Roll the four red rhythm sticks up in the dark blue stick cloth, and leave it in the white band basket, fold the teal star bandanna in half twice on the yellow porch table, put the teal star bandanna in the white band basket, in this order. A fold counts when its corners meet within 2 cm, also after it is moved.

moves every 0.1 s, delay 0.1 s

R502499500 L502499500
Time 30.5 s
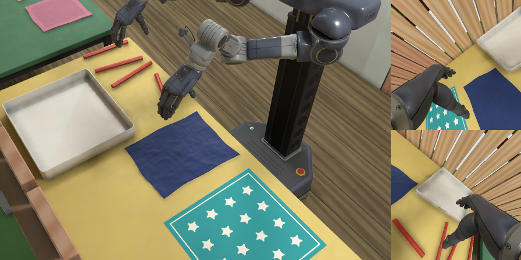C549 R447734560500600500420500440096t515488623i521606624m504606625r487607622l472604602e479730637 L489727470500600500580500560096t515512623i521394624m504394625r487393622l472396602e536727534

B501505499
B503518497
B506532495
R504498494 B508539494
L504501494 B507536494
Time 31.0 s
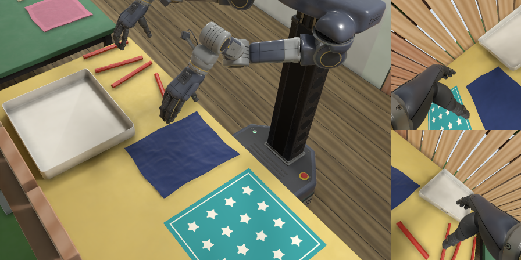C549 R450734554501600499419500441096t515488623i521606624m504606625r487607622l472604602e482730631 L492726463501600500581500559096t515512623i521394624m504394625r487393622l472396602e538727527

B505524496
hold
hold
hold
hold
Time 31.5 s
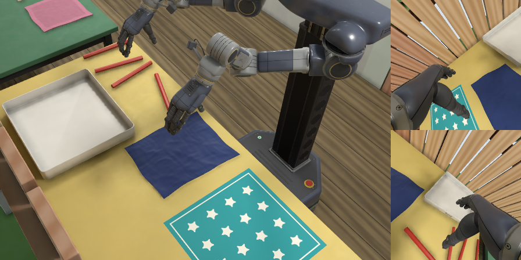C549 R454734547500600500419500442096t515488623i521606624m504606625r487607622l472604602e488730623 L494726456500600500581500558096t515512623i521394624m504394625r487393622l472396602e543727518

hold
hold
hold
hold
hold
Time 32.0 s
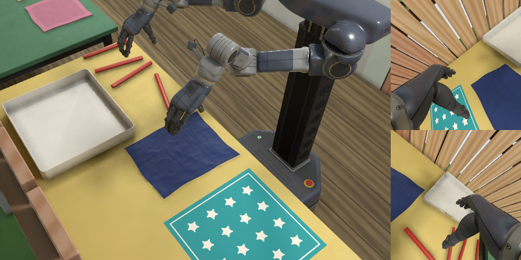C549 R454734546500600500419500441096t515488623i521606624m504606625r487607622l472604602e488730623 L495727455500600500581500558096t515512623i521394624m504394625r487393622l472396602e542727518

hold
hold
Ri501500500r500495501
Rm501500500r500472499l501485506
Ri502500500m502500500r501440477l505454502
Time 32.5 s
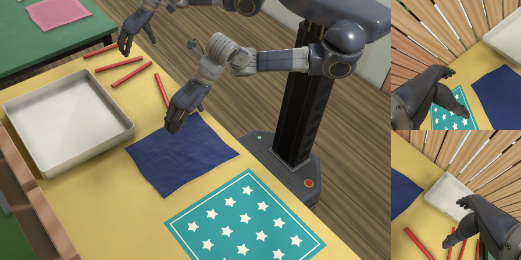C549 R454734546500600500419500441096t515488623i522605624m504606625r487603622l472604603e488730623 L495727456500600500581500558096t515512623i521394624m504394625r487393622l472396602e542727518

Rr502443452l507438477
Rr506470449l506455454
Rr502493473l504484459
hold
Rr500500496l501500495
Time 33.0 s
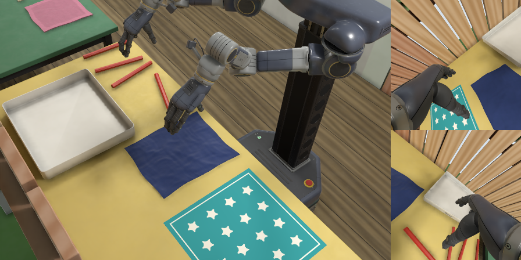C549 R454734547500600500419500442096t515488623i523606624m506606625r491540570l478538563e488730623 L495727456500600500581500558096t515512623i521394624m504394625r487393622l472396602e542727518

Rl501501498
L501497497499500501500
L501493493498499503500e499502492
L501489487497498504500e499504487
L501485482496497506500e499505482
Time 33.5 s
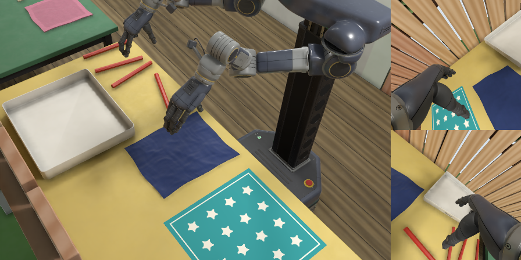C549 R454734547500600500419500441096t515488623i523606624m506606625r491540566l479539560e488730623 L494725454498600498581503559096t515512623i521394624m504394625r487393622l472396602e542728517

L501480478494496507500e499505477
L502476475493496508500e500506472
L502473473491497509500e501506467
L502472472490497510500e504509463
L503472472490497510500e507510459
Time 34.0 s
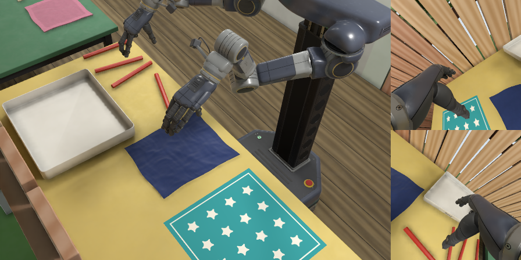C549 R454734547500600500419500441096t515488623i523606624m506606625r491540566l479539560e488730623 L494712440484597483575523562096t515512623i521394624m504394625r487393622l472396602e542730503

L504474473489498509500e510509456
L503478476489500507500e514510454
L502483479489501505500e519510452
L502491481490501504500e524512453
L502500482492502502500e528511454
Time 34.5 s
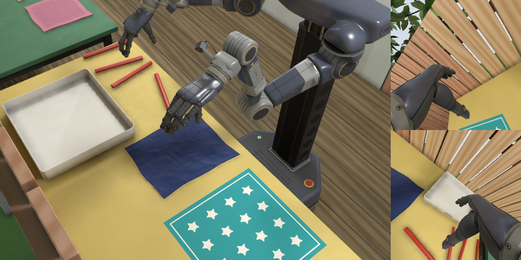C549 R454734547500600500419500441096t515488623i523606624m506606625r491540566l479539560e488730623 L494700426473589463570545556096t515512623i521394624m504394625r487393622l472396602e549736479

L502509484495504499500e532509456
L503520485497504497500e536510459
L505530486499504495500e539509462
L507539486502504494500e541509466
L510545487505504493500e542508471
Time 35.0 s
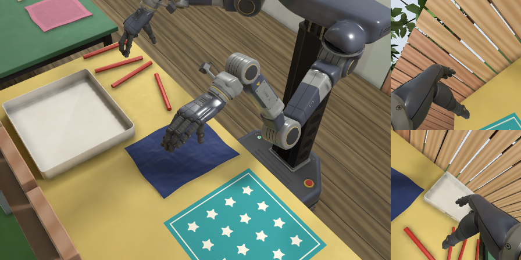C549 R454734546500600500419500441096t515488623i523606624m506606625r491540566l479539560e488730623 L495710417475587458576544548096t515512623i521394624m504394625r487393622l472396602e568741455

L513551489508503492500e542507476
L517554490510502492500e542506480
L521555492511501492500e540506484
L523553495511499493500e537505488
L524550497512499493500e534504492
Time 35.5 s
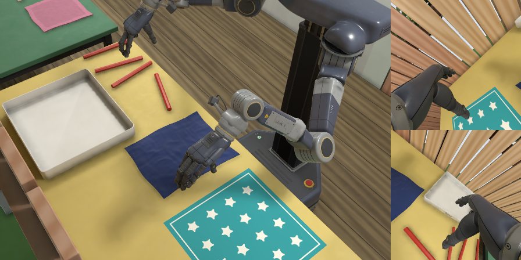C549 R454734546500600500419500441096t515488623i523606624m506606625r491540566l479539560e488730623 L504740412488596475583524551096t515512623i521394624m504394625r487393622l472396602e592745443

L524545499512499494500e530503494
L523540500511498495500e526503496
L521534502510497496500e521503498
L517526502509498497500e516501499
L513518502506499497500e511500499
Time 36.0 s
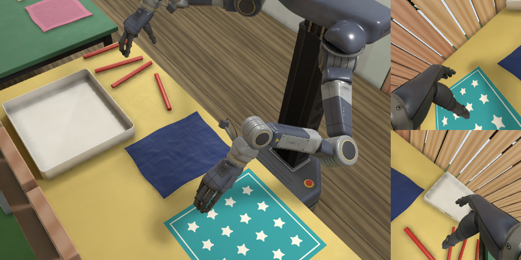C549 R454734546500600500419500441096t515488623i523606624m506606625r491540566l479539560e488730623 L517764413498600495582505557096t515512623i521394624m504394625r487393622l472396602e608748440

L508511502504499498500e506500499
L504505502e502500500
hold
L501499500
hold
hold
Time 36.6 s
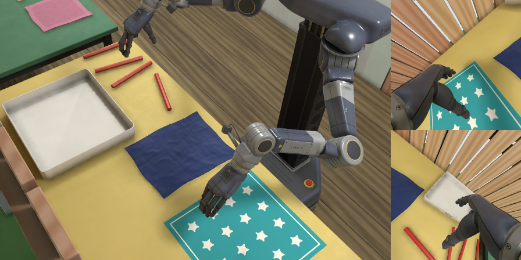C549 R454734546500600500419500441096t515488623i523606624m506606625r491540566l479539560e488730623 L520768413500600500581500558096t515512623i521394624m504394625r487393622l472396602e612748440

hold
hold
L502498501
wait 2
R502501501t500501500i500498501m500499500 Lt500499500i500501500m500501500r500501500
R505511504500503500500t500509501i500488501m500491500 L501500500t500491501i500509501m500509500r500509500l500507504
R509523508500506500500t500512501i500486501m500488500 Lt500488501i500513501m500512500r500512500l500509505
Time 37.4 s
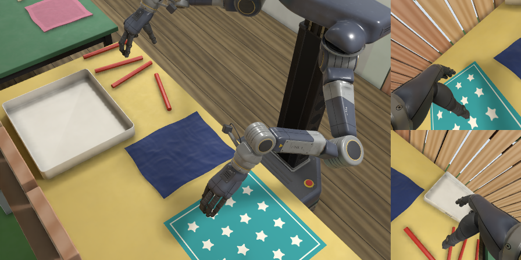C549 R454734546500600500419500441096t515488623i523605624m506606625r491540566l479539560e488730623 L520768413500600500581500558096t515512623i521395624m504394625r487393622l472396602e612748440

R514535511500509500500t500514501i501489500m500488500 Lt500485501i500513501m500512500r500512500l501509504
R516542514500511500500t500510500i501490499m500488500 Lt500487500i500512500m500512500r500512500l501510504
R517545515500511500500t500507500i500489500m500488500e523531514 Lt500488500i500511500m500512500r500512500l500508502
R517546514500511500500t500507500i500488500m500488500e525530514 Lt500488500i500510500m500512500r500512500l500513501
R516547513500511500500t500511500i500488500m501488500e528532511 Lt500495500i500504500m500510500r500506500l500510500
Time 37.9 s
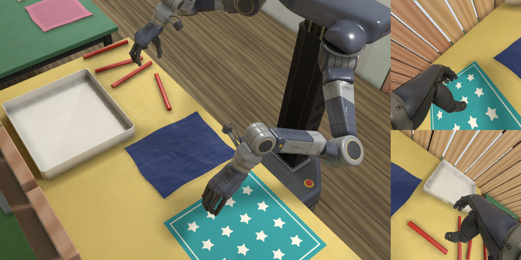C549 R461754553500600500410500456065t515506624i524584625m506587625r491540566l479539560e497745630 L520768413500600500581500558062t515491624i521415626m504414625r488413622l473411609e612748440

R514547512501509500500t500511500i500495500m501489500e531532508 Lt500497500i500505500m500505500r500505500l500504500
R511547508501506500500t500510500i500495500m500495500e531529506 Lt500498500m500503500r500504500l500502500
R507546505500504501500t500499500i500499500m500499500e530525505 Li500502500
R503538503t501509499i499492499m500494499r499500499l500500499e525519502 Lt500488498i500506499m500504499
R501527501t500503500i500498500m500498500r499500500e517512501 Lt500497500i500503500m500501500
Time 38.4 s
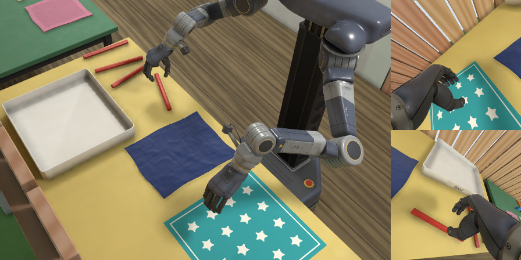C549 R467780558500600500404500470040t515518625i524573625m506574625r491540566l479539560e514761635 L520768413500600500581500558046t515484624i521423626m504423625r488423622l473421609e612748440

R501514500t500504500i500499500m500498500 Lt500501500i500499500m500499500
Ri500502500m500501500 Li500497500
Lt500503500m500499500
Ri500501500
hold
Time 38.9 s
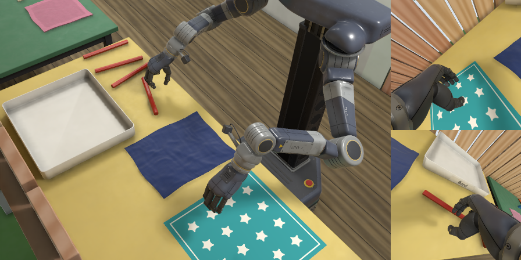C549 R467788558500600500404500471033t515522624i523571625m506571625r490540566l479539559e519765635 L520768413500600500581500558044t515482624i521424625m504423625r488423622l473421609e612748440

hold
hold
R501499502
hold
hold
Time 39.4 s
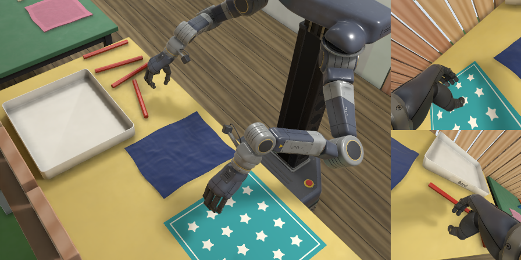C549 R467788558500600500404500471034t515522624i523571625m507571625r490540566l479539559e519765635 L520768413500600500581500558045t515483624i521423625m504423625r488423622l473421609e612748440

hold
R489499495
R477500490
R467500486500500499500
R462500484e471487484
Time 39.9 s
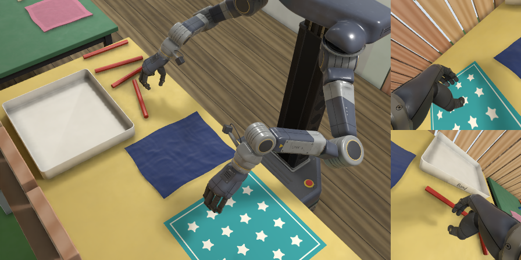C549 R461788555500600500404500471034t515522624i523571625m507571625r490540566l479539559e515764633 L520768413500600500581500558045t515483624i521423625m504423625r488423622l473421609e612748440

R467499486500499500500
R476499491
R488499496
hold
hold
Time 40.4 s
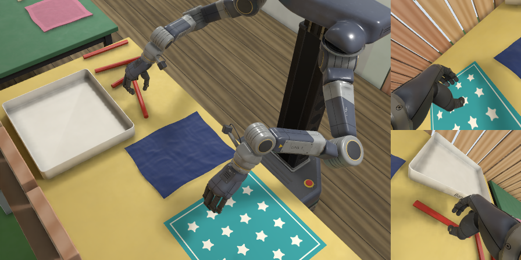C549 R447788549501600500405501470034t515522624i523571625m507571625r490540566l479539559e504759626 L520768413500600500581500558045t515483624i521423625m504423625r488423622l473421609e612748440

hold
R501500500
hold
R501500500
R501501500
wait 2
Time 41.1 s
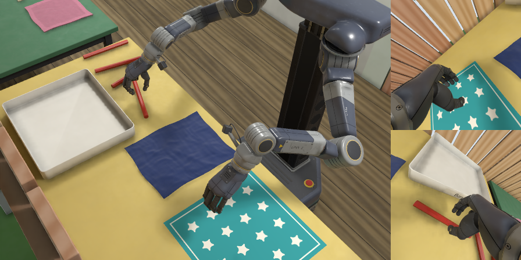C549 R447788549501600500405501470034t515522624i523571625m507571625r490540566l479539559e504759626 L520768413500600500581500558045t515483624i521423625m504423625r488423622l473421609e612748440

hold
R501500501
R501503501
R501505500500500501500
R500505500
R500504500
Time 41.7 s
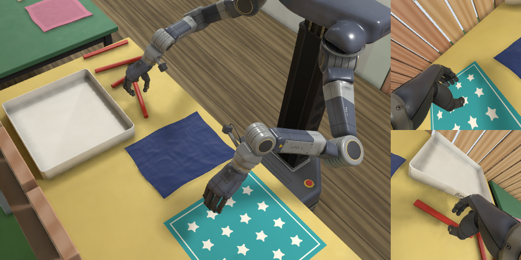C549 R447790549500600500405500470034t515522624i523571625m507571625r490540566l479539559e505760626 L520768413500600500581500558045t515483624i521423625m504423625r488423622l473421609e612748440

R501505501
R501505501
R501505501
R501505501
R500505500
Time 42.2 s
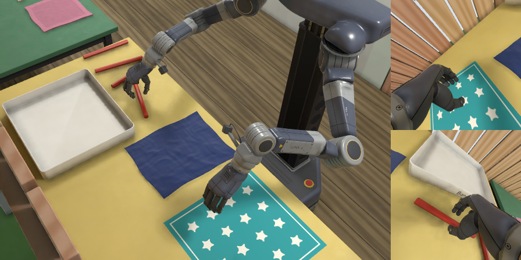C549 R447793549500600500405500470034t515522624i523571625m507571625r490540566l479539559e507761626 L520768413500600500581500558045t515483624i521423625m504423625r488423622l473421609e612748440

R500505500
R501505501
R501505501
R501505500
R501505500e500500501
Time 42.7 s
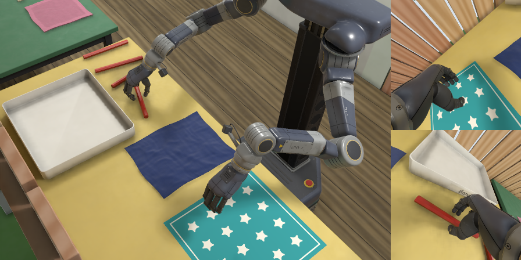C549 R447796549500600500405500470034t515522624i523571625m507571625r490540566l479539559e508763626 L520768413500600500581500558045t515483624i521423625m504423625r488423622l473421609e612748440

R501505501
R501505501
R501499501
R500499500
hold
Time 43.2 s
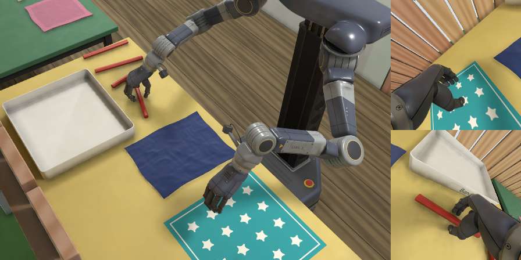C549 R447797549500600500405500470033t515523624i523571625m507571625r490540566l479539559e508763626 L520768413500600500581500558045t515483624i521423625m504423625r488423622l473421609e612748440

hold
hold
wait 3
R501498501t500504500i500497500m500496500
Rt500505500i500496500
Rt500505500i500496500m500495500
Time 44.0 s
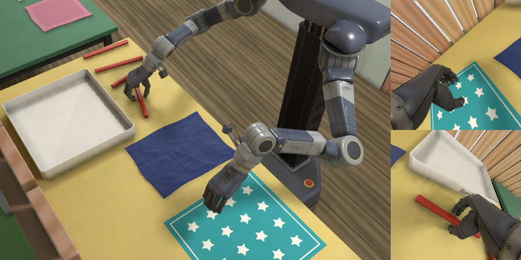C549 R447797549500600500405500470030t515525624i523570625m506569625r490540566l479539559e508763626 L520768413500600500581500558045t515483624i521423625m504423625r488423622l473421609e612748440

Rt500504500i500496500m500495500
Rt500504500i500496500m500496500
Rt500504500i500496500m500495500
Rt500504500i500496500m500495500
Rt500504500i500496500m500495500
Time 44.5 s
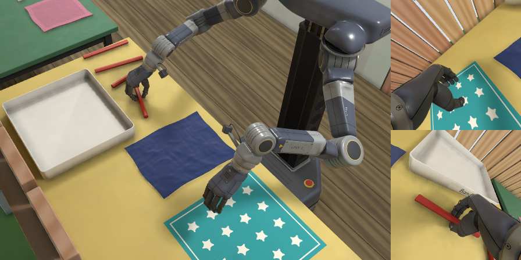C549 R447797549500600500405500470017t515531625i523563625m507562625r490540566l479539559e508763626 L520768413500600500581500558045t515483624i521423625m504423625r488423622l473421609e612748440

R501500500t499500500i500496500m500501500
R501500500
Rt500508498i500498499m499496498r500500499
Rt502516495i499496498m499492497r500500497l500500498
Rt502520493i499493497m499490496
Rt502518494m500491497r500500497l501500497
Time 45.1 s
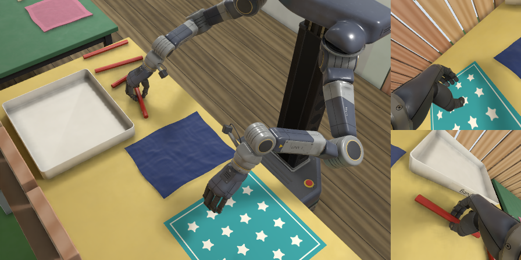C549 R447797549500600500405500470014t515532624i524561625m506561625r490540565l479539558e508763626 L520768413500600500581500558045t515483624i521423625m504423625r488423622l473421609e612748440

Rr500500497
Ri498492497l501501498
Rr500500497l500500498
hold
Rm499491496r500501497l500500498
R501499501
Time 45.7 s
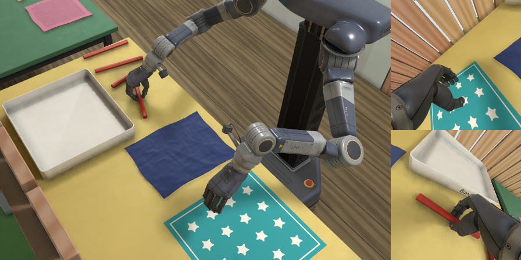C549 R447797549500600500405500470013t515533624i523561625m506560625r490539560l479540554e508763626 L520768413500600500581500558045t515483624i521423625m504423625r488423622l473421609e612748440

Rr500501498l500501498
hold
hold
R501485500r500501499l500501499
R502471498
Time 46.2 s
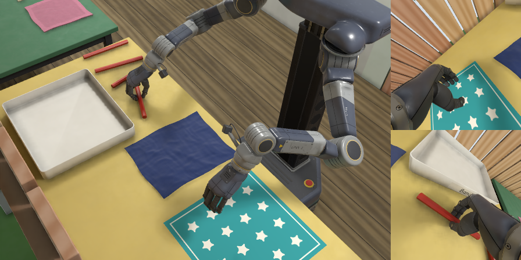C549 R447797549500600500405500470013t515533624i523561625m506560625r490541557l478541552e508763626 L520768413500600500581500558045t515483624i521423625m504423625r488423622l473421609e612748440

R507463489500498500500e481484494
R514464477500497500500r500502499e477483487
R520477465500496500500e478489478
R525491456500494500500e482495472
R526498454500494500500e484497468
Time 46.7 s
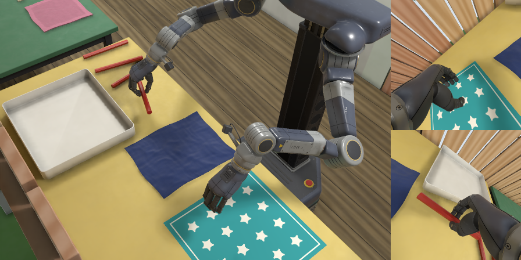C549 R454781537500600500406500465013t515533624i523561625m506560625r490543556l478542551e499756620 L520768413500600500581500558045t515483624i521423625m504423625r488423622l473421609e612748440

R526500454499494500500e486497466
R526500454499494500500e487496464
R527499454500494500500e489495462
R527499455500494500500e491495460
R526500455499494500500e494495460
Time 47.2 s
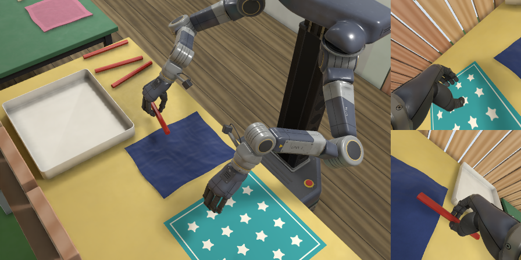C549 R469781511500600500411500454013t515533624i523561625m506560625r490543556l478542551e491754601 L520768413500600500581500558045t515483624i521423625m504423625r488423622l473421609e612748440

R526500454499494500500e497494459
R526500455499494500500t500517495m500491496e499492458
R525504456500494500500e502494460
R523510460500494500500e506497464
R516521473499496500500e508504479
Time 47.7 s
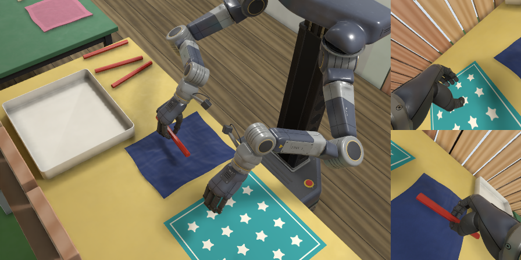C549 R483783485500600500417501444013t515533624i523561625m506560625r490543556l478542551e490750578 L520768413500600500581500558045t515483624i521423625m504423625r488423622l473421609e612748440

R508531488
R503529497
R501521501t501513496i500494499m500493497
R500511502t500504499i500498500m500498499
Rt500499500i500501500m500501500
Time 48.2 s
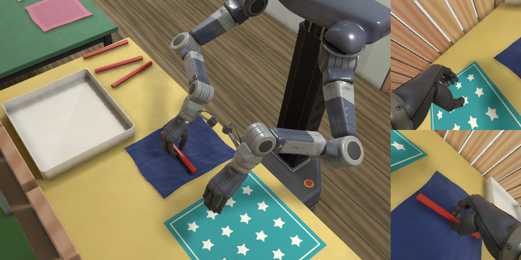C549 R487796480501600500418500442013t515532625i523561625m507560625r490543556l478542551e494755573 L520768413500600500581500558045t515483624i521423625m504423625r488423622l473421609e612748440

Rt500498500i499502499m500502500
Rt500497500i499503500m500503500
Rt500497500i500504500m500503500
Rt500497500i500502500m500503500r500499501l500500501
Rt500499500i501500500r500498504l501498503
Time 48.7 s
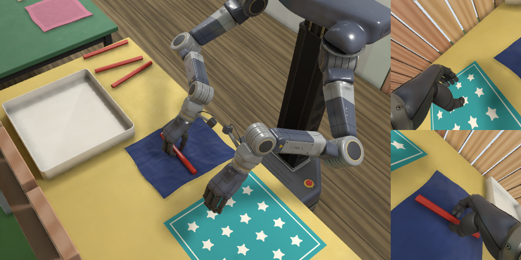C549 R487796480500600500418500442021t515528625i523565625m507564625r490543556l478542551e494755573 L520768413500600500581500558045t515483624i521423625m504423625r488423622l473421609e612748440

Ri501500501l500499503
Rr500499507l501498505
Rl500500503
Rr500500504l500500503
Rr500500502l500500502
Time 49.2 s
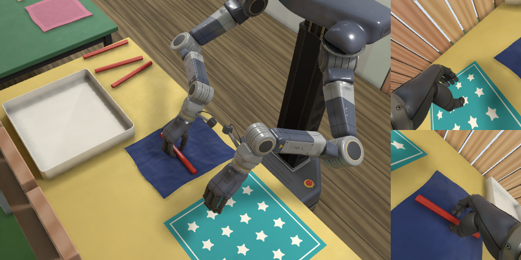C549 R486796480500600500418500442023t515528625i524565626m507566625r490541564l478540557e494755573 L520768413500600500581500558045t515483624i521423625m504423625r488423622l473421609e612748440

Rr500500502
Rl501500501
R501492501500499501500l501500501
R501480501
R498470508500502500500t500495500i500506500m500506500l500499501e492487500
R493466519500506500500e490487506
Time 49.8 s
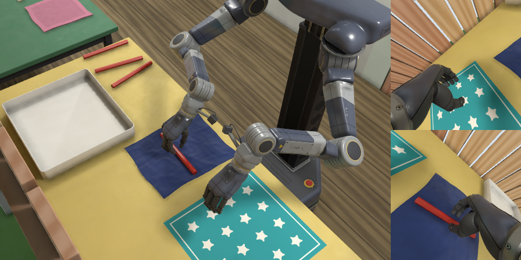C549 R487791480500600500419499442023t515527625i524566626m507566625r490541566l479540559e494754573 L520768413500600500581500558045t515483624i521423625m504423625r488423622l473421609e612748440

R486473531500511500500e492494515
R481488541500515500500e496502523
R478497547500518500500e499507529
R478500549500518500500e501508530
R477500549501518500500e503508530
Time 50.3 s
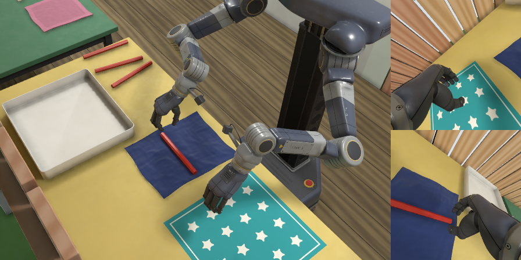C549 R477782500499600499406499465034t515523625i524571626m507572625r490541566l479539560e490752583 L520768413500600500581500558045t515483624i521423625m504423625r488423622l473421609e612748440

R477500549501518500500e504507528
R477499548500519500500e505506528
R478500548500519500500e506505527
R478500548500518500500e507505526
R477500548501518500500e507504525
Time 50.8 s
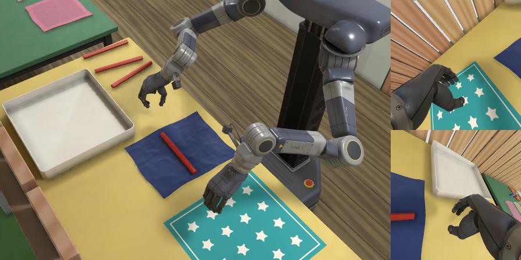C549 R464782527499600499400499500034t515523625i524571626m507572625r490541566l479539560e493756600 L520768413500600500581500558045t515483624i521423625m504423625r488423622l473421609e612748440

R477499549501518500500e507503523
R478499548500518500500e508502522
R478499548500518500500e508502520
R477499548500518500500e507500518
R477500548500518500500e506499516
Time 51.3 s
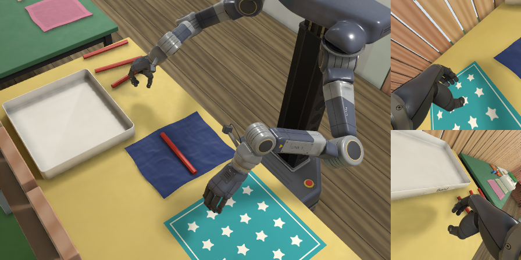C549 R450782553500600499406500534034t515523625i524571626m507572625r490541566l479539560e498758614 L520768413500600500581500558045t515483624i521423625m504423625r488423622l473421609e612748440

R477499548501519500500e505498515
R478499548501519500500e504497513
R478499548500518500500e504497512
R482504540500515501500e504499509
R488512527500510501500
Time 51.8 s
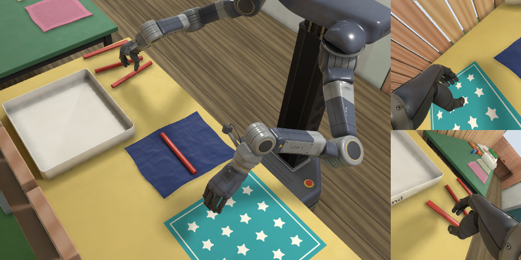C549 R437782579500600499424500564034t515523625i524571626m507572625r490541566l479539560e501758622 L520768413500600500581500558045t515483624i521423625m504423625r488423622l473421609e612748440

R494513514500505500500
R499506505501502500500
hold
hold
hold
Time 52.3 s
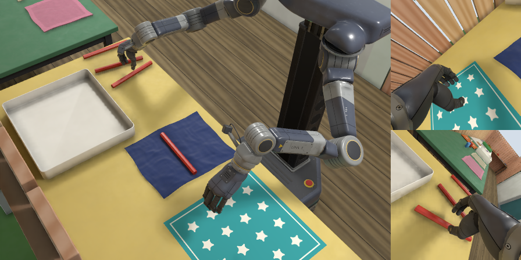C549 R435786585500600500428500570034t515523625i524571626m507572625r490541566l479539560e503759624 L520768413500600500581500558045t515483624i521423625m504423625r488423622l473421609e612748440

hold
R502507499
R503515497499500500500
R503518497
R503518499
R502516500
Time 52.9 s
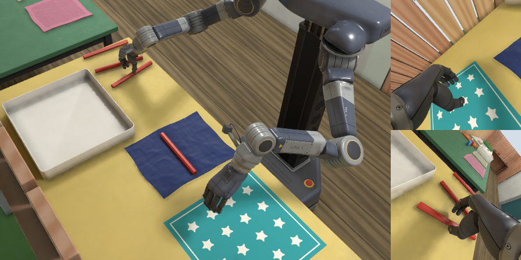C549 R435791584500600499428500570034t515523625i524571626m507572625r490541566l479539560e504761623 L520768413500600500581500558045t515483624i521423625m504423625r488423622l473421609e612748440

R502513500e503502500
R501507500
hold
R501500500
Rt500507500i500494500m500495500
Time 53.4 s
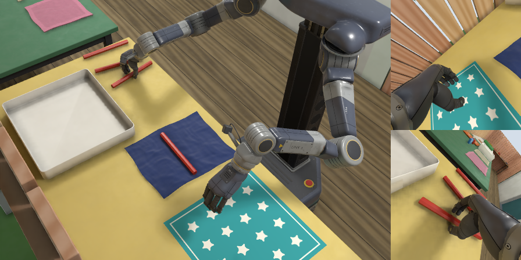C549 R436797584500600499428500570034t515523625i524571626m507572625r490541566l479539560e506763623 L520768413500600500581500558045t515483624i521423625m504423625r488423622l473421609e612748440

Rt500508500i500493500
Rt500507500i500493500m500494500
Rt500506500i500493500m500494500
Rt500506500i500493500m500494500
Rt500506499i500492499m500494499
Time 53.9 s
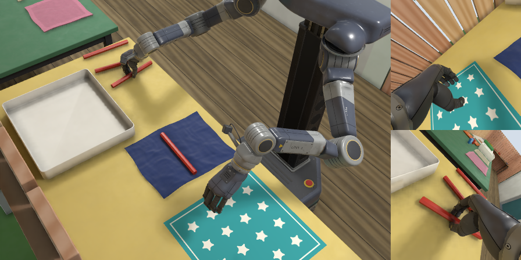C549 R436797584500600499428500570018t515531625i524563626m507565626r490541566l479539560e506763623 L520768413500600500581500558045t515483624i521423625m504423625r488423622l473421609e612748440

Rt500501499i500498499m500494500
Rt501509497i499494498m499497499
Rt502517495i498492497m499496497r500500497l501501498
Rt502523493i498490497m499494496
Rt502521493m500493496r500500497l501500497
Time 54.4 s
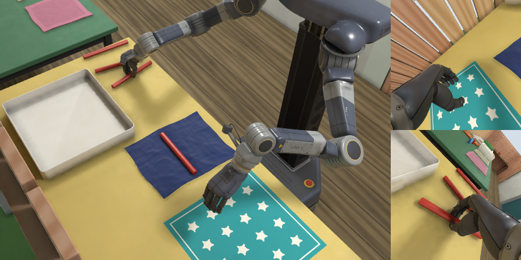C549 R436797583500600499428500570013t515532625i524560626m506561626r490541565l479539559e506763623 L520768413500600500581500558045t515483624i521423625m504423625r488423622l473421609e612748440

Ri498489496r500500497l500500497
Rt503519494m500491497
Rr499500497l500500498
Rm499491496r499500497l500501498
R501497500
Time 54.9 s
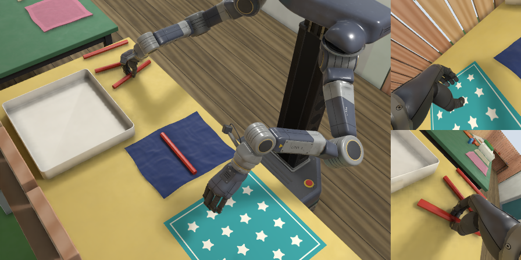C549 R436797584500600499428500570012t514533625i524560626m507561626r490541561l479540555e506763623 L520768413500600500581500558045t515483624i521423625m504423625r488423622l473421609e612748440

R501485500r500501497l500501498
R502471498500499500500
R506464487500495500500
R511464473500490500500t504520494m499492497r500501499l500501499e483486493
R516477461500486500500e485490489
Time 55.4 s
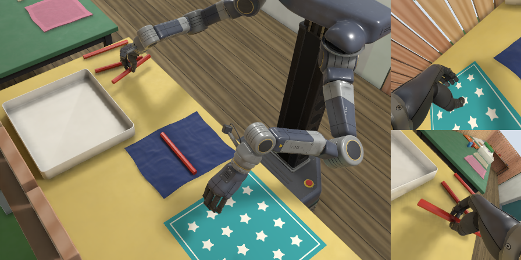C549 R437787581500600499426500567012t514533625i524560626m507561625r490541557l478541552e503760622 L520768413500600500581500558045t515483624i521423625m504423625r488423622l473421609e612748440

R520492453500483500500e490497485
R521499450500481500500e491500481
R521500450500481499500e491499479
R521500450500482500500e490498478
R521500450500482500500e490497476
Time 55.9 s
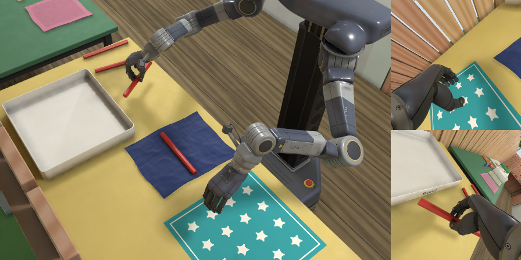C549 R447781556500600500409500540012t514533625i524560626m506561625r490542556l478542551e497757614 L520768413500600500581500558045t515483624i521423625m504423625r488423622l473421609e612748440

R521500449500482500500e491497475
R521499450499482500500e491496474
R521500450499481500500e492495473
R521500450500481500500e493494471
R521500450500482500500e494494470
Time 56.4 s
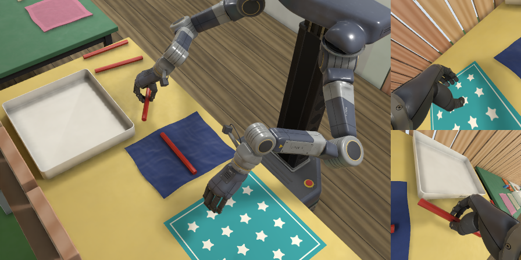C549 R459781527500600500400500506012t514533625i524560626m506561625r490542556l478542551e492755600 L520768413500600500581500558045t515483624i521423625m504423625r488423622l473421609e612748440

R520499450499482500500e495493470
R520499451499482500500e496492470
R521500451500482500500e498492468
R521500450500481500500e499491468
R521500450499481500500e501490468
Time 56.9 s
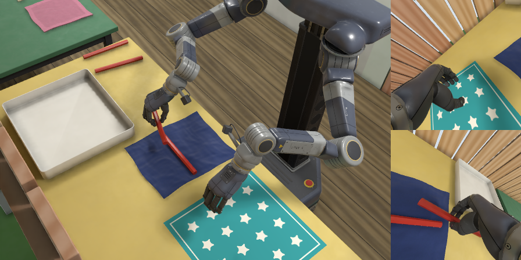C549 R470782499500600501404500471012t514533625i524560626m506561625r490542556l478542551e490751583 L520768413500600500581500558045t515483624i521423625m504423625r488423622l473421609e612748440

R520503452499482500500e504492469
R518508456499484500500e506495473
R512521470499489500500
R506532486499494500500
R502531497
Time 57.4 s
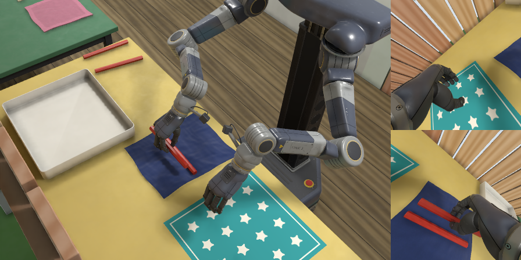C549 R481787474500600501418501443012t514533625i524560626m506561625r490542556l478542551e492748567 L520768413500600500581500558045t515483624i521423625m504423625r488423622l473421609e612748440

R500522501t503515495i498492497m500494497r500501499
R500511502t501505499i499497499m500498499r500501500
Rt500499500i500501500m500501500r500499500
R500499501t500498500i500502500m500502500r500499500
Rt500497500i500503500m500503500
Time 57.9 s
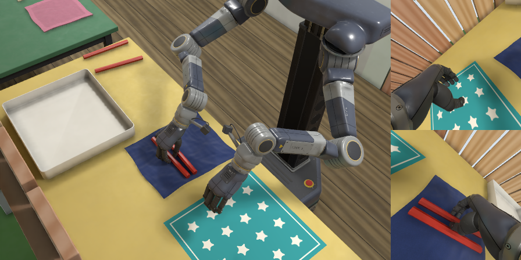C549 R481797473500600500419500442015t514532625i524561626m506562625r490542556l478542551e495753568 L520768413500600500581500558045t515483624i521423625m504423625r488423622l473421609e612748440

Rt500496500i500504500m500504500
Rt501495500i500504500r500499502l501498502
Rt501498499m500501500r500499506l500499503
Rr500499505l501498506
hold
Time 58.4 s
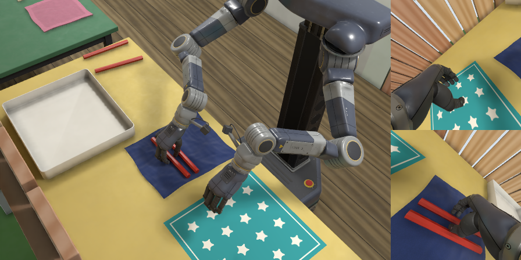C549 R481797473500600500419500442024t515527625i524566626m506566625r490541559l478540553e495753568 L520768413500600500581500558045t515483624i521423625m504423625r488423622l473421609e612748440

Rt500501500i499499500r500500502l500500503
Rr500500502l500500502
Rr500500502l500500502
Ri500500499r500500502
Rr500500502
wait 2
Rr500500501
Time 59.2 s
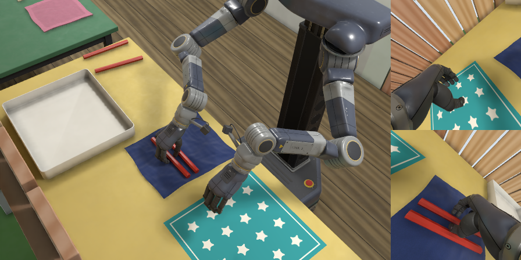C549 R481797473500600500419500442023t515528624i523566625m506566625r490540566l478539559e495753568 L520768413500600500581500558045t515483624i521423625m504423625r488423622l473421609e612748440

R500500502
hold
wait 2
R500486501
R499473502t500496500i500504500m500504500e493487497
R496465509500503500500t500494500i500506500m500505500e491485501
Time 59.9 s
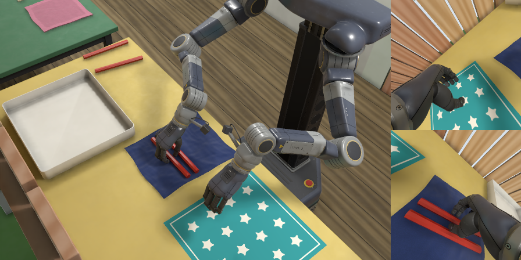C549 R481795473500600500419500442023t515528624i523566625m506566625r490540566l479539559e494752568 L520768413500600500581500558045t515483624i521423625m504423625r488423622l473421609e612748440

R492465518500507500500t500495500e491488506
R486477531500512500500m500502500e492496516
R481491542500516500500e495504524
R479499546500517500500e497508528
R479500547500517500500e498507527
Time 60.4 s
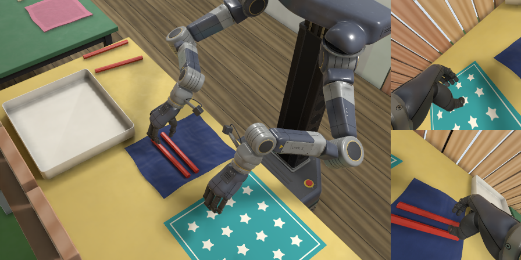C549 R475782486500600500410500457034t515522624i523572625m506571625r490540566l479539559e490748574 L520768413500600500581500558045t515483624i521423625m504423625r488423622l473421609e612748440

R479500547501518500500e500507526
R479500546501518500500e501507525
R479500545500518500500e501506524
R479500546500518500500e502505524
R479499546501518500500e503504523
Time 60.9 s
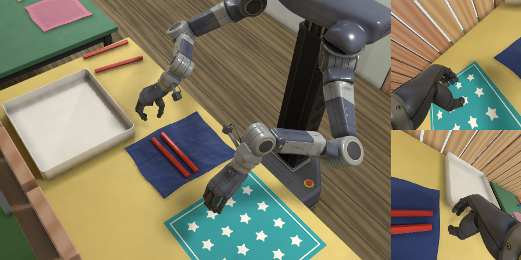C549 R462782511500600499401500489034t515522624i523572625m506571625r490540566l479539559e490753590 L520768413500600500581500558045t515483624i521423625m504423625r488423622l473421609e612748440

R479499546501517500500e504504522
R479500546500517500500e505504521
R480500545500518500500e505503520
R480499545500518500500e504501518
R479499546501518500500e504500518
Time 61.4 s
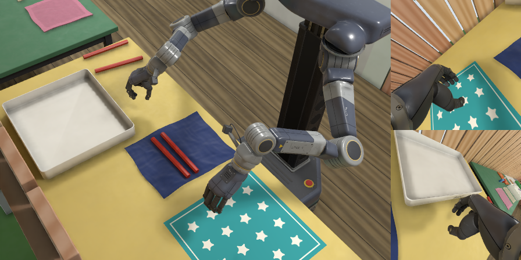C549 R450782536500600500403500524034t515522624i523572625m506571625r490540566l479539559e492755603 L520768413500600500581500558045t515483624i521423625m504423625r488423622l473421609e612748440

R479499546501518500500e504500516
R479499545500518500500e504499515
R479500545500517500500e504499514
R479499546500517501500e503498513
R479499546501518501500e501496511
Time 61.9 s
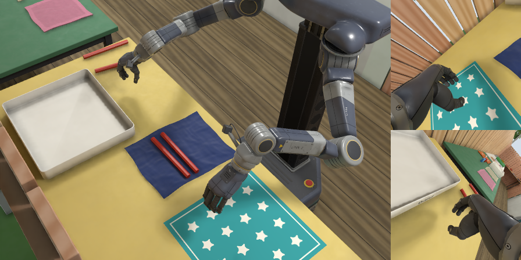C549 R438782561501600500416501555034t515522624i523572625m506571625r490540566l479539559e495755613 L520768413500600500581500558045t515483624i521423625m504423625r488423622l473421609e612748440

R480499545501518500500e500494509
R480499545500518500500e499494508
R480500545500518500500e498493507
R479499545500517501500e497491505
R480500543500516501500e496491503
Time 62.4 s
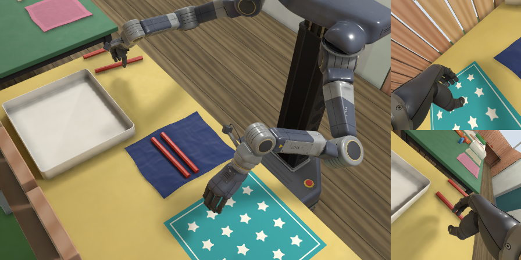C549 R426782586501600500440501580034t515522624i523572625m506571625r490540566l479539559e495752618 L520768413500600500581500558045t515483624i521423625m504423625r488423622l473421609e612748440

R486507532501512500500
R493513518501507500500
R498510507500503501500
R500503502500501501500
hold
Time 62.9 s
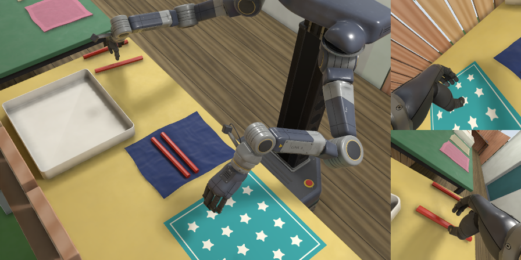C549 R419786601500600500457500590034t515522624i523572625m506571625r490540566l479539559e495751619 L520768413500600500581500558045t515483624i521423625m504423625r488423622l473421609e612748440

hold
hold
hold
R502499499
hold
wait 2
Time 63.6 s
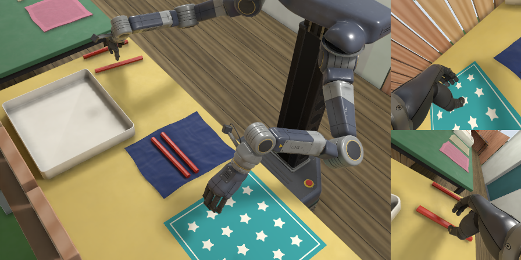C549 R419786601500600500457500590034t515522624i523572625m506571625r490540566l479539559e495751619 L520768413500600500581500558045t515483624i521423625m504423625r488423622l473421609e612748440

R502508498
R504516497
R504518497500501500500
R504518499
R502516500
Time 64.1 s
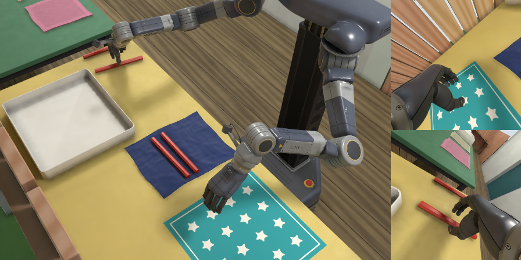C549 R420793599500600500458500591034t515522624i523572625m506571625r490540566l479539559e496754618 L520768413500600500581500558045t515483624i521423625m504423625r488423622l473421609e612748440

R501513500
R501507500
hold
hold
Rt500505500i500497500m500495500
Rt500506500i500496500
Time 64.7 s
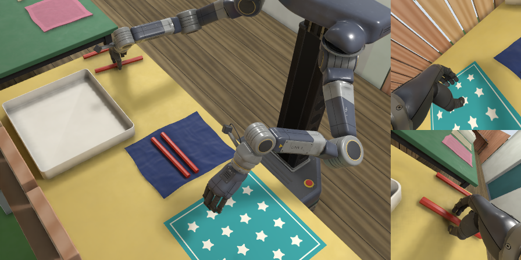C549 R420797599500600500458500591034t515522624i523572625m506571625r490540566l479539559e497756617 L520768413500600500581500558045t515483624i521423625m504423625r488423622l473421609e612748440

Rt500506500m500495500
Rt500505500i500496501m500495500
Rt500504500i500496500m500495500
Rt500504500i500495500m500494500
Rt500505500i500494500m500494500
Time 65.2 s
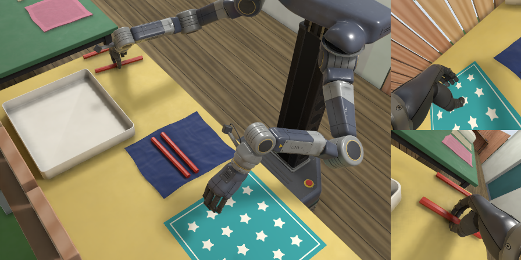C549 R420797599500600500458500591019t515530625i523566626m506563626r490540566l479539559e497756617 L520768413500600500581500558045t515483624i521423625m504423625r488423622l473421609e612748440

Rt500500499m500499500
Ri500494500m500500499
Rt500506498i500498499m500496498
Rt501514497i499496498m500492497r500500498l500500498
Rt502520495i499494498m499491497r500500497l501500497
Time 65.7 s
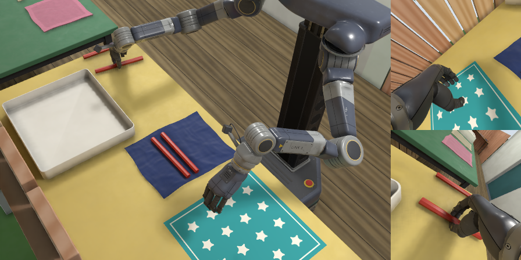C549 R420797599500600500458500591015t515530624i524560626m506561625r490540566l479539559e497756617 L520768413500600500581500558045t515483624i521423625m504423625r488423622l473421609e612748440

Rt502520494i499492497m499490496r500500497
Rr500500497l501501497
Rr500500497
Rr500500497l500500498
Rr500500497l500500498
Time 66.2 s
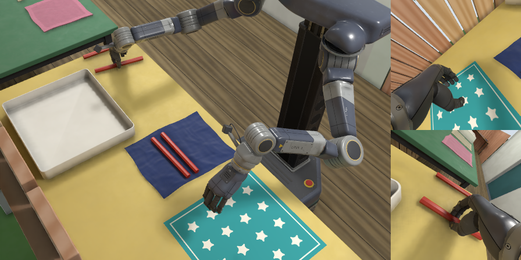C549 R420797599500600500458500591013t515533624i524560625m506560626r490540562l479540555e497756617 L520768413500600500581500558045t515483624i521423625m504423625r488423622l473421609e612748440

R501497500
R501486500r500501497l500501498e496492503
R502473498500499500500
R505464489500495500500
R510463476499491500500r499501499l500501499
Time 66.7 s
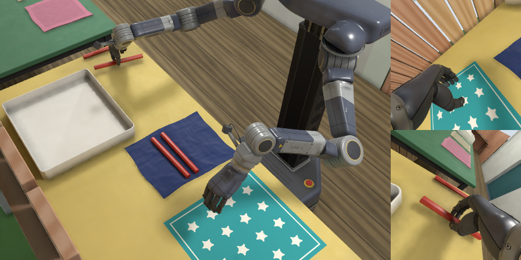C549 R420792599500600500457500590013t515533624i524560625m506560626r491541557l479541552e496754619 L520768413500600500581500558045t515483624i521423625m504423625r488423622l473421609e612748440

R515475464500486500500
R518490456500483500500e498502493
R519498453500483500500t501518494r500501499e498503491
R520500454500482500500e498504489
R520500454500482500500e498504488
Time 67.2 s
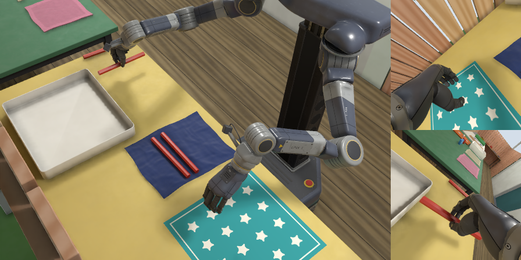C549 R428781579500600500435500576013t515533624i524560625m506560626r490542556l478542551e494753616 L520768413500600500581500558045t515483624i521423625m504423625r488423622l473421609e612748440

R519500454499482500500e496502485
R519500454500482499500e496501484
R520499454500482499500e495500482
R520499453499482500500e495500482
R519500454499483500500e495499481
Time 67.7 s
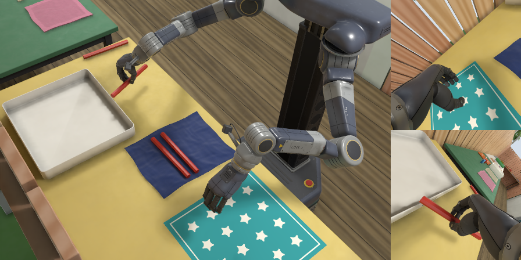C549 R439781553500600500413500549013t515533624i524560625m506560626r490542556l478542551e493754608 L520768413500600500581500558045t515483624i521423625m504423625r488423622l473421609e612748440

R519500454500483500500e494497479
R519499454500482500500e495497478
R519499454499482500500e495496478
R519499454499482500500
R519499455500482500500
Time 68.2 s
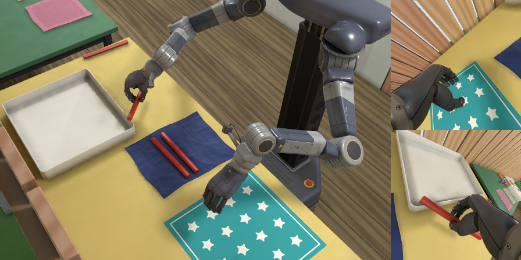C549 R450781527500600500401500517013t515533624i524560625m506560626r490542556l478542551e490753597 L520768413500600500581500558045t515483624i521423625m504423625r488423622l473421609e612748440

R519499455500482500500m500489495r500501500
R519499454499482500500e497493475
R519499454499482500500e498491475
R519499455499483500500e500492473
R519500455499483500500e501492472
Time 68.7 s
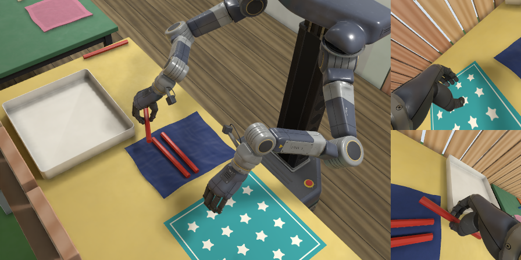C549 R460781501500600500402500482012t515533624i524560625m507560626r490543556l478542551e489749582 L520768413500600500581500558045t515483624i521423625m504423625r488423622l473421609e612748440

R519499455499482500500e502492472
R519500455500482500500e505492470
R518503457500483500500e507493472
R516509462499485500500e508496476
R511520474499490501500e508503485
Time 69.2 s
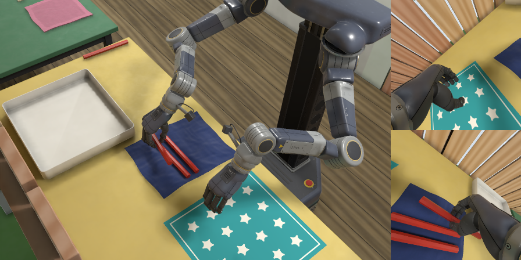C549 R471782475501600501413501450012t515533624i524560625m507560626r490543556l478542551e491745566 L520768413500600500581500558045t515483624i521423625m504423625r488423622l473421609e612748440

R506528488499495501500
R504528499499498500500
R505523504
R508513508t502518494
R511504509t502514496i498494498m499491496
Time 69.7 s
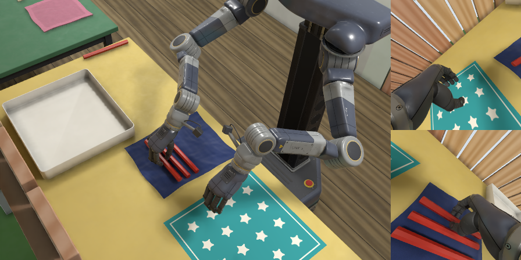C549 R475795468500600500419500442012t515533624i524560625m507560626r490543556l478542551e495749563 L520768413500600500581500558045t515483624i521423625m504423625r488423622l473421609e612748440

R508500507t500505499i499498500m499497499
Rt500499500i500501500m500501500
Rt499498500i501502500m500502500
Rt500497500i501503500m501503500
Rt500496500i500504500m500504500
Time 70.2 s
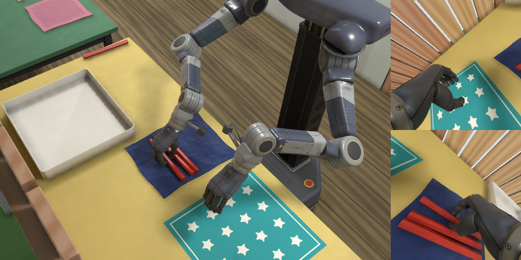C549 R478796470500600500419500442016t516530625i524562625m507562626r490543556l478542551e495751565 L520768413500600500581500558045t515483624i521423625m504423625r488423622l473421609e612748440

Ri500502500
hold
hold
hold
hold
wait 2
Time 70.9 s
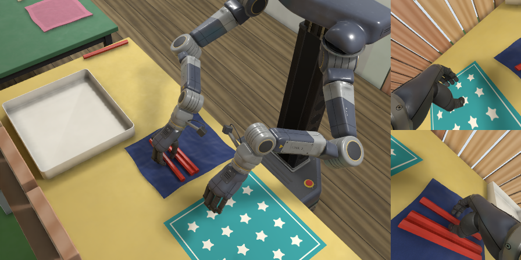C549 R478796470500600500419500442023t515527625i524565626m507566626r490543556l478542551e495751565 L520768413500600500581500558045t515483624i521423625m504423625r488423622l473421609e612748440

hold
R500500502
R500500503
hold
hold
hold
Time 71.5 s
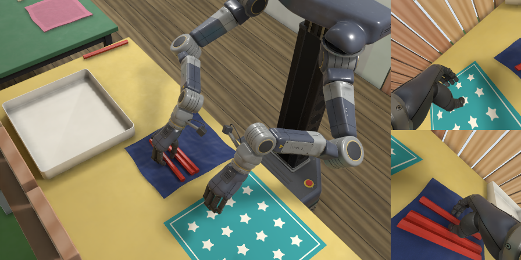C549 R478796471500600500419500442023t515527625i524565626m507566626r490543556l478542551e495751566 L520768413500600500581500558045t515483624i521423625m504423625r488423622l473421609e612748440

R500487500
R499473501t500497500i500503500m500504500r500499501l500499501e494487497
R496466511500503500500t500495500i500506500m500506500r500500503l500500503e490485504
R490467523500506500500r500499504l500499504
R483479535500510500500i499503500
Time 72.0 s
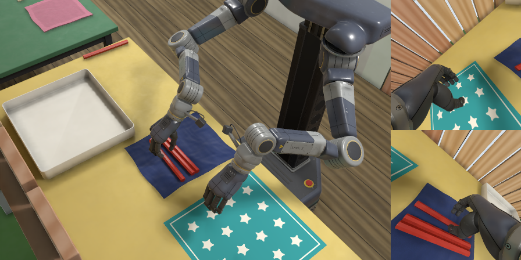C549 R477785474500600500417500444031t515523625i524569626m507570626r490542558l478541553e492747566 L520768413500600500581500558045t515483624i521423625m504423625r488423622l473421609e612748440

R479493545500513500500m499501500r500497504l501497504
R478500549500514500500m499500499r500498504l501498503e496508532
R478500549500514500500r500498503l501499503e497506532
R478499548501514500500r500500502e499506531
R478500548501515499500r500500502e501507529
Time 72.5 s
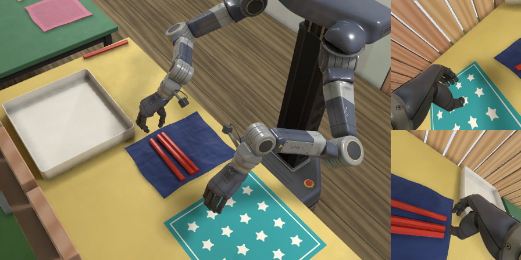C549 R464782498500600499406499467034t515522625i523571626m506571625r490539564l479539558e489750582 L520768413500600500581500558045t515483624i521423625m504423625r488423622l473421609e612748440

R477500548500515500500l500500501e502506529
R477500548500514500500r500501501e504506529
R478500549501514500500e505505528
R478499548500514500500e506504526
R478499548500514500500e506503525
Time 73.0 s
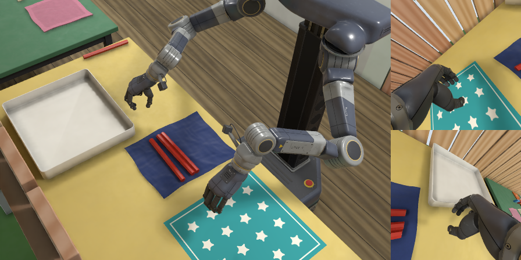C549 R451782524500600500400500494034t515522625i523571626m506571625r490540566l479539560e491754599 L520768413500600500581500558045t515483624i521423625m504423625r488423622l473421609e612748440

R477500548500514500500e506502523
R478500548501514500500e507501521
R478499548501514500500e507500519
R478499548500514500500e506500518
R478500548500514500500e506499517
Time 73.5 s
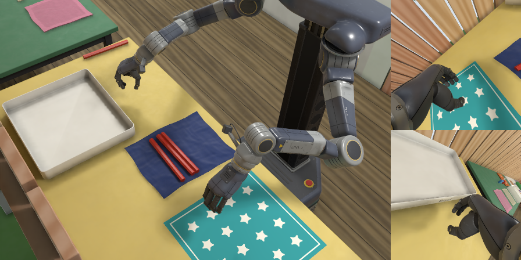C549 R438782551500600500402500521034t515522625i523571626m506571625r490540566l479539560e495755613 L520768413500600500581500558045t515483624i521423625m504423625r488423622l473421609e612748440

R478499548500514500500e505497515
R478499548501515501500e504496513
R478499547501515501500e502496511
R478499547500514500500e501495510
R478500548500514500500e501494509
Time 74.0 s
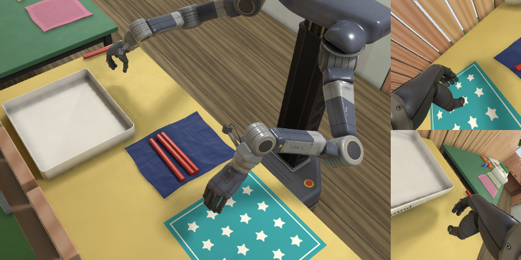C549 R425782577500600500412500547034t515522625i523571626m506571625r490540566l479539560e498754622 L520768413500600500581500558045t515483624i521423625m504423625r488423622l473421609e612748440

R478499548500514500500e499492507
R478499548500514500500e497491505
R478499547500514501500e495490503
R478499547501514501500e494488502
R478499547501514501500
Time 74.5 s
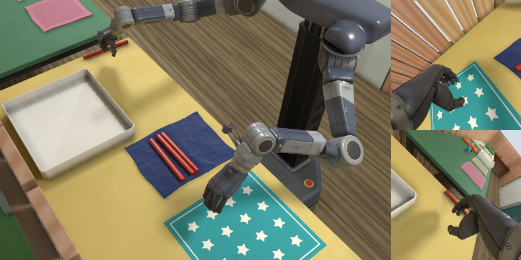C549 R412782604501600499428501569034t515522625i523571626m506571625r490540566l479539560e497749626 L520768413500600500581500558045t515483624i521423625m504423625r488423622l473421609e612748440

R479499547500514501500
R480501544500514500500
R485507532501510500500
R492512519501506501500
R497509508
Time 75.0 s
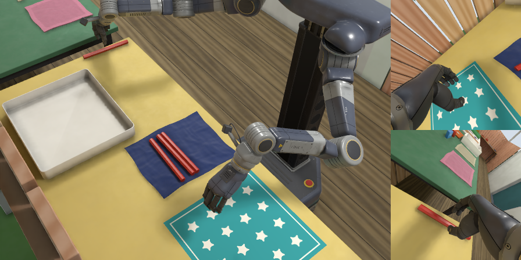C549 R401785626501600500446501584034t515522625i523571626m506571625r490540566l479539560e492742624 L520768413500600500581500558045t515483624i521423625m504423625r488423622l473421609e612748440

hold
hold
hold
hold
hold
R502499499
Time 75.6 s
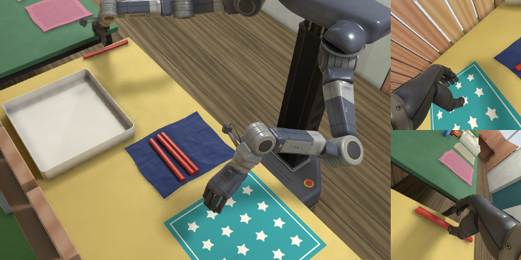C549 R400786627500600500447500585034t515522625i523571626m506571625r490540566l479539560e492742623 L520768413500600500581500558045t515483624i521423625m504423625r488423622l473421609e612748440

hold
R501499499
hold
hold
hold
R503506499
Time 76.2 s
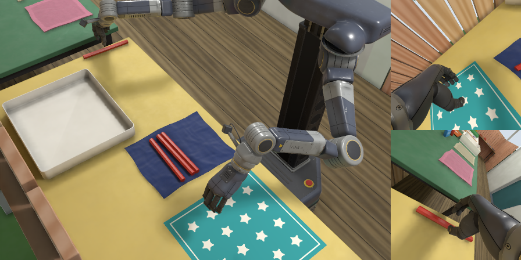C549 R401786626500600500447500585034t515522625i523571626m506571625r490540566l479539560e492743623 L520768413500600500581500558045t515483624i521423625m504423625r488423622l473421609e612748440

R505514497
R505517497
R503517498e502504499
R502515499
R502512500
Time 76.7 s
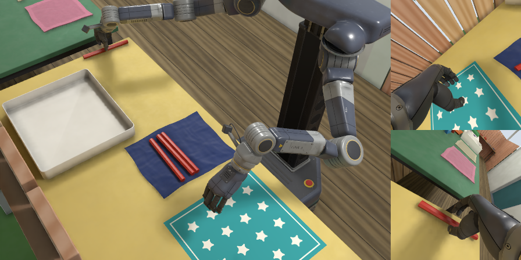C549 R402794625500600500447500585034t515522625i523571626m506571625r490540566l479539560e493746623 L520768413500600500581500558045t515483624i521423625m504423625r488423622l473421609e612748440

R501507500
hold
hold
Rt500506500i500495500m500496500
Rt500507500
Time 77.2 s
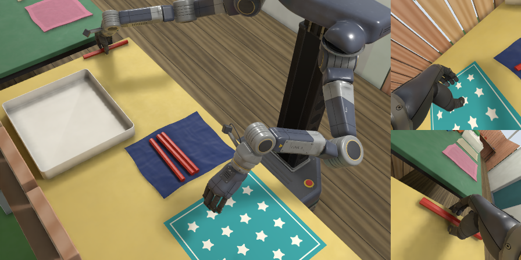C549 R402797625500600500447500585034t515522625i523571626m506571625r490540566l479539560e494747622 L520768413500600500581500558045t515483624i521423625m504423625r488423622l473421609e612748440

Ri500494500m500495500
Rt500506500i500494500m500495500
Rt500505500i500494500m500495500
Rt500506500i500494500m500495500
Rt499501499i500499499m500495500
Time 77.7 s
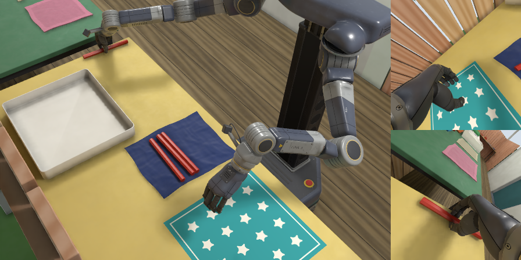C549 R402797625500600500447500585016t515531625i524562626m506563625r490540566l479539560e494747622 L520768413500600500581500558045t515483624i521423625m504423625r488423622l473421609e612748440

Rm500495500
Rt500508498i500495499m500499499
Rt501516496i499492499m500497498r500500498l500501498
Rt502521494i498490498m500494497r500500497l501500497
Ri498489496m499492496l501500497
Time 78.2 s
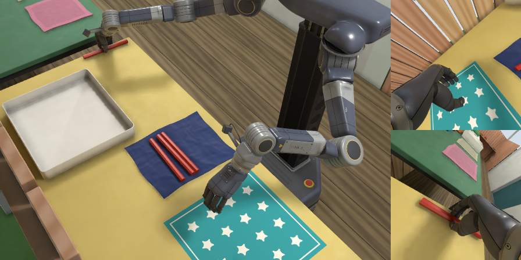C549 R402797625500600500447500585013t515533625i524561626m506562625r490540565l479539558e494747622 L520768413500600500581500558045t515483624i521423625m504423625r488423622l473421609e612748440

Rr500500497l501500497
Rr500500497
Rl500500498
Rm500493497r500500497l500500498
hold
R502497500r499501497l500501498
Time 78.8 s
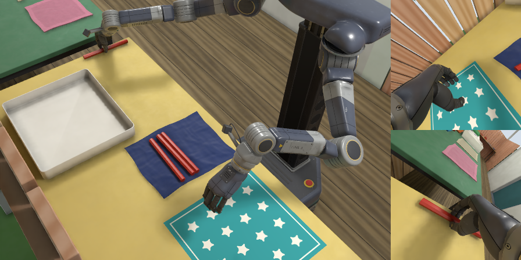C549 R402797625500600500447500585013t515533625i524560626m506561625r491540560l479539554e494747622 L520768413500600500581500558045t515483624i521423625m504423625r488423622l473421609e612748440

R502485500
R502472498500499500500
R506464488500496500500t503519494r500501499l500501499
R512463475500493500500
R517476462500489500500
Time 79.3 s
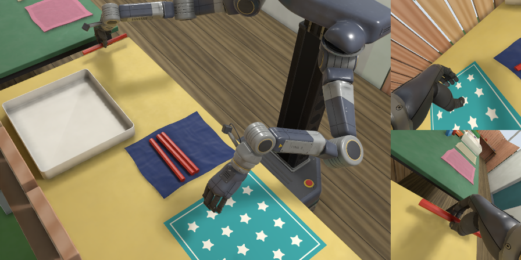C549 R403787623500600500444500583013t515533625i524560626m506561625r490541557l478541552e494745624 L520768413500600500581500558045t515483624i521423625m504423625r488423622l473421609e612748440

R520491454500487500500i498489496r500501499l500501499e506508502
R521498452500486500500e505509500
R522500451499485499500e504510496
R522500450499485499500e502510493
R521500450500486500500e500508491
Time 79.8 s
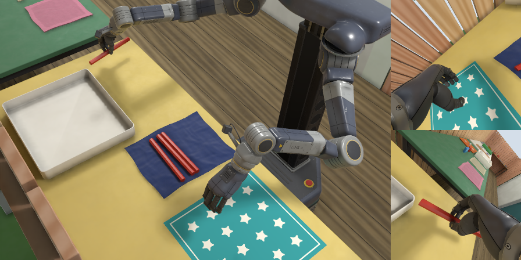C549 R413781599500600500426500567013t515533625i524560626m506561625r490542556l478542551e497749625 L520768413500600500581500558045t515483624i521423625m504423625r488423622l473421609e612748440

R521500451500486500500e498506490
R522499452500486500500e497505488
R522499451500485500500e496504486
R521500451499485499500t504519494r500501500e495503485
R521500452499486499500e494502483
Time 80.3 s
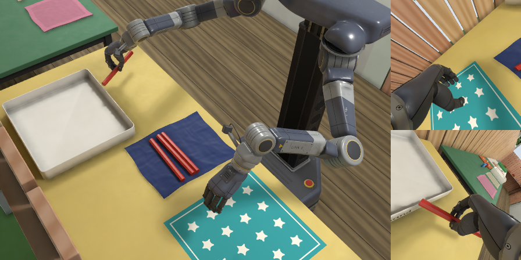C549 R425781571499600500410499544013t515533625i524560626m506561625r490542556l478542551e496753620 L520768413500600500581500558045t515483624i521423625m504423625r488423622l473421609e612748440

R521499452500486500500e493501482
R521499452500486500500e492499480
R521499451500486500500e492499478
R521499451500485500500e493498477
R522500452499485500500e493497476
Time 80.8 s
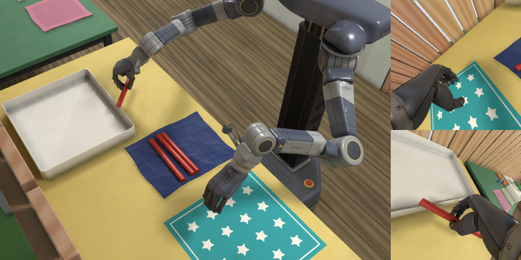C549 R437781544500600500402500518013t515533625i524560626m506561625r490543556l478542551e492753609 L520768413500600500581500558045t515483624i521423625m504423625r488423622l473421609e612748440

R522499452499486500500e493496475
R521499452499486500500e493495472
R521499452500486500500i497488496e495495471
R521500452500486500500e496495470
R521499452499485500500e497494469
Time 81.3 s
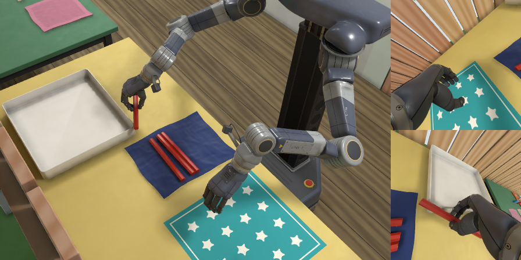C549 R449781517500600500400500490013t515533625i524560626m506561625r490543556l478542551e489751595 L520768413500600500581500558045t515483624i521423625m504423625r488423622l473421609e612748440

R521499452499485500500e498493469
R521499452500486500500e500492467
R521499452500486500500e502491466
R521499452499486500500e504491466
R520500453499486501500e505491468
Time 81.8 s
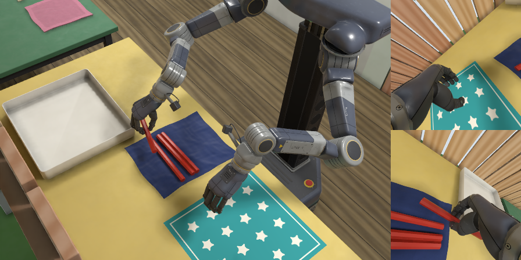C549 R461781489500600501407501463013t515533625i523560626m506561625r490543556l478542551e488746577 L520768413500600500581500558045t515483624i521423625m504423625r488423622l473421609e612748440

R520504456499486500500
R518509460499488500500
R512519473499492500500
R507528487500496500500
R504528498
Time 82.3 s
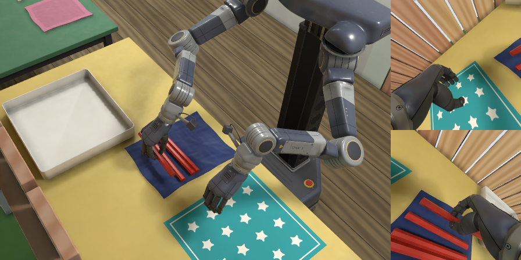C549 R471786466500600500418500443013t515533625i523560626m506561625r490543556l478542551e493744561 L520768413500600500581500558045t515483624i521423625m504423625r488423622l473421609e612748440

R505523504
R508513508499500501500e500507508
R511504509t502514496i499490496m500495498
R508500507t501505499i500497499m500498500
Rt500499500i500501500m500501500
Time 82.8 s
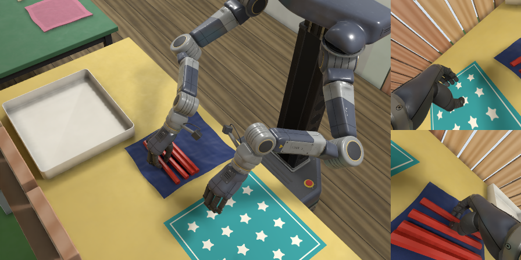C549 R475796467499600500419499441013t515533625i523560626m506561625r490543556l478542551e495749563 L520768413500600500581500558045t515483624i521423625m504423625r488423622l473421609e612748440

Rt500498500i499502500m500502500
Rt500497500i499503500m500503500
Rt500496500i500504500m500504500
Rr500498503l500498504
Rm500501500r500497504l500499503
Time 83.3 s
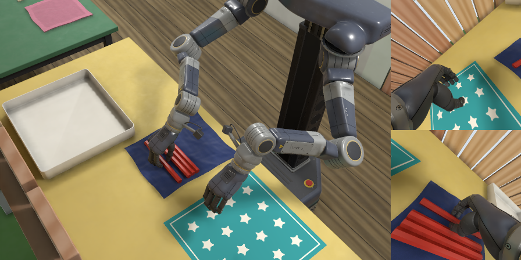C549 R475797468500600500419500442020t515529625i523564626m506565625r490543556l478542551e495749563 L520768413500600500581500558045t515483624i521423625m504423625r488423622l473421609e612748440

Rt500499499r500499505l501498506
Rr500499503l501500503
Rl500500503
Rr500500502l500500502
Rt500500501r500500502
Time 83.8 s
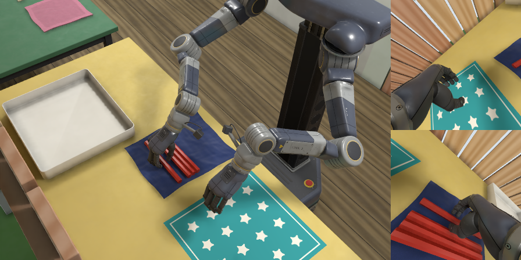C549 R475797468500600500419500442023t515528624i523566626m506566625r490540562l478540557e495749563 L520768413500600500581500558045t515483624i521423625m504423625r488423622l473421609e612748440

Rr500500502
Rr500500502l500500501
Rr500500502
Rt500500499r500500502
R500499502l501499501
hold
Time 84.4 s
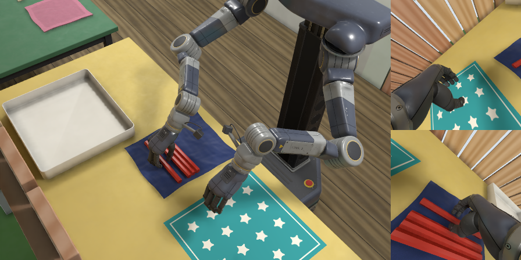C549 R475796468500600500419500442023t515528624i523566626m506566625r490540566l478540559e495749563 L520768413500600500581500558045t515483624i521423625m504423625r488423622l473421609e612748440

R500500502
hold
hold
hold
R499491501
R498481501500500499500t500495501i501504500m500504500
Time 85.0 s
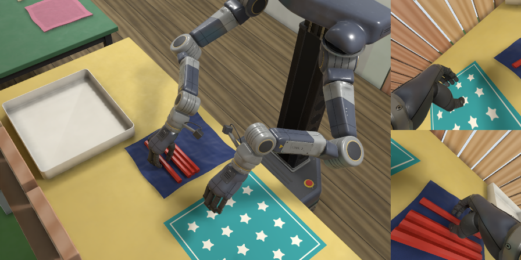C549 R475796468500600500419500442023t515528624i523566626m506566625r490540566l479539560e495750563 L520768413500600500581500558045t515483624i521423625m504423625r488423622l473421609e612748440

R498474501t500494501i501505500m500506500
R499471501t500495500
R500475501m500502500
R500481501
R501490501
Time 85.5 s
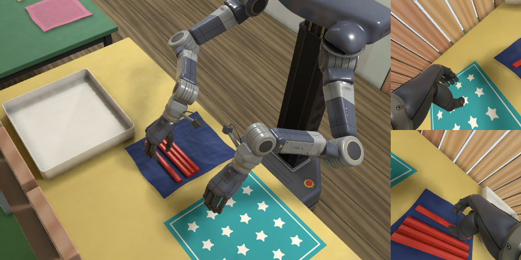C549 R474783468500600500419500442034t515522624i524571626m506571625r490540566l479539560e493745562 L520768413500600500581500558045t515483624i521423625m504423625r488423622l473421609e612748440

hold
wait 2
Rt500499501i500502500
Rt500492502i499510502m500506501r500499505l500500501
Rt500480502i498522502m499517502r499501525l501497513
Rt500472499i498529498m498524501r496527550l499509537
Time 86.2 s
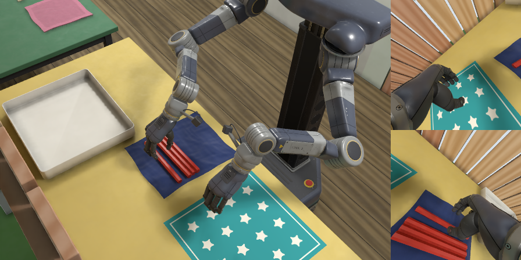C549 R474782468500600500419500442045t515517626i524578628m506575626r490539570l479538561e492744562 L520768413500600500581500558045t515483624i521423625m504423625r488423622l473421609e612748440

Rt500475497i498522496m498524500r496557548l493542546
Rm499518498r498556526l491562527
Rr501535504l495550504
Rr501518498l499526493
Rl500510495
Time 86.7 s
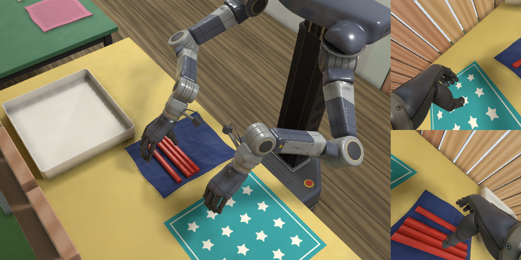C549 R474782468501600500419500442096t515488623i521605624m504605626r487599623l472597606e492744562 L520768413500600500581500558045t515483624i521423625m504423625r488423622l473421609e612748440

R497499503499500500500t500512501i500492501m500492500r500492499l500487504 L494501506t500503500i500497500m500497500r500497500l500497500
R491499506t500517501i500488501m500488500r500489500l500494504 L484505514501500501500
R485500509498500499500t500514501i500487500m500488500r500489500l501493504e495499510 L472509522502500501500
R480500512497500498500t500512500i500489500m500488500r500489500l501491502 L463512528502500502500
R477500514497500498500t500506500i500488500m500488500r500489500l501489502 L458513532502500502500
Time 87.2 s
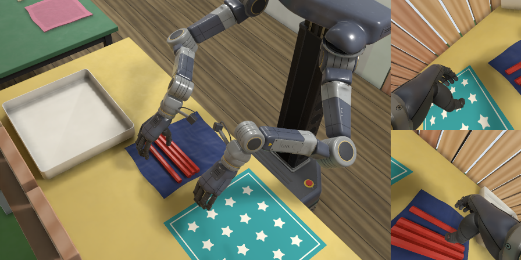C549 R469782470501600498419500442073t515504624i521591625m504593625r488593622l472593608e491744565 L511771420499600502581499558050t515485624i521421625m504421625r488420622l472418609e607749441

R477500514497500498500t500506500i500490500m500488500r500489500 L458513533502500502500e467499508
R478500513497500498500t500504500i500495500m500495500r500495500l500497500 L458513533502500503500e467497509
R479500513497500499500t500504500i500498500m500497500r500497500 L459513532503500503500
R479502512497501499500t500499500 L460514531503500502500
R480505511497501498500t500505500i500496500m500497500 L463517528502500502500
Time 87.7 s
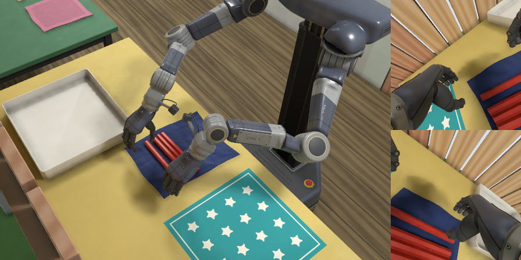C549 R457782477505600492419499442053t515512624i521580625m504581626r488581622l473582609e489746573 L487779437495600508581500558050t515486624i521421625m504420625r488420622l472418609e589749446

R485511509t500502500i500499500m500499500 L472519522501500502500
R492517505t500506500i500497500m500498500 L485522513
R498515503t500499500i500501500m500501500 L495518505
R501507501500500500500t500499500
hold
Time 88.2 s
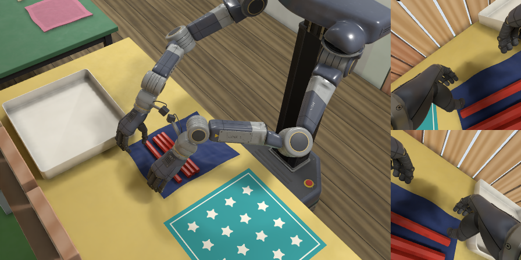C549 R451789480507599490418500442048t515515624i521578626m504579626r488580622l473582609e490749576 L476790445494599509581500558050t515486624i521421625m504420625r488420622l472418609e579751453

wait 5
R501499500
hold
hold
hold
R499507499t500501500m500499500r500499500l500499500 L498508499501500500500t500499500i500501500m500501500r500501500l500501500
R497515498e501501497 L496516497e496500503
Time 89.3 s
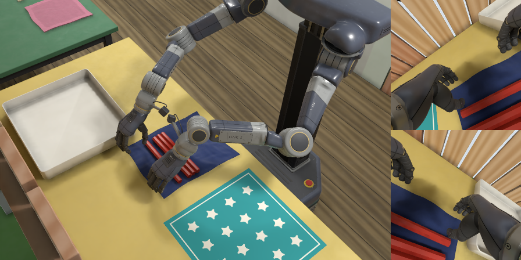C549 R451789479507599490418500442050t515514624i521579625m504580626r488580622l473582609e490749576 L476789445493599509581500558050t515486624i521421625m504420625r488420622l472418609e579751453

R499517500500499500500 L497517498
R502513502 L501513500500499501500
R505510503 L505509503
R507507504t500504500i500496500m500495500r500495500l500496500 L506506504t500496500i500504500m500504500r500504500l500505500
R506503504t500505500i500495500l500495500 L505503504t500495500i500505500m500505500r500505500
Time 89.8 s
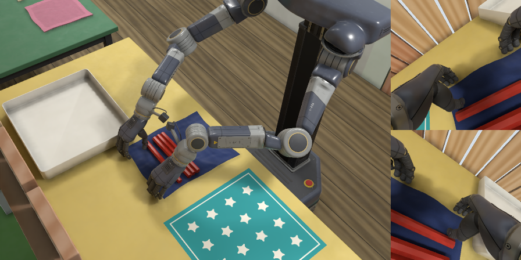C549 R451797479507599490419500441049t515515624i521579625m504579626r488579622l473581609e491751576 L475797444493599510581500559049t515485624i521421625m504421625r488421622l472419609e580753454

R504502503t500505500i500495500m500495500r500494500l500495500 L504503503i500505500r500505500l500505500
R503502503t500504500i500495500m500495500r500494500l500495500 L504503502t500496500i500505500m500505500r500505500l500505500
R503502503500500499500t500504500i500495500m499495500r500494500l500495500 L504503502t500497500i500505500r500505500l500505500
R504502503t500504500i500494500m499495500r500494500l500495500 L504503503t500497500i500504500m500504500r500505500l500505500
R504502503t500504500i500494500m500495500r500494500l500495500 L505503503t500497500i500504500m500504500r500505500l500505500
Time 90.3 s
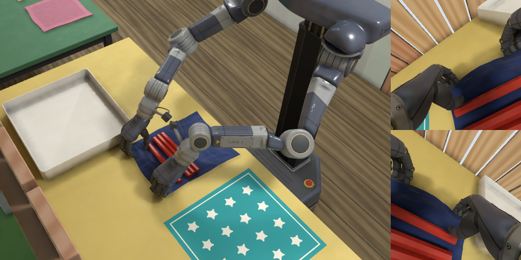C549 R452797481507599490419499441035t515522625i521571626m504572625r488570622l472573609e492753578 L476797445492599510581501559036t515479624i521429625m504427625r488429622l472428609e581755454

R504502503t500504500i500494500m500495500r500494500l500495500 L505502503t500496500i500504500r500505500l500505500
R504502503t500505500i500494500r500494500l500495500 L504502503t500496500i500504500m500504501r500505500l500505500
R504502503t500505500i500494500m500496501r500494500l500495500 L504502503t500496500i500505500m500503501r500505500l500505500
R504501503t500505500i500494500m500496501r500494499l500495500 L504502503t500496500i500505500m500504501r500505500l500505500
R504502503t500505500i500494500m500496501r500494499l500495500 L504503503t500496500i500505500m500504500r500505500l500505500
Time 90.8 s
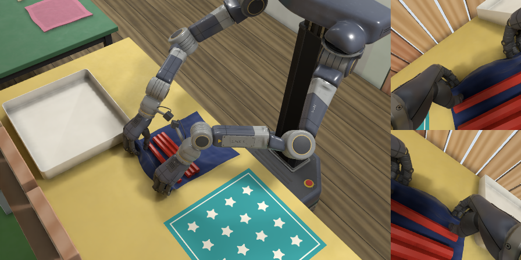C549 R454797482507599490419499441020t515529625i521561626m504566625r488561622l472565609e492754579 L478797447492599509581501559025t515473624i521436625m504431625r488437622l472436609e582756454

R504502502t500505500i500494500m500495500r500494500l500495500 L504503503t500496500i500505500m500505500r500505500l500505500
R504502502t500505500i500494500m500495500l500495500 L505503503t500496500i500505500m500504500r500505500l500505500
R504502503t500505500i500493499m500495500r500495500l500495500 Lt500496500i500505500m500504501r500505500l501505500
R504502503t499505500i500493499m500496501r500494500l500495500 L504502502t499496500i500505500m500503501r500506500l501505500
R504502503t499505500i500495499m500496501r500495500l501494500 L505502503t499496500i500505500m500504501r500506500l500505500
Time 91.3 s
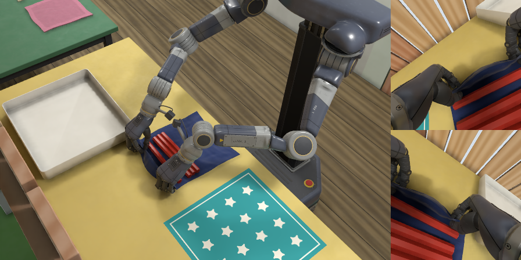C549 R455797483507599490419499441004t516536625i521552626m504558625r488552622l472557609e492755580 L479797448492599510581501559012t516467624i521444626m504437625r488445622l472444609e583757454

R504502503t500506500m500496501l501494500 L505503503t500496500i500506499m500504500r500506500l500505500
R504501503t500508499m500495500 L504502502t500495500i500506499m500504500l500504500
R503498503i499497499m500495500 L503499502t500495500i500505499m499504501
R502494503t500503499m500495500 L503494502t500495500m499504501
R504485504t501506498m500499500 L506485504t500493500m500504501
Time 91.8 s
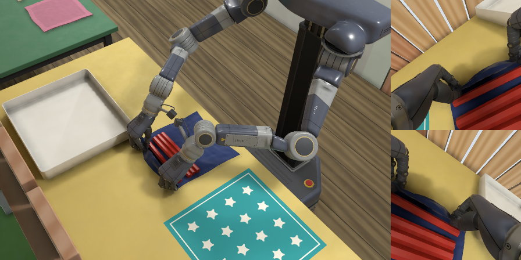C549 R457797484507599490419500441000t515539626i522551626m504551626r488547622l473549609e492755581 L481797449492599510581500559001t515463625i521449626m504444625r488452622l472451609e585757454

R509478506t501512496i499493497m500499498e495493505 L510478506t500494499i500503499m500506499e504494494
R516477511t502517495i499490497m500498498 L518477512t500497498m500506499e509497493
R523482516t502518494i499489496m500497498 L524481517t501495498m500501499e514503496
R527493519 L528493519t501489497i499505498m500500499e517510500
R528504520 L528504520t502483495i499507497m501501499e519515503
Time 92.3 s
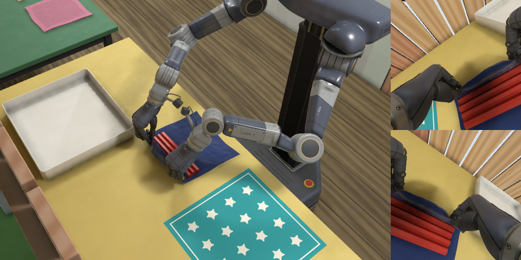C549 R463788488507599490419500442000t515541625i522552626m504551625r488547622l473549609e491754586 L488788454492599510581500559000t514463625i522450625m504450625r488453622l472451609e589757451

R527510519 L527510519t502481494i498509497m501503499e520516505
R525510517 L525510517
R521506515 L522506515
R517501513 L518502513
R510499508 L510500507
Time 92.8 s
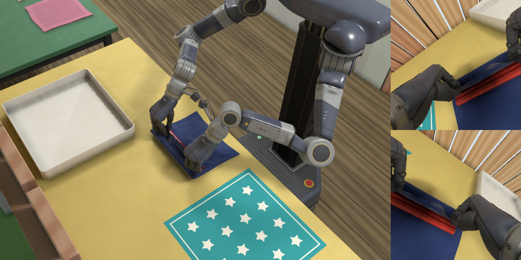C549 R477791498507599489419500442000t515540625i522552626m504550625r488547622l473549609e497762595 L502791464492599510581500559000t514460625i521449626m505449625r488453622l472451609e600765454

L503499502
hold
hold
R502500501 L502500501
R503500502t501511495i499493497m501500499r500503500l499503500 L504500502t502488496i500506498m500500499r500497500l499497500
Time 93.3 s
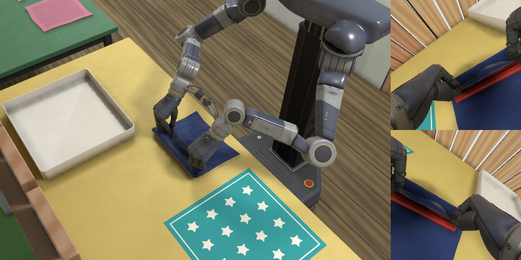C549 R479791500507599490419500441000t515540625i522552626m504550625r488547622l473549609e498763597 L504791465493599510581500559000t514460625i521449626m505449625r488453622l472451609e601766455

R504499503t501499498i499504499m500509500r500508500l498512501 L504499503t501501498i501495500m499491500r500492500l498489501
R503499503t501489499i499512500m500513500r500518500l498517501 L503499502t501511499i500491499m500487500r500483500l499483501
R503500502t501486500i500516500m500514501r500514500l500513500 L503500502t501514499i500485500m500486500l502488500
R503500502i500513499r500509500 L503500502t500512500i500486499r500491499l502491499
R503499502i500506499r500505500l502505499 L503499502i500492500r500494500l501494499
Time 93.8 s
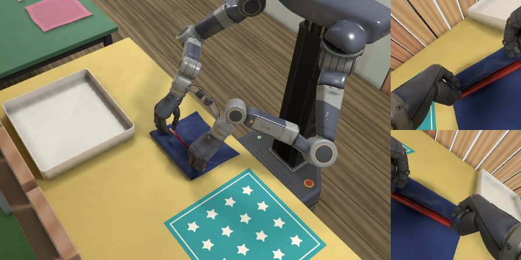C549 R481791501507599490419500441016t515531624i521562626m504563625r487562622l471565610e498764597 L505791466493599510581500559015t515468624i521440625m504437625r488438622l472436610e602767456

R504499502t500499500m500502500 L503499502i500498500
R504500502 L503499502
R504499503t500497500i500503501m500504500r500504500l500504500 L504498503t500504500i500496500m500496500r500495500l500495500
R508493506t500488500i500511501m500512500r500512500l500511500 L509494506t500512500i500488500m500488500r500488500l500489500
R514489509i500511500r500512500e499498504 L515489510500501500500e505499498
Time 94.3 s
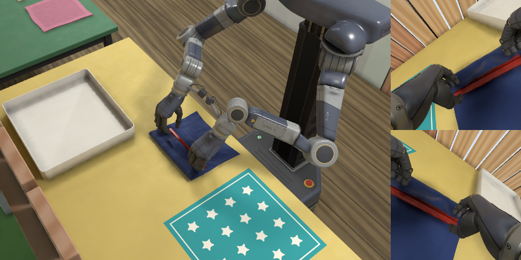C549 R482791502507599490419500441027t515526624i521569625m504568626r487568622l473570609e499765598 L507791467493599510581500559029t515475624i521432625m504432625r488431622l472429609e603768456

R521491514l500508500e502501507 L521491514l500493500e509502500
R526495518l500503500e507506510 L526495518e513507505
R529500520501500500500 L529500521l500499500e516511510
R529503520 L529503520500500499500e518512512
R525504517 L525504517e516510511
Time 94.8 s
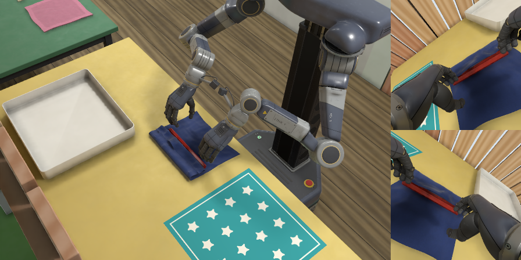C549 R494788510507599490419500442050t515515624i521579625m504579626r487580622l473582609e502767603 L519788475493599510581500558051t515486624i521421625m504421625r488420622l472418609e610771458

R519503513 L518503513e512507508
R510502507 L510501507
R503500502
R501500500500500500500
hold
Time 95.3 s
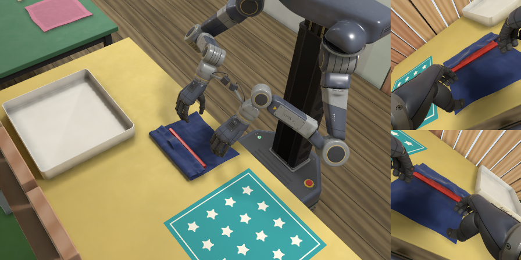C549 R502789516507599491419500442050t515514625i521579625m504579626r487580622l473582609e507770607 L527789481493599510581500558051t515486624i521421625m504421625r488420622l472418609e616774462

hold
R502510502 L501510501
R502520502 L501521502499500501500
R501520501 L501521502
R501515501t500505500i500496500m500495500r500496500l500497500 L500515500t500495500i500504500m500504500r500504500l500504500
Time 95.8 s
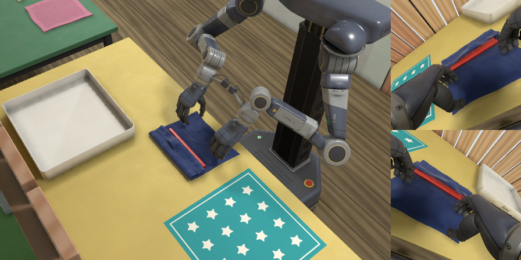C549 R502794516507599490419500442050t515514624i521579625m504579626r487580622l473582609e509772609 L527794481493599510581500558051t515486624i521421625m504421625r488420622l472418609e618776465

R500508500t500506500i500495500r500495500l500496500 L499508499i500505500r500505500l500505500
R499503500i500495500m500495500r500495500l500496500 L499503499t500495501i500505500m500504501r500505500l500505500
R498503499t500505500i500495500m500495500r500495500l500496500 L499502499t500496500i500505500m500504501r500505500l500505500
R498503499i500496500r500495500l500496500 L498503499t500496500i500505500m500504501r500505500l500505500
R499502499t500504500i500496500m500496501r500495500l500496500 L498503499t500496500i500505500m500504500r500505500l500505500
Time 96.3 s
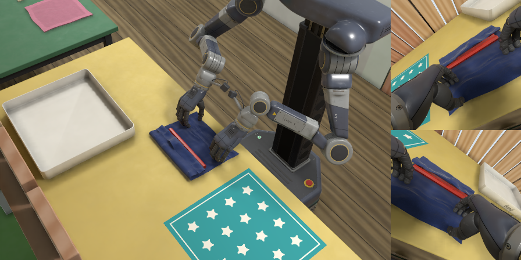C549 R501797516506599490419499442038t515520625i521573625m504574625r487574622l472577609e511773611 L526797481492599509581501558041t515481625i521427625m504425625r488426622l472424609e620777466

R499502499t499504500i500496500m500496501r500495500l500496500 L499503499t500496500i500505500m500504501r500505500l500505500
R498502499t499505500i500496500m500496501r500495500l500495500 L499503499t500496500i500505500m500504501r500506500l500505500
R498503499t500505499i500496500m500496500r500494500l500495500 L499503499t500495500i500505500m499504501r500506500l500505500
R499503499t500505499i500496500m500496500r500494500l500495500 L499503500t500495500i500505500m499504500r500506500l500505500
R499502499t500504500i500496500m500496501r500494500l500495500 L498503499t500495500i500505500m500504500r500506500l500506500
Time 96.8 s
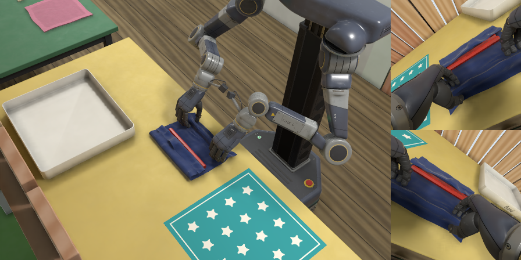C549 R500797515506599490419499442026t515526624i521567625m504567625r487566622l472569609e511773610 L525797480492599509582501558028t515476624i521435626m504432625r488435622l472433609e619777466

R499502499i500495500r500494500l500494500 Lt500495500i500506500m500504501r500506500l501506500
R498502499t500503500i500495500m500497501r500494500l500494500 L499503499t499495500i500506500m500504501r500506500l501506500
R499502499t500504500i500495500m500496501r500494500l500494500 L498503499t499495500i500506500m500504501r500506500l500506500
R499502499t500504500i500495500r500494500l500494500 L498503499t499495500i500506500m500504501r500506500l500505500
R498502499t500504500i500495500m499496501r500494500l501494500 L499503499t500495500i500506500m500504501r500506500l500506500e499498497
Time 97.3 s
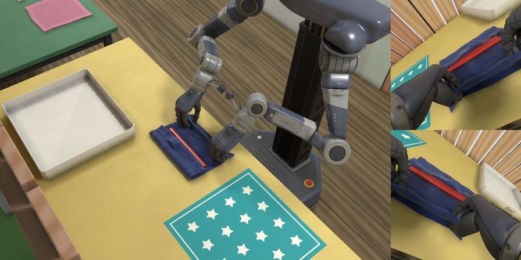C549 R499797514506599490419499442014t515532624i521560625m505561625r487556622l472560609e510772609 L523797479492599509581501558013t515469625i521444626m504439625r487445622l472442609e618776465

R498502499t500504500i500495500m499496501r500494500l501494500 L499503499t500494500i500506499m500504501r500506499l500506500
R499502499t499505500i500495500m500497501r500495499l500494500 L498503499t500494500i500507499m500504501l500506500
R499502499t499505500i500495500m500497501l500494500 L498503499t500494500m500504501
R498502499t500505500i500494499m500497501 L499503499m500504501r500501500
R498502499t500505500i500494499m500497501 L499503499t500498499i499502499m500504500
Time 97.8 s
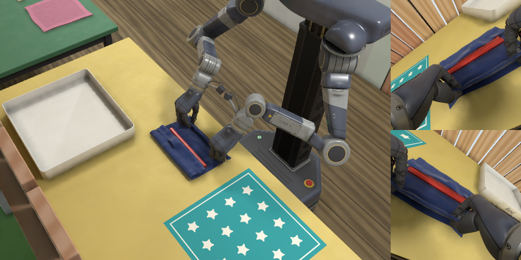C549 R498798513506599490419499442000t515538624i521552626m504553624r487548621l472551610e509772608 L522797478492599509581501558001t515464625i522450625m504447625r487452621l472451610e617776464

R499499499t500506500m500496501 L499500499m500505500
R499495499t500502499m500496500 L499496499t500493498i500503499m499500500
R496488498t500508497i499495498m500500499 L497488498t501487497i500504498m500500499
R493480496t501514495i499492497m500499498e486489491 L494480496t501482495i499507497m500501498
R490473493t502520494i499491497m500498499e480484487 L490473493t502480494i499508497
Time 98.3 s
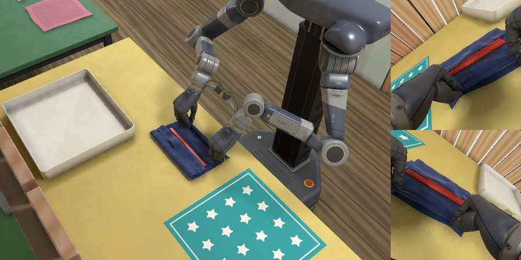C549 R496795512507599490419500442000t515536626i521549625m504548625r487547621l472549610e507771607 L521795477493599509581500558000t515465626i522452625m504450625r487453621l472451610e615775462

R484469490e477481483 L485469489
R477470484e477479479 L477470484
R470476479e479478478 L470476479t501482494i498510496
R465488475e484482480 L466488476
R464501475e489487482 L464500475
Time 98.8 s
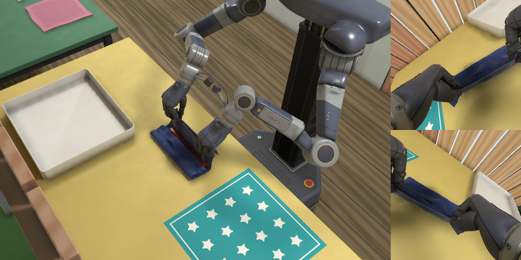C549 R485780504507599491419500442000t515539625i522551626m504549625r487547621l472549610e495760597 L510780469493599509581500558000t515462625i522450626m504451624r487453621l472451610e601764453

R468511479 L469510478
R475518483 L476518482
R481522487 L482522486
R486524491 L487524490e497502503
R490521494 L490522493
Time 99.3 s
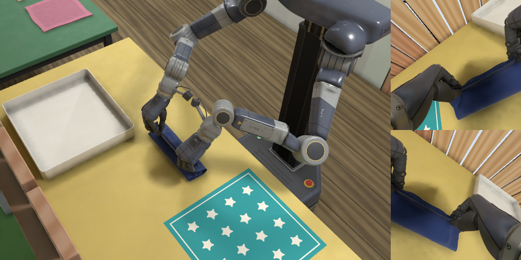C549 R469787492507599491419501442000t515539625i522551626m504549625r487547621l472549610e493757589 L494786458493599510581500558000t515461625i522449626m504450624r487453621l472451610e593760452

R493516496 L493516495
R497509498 L497509497
hold
hold
hold
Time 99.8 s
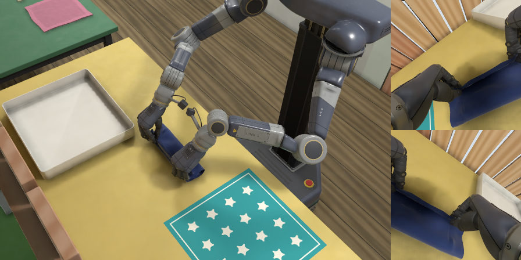C549 R466793490507599490419500442000t515539625i522551626m504549625r487547621l472549610e494758588 L490793455493599509582501558000t515461625i522449626m504450624r487453621l472451610e592761453

R499504500l500501500 L500504499t502484494i498510496l500499500
R498504499t501509496i499496498m500504499r500506501l499505500 L499504499t501491496i499503498m500497500r500494501l499495500
R498504499t500496498i499509500m500513500r499515501l498516501 L499504498t500504499i499491501m500488501r500489501l499485501
R498504499t500487499i499515499m500516500r500517500l499517501 L499504498t500512500i499485501m500486501r499478502l499482501
R499503500t500484500i499515499m500513501r501511500l501514500 L499502499t500516501i499485499m500487501r500484500l500488500
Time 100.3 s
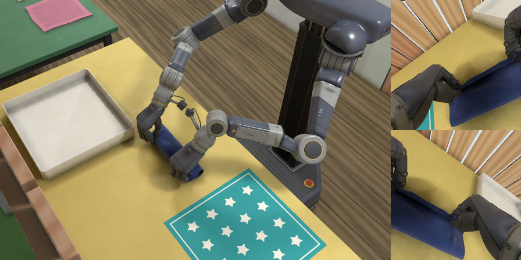C549 R465793489507599490419500442000t515541624i522554626m504554624r487554622l471555610e494758587 L490793455493599509581501558000t515459624i522446626m504446625r487447622l471445610e591761453

R500502500t500484501i499509499r501507500l502507499 L500502500t499517501i500491498r500492499l501494499
R500502500t500487501i500503500m500503500r500504500 L500503500t499513501i500497499l501496499
R499503499t500491501 L499502500t499509500
R500503499t499494501 L499502500
R499503499 L498503499
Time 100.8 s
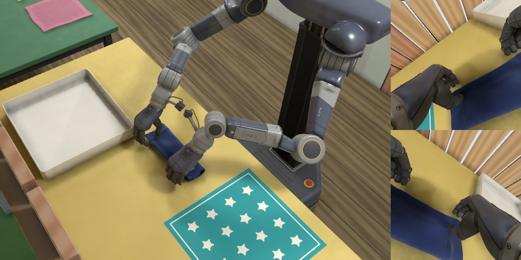C549 R463793489507599490419500442029t516524624i521568625m504567625r487568622l473569610e493758586 L488793454493599509581501558029t515476624i521432625m504433626r487432622l472431609e590760453

R496506496t499498501 L495506496t500503501
R491509493500501499500t500492500i500506500m500507500r500507500l500507500e498495492 L492509493t500508501i500494500m500493500r500493500l501493500
R486511491t500485499i500515500m500515500r500515500l500515500e497493489 L487510490501499499500t500514500i500485500m500485500r501488500l501485500
R483510489t501479498i500522500m500522500r500517501l500519499 L484510488t500521498i500478500m500479500r501482500l500482500
R485503489t501477497i500523500m500522500r500521500l500519497 L485503489t500523497i500477500m500477500r500477500l500482497
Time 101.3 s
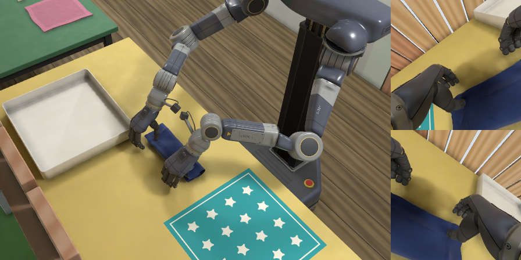C549 R460793486508599490418501442052t514508624i521575625m504575625r487575622l472577610e492755582 L485793451493599510581499558052t515492624i521426625m504425626r487426622l473422610e586757453

R490494492t501484498m500515500r500516499 L490494493t501516497r500482500
R502483499r500510499l500507498 L500483502499500502500r500490499l500493497
R514477507498500501500t500505502l500504498 L511476511500500503500t500496502
R524483513497500500500t500511503l500502499 L520483518501500503500t499490503e514504495
R529493515497500499500t500510502 L524493522502500502500t499489503
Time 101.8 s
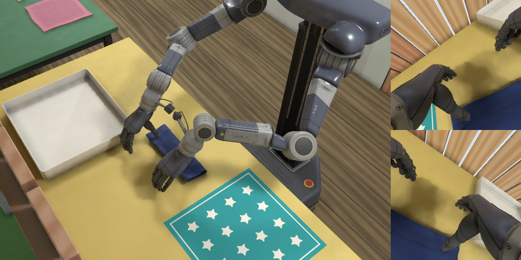C549 R457788483508599490418501442096t515485622i521597625m504597625r487598622l472596606e491752580 L481788449493599511581500559096t516515622i521403626m504403626r488402622l473404607e584755452

R530498515498500498500t500506501e506512517 L525498523503500501500
R529499515498500498500e506510516 L523499522503500501500
R526499513498500498500e506510514 L521499520502500501500t500499500
R520499510498500498500 L517499516502501501500
R511500506 L510499509
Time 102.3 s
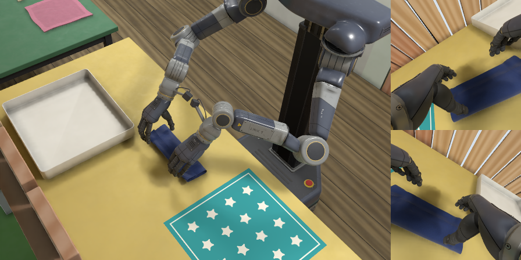C549 R473786491511598485418500442086t515496624i521597625m504597625r487598622l473597606e494759590 L494786461489598515581500559087t515504624i521403626m504402626r488402621l473405607e594762453

R504500502
hold
hold
hold
hold
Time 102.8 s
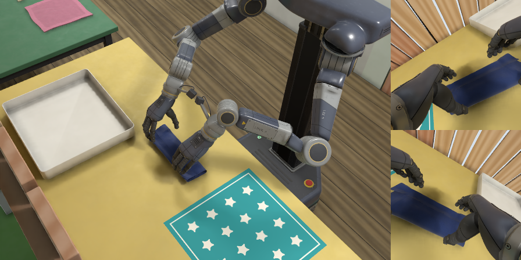C549 R475786492512598484418501442086t515496624i521597625m504597625r487598622l473597606e495760592 L496786464489598516581500558086t515504624i521403626m504402626r488402621l473405607e596763453

R501508501 L501509501
R501517501500499500500 L500518501
R501520500 L500520501
R501518500 L501518500
R502515501 L501516500500499501500
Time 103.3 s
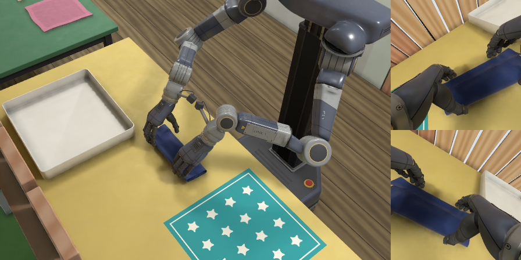C549 R475793492512598484419501442086t515496624i521597625m504597625r487598622l473597606e497763592 L496793464489598516581499558087t515504624i521403626m504402626r488402621l473405607e597766455

R502512501t500505500i500496500m500496500r500496500l500496502 L501512500t500496500i500504500m500503500r500505500l500504502
R500506500500500501500i500495500m500495500r500495500l500495502 L500506501t500495500m500504500l500505502
R499502500t499505500i500495500m500495500r500495500l500495502 L500502500t500495500i500504500m500504500r500506500l500505502
Rt499505500i500495500m500495500r500495500l500495501 L500502500t500495500i500504500m500505500r500506500l500504501
R500501500t500505500i500495500m500495500r500495500l500495501 L500502500t500495500i500504500m500505500r500505500l500505500
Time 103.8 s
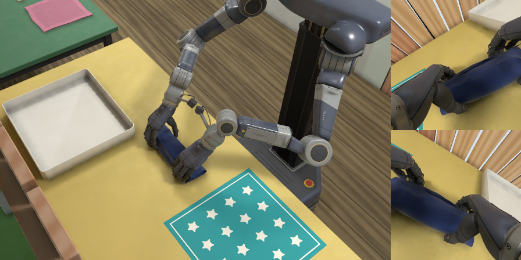C549 R475797492511598484419500442077t515501624i521592625m504594625r487592622l473590609e499765593 L496797463487598516581501559078t515499624i521407626m504404625r488408621l473410609e599768457

R500501500t500505500i500495500m500495500r500495500l500497500 L500502500t500495500i500504500m500505500r500505500l500504500
R500501500t500505500i500495500m500495500r500495500l499500499 L500501500t500495500i500504500m500505500r500505500l500505500
R500501500t500501500i500495500m500495500r500495500l499501499 L500501500t500494500i500504500m500505500r500505500l500505500
R500501499i500495500m500495500r500495500l499501499 L500501500t500498500i500505500m500506500r500505500l500505500
R500501500i500495500m500495500r500495500l499502499 L500501500r500505500l500505500
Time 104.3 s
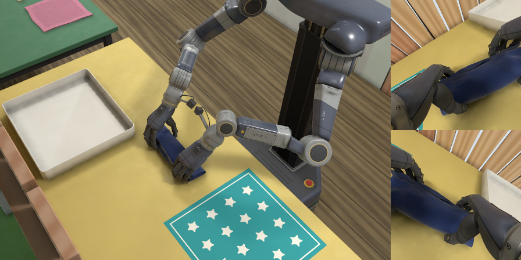C549 R474797492511598484419499442073t515500624i521586625m504589625r487586622l473584611e499765593 L495797463487598516581501559075t515499624i521412625m504407625r488413621l473418609e599768457

R500501500i500495500m500495501r500495500l499507498 L499501500i500505500m500505501r500505500l500505500
R500501500i500495500m500495501r500495500 Lt500497501i500505500m500505501r500505500l500505500
R500501500i500495500m500495501r500495500 Lm500505501r500505500l500505500
Rt500503500i500495500m500495500r500495500 Lt499497500i500505500m500505500r500505500l500505500
Rm500495500 Lt499497500m500505500r500505500l500505500
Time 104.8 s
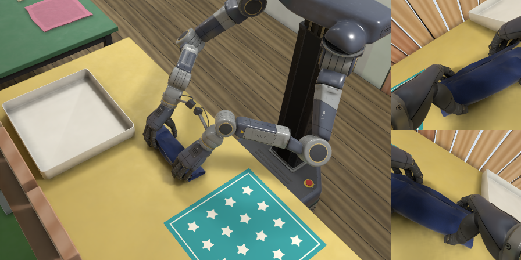C549 R474797491511598484419499441071t515498624i521584625m504584625r487583622l473588610e499765592 L494797463487598516581501559075t516503624i521416625m504410625r488416622l472425609e598768457

Ri500495500r500495500 L501502501t499497501i500505500m500505500r500505500l500505500
Ri499500500m500495500r500500499 Lr500505500l500505500
Rt500503501 Lt500497501i500505500m500505501r500505500l500505500
Lt500497501i500505500r500505500l500505500
Rt500514501i500495500m500497500r500499500 Lt500497501m500505500r500505500l500505500
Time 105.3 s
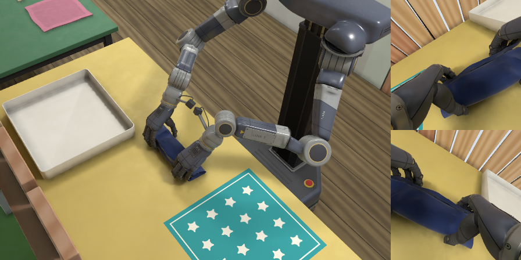C549 R474797491511598484419499441072t515497624i521584625m504583625r487584621l473589609e499765592 L494797462487598516581501559075t516506624i521419626m505413625r488419622l472431609e598768457

Rt501526500i500489499m500495499r500497500l500501500 Lt499497501i500505500r500505500l500505500
Rt502535498i500484498m500492499r500496500 Lt499497501i500505500m499505500r500505500l501505500
R501501500 Lt499497501i500505500m499505500r500505500l501506500
Li500506500m500505500r500506500l501506500
Rl500499500 Lt499496501i500507500m500505500r500506500l500505500
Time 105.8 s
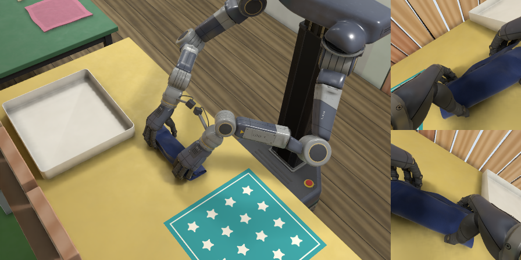C549 R474797491511598484419499441069t515499624i521583625m504584625r487584621l473589609e499765592 L494797462487598516581501559074t516510624i521423626m504418625r487424622l472439609e598768457

Lt499496501m500505500r500506500l500506500
Li500503499m500505500r500506499l501506500
Rl500499500 Lm500505500r500506499l501506500
Rt502534498 Lm500505500r500506499l501506499
Rr500496500l500498500 Li500501500m500505500
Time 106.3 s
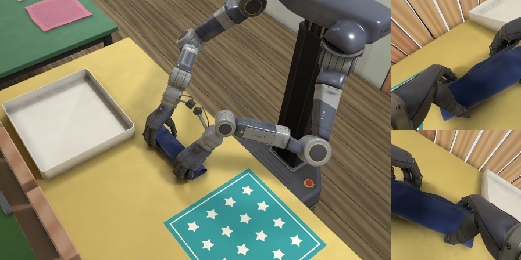C549 R474797491511598484419499441069t514499624i521583625m504584625r487584621l473588609e499765592 L494797462487598516581501559073t516512623i521425625m504424625r487427622l471447610e598768457

Lm500505500r500501500
Lm500505500
Rl499499500 Lm500505500
Lm500506500
Rl500499500
Rl500499500
Lm500507500
Rl500499500 Lm500507499
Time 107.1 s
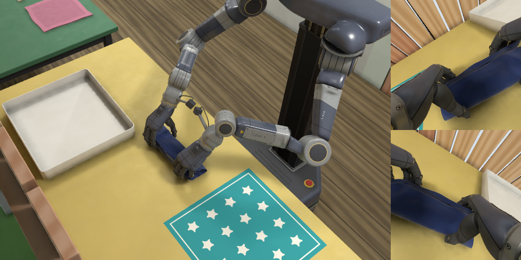C549 R474797491511598484419499441069t514499624i521583625m504584625r487585621l473584609e499765592 L494797462487598516581501559071t516512623i521425626m504427626r487427622l471450609e598768457

R501497500l500499500e496495499 L502499502t499491503i500503500m500503499l500495501e498495496
R500488500500501498500 L502490502501501498500t499479504i500509499m500505498r500503499l501481500
R500478500t503527495i499483498m500490499r500496500l500498500 L501478501501501498500t500471502i500513497m500505498r500504499
R501468500t501517494i500485497m500486498 L501469501t501471500i500513497m500506498r500504499
R500462501t500506498i500490499m500488499 L501463501t501480498m500505499l501497500
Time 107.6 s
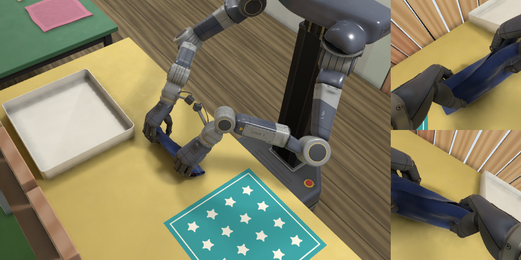C549 R474791491513598484419501442020t516534622i520566624m504571624r487579621l473583609e497762591 L495791463490598517581499558036t515486627i520436624m504434624r487431621l472434609e596765455

R500459501t500507498i500488498m500492500r500497500l500499500e486480493 L500459501t501483495i500510498m500509499r500503500l500501500
R501460500t501512496i500487497m500493499l500499500e486479493 L500461501t501486494i500518498m500519499r500501500l500501500
R501467501t502518494i499485496m500492499r500497500l500498500e489483493 L500467500t500500498i500511501m500515501
R501477501i499485496m500493499r500497500e493489495 L501477500t499504500i499507501m500511500l500501500
R501489500t502519493i499484495m500493499r500497500 L501489501t500499500i499507499
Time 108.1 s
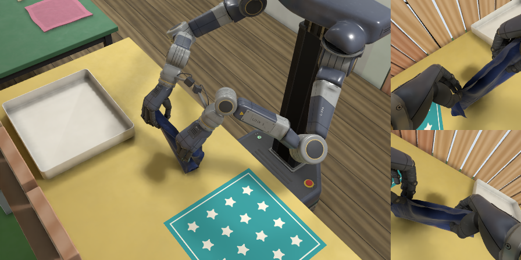C549 R474771491512598484419501442014t515532622i521562625m504560624r487575621l473581609e490753588 L494771463490598517581499558000t516468622i521453623m504453624r487434621l472433609e590756450

R501497500t502521492i500483494m500493498r500497500l500498500 Lt500496499i500506498m500503499
Rr500497500 Lt500495499i500505498
Rt503522492i499483494m501494498r500497500 Lt500494499
Rm501493498r500497500l500498500 Lt500493498l500501500
Rt504523492i499483494r500497500
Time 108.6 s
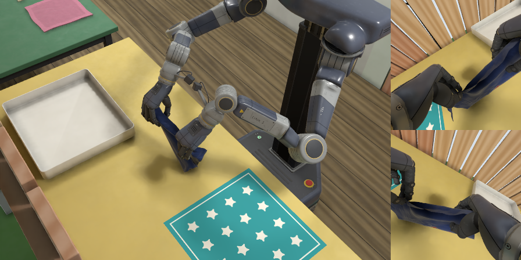C549 R474770491512598484419501442013t514531623i521561625m504558624r487570621l473578609e489751587 L494770463490598517581499558000t516469623i521456624m504456623r487434621l472434609e589755449

Rr500497500 L501500500
R501500501t504524491i499482494m500492497r500497499l500498500
Rr500497499
Rt504525491 Ll500501500
Ri498482493l500499500
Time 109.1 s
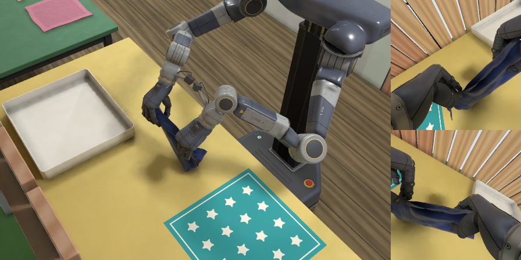C549 R474770491512598484419501442013t514531623i522560626m504558625r487565620l473575609e489752588 L494770463490598517581499558000t516469623i521456624m504456623r487434621l472435609e589755449

Ri498481493m500491497l500499500
Rr500499500l500499500
Rl500499500
Rt504526490m501491496l500499500
Rl500499500
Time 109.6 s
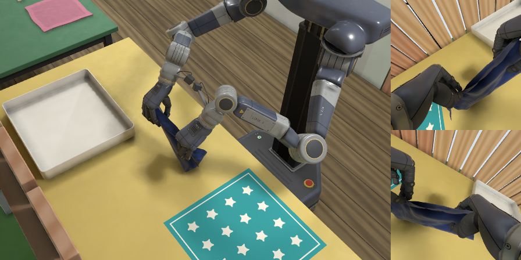C549 R474770491512598484419501442013t514531623i520560626m503557625r487564620l473574609e489752588 L494770463490598517581499558000t516469623i521456624m504456623r487434621l472436609e589755449

Rr500499500l500499500
Rl500499500
Rl500499500
Rl500499500
Rr500499500l500499500
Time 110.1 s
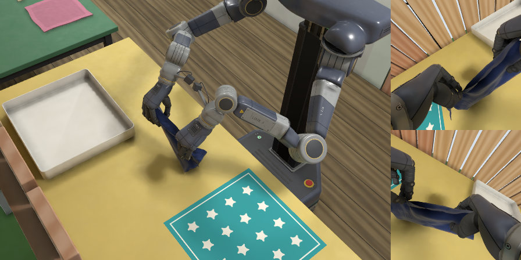C549 R474770491512598484419501442013t514531623i520560626m504557625r488563620l473573609e489752588 L494770463490598517581499558000t516469623i521456624m504456623r487434621l472436609e589755449

Ri499480493l500499500
Rl500499500
Rl500499500
Rt504527490m501491496r500499500l500499500
Rl500499500
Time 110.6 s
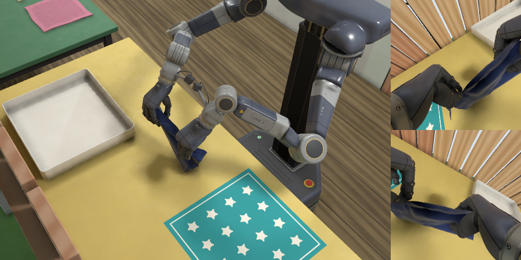C549 R474770491512598484419501442013t514531623i519560627m504557625r488562620l473571609e489752588 L494770463490598517581499558000t516469623i521456624m504456623r487434621l472436609e589755449

Rl500499500
Ri501479492m500490496l500499500
Rl500499500
Rl500499500
Rt503528490l500499500
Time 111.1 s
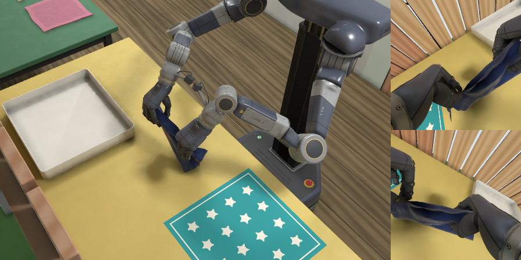C549 R474770491512598484419501442012t515531624i522560627m504556626r488561620l473570609e489752588 L494770463490598517581499558000t516469623i521456624m504456623r487434621l472436609e589755449

Rl500499500
Rm501490496l500499500
Rt504529489i497479492l500499500
Rl500499500
Rl500499500
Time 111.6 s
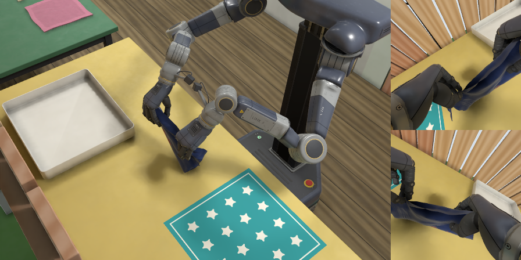C549 R474770491512598484419501442012t514530624i521559627m504556626r488561620l473569609e489752588 L494770463490598517581499558000t516469623i521456624m504456623r487434621l472436609e589755449

Rm501489495l500499500
Rl500499500
Rl500499500
Rl500499500
Rl500499500
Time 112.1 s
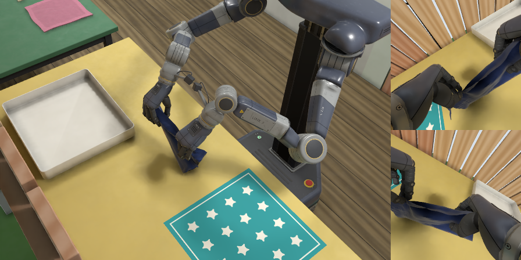C549 R474770491512598484419501442012t514530624i519560627m504556626r488561620l473567609e489752588 L494770463490598517581499558000t516469623i521456624m504456623r487434621l472436609e589755449

Rl500499500
Rl500498500
hold
L500495501
Rl500498500 L500487502
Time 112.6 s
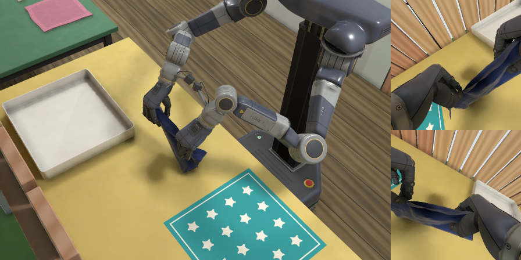C549 R474770491512598484419501442012t514530624i519560627m504556626r488561620l473565609e489752588 L494770463490598517581499558000t516469623i521456624m504456623r487434621l472436609e589755449

L499481504
L498479504e491486496
Rt503529489i501479492l500499500 L498479504e491485496
Rl500499500 L498479505
Rl500499500 L498481506
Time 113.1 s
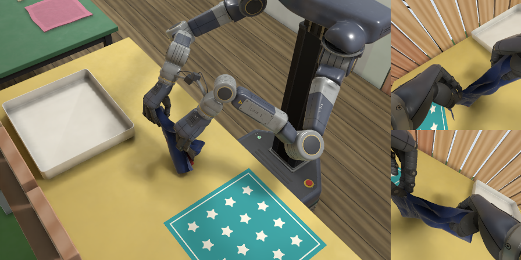C549 R474770491512598484419501442010t515531624i523558627m504555626r488561620l473563609e489751588 L493760464490598517581499558000t515468623i521455624m504456623r487434621l472436609e585749448

Rl500499500 L497483506
Rt504530488i494480492l500499500 L498487504
Rm500489495l500499500 L500494502
Rl500499500 Lt501494499
Ri498478491l500499500
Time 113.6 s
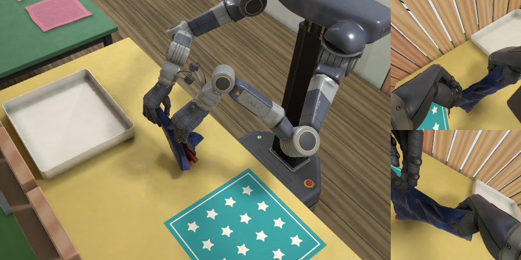C549 R474770491512598484419501442010t513531624i521559627m504554626r488561620l473561609e489751588 L492754466490598517581499558000t515468623i521455624m504456623r487434621l472436609e581744448

Rl500499500
Rl500499500
Rl500499500 Lt501494498
Rl500499500
Rl500499500
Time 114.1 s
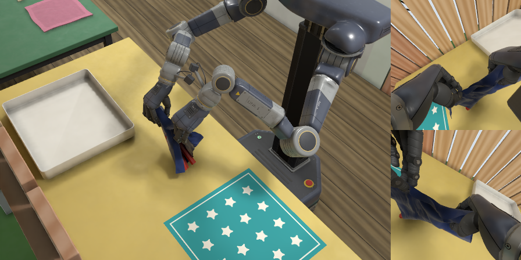C549 R474770491512598484419501442009t514531624i521559627m503553625r488561620l473560609e489751588 L492754466490598517581499558000t515468623i521455624m504456623r487434621l472436609e581744448

Rl500499500
Rl500499500
Rl500499500
R501501501l500499500 L501502501
R500508501l500499500 L501508501
R500513501499500500500l500499500 L502513500500500501500
R500515502l500499500 L502515500
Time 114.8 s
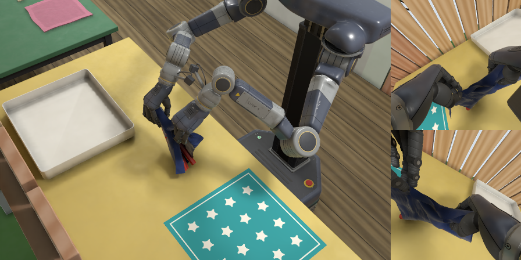C549 R474772491512598484419501442009t514531624i521559627m503553625r488561620l472558609e490752588 L492756466490598517581499558000t515468623i521455624m504456623r487434621l472436609e582746448

R501515502499500500500l500499500 L502516501501500501500
R501515501l500499500 L502516501
R500515501l500499500 L502516501500500501500e508509501
R500515502499500500500l500499500 L502516501e508508501
R500515501l500499500 L502515501e507509502
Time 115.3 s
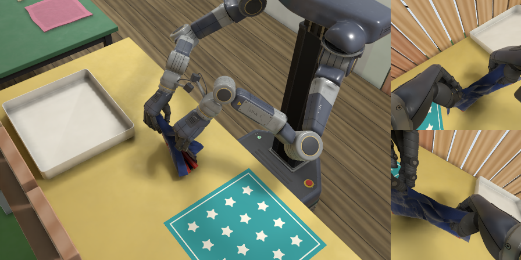C549 R473780492513598483419500442009t514532624i521558627m503554626r488561620l472556609e493758590 L492765467488598518581500558000t515468623i521455624m504456623r487434621l472436609e586752449

R500514501l500499500 L502515501
R499513501l500499500 L502514501
R497512501l500499500 L502514501
R496511500l500499500e500500501 L502513501
R494509498 L501510501500500501500
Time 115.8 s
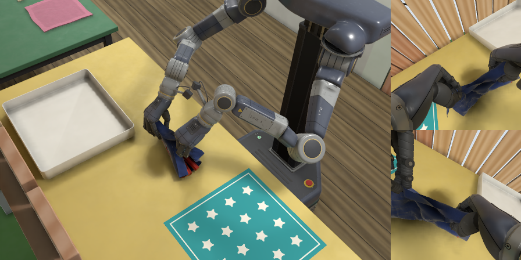C549 R472789492513597482419500442009t513532624i521558627m503554626r488561620l472555609e496762592 L493773467488598518581500558000t515468623i521455624m504456623r487434621l472436609e589757451

R493508497l500499500 L501507501
R493507496 L501506501
R494505497l500499500 L500505501
R497503499
Rl500499500
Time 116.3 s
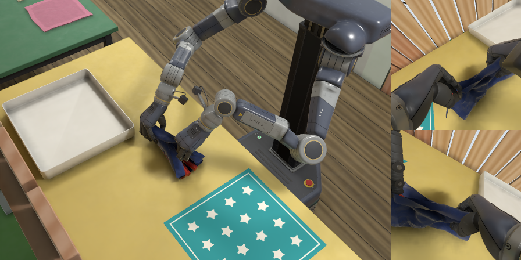C549 R468793490513598482419500442008t513532624i521556626m503555626r488561620l472554609e496761591 L493778467487598518581501558000t515468623i521455624m504456623r487434621l472436609e591759452

hold
Rl501499500
hold
R501502501l500499500
R501503501t504521493i499487495m501495497r500503501l499504501
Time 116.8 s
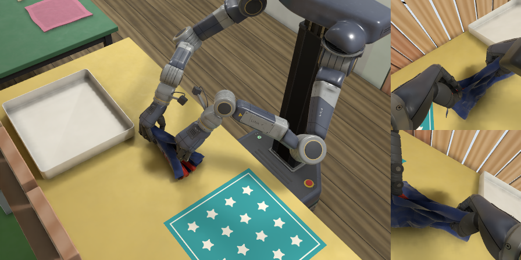C549 R468793490513598482419500442008t514533624i521556626m503555626r488561620l473552609e496761591 L493778467487598518581500558000t515468623i521455624m504456623r487434621l472436609e591759452

R501505502t502501499i500506499m500509500r500511502l498517502
R502505502t501484501i500516500m500519500r500516501l499526500
R502504502t500479501i500518499m501522499r500515500l500522499
R503503502t499475501i500519499m501517499l502512499
Rt499479500i500511499l501507499
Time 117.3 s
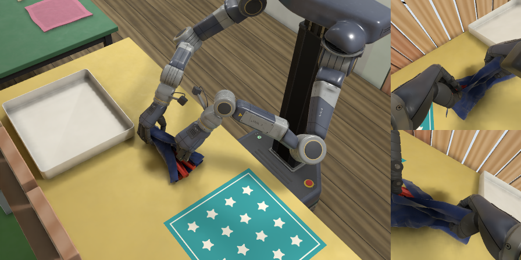C549 R468793490513597482419500442030t516526624i521570626m503572626r488577622l471576610e496762592 L493778467487598518581500558000t515468623i521455624m504456623r487434621l472436609e591759452

R503505502501500500500t498484500i500505500m500503500
R503505502t498488500 L501500500
R503505502t497492500
R503505502t497495500
R504505502t496498500
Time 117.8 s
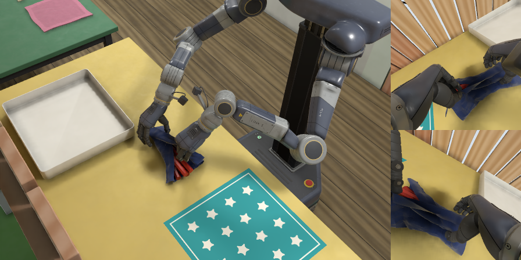C549 R469793491513598482419500442059t517507624i521581626m504581626r487581621l472583609e496762591 L493778467487598518581500558000t515468623i521455624m504456623r487434621l472436609e591760452

R503506503t496499501
R503506503t496500501
Rt496501501
R503507502t496501500
R503507502t496497500i500503500m500504500r500504500l500503500
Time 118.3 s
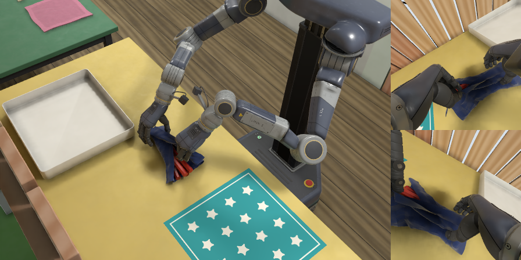C549 R469793491513598482419501442057t516509625i521581626m504581626r487581621l472583609e496762592 L493778467487598518581501558000t515468623i521455624m504456623r487434621l472436609e591760452

R503501502t496497499
R502494502i500503500l500503500
R501486502
R501481502t501501500
R503478502t503502501e493490500
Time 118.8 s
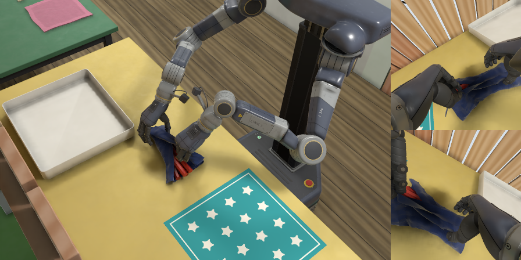C549 R470791492513598483419501442062t512507624i521584626m504585625r487584621l472587609e496761592 L493778467487598518581500558000t515468623i521455624m504456623r487434621l472436609e591760452

R503476504e491488500
R502477505t502501500
R502479504
R502487503
R502495502
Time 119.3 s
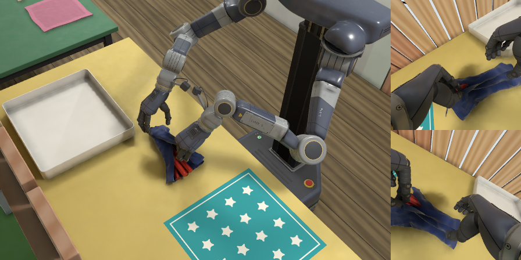C549 R470779493513598482419500442060t515509624i521584626m504585625r487584621l472587609e492757592 L493778467487598518581500558000t515468623i521455624m504456623r487434621l472436609e591760452

hold
hold
R501498506 L509495506
R501497512 L517491512
R502496516 L520490515e506501498
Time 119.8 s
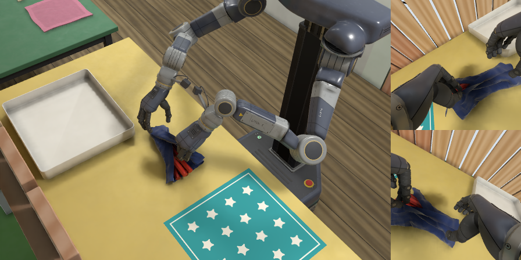C549 R471777495513598482419500442060t515509624i521584626m504585625r487584621l472587609e492756593 L494777468487598518581500558000t515468623i521455624m504456623r487434621l472436609e592760452

R503496517 L521492516e507501499
R503497516 L522496516501499499500e508505502
R505498515500499500500 L522502517e509509504
R507499513 L521508516500500500500e512512506
R507500512500500500500 L520511515
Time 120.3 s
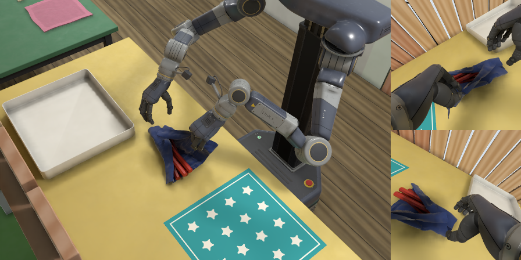C549 R472776503513598482419500442060t515509624i521584626m504585625r487584621l472587609e494758600 L506775477487598518581500559000t515468623i521455624m504456623r487434621l472436609e596763453

R507500512 L519513515
R507500511 L517514515
R506499510 L514515513
R506499508 L512516510
R506500507 L510517508e514509508
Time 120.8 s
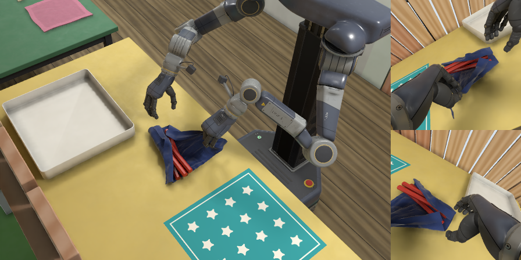C549 R475776509513598482419500441060t515509624i521584626m504585625r487584621l472587609e497761605 L515782485487598518581500559000t515468623i521455624m504456623r487434621l472436609e604771459

R506500506 L509518507
R506499506 L508517507
R505499505 L507514507
R503500503 L505508505
hold
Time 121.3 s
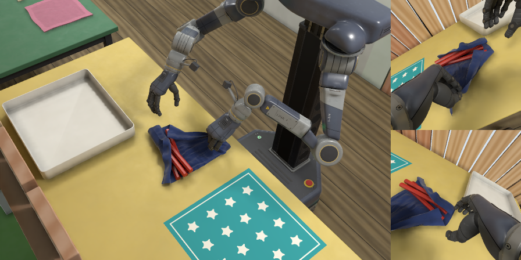C549 R478776513513598482419500442060t515509624i521584626m504585625r487584621l472587609e499763607 L519792489487598518581500559000t515468623i521455624m504456623r487434621l472436609e612776464

hold
hold
hold
hold
R504500496501495500500t500507500i500494500m500493500r500493500l500493500e495494499 L501500500t501495499m501500500
R508502492503490499500t500502500i500500499m500499500r500495500l500494500 L501500499t500497499i499504498
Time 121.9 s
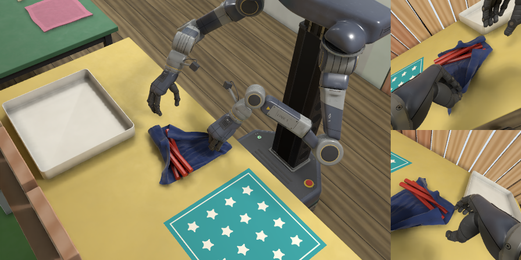C549 R478776513513598482419500442060t515509624i521584626m504585625r487584621l472587609e499763607 L520792489487598518581500559000t515468623i521455624m504456623r487434621l472436609e613776465

R510504488505486499500t500506500i500498500m500499500r500495500l500495500 L502500499t500498500i499503499m500500501
R511504485506484499500t500502500i500497500m500496500r500497500l500498500 L502500499t500499500m500500501
R512504484506483499500t500504500i500495500r500495500l500495500 L502500499
R513505485506482499500t500504500i500495500m500494500 L502500499t500499500i500502499
R513505485505482500500t500504500i500495500m500495500 L502500499t500499500
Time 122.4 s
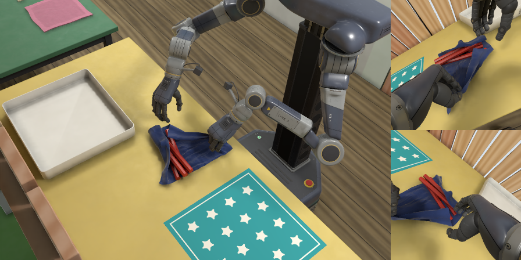C549 R483778506518598496437508423048t515515624i521579625m504578626r487576622l472579609e494757601 L520793488487598518581500559000t515469623i521455624m504456624r487434621l472436609e613776465

R513504485505483500500t499500500i500499500m500499500 L502500499t500499500m500499500
R513504485506483500500t500505500i500498500m500498500 L502500500
R512505485506482501500t500502500i500498500e491486479 L502500500
R513505485505482502500t500504500 L502500499
R513505486505483502500t499500500 L502500499500501499500t501500500r500499501
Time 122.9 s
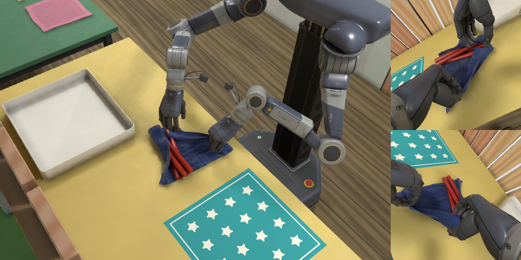C549 R490781498516598513467518407038t515520624i521574625m504574626r487574622l472576609e489751591 L521793488487598518581500559000t515469623i521455624m505455625r487434621l472436609e614777465

R512506487505485502500 L502500499
R510508489504487502500t500499500 L502500499500500500500
R507514495502491501500 Lr500501500
R504521501 Lt500499500
R502523503500499500500
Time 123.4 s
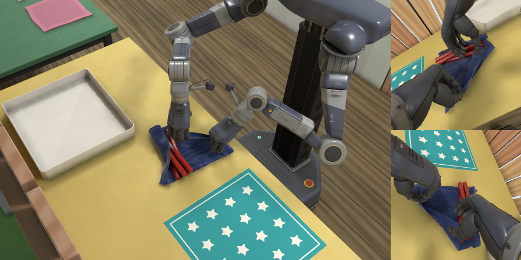C549 R495786492508597524492525403038t515520624i521573625m504573626r487574622l472576609e488748581 L521793487488598518581499558000t516470624i521455624m505455625r487433622l472436609e615777465

R501519503t500504500i500496500m500495500r500496500l500496500 Lr500501500
R501511503t500505500i500495500r500495500l500495500
R501504502t500505500i500495500m500494500r500495500l500495500 Lr500501500
Rt500504500i500495500m500494500r500495500l500495500e499498501
R500500501t500504500i500495500m500494500r500495500l500495500 Lr500501500
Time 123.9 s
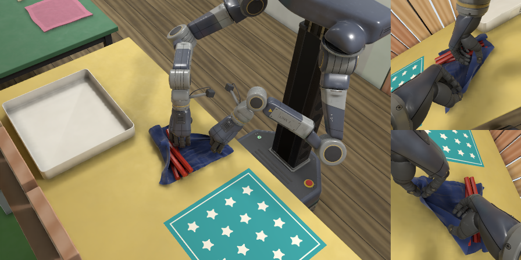C549 R496795494508597524493525403028t515525624i521568625m504568626r488570622l472571609e491753583 L521793487488598518581499558000t516469624i521455624m505455625r487434622l472436609e615777465

R500500501t500504500i500495500m500494500r500495500l500495500
R501501501t500505500i500495500m500494500r500495500l500495500 Lr500501500
R501501501t500504500i500495500m500494500r500495500l500495500
R501500502t500504500i500495500m500494500r500495500l500495500 Lr500501500
R501500502t500505500i500495500m500494500r500495500l500494500
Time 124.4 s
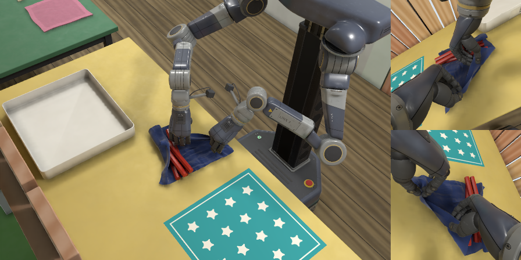C549 R496795494508597524493525403013t515531624i521561625m504558626r488562622l472563609e490753583 L521793487488598518581499558000t516470624i521455624m505455625r487436622l472436609e615777465

Rt500505500i500494500m500494500r500495500l500494500 Lr500501500
R501501501t500505500i500494500m500494499r500495500l500494500
Rt500505500i500494500m500494500r500495500l501494500 Lr500501500
Rt500505500i500494499m500496500r500495500l501494500
R500500501t500506500i500494499r500495500l500495500
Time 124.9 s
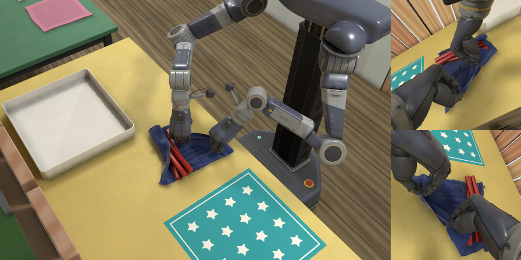C549 R496796494508597524493525403000t515538625i521553626m504549626r487554622l472554609e491753584 L521793487488598518581499558000t516470624i521455624m505455625r487437622l472436609e615777465

Rt500508499m500498499r500495500 Lr500501500
R501500502500501500500t500507499i500497499
R502497504498505499500t500510497i499494498m500497498 L501499500
R502493507496509498500t501515495i499491497m501495497 L502499500r500501500
R502490510495512498500t501518493i499490496 L502499500
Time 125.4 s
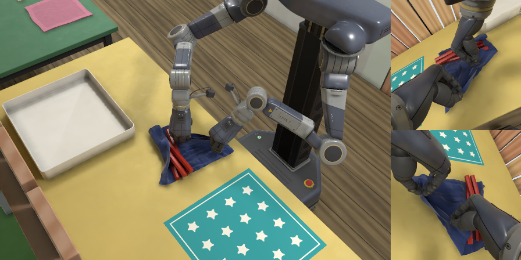C549 R496796495509597523490524403000t515539626i521551626m504548626r487547622l472549609e491754585 L521793487488598518581499558000t516470624i521455624m505455625r487438622l472436609e615777465

R503488511494515498500 L502499500
R504487512493516498500t501517494e506509520 L502499500r500501500
R504488512493516498500m500494497 L502499500
R505492513493516499500 L502499500
R505498514494517499500 L503500499r500501500
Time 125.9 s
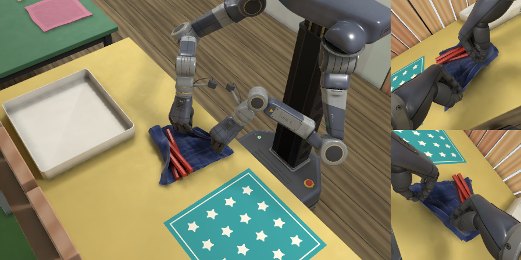C549 R498790500517598507464513408000t515540625i522551626m504548626r487547622l472549609e494759596 L522793487488598518581499558000t515469624i521456623m505455625r487439622l472436609e616777465

R506504515495517500500 L503501499
R507508515495517500500 L502502499
R506510515495517501500 L502503500r500501500
R506510515496516501500e527519516 L503503500
R506507513497513501500 L503502499
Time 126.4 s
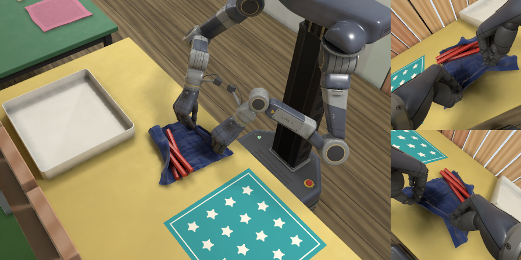C549 R500792508517598490436504424000t515540625i522551626m504548626r487547622l472549609e507771606 L523794486488598518581499558000t516469624i521456623m505455625r487440622l472436609e618777466

R504505509498509501500 Lr500501500
R502503505499504501500
R501501502500501500500
Lr500501500
R501500500500500500500 L501500500
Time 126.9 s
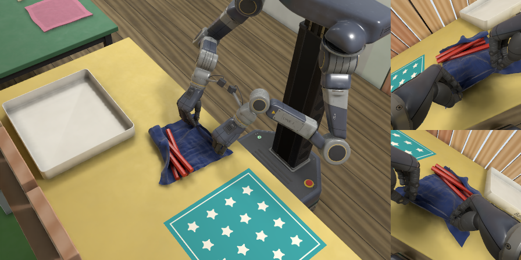C549 R502795511514598484425500434000t516540625i522551626m504548626r487547622l472549609e515776610 L523795486488598518581499558000t516469624i521456623m505455625r487442622l472436609e619777466

hold
Lr500501500
hold
R500501502500503500500 L502502500
R501503503500506500500 L503504498r500501500
R502504504499506500500 L503504497e506499499
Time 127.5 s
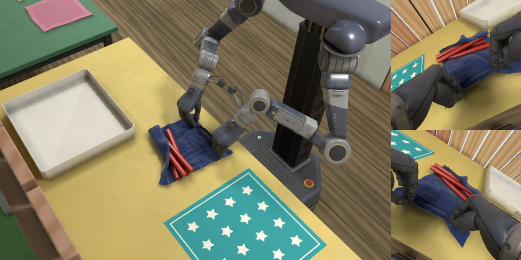C549 R502795512514598484423500436000t516540625i522551626m504548626r487547622l472549609e516776610 L524795486488598518581499558000t516470624i521456623m505455625r487443622l472436609e619777467

R501504504499506501500 L504504497499500501500e507499499
R501504504500504501500 L504504496r500501500
R501503504t501516494m501496497 L505503495
R502502503t500507497i499498499m500503499r499507501l498506501 L505502497t500502500i500493502m499493501r500495501l500497500
R503502503t500491499i499516502m499517501r499517501l498515501 L504501500t499508500i500484503m499480502r499485501l500491500
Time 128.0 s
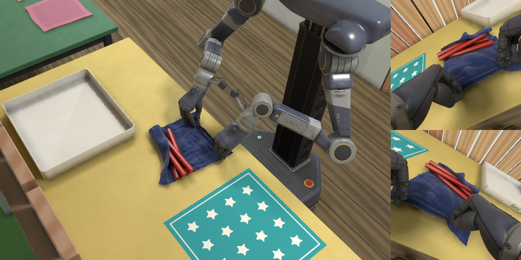C549 R502797513512598482419499442000t516540625i522551626m504548625r487547622l472549610e520779611 L526797483487598517581501558000t516470624i521455623m505455624r488446621l472436609e623777467

R503502503t499479499i499521500m500524500r499523501l500525500 L504501502t499511501i501470503m499470503r499480501l500488500
R503501502t499477500i499519500m500521501r500521501l501519499 L503501502t500510501i500479501m500479501r500484500l501490500
R503501502500500499500t500486500i499512498m501515499r500519499 L503502502i500486499m501486499r501488500
R503502502i500505499m501512499r501514499l501506499 L503502502t500502500m501486499r501493500l500498500
R504501502m501510499r501511499 L503501503m500488500r500494500
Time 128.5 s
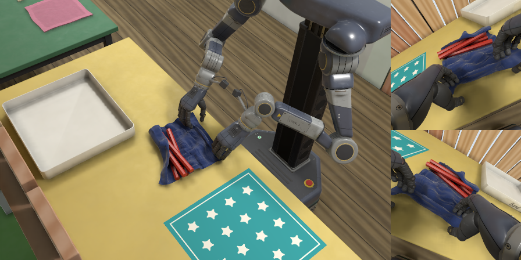C549 R504797515512598482419500442040t515519624i521574626m504574624r487574621l471575609e522779612 L527797484487598517581501558040t515481625i521427626m504428624r488425621l473422609e625777468

R504501502m500507500r501508500 L503501503m500492500
R504501502m500503501r501504500 L503501503
R504500502m499500501r500501501 L503501503m500499501
R504500503m499498501r500497501 L503501503m500502501r500500501
R504501503m499496501r499494501 L504501503m500504501r500502501
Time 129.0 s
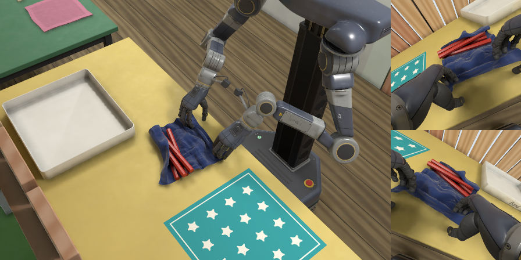C549 R505797515512598482419499442045t515518624i521575625m504582625r488582621l472578609e523779612 L529797485487598517581501558046t515482625i521425626m504417625r488420621l472422609e626778468

R504501503m500495501 L504501504m499505501
R504499502t500494500i500506500m500501501r499502500l500506500 L504500504t500506500i500494500m499499501r499498500l500494500
R502489501t500485500i500515500m500512500r500514500l500514499 L502490502t500514500i500486500m499488500r499488500l501489500
R498478499t500478500i500522500m500524499r500520500l500518496e485496489 L498479498t500521500i500479500m500479499r500481500l501484497
R487476492t500482500m500517499r500517500l500514496e474490483 L486476490m500485499e473493485
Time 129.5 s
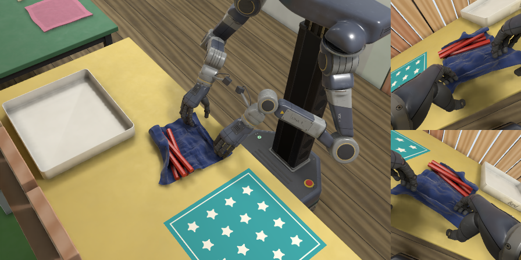C549 R506794516513598482419500442063t515508625i521586626m504588626r487587622l472589609e523779612 L530794486487598517581501558063t515491625i521414626m504412626r487412622l472412609e626778468

R476479484i500509500m500507500e467485479 L473479482m500494499r500493499l499492497e465486478
R468482477i500503500e465481477 L463483476m500501500l499496499e463481475
R463484474e467479477 L458485473e464478477
R464487475e473480480 L458489472e467479482
R467491478e479482483 L461494474e472481487
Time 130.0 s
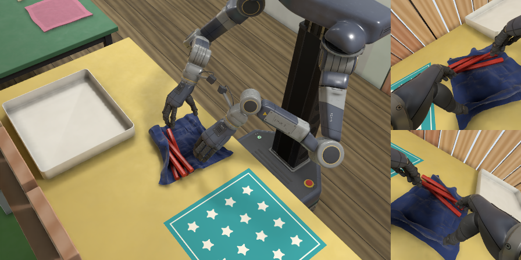C549 R490784505513598483419500442091t515494624i521600626m504600626r487600622l472599605e506771601 L512784474488598518582500558087t515504625i521403626m504403625r487402621l472402606e609770457

R470496480 L463499475e476484491
R472499482 L465503475e477486494
R476501485 L470505478e481488496
R482501489 L478504484
R491500495 L489502491
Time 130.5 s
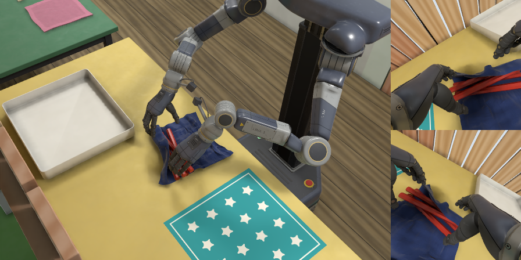C549 R475782494513598482419501442090t515494624i521599626m504600626r487600622l472599605e497763593 L492785461488598518582500558087t515504625i521403626m504403625r487402621l472402606e595761452

R498499499
hold
R501499501
hold
hold
R502511501501500501500 L501509500498500498500
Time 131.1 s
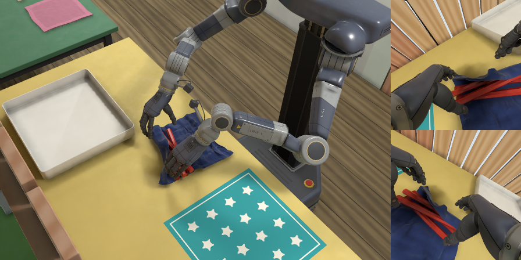C549 R473782493513598482419500442090t515494624i521599626m504600626r487600622l472599605e496762591 L490785459487598517581500558087t515504625i521403626m504403625r487402621l472402606e593760452

R502522501 L501517500497500497500
R502526501501500501500 L500520500497500497500
R502524501501500501500 L500518500497499498500
R502520501 L501516501
R501514501 L502514500499500500500
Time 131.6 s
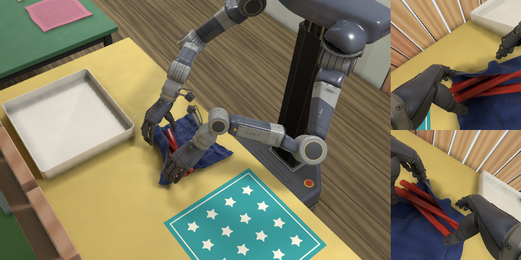C549 R474793494511598484419500442090t515494624i521600626m504600626r487600622l472599605e500766592 L490793459491599513581499559087t515504625i521403626m504403625r487402621l472402606e592761453

R500508501e500501502 L504509496
R500504502 L506505493e506500497
R500502502 L508502490
R499502502 L509501489
R500499501 L505498494
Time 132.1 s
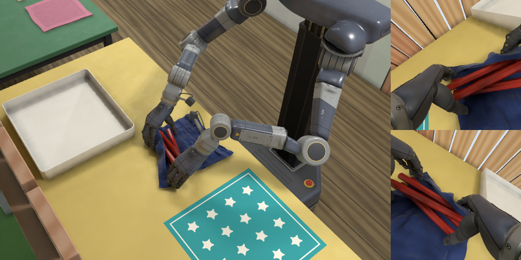C549 R474797494511598483419499442091t515494624i521600626m505600625r487600622l472599605e502768594 L493797456491599512581501558087t515504625i521403626m504403625r487402621l472402606e596763454

R501497500 L500495501m499500501
R501497498m499499500 L495495508
R502498498t500504500i500497500m500496500r500496500l500497502 L492498512t500497500i500503500m500505500r500505500l500501500
R501499499t500512500i500489500m500489500r500489500l501490504 L495499509t500489500i500511500m500511500r500513500l500508503
R500499499t500511500m500488500r500489500 Lt500489500i500511500m500511500r500513500l500507503
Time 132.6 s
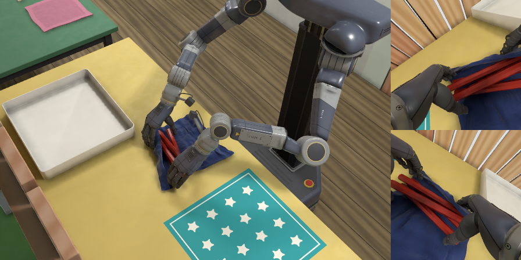C549 R474797493511598484419500442088t515495625i521598626m504598625r487599622l472598606e501767593 L491796457491599512581500558085t515503625i521404626m504404626r487403621l472403606e594763454

R500499499t500510500i500491500m500488500r500489500l500492502 L502499501t500490500i500511500m500512500r500513500l501513502
R500499499t500511500i500490500m500488500r500488500l500487501 L502500501t500490500i500511500m500512500r500512500l501515501
Rt500511500i500490500m500488500r500488500l500488500 Lt500490500i500511500m500512500r500507500l500512500
R500500500t500510500i500490500m500495500r500490500l500491500 L501500502t500491500i500505500m500506500r500505500l500504500
R499500500t500508500i500495500m500494500 L502500502t500502500m500501500r500505500l500504500
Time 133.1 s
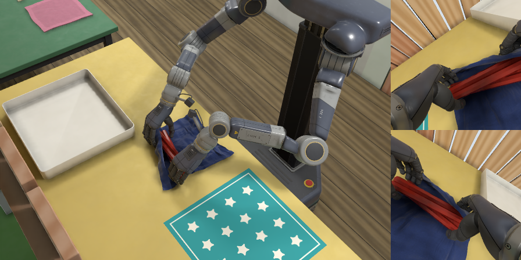C549 R473797493511598484419500442052t515513625i521581626m504578626r487579622l473579609e501767592 L491796458491599512581500559048t515486625i521423626m504423626r487423621l473422609e594763454

Rt500502500i500495500 Lt500497499i500505499m500503499r500508500l500507500
R500499499t500502499i500496499m500497499r500494500l500495500 L502499501t501492499i500508499m500505499r500507500
R499499499t500508499i500493499m500496499r500493500l500493500 Lt501488498i500508499m500505499l500504500
Rt500512498i500493499m500496499 L502500501t501490498i500506499m500505499r500503500l500503500
R499500500i500494499r500497500 L502500501t499501500i500496500m500499500r500494500l500495500
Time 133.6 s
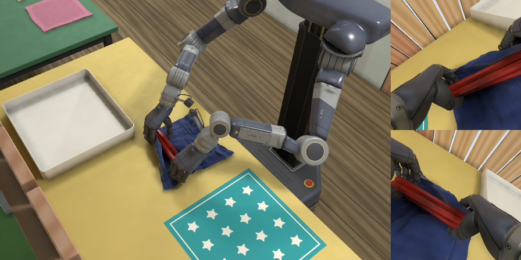C549 R472797492511598484419500442037t515520624i521572625m504572625r487569622l472571609e500767592 L492796458491599512581500559034t515478624i521431625m504428625r487432621l472430609e594763454

Rt500499500i500502500m500502500r500506499l500506500 Lt499502501m501498501l500494500
R500499500t500498500m500503500r500507499 L502500501t499502501i499496501
R500499499i499502500m500503501 L502500502
R499499499r500501500 Li500501500
hold
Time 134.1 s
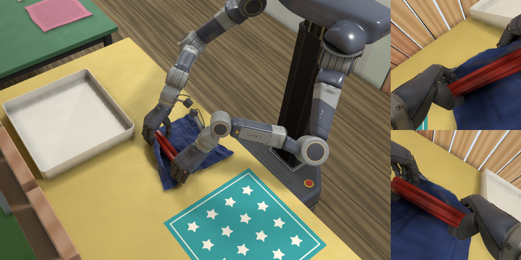C549 R472797492511598484419500442037t515521624i521573625m504573625r487575621l472575610e500766591 L492797459491599512581500559039t515480625i521426626m504427626r487426621l472425609e595764454

R500499500i500499500m500499500 L502499501
R500500500 Lt500499500
R499500500 L502500501
R500499500
Lm499501499
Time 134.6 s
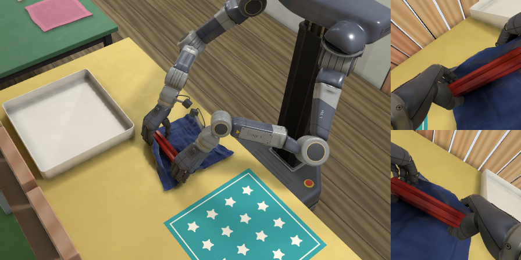C549 R471797491511598484419500442037t515520624i521573625m504573626r487574621l472575610e500766591 L493797459491599512581500559038t515479625i521427625m505426626r487426621l472425609e595764454

hold
hold
hold
hold
L501498501
hold
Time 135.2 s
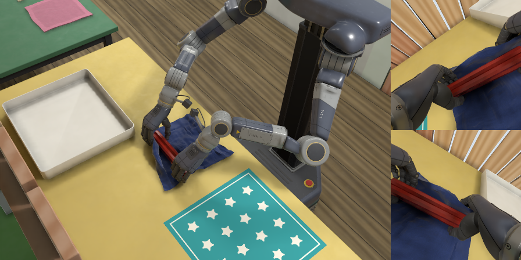C549 R471797491511598484419500442037t515520624i521572625m504573626r487574621l472575610e500766591 L493797459491599512581500559037t515479625i521427625m504427625r487426621l472425609e595764454

hold
hold
L501496500
L501493500
L501491500
L500492501
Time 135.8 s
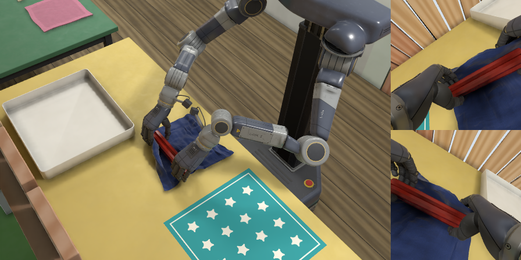C549 R471797491511598484419500442037t515520624i521572625m504573626r487574621l472575610e500766591 L493795459491599512581500559037t515479625i521427625m504427625r487426621l472425609e595763454

L500495501
hold
hold
Lt500496500i500504500m500504500r500504500l500504500
Lt500495499i500501500m501500500
Lt500493499i500502500m500501500r500506500l500505500
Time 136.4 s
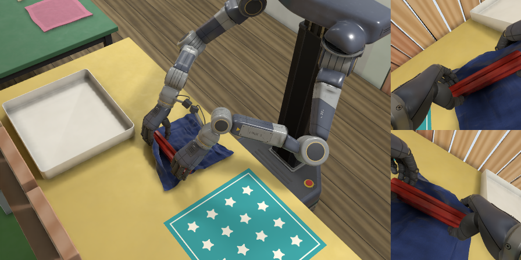C549 R471797491511598484419500442037t515520624i521572625m504573626r487574621l472575610e500766591 L493793459491599512581500559035t515478625i521428625m504428625r487427621l472426609e594763454

hold
Li500503500m500502500r500501500l500503500
Lt501494499r501501500
Ll500501500
L499500503
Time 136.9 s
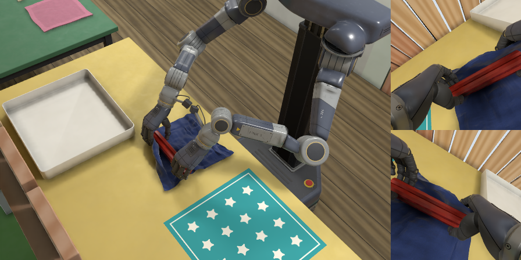C549 R471797491511598484419500442037t515520624i521573625m504573626r487574621l472575610e500766591 L493793459491599512581500558033t515477625i521429626m504429625r487430622l472432609e594763454

L498499505t500494499
L497499506e495496499
L497499506t500495499
L498499504t500498500i500501500m500501500r500501500
L500500502t500501500i500499500m500499500r500499500l500499500
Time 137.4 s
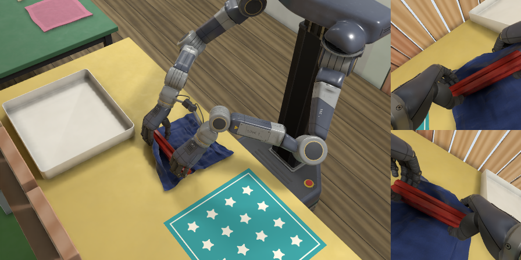C549 R471797491511598484419500442037t515520624i521573625m504573626r487574621l472575610e500766591 L491793461491599512581500559033t515477624i521429626m504429625r488429622l472432609e593762454

Lt500502500i500498500m500498500r500498500l500497500
Lt500503500i500496500m500496500r500496500l500496500
Lt500504500i500495500m500495500r500495500l500495500
Lt500504500m500497500r500496500l500492500
hold
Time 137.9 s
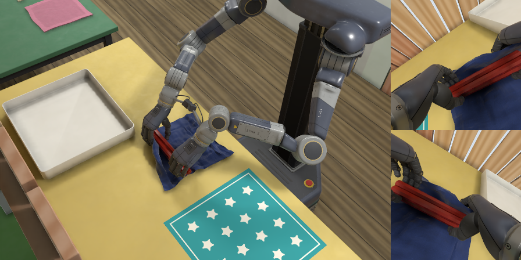C549 R471797491511598484419500442037t515520624i521573625m504573626r487574621l472575610e500766591 L491793462491599512581500559041t515480625i521425626m504425625r488425622l472428609e592762454

hold
hold
L501497500i500501500
L501489500
L500481498t500494500i500505500m500505500r500505499l501504500
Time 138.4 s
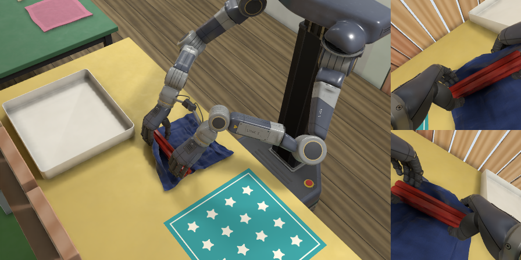C549 R471797491511598484419500442037t515520624i521573625m504573626r487574621l472575610e500766591 L491792462491599512581500559045t515483625i521424626m504424625r488423622l472421609e592762454

L493482491i500506500r500506499
L485487484t500494500i500506500m500505500r500505500l500504500
L478495479t500495500i500505500m500505500r500505500l500504500
L475501476t500496499i500503499m500502499l500505500e482484498
L478502479t500498500i500502500m500502500l500502500
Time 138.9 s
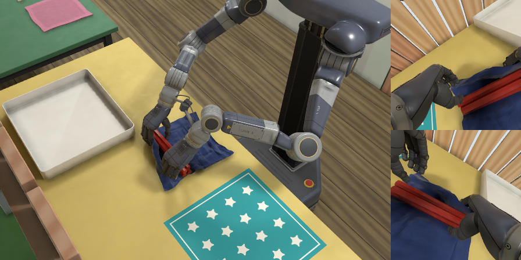C549 R471797491511598484419500442037t515520624i521573625m504573626r487574621l472575610e500766591 L484786454492599512581499558029t515475625i521432626m504431625r488431622l473427609e587756452

L484501484m500501500l500502500
L492500491
hold
hold
hold
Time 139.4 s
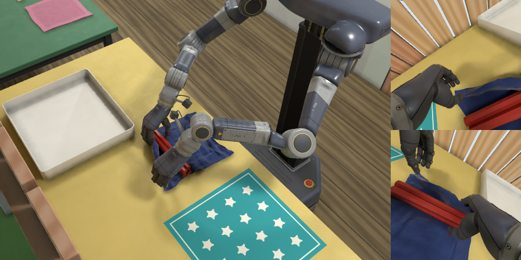C549 R471797491511598484419500442037t515520624i521573625m504573626r487574621l472575610e500766591 L477787447492599512581500558027t515474625i521433626m504432625r488432621l472430609e581751452

hold
R499494501502500501500 L501509500t500498500i500502500r500503500l500503500
R498487502504500503500 L501518499500501500500t500494499i500504499m500501500
R498484504503500502500 L501520499t500497500i500502500m500503500
R497484505 L501517499t500496499i500503499m500501500
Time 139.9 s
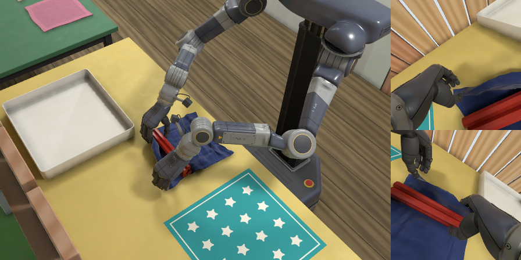C549 R470793492509599487419500442037t515520624i521573625m504573626r487574621l472575610e498764590 L478792447492599512582500558022t515471624i521436625m504433625r488435621l472433609e582753452

R497486506 L501514500t500501500i499500500m500502500
R498489505t500504500i500496500m500495500r500496500l500497500 L501511501t500497500i500504500m500504500r500504500l500505500
R498493502i500495500m500494500l500496500 L502506502m500505500l500506500
R499497499t500504500i500495500m500494500r500495500l500496500 L503503503t500496500i500505500m500504500r500505500l500506500
R499500498t500504500i500495500m500494500r500495500l500496500 L503502502500500500500t500496500i500505500m500503501r500505500l500506500
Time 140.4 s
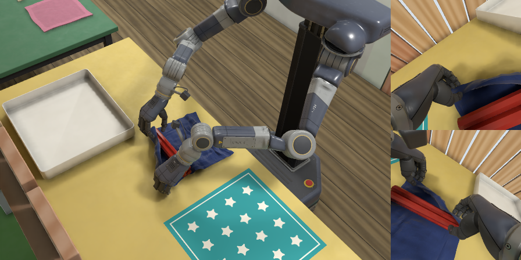C549 R468788494509599488419500442029t515524624i521569625m504568626r487570621l472572610e496762590 L478797447491599512582500558013t515468624i521440625m504439624r488439621l472438609e583756454

R498500498i500495500m500494500r500496500l500495500 L504502502t500496500i500505500m500503501r500505500l500506500
R498500499t500503500i500495500m500494499r500496500l500495500 L504502502t500496500i500505500m500503501r500505500l500506500
R498500499t500504500i500495500m500494499r500496500l500494500 L504502502t500496500i500506500m500503501r500505500l501506500
R498499499t500504500i500495500m500495500r500496500l500494500 L504502503t500496500i500506500m500503501r500505500l501506500
R498499499t500504500i500495500m500496500r500495500l500494500 L504502503t500496500i500506499m500503501r500505500
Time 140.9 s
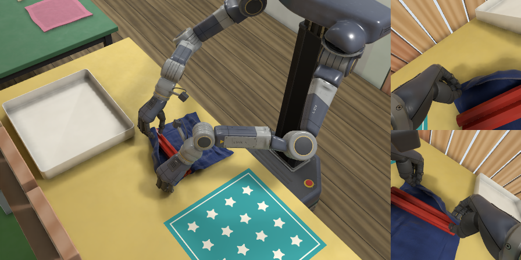C549 R467788493509599488419500442016t515529624i521561625m504559625r487563621l472564610e496761589 L479797448491599512582501558000t515462624i521447626m504446624r488446622l472447610e584757454

R498500498t500504500i500495500m500495500r500495500l500494500 L504501502t500495500i500505498m500503501r500505500
Rt500504500i500495500m500495500r500495500l500494500 L504500501t500495500i500504499m500503501r500504500e501498497
R499499499t500504500i500494500m500495500r500495500l500494500e496496499 L503498501t500493500m500503501
R498498499t500504500i500494500m500495500r500495500l500494500 L503494501t500493499m500504501
R498499499t499504500i500494499m500495500r500495500l500494500 L503490502t501492497m500501499
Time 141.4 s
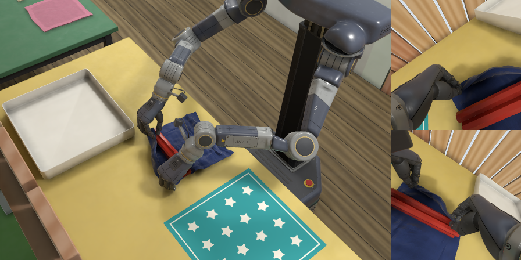C549 R466788492509599488419500442002t516535624i521553626m504551625r487556621l472554610e495760589 L480797449491599512582500558000t515459626i522450626m504450626r488453622l473451610e585757453

R499499499t499505500i500495499m500496500r500495500 L504487502t501485495i499509497m500505498
R501494500t500505500r500495500 L507487504t501481494i498511496m500506497
R503490500t500506500r500495500 L509487506
R504489501t500507499 L510489506
R506491503t500508499 L511490507
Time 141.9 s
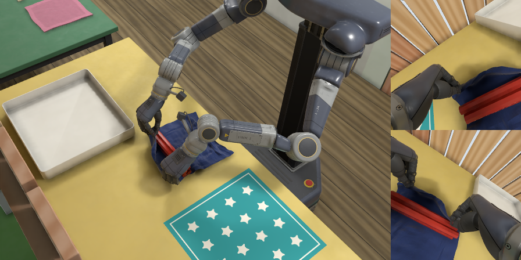C549 R466785491509599488419500442000t515538625i521549625m504548626r487548622l472550610e494759588 L483790451491599512582500558000t514456625i521450626m503451626r488453622l473451610e586756452

R508496506t500508499i500497499 L512492507
R511501508t500506498i500498499m500497498 L513495508
R512504508t501510496i499494498m501495497 L511497508
R512506507t501515494i499492497m501494497 L510498506
R511508507t501516494i499491497m501494497 L509499506e505500499
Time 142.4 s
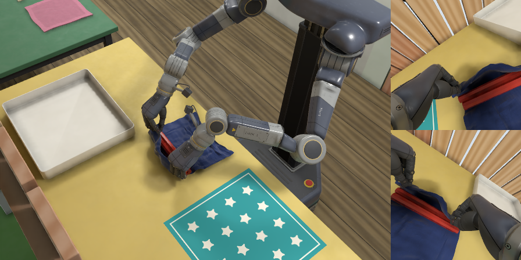C549 R471785495509599488419500442000t515541625i521550626m504549626r487547622l472549610e495761590 L489788454491599512582500558000t514456625i521450626m503451626r488453622l473451610e590758452

R510507507 L507500505e504500499
R506504505 L504500503e502501499
hold
hold
R501499500
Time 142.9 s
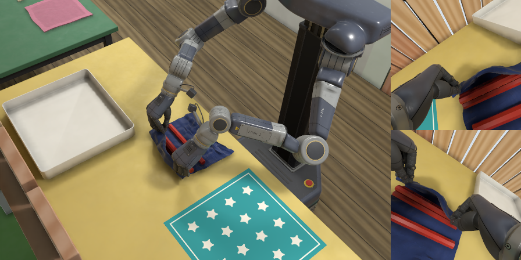C549 R474788497509599488419500442000t515542625i521550625m504548626r487547622l472549610e498764593 L491788456491599512582500558000t514456625i521450626m503451626r488453622l473451610e592759451

hold
hold
R499500503 L504500500
R495501507 L509501498500499500500
R495501507500500501500t501511496i499495498m500497498r500503500l500502500 L509501499t502487495i499508497m501502498r499498500l499498500
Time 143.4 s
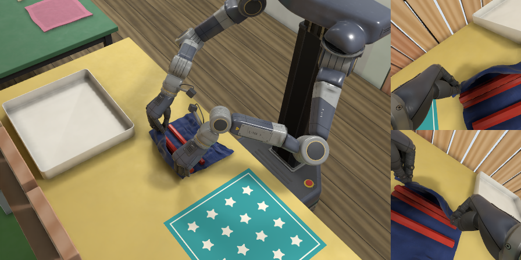C549 R473788497509599488419500442000t515542625i521550625m504548626r487547622l472549610e498764593 L492788456491599512582500558000t514456625i521450626m503451626r488453622l473451610e593759451

Rt500499499i500506501m500508500r500511501l499509501 L506500501t502501499i500494501m501493499r499489501l498489501
R501499501t500487500i501515501m500515500r499520500l499521501 L504500503t501515499i500486500m500483499r500483501l499482501
R502499501t500483500i501518501m500518500r500516500l500518500 L504500503t501516500i500483501m500485500r500483500l500482500
R503499502t500486500i500515500m500514500r501509499l501511499 L506499504t500516499i500485499m500487500r501489499
R504499503i499508499r501506500l501504499 L509498506i500492499r500493499l501494499
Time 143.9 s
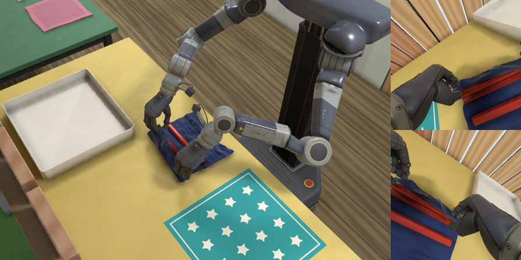C549 R472788499508599488419500442021t515528625i522564627m504565626r487565622l472569610e499765595 L495788456491599512581500558020t515470625i521435627m504435625r487435622l472432610e595761451

R504499504l501502499e499498502 L510498508
R505498504 L511499509t500501500
R505498503 L512499509
R506499503 L512498509t500501500i500499500m500499500r500499500l500499500
R509499505t500495500i500505500m500505500r500505500l500505500 L513498511t500505500i500495500m500495500r500495500l500495500
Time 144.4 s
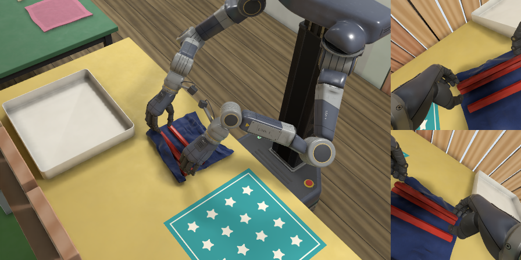C549 R474788501508599488419500442030t515524624i521569626m504570626r488570622l473572609e499765596 L500788461491599512581500559031t515476624i521430625m504430625r487430621l472428610e599763453

R513499507 L515499513e508504501
R517498510 L517498515
R520498511 L519499517
R525500513 L520499519
R529501517e513509511 L522501522
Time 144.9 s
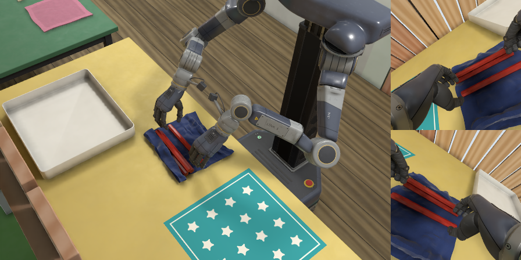C549 R483787505508599488419499442040t515520624i521574626m504575626r488575622l473576609e502768599 L509787469491599512581500559040t515480624i521426626m504425625r487425621l472423610e604767455

R532501519m500500499e514509513 L524501523
R532501519 L524501524
R528501516 L521501521e510507507
R522501513 L516501516
R514501508 L510501509
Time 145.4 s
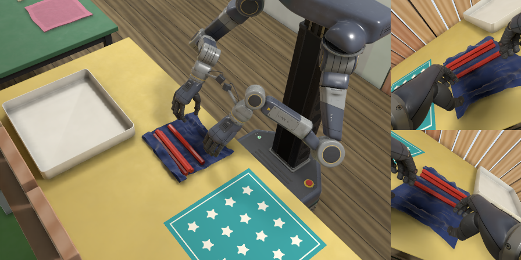C549 R499788515508599487419499442040t515519624i521574626m504574625r488575622l473576609e511774606 L521788481491599512581501559040t515480624i521426626m504425625r487425621l472423610e611773460

L504500504
R501500501
hold
Rt500501500i500498500r500499500l500499500 Lt500499500i500501500m500501500r500501500
R495499496501500499500t500505500i500494500m500496500r500495500l500495500 L496499497501500499500t500495500i500505500m500505500r500505500l500504500
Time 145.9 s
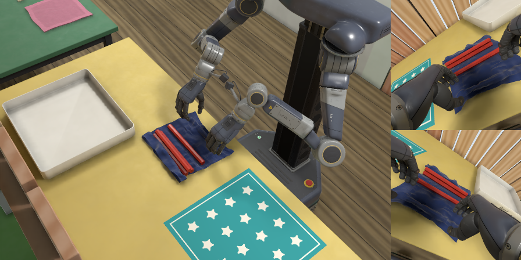C549 R501788516508599488419500442040t515519624i521574626m504574625r488575622l473576609e514776607 L522788482491599512581500559040t515480624i521426626m504425625r487425621l472423610e612774461

R486497489502500497500i500494500 L487498491502500498500
R475496482502500495500t500505500i500494500m500496500r500495500l500495500 L478497483503500496500t500496500i500506500m500505500r500505500l500504500
R467495476502500493500t500504500m500496500r500496500l500496500e470479477 L470495478505500495500t500497500i500504500m500504500r500504500l500505500
R464494472503500493500t500501500m500500501e469475474 L466493476506500496500t500501500i500501500m501500500
R463494471502500494500t500505499i500497499m500499500l500499500e474475472 L465494475505500496500t501495499i500503499m500501499
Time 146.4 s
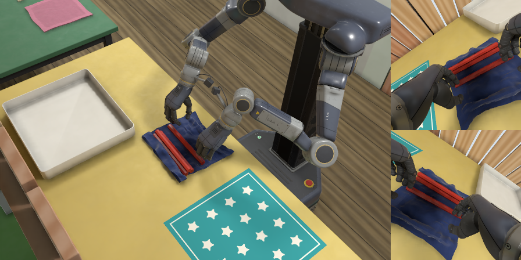C549 R489786507517598492419510442026t515526624i521566626m504569625r488568622l473569609e504770599 L511786474498598519581491558027t515475624i521433626m504432625r487432621l472430610e603768456

R464496471501501496500t500501500i501500500m500497500e480477474 L465496475503500497500t500498500i500501500m500501500
R465498472t500503499i500499499m500498499 L464498475502500499500t500498500i500502500
R466501473500500500500t500499500i500502500m500498500 L463501474t500494499i500504499m500502500
R466502473 L463502474t500501500i500499500m500499500e474480498
R471502477 L469502478t500501500m500500501
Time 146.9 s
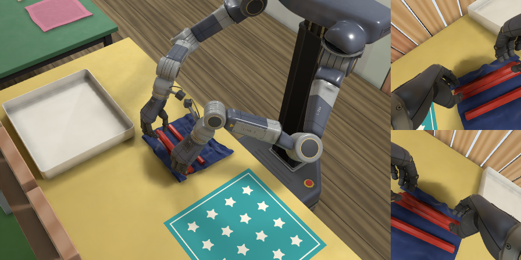C549 R470786490523597495420516442023t515528624i521566625m504567625r488567622l473569609e493757584 L491786460502597524580484557020t515470623i521437625m504434625r487433621l472431610e587757452

R479502484 L478501484t500503501
R488501492 L488501491m500501500
R496500498
L501499500
hold
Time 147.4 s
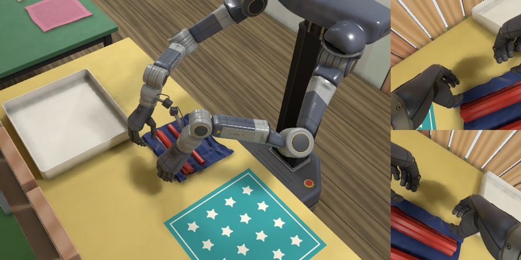C549 R461786484523597495420516442024t515528624i521566625m504566625r488567622l473569609e492752576 L482786453502597523580485557025t515473624i521433625m504434625r487433621l472431610e580751452

hold
hold
R504503498500501497500r500498500l500498500 L502502500502500499500t500499500r500502500l500502500
R508506495500501493500t500503500i500498500m500499500 L504505500505500497500t500495499i500502500m500501500
R510508493500501491500t500502500m500498500 L505507499508499496500t500498500m500502500
R510508492500501491500t500503500m500499500 L505508498508499496500t500496499
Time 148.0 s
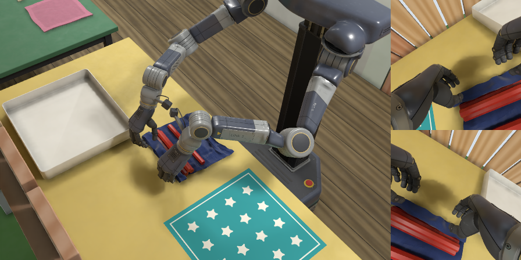C549 R463788483528596494420520443023t515528624i521566625m504566625r488566622l473567609e492752575 L483788453504596527580481557023t515471624i521434625m504434625r487434621l472432610e580751452

R507509495500501493500t500500501m500499500 L505509499505499497500t500502500m500501500
R504509498t500503500i500498500m500499500 L503509501503500499500t500501500
R502510500t500499500i500499500 L501510501501500500500
R502510501t500504500i500497500m500496500r500496500l500496500 L501510501t500498501i500504500m500504500r500504500l501505500
R502506502t500504500i500496500m500495500r500495500l500495500e500500502 L502506502t500497501i500505500m500505500l501506500
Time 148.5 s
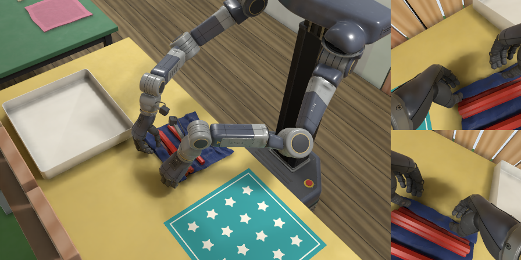C549 R466793480537593494422528444018t515531624i521563625m504564625r488565622l473567609e494753572 L484793453507593536578473556020t515471624i521435625m504436625r487435621l472433610e579753453

R502500502499500500500i500496500m500495500r500495500l500495500 L503501502t500496500i500505500m500505500r500505500l500506500
R502497502t500504500i500495500m500495500r500495500l500495500 L503498502t500494500i500505500m500505500r500505500l500506500
R503498503t500504500i500495500m500495500r500495500l500495500 L503498502t500495500i500505500m500505500r500505500l500506500
R503499503t499504500i500495500m500495500r500495500l500495500 L503498502t500495500i500505500m500505500r500505500l500506500
R503499502t499504500i500495500m500495500r500495500l500495500 L503499502t500495500i500505500m500505500r500505500l500506500
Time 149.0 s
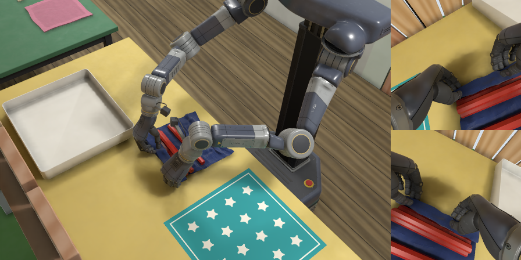C549 R467794481537593493422527444005t516537624i521557625m504556625r488557622l472559609e494754573 L485794454507593535578473556006t515464625i521443626m504444626r487442621l472443610e580754454

R503499502t500504500i500495500m500495500r500495500l500495500 L503499502t500495500i500506500m500505500r500505500l500506499
R503499502t500504500i500495500m500495500r500494500l500495500 L503498502t500495500i500506499m500506500r500505500l500505499
R502498501t500505500i500494499m500495500r500494500l500495500 Lt500494500i500506499m500505500r500505500
R502496501t500506500 L502497501t500494499r500504500
R501491501 L501491501t500495498i500504499m500502499
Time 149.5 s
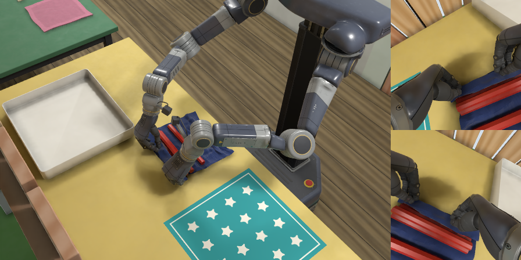C549 R468794482537593493422527444000t515541625i521551626m504549626r488549622l472551609e494755574 L486794455507593535578473556000t515459625i521449626m504451626r487450622l472451609e581754454

R501486501t501507497i500495498m500497498 L501485501t501490496i499506498m500503498
R503482501499500501500t502514495i499492497m501496498 L502483502499500501500t501485495i499508497m500504498
R504481502498500503500t502519493i499490496m501495497 L503483503498500503500t502484495i499509497e503495494
R505481504496500506500t502518494 L505483504496500506500t502485495m501504498
R507482506494500508500t501502499i499502500m500503499r500504500l500504500 L508485505494500508500
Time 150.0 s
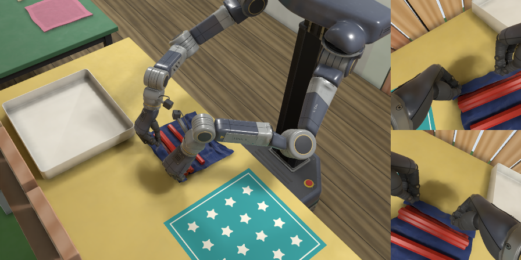C549 R469787482535593492421525444000t514542625i522548625m504547626r488547622l472549609e493753575 L487787455505594534579475556000t515457625i522450626m504453626r487453622l472451609e582752452

R508485506495500508500 L508488506494500508500t502485495i498509497
R506489505496500506500m500502500l500503500 L506490505496500507500t500499500i499499500m500497500r500497500l501496500
R503494503497500504500t501504499i500501500 L504495502
Rt502506498 L501499501499500501500t500499499
Rt501505499m500499500 Lt501497498i500503499
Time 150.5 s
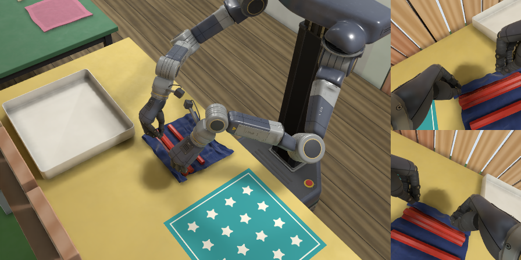C549 R471780484523596484419510442000t514540625i521549625m504550625r488550622l472553609e494757581 L489781457493596526581490558000t515458625i521448626m504450626r487450622l473448609e588756451

Lm500500499
Rt501504499 Lt501496499i500504499m500501499
Rt501503499i500502501 Lt500495499
hold
R501499500t501504499 Lt500496499i499503499
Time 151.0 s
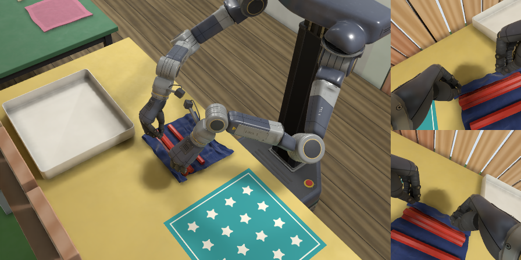C549 R471780484523596484419510442000t513540625i521549625m504550625r488551622l472553609e494757581 L489781457493597525581491558000t515458625i522448626m504450625r487450622l473447609e588756451

Rt501504499 Lt501497499
Ri500499500
hold
hold
Rt502504499i500498499
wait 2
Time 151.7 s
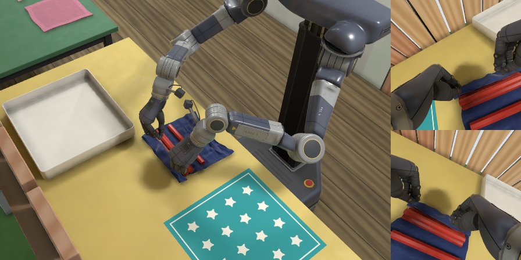C549 R471780484523596484419510442000t514541625i521551626m504550626r488551622l472553609e494757580 L489781457493597525581490558000t515458625i521448626m504450625r487450622l473447609e588756451

Rt501505498 Lt500497499
Li500502499
Ri499497499
Rt501505499m500499499
Lt501496499i500503499
Ri500497499
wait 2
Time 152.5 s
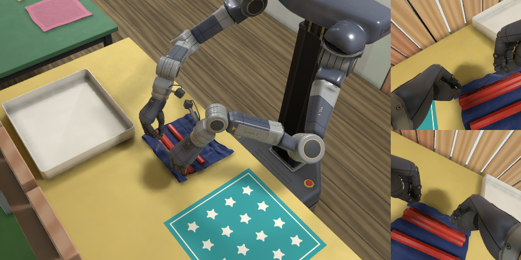C549 R471780484523596484419510442000t514542625i521551626m504550625r488551622l472553609e494757580 L489781457493597525581490558000t515457625i522448626m504450625r487450622l473447609e588756451

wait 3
R501500500500496501500t501504499i500498499m500499500r500501500e497496502 L505500505499502501500t500497499i499503499r500499500
R501501498499491503500t501498499i500503500m500505500r500506500l499505500 L510500509498505502500t500502499i500499499m500496500r500496500l499496501
R500501497498486504500t501489500i500510500m500508499r500508500l499511500 L513500513497507503500t500508500i500493500m500491501r500491500l499491501
R500502496498484505500t501485500i500515500m500513500r500512500l500513500 L514500515497508504500t500511500i500489500m500491501r500489500l500493500
R500502495497483505500t500487500m500513501r500509499 L515501516497508505500i500491500m500492500l500494500
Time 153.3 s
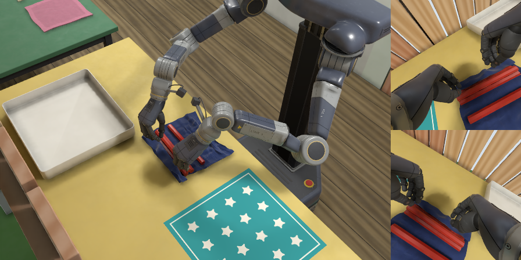C549 R471781483521597486429505430006t515536624i521557626m504557625r488557622l472561609e493756582 L493782461492597523586495552003t515462624i522444626m504444625r487443621l472441610e592759451

R501503495497483505500t500493500r500509500l501507500 L516502516497509504500i499496500l500495500
R501502495496484505500m500504500 L516502516497509504500l500496500
R501502495496483505500 L516502517497508505500e518510504
R500503496496483504500 L515502518497508505500
R501504494495484504500 L512503519497509505500
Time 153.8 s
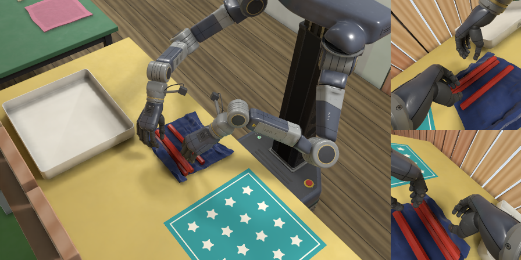C549 R471782479517598485455494411026t515526625i522567626m504568625r488568622l473570609e493757583 L501783470486597518593506537016t515469624i521438626m504438625r487437622l472435609e602766454

R503506491494484505500 L507507526497510507500
R505508488494484505500 L501510533497510509500
R506509486493484505500 L498512536497510510500
R506510486492485504500 L497513535497510510500
R505514490494489503500 L498516527498508508500
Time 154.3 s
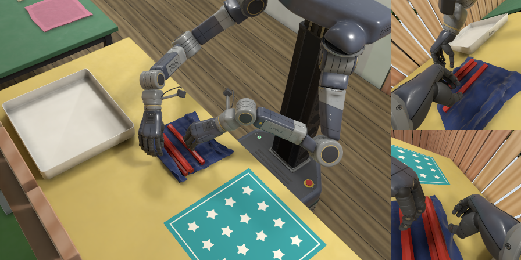C549 R473787473514597478485480403026t515526625i522567626m504568625r488568622l473570609e495758580 L502788486474595516596523518016t515469624i521438626m504438625r487437622l472435609e610775463

R504517494497493502500e504503494 L499519517499505505500
R502517497498496501500e503502497 L500517508
R500515499 L500512503
R496510498 L501510502
R491505494 L501510501
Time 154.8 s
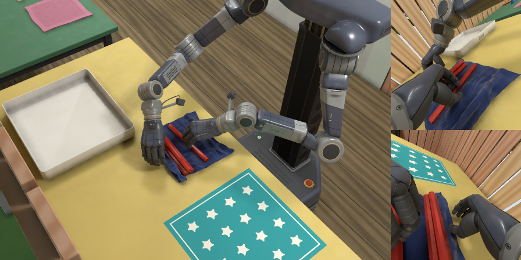C549 R474795470514596475495475403026t515526625i522567626m504568625r488568622l473570609e497760578 L501794492468593516594531512016t515469624i521438626m504438624r487437622l472435609e615780470

R487501491 Lm500499502
R485500489
R484500489 Lm499499503
R484500489 Lm499499504
R484500489
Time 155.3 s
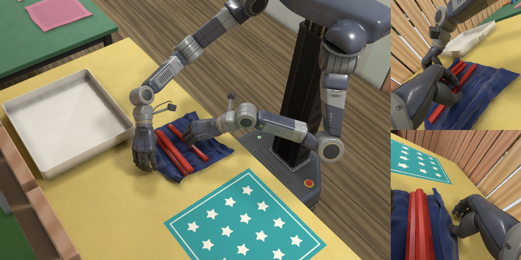C549 R466796464514596475495475403026t515526625i522567626m504568625r488568622l473570609e496756570 L501794492467593516594532511016t515469624i521438626m504438623r487437622l472435609e615780471

R485499489
R488493491
R491487494 Lm500499503
R495481497
R498479500 Lm500499503
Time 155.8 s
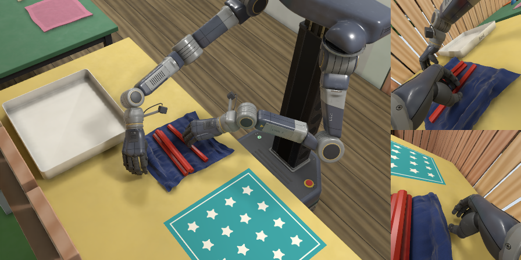C549 R459793459514596475495475403026t515526625i522567626m504568625r488568622l473570609e496748560 L501794492467593515594532511017t515469624i521438626m504437625r487437622l472435609e615780471

R499486501
hold
Lm500501502
hold
hold
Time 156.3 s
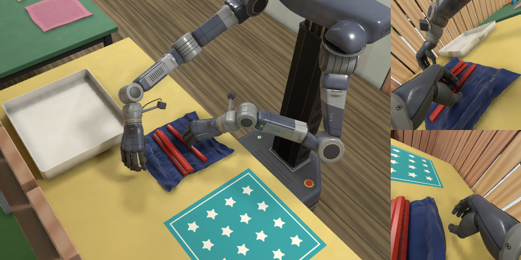C549 R459788459514596475495475403026t515526625i522567626m504568625r488568622l473570609e494746560 L501794492466593515594532512018t515469624i521438626m504435626r487437622l472435609e615780471

Lm500503501
hold
Lm500505500
hold
Rt500498500i499502500m500502500r500502500l500502500 L502510502t500503500i500497500m500503499r500497500l500497500
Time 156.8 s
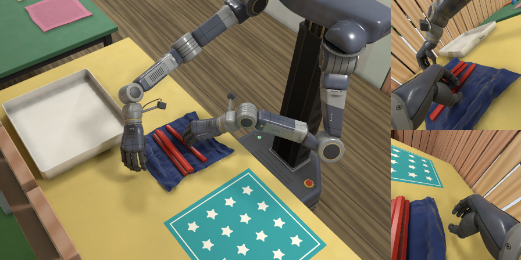C549 R459788459514596475495475403026t515526625i522567626m504568625r488568622l473570609e494746560 L501794492466593515594532512018t515469624i521438626m504434627r487437622l472435609e615780471

R499498503 L502499501t500507500i500493500m500499499r500493500l500493500e494494490
R497496507501501500500 L501487499m500499499
R496496511503507500500 L497482490501496495500m500497499
R497497515504513499500e493506523 L497486480501492493500
R498498516504517499500 L496492474501490492500m500498500
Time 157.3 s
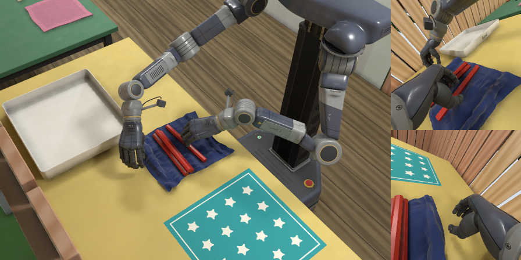C549 R457787462512596477488478403030t515525625i521569626m504570625r488570622l473572609e493747563 L500789489472595515595526516029t515476624i521431626m504432625r487430622l472428609e611777466

R498498516504518499500 L495495472501489492500m500499500
R498498515505518498500 L495497472501489492500
R498499516505518497500 L495498471502489492500
R499500516504518497500 L492499471502490493500
R499501516504518497500 L487501472501490493500e480483488
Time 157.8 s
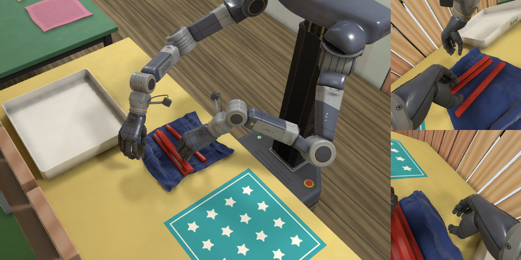C549 R455786471508598482455487411030t515525625i521569626m504570625r488570622l473572609e490750575 L498787473484598514593510536030t515476624i521431626m504431625r487430622l472428609e603771459

R499502516505518498500 L479504472500490494500e475481489
R499503516505518498500 L472507472500491495500e471481493
R499504517504518497500 L469509472500491495500e469481497
R500504516503517497500 L470509472500491496500e468481500
R500503514503515498500 L475507478500493497500e473483502
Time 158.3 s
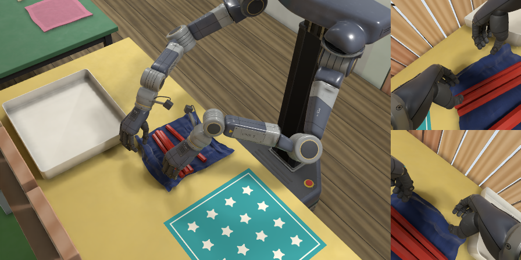C549 R454788480508599487428497431030t515525625i521569626m504570625r488570622l473572609e490751580 L484791457493599513585499552031t515476624i521431626m504431625r487430622l472428609e589761454

R500502511503511498500 L482505484500494498500
R501501506501506499500 L490502491
L498501497499499500500
hold
R501499500
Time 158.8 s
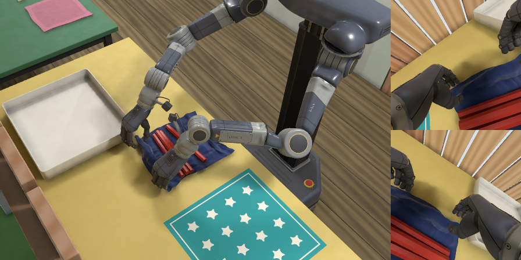C549 R454789484508599488418500442030t515525625i521569626m504570625r488570622l473572609e491752581 L477793450495599513581497558031t515476624i521431626m504431625r487430622l472428609e580755455

hold
hold
R500507500501500500500t500501500i500499500m500499500r500499500l500499500 L501503499499500501500t500499500i500501500m500501500r500501500l500501500
R498514500502500501500 L502505497497500502500
R499516500 L502507497
R500513500 L501508499
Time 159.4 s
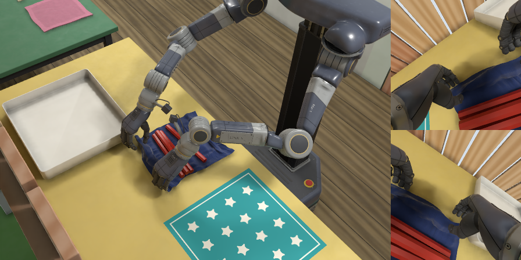C549 R453792484508599490419501442028t515525625i521568626m504569625r488569622l473571609e491753580 L477794449493599511581499558029t515475624i521431626m504431625r487431622l472429609e581756455

R500511501 L501508500
R501509501t500505500i500495500m500496500r500495500l500496500 L501506501t500496500i500505500m500504500r500504500l500505500
R502505501i500494500m500495500l500495500 L502504501t500495500i500506500m500505500r500505500
R503503502501500500500t500505500i500494500m500495500r500494500l500495500 L503503502t500495500i500506500r500505500l501505500
R503502502t500505500i500494500m500496501r500494500l500495500 L504503502t500495500i500506500m500504501r500505500l501506500
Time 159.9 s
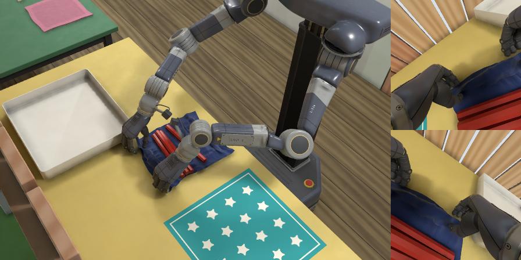C549 R453797484507599490419500442021t515529625i521564626m504566625r488565622l473568609e493755580 L478797449493599510582500558022t515472624i521435626m504435625r487434622l472433609e581757456

R503502502t500505500i500494500m500496501r500494500l500495500 L504503502t500496500i500506500m500504501r500505500l500506500
R504502503t500505500i500493500m500496501r500494500l500495500e498499502 L504503503t500496500i500507500m500504501r500505500l500505500
R504502503t500505499i500493499m500495500r500494500l500494500 L504503503t500495500i500507499m500504500r500505500l500506500
R503502503t500505499i500493499m500495500r500494500l500494500 L504503503t500495500i500507499m500504500r500505500l500506500
R503502503500500499500t500505500i500494499m500495500r500494500l500494500 L504503502t500495500i500506500m500504501r500505500l500506500
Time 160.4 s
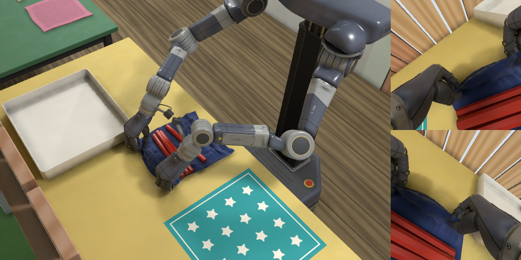C549 R454797484506599491419500442005t515536624i521554626m504559625r488556622l472560609e492755581 L479797450493599510582501558007t515465625i521445626m504442625r487442622l472441609e582758456

R503502503i500495499r500494500l500494500 L504503502t500495500i500505500m500504501r500505500l500506500
R504502503t500504500i500495499m500496501r500495499l500494500 L504503502t500494500i500505499m500504501r500506500l500506500
Rt500506500m500496501l500495500 L504503503t500493500m500504501r500506500
R503501502t500507499m500496500 L504503503t500496499i500503499m500504500
R503499503t500503499i500497499m500495500r500499500 L504500502t500497499m500505500
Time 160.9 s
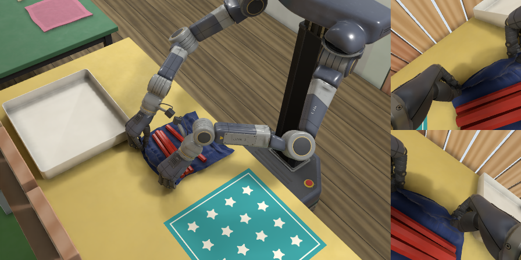C549 R455797485507599490419500441000t515539625i521552626m504551625r487548621l472550610e492755582 L480797451493599510582500558000t515461626i521448626m504448625r487451622l472451610e583759456

R503495503t500508497i499494498m500499499 L504496502t501492497i500505498m500501499
R504488503t501514496i499491497m500499499 L504489503t501486496i499507498m500501499
R506481504t501518494i499490496m500498498 L506482504t502481494i499509497m500502498
R511480508t501516495m500498499 L512480507t502483495i499508497e505496494
R517482512t501511496i499492497m500499499 L518482510t502489497i499507498m500502499e510499494
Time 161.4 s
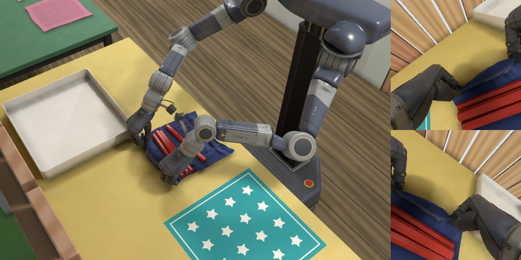C549 R457793486507599491419500442000t515540625i521552626m504549625r487547621l472549610e492755583 L482793452493599510582500558000t514460625i522449626m504449626r487453622l472451610e584759455

R521486514t500509497i499493498 L522485512t502490497i499506498
R522489515t500510497i499492498 L523489513t502489497
R523495515t500509497m501499500e503505512 L523496514t502488496i499507497
R523502514 L523502514t502489497i499507498
R520506513 L521506513t502490497
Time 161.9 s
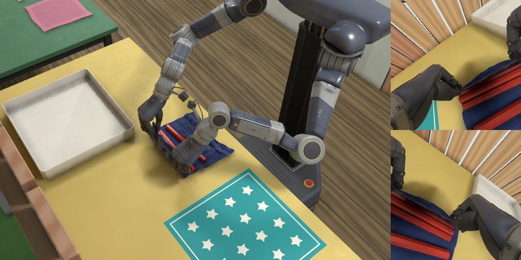C549 R468786494507599490419500442000t515540625i522552626m504550625r487547621l472549610e493757590 L493787458493599510581500558000t514460625i522449626m504448626r487453622l472451610e592762454

R518508512 L518507511
R516507511 L516507510
R515506511 L516507510e512508504
R514505510 L515505510e511506503
R513503509 L513503508
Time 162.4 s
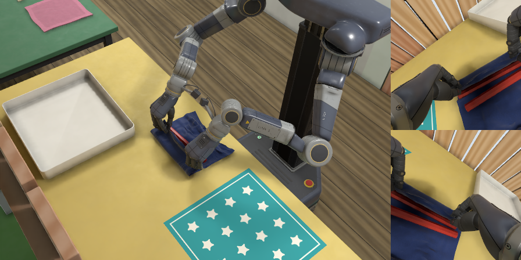C549 R477790500507599490419500442000t515540625i522552626m504550625r487547621l472549610e497763596 L503790465493599510581500558000t514459625i522448626m504448626r487453622l472451610e600768457

R508501506 L508501505
hold
hold
hold
R502499502 L503500501
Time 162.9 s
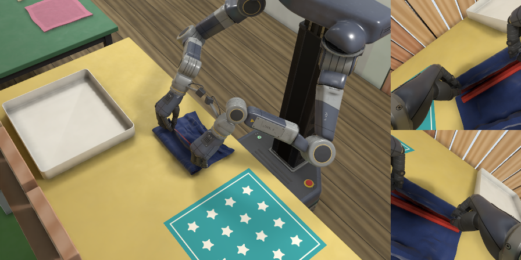C549 R481791503507599491419500442000t515540625i522552626m504550625r487547621l472549610e499765598 L506791467493599510581500558000t514459625i522448626m504448626r487453622l472451610e602770458

R504499503t500505498i499496499m500502500r500504501l499504500 L504500503t501495498i499503499m500500499r500497500l500496500
R504500503t500495499i499505500m499510500r500508500l499510501 L505500503t501505499i499494500m500492500r500492500l499490501
R504500503t500488500i499514501m500513500r499518500l499516500 L505499503t501513499i499487500m500487499r499483500l500481500
R504500503t500486500i500515499m500514500r500514500l501516500 L504499503t501514499i499487499m501487500r500487500l500485500
R505500503i500513499r501509500l501510499 L504500503t500510500i500489499r501491500l501492499
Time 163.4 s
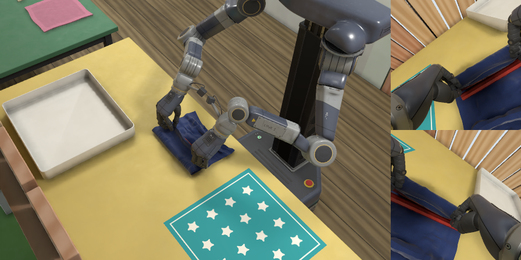C549 R482791504507599491419500442007t515536624i521557627m504559625r487556622l471559610e500766599 L507791468493599510581500558007t515464624i521443626m504441625r487444622l471441610e603771459

R505500503i500505498r501506500l501506499e499499502 L504500504r501494500l501496499
R506499503t500499499r500503500l500502500 L505500504t500502500i500497500m500498500r500494500l501496500
R509499506t500497500i500502500m500503501r500505500l500504500 L510500507t500503500i500497500m500496500r500494500l500495500
R513500510m500503500 L515500510499499500500t500503500
R516499512i500502500r500503500 L517498511
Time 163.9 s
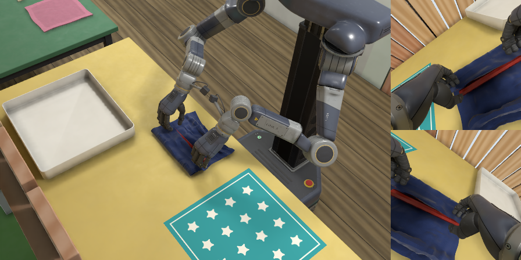C549 R485791506507599491419500442027t515526624i521568625m504568625r488568622l472571609e501766601 L510792470493599510582500558028t515474624i521432625m504432625r487431622l473429609e605772460

R518497513 L517497513e510505505
R521496516 L519495516e510504505
R522494519 L522494517e510506507
R522496519500500500500 L521496516e511507508
R519499517 L517499513e510506508
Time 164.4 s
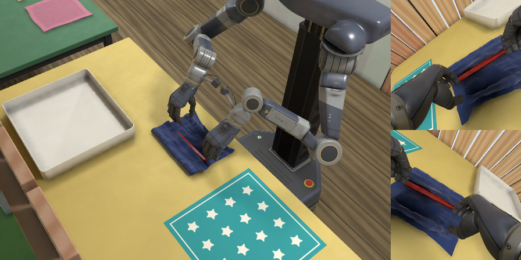C549 R495790514507599490419500442031t515524625i521570625m504570625r488571622l472573609e507770607 L520790478493599509581500559032t515477624i521430625m504429625r488429622l472427609e611776465

R511500510 L509500507e506504505
R503500503 L503500502e501501501
Le500500499
hold
hold
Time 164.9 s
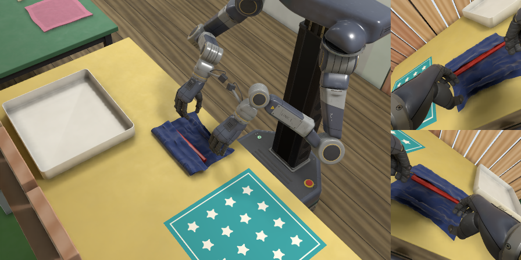C549 R500789519507599490419500442031t515523625i521570625m504570625r488571622l472573609e510772610 L525790481493599509581500559032t515477624i521430625m504429625r488429622l472427609e614778467

hold
R502510502 L501510500500501500500
R502520502 L502520500
R501520502e509504509 L502520501
R500515501t500505500i500496500m500496500r500496500l500496500 L501515501t500495500i500503500m500504500r500504500l500504500
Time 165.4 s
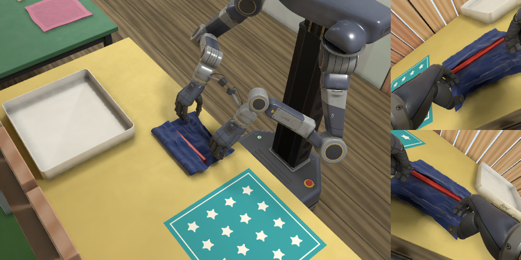C549 R500795519507599491419500442031t515523625i521570625m504570625r488571622l472573609e513773612 L525795481493599509582500558032t515477624i521430625m504429625r488429622l472427609e617779470

R499508500t500506500r500495500l500495500 L500508499i500504500m500505500r500505500l500505500
R499503499t500506500i500496500m500496500r500495500l500495500 L499503499501500500500t500495500i500504500r500505500l500505500
R499502499t500505500i500496500m500496501r500495500l500495500 L499503499t500496500i500504500m500504500r500505500l500505500
R499502499t500505500i500496500r500495500l500495500 L499503499t500496500i500504500m500504501r500505500l500505500
R499502499t500505500i500495500m500496501r500495500l500495500 L498503499t500496500i500504500r500505500l500506500
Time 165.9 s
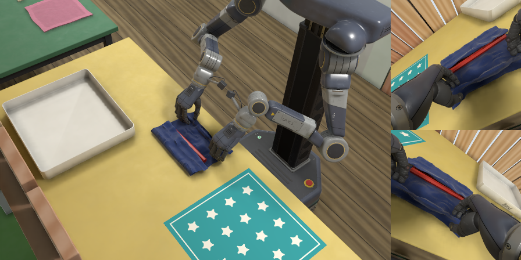C549 R499797519507599490419500442018t515531625i521564625m504564625r488564622l472566609e514774614 L524798481492599510582501558020t515471624i521436625m504435624r488436622l472435609e619780472

R499502499t500505500i500495500m500496501r500495500l500495500 L498503499t500496500i500504500m500503501r500505500l500506500
R499502499t500505500i500495500m500496501r500495500l500494500 L499503499t500496500i500504500m499503501r500505500l501506500
R499503499t500505500i500495500m500496501r500495500l500494500 L499503499t500496500i500504500m499503501r500505500l501506500
R499503499t500505500i500495500m500496501r500495500l500494500 L499503499t500496500i500504500m500503501r500505500l500506500
R499502499t499505500i500495500m500496501r500495500l501494500 L499503499t500496500i500504500m500503501r500506500l500505500
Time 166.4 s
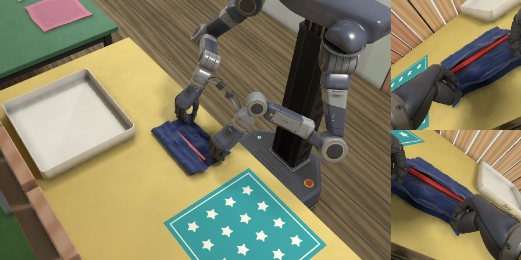C549 R498797518506599490419499442003t516538625i521557625m504557625r488556622l472557609e513774613 L523798480492599510582501558008t516465624i521442625m504442624r487444622l473444609e618780471

R499502499t499506500i500495500m499496501r500495500l501494500 L498503499t499496500i500505500m500503501r500506500l500506500
R500503499t500506499i500494499m499496500r500494500l500495500 L498503499t499496500i500505500m500503501r500506500
R499503499t500507499i500493498m500495500r500495500 Lt499495500i500505500m500503501
R499502499t500502499m500495500 L499502500t500495500i500505499m500503501
R499500499t501508497i499495498m500499499 L499499499t500493500i500506499m500504501
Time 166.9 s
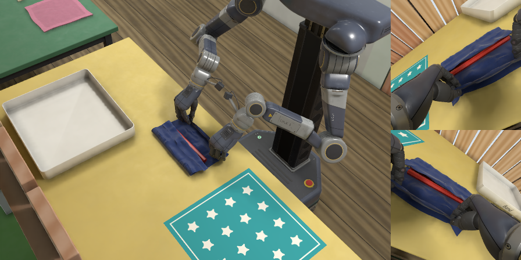C549 R497797517507599490419500442000t515540626i522552626m504551625r488548622l472549610e512773612 L522797479492599510582501558000t515461625i521447626m504448625r487452622l472451609e617780470

R499495499t501514496i499493498m500499499 L499495499t500498499i499506498m500504500
R497486498t502519494i499492497m501498498 L497487498t500492497i499505498m500501499
R494478496 L494479496t501484495i499509497m500504498e485489483
R489474492 L490474492t502479494i499511496m500505498e479484479
R483474488 L485473489e476482479
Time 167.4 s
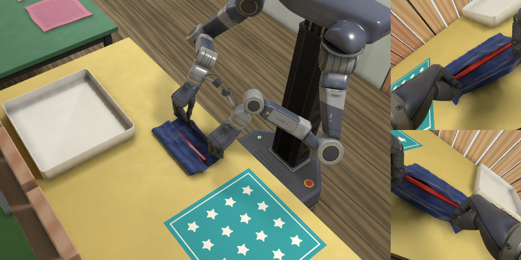C549 R494791515507599490419500442000t515542625i522553626m504552625r488547622l472549609e509771609 L520791477493599510582500558000t515460626i522448626m504450626r487453622l472451609e612777466

R477478484 L479478485
R472484481e478481483 L475484482t501480493
R470492480e483484485 L474492481
R471499481e489489486 L474500482
R474507483e493493489 L476507483
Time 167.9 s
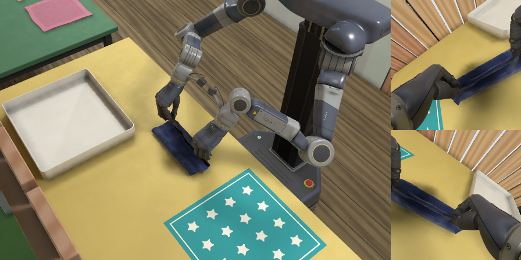C549 R480782505508599491419501442000t515542625i522553626m504553625r488547622l472549609e497762599 L507783468493599510582499558000t515459626i523447626m503451626r487453622l472451609e600767456

R477512485 L479512485
R481515488 L484515488
R486516491 L487516491
R489515493 L491515493
R492513495 L494513495
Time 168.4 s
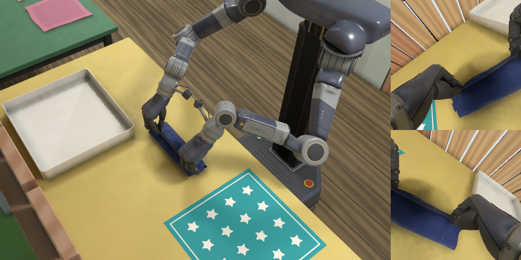C549 R469790497508599491419501442000t515542625i522553626m504553625r488547622l472549609e495760594 L496790461493599510582499558000t515459626i523447626m503451626r487453622l472451609e595765456

R496507498 L497507497
hold
R501500501
hold
Lt501481494
R499500499t501510496i498494498m500499499r500503500l500504500 L499501500t501487496i498508497m501501499r500497500l500497500
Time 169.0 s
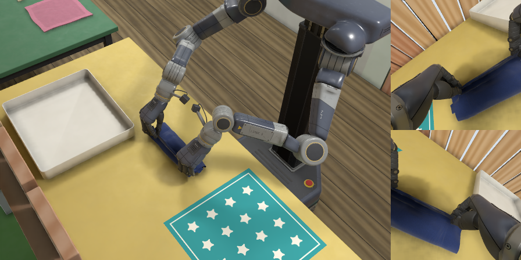C549 R467792496507599490419500442000t515542625i522553626m504553625r488547622l472549609e496761593 L495792460493599510582500558000t515459626i523447626m503451626r487453622l472451609e595766457

R498500498t501499498i499502499m500504499r499511501l499508500 L498501499499500500500t500499498i499498499m501493499r500492500l499492500
R497500496t500491499i499508499m500508500r500516502l500513500 L496501497t500508498i499490500m501488500r500488500l500487500
R495500495t501490500i500510500m500508501r500510499l500509500 L495500497t500510499i499492499m500489500r500492500l500491500
R495499494t500490500i500507500m500505501r500505499l500507500 L494500497t499510499r500493500l500493500
R495499493i500502500m500502500r500501499l501503500 L494500497t499507499m500498500l500497500
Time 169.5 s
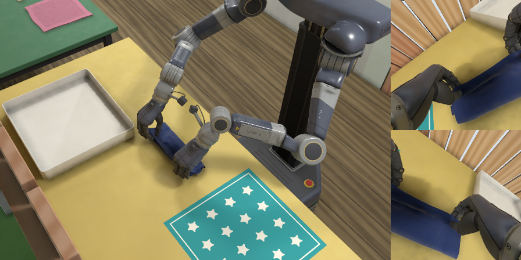C549 R465793494507599491419500442012t515533624i521561626m504561626r487561622l472561609e495760591 L493793458493599509581500558012t515466624i521439626m504439626r487441622l472439609e593765456

R494501491 L492500496t500504499
R494502490t500501500 L491502495
R494504492t500502500e497495493 L491505495t500499500i500501500e493495498
R493507494t500502500e498496495 L492509496e494496499
R492509495 L493511495t501497501
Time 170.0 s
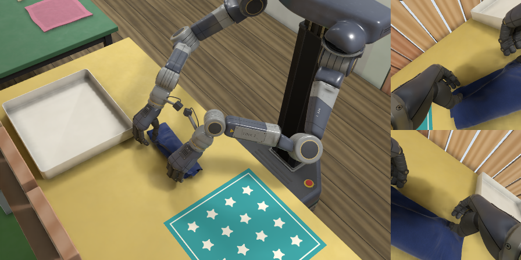C549 R461794490507599490419500442015t515531624i521562625m504562625r487562622l473564609e494758587 L488793455493599509582500558019t515472623i521439625m504438626r487438622l472437609e590762456

R492508494 L493515494t501496501
R491505492 L491514494t500495501
R491500490499501500500t500496500i500505500m500505500r500505500l500505500 L490512494500499500500t500501501i500493500m500494500r500494500l500493500
R496487491t500487500i500513500m500513500r500513500l500511500 L491501498501499501500t500512500i500485500m500486500r500486500l500488500
R502476495498500499500t500479500i500520500m500516500r500519500l499517500 L495490504502500501500t500523499i500478500m500479500r500480500l500480500
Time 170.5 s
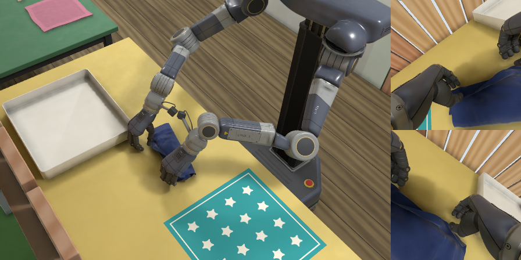C549 R457796486507599490418500442020t515530624i521565625m504565625r487565622l473567609e493756583 L483793453493599510581500558023t515473625i521435625m504435626r487434622l472433610e585759455

R512475503497500498500t500475500i500524500m500520500r500523500l499523499 L504482511502500503500t500533498i500475500m500475500r500476500l500480499
R520478512497500499500t500474500i500523500m500525500r500519501l499524496e499501513 L514479518502500503500t500527499i500478500m500478500r500481500l500480496
R525486517497500499500i500516500m500520500r500517499l500515495e502506517 L521485522502500502500t500513500i500485500m500485500r500484499l501488497e513506499
R526494519r500511499l501507497e506510518 L523493522502500501500t500502500m500493499e515509500
R524498517499500498500r500506499l500504498 L522497519502500501500l500496499e514511503
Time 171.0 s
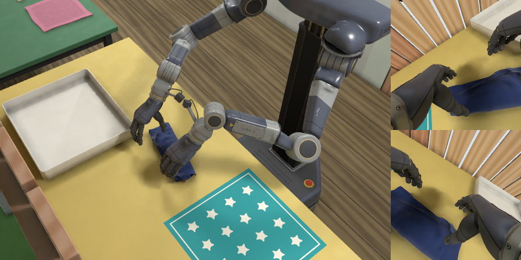C549 R466786490510598485418499442088t515495624i521598626m504598626r487596622l472596607e492756587 L488786461489598514581500558091t515508624i521401626m504402626r487403622l472404606e588761455

R519498514 L518498516l500497499e512510504
R511499509 L511499510e506505502
L504499504500500500500
R501500500
hold
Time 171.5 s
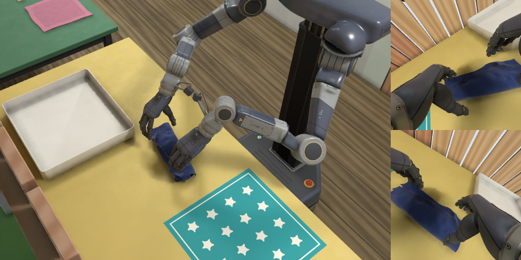C549 R472785495511598484418500442090t515494624i521599626m504599626r487600622l473598606e495760593 L494785467488598516581500558091t515506624i521400626m504401625r487401621l472401605e593765456

hold
hold
R502500502499504500500 L496501498500504500500
R503502503499508500500 L491502496500509500500
R504504504500512500500 L488504495501513500500
R504507504500513500500 L487507494501514500500
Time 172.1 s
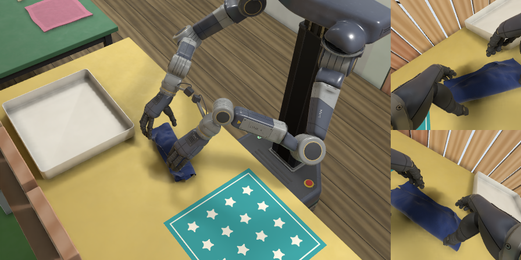C549 R473786495510598483415499447090t515494624i521599626m504599626r487600622l473598606e496761593 L492786466490598516585500553091t515506624i521400626m504401625r487401621l472401605e592764456

R503517502500508500500 L492516496500509501500
R502525501500503500500 L498524499
R501523501e507507503 L501523500
R501516501e503503503 L501516500
R500508501 L501508500
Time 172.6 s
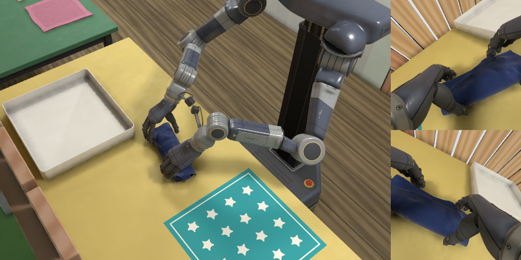C549 R474795496508598482409500459090t515494624i521599626m504599626r487600622l472598606e500766593 L488795464492598518591500541091t515506624i521400626m504401625r487401621l472401605e592765457

hold
L501501501
Rt500505500i500497500m500496500r500496500l500496502 Lt500494501i500503500m500505501r500505500l500501501
Rm500495500r500495500l500495502 L501501501500500499500m500506501r500506500l500502501
Rt500505500i500497500r500495500l500495502 Lt500494500i500503499r500506500l500503502
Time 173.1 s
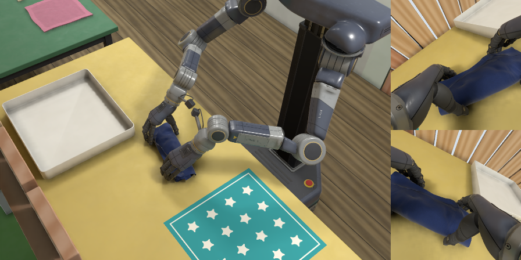C549 R473797496508598481409499459088t515495624i521598626m504599625r487599622l473597606e501767593 L488797464491598518591501541089t515505624i521402626m504401625r487402621l472401605e593766457

Rt500505500i500497499m499495500r500495500l500497501 L501501501i500503499r500506500l500505502
Rt500505500i500497499m499495500r500495500l500492501 Lt500497500i500503500m500505500r500506500
Rt500505500i500496500m500495500r500495500l500492501 Lt500495500i500505500r500506500l500502501
Rt500505500i500494500m500494500r500495500l500494500 Lt500495500i500506500m499500500r500506500l500508502
Rt500505500i500494500r500495500l500495500 Lr500506500l500509501
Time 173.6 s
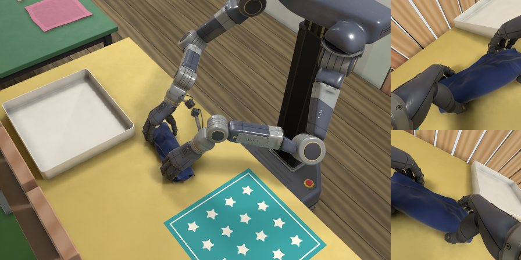C549 R473797496508598481409499459075t515503624i521592625m504594625r487590621l473585609e501767593 L488797464491598518591501541077t515498624i521408625m505405625r487412621l472407608e593766457

Rt500505500i500495500m500495500r500495500l500494500 Lt500495500i500505500
Rt500501500i500494500m500495500r500495500l500494500 Li500505500l500504500
Rm500495500r500495500l500494500 Lt500498500i500505500r500505500l500506500
Ri500494500m500495500r500495500l500494500 Li500505500r500505500l500506500
Ri500494500m500495500r500495500l500494500 Li500505500r500505500l500506500
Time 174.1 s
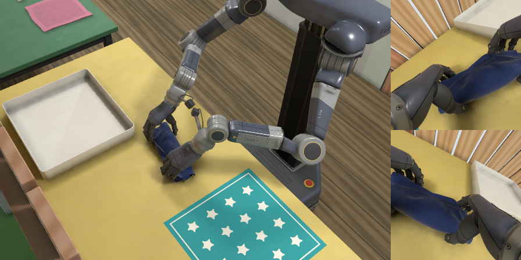C549 R473797496508598481409499459071t515501624i521587625m504587625r487587621l473576609e501767593 L488797464491598518591501540076t515500624i521414625m504404625r487415621l472417609e593766457

Rr500495500l500495500 Lt499497500i500505500r500505500l500507500
Rt500503500i500494500m500495500r500495500l500495500 Li500505500r500505500
Rr500495500l500495500 Li500505500r501505500l500507500
Rl500495500 Lt499497500i500505500r501505500l500502501
Ri500499500m500495500r500495500l500495500
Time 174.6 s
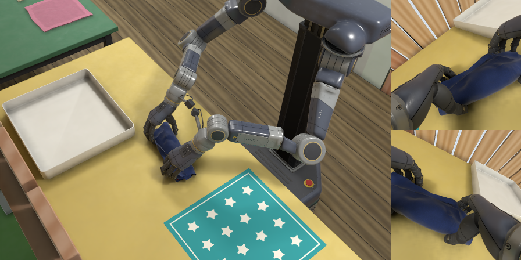C549 R473797496508598481409499459071t515499624i521585625m504585625r487585622l473568609e501767593 L488797464491598518592501540077t516502624i521417625m504404625r487418622l472422609e593766457

Rr501500500l500495500 Li500505500r500505500
Rm499500500l499505501 Lt500493501i500502500m500502500r500498500l500493500
Rt500510501i500496500m500498500r500499500l500518500 Lt500487501i500505499m500503500
Rt500516501i500493500m500496500 Lt500481501i500508499m500505500
Rt501519501i500491500 Lr500502500l500499500
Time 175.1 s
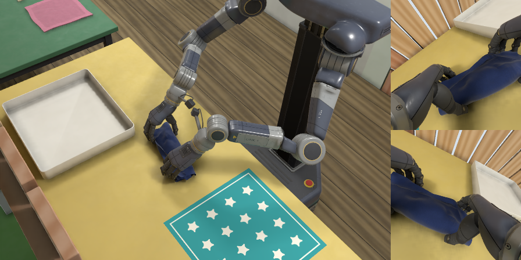C549 R474797496508598481409499459071t515499624i521585625m504585625r488585622l472571610e501767593 L488797464492598518591501540076t516502624i521417625m504405625r487417622l473416609e593766457

Lt500482501r500502500
Rr500498500 Li500511500m500503501
hold
Lt500483500
Lm500502500r500502500
R501500500 L501500501
R501499500 L501499501r500502500
R500498500 L501498501
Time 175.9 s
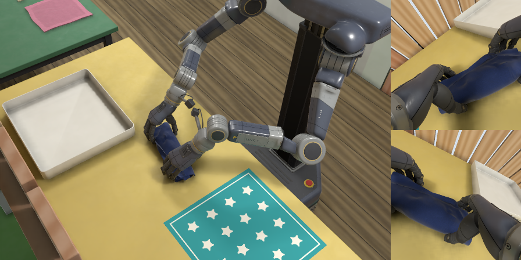C549 R474797496508598481409500459070t515501624i521586625m504586625r487585622l473581609e501767593 L488797464491598518591501541073t515499624i521414626m504408625r487415622l473415609e593766457

R500497500 L501497501
R501495500 L501495501r500502500
R501493500 L501493501i499513499
R501493500 L501492501e498494496
R501493501 L501492501
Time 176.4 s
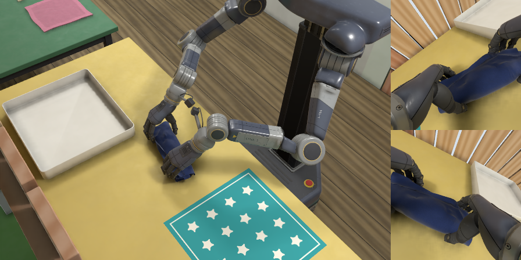C549 R473795496508598481409500459070t515501624i521586625m504586625r487585622l473581609e500766593 L488796464492598518591500541072t515499624i521414626m504410625r487414622l473415609e592765457

R501493501 L500493500
R501494500 L500494500
R501496500 L501495501
hold
L501499501
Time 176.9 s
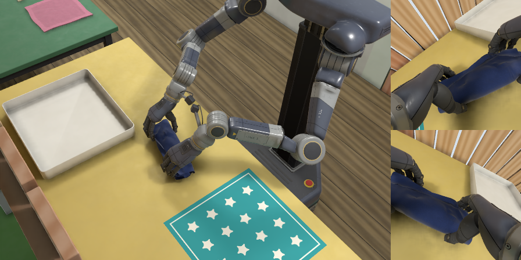C549 R474793496508598481409500459070t515501624i521586625m504586625r487585622l473581609e499765593 L488793464492598518591500541072t514499624i521414625m504410625r487414622l473415609e592763456

hold
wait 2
R500492500500498500500 L502492501500498500500
R498485499500496500500 L503485501500496500500
R497482499500495500500 L503481502500495500500
R496481498500494500500 L503481501500494500500
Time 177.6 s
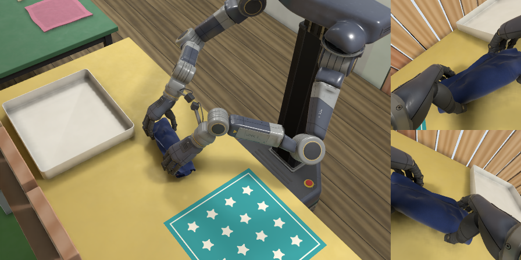C549 R473789496509598481410499456070t515501624i521586625m504586625r487585622l473581609e498764592 L488790464491598518590500543072t514499624i521414625m504410625r487414622l473415609e591763455

R493480496500493500500 L502481500500492500500
R491481494500492500500 L501481500500491500500
R491483494500492500500 L500482500500492500500
R493486496500494500500e490486497 L500485500500494500500e493492496
R497491498500497500500 L501491500
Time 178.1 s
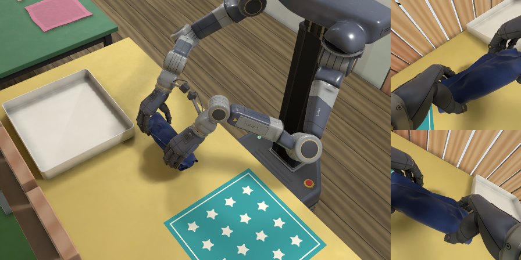C549 R469780493511598483417500444070t515501624i521586625m504586625r487585622l473581609e493758591 L489780464489598517583500556072t514499624i521414625m504410625r487414622l473415609e588760454

L501497500500499500500
hold
hold
L501499501
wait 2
B501498500
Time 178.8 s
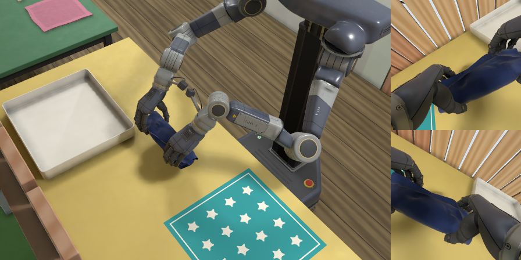C549 R468777492512598483419499442070t515501624i521586625m504586625r487585622l473581609e492755591 L489778464489598516581500558072t514499624i521414625m504410625r487414622l473415609e587759454

B502496500
B502495500
B502494500
B503493500
B503492500
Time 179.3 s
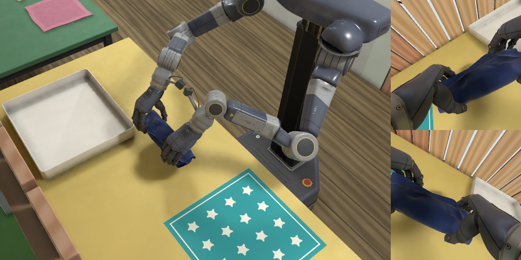C549 R466778494512598483419499442070t515501624i521586625m504586625r487585622l473581609e490755592 L486778465489598516581500558072t514499624i521414625m504410625r487414622l473415609e585759455

B504492500
B504491500
B504491500
B504491500
B504491500
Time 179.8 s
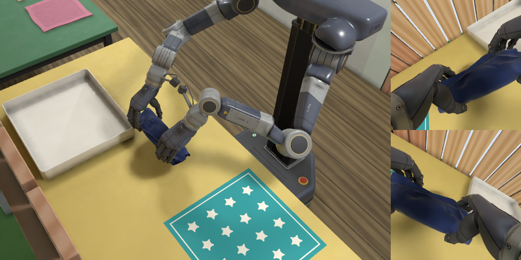C549 R461778496512598483419499442070t515501624i521586625m504586625r487585622l473581609e485755594 L482778468489598516581500558072t514499624i521414625m504410625r487414622l473415609e581759457

B503491500
B503492500
B503492500
B503493500
B502495500
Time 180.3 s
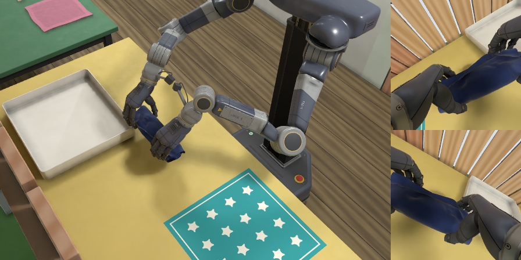C549 R457777499512598483419499442070t515501624i521586625m504586625r487585622l473581609e481755597 L478778471489598516581500558072t514499624i521414625m504410625r487414622l473415609e576759460

B502496500
B502497500
hold
B500499500
hold
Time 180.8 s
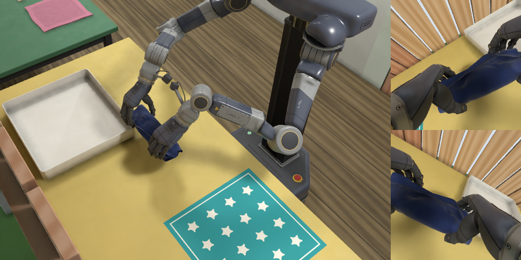C549 R455778500512598483419499442070t515501624i521586625m504586625r487585622l473581609e479755598 L476778472489598516581500558072t514499624i521414625m504410625r487414622l473415609e574759461

B501497500
B502496500
B502495500
B503494500
B503492500
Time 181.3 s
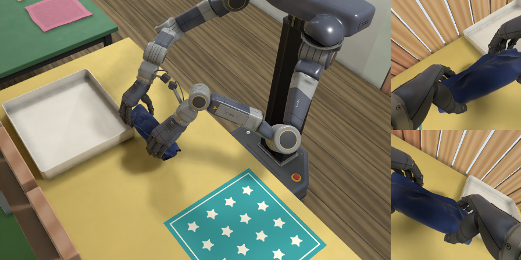C549 R453778501512598483419499442070t515501624i521586625m504586625r487585622l473581609e477755599 L474778473489598516581500558072t514499624i521414625m504410625r487414622l473415609e573759462

B503492500
B503491500
B504491500
B504491500
B504491500
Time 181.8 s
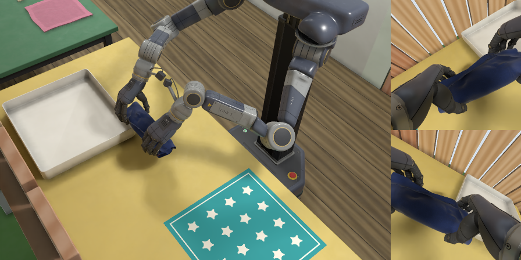C549 R449777504512598483419499442070t515501624i521586625m504586625r487585622l473581609e473755602 L470778475488598516581500558072t514499624i521414625m504410625r487414622l473415609e569759465

B504491500
B504491500
B503492500
B503493500
B503494500
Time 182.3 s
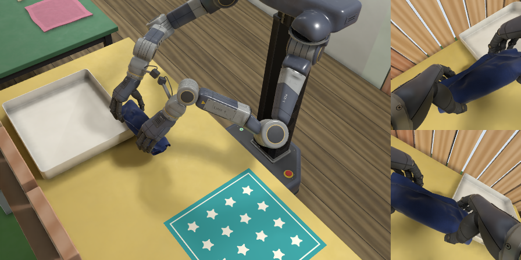C549 R445778507512598483419499442070t515501624i521586625m504586625r487585622l473581609e469755605 L465778478489598516581500558072t514499624i521414625m504410625r487414622l473415609e564759468

B502495500
B501497500
B501498500
hold
B500499500
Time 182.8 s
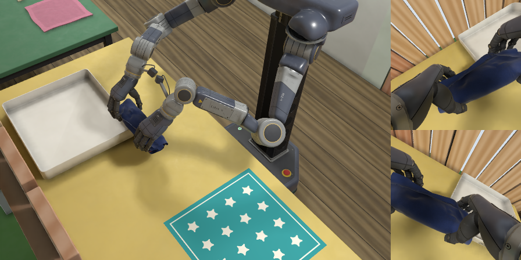C549 R443777508512598483419499442070t515501624i521586625m504586625r487585622l473581609e466755606 L463778479489598516581500558072t514499624i521414625m504410625r487414622l473415609e562759469

B501498500
B501497500
B502495500
B502494500
B503493500
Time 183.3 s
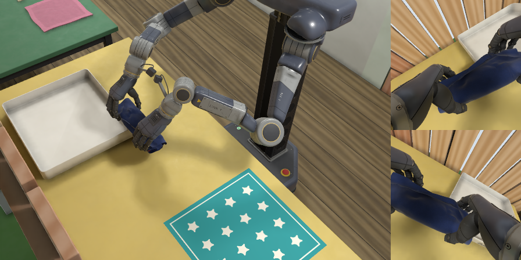C549 R441777509511598483419499442070t515501624i521586625m504586625r487585622l473581609e465755607 L462778480488598516581500558072t514499624i521414625m504410625r487414622l473415609e561759470

B503492499
B504491500
B504491500
B504491500
B504491500
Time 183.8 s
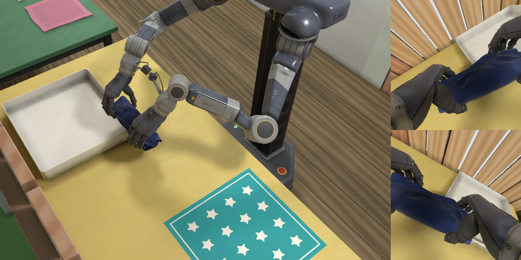C549 R437778512512598483419499442070t515501624i521586625m504586625r487585622l473581609e461755609 L457778483489598516581500558072t514499624i521414625m504410625r487414622l473415609e556759472

B504491500
B504491500
B503492500
B503493500
B503494500
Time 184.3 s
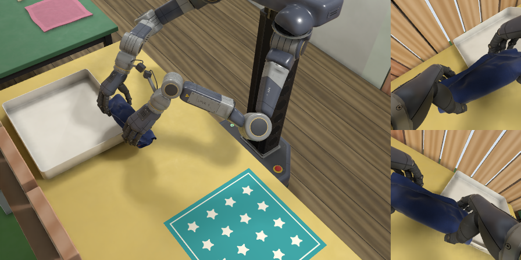C549 R432778514512598483419499442070t515501624i521586625m504586625r487585622l473581609e456755612 L453778486489598516581500558072t514499624i521414625m504410625r487414622l473415609e552759475

B502494500
B501495500
B501497500
hold
hold
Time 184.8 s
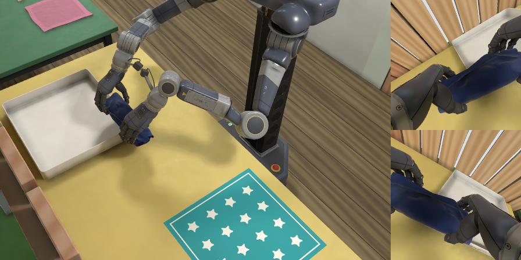C549 R430777516512598483419499442070t515501624i521586625m504586625r487585622l473581609e454755614 L451778487489598516581500558072t514499624i521414625m504410625r487414622l473415609e549759477

B501498500
B502496500
B502495500
B503494500
B503492500
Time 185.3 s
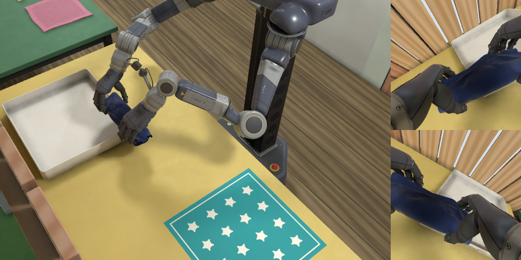C549 R429778517512598483419499442070t515501624i521586625m504586625r487585622l473581609e453755615 L449778488489598516581500558072t514499624i521414625m504410625r487414622l473415609e548759478

B503491500
B504491500
B504491500
B504492500
B503493500
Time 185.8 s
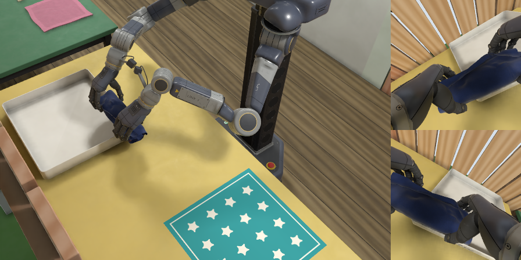C549 R424778520512598483419499442070t515501624i521586625m504586625r487585622l473581609e448755617 L445778491489598516581500558072t514499624i521414625m504410625r487414622l473415609e544759480

B503493500
B502494500
B501496500
hold
hold
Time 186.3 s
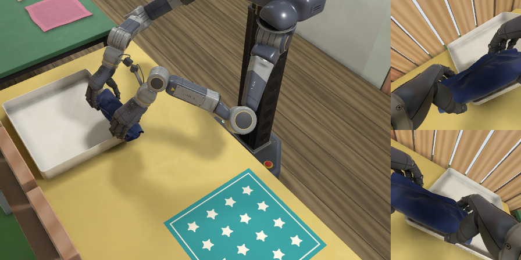C549 R421778521512598483419499442070t515501624i521586625m504586625r487585622l473581609e445755619 L442778493489598516581500558072t514499624i521414625m504410625r487414622l473415609e541759482

R502499500501500500500
hold
hold
hold
R490499509 L490499509
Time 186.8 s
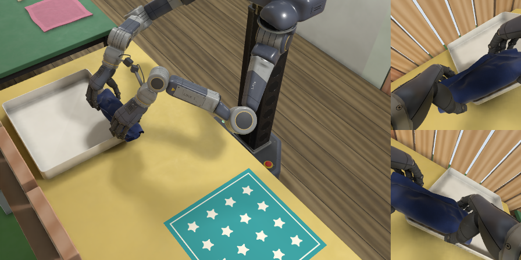C549 R422778521512598484419500442070t515501624i521586625m504586625r487585622l473581609e445755619 L442778493489598516581500558072t514499624i521414625m504410625r487414622l473415609e541759482

R480499517 L480499517
R473500522 L473498522
R471499524 L471498524
R470499524e498496515 L471499524
R471499524e498494514 L471499524
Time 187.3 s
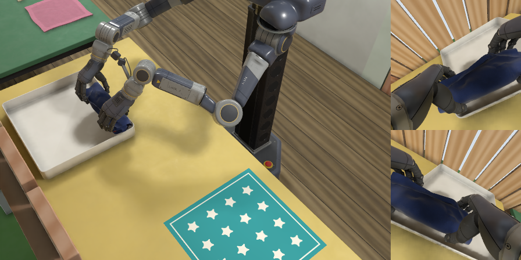C549 R409778531512598484419500441070t515501624i521586625m504586625r487585622l473581609e445755625 L429778503489598516581499558072t514499624i521414625m504410625r487414622l473415609e530755487

R471500524e499496512 L471500524
R473503523e500497509 L473502522
R479511517e502501506 L479510517
R486518511 L486517511
R494523505 L494523505
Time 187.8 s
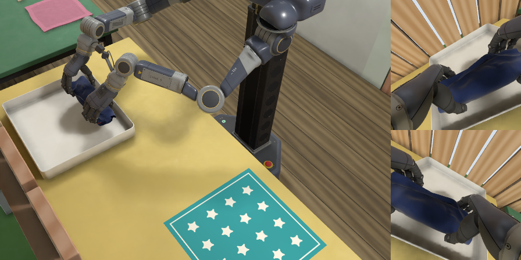C549 R394781542512598483419500441070t515501624i521586625m504586625r487585622l473581609e445754632 L414781514489598516581499558072t514499624i521414625m504410625r487414622l473415609e516749496

R499524501 L499524501
R502521499 L502521499
R502516499 L502516499e502504500
R501514500 L501513500
R501512500t501517500r500498500 L501512500
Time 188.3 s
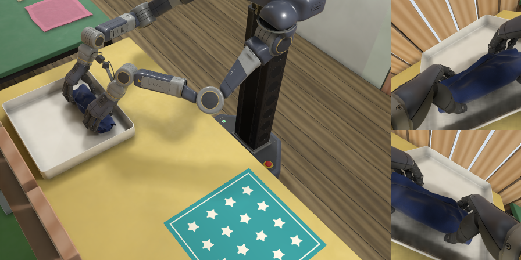C549 R393793543512598483419500442070t515501624i521586625m504586625r487585622l473581609e449759632 L413793514489598516581500558072t514499624i521414625m504410625r487414622l473415609e516752498

R502506500t500512501i500496501m500499500r500502500l500505500 L502507500t501489501i500507500m500498500r500498500l500497499
R502501500t500501501i500506501m500507500r500508500l500510499 L502501500t501499501i500495501m500494500r500492500l500491498
Rt500494500i500512500m500512500r500513500l500516496 Lt500506500i500488500m500491500r500490499l500489497
Rt500492499i500512499m500512499r500511500l500511497 Lt500509499i500488499r500489500
Ri500507499m500507499 Lt500507499r500493500l500495498
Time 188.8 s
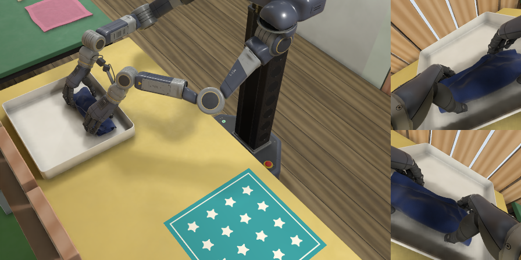C549 R393796543512598484419500442082t515498625i521595626m504596626r487596622l472595607e450761632 L413796515488598516581500558083t515501625i521405626m504402625r487405622l473404607e517754499

Rm500502500l500502499 Lt500503500i500498500
Rt500499500l500502499
hold
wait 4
R502499499
hold
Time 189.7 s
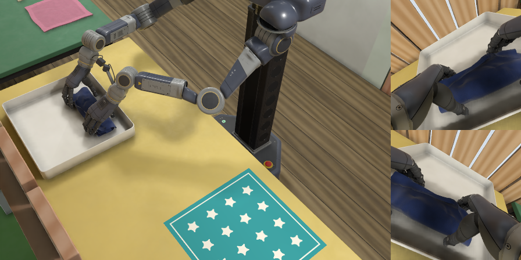C549 R393796543512598484419500442090t515494624i521600625m504600625r487599622l472600605e450761632 L413796515489598516581500558090t515506624i521401626m504401625r487400622l473401605e517754499

hold
R501499500
hold
R501497500t500499500i500501500m500501500r500502500l500501500 L501497500t500501500i500499500m500499500r500499500l499498499
R501488500 L501489500
R502479500e492489501 L502479500
R502474500 L502474499
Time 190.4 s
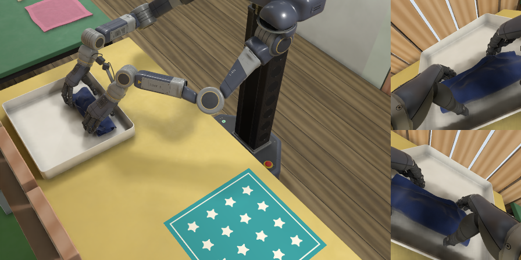C549 R393793543512598484419500442092t514493624i521601625m504600625r487601622l472599605e449760632 L413793515488598516581500558092t515507624i521400626m504400625r487400622l472401605e516753499

R502472501 L503472500
R503464501 L504464501
R505456502 L505456502e493482494
R506451503 L506451503e491478494
R507450504 L506450504e491477496
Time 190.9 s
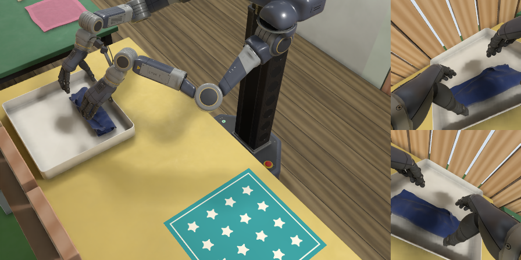C549 R394773544512598484419500442092t514493624i521601625m504600625r487601622l472599605e444752633 L414773515488598516581500558092t515507624i521400626m504400625r487400622l472401605e514747496

R506458503 L505458504
R504470502 L504471503
R503484500 L503485501
hold
hold
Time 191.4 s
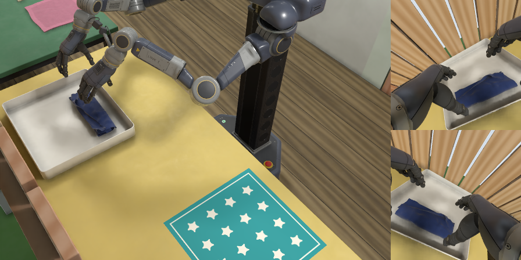C549 R396757545512598484419500442092t515493624i521601625m504600625r487601622l472599605e440744632 L416757517488598516581500558092t515507624i521400626m504400625r487399622l472401605e511738495

hold
hold
hold
L502500499
hold
R501499500
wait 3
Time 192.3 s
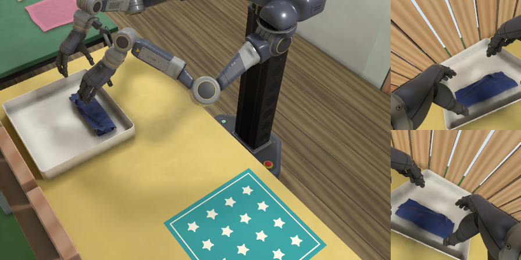C549 R396757545512598484419500442092t515493624i521601625m504600625r487601622l472599605e440744632 L416757516489598516581500558092t515507624i521400626m504400625r487399622l472401605e511738495

B499503500
B496510500
B494517500
B492523500
B489530501
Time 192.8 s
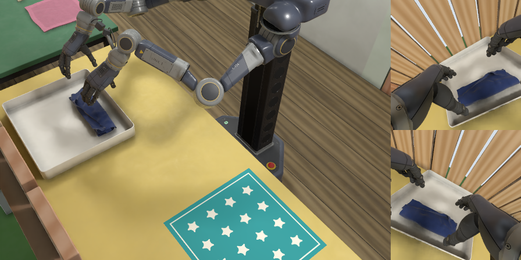C549 R400757542512598483419500442092t514493624i521601625m504600625r487601622l472599605e443744630 L421757513489598516581500558092t515507624i521400626m504400625r487399622l472401605e514738492

B487536501
B485541500
B483546500
B481551501
B480555501
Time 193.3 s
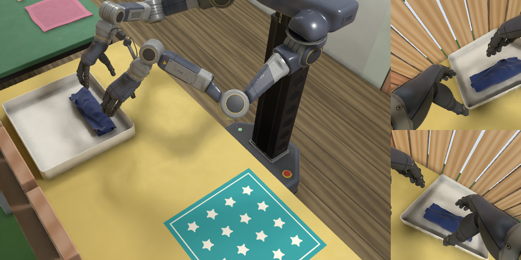C549 R420757528512598484419500441092t514493624i521601625m504600625r487601622l472599605e461743617 L440757500489598516581500558092t515507624i521400626m504400625r487399622l472401605e533738480

B479558501
B478561501
B476563501
B476565500
B476565500
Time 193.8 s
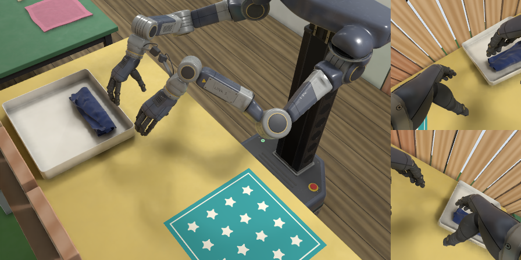C549 R450757507512598484419500441092t514493624i521601625m504600625r487601622l472599605e490744597 L471757479488598516581500559092t515507624i521400626m504400625r487399622l472401605e562738460

B476566501
B476565501
B477564501
B477562501
L501499500 B478559501
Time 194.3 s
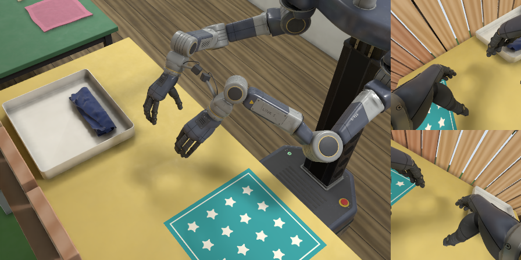C549 R482757485512598484419500441092t514493624i521601625m504600625r487601622l472599605e522744575 L503757457488598516581500559092t515507624i521400626m504400625r487399622l472401605e595738438

B480556500
B481552500
B483548501
B484542501
B486537500
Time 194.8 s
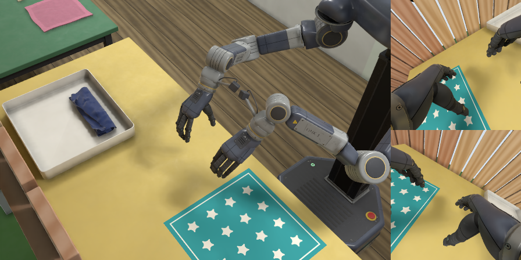C549 R508757467512598484419500441092t515493624i521601625m504600625r487601622l472599605e549744557 L529757439488598516581500559092t515507624i521400626m504400625r487399622l472401605e622738420

B488531500
B491525500
B494519500
B496512500
B498505500
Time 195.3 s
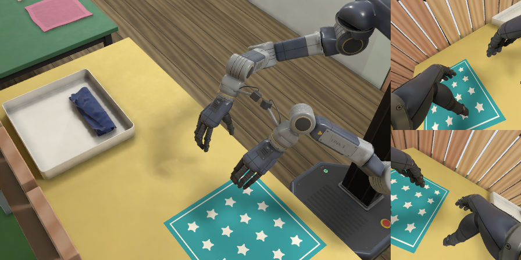C549 R521756459512598484419500441092t515493624i521601625m504600625r487601622l472599605e563744547 L542757430488598516581500559092t515507624i521400626m504400625r487399622l472401605e636738410

hold
hold
hold
hold
hold
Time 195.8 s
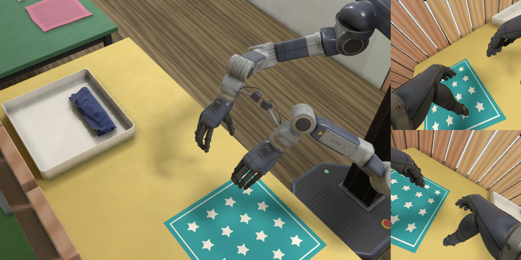C549 R521757459512598484419500441092t514493624i521601625m504600625r487601622l472599605e565744546 L542757430488598516581500559092t515507624i521400626m504400625r487399622l472401605e637738410

R502500500 L502500500
R501505500e500506499 L501505500e499506501
R501513500e499513498 L501513500e499514501
R501520500e500520498 L501520500e500520500
R501524500e501523499 L501524500e501523500
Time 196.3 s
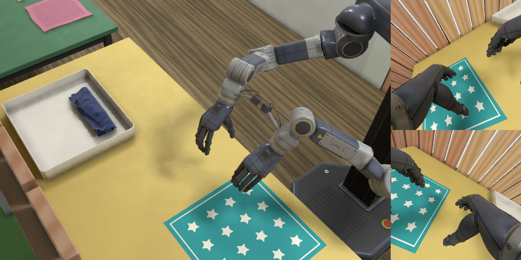C549 R521761459512598484419500441092t515493624i521601625m504600625r487601622l472599605e565747546 L542761430488598516581500559092t515507624i521400626m504400625r487399622l472401605e637741410

R502524500e501523499 L502525499e501523500
R502521500e500521499 L502521500e500521500
R501519500e499520498 L502519500e499520501
R501519500e499520498 L501519500e499520501
R501519499e499520498 L501519500e499520501
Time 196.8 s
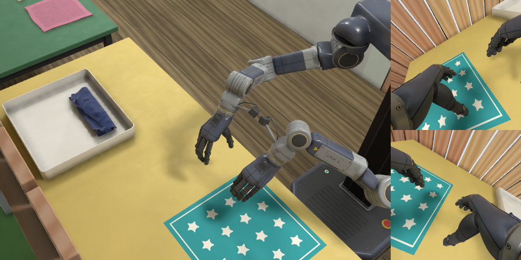C549 R521774459512598484419500441092t514493624i521601625m504600625r487601622l472599605e565759546 L542774430488598516581500559092t515507624i521400626m504400625r487399622l472401605e638754409

R502519499e499520499 L501519500e499520500
R502516500e499518499 L502516500e499519500
R501510501e498513498 L502510500e499513500
hold
hold
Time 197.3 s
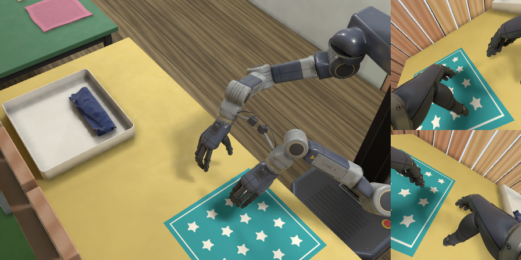C549 R521783459512598484419500441092t514493624i521601625m504600625r487601622l472599605e565769546 L542783430488598516581500559092t515507624i521400626m504400625r487399622l472401605e637764409

hold
hold
L501500499
hold
Lt501501500i499499500m500512499r500504500l500499500
Lt501503499i497497499m500533490r500526496l501514504
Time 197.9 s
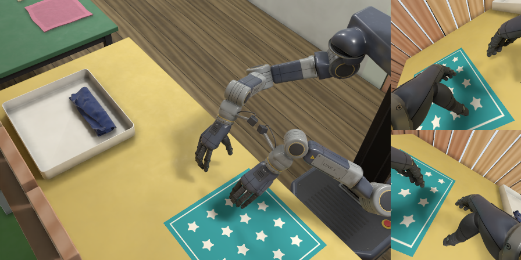C549 R521782459512598484419500441092t514493624i521601625m504600625r487601622l472599605e565769546 L542783430488598516581500559092t515507624i521400626m504400625r487399622l472401605e637764409

Lt500504499i495496499m501549468r501551477l505544499
Lt500504499i496496499m502540455r503551453l507558474
Lm502520463r503529452l504540455
Lr502508471l502514461
Ll500500483
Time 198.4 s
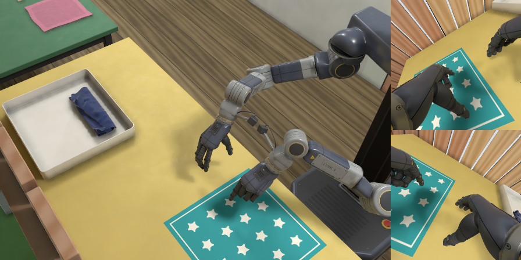C549 R521782459512598484419500441092t514493624i521601625m504600625r487601622l472599605e565769546 L542783430488598516581500559072t515512623i516395624m506455580r490459577l478461581e637764409

Lr500500498l501500496
Lm500500499r500500498l501499496
Ri499501500m500492499r500498500 Ll500499497
Rt501498500i497503500m500467491r500476498l501491503 Ll500499498
Rt501496499i495504499m501449469r502448480l503463502 Ll500500499
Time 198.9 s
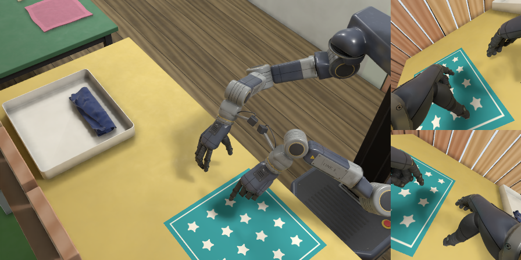C549 R521782459512598484419500441092t514493624i521601625m504598625r487601622l472599605e565769546 L542783430488598516581500559072t515512623i516395624m506456574r490460566l479461561e637764409

Rt500496499i495503499m502457455r503446454l506443479
Rt500497499m502479462r502469450l505455454
Rl501481457
Rr501500488l500499479
Rm500500498l501501494
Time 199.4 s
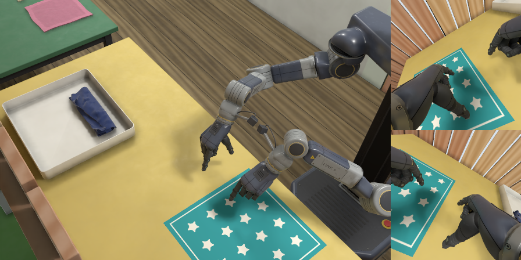C549 R521782459512598484419500441071t515488623i515605624m506543576r490540570l478537568e565769546 L542783430488598516581500559072t515512623i516395624m506456574r490460566l479461560e637764409

R502499499t500508502i500492502l501501496 L502500499t500497501i499507502
R505499496500500502500t500517502i500483502 L509499490498500500500t500489501i499517501
R508499492501500504500t500515501i500484501 L517499479496500501500t500489501i500516501
R511498488501500505500t500510500 L525499469495500501500t500488500
R513498485501500506500t500502500m500500499r500500499 L531499462494500501500t500496500i500501500
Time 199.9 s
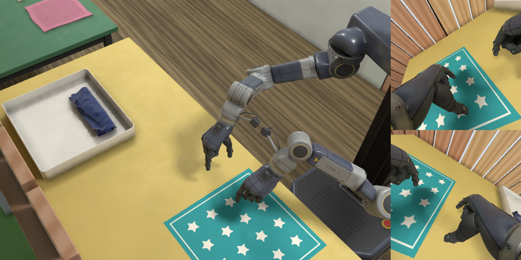C549 R523782457509598484419498441049t515502625i515590626m506544575r491540567l479539560e565770545 L546783426488598513581502559054t515502625i515410625m506456574r490460566l479461560e640765406

R514499485502500507500t500502500m500500499 L533498459493500501500t500495500i500506500m500500499r500500499l500500499e530509476
R514499485502500507500t500504500i500496500 L533499459493499500500i500501500m499500500r500499500l501500500e531507477
R514499485501501507500t500510500i500490500m500500498r499500498l500500498 L533499459493499500500t500495500i500504500m499500500e532508480
R514499485501501507500t500500499i500501500m500500501r499500500l500501500 L532499459493499500500t500498500i500498500m500500501r500500501e533509483
R514500485502500507500m500500501r500500501l500500501 L532499459493499501500i500498500e533508485
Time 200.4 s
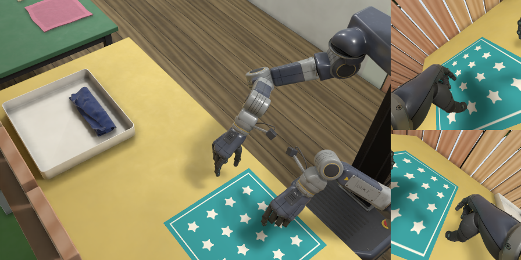C549 R529782449497599487420489441038t515510625i515583625m506544573r490540565l479539559e564770541 L563782403486599500580511559044t515495624i515415625m506456574r490460566l479461560e657771394

R514500485502500507500t500495500l500500501 L531501461494499501500e533509488
R511506489501501505500 L524506470495500500500
R507511494500501503500 L516511481497500500500
R503509498 L508509491
R501503500 L502503498499500500500
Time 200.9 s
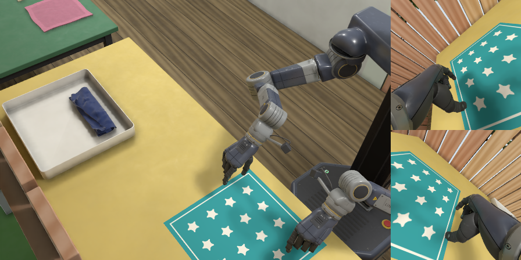C549 R535785442486598489421482442044t515506625i515587625m506544574r490540566l478539560e564771536 L578785384485598490579518558044t515494624i515413625m506456575r490460566l479461560e674777389

hold
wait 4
R500500501 L500499501
hold
R500499501
L501499501
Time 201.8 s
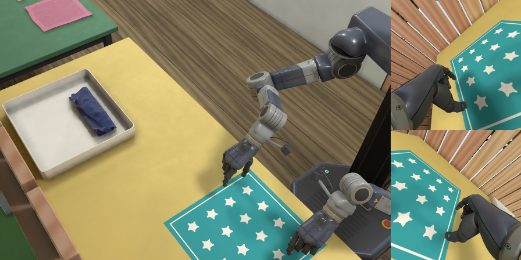C549 R535786442486598489421482442044t515506625i515587625m506544574r490540566l478539560e565771536 L578786384485598489579518558044t515494624i515413625m506456575r490460566l479461560e674777389

hold
R501505501 L501504501
R501515500501500501500e502504503 L500515500
R502521499 L500521500
R501520500 L501519500
R503514502 L504514502
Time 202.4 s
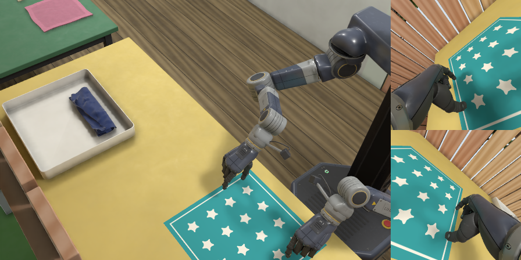C549 R535791442485598490421482442044t515506625i515587625m506544574r490540566l478539560e566773537 L577791384486598489579518558044t515494624i515413625m506456575r490460566l479461560e676780391

R509508506 L509508506
R515503511 L514504511e509506502
R520501514 L519501514e511506501
R522501516 L522500516e512508503
R522501516 L522500517e512509504
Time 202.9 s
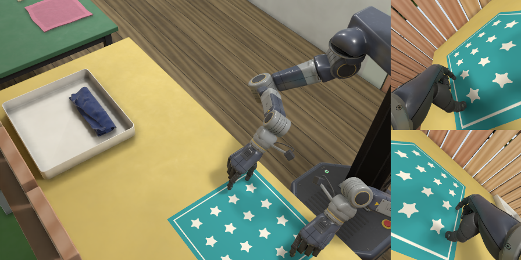C549 R540796446485598490421482442043t515507625i515587625m506544574r490540566l478539560e568778541 L583796388485598489579518558043t515493624i515413625m506456575r490460566l479461560e681785392

R521501516 L521500516
R520501514t500497499 L520500514500499499500
R515501511 L515500511
R508501506t499497500 L507500506
Lt499502500
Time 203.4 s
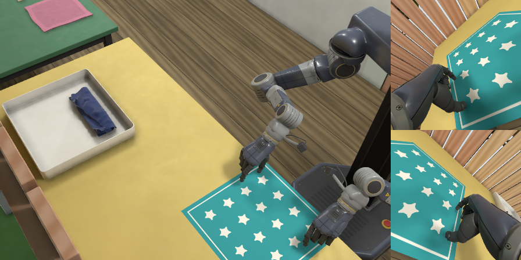C549 R551796454485598490421482442043t515507624i515587625m506544574r490540566l478539560e572782546 L594796396486598489579518559044t515493624i515413625m506456575r490460566l479461560e687789395

Rt499498500
R500501500500499500500
hold
hold
R501500501499500501500 L501499501500500501500
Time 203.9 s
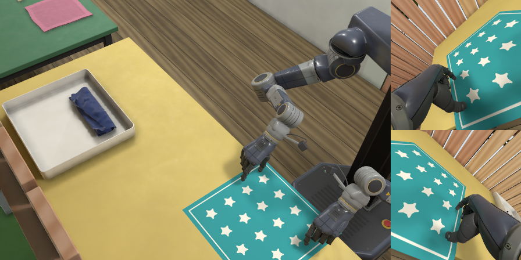C549 R551796454485598490421482441044t515506624i515587625m506544574r490540566l478539560e572782547 L594796396486598489579518559044t515494625i515413625m506456575r490460566l479461560e687789395

R503494502497500504500e501499505 L503493502497501504500
R507488504494499507500 L507488504494502508500
R517489512492496511500t500500501 L517489512492504512500t500499500
R527494518490494513500 L526494520491507513500e543524525
R530495520490493512500t501501500 L529496522492507513500e549525533
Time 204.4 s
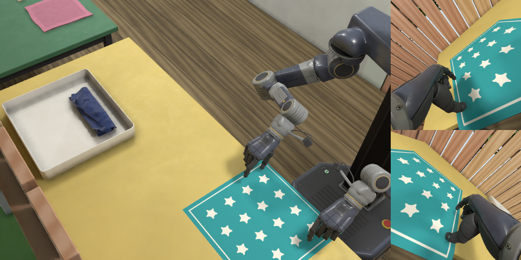C549 R554793456476595482425470441045t514505624i515587625m506544574r490540566l478539560e575785553 L597792398475595482578531554045t515495624i515413625m506456575r490460566l479461560e693794398

R529496519490493511500e537517538 L527496521493507513500e551518534
R522504515491495510500 L520503516493505512500e553506527
R515514511492497509500 L514514510494503511500e552494519
R511520507492497508500e537502532 L511521508495502510500e548487514
R504522502494498506500e521496523 L504523503496502508500e532488508
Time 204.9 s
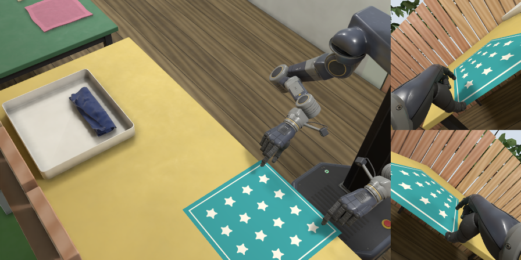C549 R567793465460583462440444442044t515506624i515587625m506544574r490540566l478539560e597794573 L608793408451583473572556540045t515494624i515413625m506456575r490460566l479461560e722800414

R494522496496499505500e510499509 L494523496497502506500e513494503
R486516490497499503500e502504496 L486517491e496501498
R483507487t500502500i500498500e494505489 L483506488500500501500i500502500e486504494
R488498492t500505500i500495500 L489498492t500496500i500505500
R497493499 L498494498i500505500
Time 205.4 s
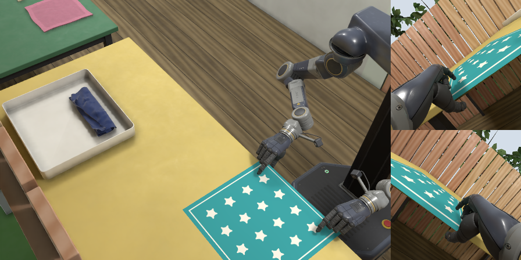C549 R562802461455576454446435446044t515506624i515587625m506544574r490540566l478539560e602795577 L604802405443576470567565536044t515494624i515413625m506456575r490460566l479461560e727798416

R503491503t500504500i500495500 L503490501t500496500i500505500
R503490503t499500500i500495500 L504489502t500501500i500505500
R502491502i500495500 L503491502i500505500
R502491502t500498500i500495500 L503491501i500505500
R502491502i500495500 L503491501i500505500
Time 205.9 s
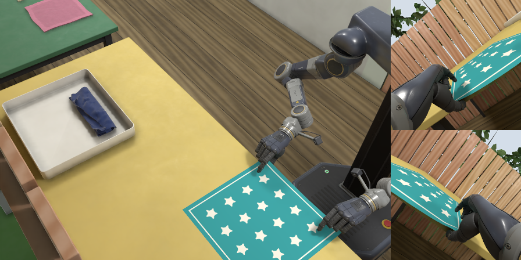C549 R562798461455576454446436446037t515509624i515578625m506544574r490540566l478539560e600794576 L604797405443576470567565536038t515492625i515422625m506456575r490460566l479461560e726797413

R502492502i500495500 L503492502i500505500
R502493502i500495500 L502493501i500505500
R502495501i500495500 L502495501i499505500
R502497501i500495500 Li499505500
R501498502i500495500 L502499501i500505500
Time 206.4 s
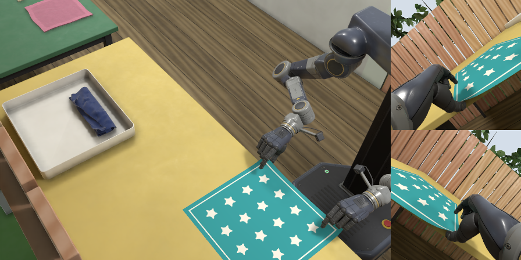C549 R563794462455576454446436446034t515508624i516571626m506544574r490540566l478539560e598793576 L605794405443576470567565536036t515493625i515429625m506456575r490460566l479461560e725796412

R501500502i500495500 Li500506500
R502501502i500495500 L502500501i500506500
R502501502i500495500 L503502502i500506500
R503501502i500494500 L503502502i501506500
R503502502i500494500 L503501501i501506500
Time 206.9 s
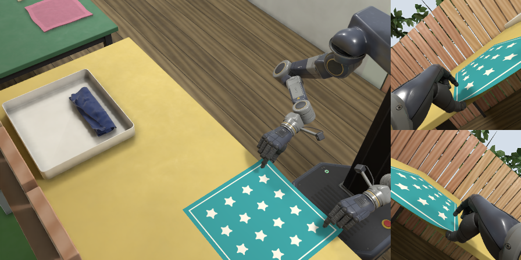C549 R563794463455576454446435446030t515508624i516563626m506544574r490540566l478539560e599793577 L606794405443576470567565536031t515493625i515438626m506456575r490460566l479461560e726796412

R502502502i500494500 L503501501i501506500
R502501502i501494500 L503502501i500506500
R503501502i501494500 L502502502i500506500
R503502502t500506500i501497499 L502502502t501494500i501504499m500500499r500500499
R502502502t500512500i501492497m500500499r500500499l500500499 L503502502t500497500i500501500r499500500
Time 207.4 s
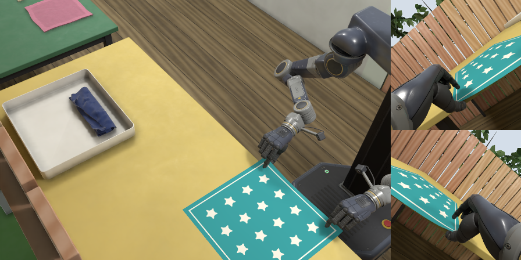C549 R564795463455576454446435446026t515508624i516554626m506544574r490540566l478539560e600793578 L607795406443576470567565536027t515493625i516446626m506456575r490460566l479461560e728796413

R502501502t500508500i500497499m500500501r499500500l501500500 L503501501t500492500i500501500
R502500502t500508500i500501500m500500501 L503500501t500491500i500502500
Rt500507500i500502501 L502499501t500491500m500500501
R501498501t500507500 L501498501t500491500
Rt500508500r501500500 Lt500492500
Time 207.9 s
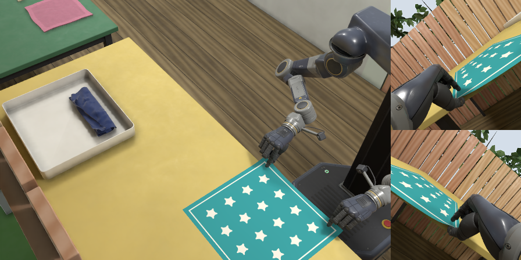C549 R565796464455576454446435446009t515521624i518545624m506544575r490540566l479539560e601793579 L608796406443576470567565536013t515482625i517453624m506456574r490460566l479461560e729796414

R500498501t500508500 L501497500t500492500
R499492500501501499500t500508500 L500491499500500499500t500492500
R499484499502501498500t500507500 L499484499501500498500t500492500
R500476500502501498500t500506500 L499477500502499497500t500493500
R501470501503502498500t500506500e473493483 L501471500502498496500t500493500
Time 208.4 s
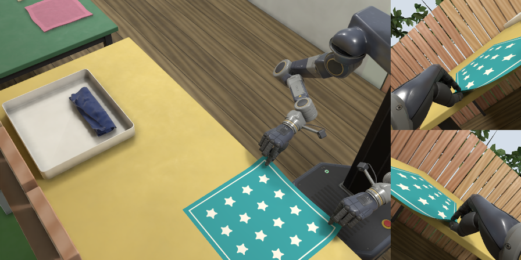C549 R565792464456578456445437445000t515532625i518547624m506544575r491540566l479539560e598792577 L608792406444577471568563536000t515470625i518454624m506456575r490460566l479461560e727795411

R502465501503503497500t500507500e466492475 L502465502502496496500t500492499
R503462501503504497500t500508499e463489467 L503462503502495496500t500492499e455493472
R504461502504505497500t500509499e460482462 L503461503502496496500t500492499e450482468
R504460502503505496500t500508498i500495499m500500499e459474459 L503460502502495496500t500492499e447472466
R503459502503505496500t501514495i501488495m500500497r500500498l500500498e461468458 L503459502502495496500t501491498i501506498m500500499r500500499e445464468
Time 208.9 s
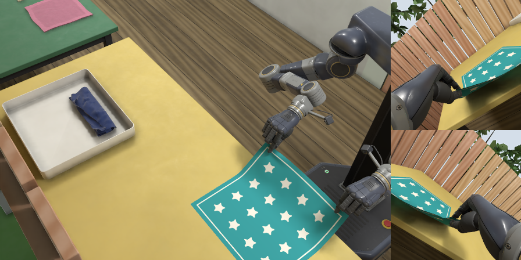C549 R566773465458583463438444445000t515536626i517551626m506544575r491540566l479539560e580786562 L609773407452583471571556543000t515464625i517452625m506456575r490460566l479461560e706791397

R503459502503505496500t502520492i503481492r500500497e465462459 L503459503503495496500t501485495i502513495m500500497r500500497l500500498e447459474
R504465502503505497500t503520492i504480491m500500497l500500497 L503464503503496496500t502479492i503519491l500500497
R503472502502504498500m500500497r500500497 L503472502502497497500t502480492m500500497r500500497
R502482502501502498500m500500497r500500497l501501497 L503483501m500500497r500500497l501499497
Rm500500497 L502493501i503518491m500500497r500500497
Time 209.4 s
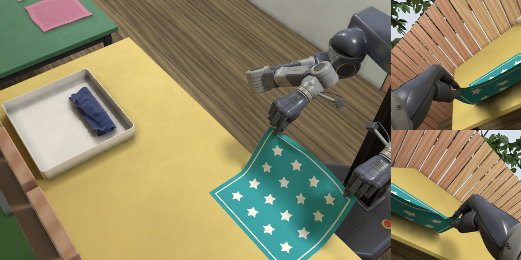C549 R567754466461587471430451448000t515537625i517551625m506544571r491540563l479539557e564768542 L610754408460587472571549551000t515461625i518452625m506456571r490460563l479461557e681771384

Rm500500497r499500497l500501498 L501498501500499500500m500500497r500500497l501499498
Rm500500497l500500498 L500499500m500500497r500499497l500500498
Rm500500497r500501497l500500498 Lm500500497l500500498
Rm500500497l500501498 L501500500m500500497r500499497l500500498
Rr500501498 Lm500500497l500499498
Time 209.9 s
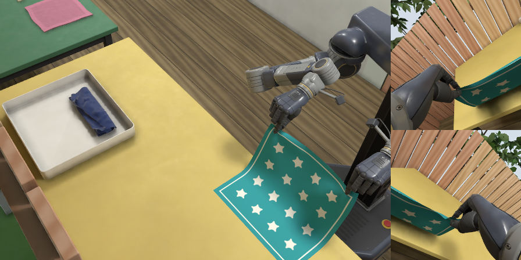C549 R567752466462588471429452448000t515537625i517551625m506544566r490540559l479540553e563766540 L610752408461588472571548552000t514461625i517452625m506456566r490460559l479460553e679769384

Rm500501498r499501499l500501499 Lm500499498r500499498
Rl500501499 Lm500499498r500499499l500499499
Rr500501499 Lr500498499
R496499497501500499500r500502499 L496500497501500498500
R486500490503500496500 L486500490503500496500
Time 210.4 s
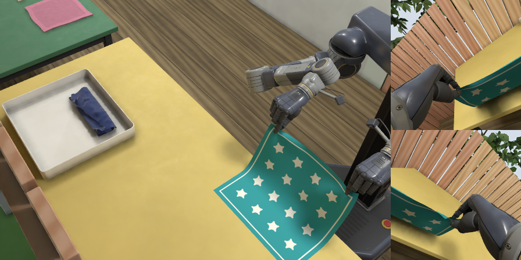C549 R567752466462588472429452448000t515537625i517551625m506545563r490542556l478542551e563766540 L610752408461588472571548552000t514461625i517452625m506455563r490458556l478458551e679769384

R476502484505500493500 L476502485505499493500
R471506481507500490500e497494494 L471507481507499489500e488491499
R471511481509500488500 L472511481509500487500e488491500
R475515483510500488500 L476515483509500487500e488495502
R479518485510500487500 L479519485510500487500e488496503
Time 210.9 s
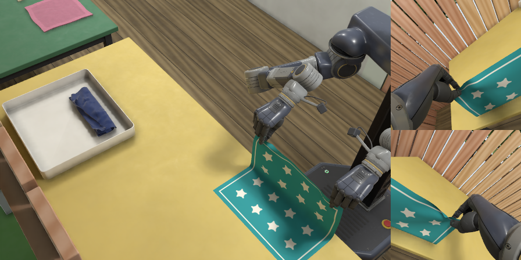C549 R554757457478596484423473443000t515537625i517551625m506545563r490543556l478542551e562764537 L597757399479597484577526558000t514461625i517452625m506455563r490457556l478458551e674766384

R480519486509500487500 L480520485510500487500
R480519486509500487500 L480519485510500487500
R480521486510500486500 L480520486510500487500
R481522486510500486500 L481522486510500487500
R481522486509501487500 L482523486509500487500
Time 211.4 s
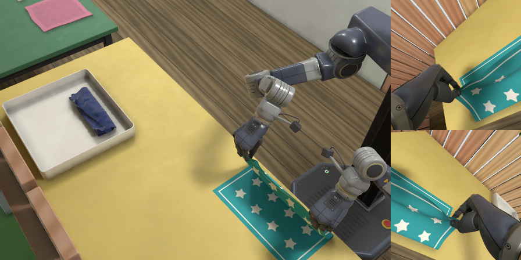C549 R543769449505600504420506440000t515538625i517551626m506545563r490543556l478542551e561761528 L586769391505600504580493560000t514461624i517451625m506455563r490457556l478458551e666763386

R481523486509501487500 L482523486509500487500
R482524487510500487500 L482524486510500487500
R482523488509500488500 L483523487509500487500
R484522490508500489500 L485522489508499489500
R488519492506500492500 L488520491506499492500
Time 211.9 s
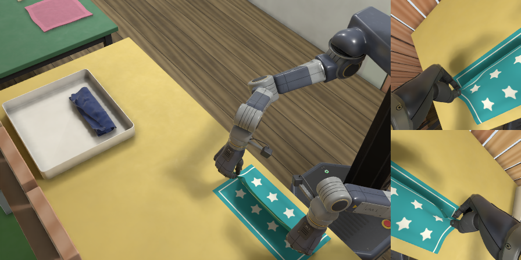C549 R534782442530593522426537445000t515538625i517552626m506545563r490543556l478542551e563755514 L577782384531593522574462555000t514460624i517451625m506455563r490457556l478458551e654757391

R491517494505500494500 L491517493505500494500
R493512496503501496500 L495512495503500495500
R497505499501501498500 L498505498
hold
R501499501
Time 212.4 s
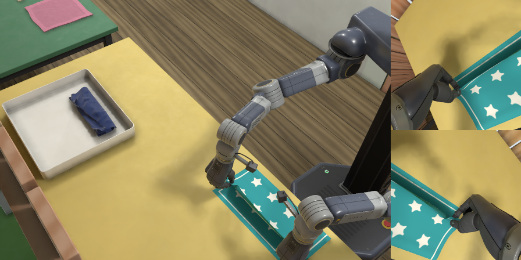C549 R530788439539588528430548448000t514538625i517552626m506545563r490543556l478542551e566751505 L574788381539588529570452552000t514460624i517451625m506455563r490457556l478458551e646753396

hold
hold
hold
R498501499499500502500 L498501499499500502500
R496503497498500503500 L495503498498500504500t503483493i503518491
R497503498499500502500t502511496i502490496m500500502r500499502l500499501 L496502498t503491496i502509496m500500503r500501502l500501501
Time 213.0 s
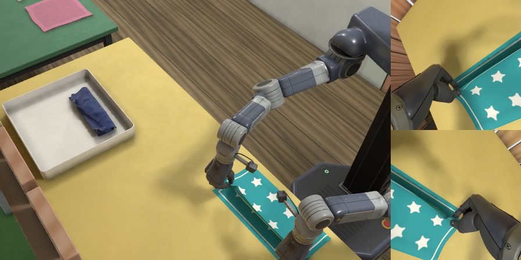C549 R529789438537589527428546447000t514538625i517552626m506545563r490543556l478542551e566751505 L573789381537589527571454553000t514460624i517451625m506455563r490457556l478458551e646753396

R499501499t501494499i500508500m500499506r500499504l501498505 L498501499t502508500i499489501m500501506r500502506l501503503
R500500499t501483500i499521500m500497509r500497507 Lt501519500i497477501m500503509l501502507
Rt500480500i498524500m500499508r500498507l500499503 L500500500t501520500i497474500m500501508
R500500500t500486500i499516500m500499504l500500502 Li498483500m500500502r500500502l500500504
R499498500499500501500t500495500i499505500m500501502 L499498500499500501500t500505500i500494500m500499502r500500502
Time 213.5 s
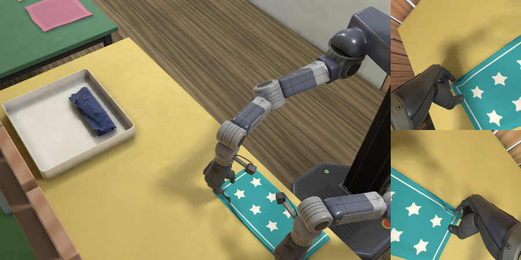C549 R528790437536589527428545447021t515521625i515572626m506543572r490540564l478540556e566751504 L571790380536589527572455553021t515478624i515428625m506457573r490459562l479461558e646753396

R498492499498500503500m500501502r500500502l500500502 L498492499497500503500i500499500r500500502l500500502
R497486498496500506500m500501501 L497486498496500506500r500500502
R497483498494500509500 L498483497494500508500m500500501r500500502e510499492
R497485500493500510500l501500501e494503517 L500485497493500510500
R498489502492500511500 L501489496492500511500
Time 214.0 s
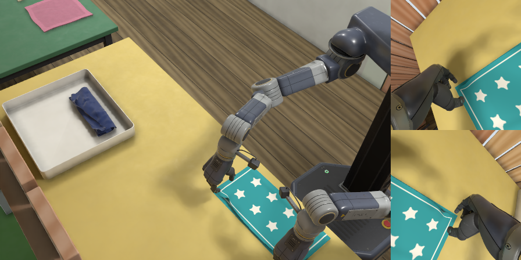C549 R526784436526594520424533444025t515519625i515575626m506543574r490540566l478540558e565752507 L569784378526594519576467556025t515481624i515425625m506457574r490459565l478461560e648753394

R498493504491500512500 L503492496491500512500
R499494505490499513500l500499501 L504494497491500513500
R499494505490499513500 L504494498491500513500
R499494505491500512500 L504494498491500513500
R499494504491500512500 L504495497491500512500
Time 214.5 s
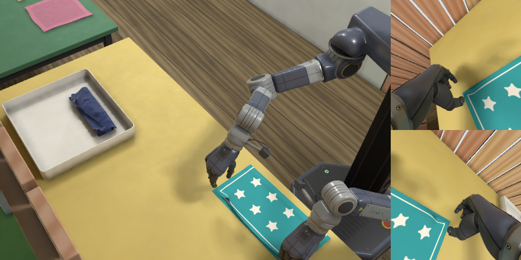C549 R524780437502600503420504440025t515519625i515575626m506543574r490540566l479539559e562759520 L570780375503600502580496560025t515481624i515425625m506457574r490459565l478461560e659761389

R499495503493500510500 L503496498493500510500
R500497503495500506500 L502496499495500507500
R500499502497500503500
L501499501499500501500
L501500501
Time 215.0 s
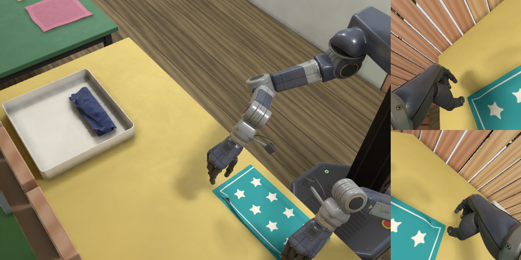C549 R522779438489599492420487441025t515519625i515575626m506543574r490540566l479539560e563766527 L570779374490599492580513559025t515481624i515425625m506457574r490459565l478461560e666768388

hold
R501500499500500501500 L501501500
R503505493497500504500 L501505502497500504500
R505511486495500507500 L500511503495500508500e512516502
R506517483494500509500e506515500 L499518504494500509500e515520504
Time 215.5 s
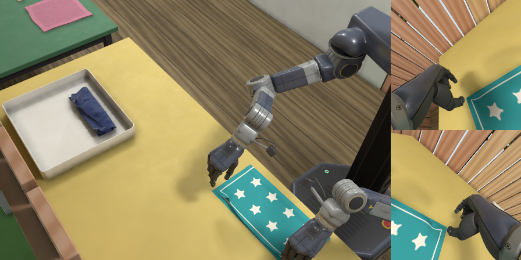C549 R523781436486598489421482441025t515519625i515575626m506543574r490540566l479539560e563767527 L570781374485598489579518559025t515481624i515425625m506457574r490459565l478461560e667770388

R506522484494500508500 L499522503494500508500
R501522490496500505500 L498521499
R497519494 L497518495499501501500
R493514497 L497515491
R493511497 L496511489
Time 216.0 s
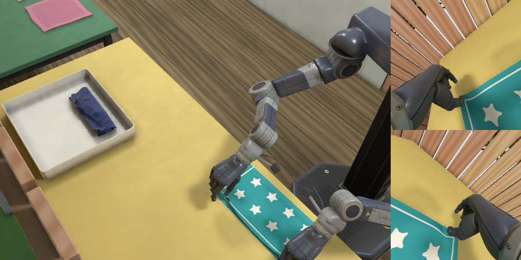C549 R523791429476596483423471443025t515519625i515575626m506543574r490540566l479539560e567775527 L568792373477596483577529557025t515481624i515425625m506457574r490459565l478461560e673779391

R493509497 L496509490
R495509497 L497508493
R498505499 L499505496
R500499501 L500499499
R500489501 L501490500
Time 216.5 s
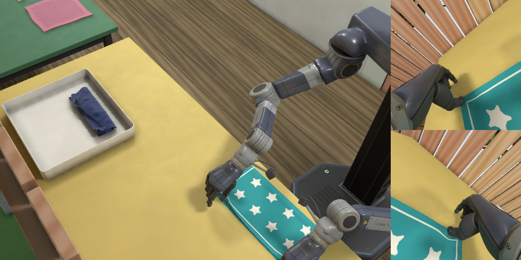C549 R520795427476596483423471443024t515520625i515575626m506543574r490540566l479539560e568776526 L566796369477596483577529557025t516481624i515425625m506457574r490459565l478461560e673780391

R501479500 L501479501
R503476501499497500500e494488500 L501475504500499501500
R505479503499493500500e494489505 L500479507500498501500
R508488504500488499500 L500488512500497501500
R510497504499484499500 L500497516501497501500
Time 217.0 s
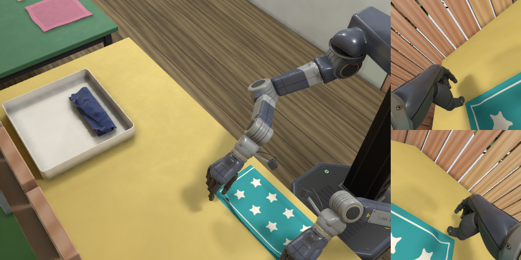C549 R521786428478596481428470438025t515519625i515575626m506543574r490540566l479539560e566772527 L566786370476596483576530558025t515481624i515425625m506457574r490459565l478461560e671776390

R511501504499483499500 L500501517501497501500e495500502
R512501505499483498500 L500500516501496501500
R512500505499482498500 L499499516501496501500
R511500505499482499500 L499501517501497500500
R511500504499482499500 L500501517501497501500
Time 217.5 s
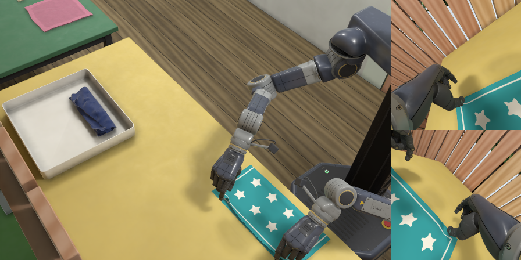C549 R527786430488596474451471418025t515519625i515575626m506543574r490540566l479539560e566774535 L565786379476595483571529564025t515481624i515425625m506457574r490459565l478461560e668777391

R511500504499483498500 L500500517501496501500
R512501504499483498500 L500500516501496501500
R512501505500482498500e499498502 L500501517501496501500
R511501504500482498500e498496499 L500501517501496501500
R511500504500482499500 L500500517501497501500
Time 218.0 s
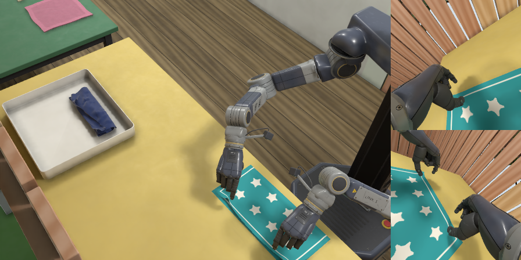C549 R534787432501595470480471406025t515519625i515575626m506543574r490540566l479539560e566774538 L565787389475595483565530570025t515481624i515425625m506457574r490459565l478461560e665779394

R512500503500482499500 L500500516501497501500
R512500503500482498500 L500501516501496501500
R512500503500482498500 L500501516501496501500
R511500503500483498500 L500500517501497501500
R511500504500483499500 L501500517501497501500e491498505
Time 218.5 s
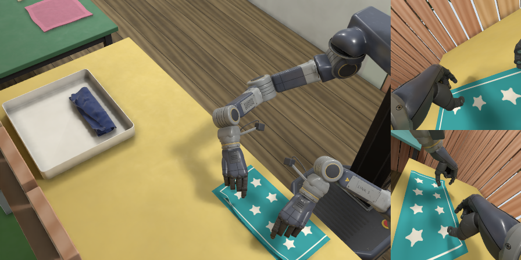C549 R540787434513595472512471405025t515519625i515575626m506543574r490540566l479539560e565773534 L564788398474595483560529574025t515481624i515425625m506457574r490459565l478461560e660780398

R512500503500483499500 L501500516501496501500
R510500502501486499500 L500500512501497501500
R507500502501490499500 L500501509501498500500
R504500501500495499500 L501500505500499500500
L501499502
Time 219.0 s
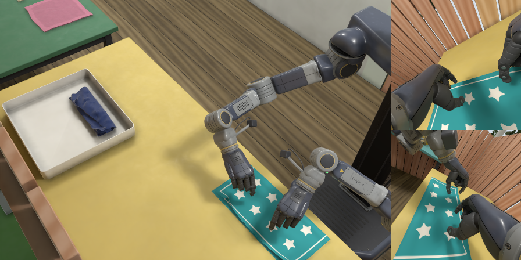C549 R545788435522595477535471411025t515519625i515575626m506543574r490540566l479539560e565770528 L564788405474595483555529578025t515481624i515425625m506457574r490459565l478461560e656780401

hold
hold
R501499499500505500500 L502499499500505500500
R502499498500510500500 L504499498500510500500
R503500498500514501500e502508515 L505500497500514501500
R504500497500517501500 L505499497500517501500
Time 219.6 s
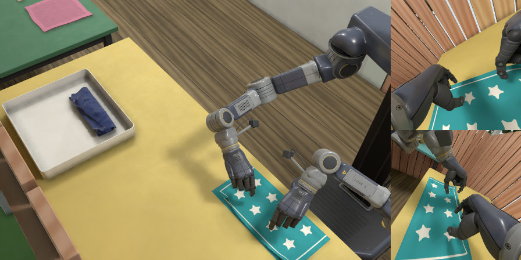C549 R545788434521595476529470409025t515519625i515575626m506543574r490540566l479539560e565771530 L564788404473595485561529574025t515481624i515425625m506457574r490459565l478461560e659781400

R503499496500519500500 L505499497500519500500
R503499496500519500500 L505499497500519500500e522501489
R503499496500518500500 L505500497501518501500e522500490
R504500496500518500500 L505499496501518501500
R503500496499518500500 L505499496500518500500
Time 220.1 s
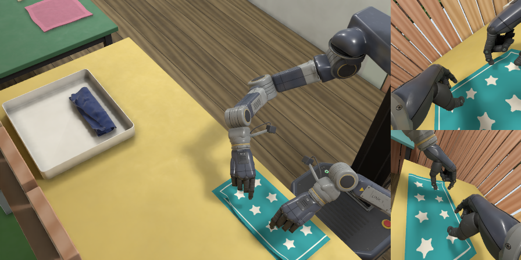C549 R546788432511595471496471404025t515519625i515575626m506543574r490540566l479539560e567776538 L566788403469595495582530549025t515481624i515425625m506457574r490459565l478461560e671783394

R503500496499518500500 L505500496500518500500
R503499496500519500500 L505500497500519500500
R503499496500519500500 L505499497500519500500
R503500495500518500500 L505499497500518500500
R503500496500518500500e500501491 L504500497500518501500
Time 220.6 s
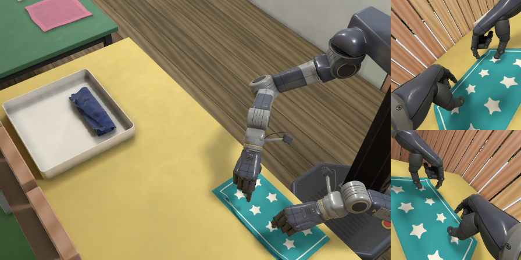C549 R547788430500595468463470412025t515519625i515575626m506543574r490540566l479539560e569779539 L569788401469595507594529517025t515481624i515425625m506457574r490459565l478461560e679781391

R503499496500518501500 L504500497500519501500
R503499496500519501500 L504499498500519500500
R503500496500519500500 L504499498500518500500
R502500495500518500500 L504500498500518500500
R502499495500518500500 L504500498500519500500
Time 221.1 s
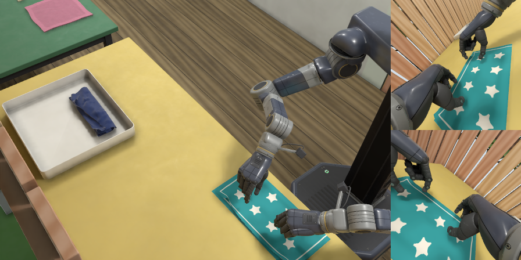C549 R548788427489595470435470430025t515519625i515575626m506543574r490540566l479539560e570781533 L571788400473595517594530483025t515481624i515425625m506457574r490459565l478461560e680779389

R503499496500519500500 L504500498500519500500
R503499496500519501500e501495476 L504499498500519500500
R502500495500518501500e501493476 L504500498500518500500
R502505496500515500500e503497480 L504505498500515500500
R502511498500512500500 L503511498500512500500
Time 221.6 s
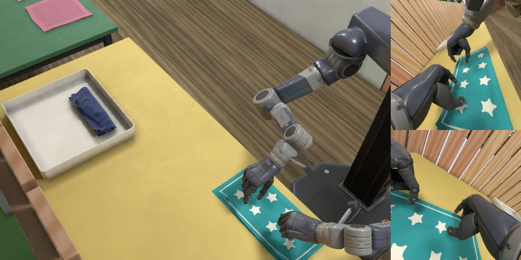C549 R548788424479595476415470457025t515519625i515575626m506543574r490540566l479539560e571779520 L573788399481595526582530452025t515481624i515425625m506457574r490459565l478461560e673774388

R501515499500507500500 L502515500500507500500
R501517500500501500500 L501516502
R500511498500496500500 L503511504500497499500e507506501
R497504496500492500500 L506505506500493499500
R495501492499487499500 L510501510500489499500
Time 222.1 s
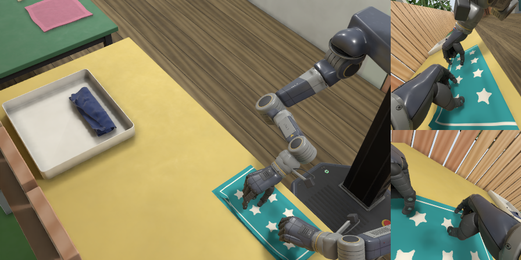C549 R549795423477595478411470465025t515519625i515575626m506543574r490540566l479539560e574782518 L574795399483595528577530444025t515481624i515425625m506457574r490459565l478461560e672775389

R493501489499484499500 L511501514501486499500
R491501486499482500500e494494509 L508501514501484500500
R490501484499481499500e492491507 L505501513501484500500
R488501482499481499500 L500501513501485499500t500502501
R486501480499481499500 L495501513501485499500
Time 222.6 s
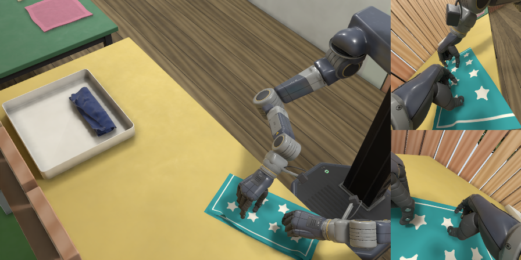C549 R545796416486595472425471440024t515520624i515575626m506543574r490540566l479539560e571779522 L578796405477594524589530466024t515479624i515425625m506457574r490459565l478461560e683783391

R487501480499481499500 L493501513502484500500t500503501
R490501482498482499500t499499500 L493501514502484500500e502505504
R495501485498482499500 L494501517501484500500
R499501487499481499500 L495502520501485500500
R504501489499481499500t499498500 L497502523501485500500t501502500
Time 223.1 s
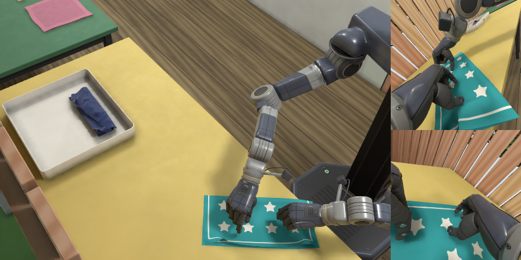C549 R540796405499595467450472418024t515520624i515575626m506543574r490540566l479539560e568772519 L575795412472594518595529495025t514481625i515425625m506457574r490459565l478461560e684786393

R509501492498482499500 L498502525501484500500
R513501494499482499500 L498502526502484500500
R514501496499482499500 L497501525502485501500
R513501497499484499500t501498500 L497501520501488501500t501503500
R510501499500488499500 L498501515500491500500t501503500
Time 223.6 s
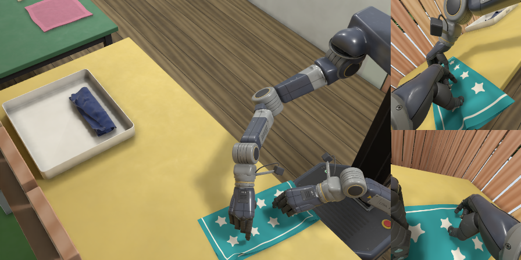C549 R545796401513594468480471406024t514520624i515575626m506543574r490540566l479539560e568770513 L573795424467594512593530523024t515480624i515425625m506457574r490459565l478461560e679793400

R507501499 L499501508500494500500t501503500
Rt501497501 Le497499500
hold
hold
R503490503499500500500 L501490501
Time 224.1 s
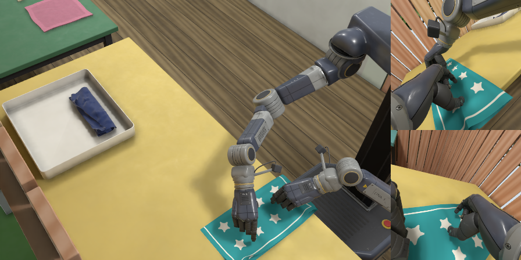C549 R547796400516594470490471405024t515519624i515575626m506543574r490540566l479539560e569770511 L572795428466593510590530531025t515481624i515425625m506457574r490459565l478461560e676793402

R502480508t501494500i500503500e495494510 L503480500499501500500t501508500i500495500
R498479525498503500500t500488500i500512500e493501526 L510482498498502502500t500514500i500487500
R496485542497506500500t500487500i500514500e495512542 L519489496497503504500t499512500i500487500
R494489550496508500500e499518550 L523493495497503505500
R493490552496509501500t500496500e504518549 L524494494497503505500
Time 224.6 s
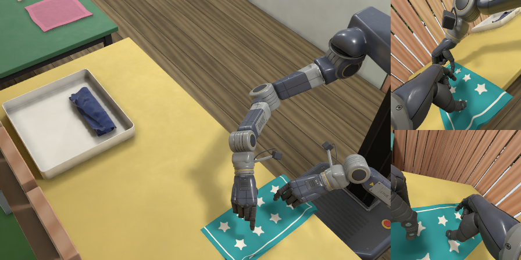C549 R546788411515593466485468406041t515508625i515585626m506544574r490540566l479539560e566771522 L576789427463593508590533528044t516494624i515414625m506457574r490459565l478461560e679792400

R494491552496509501500e509518547 L525495493497503505500
R499491551496509501500 L524495494497503505500
R516495543496511502500 L521496498497501505500
R535498533495512504500 L517496503497498506500
R548501523494512505500 L513497506498497506500
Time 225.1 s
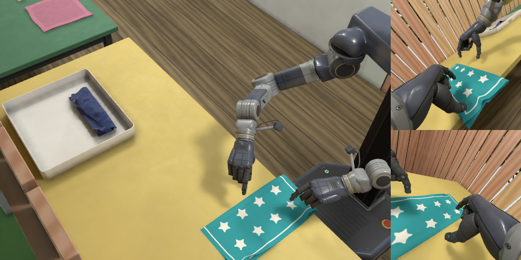C549 R545784437504590456469460414047t515504625i515589626m506544574r490540566l479539560e573783548 L588786424454589505587544522048t515496624i515411625m506457574r490459565l478461560e694799405

R553502516494512505500 L510498507498496505500
R554502512495512505500 L509499507498496505500
R552502512495512505500e556538494 L508498507498496505500e509511520
R543502510496510504500e555530492 L507497506498496504500
R531500507497507503500e546521491 L505498505499497503500
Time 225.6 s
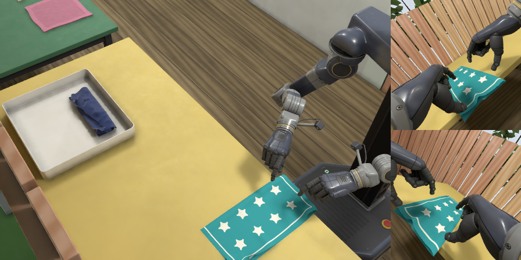C549 R572784447484584447455447429047t515504625i515589626m506544574r490540566l479539560e599805553 L594785427445583497580554526048t515496624i515411625m506457574r490459565l478461560e700807417

R516500504499504502500
hold
R501501500
hold
R502502500 L502501501
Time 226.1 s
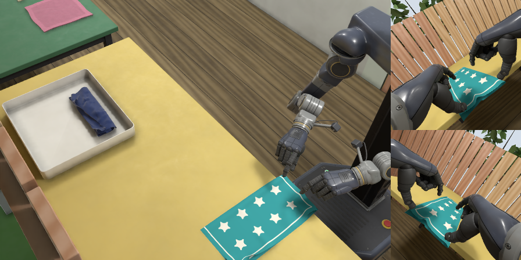C549 R579784449478581446451443434047t515504625i515589626m506544574r490540566l479539560e613811551 L594784428443582495578556528048t515496624i515411625m506457574r490459565l478461560e701808420

R503511499 L502511502499500500500
R504520498501500499500 L502520503
R503521499499500500500e520501513 L502521503499500502500e523502515
R502519500497500502500e507494527 L501519501498500504500e526495501
R501519502496500503500e497490533 L501519501498500505500e526491493
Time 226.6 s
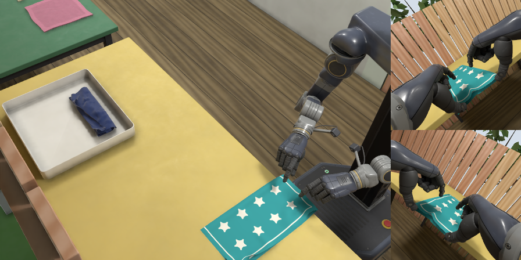C549 R581791448478581446451443434047t515504625i515589626m506544574r490540566l479539560e621812553 L595791429442581494577557527048t515496624i515411625m506457574r490459565l478461560e708810427

R502520502496500503500e493488531 L502519502499500505500e523491491
R499518499497500502500e492491520 L499517499499500504500e514494495
R492513493497499502500e493497504 L491513493499501503500e502499499
R486508489e495502492 L485508489e491503501
R484503488e495504486 L484503489500500501500e486504500
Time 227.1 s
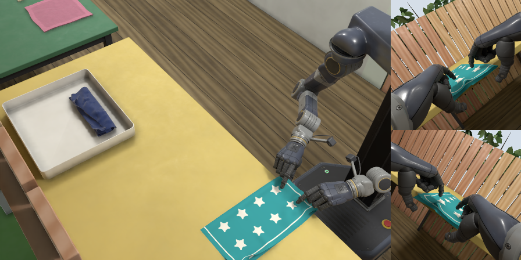C549 R579801447474576441454436438047t515504625i515589626m506544574r490540566l479539560e618808565 L593800427436576492573564525048t515496624i515411625m506457574r490459565l478461560e717807425

R489498492t500503500i500496500 L489498493t500495500i500506500e488502499
R497494498 L497494497e494501499
R501491502i500496500 L503491501t500495500i500506500
R503490503t500502500i500496500 L504490502t500501500i500505500
R503490503t500503500i500496500 L503490501t500501500i500505500
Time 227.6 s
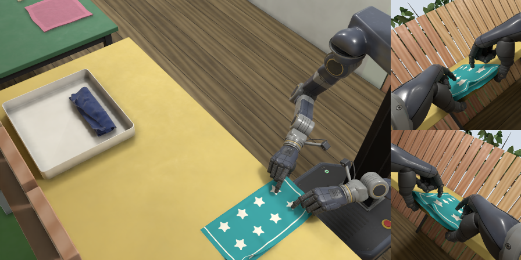C549 R574800443474576440455436438043t515506625i515585626m506544574r490540566l479539560e616809560 L589799424435576492572565525041t515493624i515417625m506457574r490459565l478461560e713808424

R502490503i500496500 L503490501t500502500i500505500
R502491502t500502500i500496500 L503491502i500505500
R502492502t500503500i500495500 L503492501i500505500
R502493502i500495500 L503493500i500505500
R501494502t500503500i500494500 L502495501i500505500
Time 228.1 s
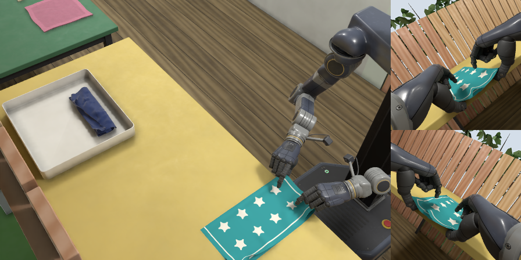C549 R575795445474576440455436438036t515510625i515579626m506544574r490540566l479539560e615809559 L590794424435576492572565525039t515494624i515425625m506457574r490459565l478461560e712808423

R501496502t500503500i500494500 L502497501i500505500
R501499502t500504500i500494500 L502498501i500505500
Rt500504500i500494500 L502499500i500505500
R500501501t500504500i500494500 L501501500i500505500
R500502501t500505500i500493500 L501502500i500505500
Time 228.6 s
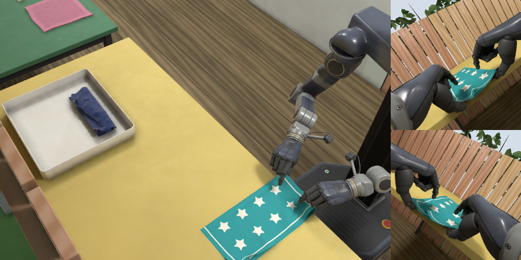C549 R575793445474576440455436438027t515515625i515570626m506544574r490540566l479539560e614809560 L591793424435576492572565525035t515494624i515433625m506457574r490459565l478461560e712807423

R500502501t499506500i500493500 L501502500i500505500
R501501502t500506500i501493500 L502501500i500505500
R502501502t500506500i501493500 L502501500i500505500
R502501502t500506500i501493500 L503501501i501505500
R502502502t500507500i501493500 L503502502i501505500
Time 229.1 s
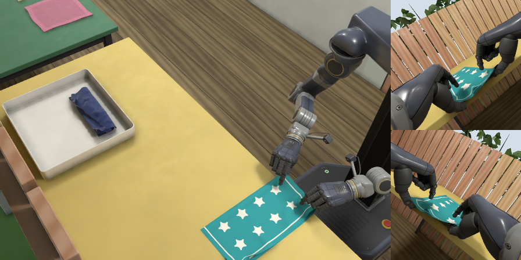C549 R575794446474576441455436438013t515523625i516559626m506544574r490540566l479539560e615808561 L591794424435576492572565525031t515494624i516440626m506457574r490459565l478461560e713807423

R502502503t500501499i501493499 L503502502i501505500
R502502503t500500499i501493498 L503502501i500505500
R502501502t500504499i500497499 L503501501t500496500i500503499
R502501502t501510498i501494498m500500499r500501499l500500499 L503501501t500489500i501507497m500500499r500500499l501500499
R502501502t500503500i499500500m500500501l501500500 L503501501t500492500i500502500m500499500r500501501l501500500
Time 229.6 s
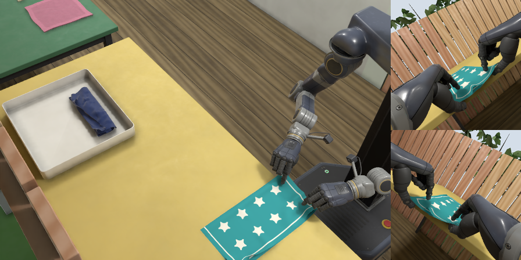C549 R576795447474576441455436438004t515527624i517549625m506544574r490540566l479539560e615808563 L592795425435575492572565525027t515493624i516448626m506457574r490459565l478461560e715807423

R502500502t499504501i500499500 L502500501t500491500
Rm500500501r500500501 Lt500492500i500501500m500500501r500500501
R501498501t500505501 L501498501t500492500i501503499
Rt500507500 Lt500492500
R501498501t500508499 L501498500t500493500i500501500
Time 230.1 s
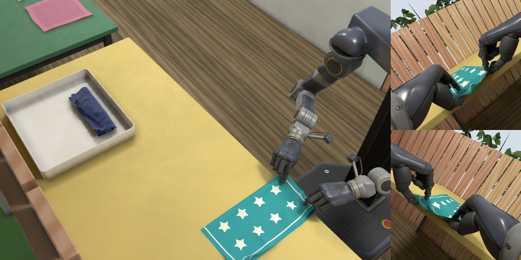C549 R577796448474576441455436438000t515534625i517549625m506543575r490540566l479539559e616807564 L593795425435575492572565525011t515479624i517451625m506456575r490460566l479461560e716806423

R499493500t500509499 L500493500500500499500t500493500
R498485500501500499500t501507498i501496499m500500499 L500485499501500498500t500493500i500501500
R500478500502501498500t501513496i502489496m500500497r500500498l500500498 L500478500502499497500t500493500
R502472501502503496500t502519493i503482493r500500497l500500497 L502472501502497497500t500493500
R504467503502505495500t502521492i503481492m500500497r500500497e475500470 L504467503503495497500t500494500e464500487
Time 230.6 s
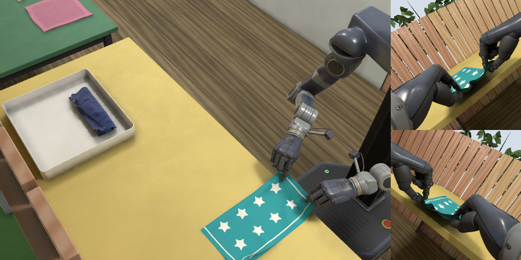C549 R576790448475577442453438437000t515537625i517551625m506544573r490540566l479539559e613809559 L593789424437578493574562526000t515468625i517453624m506456575r490460566l479461560e710807421

R505463504502506495500t502522492i503481491m500500497r500500497l501500497e454489472 L505463504505494497500t500493500e457490473
R505460503501507495500i503480491m500500497r500500497e442478471 L505460504505494497500t500492499e451480464
R505459503501507494500t502522492i503480491m500500497r500500497l501501498 L505460504505493497500t500491499e447471462
R505459503501507494500m500500497r500500497l500500498 L505460505506493498500t500493498e445464466
R506459504500507494500m500500497l500500498 L505459505506493498500t501487496i502511496m500500498r500500498l500500498e445460474
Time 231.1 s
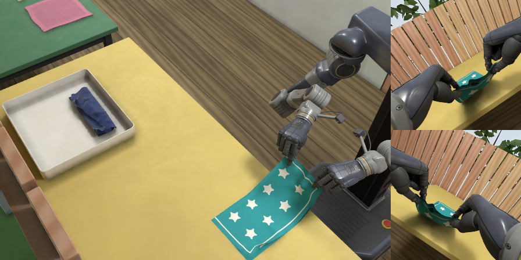C549 R578770449478582447440446441000t515537625i517550625m506544569r490540561l479539555e589800542 L595769426443582493574555539000t515464626i517449626m506456575r490460566l479461560e686800406

R506464504500506494500m500500497r500501497l500500498 L505463504505494498500t502481493i503517493m500500497r500500497l500500497e451461483
R505471503501505495500m500500497l500501498 L505471504504495498500t502479492i503520492m500500497
R503481502501503497500m500501498 L504482503503497499500m500500497r500500497l501500497
Rm500501498r499501499l500501499 L502492501t502478492m500500497r500500497
R501499501r499501499 Lt502477491i503520491m500500497r500500497l501500498
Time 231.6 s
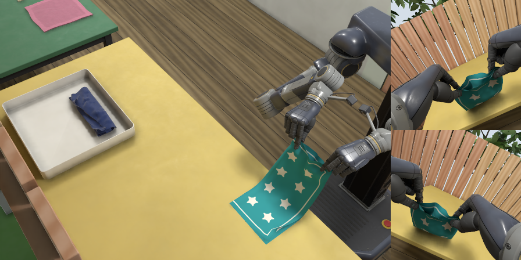C549 R581752451481584450430452447000t515537625i517550625m506544564r491541557l479540552e572782524 L598752428446584496571549551000t515464626i517450625m506456571r490460563l479461557e663782397

Rl500501500 Lt502477492m500500497r500500497l500500498
Rr500501499 Li503520491m500500497l500500498
Rl500501500 Lm500500497r499499497l500500498
Rr500501499 Lm500500497l500499498
Lm500500497
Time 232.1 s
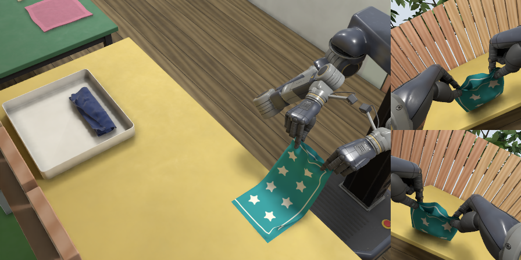C549 R581752451481584450430453447000t515537625i517550625m506545563r490542556l478542551e572782523 L598752428446584496571548552000t515463626i517449626m506456566r490460558l479461553e663781397

L501499501m500499498r500499499l500499499
Ll500499499
Lr500499499
Lr500499499l500499499
R492502497502501497500 L492503496502499497500r500498499
R480506493504501494500 L479507491505499493500
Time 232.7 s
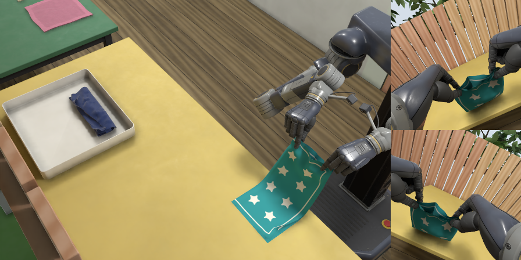C549 R581752451481584450430453447000t515537625i517550625m506545563r490543556l478542551e572782524 L598752428446584496571549552000t515463626i517449626m506455563r490458556l478459551e663781397

R473512488507500490500 L472513487508500489500
R472517485509500487500 L471517484510500486500
R474520484510500486500 L473520483511499485500e493494500
R476521484511500485500 L476521483511499486500
R478521484511500485500e495490491 L478521484511500486500
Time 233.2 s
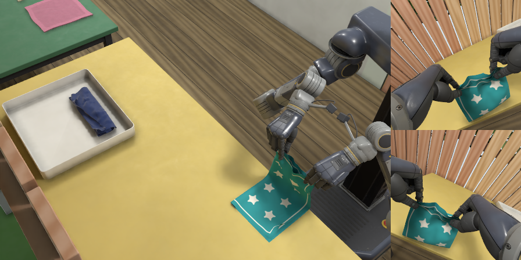C549 R568760444499593463422476442000t515538625i517551625m506545563r490543556l478542551e572781523 L584760421466593509578523558000t515463626i517449625m506455563r490457556l478458551e659779398

R479521484511500485500e495489490 L478522484511500486500
R478522485511501485500e497489488 L479522484510500485500
R478522485511501486500e497488486 L480522485510500485500
R479523486510500486500 L480522484511499486500
R480523486510500485500 L480523485511499486500
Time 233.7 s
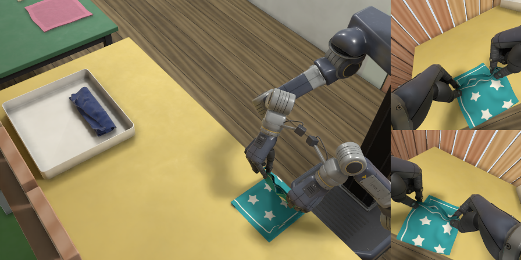C549 R556773436527595484420513441000t515538625i517551625m506545563r490543556l478542551e570775516 L573773413493595530580487559000t515463626i517449625m506455563r490457556l478458551e653774399

R481522487510501486500 L481523486510500486500
R482522488509501488500 L483522487509500487500
R485520490508500490500 L487520489507499490500
R488517493506500492500 L490518492506499492500
R494511496503501495500 L494511495503500495500
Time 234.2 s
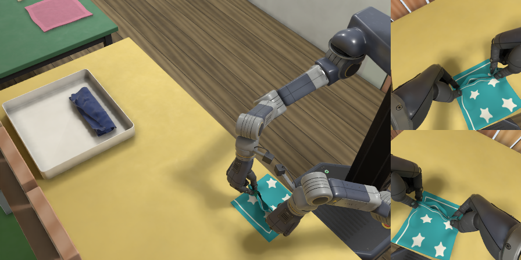C549 R547785429550586502428543446000t515538625i517551625m506545563r490543556l478542551e569766506 L563785406516586547572457554000t515463626i517449625m506455563r490457556l478458551e644766402

R498504499 L498504499501500499500
R500499501500500501500
L502499500
hold
hold
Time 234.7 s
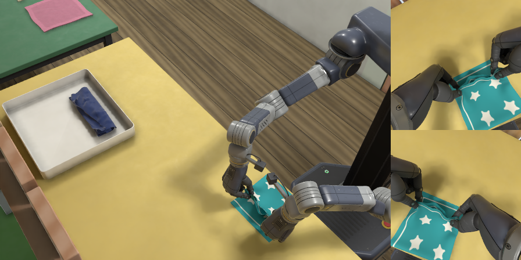C549 R545788428554584504429548448000t515538625i517551625m506545563r490543556l478542551e570764503 L562788404520584551570452552000t515463626i517449625m506455563r490457556l478458551e642764404

hold
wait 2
R500501499 L500500498
R498502498 L499501494499500500500
R497502497 L498501493499500501500
R497502497500500501500i503480491 L498501494
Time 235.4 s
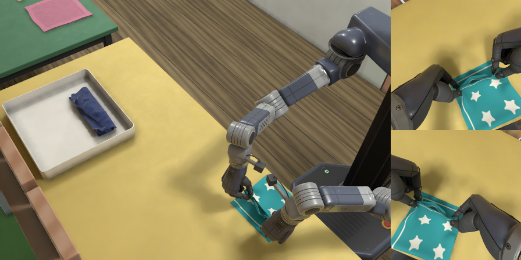C549 R544789427554584504429548448000t515538625i517551625m506545563r490543556l478542551e570763503 L561789403520584550570452553000t515463626i517449625m506455563r490457556l478458551e641763404

R498501498t502512495i502490495m500500502r500499502l500499501 L499501496t501487495i501510496m500500502r500501502l500501501
Rt501495499i499509500m500498507r500499504l501499502 Lt500504498i499491500m500501507r500501503l501502505
R500500500t500482500i497521500m500500508r500497507l501498507 L500500500t500516499i498476501m500500508r500502508l500501505
R500500500t500480500i497523500m500501507r500498507 L500500500t500519500i498476500m500500506r500501505l501502507
R500500500i498515500m500500502 L500500500t500514500i499484499
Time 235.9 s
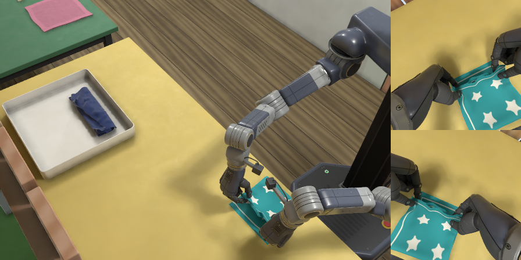C549 R543790426553585504429547448004t515533624i517560625m506543569r490541560l479540554e570763502 L560789401519585550570453553004t515467624i516441626m506456569r490458560l478460555e641762404

R499499500t500495500m500500502l500500502 L499499499499501501500i500496499m500500502r500500502
R498494499497500503500t500499500m500500502r500500502 L498493499497501504500m500500502l500500501
R498487498495500507500 L498487499495500506500m500501502r500500502
R497483499494500510500m500500502 L498484499493500509500
R497484500493500511500 L498484499492500511500r500501501
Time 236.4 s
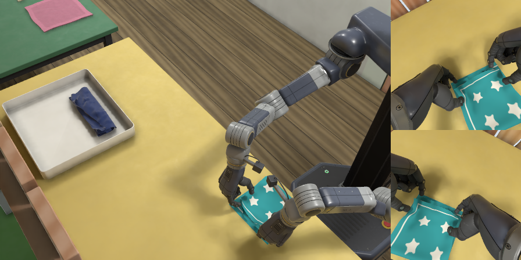C549 R541787425549587501427542446025t515519624i515575625m507544573r490540566l479540559e570763503 L559787400515587546573459554026t515481624i515426625m506456574r490459564l479461560e642762403

R497488502492500513500 L500488498491500512500t500499500
R498492503492499514500e498514518 L503492497489500512500r500501501e515513492
R499493504492499514500l500499501 L504493497489501512500
R499494504492500514500 L504493497489501512500
R499494504492500514500 L504494497489500512500
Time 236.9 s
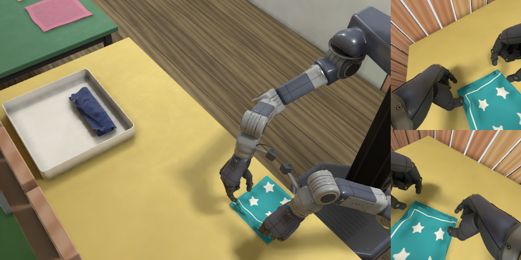C549 R539781425526596487420514441025t515519624i515575625m507544574r490540566l479539559e569769511 L558781398495596528580487559025t515481624i515426625m506457574r490460566l479461560e649769399

R499494504492500513500 L503495498490500511500
R499495504494500511500 L503496498492500509500
R499497503496500508500 L502496499494500506500
R500498502498500504500 L502498500497500503500
R501499501499500501500 L501499500
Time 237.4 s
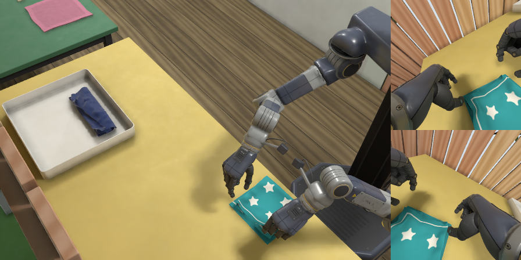C549 R537779427504597475420488441025t515519624i515575625m507544574r490540566l478539560e570777518 L559779396477597511580512559025t515481624i515426625m506457574r490460566l479461560e656777399

hold
hold
R493507503496499503500 L497507503499500505500
R485514505493499505500 L494514504497500509500
R481518505491499506500 L493518504496501511500
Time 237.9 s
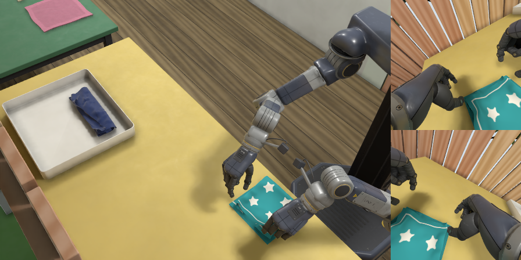C549 R535780427502596472421484441025t515519624i515575625m507544574r490540566l478539560e571780520 L558780396474596510579516559025t515480624i515426625m506457574r490460566l479461560e657779399

R482518504491499506500 L492519503497501511500
R489517499494499504500 L495518498498500507500
R496515494497500502500 L498515493499500503500
R500514492 L499514490e506503499
R502513492 L499513490
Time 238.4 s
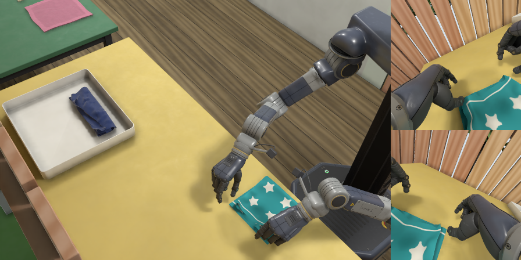C549 R527790427495592460423471443025t515519624i515575625m507544574r490540566l478539560e577789526 L554789395460592506577530557025t515480624i515426625m506457574r490460566l479461560e664789404

R502512493 L500512491
R501511495 L500510494
R501506498 L500506497
hold
hold
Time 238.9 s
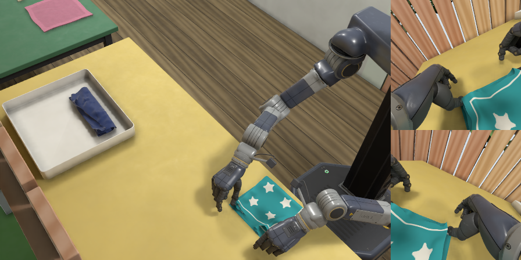C549 R528796423495592460423471443025t515519624i515575625m507544574r490540566l478539560e579790524 L553795391460591506577530557024t515480624i515426625m506457574r490460566l479461560e666790404

R500498500 L501498501t500501500
R500489500e493492500 L501489501
R502478500t500496500i500504500 L501478502t500506500i500495500
R510474503501498501500t500487500i500512500 L504474508499502500500t500513500i500487500
R520477505502495502500t500483500i500517500 L509478517498505499500t500517500i500483500
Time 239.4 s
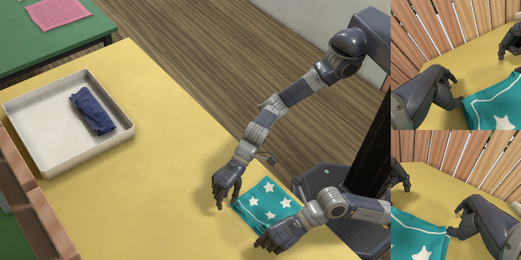C549 R528791423495592460423471443026t515519624i515576625m507544575r490540566l478539560e576788524 L553791391460591506577530557027t515482624i515425625m506457574r490460566l479461560e664788403

R534485508503492503500 L515485530497508498500
R544492510504490503500t500493500 L520492540496510497500e505503499
R540496509503491503500 L518496536496509498500
R530497506502493502500 L513497526497507498500
R516499503 L507499514
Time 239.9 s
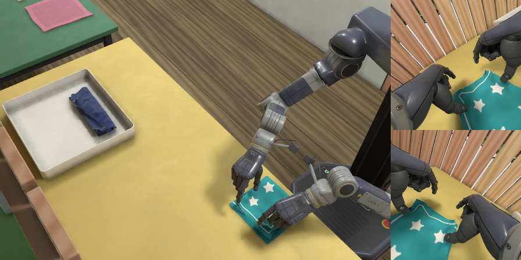C549 R545784427495593464434470432052t515501625i515592626m507544575r490540566l478539560e577790527 L561784407464593506585530544052t515499624i515408625m506457574r490460566l479461560e666789402

hold
hold
hold
R502500506500498504500 L507499499496502502500
R503501512500496509500 L514501498492504503500
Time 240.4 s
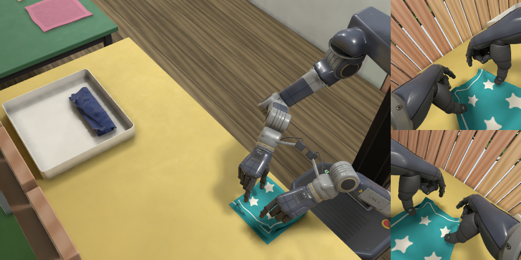C549 R549784428496594465436470429052t515501625i515592625m507544575r490540566l478539560e578790527 L563784410465594506586529541052t515499624i515408625m506457574r490460566l479461560e666789402

R504502517500494512500 L520502497489505504500
R504502520499494514500e513513524 L523503497487506505500
R504503518499495512500 L520503497489505505500
R503502513499496509500 L514501499492504504500
R501501506 L507500499496502502500
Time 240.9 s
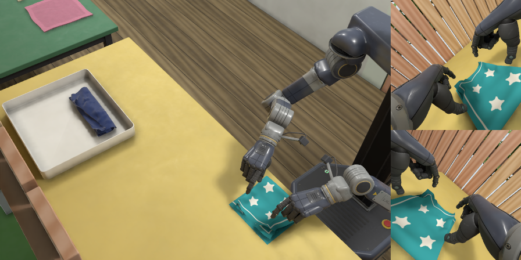C549 R550785437479590463450457424052t515501625i515592625m507544575r490540566l478539560e584797537 L572785408458590491587543526052t515499624i515408625m506457574r490460566l479461560e678796405

hold
R501500500500500500500 L501500501500500500500
hold
hold
Lt512492502i501491498m500500506r500500501
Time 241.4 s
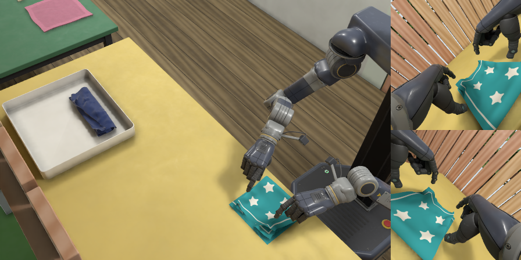C549 R550785438476589462454455424052t515501625i515592625m507544575r490540566l478539560e586798539 L574785408456589488586545523052t515499624i515408625m506457574r490460566l479461560e681798406

Lt542470496i504473492m498490531r499500517l500501504
Lt555444480i508463483m497447550r496473548l497492529
Lt540427462i509467480m498403527r493421545l487457544
Lt498425453i508475480m500405492r493403513l478427525
Lt485453468i504487488r496427482l484431497
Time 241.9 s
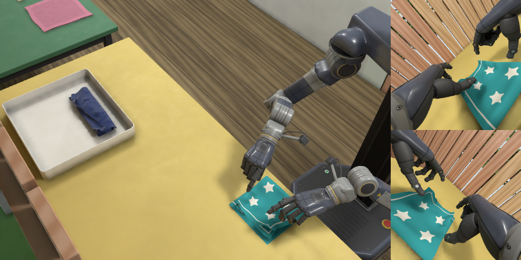C549 R550785438476589462454455424052t515501625i515592625m507544575r490540566l478539560e586798539 L574785408456589488586545523044t574445606i523370610m503403627r486430617l475451593e681798406

Lt483479486i502494494m501484488l495458481
Lt491493496m500495496r500490490l501488491
Lm500497498r500496496l501494494
Rt516508501i501509498m499500505r500500501 Lt497498500
Rt545533494i504522494m498508529r500498514l500500504 Lt499500501m500499499
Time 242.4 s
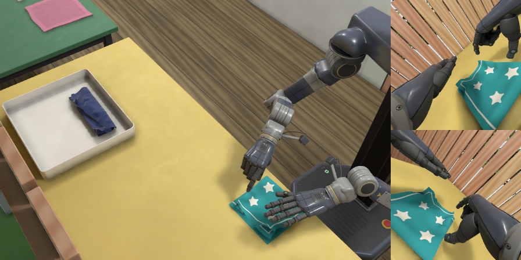C549 R550785438476589462454455424052t515501625i515592625m507544575r490540566l478539560e586798539 L574785408456589488586545523030t557396573i527356597m504347603r482356598l460380588e681798405

Rt555559478i508540481m497551550r497524546l497509530 Lt501501501m500499498
Rt535575460i509537477m498595529r493575547l487544543
Rt497571455i508523482m500593497r493604510l481574524
Rt484544471i504509491l484570494 Lt499500500m500499498
Rt484520487i502505494m501516488l495540481 Lm500498497
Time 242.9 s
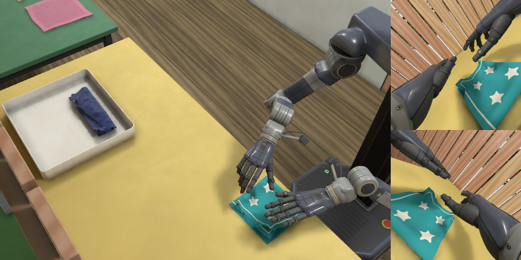C549 R550785438476589462454455424037t574583588i525638603m503633619r484611619l465581605e586798539 L574785408456589488586545523030t557397574i527356597m504348604r482355597l460377585e681798405

Rt492507496m500507492r500508492
R500501500t495503499m500505494l500505495 L500502500m500497497
R499511499499500501500i500501499l500502498 L498512500500500501500
R499523498498500501500 L496523500499500502500m500497496
R498531497497501501500t501499500 L495531499499500503500e514514516
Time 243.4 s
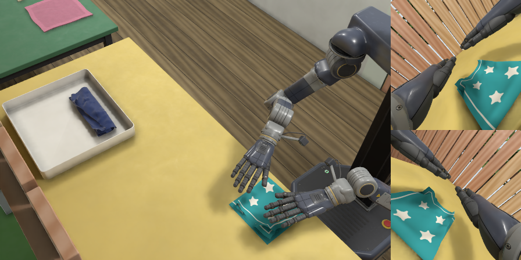C549 R550788438476589461454454424029t556604574i527643597m504653602r483645597l460622585e587799540 L573788408456589489586546523030t556396574i527356597m504347603r482355597l460377585e681799407

R497534495497500502500 L495534499499500503500m500500499
R497534495498500502500t499500500 L495534499499500503500i500500499m500501501
R497531497498500501500t499501500 L495531499
R498523499498500501500 L497523498500500501500
R497515500 L499516497500500501500
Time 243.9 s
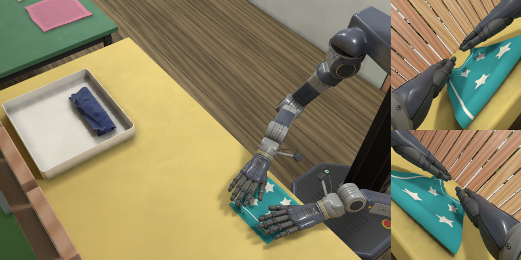C549 R548806435474587457455450426029t556604574i527643596m504653602r483645597l460623585e600807542 L570806407452587487584550522030t556396574i527357597m504346602r482355597l460377585e688806417

R497512501 L500512497
R498511502t501500500 L500511496i500500501
R498511502 L500511496
R497510502t499500500 L500510497
R498506501t497501500e498499502 L500506498
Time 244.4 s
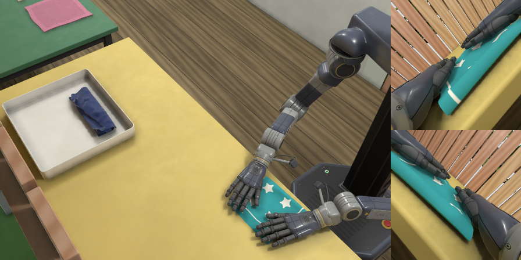C549 R546813435473586457455449427029t557604574i527643596m504653602r483645597l460622585e604809543 L569813405451586487584551522030t556396574i527356597m504347602r482355597l460377585e690808419

Re497498502 Li500500499
R501500500t499500500
Rt501499500 Li500500499
Rt502499500
R500502500 L501502500
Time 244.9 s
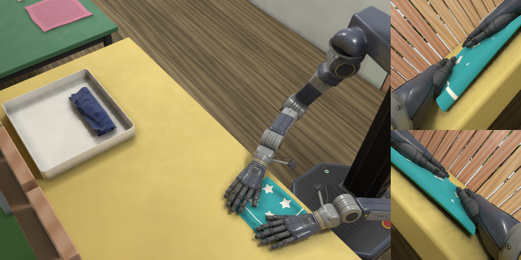C549 R546815436473586457455449427029t554604574i527643596m504653602r483645597l460622585e603808544 L569815404451586487583551522030t556396574i527357596m504347602r482355597l460377585e690808420

R500503500t502500500 L500504500t499499500
R500505500 L500505500
R500505500 L500506500
R500506500 Li500500501
R500506500t499500501 L500506499t500501501
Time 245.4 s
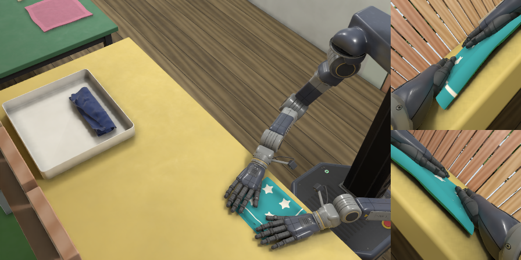C549 R546815436474586457455450426029t557604574i527643596m504653602r483645597l460622585e603808543 L569815405452587488584550522030t556396574i527357596m504347602r482355597l460377585e690808420

L500507499
R500507500t500500501 Lt500500501
Rt499500500 Lt501500500
hold
R499507500t496501500
Rt498501501
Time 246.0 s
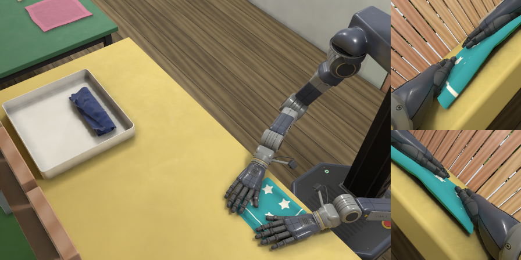C549 R546815436474587457455450426030t557603574i527643596m504653602r483645597l460622585e603808543 L569815404452587488584550522030t556396574i527357597m504347602r482355597l460377585e690808419

Rt496501501
Lt501501500
Rt501499500
R500508499 Lt501500500
Rt504499500
Rt504499500
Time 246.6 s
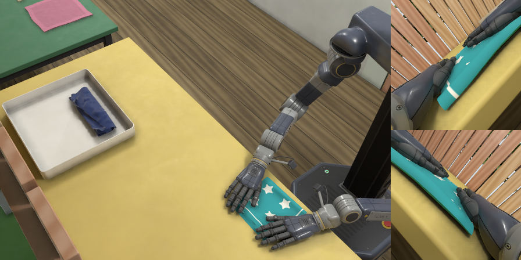C549 R545815436474587457454450427029t553604575i527643596m504653602r483645597l460622585e603808543 L569815404452587488584550522030t556396574i527357597m504347602r482355597l460377585e690808419

Rt503499500
R500507500
hold
Lt499500501
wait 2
Rt501500500
Lt501500500
hold
Rt501499500 Lt499500500
Lt497499500
Rt501500500 Lt496499500
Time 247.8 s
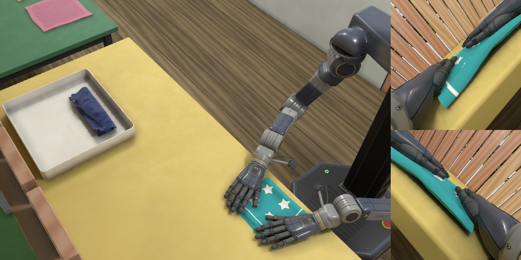C549 R546815436474587457454450426029t556604574i527643596m504653602r483645597l460622585e603808543 L569815404452587488584550522031t558397574i527357597m504347602r482355597l460377585e690808419

Lt498499500
Rt500501500
Lt502501500
Rt498500500
Rt500499501
Rt500499501
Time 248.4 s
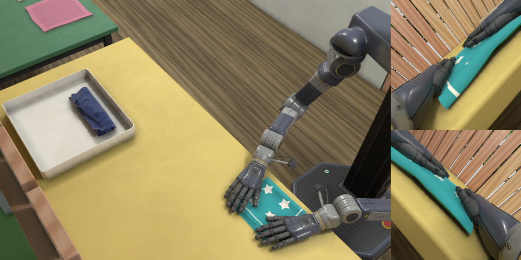C549 R546815436474587457454450426029t555604574i527643596m504653602r483645597l460622585e603808543 L569815404452587488584550522029t554396574i527357597m504347602r482355597l460377585e690808419

hold
R501501499 L500502501499500501500t502501501
R500492499 L500493501
R501482499499500502500 L501482501t502501501
R503474501 L503473502
R506466504501500500500 L506466506499499500500t499499499
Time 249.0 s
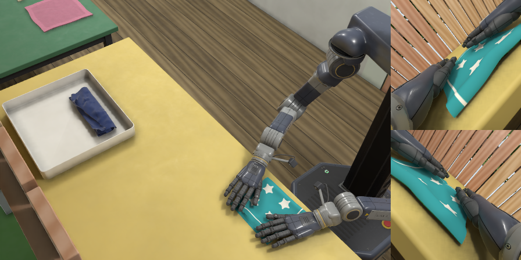C549 R546810435474586457455450426030t555603575i527643596m504653602r483645597l460622585e601808543 L569810404451586487584550522031t557397575i527357597m504347602r482355597l460377585e689807418

R509458505502500499500 L509459508500499497500
R510460505503500499500t500501500 L510460508501500496500
R508469504503500499500 L509469507e489487481
R506481503 L506481505500500499500e494491487
R503492501500500499500 L503492502500500499500e496496495
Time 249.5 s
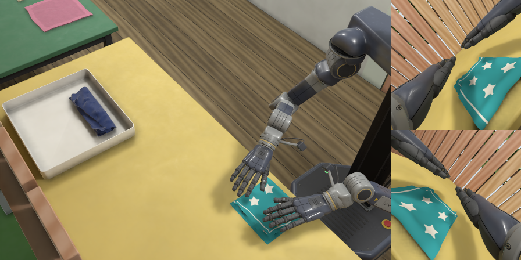C549 R549791438475588461454453425029t556604574i527643596m504653602r483645597l460623585e592803540 L573791408455588487585547523030t555396574i527357597m504347602r482355597l460377585e684802410

hold
hold
hold
hold
R509503507500495500500 L505499497500505500500
R518506513500490500500e511505517 L510498493500511500500
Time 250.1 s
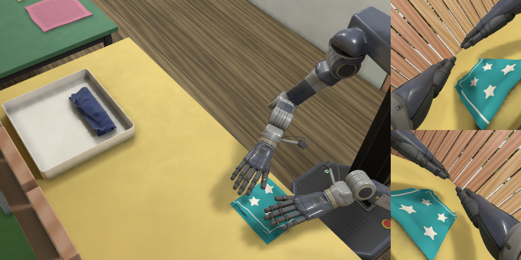C549 R550790438476589461453454425029t555604574i527643596m504653602r483645597l460623585e590802540 L574791408456589488586546523030t555396574i527357597m504347602r482355597l460377585e683801409

R526508517500486500500 L514497489500515499500
R531510520501483500500 L517496488501517499500
R532511520501482500500 L517497487501518499500
R531511518500481500500 L515498488500519499500
R528510511500481499500 L511502491500519499500
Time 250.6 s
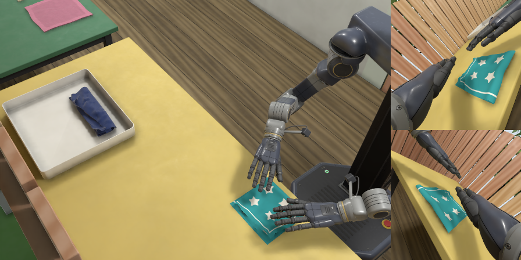C549 R564795447486589456475454415029t555604574i527643596m504653602r483645597l460623585e601806550 L581789403455589501589545498030t555396574i527357597m504347602r482355597l460377585e692797403

R524510504501481499500 L506506494501518499500
R521511496501481500500 L501511496501518499500
R518511490501481500500 L497514498500519500500
R517511488501481499500 L496516499499519500500
R516511488500483499500e480491496 L496516499499518499500
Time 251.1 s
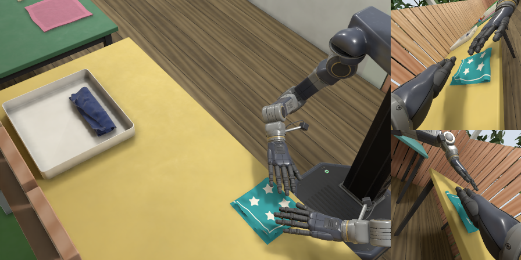C549 R577801447503589455508455411029t555604574i527643596m504653602r483645597l460623585e601806553 L584794399460590516584544467030t555396574i527357597m504347602r482355597l460377585e692792397

R513513490500486500500 L497516500500514500500
R509517492500490500500 L498516500500510500500
R504520494500495500500 L499517501
R501521496 L499517501e499501502
R500516498 L498516500500500500500
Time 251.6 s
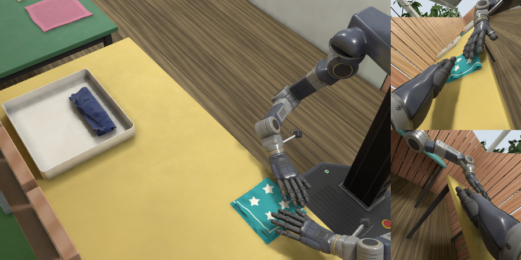C549 R583810442514589457528455415029t555604574i527643596m504653602r483645597l460623585e596804550 L582803399465590525574543448030t555396574i527357597m504347602r482355597l460377585e686790396

R499509499 L498514499
R499504500 L498513499
L498512498
R501500501 L497510497
L496507496
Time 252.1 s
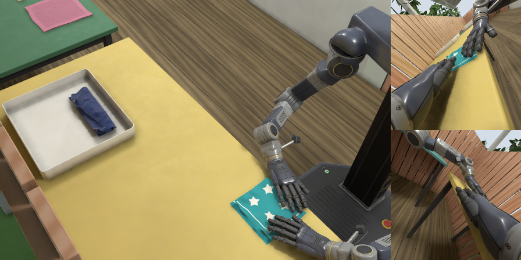C549 R583815441514589457528455415029t555604574i527643596m504653601r483645597l460623585e598805550 L580811398465590525574543448030t555396574i527357597m504347602r482355597l460377585e685792398

L496503495
L496500495
Rm500500501 L495499495
L495499495
L496499495
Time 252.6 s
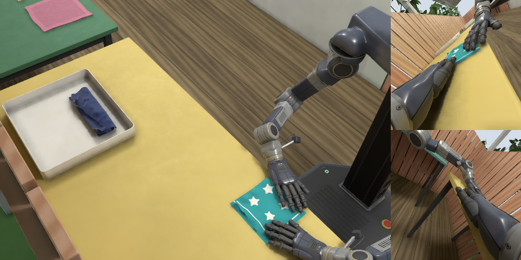C549 R583815441514589457528455415030t555604574i527643596m504654601r483645597l460623585e598805550 L578814395465590525574543448030t555396574i527357597m504347602r482355597l460377585e682790397

Rm500499500 L496499496
Rm500500499 L498499497
Rm500499500
hold
hold
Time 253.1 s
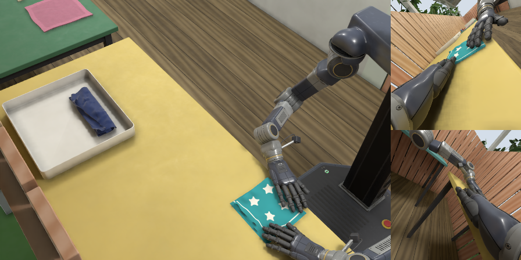C549 R583815441514589457528455415029t555604574i527643596m504654601r483645597l460623585e598805550 L576814393465590525574543448030t555396574i527357597m504347602r482355597l460377585e680789396

R501501500m500500501 L503494505
R501502500500499500500 L507489509499501500500
R501502500 L512492513
L514499515500500500500
Rm501498502r500499501 L509506510e510507504
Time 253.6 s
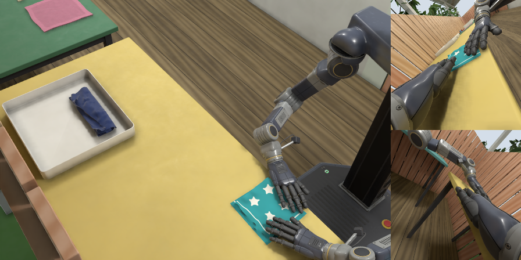C549 R583815441514589457528455416030t555604574i527643596m504655600r483646596l460623585e598805550 L580811398465591524574542447030t555396574i527357597m504347602r482355597l460377585e683790397

Rm501498503 L503509503
L499508499
Rm501497503r500498502 L497505498
L496502496
L496501495
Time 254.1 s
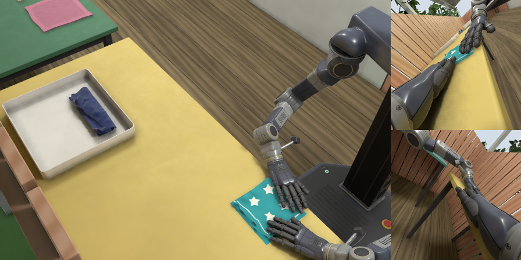C549 R583815441514589456528454416030t555604574i527643596m504654601r483645597l460623585e598805549 L580814398465590525574543447030t555396574i527356597m504346602r482355597l460377585e685792398

Rm501497503 L496500495
L496500496i499501500
L496500496
Rr500499502 L496500495
L496500495
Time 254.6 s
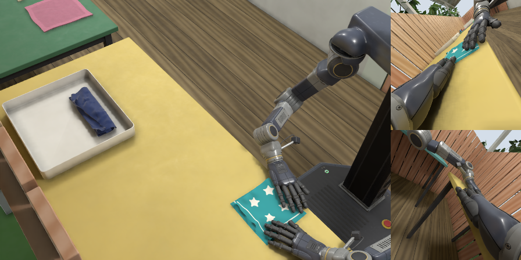C549 R583815441514589456528454416030t555604574i527643596m504654601r482645597l460623585e598805549 L578815395465590525573543447030t555396574i527357596m505346601r482355597l460377585e682791397

Rm501497504r500498502 L496500496i499500501m499501501
hold
Rm501496504r500498502
Lm499502502
hold
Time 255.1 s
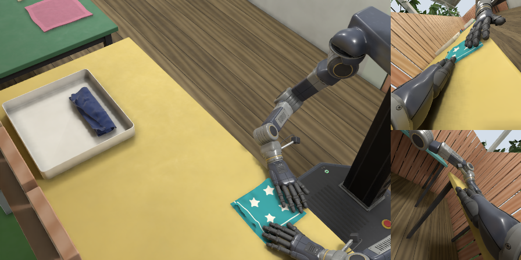C549 R583815441514589456528454416029t555604574i527643596m504654601r482645597l460623585e598805549 L576815394465590525573543447030t555396574i526356596m504346601r482355597l460377585e680789396

R501502501501500500500
Li500501501
R500503501502500500500m501496505 L501500501500499499500
hold
Li500501501
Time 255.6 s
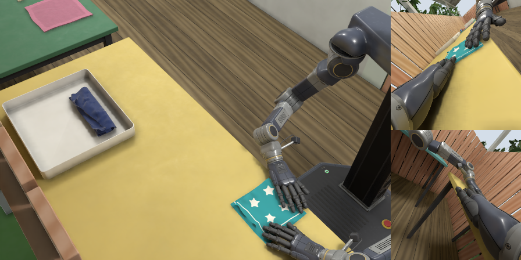C549 R583815441514589457528454415030t555604574i527643596m505654601r483646597l460623585e599805549 L576814394465590524574543448030t555396574i526356597m504347602r482355597l460377585e681789396

Rr499497503
hold
Rr499497504
Rm500495506
hold
R501503501m500494506 Lm500502502
hold
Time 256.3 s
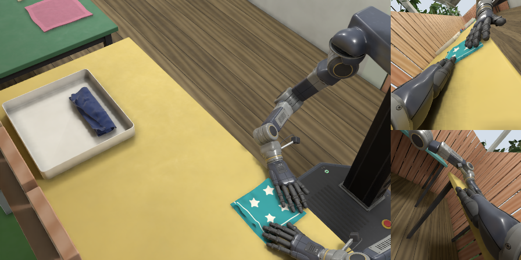C549 R583815441514589456528454416030t555604574i527643596m504654601r482645597l460623585e599805550 L576815394465590525574543448030t555396574i526356597m504346601r482355597l460377585e681789396

Rm501494506
Lm499502503
Rm501494507r500496503
hold
R500501501
R498491504
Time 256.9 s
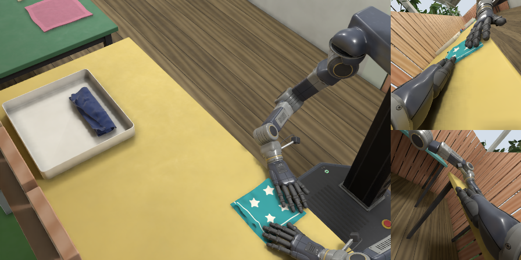C549 R583815441514589456528454416030t555604574i527643596m504654601r482645597l460623585e599805550 L577815394465590525574543448030t555396574i527357597m505346602r482355597l460377585e681790396

R494481507502501500500
R485478511501505500500r500500501
R474481515501509500500m500503497r500503498
R465488514500514500500m499505495e496495509 Li501501501
R460495510500517500500m499504495
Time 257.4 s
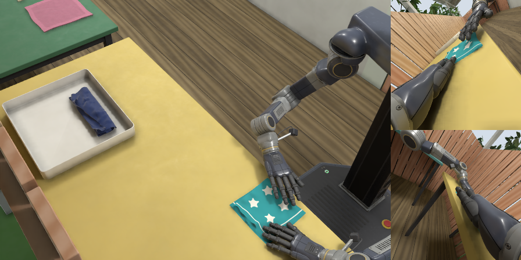C549 R576807445511590457521456413027t555604574i527643596m505649607r482643599l460623585e596803552 L576815394465590525574543448030t555396574i526357597m504346602r482355597l460377585e681790396

R460501501500518500500
R463504493500518501500
R467506488500517501500m500501499
R471507488500515501500
R481510492500510501500
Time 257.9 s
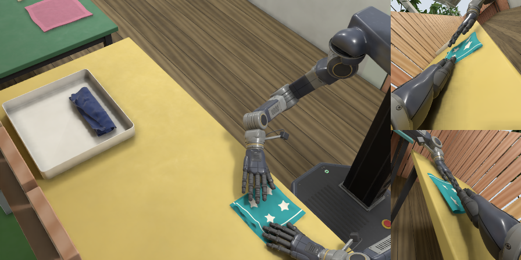C549 R554808445497590456492456411029t555604574i527643596m504653602r482645598l460623585e594802551 L576814394465590525574543448030t555396574i527357597m504346602r482355597l460377585e681790396

R490512497
R495513500 Lm499503502
R496513501500501500500
R496510503e501500502
R496505504
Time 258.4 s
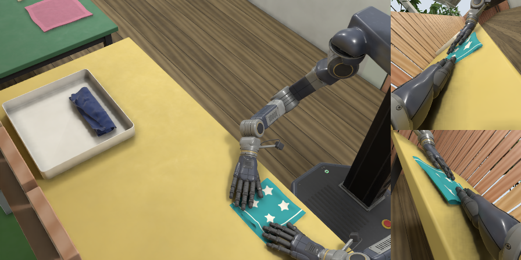C549 R547814443492590456483456412029t555604574i527643596m504654602r482645598l460623585e595803549 L576815394465590525574543448029t555396574i527357597m504347602r482355597l460377585e681790397

R495503505 Lm499502503
R494502506i500499502m500498502
R494502506
R494502506 Li500501502
Rm499498503r500498501
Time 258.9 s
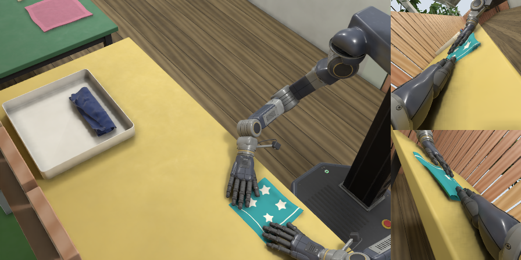C549 R545815444492589456484455412030t555604574i527645596m505654600r483646597l460623585e594803550 L577815394465590525574543448030t555396574i527357597m504346602r482355597l460377585e681789396

R498502502i499498503 Li499501502
Rm498497503 Li499501501
Rt500499501m498497503 Li499502501
Ri499499501m498497503
Rr499499502 Li500502501
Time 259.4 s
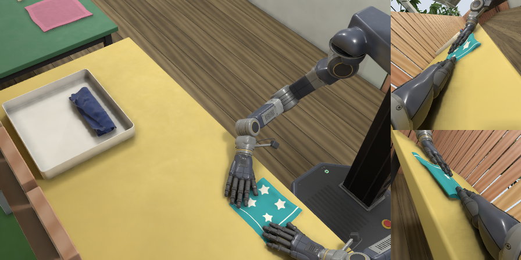C549 R544815445492589456484455412030t555604574i527644596m505654601r483644597l460623585e594803551 L576814394465590525574543448029t555396574i527357598m504347602r482355597l460377585e681789396

Ri499499500m498497504 Li500502501
Ri499500499r499500501 Li500502500m500502502
Ri499500499 Lm500501502
Ri499500499 Li500500497
Ri499500498 Lm500502502
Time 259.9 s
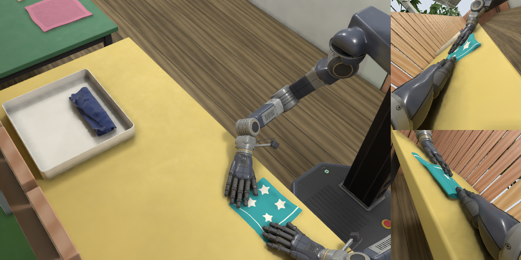C549 R544815445492589455484455412030t555604574i527644597m504654602r482645598l460623585e594803551 L576814394465590525574543448029t555396574i527358597m504347602r482355597l460377585e681789396

Ri499501497r501500500 Li499501500m500501501
Ri499502496 Li499501502
Ri499503494m498496503 Li500500502m500503503
Ri500503493 Li500501503
Ri501504493 Li500501502
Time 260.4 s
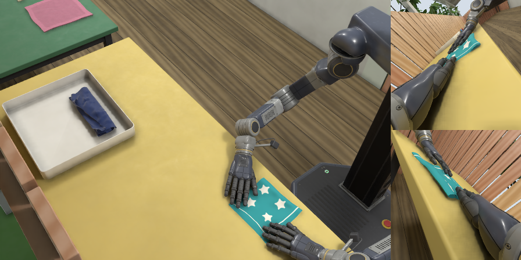C549 R544815445492589455484455412030t555604574i526644596m504654602r483645598l460623585e594803551 L576815394465590524574543448030t555396574i526357596m504346601r482355597l460377585e681789396

R500502501501500500500i501499500m499496504 Li500500501
Ri500498504
Ri500498504
Ri500497504
R501501501 L500499500
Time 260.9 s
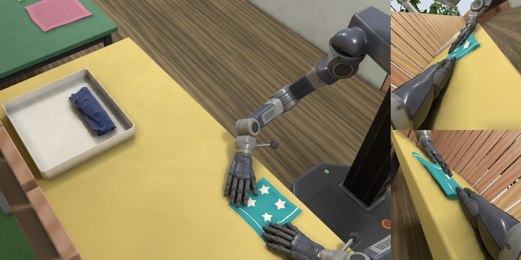C549 R544815445492589455484455412031t555604574i527646594m504653601r483645598l460623585e594803551 L576815394465590525574543448030t555396574i526356597m504346602r482355597l460377585e681789396

R500492501m499497505 L500490500
R500483501t499500500 L500481501i501501501
R502477499501501500500t500501500m500499502 L500477503500497500500i501500500m500500499
R504478498500503500500m501502497 L501478506500493500500i500500499m500498498
R504480497500506500500m501501498 L500482508500487500500e514504500
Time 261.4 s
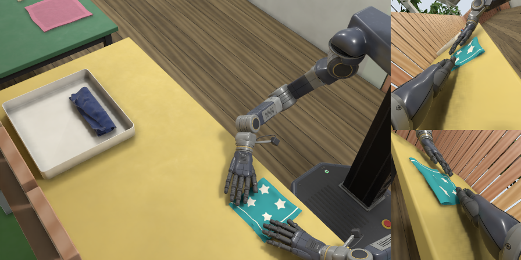C549 R544809445492590457483456412028t555604574i527643597m503651605r483645598l460623585e592801551 L576808394465591524575542450028t555396574i527357598m504349604r482355597l460377585e681788395

R505483495500507500500m501502497 L499485511500483500500
R506485494500508500500 L499485512500482501500
R506485495500508500500 L499485513500481501500
R506485495500508500500e497498495 L499485512500481501500
R506485494500508500500e496498494 L499485512500481501500
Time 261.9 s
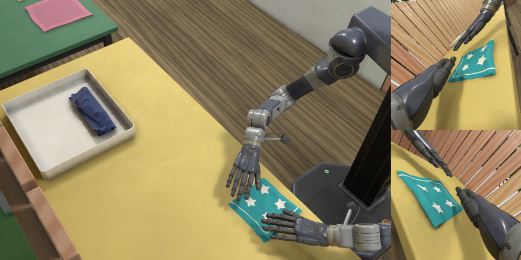C549 R546800443486590458471456415029t555604574i527643597m504653602r483645598l460623585e590801548 L575799399459591512587542475029t555396574i527357597m504347602r482355597l460377585e689792397

R505485495500508501500e496499492 L499486513500481501500
R505485495500508501500 L499486513500482501500
R506484495500508500500 L499485512500482501500
R506485495500507500500 L498486511500481501500
R505488495499506500500 L499488509500484501500
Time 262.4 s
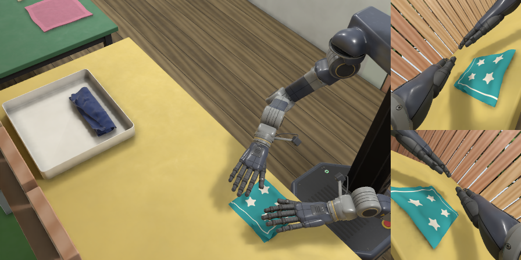C549 R548792440479590461458456420029t555604574i527643597m504653602r483645598l460623585e588800543 L574791405456590497589544507029t555396574i527357597m504347602r482355597l460377585e687796402

R503491497499505500500 L500491506499489501500
R502495499 L500495503499494500500
hold
R501500500
hold
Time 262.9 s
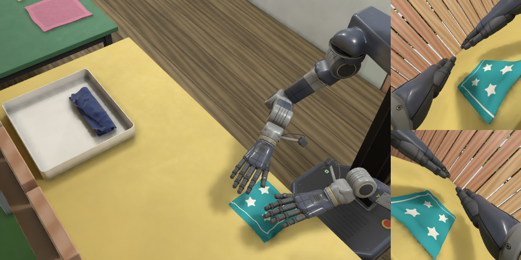C549 R550788438477589462453455424029t555604574i527643597m504653602r483645598l460623585e587799540 L574788408457589488586545523029t555396574i527357597m504347602r482355597l460377585e682798405

hold
hold
R501500500
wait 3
R510504506501495501500 L505500497500505500500
R519508513500490501500 L511500494500510500500
R526510518500486500500 L515500490501514500500
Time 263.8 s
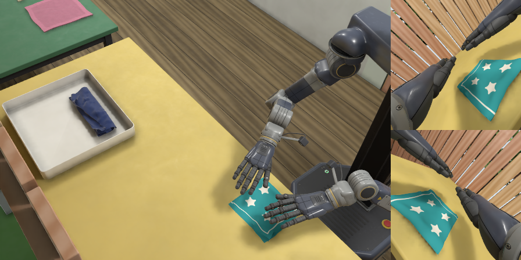C549 R552790440478590461457456421029t555604574i527643597m504653602r483645598l460623585e588800541 L575788407456589490588545518029t555396574i527357597m504347602r482355597l460377585e683798404

R531512520500483500500e523511523 L517500488501517500500
R532514520500482500500e525510522 L517501487500519499500
R531514518500481500500e524508518 L515502488500519499500
R526513512500481499500e514504512 L511505489501518500500
R522512504500481499500e503500507 L506509490501518500500
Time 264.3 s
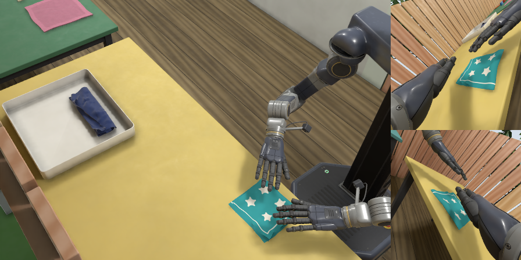C549 R569797449491589455485454412029t555604574i527643597m504653602r483645598l460623585e601806553 L583789401456590505589544488029t555396574i527357597m504347602r482355597l460377585e694794399

R517512497500481499500e491495503 L500513492500519499500
R513512492501482500500 L497515493500519499500
R512511489501482500500 L495516493500518500500
R512511489501482499500 L496516493499517500500
R509514491500486499500 L497516496499514500500
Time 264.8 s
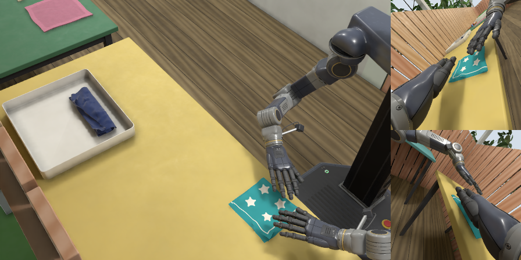C549 R578803446508589456517455412029t555604574i527643597m504653602r483645598l460623585e597804554 L582797396462590520580543459029t555396574i527357597m504347602r482355597l460377585e691789395

R506517493500490500500 L497517497500510500500
R503520495 L498518499500506500500
R500521496500499500500 L499518501
R500517498 L500517501
R500510499 L499515501
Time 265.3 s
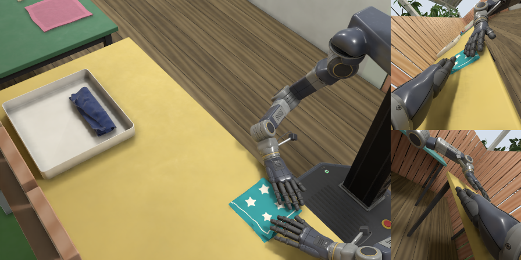C549 R580814442514589458528455415029t555604574i527643597m504653602r483645598l460623585e595803550 L581807395465590525574543448029t555396574i527357597m504347602r482355597l460377585e685789395

R500505500 L499513500e499501501
L499513499
Rr499499501 L498510498
R500501501m500498502 L497507498
Rm500498503r499498501 L496503497
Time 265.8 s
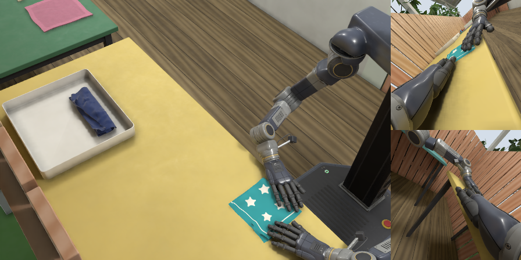C549 R580815442514589457528455415030t555604574i527643597m504655600r483646596l460623585e597804550 L580814395465590525574543448029t555396574i527357597m504347602r482355597l460377585e685790396

L495500497
Rm500497503r499498502 L495500497
Rm500497503 L495500496
Rm500497503 L496500496
Rm500497504 L496500497
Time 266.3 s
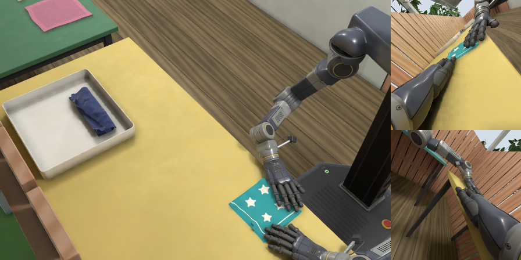C549 R580815442514589457528454415030t555604574i527643597m504654601r482645597l460623585e597804550 L577815393465590525574543448030t555396574i527357596m505346601r482355597l460377585e682789396

Rr500498502 L497500498i500500501
Rm500496504 Lm499501501
Rm500496504r500498503
Rm500496504
hold
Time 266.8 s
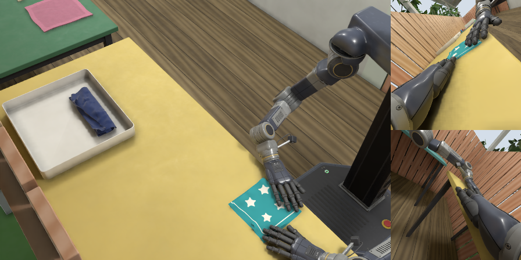C549 R580815442514589456528454415029t555604574i527643597m504654601r482645597l460623585e597804550 L576815392465590525574543448030t555396574i527356597m505346601r482355597l460377585e680788395

Lm499502501
Rm500496504
Lm499502502
Rm500496505
Li499501501
hold
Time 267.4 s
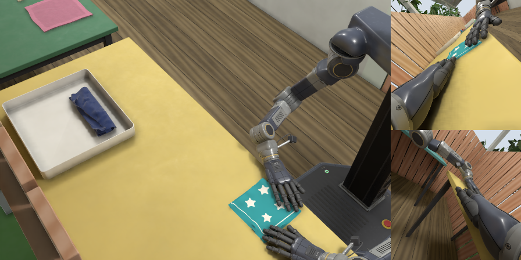C549 R580815442514589456528454415029t555604574i527643597m504654601r482645597l460623585e597804550 L576815392465590525574543448030t555396574i527356597m504347601r482355597l460377585e680788395

hold
hold
R501502500 L501490500
L501480500499499498500
R500496502502499500500 L502474500m500499500
R498487504503500500500r501498502e487492503 L504472501i501500499e504490491
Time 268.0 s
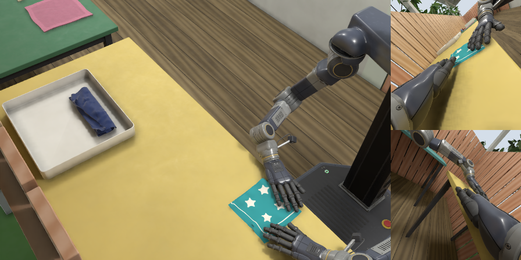C549 R580815442514589456528454416029t555604574i527643597m504653602r482645598l460623585e597804550 L576809392466591524575542448029t555396574i526357597m504348603r482355597l460377585e680787394

R495476507502505500500r501499500e489492506 L508470504500495500500m501499499
R493470510500510500500m500501499r500501498e496495508 L511471508500490500500
R492474512500514500500m500503497 L512476511500486501500
R492482512500517500500m500503496 L510482513500483501500
R491487512499518500500 L509484513501482501500
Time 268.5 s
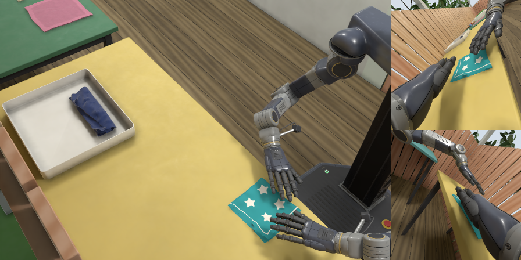C549 R576803447507590456513456411029t555604574i527643597m504652604r483644598l460623585e595802554 L581795395462591517582542462029t555396574i527357597m505347602r482355597l460377585e689786392

R490488510499518501500r500501500 L508485514501482501500
R487487504500518501500 L504488514500482501500
R483486498500518500500 L499490514500482501500
R477487490501518500500 L493494514500482500500
R472486484501519501500 L487497514500482500500
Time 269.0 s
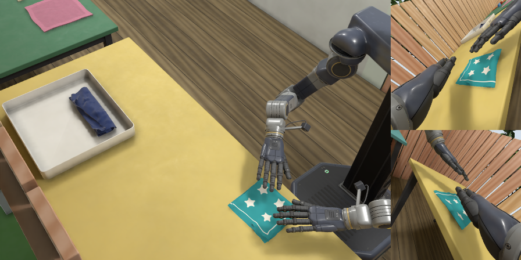C549 R567796448491589456482455412029t555604574i527643597m504653602r482645598l460623585e600805554 L582788401456590503590544493029t555396574i527357597m505346602r482355597l460377585e696791396

R469485481500519501500 L484498513500482501500
R470485480500517501500 L484498513500482501500
R476487483500514501500 L488498511499485501500
R483490488499511500500 L492499507499489501500
R491495494499506500500 L496499503
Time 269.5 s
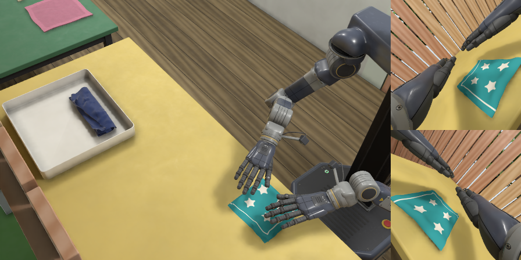C549 R551789439478590462456456422029t555604574i527643597m504653602r482645598l460623585e588799542 L574788408457590490587545520029t555396574i527357597m505346602r482355597l460377585e685795401

R498498499500502501500 L499499502500498500500
hold
hold
hold
Lt511508505i498504506m499508508r500502502
Lt523533521i494515516m499546524r501521516l501508507
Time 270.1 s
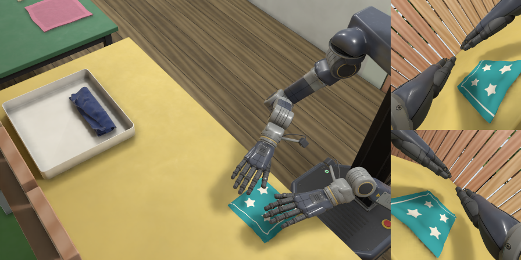C549 R550788438476590463453456424029t555604574i527643597m504653602r482645598l460623585e586799540 L573787408457589488586545523029t555396574i527357597m505346602r482355597l460377585e682796403

Lt513562538i490528522m500591508r504573519l505538519
Lt479584544i491528518m502593468r507597484l515573502
Lt442584528i495522511m502556449r506572454l517570468
Lt451554511m502517465r503529456l505541459
Lt468528498r501505480l506508473
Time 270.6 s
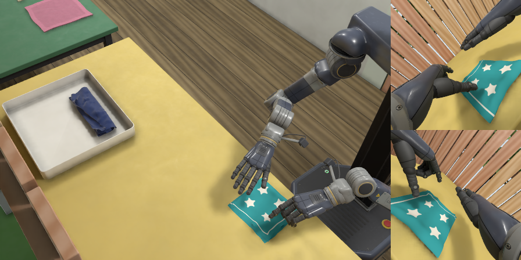C549 R550788438476590463453456424029t555604574i527643597m504653602r482645598l460623585e586799540 L573788408457589488586545523049t549485625i516389621m505454587r489455589l472453588e682796402

Lt488510497m500501497r500501493l504500492
Lt494504499r500500495l502500497
Rt506496502i499498503m500497503 Ll501500498
Rt521476515i495488512m499470520r500486512l500497504
Rt519446533i491477520m499419517r503444523l503473518
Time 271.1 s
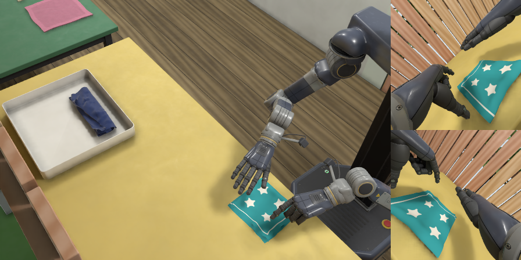C549 R550788438476590463453456424029t557603575i527643597m504652603r482645598l460623585e586799540 L573787408457589488586545523073t516513623i516394623m506457574r490460567l479461560e682796402

Rt492421545i491470521m502401478r506407498l513432510
Rt447412534i494474514m503431454r507417456l518424477
Rt443436515m503474462l512450459
Rt465465501l508486467
Rt490486497m500499494r500499493l504499489
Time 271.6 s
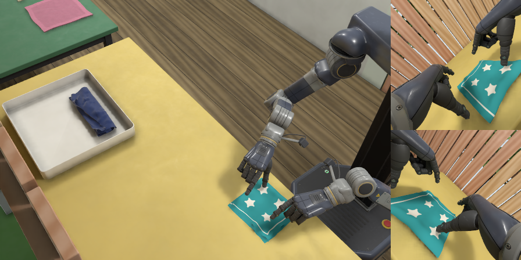C549 R550788438476590463453456424058t531501626i516604624m506545581r490540576l476539574e586799540 L573787408457589488586545523072t515512623i516394623m506457574r490460566l479461560e682796402

Rt494496499m500500495r500500495l501500495
R499499499500500499500t494508501i499496500l501501497 L498499501501500499500t500490501i500512502
R497498497500500496500t496512501i500496500m500500499l500501498e491492499 L493499503503501499500t500486501
R496498496500500494500t499507501i500498500 L490499505505501498500t500493501i500510501
R495498495500500494500t500504500i500502499 L489498506506500498500
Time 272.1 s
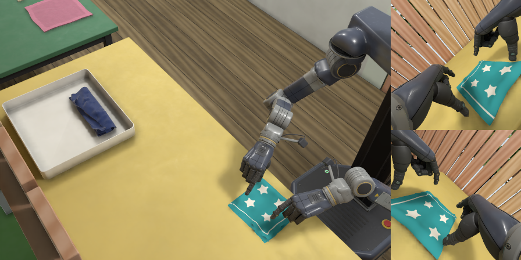C549 R549788437479590463452457423058t515496625i515595627m506544574r490540567l479539560e585797540 L572787409458590490587543524060t515505624i516404625m506457574r490460566l479461560e681795402

R495497495500500494500t500503500i500504498 L489497506506500498500
R496496495500500494500t500501500i500506498 L490497506506500498500t499501498
R496497495500500494500t500504500i500503499m500500499r500501499l500500499 L490498506506500498500t500497499
R495498496500500494500t500501500i500506498m499500500r500500499l500500499 L489498507506500498500t500498500i500503500e488492496
R496498495499500493500i500504498m500500501l501500500 L489498506506500499500t500497500i499500500e488491497
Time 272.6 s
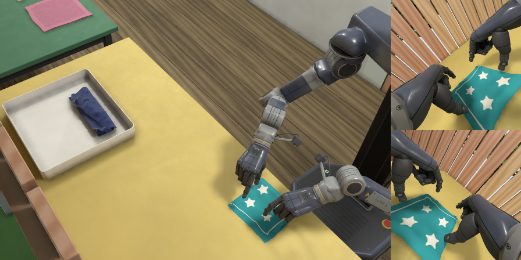C549 R547787434490592463447463423053t515500625i515593627m506544574r490540566l479539560e580793537 L566787412462592501589536528055t515502624i516408625m506457574r490460566l479461560e673791400

R496497495499501493500m500500501l500500501 L489498506506500499500
R495498496499501494500i500504498 L490499506505500499500
R496502496500500495500i500504498 L491502506505500499500
R498508497500500496500i500504498 L493508504504499499500
R499515499t500502500i500505499m500500499 L497515502
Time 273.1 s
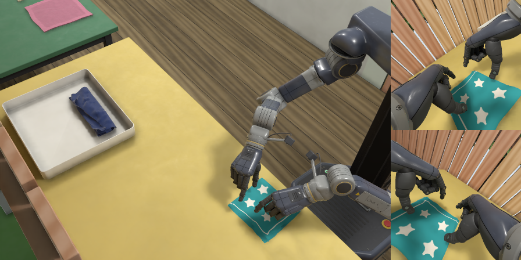C549 R544787431501593463443470424052t516501625i515593627m506544575r490540566l478539560e577790534 L559787416464593511590531532052t515499624i515408625m506457574r490460566l479461560e667787400

R501518500t500509500i500499500m500500497r500501498l501500498 L501518501501500500500
R502515501t499500500i500505499m500500499r500501500l501500500 L502515501
R506509505i500502499m500500501r500500501 L506509503
R515503511i500501499l500500501 L513503508
R522501515i500500499 L518502513t500502500
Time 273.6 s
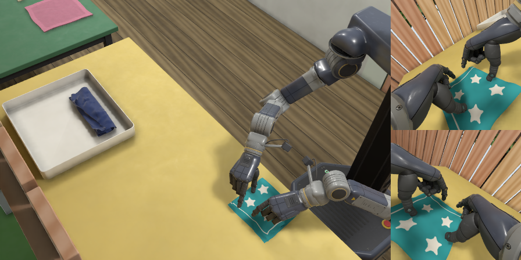C549 R545794431502593462442470424051t515505625i515597626m506544573r490540566l479539560e581794535 L559794416465593513590530533050t515497624i515408625m506457574r490460566l479461560e669791403

R524501516e513511512 L520502515
R524501516e513511512 L520501515t499504500e511508504
R523500516 L520501515e511508504
R518494513 L516494512t499504500
R510482507t501504500i500503499m500500499r500500499l500500499 L508483506t499505500
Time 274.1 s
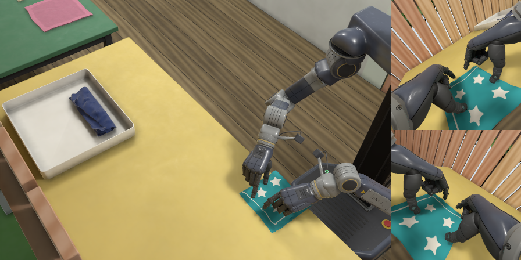C549 R557794440502593462442470424049t515504625i515593627m506544574r490540566l479539560e588800541 L569794424464592513590530533050t515497624i515408625m506457574r490460566l479461560e675796405

R509477506498500503500t501513500i500496501m500500497r500500497l500500497 L509477505497500503500t500501500
R518481510495500507500t501518499i500490501l501500497 L520481510494500507500t500499500
R528487517493501511500t500493500i500506498m500500501r500500501l500500501 L531487514492499510500
R535490521491501514500t499487500 L537491517490499513500t500499500e534525524
R533492519491501513500i499507498 L535493516490499512500
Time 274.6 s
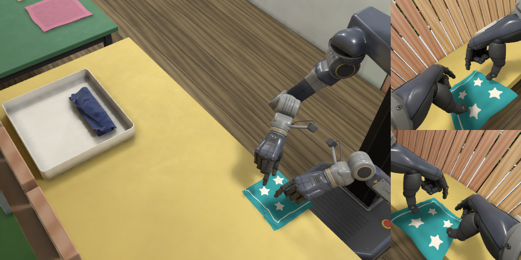C549 R565785446493590456445460427036t516514625i515587628m506544572r490540564l479539558e594804543 L578785429456590506586540531053t515500624i515408625m506457574r490460566l479461560e680799408

R525494515493501510500i500500499m500500501 L527494513493499510500
R515497509496501506500i500497499 L516496508496499506500
R507499503t500503500i500499500
Rt500511500i500491501m500500498r500500498l501500498 L501500501499500500500
R500500501500500500500t500499500i500499500m501500500r500500501l501500500
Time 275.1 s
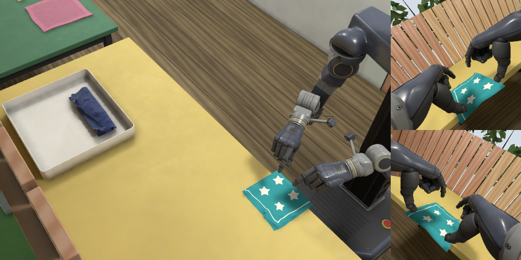C549 R576782452478582447451444433051t515502625i515593625m506544574r490540566l478539560e620814544 L590782434443582495578556527052t515499624i515408625m506457574r490460566l479461560e693809422

Rm500500501r500500501
Ri500504499m500500501l500500501
R502506499 L502506500
R503518498500500499500 L503517499501500500500
R504522498499500500500 L504523498e525510532
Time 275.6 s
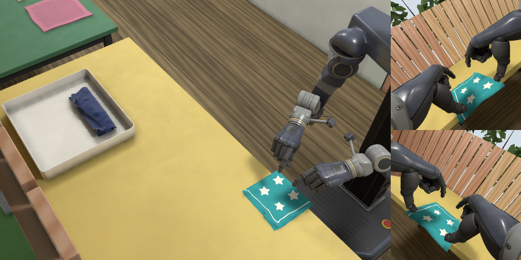C549 R576783452478582447451444433051t515502625i515592625m506544574r490540566l479539560e623814544 L590784434443582494578556527052t515499624i515408625m506457574r490460566l479461560e694810423

R504519499498500502500 L503520500500500502500e525505526
R503518501497500502500 L502517500499500504500e525500511
R502518501497500502500 L502517500498500505500e525495491
R502518501497500503500 L502518501498500504500e524491480
R497517499497500503500 L499517499499500503500e516491484
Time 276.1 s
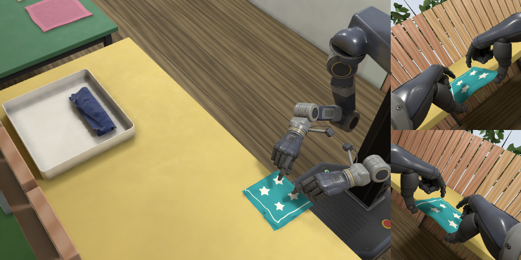C549 R578794451477579444452440436051t515501625i515592625m506544574r490540566l479539560e655812532 L591794433439579493575561526052t515499624i515408625m506457574r490460566l479461560e708812432

R490514494497500503500 L492514494500500503500
R484509490498500502500 L485510490500500503500
R483504489 L483504489
R488498493t500503500i500494500 L488498492t500495500i500506500
R497494499 L497494497
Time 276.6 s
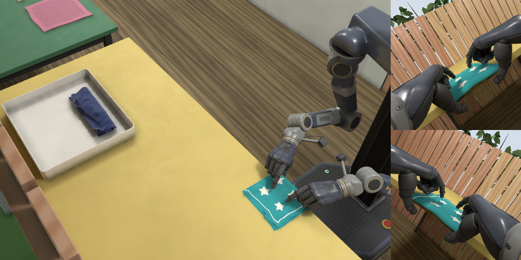C549 R572801447474576440455436438051t515501625i515592625m506544574r490540566l479539560e653812534 L585801429435576493572564526052t515499624i515408625m506457574r490460566l479461560e709810429

R502491502t501503500i500494500 L503491501i500506500
R503490503t500499500i500494500 L504489501t500501500i500506500
R502491503i500494500 L503490502i500506500
R502491502i500495500 L503491501i500506500
R502490502i500495500 L503491502i500505500
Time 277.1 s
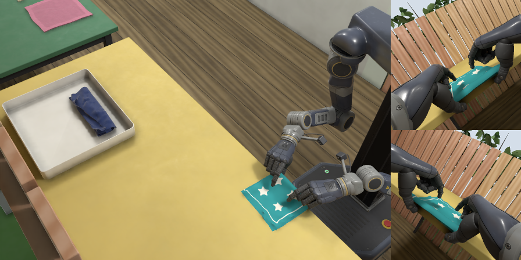C549 R571797447474576440455436438046t515502625i515582625m506544574r490540566l479539560e648813535 L585797429435576493572564526045t515497624i515418625m506457574r490460566l479461560e707811429

R503491503t500499500i500495500 L503492502i500505500
R502493503i500495500 L502493501i500505500
R501495502i500496500 L502495501i500505500
R501497502t500499500i500496500 L502496500i500505500
Ri500496500 L502498500i500504500
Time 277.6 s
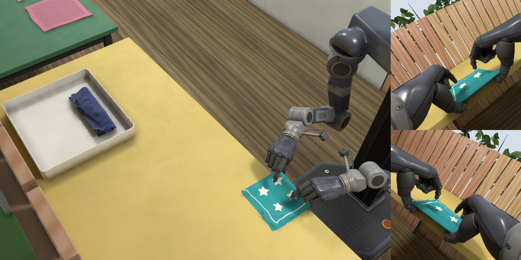C549 R572793448474576440455436438043t515501625i515575625m506544574r490540566l479539560e646814536 L586793429435576493572564526042t515498624i515425625m506457574r490460566l479461560e706811428

Ri500496500 Li500504500
R500501501t500499500i500496500 L501501500i500504500
Ri500496500 L501502500i500504500
R500501501t500499500i500496500 L501502500i500504500
R501502502i500496500 L502501500i500504500
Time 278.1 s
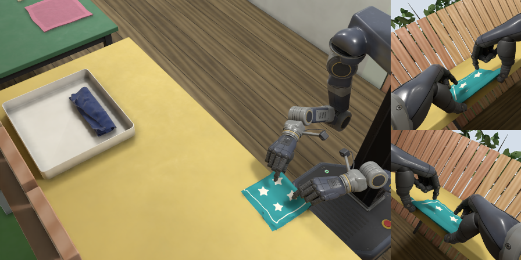C549 R572793449474576440455436438041t515500625i515569625m506543574r490540566l479539560e646814536 L587793429435575493572565526039t515498624i515431625m506457574r490460566l479461560e706810428

R501502503t500499500i500496500 L503501501i500505500
R502501502i500496500 L503501501i500505500
R503501502t500499500i500495500 L502502502i500505500
R502502503t500499500i500495500 L503502501i500505500
R502502503i500495500 L503502502i500505500
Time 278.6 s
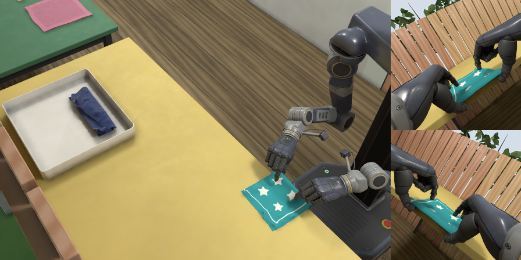C549 R572794450474576440455436438040t515498625i516562625m506543574r490540566l479539560e649813535 L588794429435575493572565526036t515498624i516438625m506457574r490460566l479461560e708810428

R502502502t500499500i500495500 L503501501i500505500
R502501502i500495500 L503501502i500505500
R502501503t500499500i500495500 L503501501i501506500
R502501503i501494500 L503502502i501506500
R502501502i501494499 Li501506499
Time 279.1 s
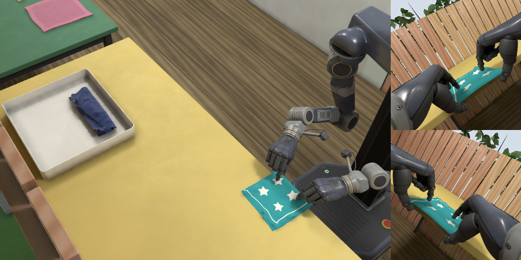C549 R573795451474576440455436438037t515497625i516555626m506543574r490540566l479539560e653812534 L589795429435575493572565526032t515498624i516445626m506457574r490460566l479461560e710810427

R501500502t500502500i500497499 L502500501t500498500i500503499
R501499502t500509501i501493497m500500498r500500498l500500499 L502499501t501492500i501506498m500500499r500500499l500500499
Rt500504500i500501501m499500500r499500500l501500500 L501498501t500495500i500499500m500499500r501500500l501500500
R501498501t500502499m500500501l500500501 Lt500493500
R500497501t500501499m500500501r500500501l500500501 L501498501t500491500i500499500l500500501
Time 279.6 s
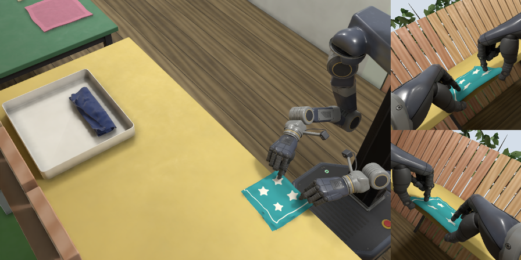C549 R574795451474576440455436438028t515502625i517547624m506544573r490540565l479539559e654812533 L590795430435575493572565526023t515492624i517453624m506457574r490460566l479461559e711809427

R499494500t500504500 L500494500500500499500t500491500r499500500
R499488500501500499500t500507500i500499500 L499487499500500498500t500491500i500501500
R498482500502500498500t500508500i500497499 L498482498500500498500t500491500
R497479499t500507500i500496499 L498479498500500498500t500492500i500501500
R498479499501500499500t500509500e442503524 L498479499t500492500
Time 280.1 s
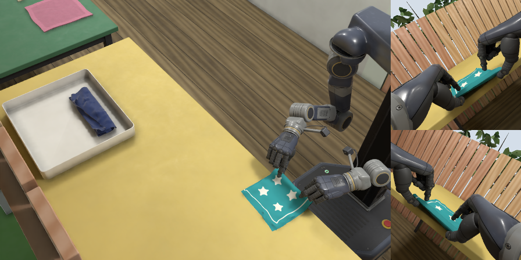C549 R573790451475577442454437437023t515508624i517550625m506543574r490540566l479539560e644814536 L589790429437577493573563526012t515480625i517452625m506456574r490460566l478461560e706810427

R499481499t500509500e443498522 L498480499501500499500t500493500
R499486499t500509500e460495513 L499485499t500493500
R500492499500500500500t500508500e483496504 L500492500t500493500
Rt500508500 Lt500493500
Rt500508500i499504501 Lt500494500
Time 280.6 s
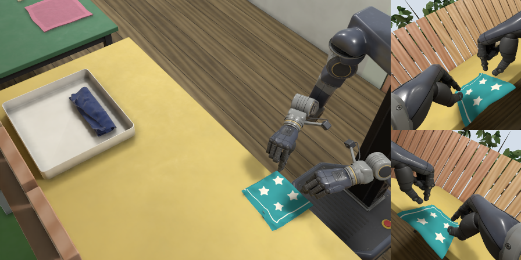C549 R572782450475578443453439436009t515521624i517547624m506543574r490540566l479539560e621814545 L588782428438578494575561526000t515469625i517453624m506456574r490460566l478461560e697808419

Rt500507500 Lt499494500i499497501
R501501501t500506500i499509502 L501501502t500498500i499492501
R507503503t500496500i498520501 L504503506t500507500i498484501
R512505505501500500500t500485500i499526500 L508505510500500499500t500517499i498478500
R514506505t500481500i499524499 L510507511t500523499i499473499
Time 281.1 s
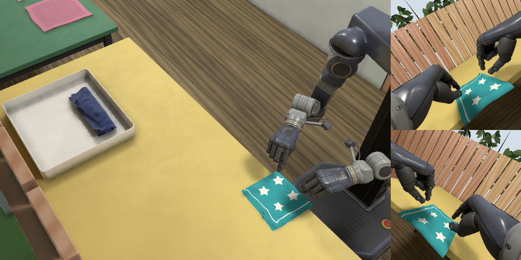C549 R573783451476578443453439436006t515530625i516558626m506543574r490540566l479539560e625814544 L589783429438578494575561526000t515465625i516445626m506456574r490460566l478461560e698809422

R512508505 L509509510t500518499
R509512504 L507512507499500500500m500501500
R506514503499499500500i500502500 L504514504499500501500t500504500
R504516502499499501500 L502516502499500502500
R502518501499500501500 L502518502
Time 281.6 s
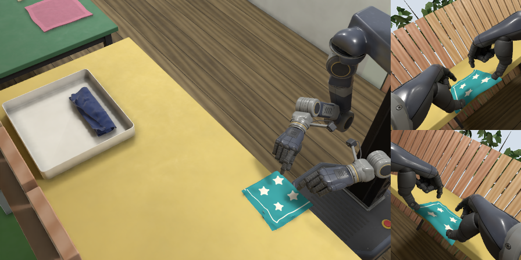C549 R578788453476578443453439436036t515511625i515582625m506544574r490540566l479539560e651813533 L592788434438578493575561526036t515488624i515418626m506457574r490460566l478461560e705812432

R501518501498500501500 L502518502500500502500
R500517501498500501500 L500517501499500502500
R497515499499500501500 L497514498
R493511496499500501500 L494511495500500501500
R490506493 L491507494
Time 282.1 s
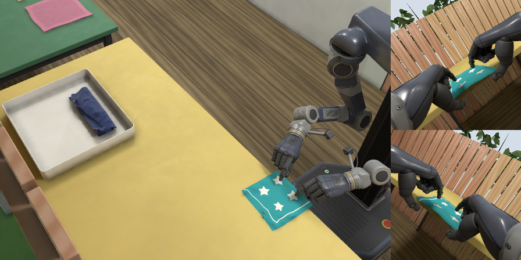C549 R578798453475576441455436438037t515511625i515582625m506544574r490540566l479539560e663809531 L592798433436576492573564525037t515489624i515418626m506457574r490460566l478461560e713809427

R489502492 L489502493
R489500493e481507501 L488500492
R490499494t500505500i500496500 L490498493t500494500i500504500
R495496497i500495500 L496496497i500505500
R500493501t500505500i500495500 L501494500t500494500i500505500
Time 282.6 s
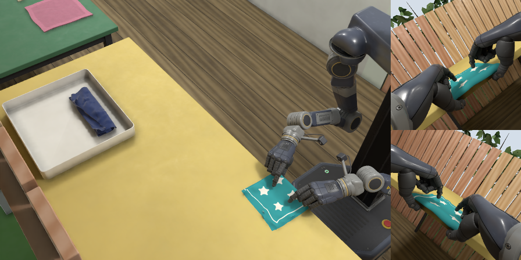C549 R572800448474576440455436438035t515512625i515581625m506544574r490540566l479539560e654812533 L586800429435576492572564525035t515487624i515419626m506457574r490460566l478461560e709810429

R502491503t499500500i500495500 L503491501t500499500i500505500
R502491503i500495500 L503491501t500501500i500505500
R502493502t500498500i500495500 L502493501i500505500
R502494502i500495500 L502494501i500506500
R502494502i500495500 L503494501i500506500
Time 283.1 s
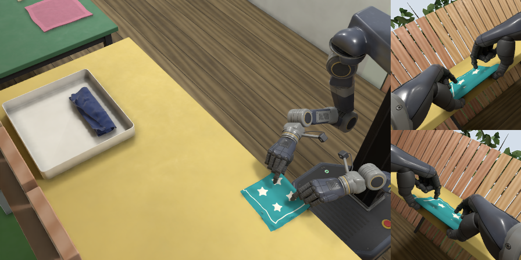C549 R572796449474576440455436438030t515513625i515573625m506543574r490540566l479539560e651813533 L587796429435576492572564525030t515486624i515427626m506457574r490460566l478461560e708810429

R501495502i500495500 L502495501i500506500
Ri500495500 L502498501i500506500
Ri500495500 Li500506500
R501500502i500494500 Li500506500
Ri500494500 L502500500i500506500
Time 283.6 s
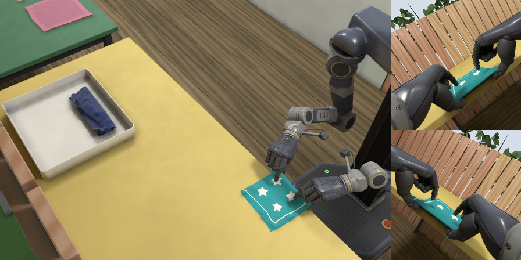C549 R573794450474576440455436438027t515512625i516566626m506543574r490540566l479539560e650813534 L588794429435576492572564525025t515487624i515436626m506457574r490460566l478461560e708810428

R501501502i500494500 L502501500i501506500
Ri501494500 L502501500i501507500
R501502501i501494500 L502502500i501507500
R501502502i501494500 Li501507499
R501502503i501494500 L502501501i501507498
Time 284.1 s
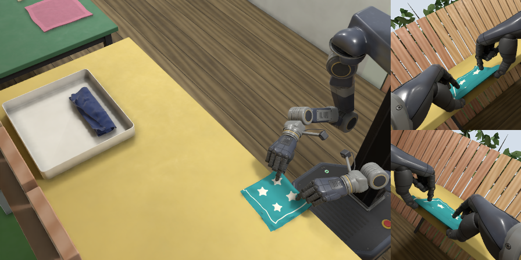C549 R573795450474576440455436438023t515512625i516556626m506543574r490540566l479539560e652813533 L588795429435576492572564525021t515487624i516446626m506457574r490460566l478461560e709810428

R502501503i501493499 L503502502t500495500i500503499
R502501502t500505500i500497499 L503501502t500489499i501506498m500500499r500500499l501500499
R502500502t500511499i500494498m500500499r500500499l500500499 L503500501t500491500i500501500m500499500r501500500l501500500
R501500502t500507500i500499500m500501500r500501500 L502500501t500493500
Rt500508500i500498500 Lt500494500
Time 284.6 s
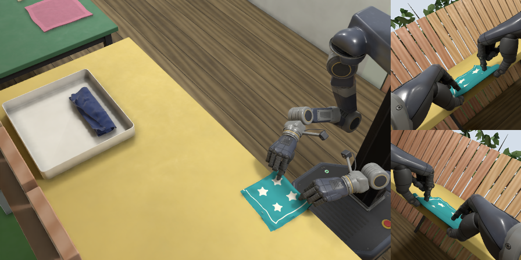C549 R573796451474576440455436438014t515517625i517549625m506543574r490540566l479539560e654812532 L589796429435576492572564526008t515478624i518454624m506457574r490460566l479461560e711809427

Rt500507500m500500501 Lt500494500
Rt500508500 Lt500494500r499500500
Rt500507500r500499500 Lt500494500
Rt500507500 Lt500494500
Rt500507500 Lt500494500
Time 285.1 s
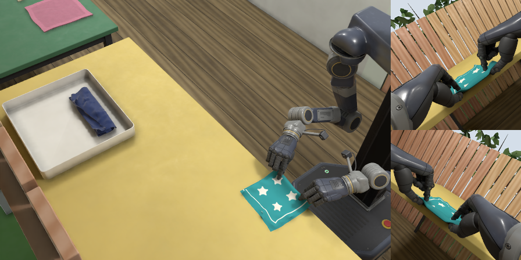C549 R573796451474576440455436438002t515529625i517547624m506544575r490541566l478539559e655812532 L590796429435576492572564525000t515470624i517453624m506456574r490460566l479461560e711809427

Rt500507500 Lt500496500
Rt500502499 Lt500493498i501506498m500501499l500500499
Rt500506499i500501501 Lt500491498i501508497m500500497r500500497l500500497
R500499500t501512497i501496499m500500498r500500498l500500499 Lt500491497
Rt500512497m500500497r500500497l501500498 Lm500500497r500500497l501500497
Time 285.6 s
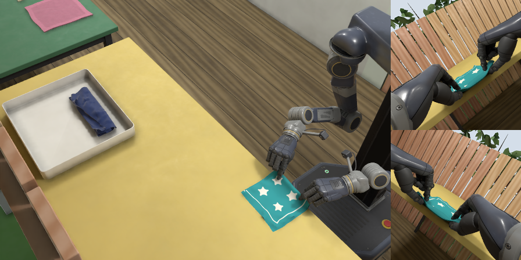C549 R573796451474576440455436438000t515532625i517548625m506544575r490540566l478539559e655812532 L590796430435576492572564525000t515467625i517453624m506456573r490460565l479461559e711809427

Rt500513497i501493497m500500497l501500498 Lm500500497r500500497l501499497
Rt500514497i501491497m500500497r500500497l501500497 Lm500500497
Rt501514496m500500497r500500497 Lm500500497r500499497l500499498
Ri502489496m500500497r500500497l500500498 Lm500500497l500499498
Rt501512496i502490496m500500497r500500497l500501498
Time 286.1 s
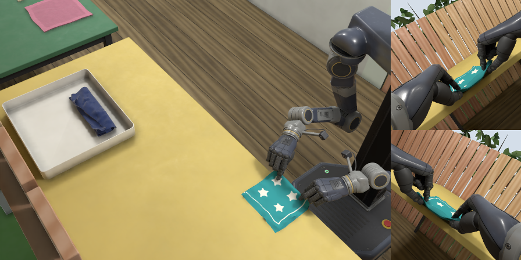C549 R573796451474576440455436438000t515535625i517550625m506544570r490540562l479539556e654812532 L590796430435576492572564525000t515468625i517453624m506456568r490460560l479460555e711809427

Rt501511497m500500497l500501498 Lr500499499
Rt500514496m500500497r500501498l500501498 Lr500498499
Ri501491497m500500497
Rm500501498r500501499l500501499
Rr499501499l500501499 Lr500500501
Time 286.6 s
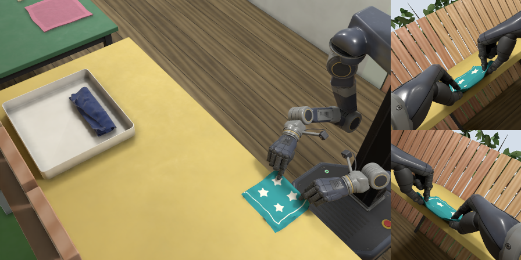C549 R573796451474576440455436438000t515534626i517549625m506544565r490540558l479540553e654812532 L590796430435576492572564526000t515468625i517453624m506456566r490458558l479459553e711809427

Rt501513496
Rr500501499 Ll500500501
R500498501t501514496m500500499r500501499 L500498500m500500501
R499493500i502489496 L499493499
R498488500501501500500r500501499l500500499 L498488499500500499500r500500501e488504505
R498486500502501499500 L498486500t501489497i502508496r499500500e485505505
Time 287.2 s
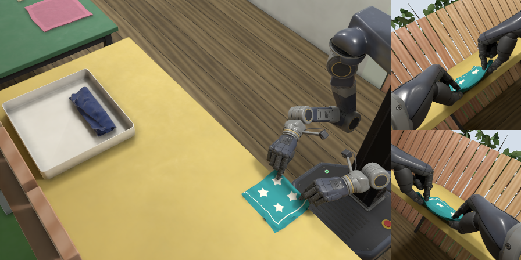C549 R573794451474576440455436438000t515535625i517550625m506545563r490542557l478541552e653812533 L589795429435576492572564525000t515468625i517453624m506456567r490458559l478459554e710810427

R498486500 L498485499500500499500i502509496m500500498r500500498l500500499e484503502
R498484499501500499500 L498483498500500498500m500500497l500499498e482500495
R498481498e445500526 L498481499r500499497e481496485
R498482498501500500500 L497481499m500499498l500499498e482494479
R498484498 L497484499500500500500
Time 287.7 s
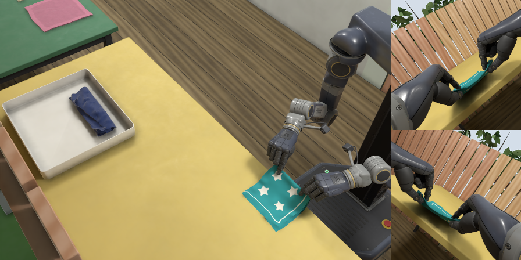C549 R572786450475578442453438437000t515535625i517550625m506545563r490543556l478541551e630815542 L588786428438578492574562526000t516467624i519452625m506456564r490458557l478458552e701810425

R500490499 L499490500
R501496500 L501496500
hold
hold
hold
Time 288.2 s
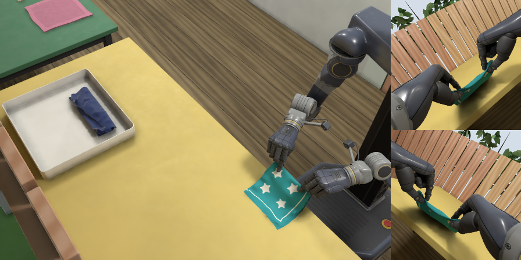C549 R571782450475578443453439436000t515535625i517550625m506545563r490543556l478541551e618813546 L587782428438578493574562526000t516467624i519452625m506455563r490457556l478458551e696808420

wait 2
R501499501 L501499500
R501494501e500494500 L501494500e500494500
R500487501e500487500 L501487501e500487500
R501480500e498481500 L500480501e499481499
R501476500e493478501 L500475501e496477496
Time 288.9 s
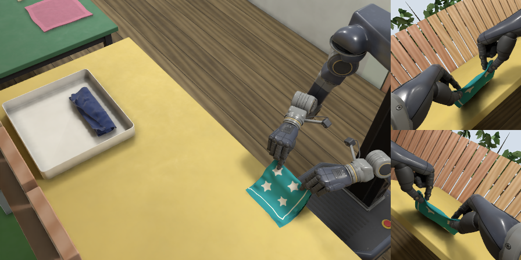C549 R571778450475578443453438436000t515535625i517550625m506545563r490543556l478541551e618810546 L587778428438578493574562526000t516467624i519452625m506455563r490457556l478458551e696806419

R501474501e491477501 L501475501e496477495
R501477500e495479500 L501478500e499479497
R501480500e500480500 L501480500e500480500
R500481501e501480500 L501480500e500480501
R500479501e499480500 L501479501e499480500
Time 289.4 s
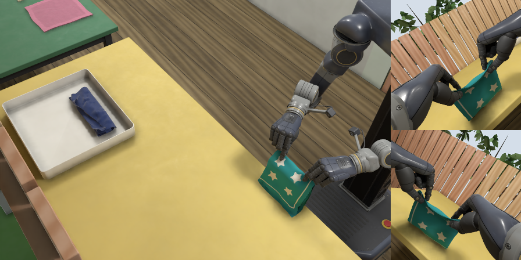C549 R571765450475578443453439436000t515535625i517550625m506545563r490543556l478541551e615798546 L587765428438578492574562526000t516467624i519452625m506455563r490457556l478458551e695793418

R501480500e500480500 L501480501e500480500
R501481500e501480500 L500481501e501480500
R501480501e500480500 L501480501e500480500
R501479501e500480500 L501480500e500480500
R501483501e507481499 L501483500e503482504
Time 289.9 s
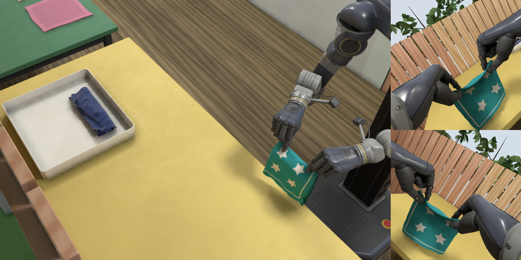C549 R571754450475578443453439436000t515535625i517550625m506545563r490543556l478541551e615787546 L587754428438578493574562526000t516467624i519452625m506455563r490457556l478458551e695782418

R501491500e512487499 L501490501e505487507
R501497500
hold
hold
L500499500
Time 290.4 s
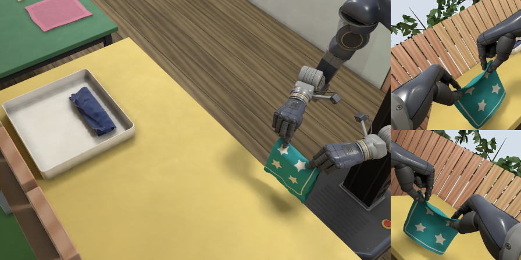C549 R571751450475578443453439436000t515535625i517550625m506545563r490543556l478541551e619782546 L587751428438578493574562526000t516467624i519452625m506455563r490457556l478458551e697777420

hold
hold
hold
hold
hold
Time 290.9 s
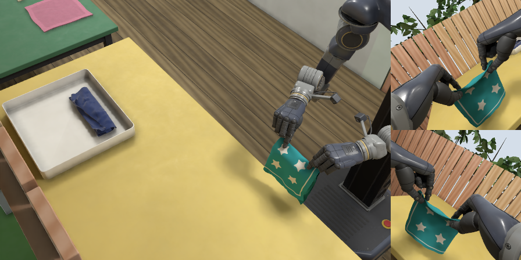C549 R571750450475578443453438436000t515535625i517550625m506545563r490543556l478541551e618782546 L587750428438578493574562526000t516467624i519452625m506455563r490457556l478458551e696777420

hold
hold
hold
hold
hold
hold
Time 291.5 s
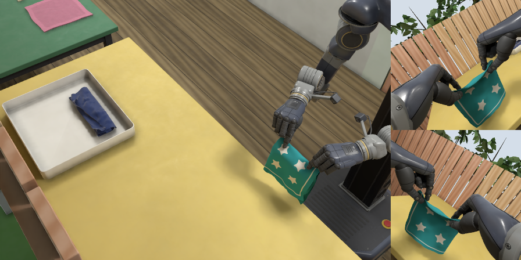C549 R571750450475578443453438436000t515535625i517550625m506545563r490543556l478541551e618782546 L587750428438578493574562526000t516467624i519452625m506455563r490457556l478458551e696777420

hold
hold
B501498500
B503493500
B506487500
B509481499
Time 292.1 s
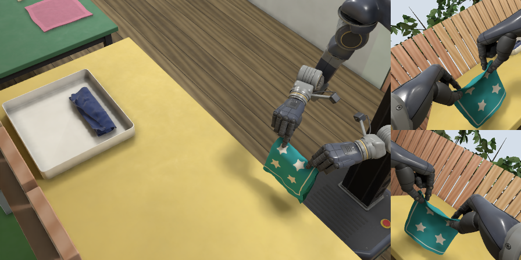C549 R570750450475578443454438436000t515535625i517550625m506545563r490543556l478541551e617782547 L586750428438578493574562526000t516467624i519452625m506455563r490457556l478458551e695777420

B513475499
B516469499
B518464499
B520459498
B522455498
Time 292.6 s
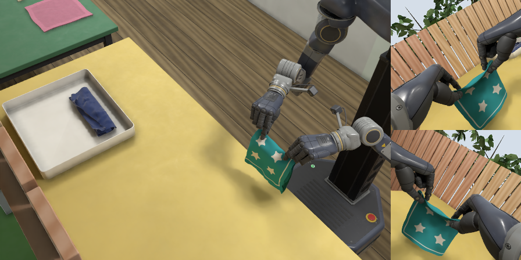C549 R552750459474578443453439437000t515535625i517550625m506545563r490543556l478541551e602782555 L569751437438578493574562525000t516467624i519452625m506455563r490457556l478458551e680777428

B524450499
B526446499
B528443498
B529441498
B530439498
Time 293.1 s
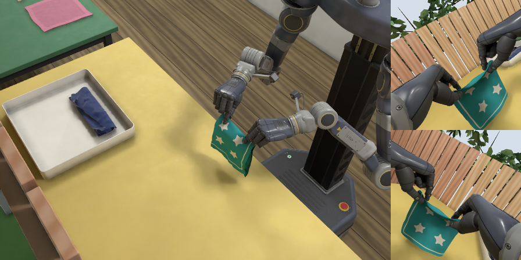C549 R523750476474578443453438437000t515535625i517550625m506545563r490543556l478541551e575782570 L539750454438578493575562525000t516467624i519452625m506455563r490457556l478458551e652777443

B530438498
B531437498
B531437498
B531437498
B530439498
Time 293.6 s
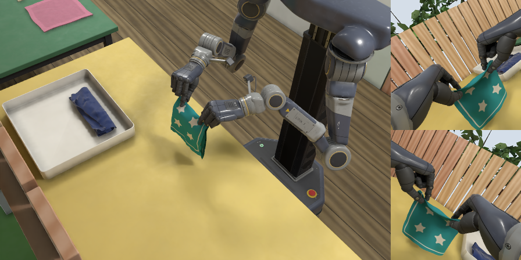C549 R488750495474578443452438437000t515535625i517550625m506545563r490543556l478541551e541782589 L504750473438578494575562524000t516467624i519452625m506455563r490457556l478458551e617777461

B529440498
B528443498
B527446498
B525449498
B523453498
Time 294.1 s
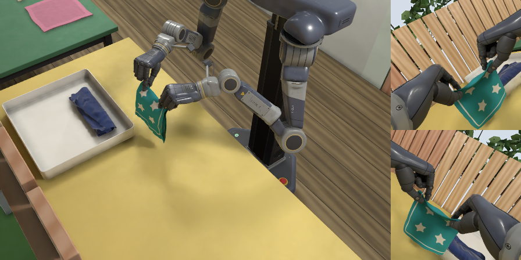C549 R457750514473578444452438438000t515535625i517550625m506545563r490543556l478541551e510782607 L472750491438578494575562524000t516467624i519452625m506455563r490457556l478458551e584777479

B521457499
B518462499
B515468499
B513474499
B511479499
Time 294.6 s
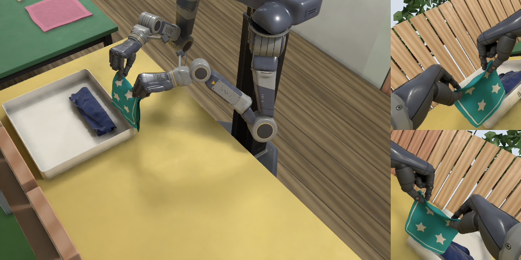C549 R435750526473578444451438438000t515535625i517550625m506545563r490543556l478541551e488782620 L451750504438578494575562523000t516467624i519452625m506455563r490457556l478458551e562777491

B507485500
B504491500
hold
hold
hold
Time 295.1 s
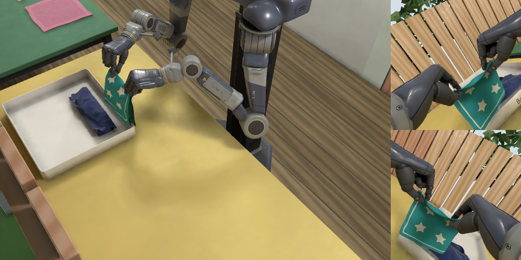C549 R430750529473578444451438438000t515535625i517550625m506545563r490543556l478541551e481782624 L445750507438578494575562523000t516467624i519452625m506455563r490457556l478458551e555777495

hold
hold
hold
hold
hold
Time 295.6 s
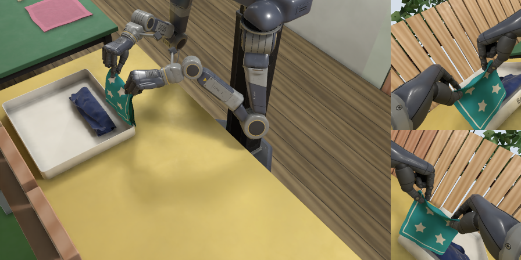C549 R430750529473578444451439438000t515535625i517550625m506545563r490543556l478541551e481782624 L446750507438578495575562523000t516467624i519452625m506455563r490457556l478458551e555777495

hold
hold
hold
hold
hold
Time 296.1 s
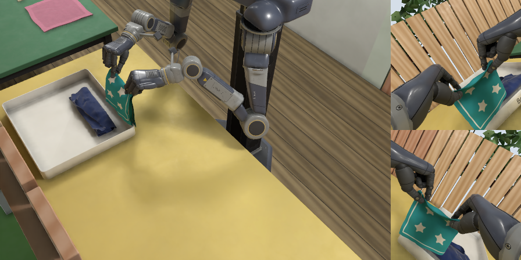C549 R430750529473578444451438438000t515535625i517550625m506545563r490543556l478541551e481782624 L446750506438578495575562523000t516467624i519452625m506455563r490457556l478458551e555777495

R493490499 L493490499
R482481496500499500500 L484481496501499499500
R469484491501499499500 L470483492
R458490488501500498500 L458490488501499499500
R453495486501500498500 L453496486502499498500t500488497i501511496e463475479
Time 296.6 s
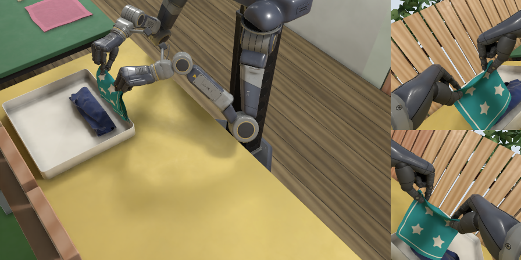C549 R420745526474579445451440437000t515535625i517550625m506545563r490543556l478541551e463776626 L436745504439579495576560525000t516467624i519452625m506455563r490457556l478458551e544771485

R452499485500500498500t501517495i502487495 L452499485502499498500t500486496i501513494e466475484
R451501485500501498500t501519494i502485494 L452501485501499499500t500485495i500515493e468477490
R451502486501501498500t501521493i503483493 L451502485501499499500t501483494i501517492e469478494
R451503485501501498500t501523492i502481491 L451502484502500499500t502481493i503519491e468477497
R450503485501501498500t501525491i500479490 L451502483502500499500t502479492i503521489e468476500
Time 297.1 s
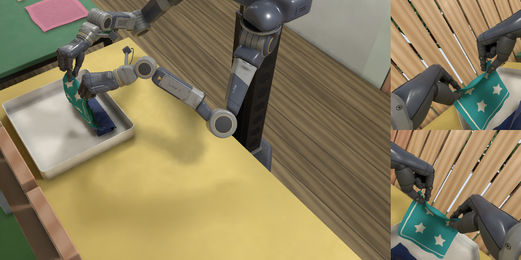C549 R392745517478581446448444436000t515535625i520549625m506545563r490543556l478541551e443762623 L408745495442582497578556528000t515466624i518452625m506455563r490457556l478458551e524757477

R451503485501501499500t503525490i503478489 L451503483501499499500i504520490e468474503
R451502485501501499500 L452503483501499498500
R451503485501501498500 L452503483502499498500
R451504486501501498500 L452504483502499499500
R457508487 L458508484
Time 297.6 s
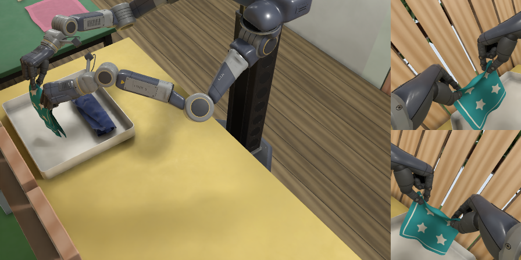C549 R364746508482584448444448435000t514536625i517551625m506545563r490543556l478541551e431747613 L380746486446584500580552531000t515466624i517452625m506455563r490457556l478458551e506742480

R464513488501500500500 L465512485500499500500
R475520490 L476519487
R485526493501501500500 L487524490
R497529499500501501500 L499528496
R508527505t503521492i504480491m500500499e507517506 L509527503t502482494i503518492m500500499r500499499
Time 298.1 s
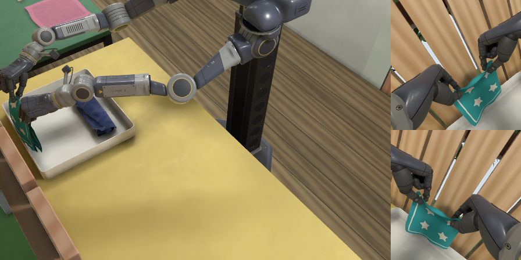C549 R349756502483584449443449435000t514536625i517551625m506545563r490543556l478541551e428738598 L365756480446584500580551532000t515466624i517452625m506455563r490457556l478458551e492731491

R517524512t503515495i503486494l500501500e508523518 L517525509499500501500t501488496i502512495
R522520515499500502500t502513496i502488495e511526521 L522521513t501490497i501510496
R523519515e514526520 L524519515500500502500t501489497
R523519515499499501500e515524518 L523518515500501502500
R523520515e516523517 L523520514499501501500t501488497i502510496
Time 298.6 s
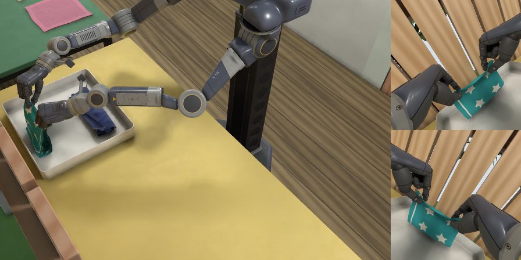C549 R358768509481583448445447436000t513537625i517551625m506545562r490543556l478542551e433751608 L374768486444583500579553531000t515467625i517453624m506455562r490457556l478458551e501745489

R522519514499500501500e518521515 L522519514499500501500i502509496
R521519513e518519513 L521519514500500501500t501489497
R519518512 L519518513
R517517511500499500500 L517517511
R515516510 L515517509
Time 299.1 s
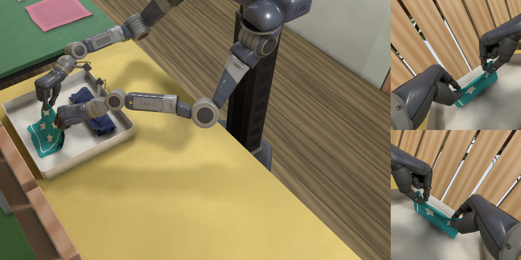C549 R369779516480582447445445437000t513537625i517551625m506545562r490543556l478542551e444763617 L385779494443582499578555530000t515466625i518452625m506455562r490457556l478458551e512759491

R514516509 L514517509
R514516508 L514516509e512511505
R514516508 L513515508e511510505
R512514507 L512514508e510510506
R507507504 L507508505
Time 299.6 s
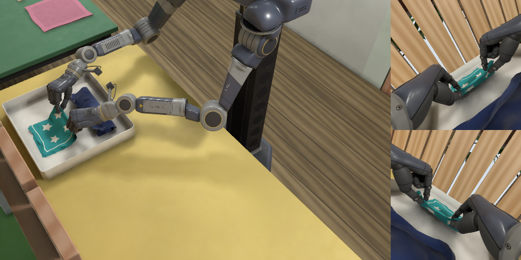C549 R376788521480582446446445436000t513537625i517551625m506545562r490543556l478542551e452770621 L392788499443582499578554530000t515466624i518452625m506455562r490457556l478458551e519767495

R503501502
L501500500
hold
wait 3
R502499499 L502499499
hold
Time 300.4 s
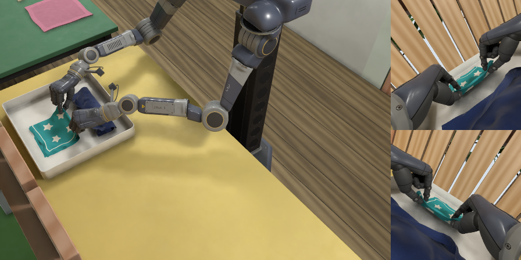C549 R377790522480582446446445436000t513537625i517551625m506545562r490543556l478542551e454771621 L393790499443582499578554530000t515466624i518452625m506455562r490457556l478458551e521769496

hold
hold
R502499501t503510497i502490497m500500501l501499501 L502499501t501492497i500507497m500500501r500501501
R503500502t502499499i500503500m500499505r500499502l500500502 L503500502t500501499i498494501m500501505r500502503l501502503
R504500502t502487500i499518501m500499509r500498507l501497505 L504500502t500511500i497479501m500501506r500501505l501502506
R504499502t501483500i498523500m500501508r500498505l500498504 L504499502t500514501i498474501m500502508r500502506l501502507
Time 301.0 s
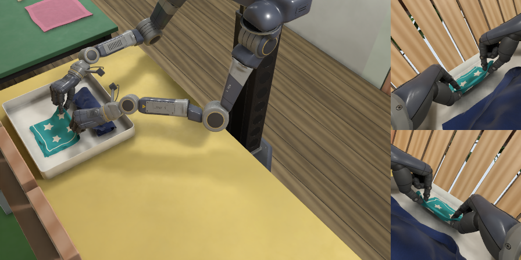C549 R378790522480582446446445436000t514536625i517551625m506544564r490542557l478542552e455772621 L394790500443582499578554530000t515466624i517451625m506455564r490458557l478459552e521769496

R503499502i498519500m500500502l500499503 L503499501m500502505
R504499502m500500502r500500502l500500502 L504499502t500506500m500501504r500500502l500501503
R507493504m500500502 L507493504500500501500r500500502
R510485506499500500500r500500502l501500502 L510485507m500499502r500500502
R511480507m500500502r500500502 L511481508r500500502
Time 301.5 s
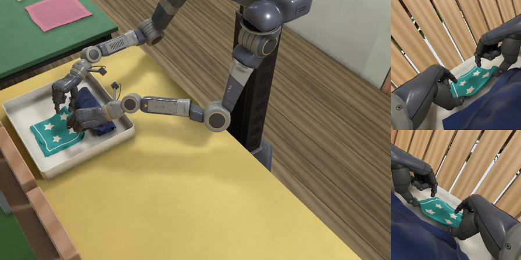C549 R380789524480582446446445436025t515519625i515575626m506544572r490541563l478540557e457773622 L396789501443582499578555530024t515480624i515425626m506458573r490459563l478461559e523770497

R512479508500500500500t500498500i500502500r500500502l500500502 L512479509500501500500t500503500i500497500m500499501r500500502
R515476510502499498500t500490500i500510500r500500502l500500501 L515475510501501498500t500512500i500489500
R518471512503499497500t500486500i500514500 L518471512502501497500t500515500i500486500
R522466514503499496500l501499501 L521467514502502496500t500511500e500495491
R523465516503498496500 L523466515502502495500e497493489
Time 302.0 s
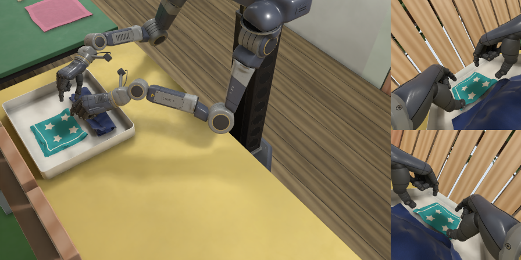C549 R387776529482583448445447435039t515510625i515584626m506544574r490540566l478540559e461775625 L403776507444583501579553530040t515491625i515415626m506457574r490459566l478461559e526771496

R519471513503498497500 L519471513502501496500
R513480509502499497500 L514480509502501497500
R507489504 L507489505
hold
hold
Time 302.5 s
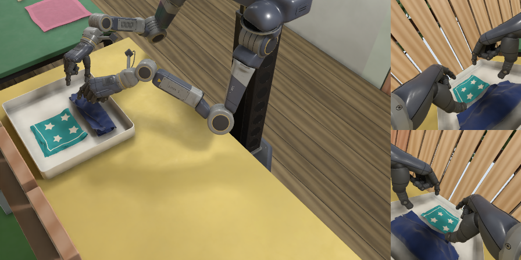C549 R395763535488586451443453432047t515504625i515589626m506544574r490540566l479539560e459773627 L412763513450586505583547530047t515496624i515411626m506457574r490459566l478461559e525769493

hold
hold
hold
hold
hold
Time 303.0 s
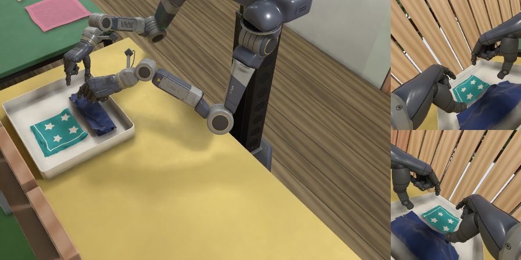C549 R395763535488586451444453432047t515504625i515589626m506544574r490540566l479539560e459773627 L411763513450586505583547530047t515496624i515411626m506457574r490459566l478461559e524769493

hold
hold
hold
hold
hold
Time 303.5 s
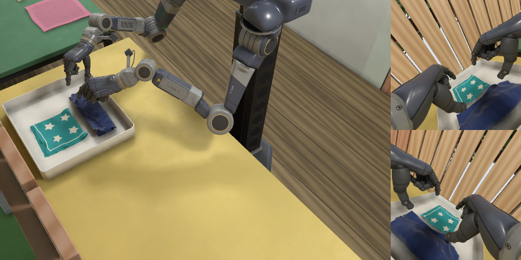C549 R395763535488586451444453432047t515504625i515589626m506544574r490540566l479539560e459773627 L411763513450586505583547530047t515496624i515411626m506457574r490459566l478461559e524769493

done
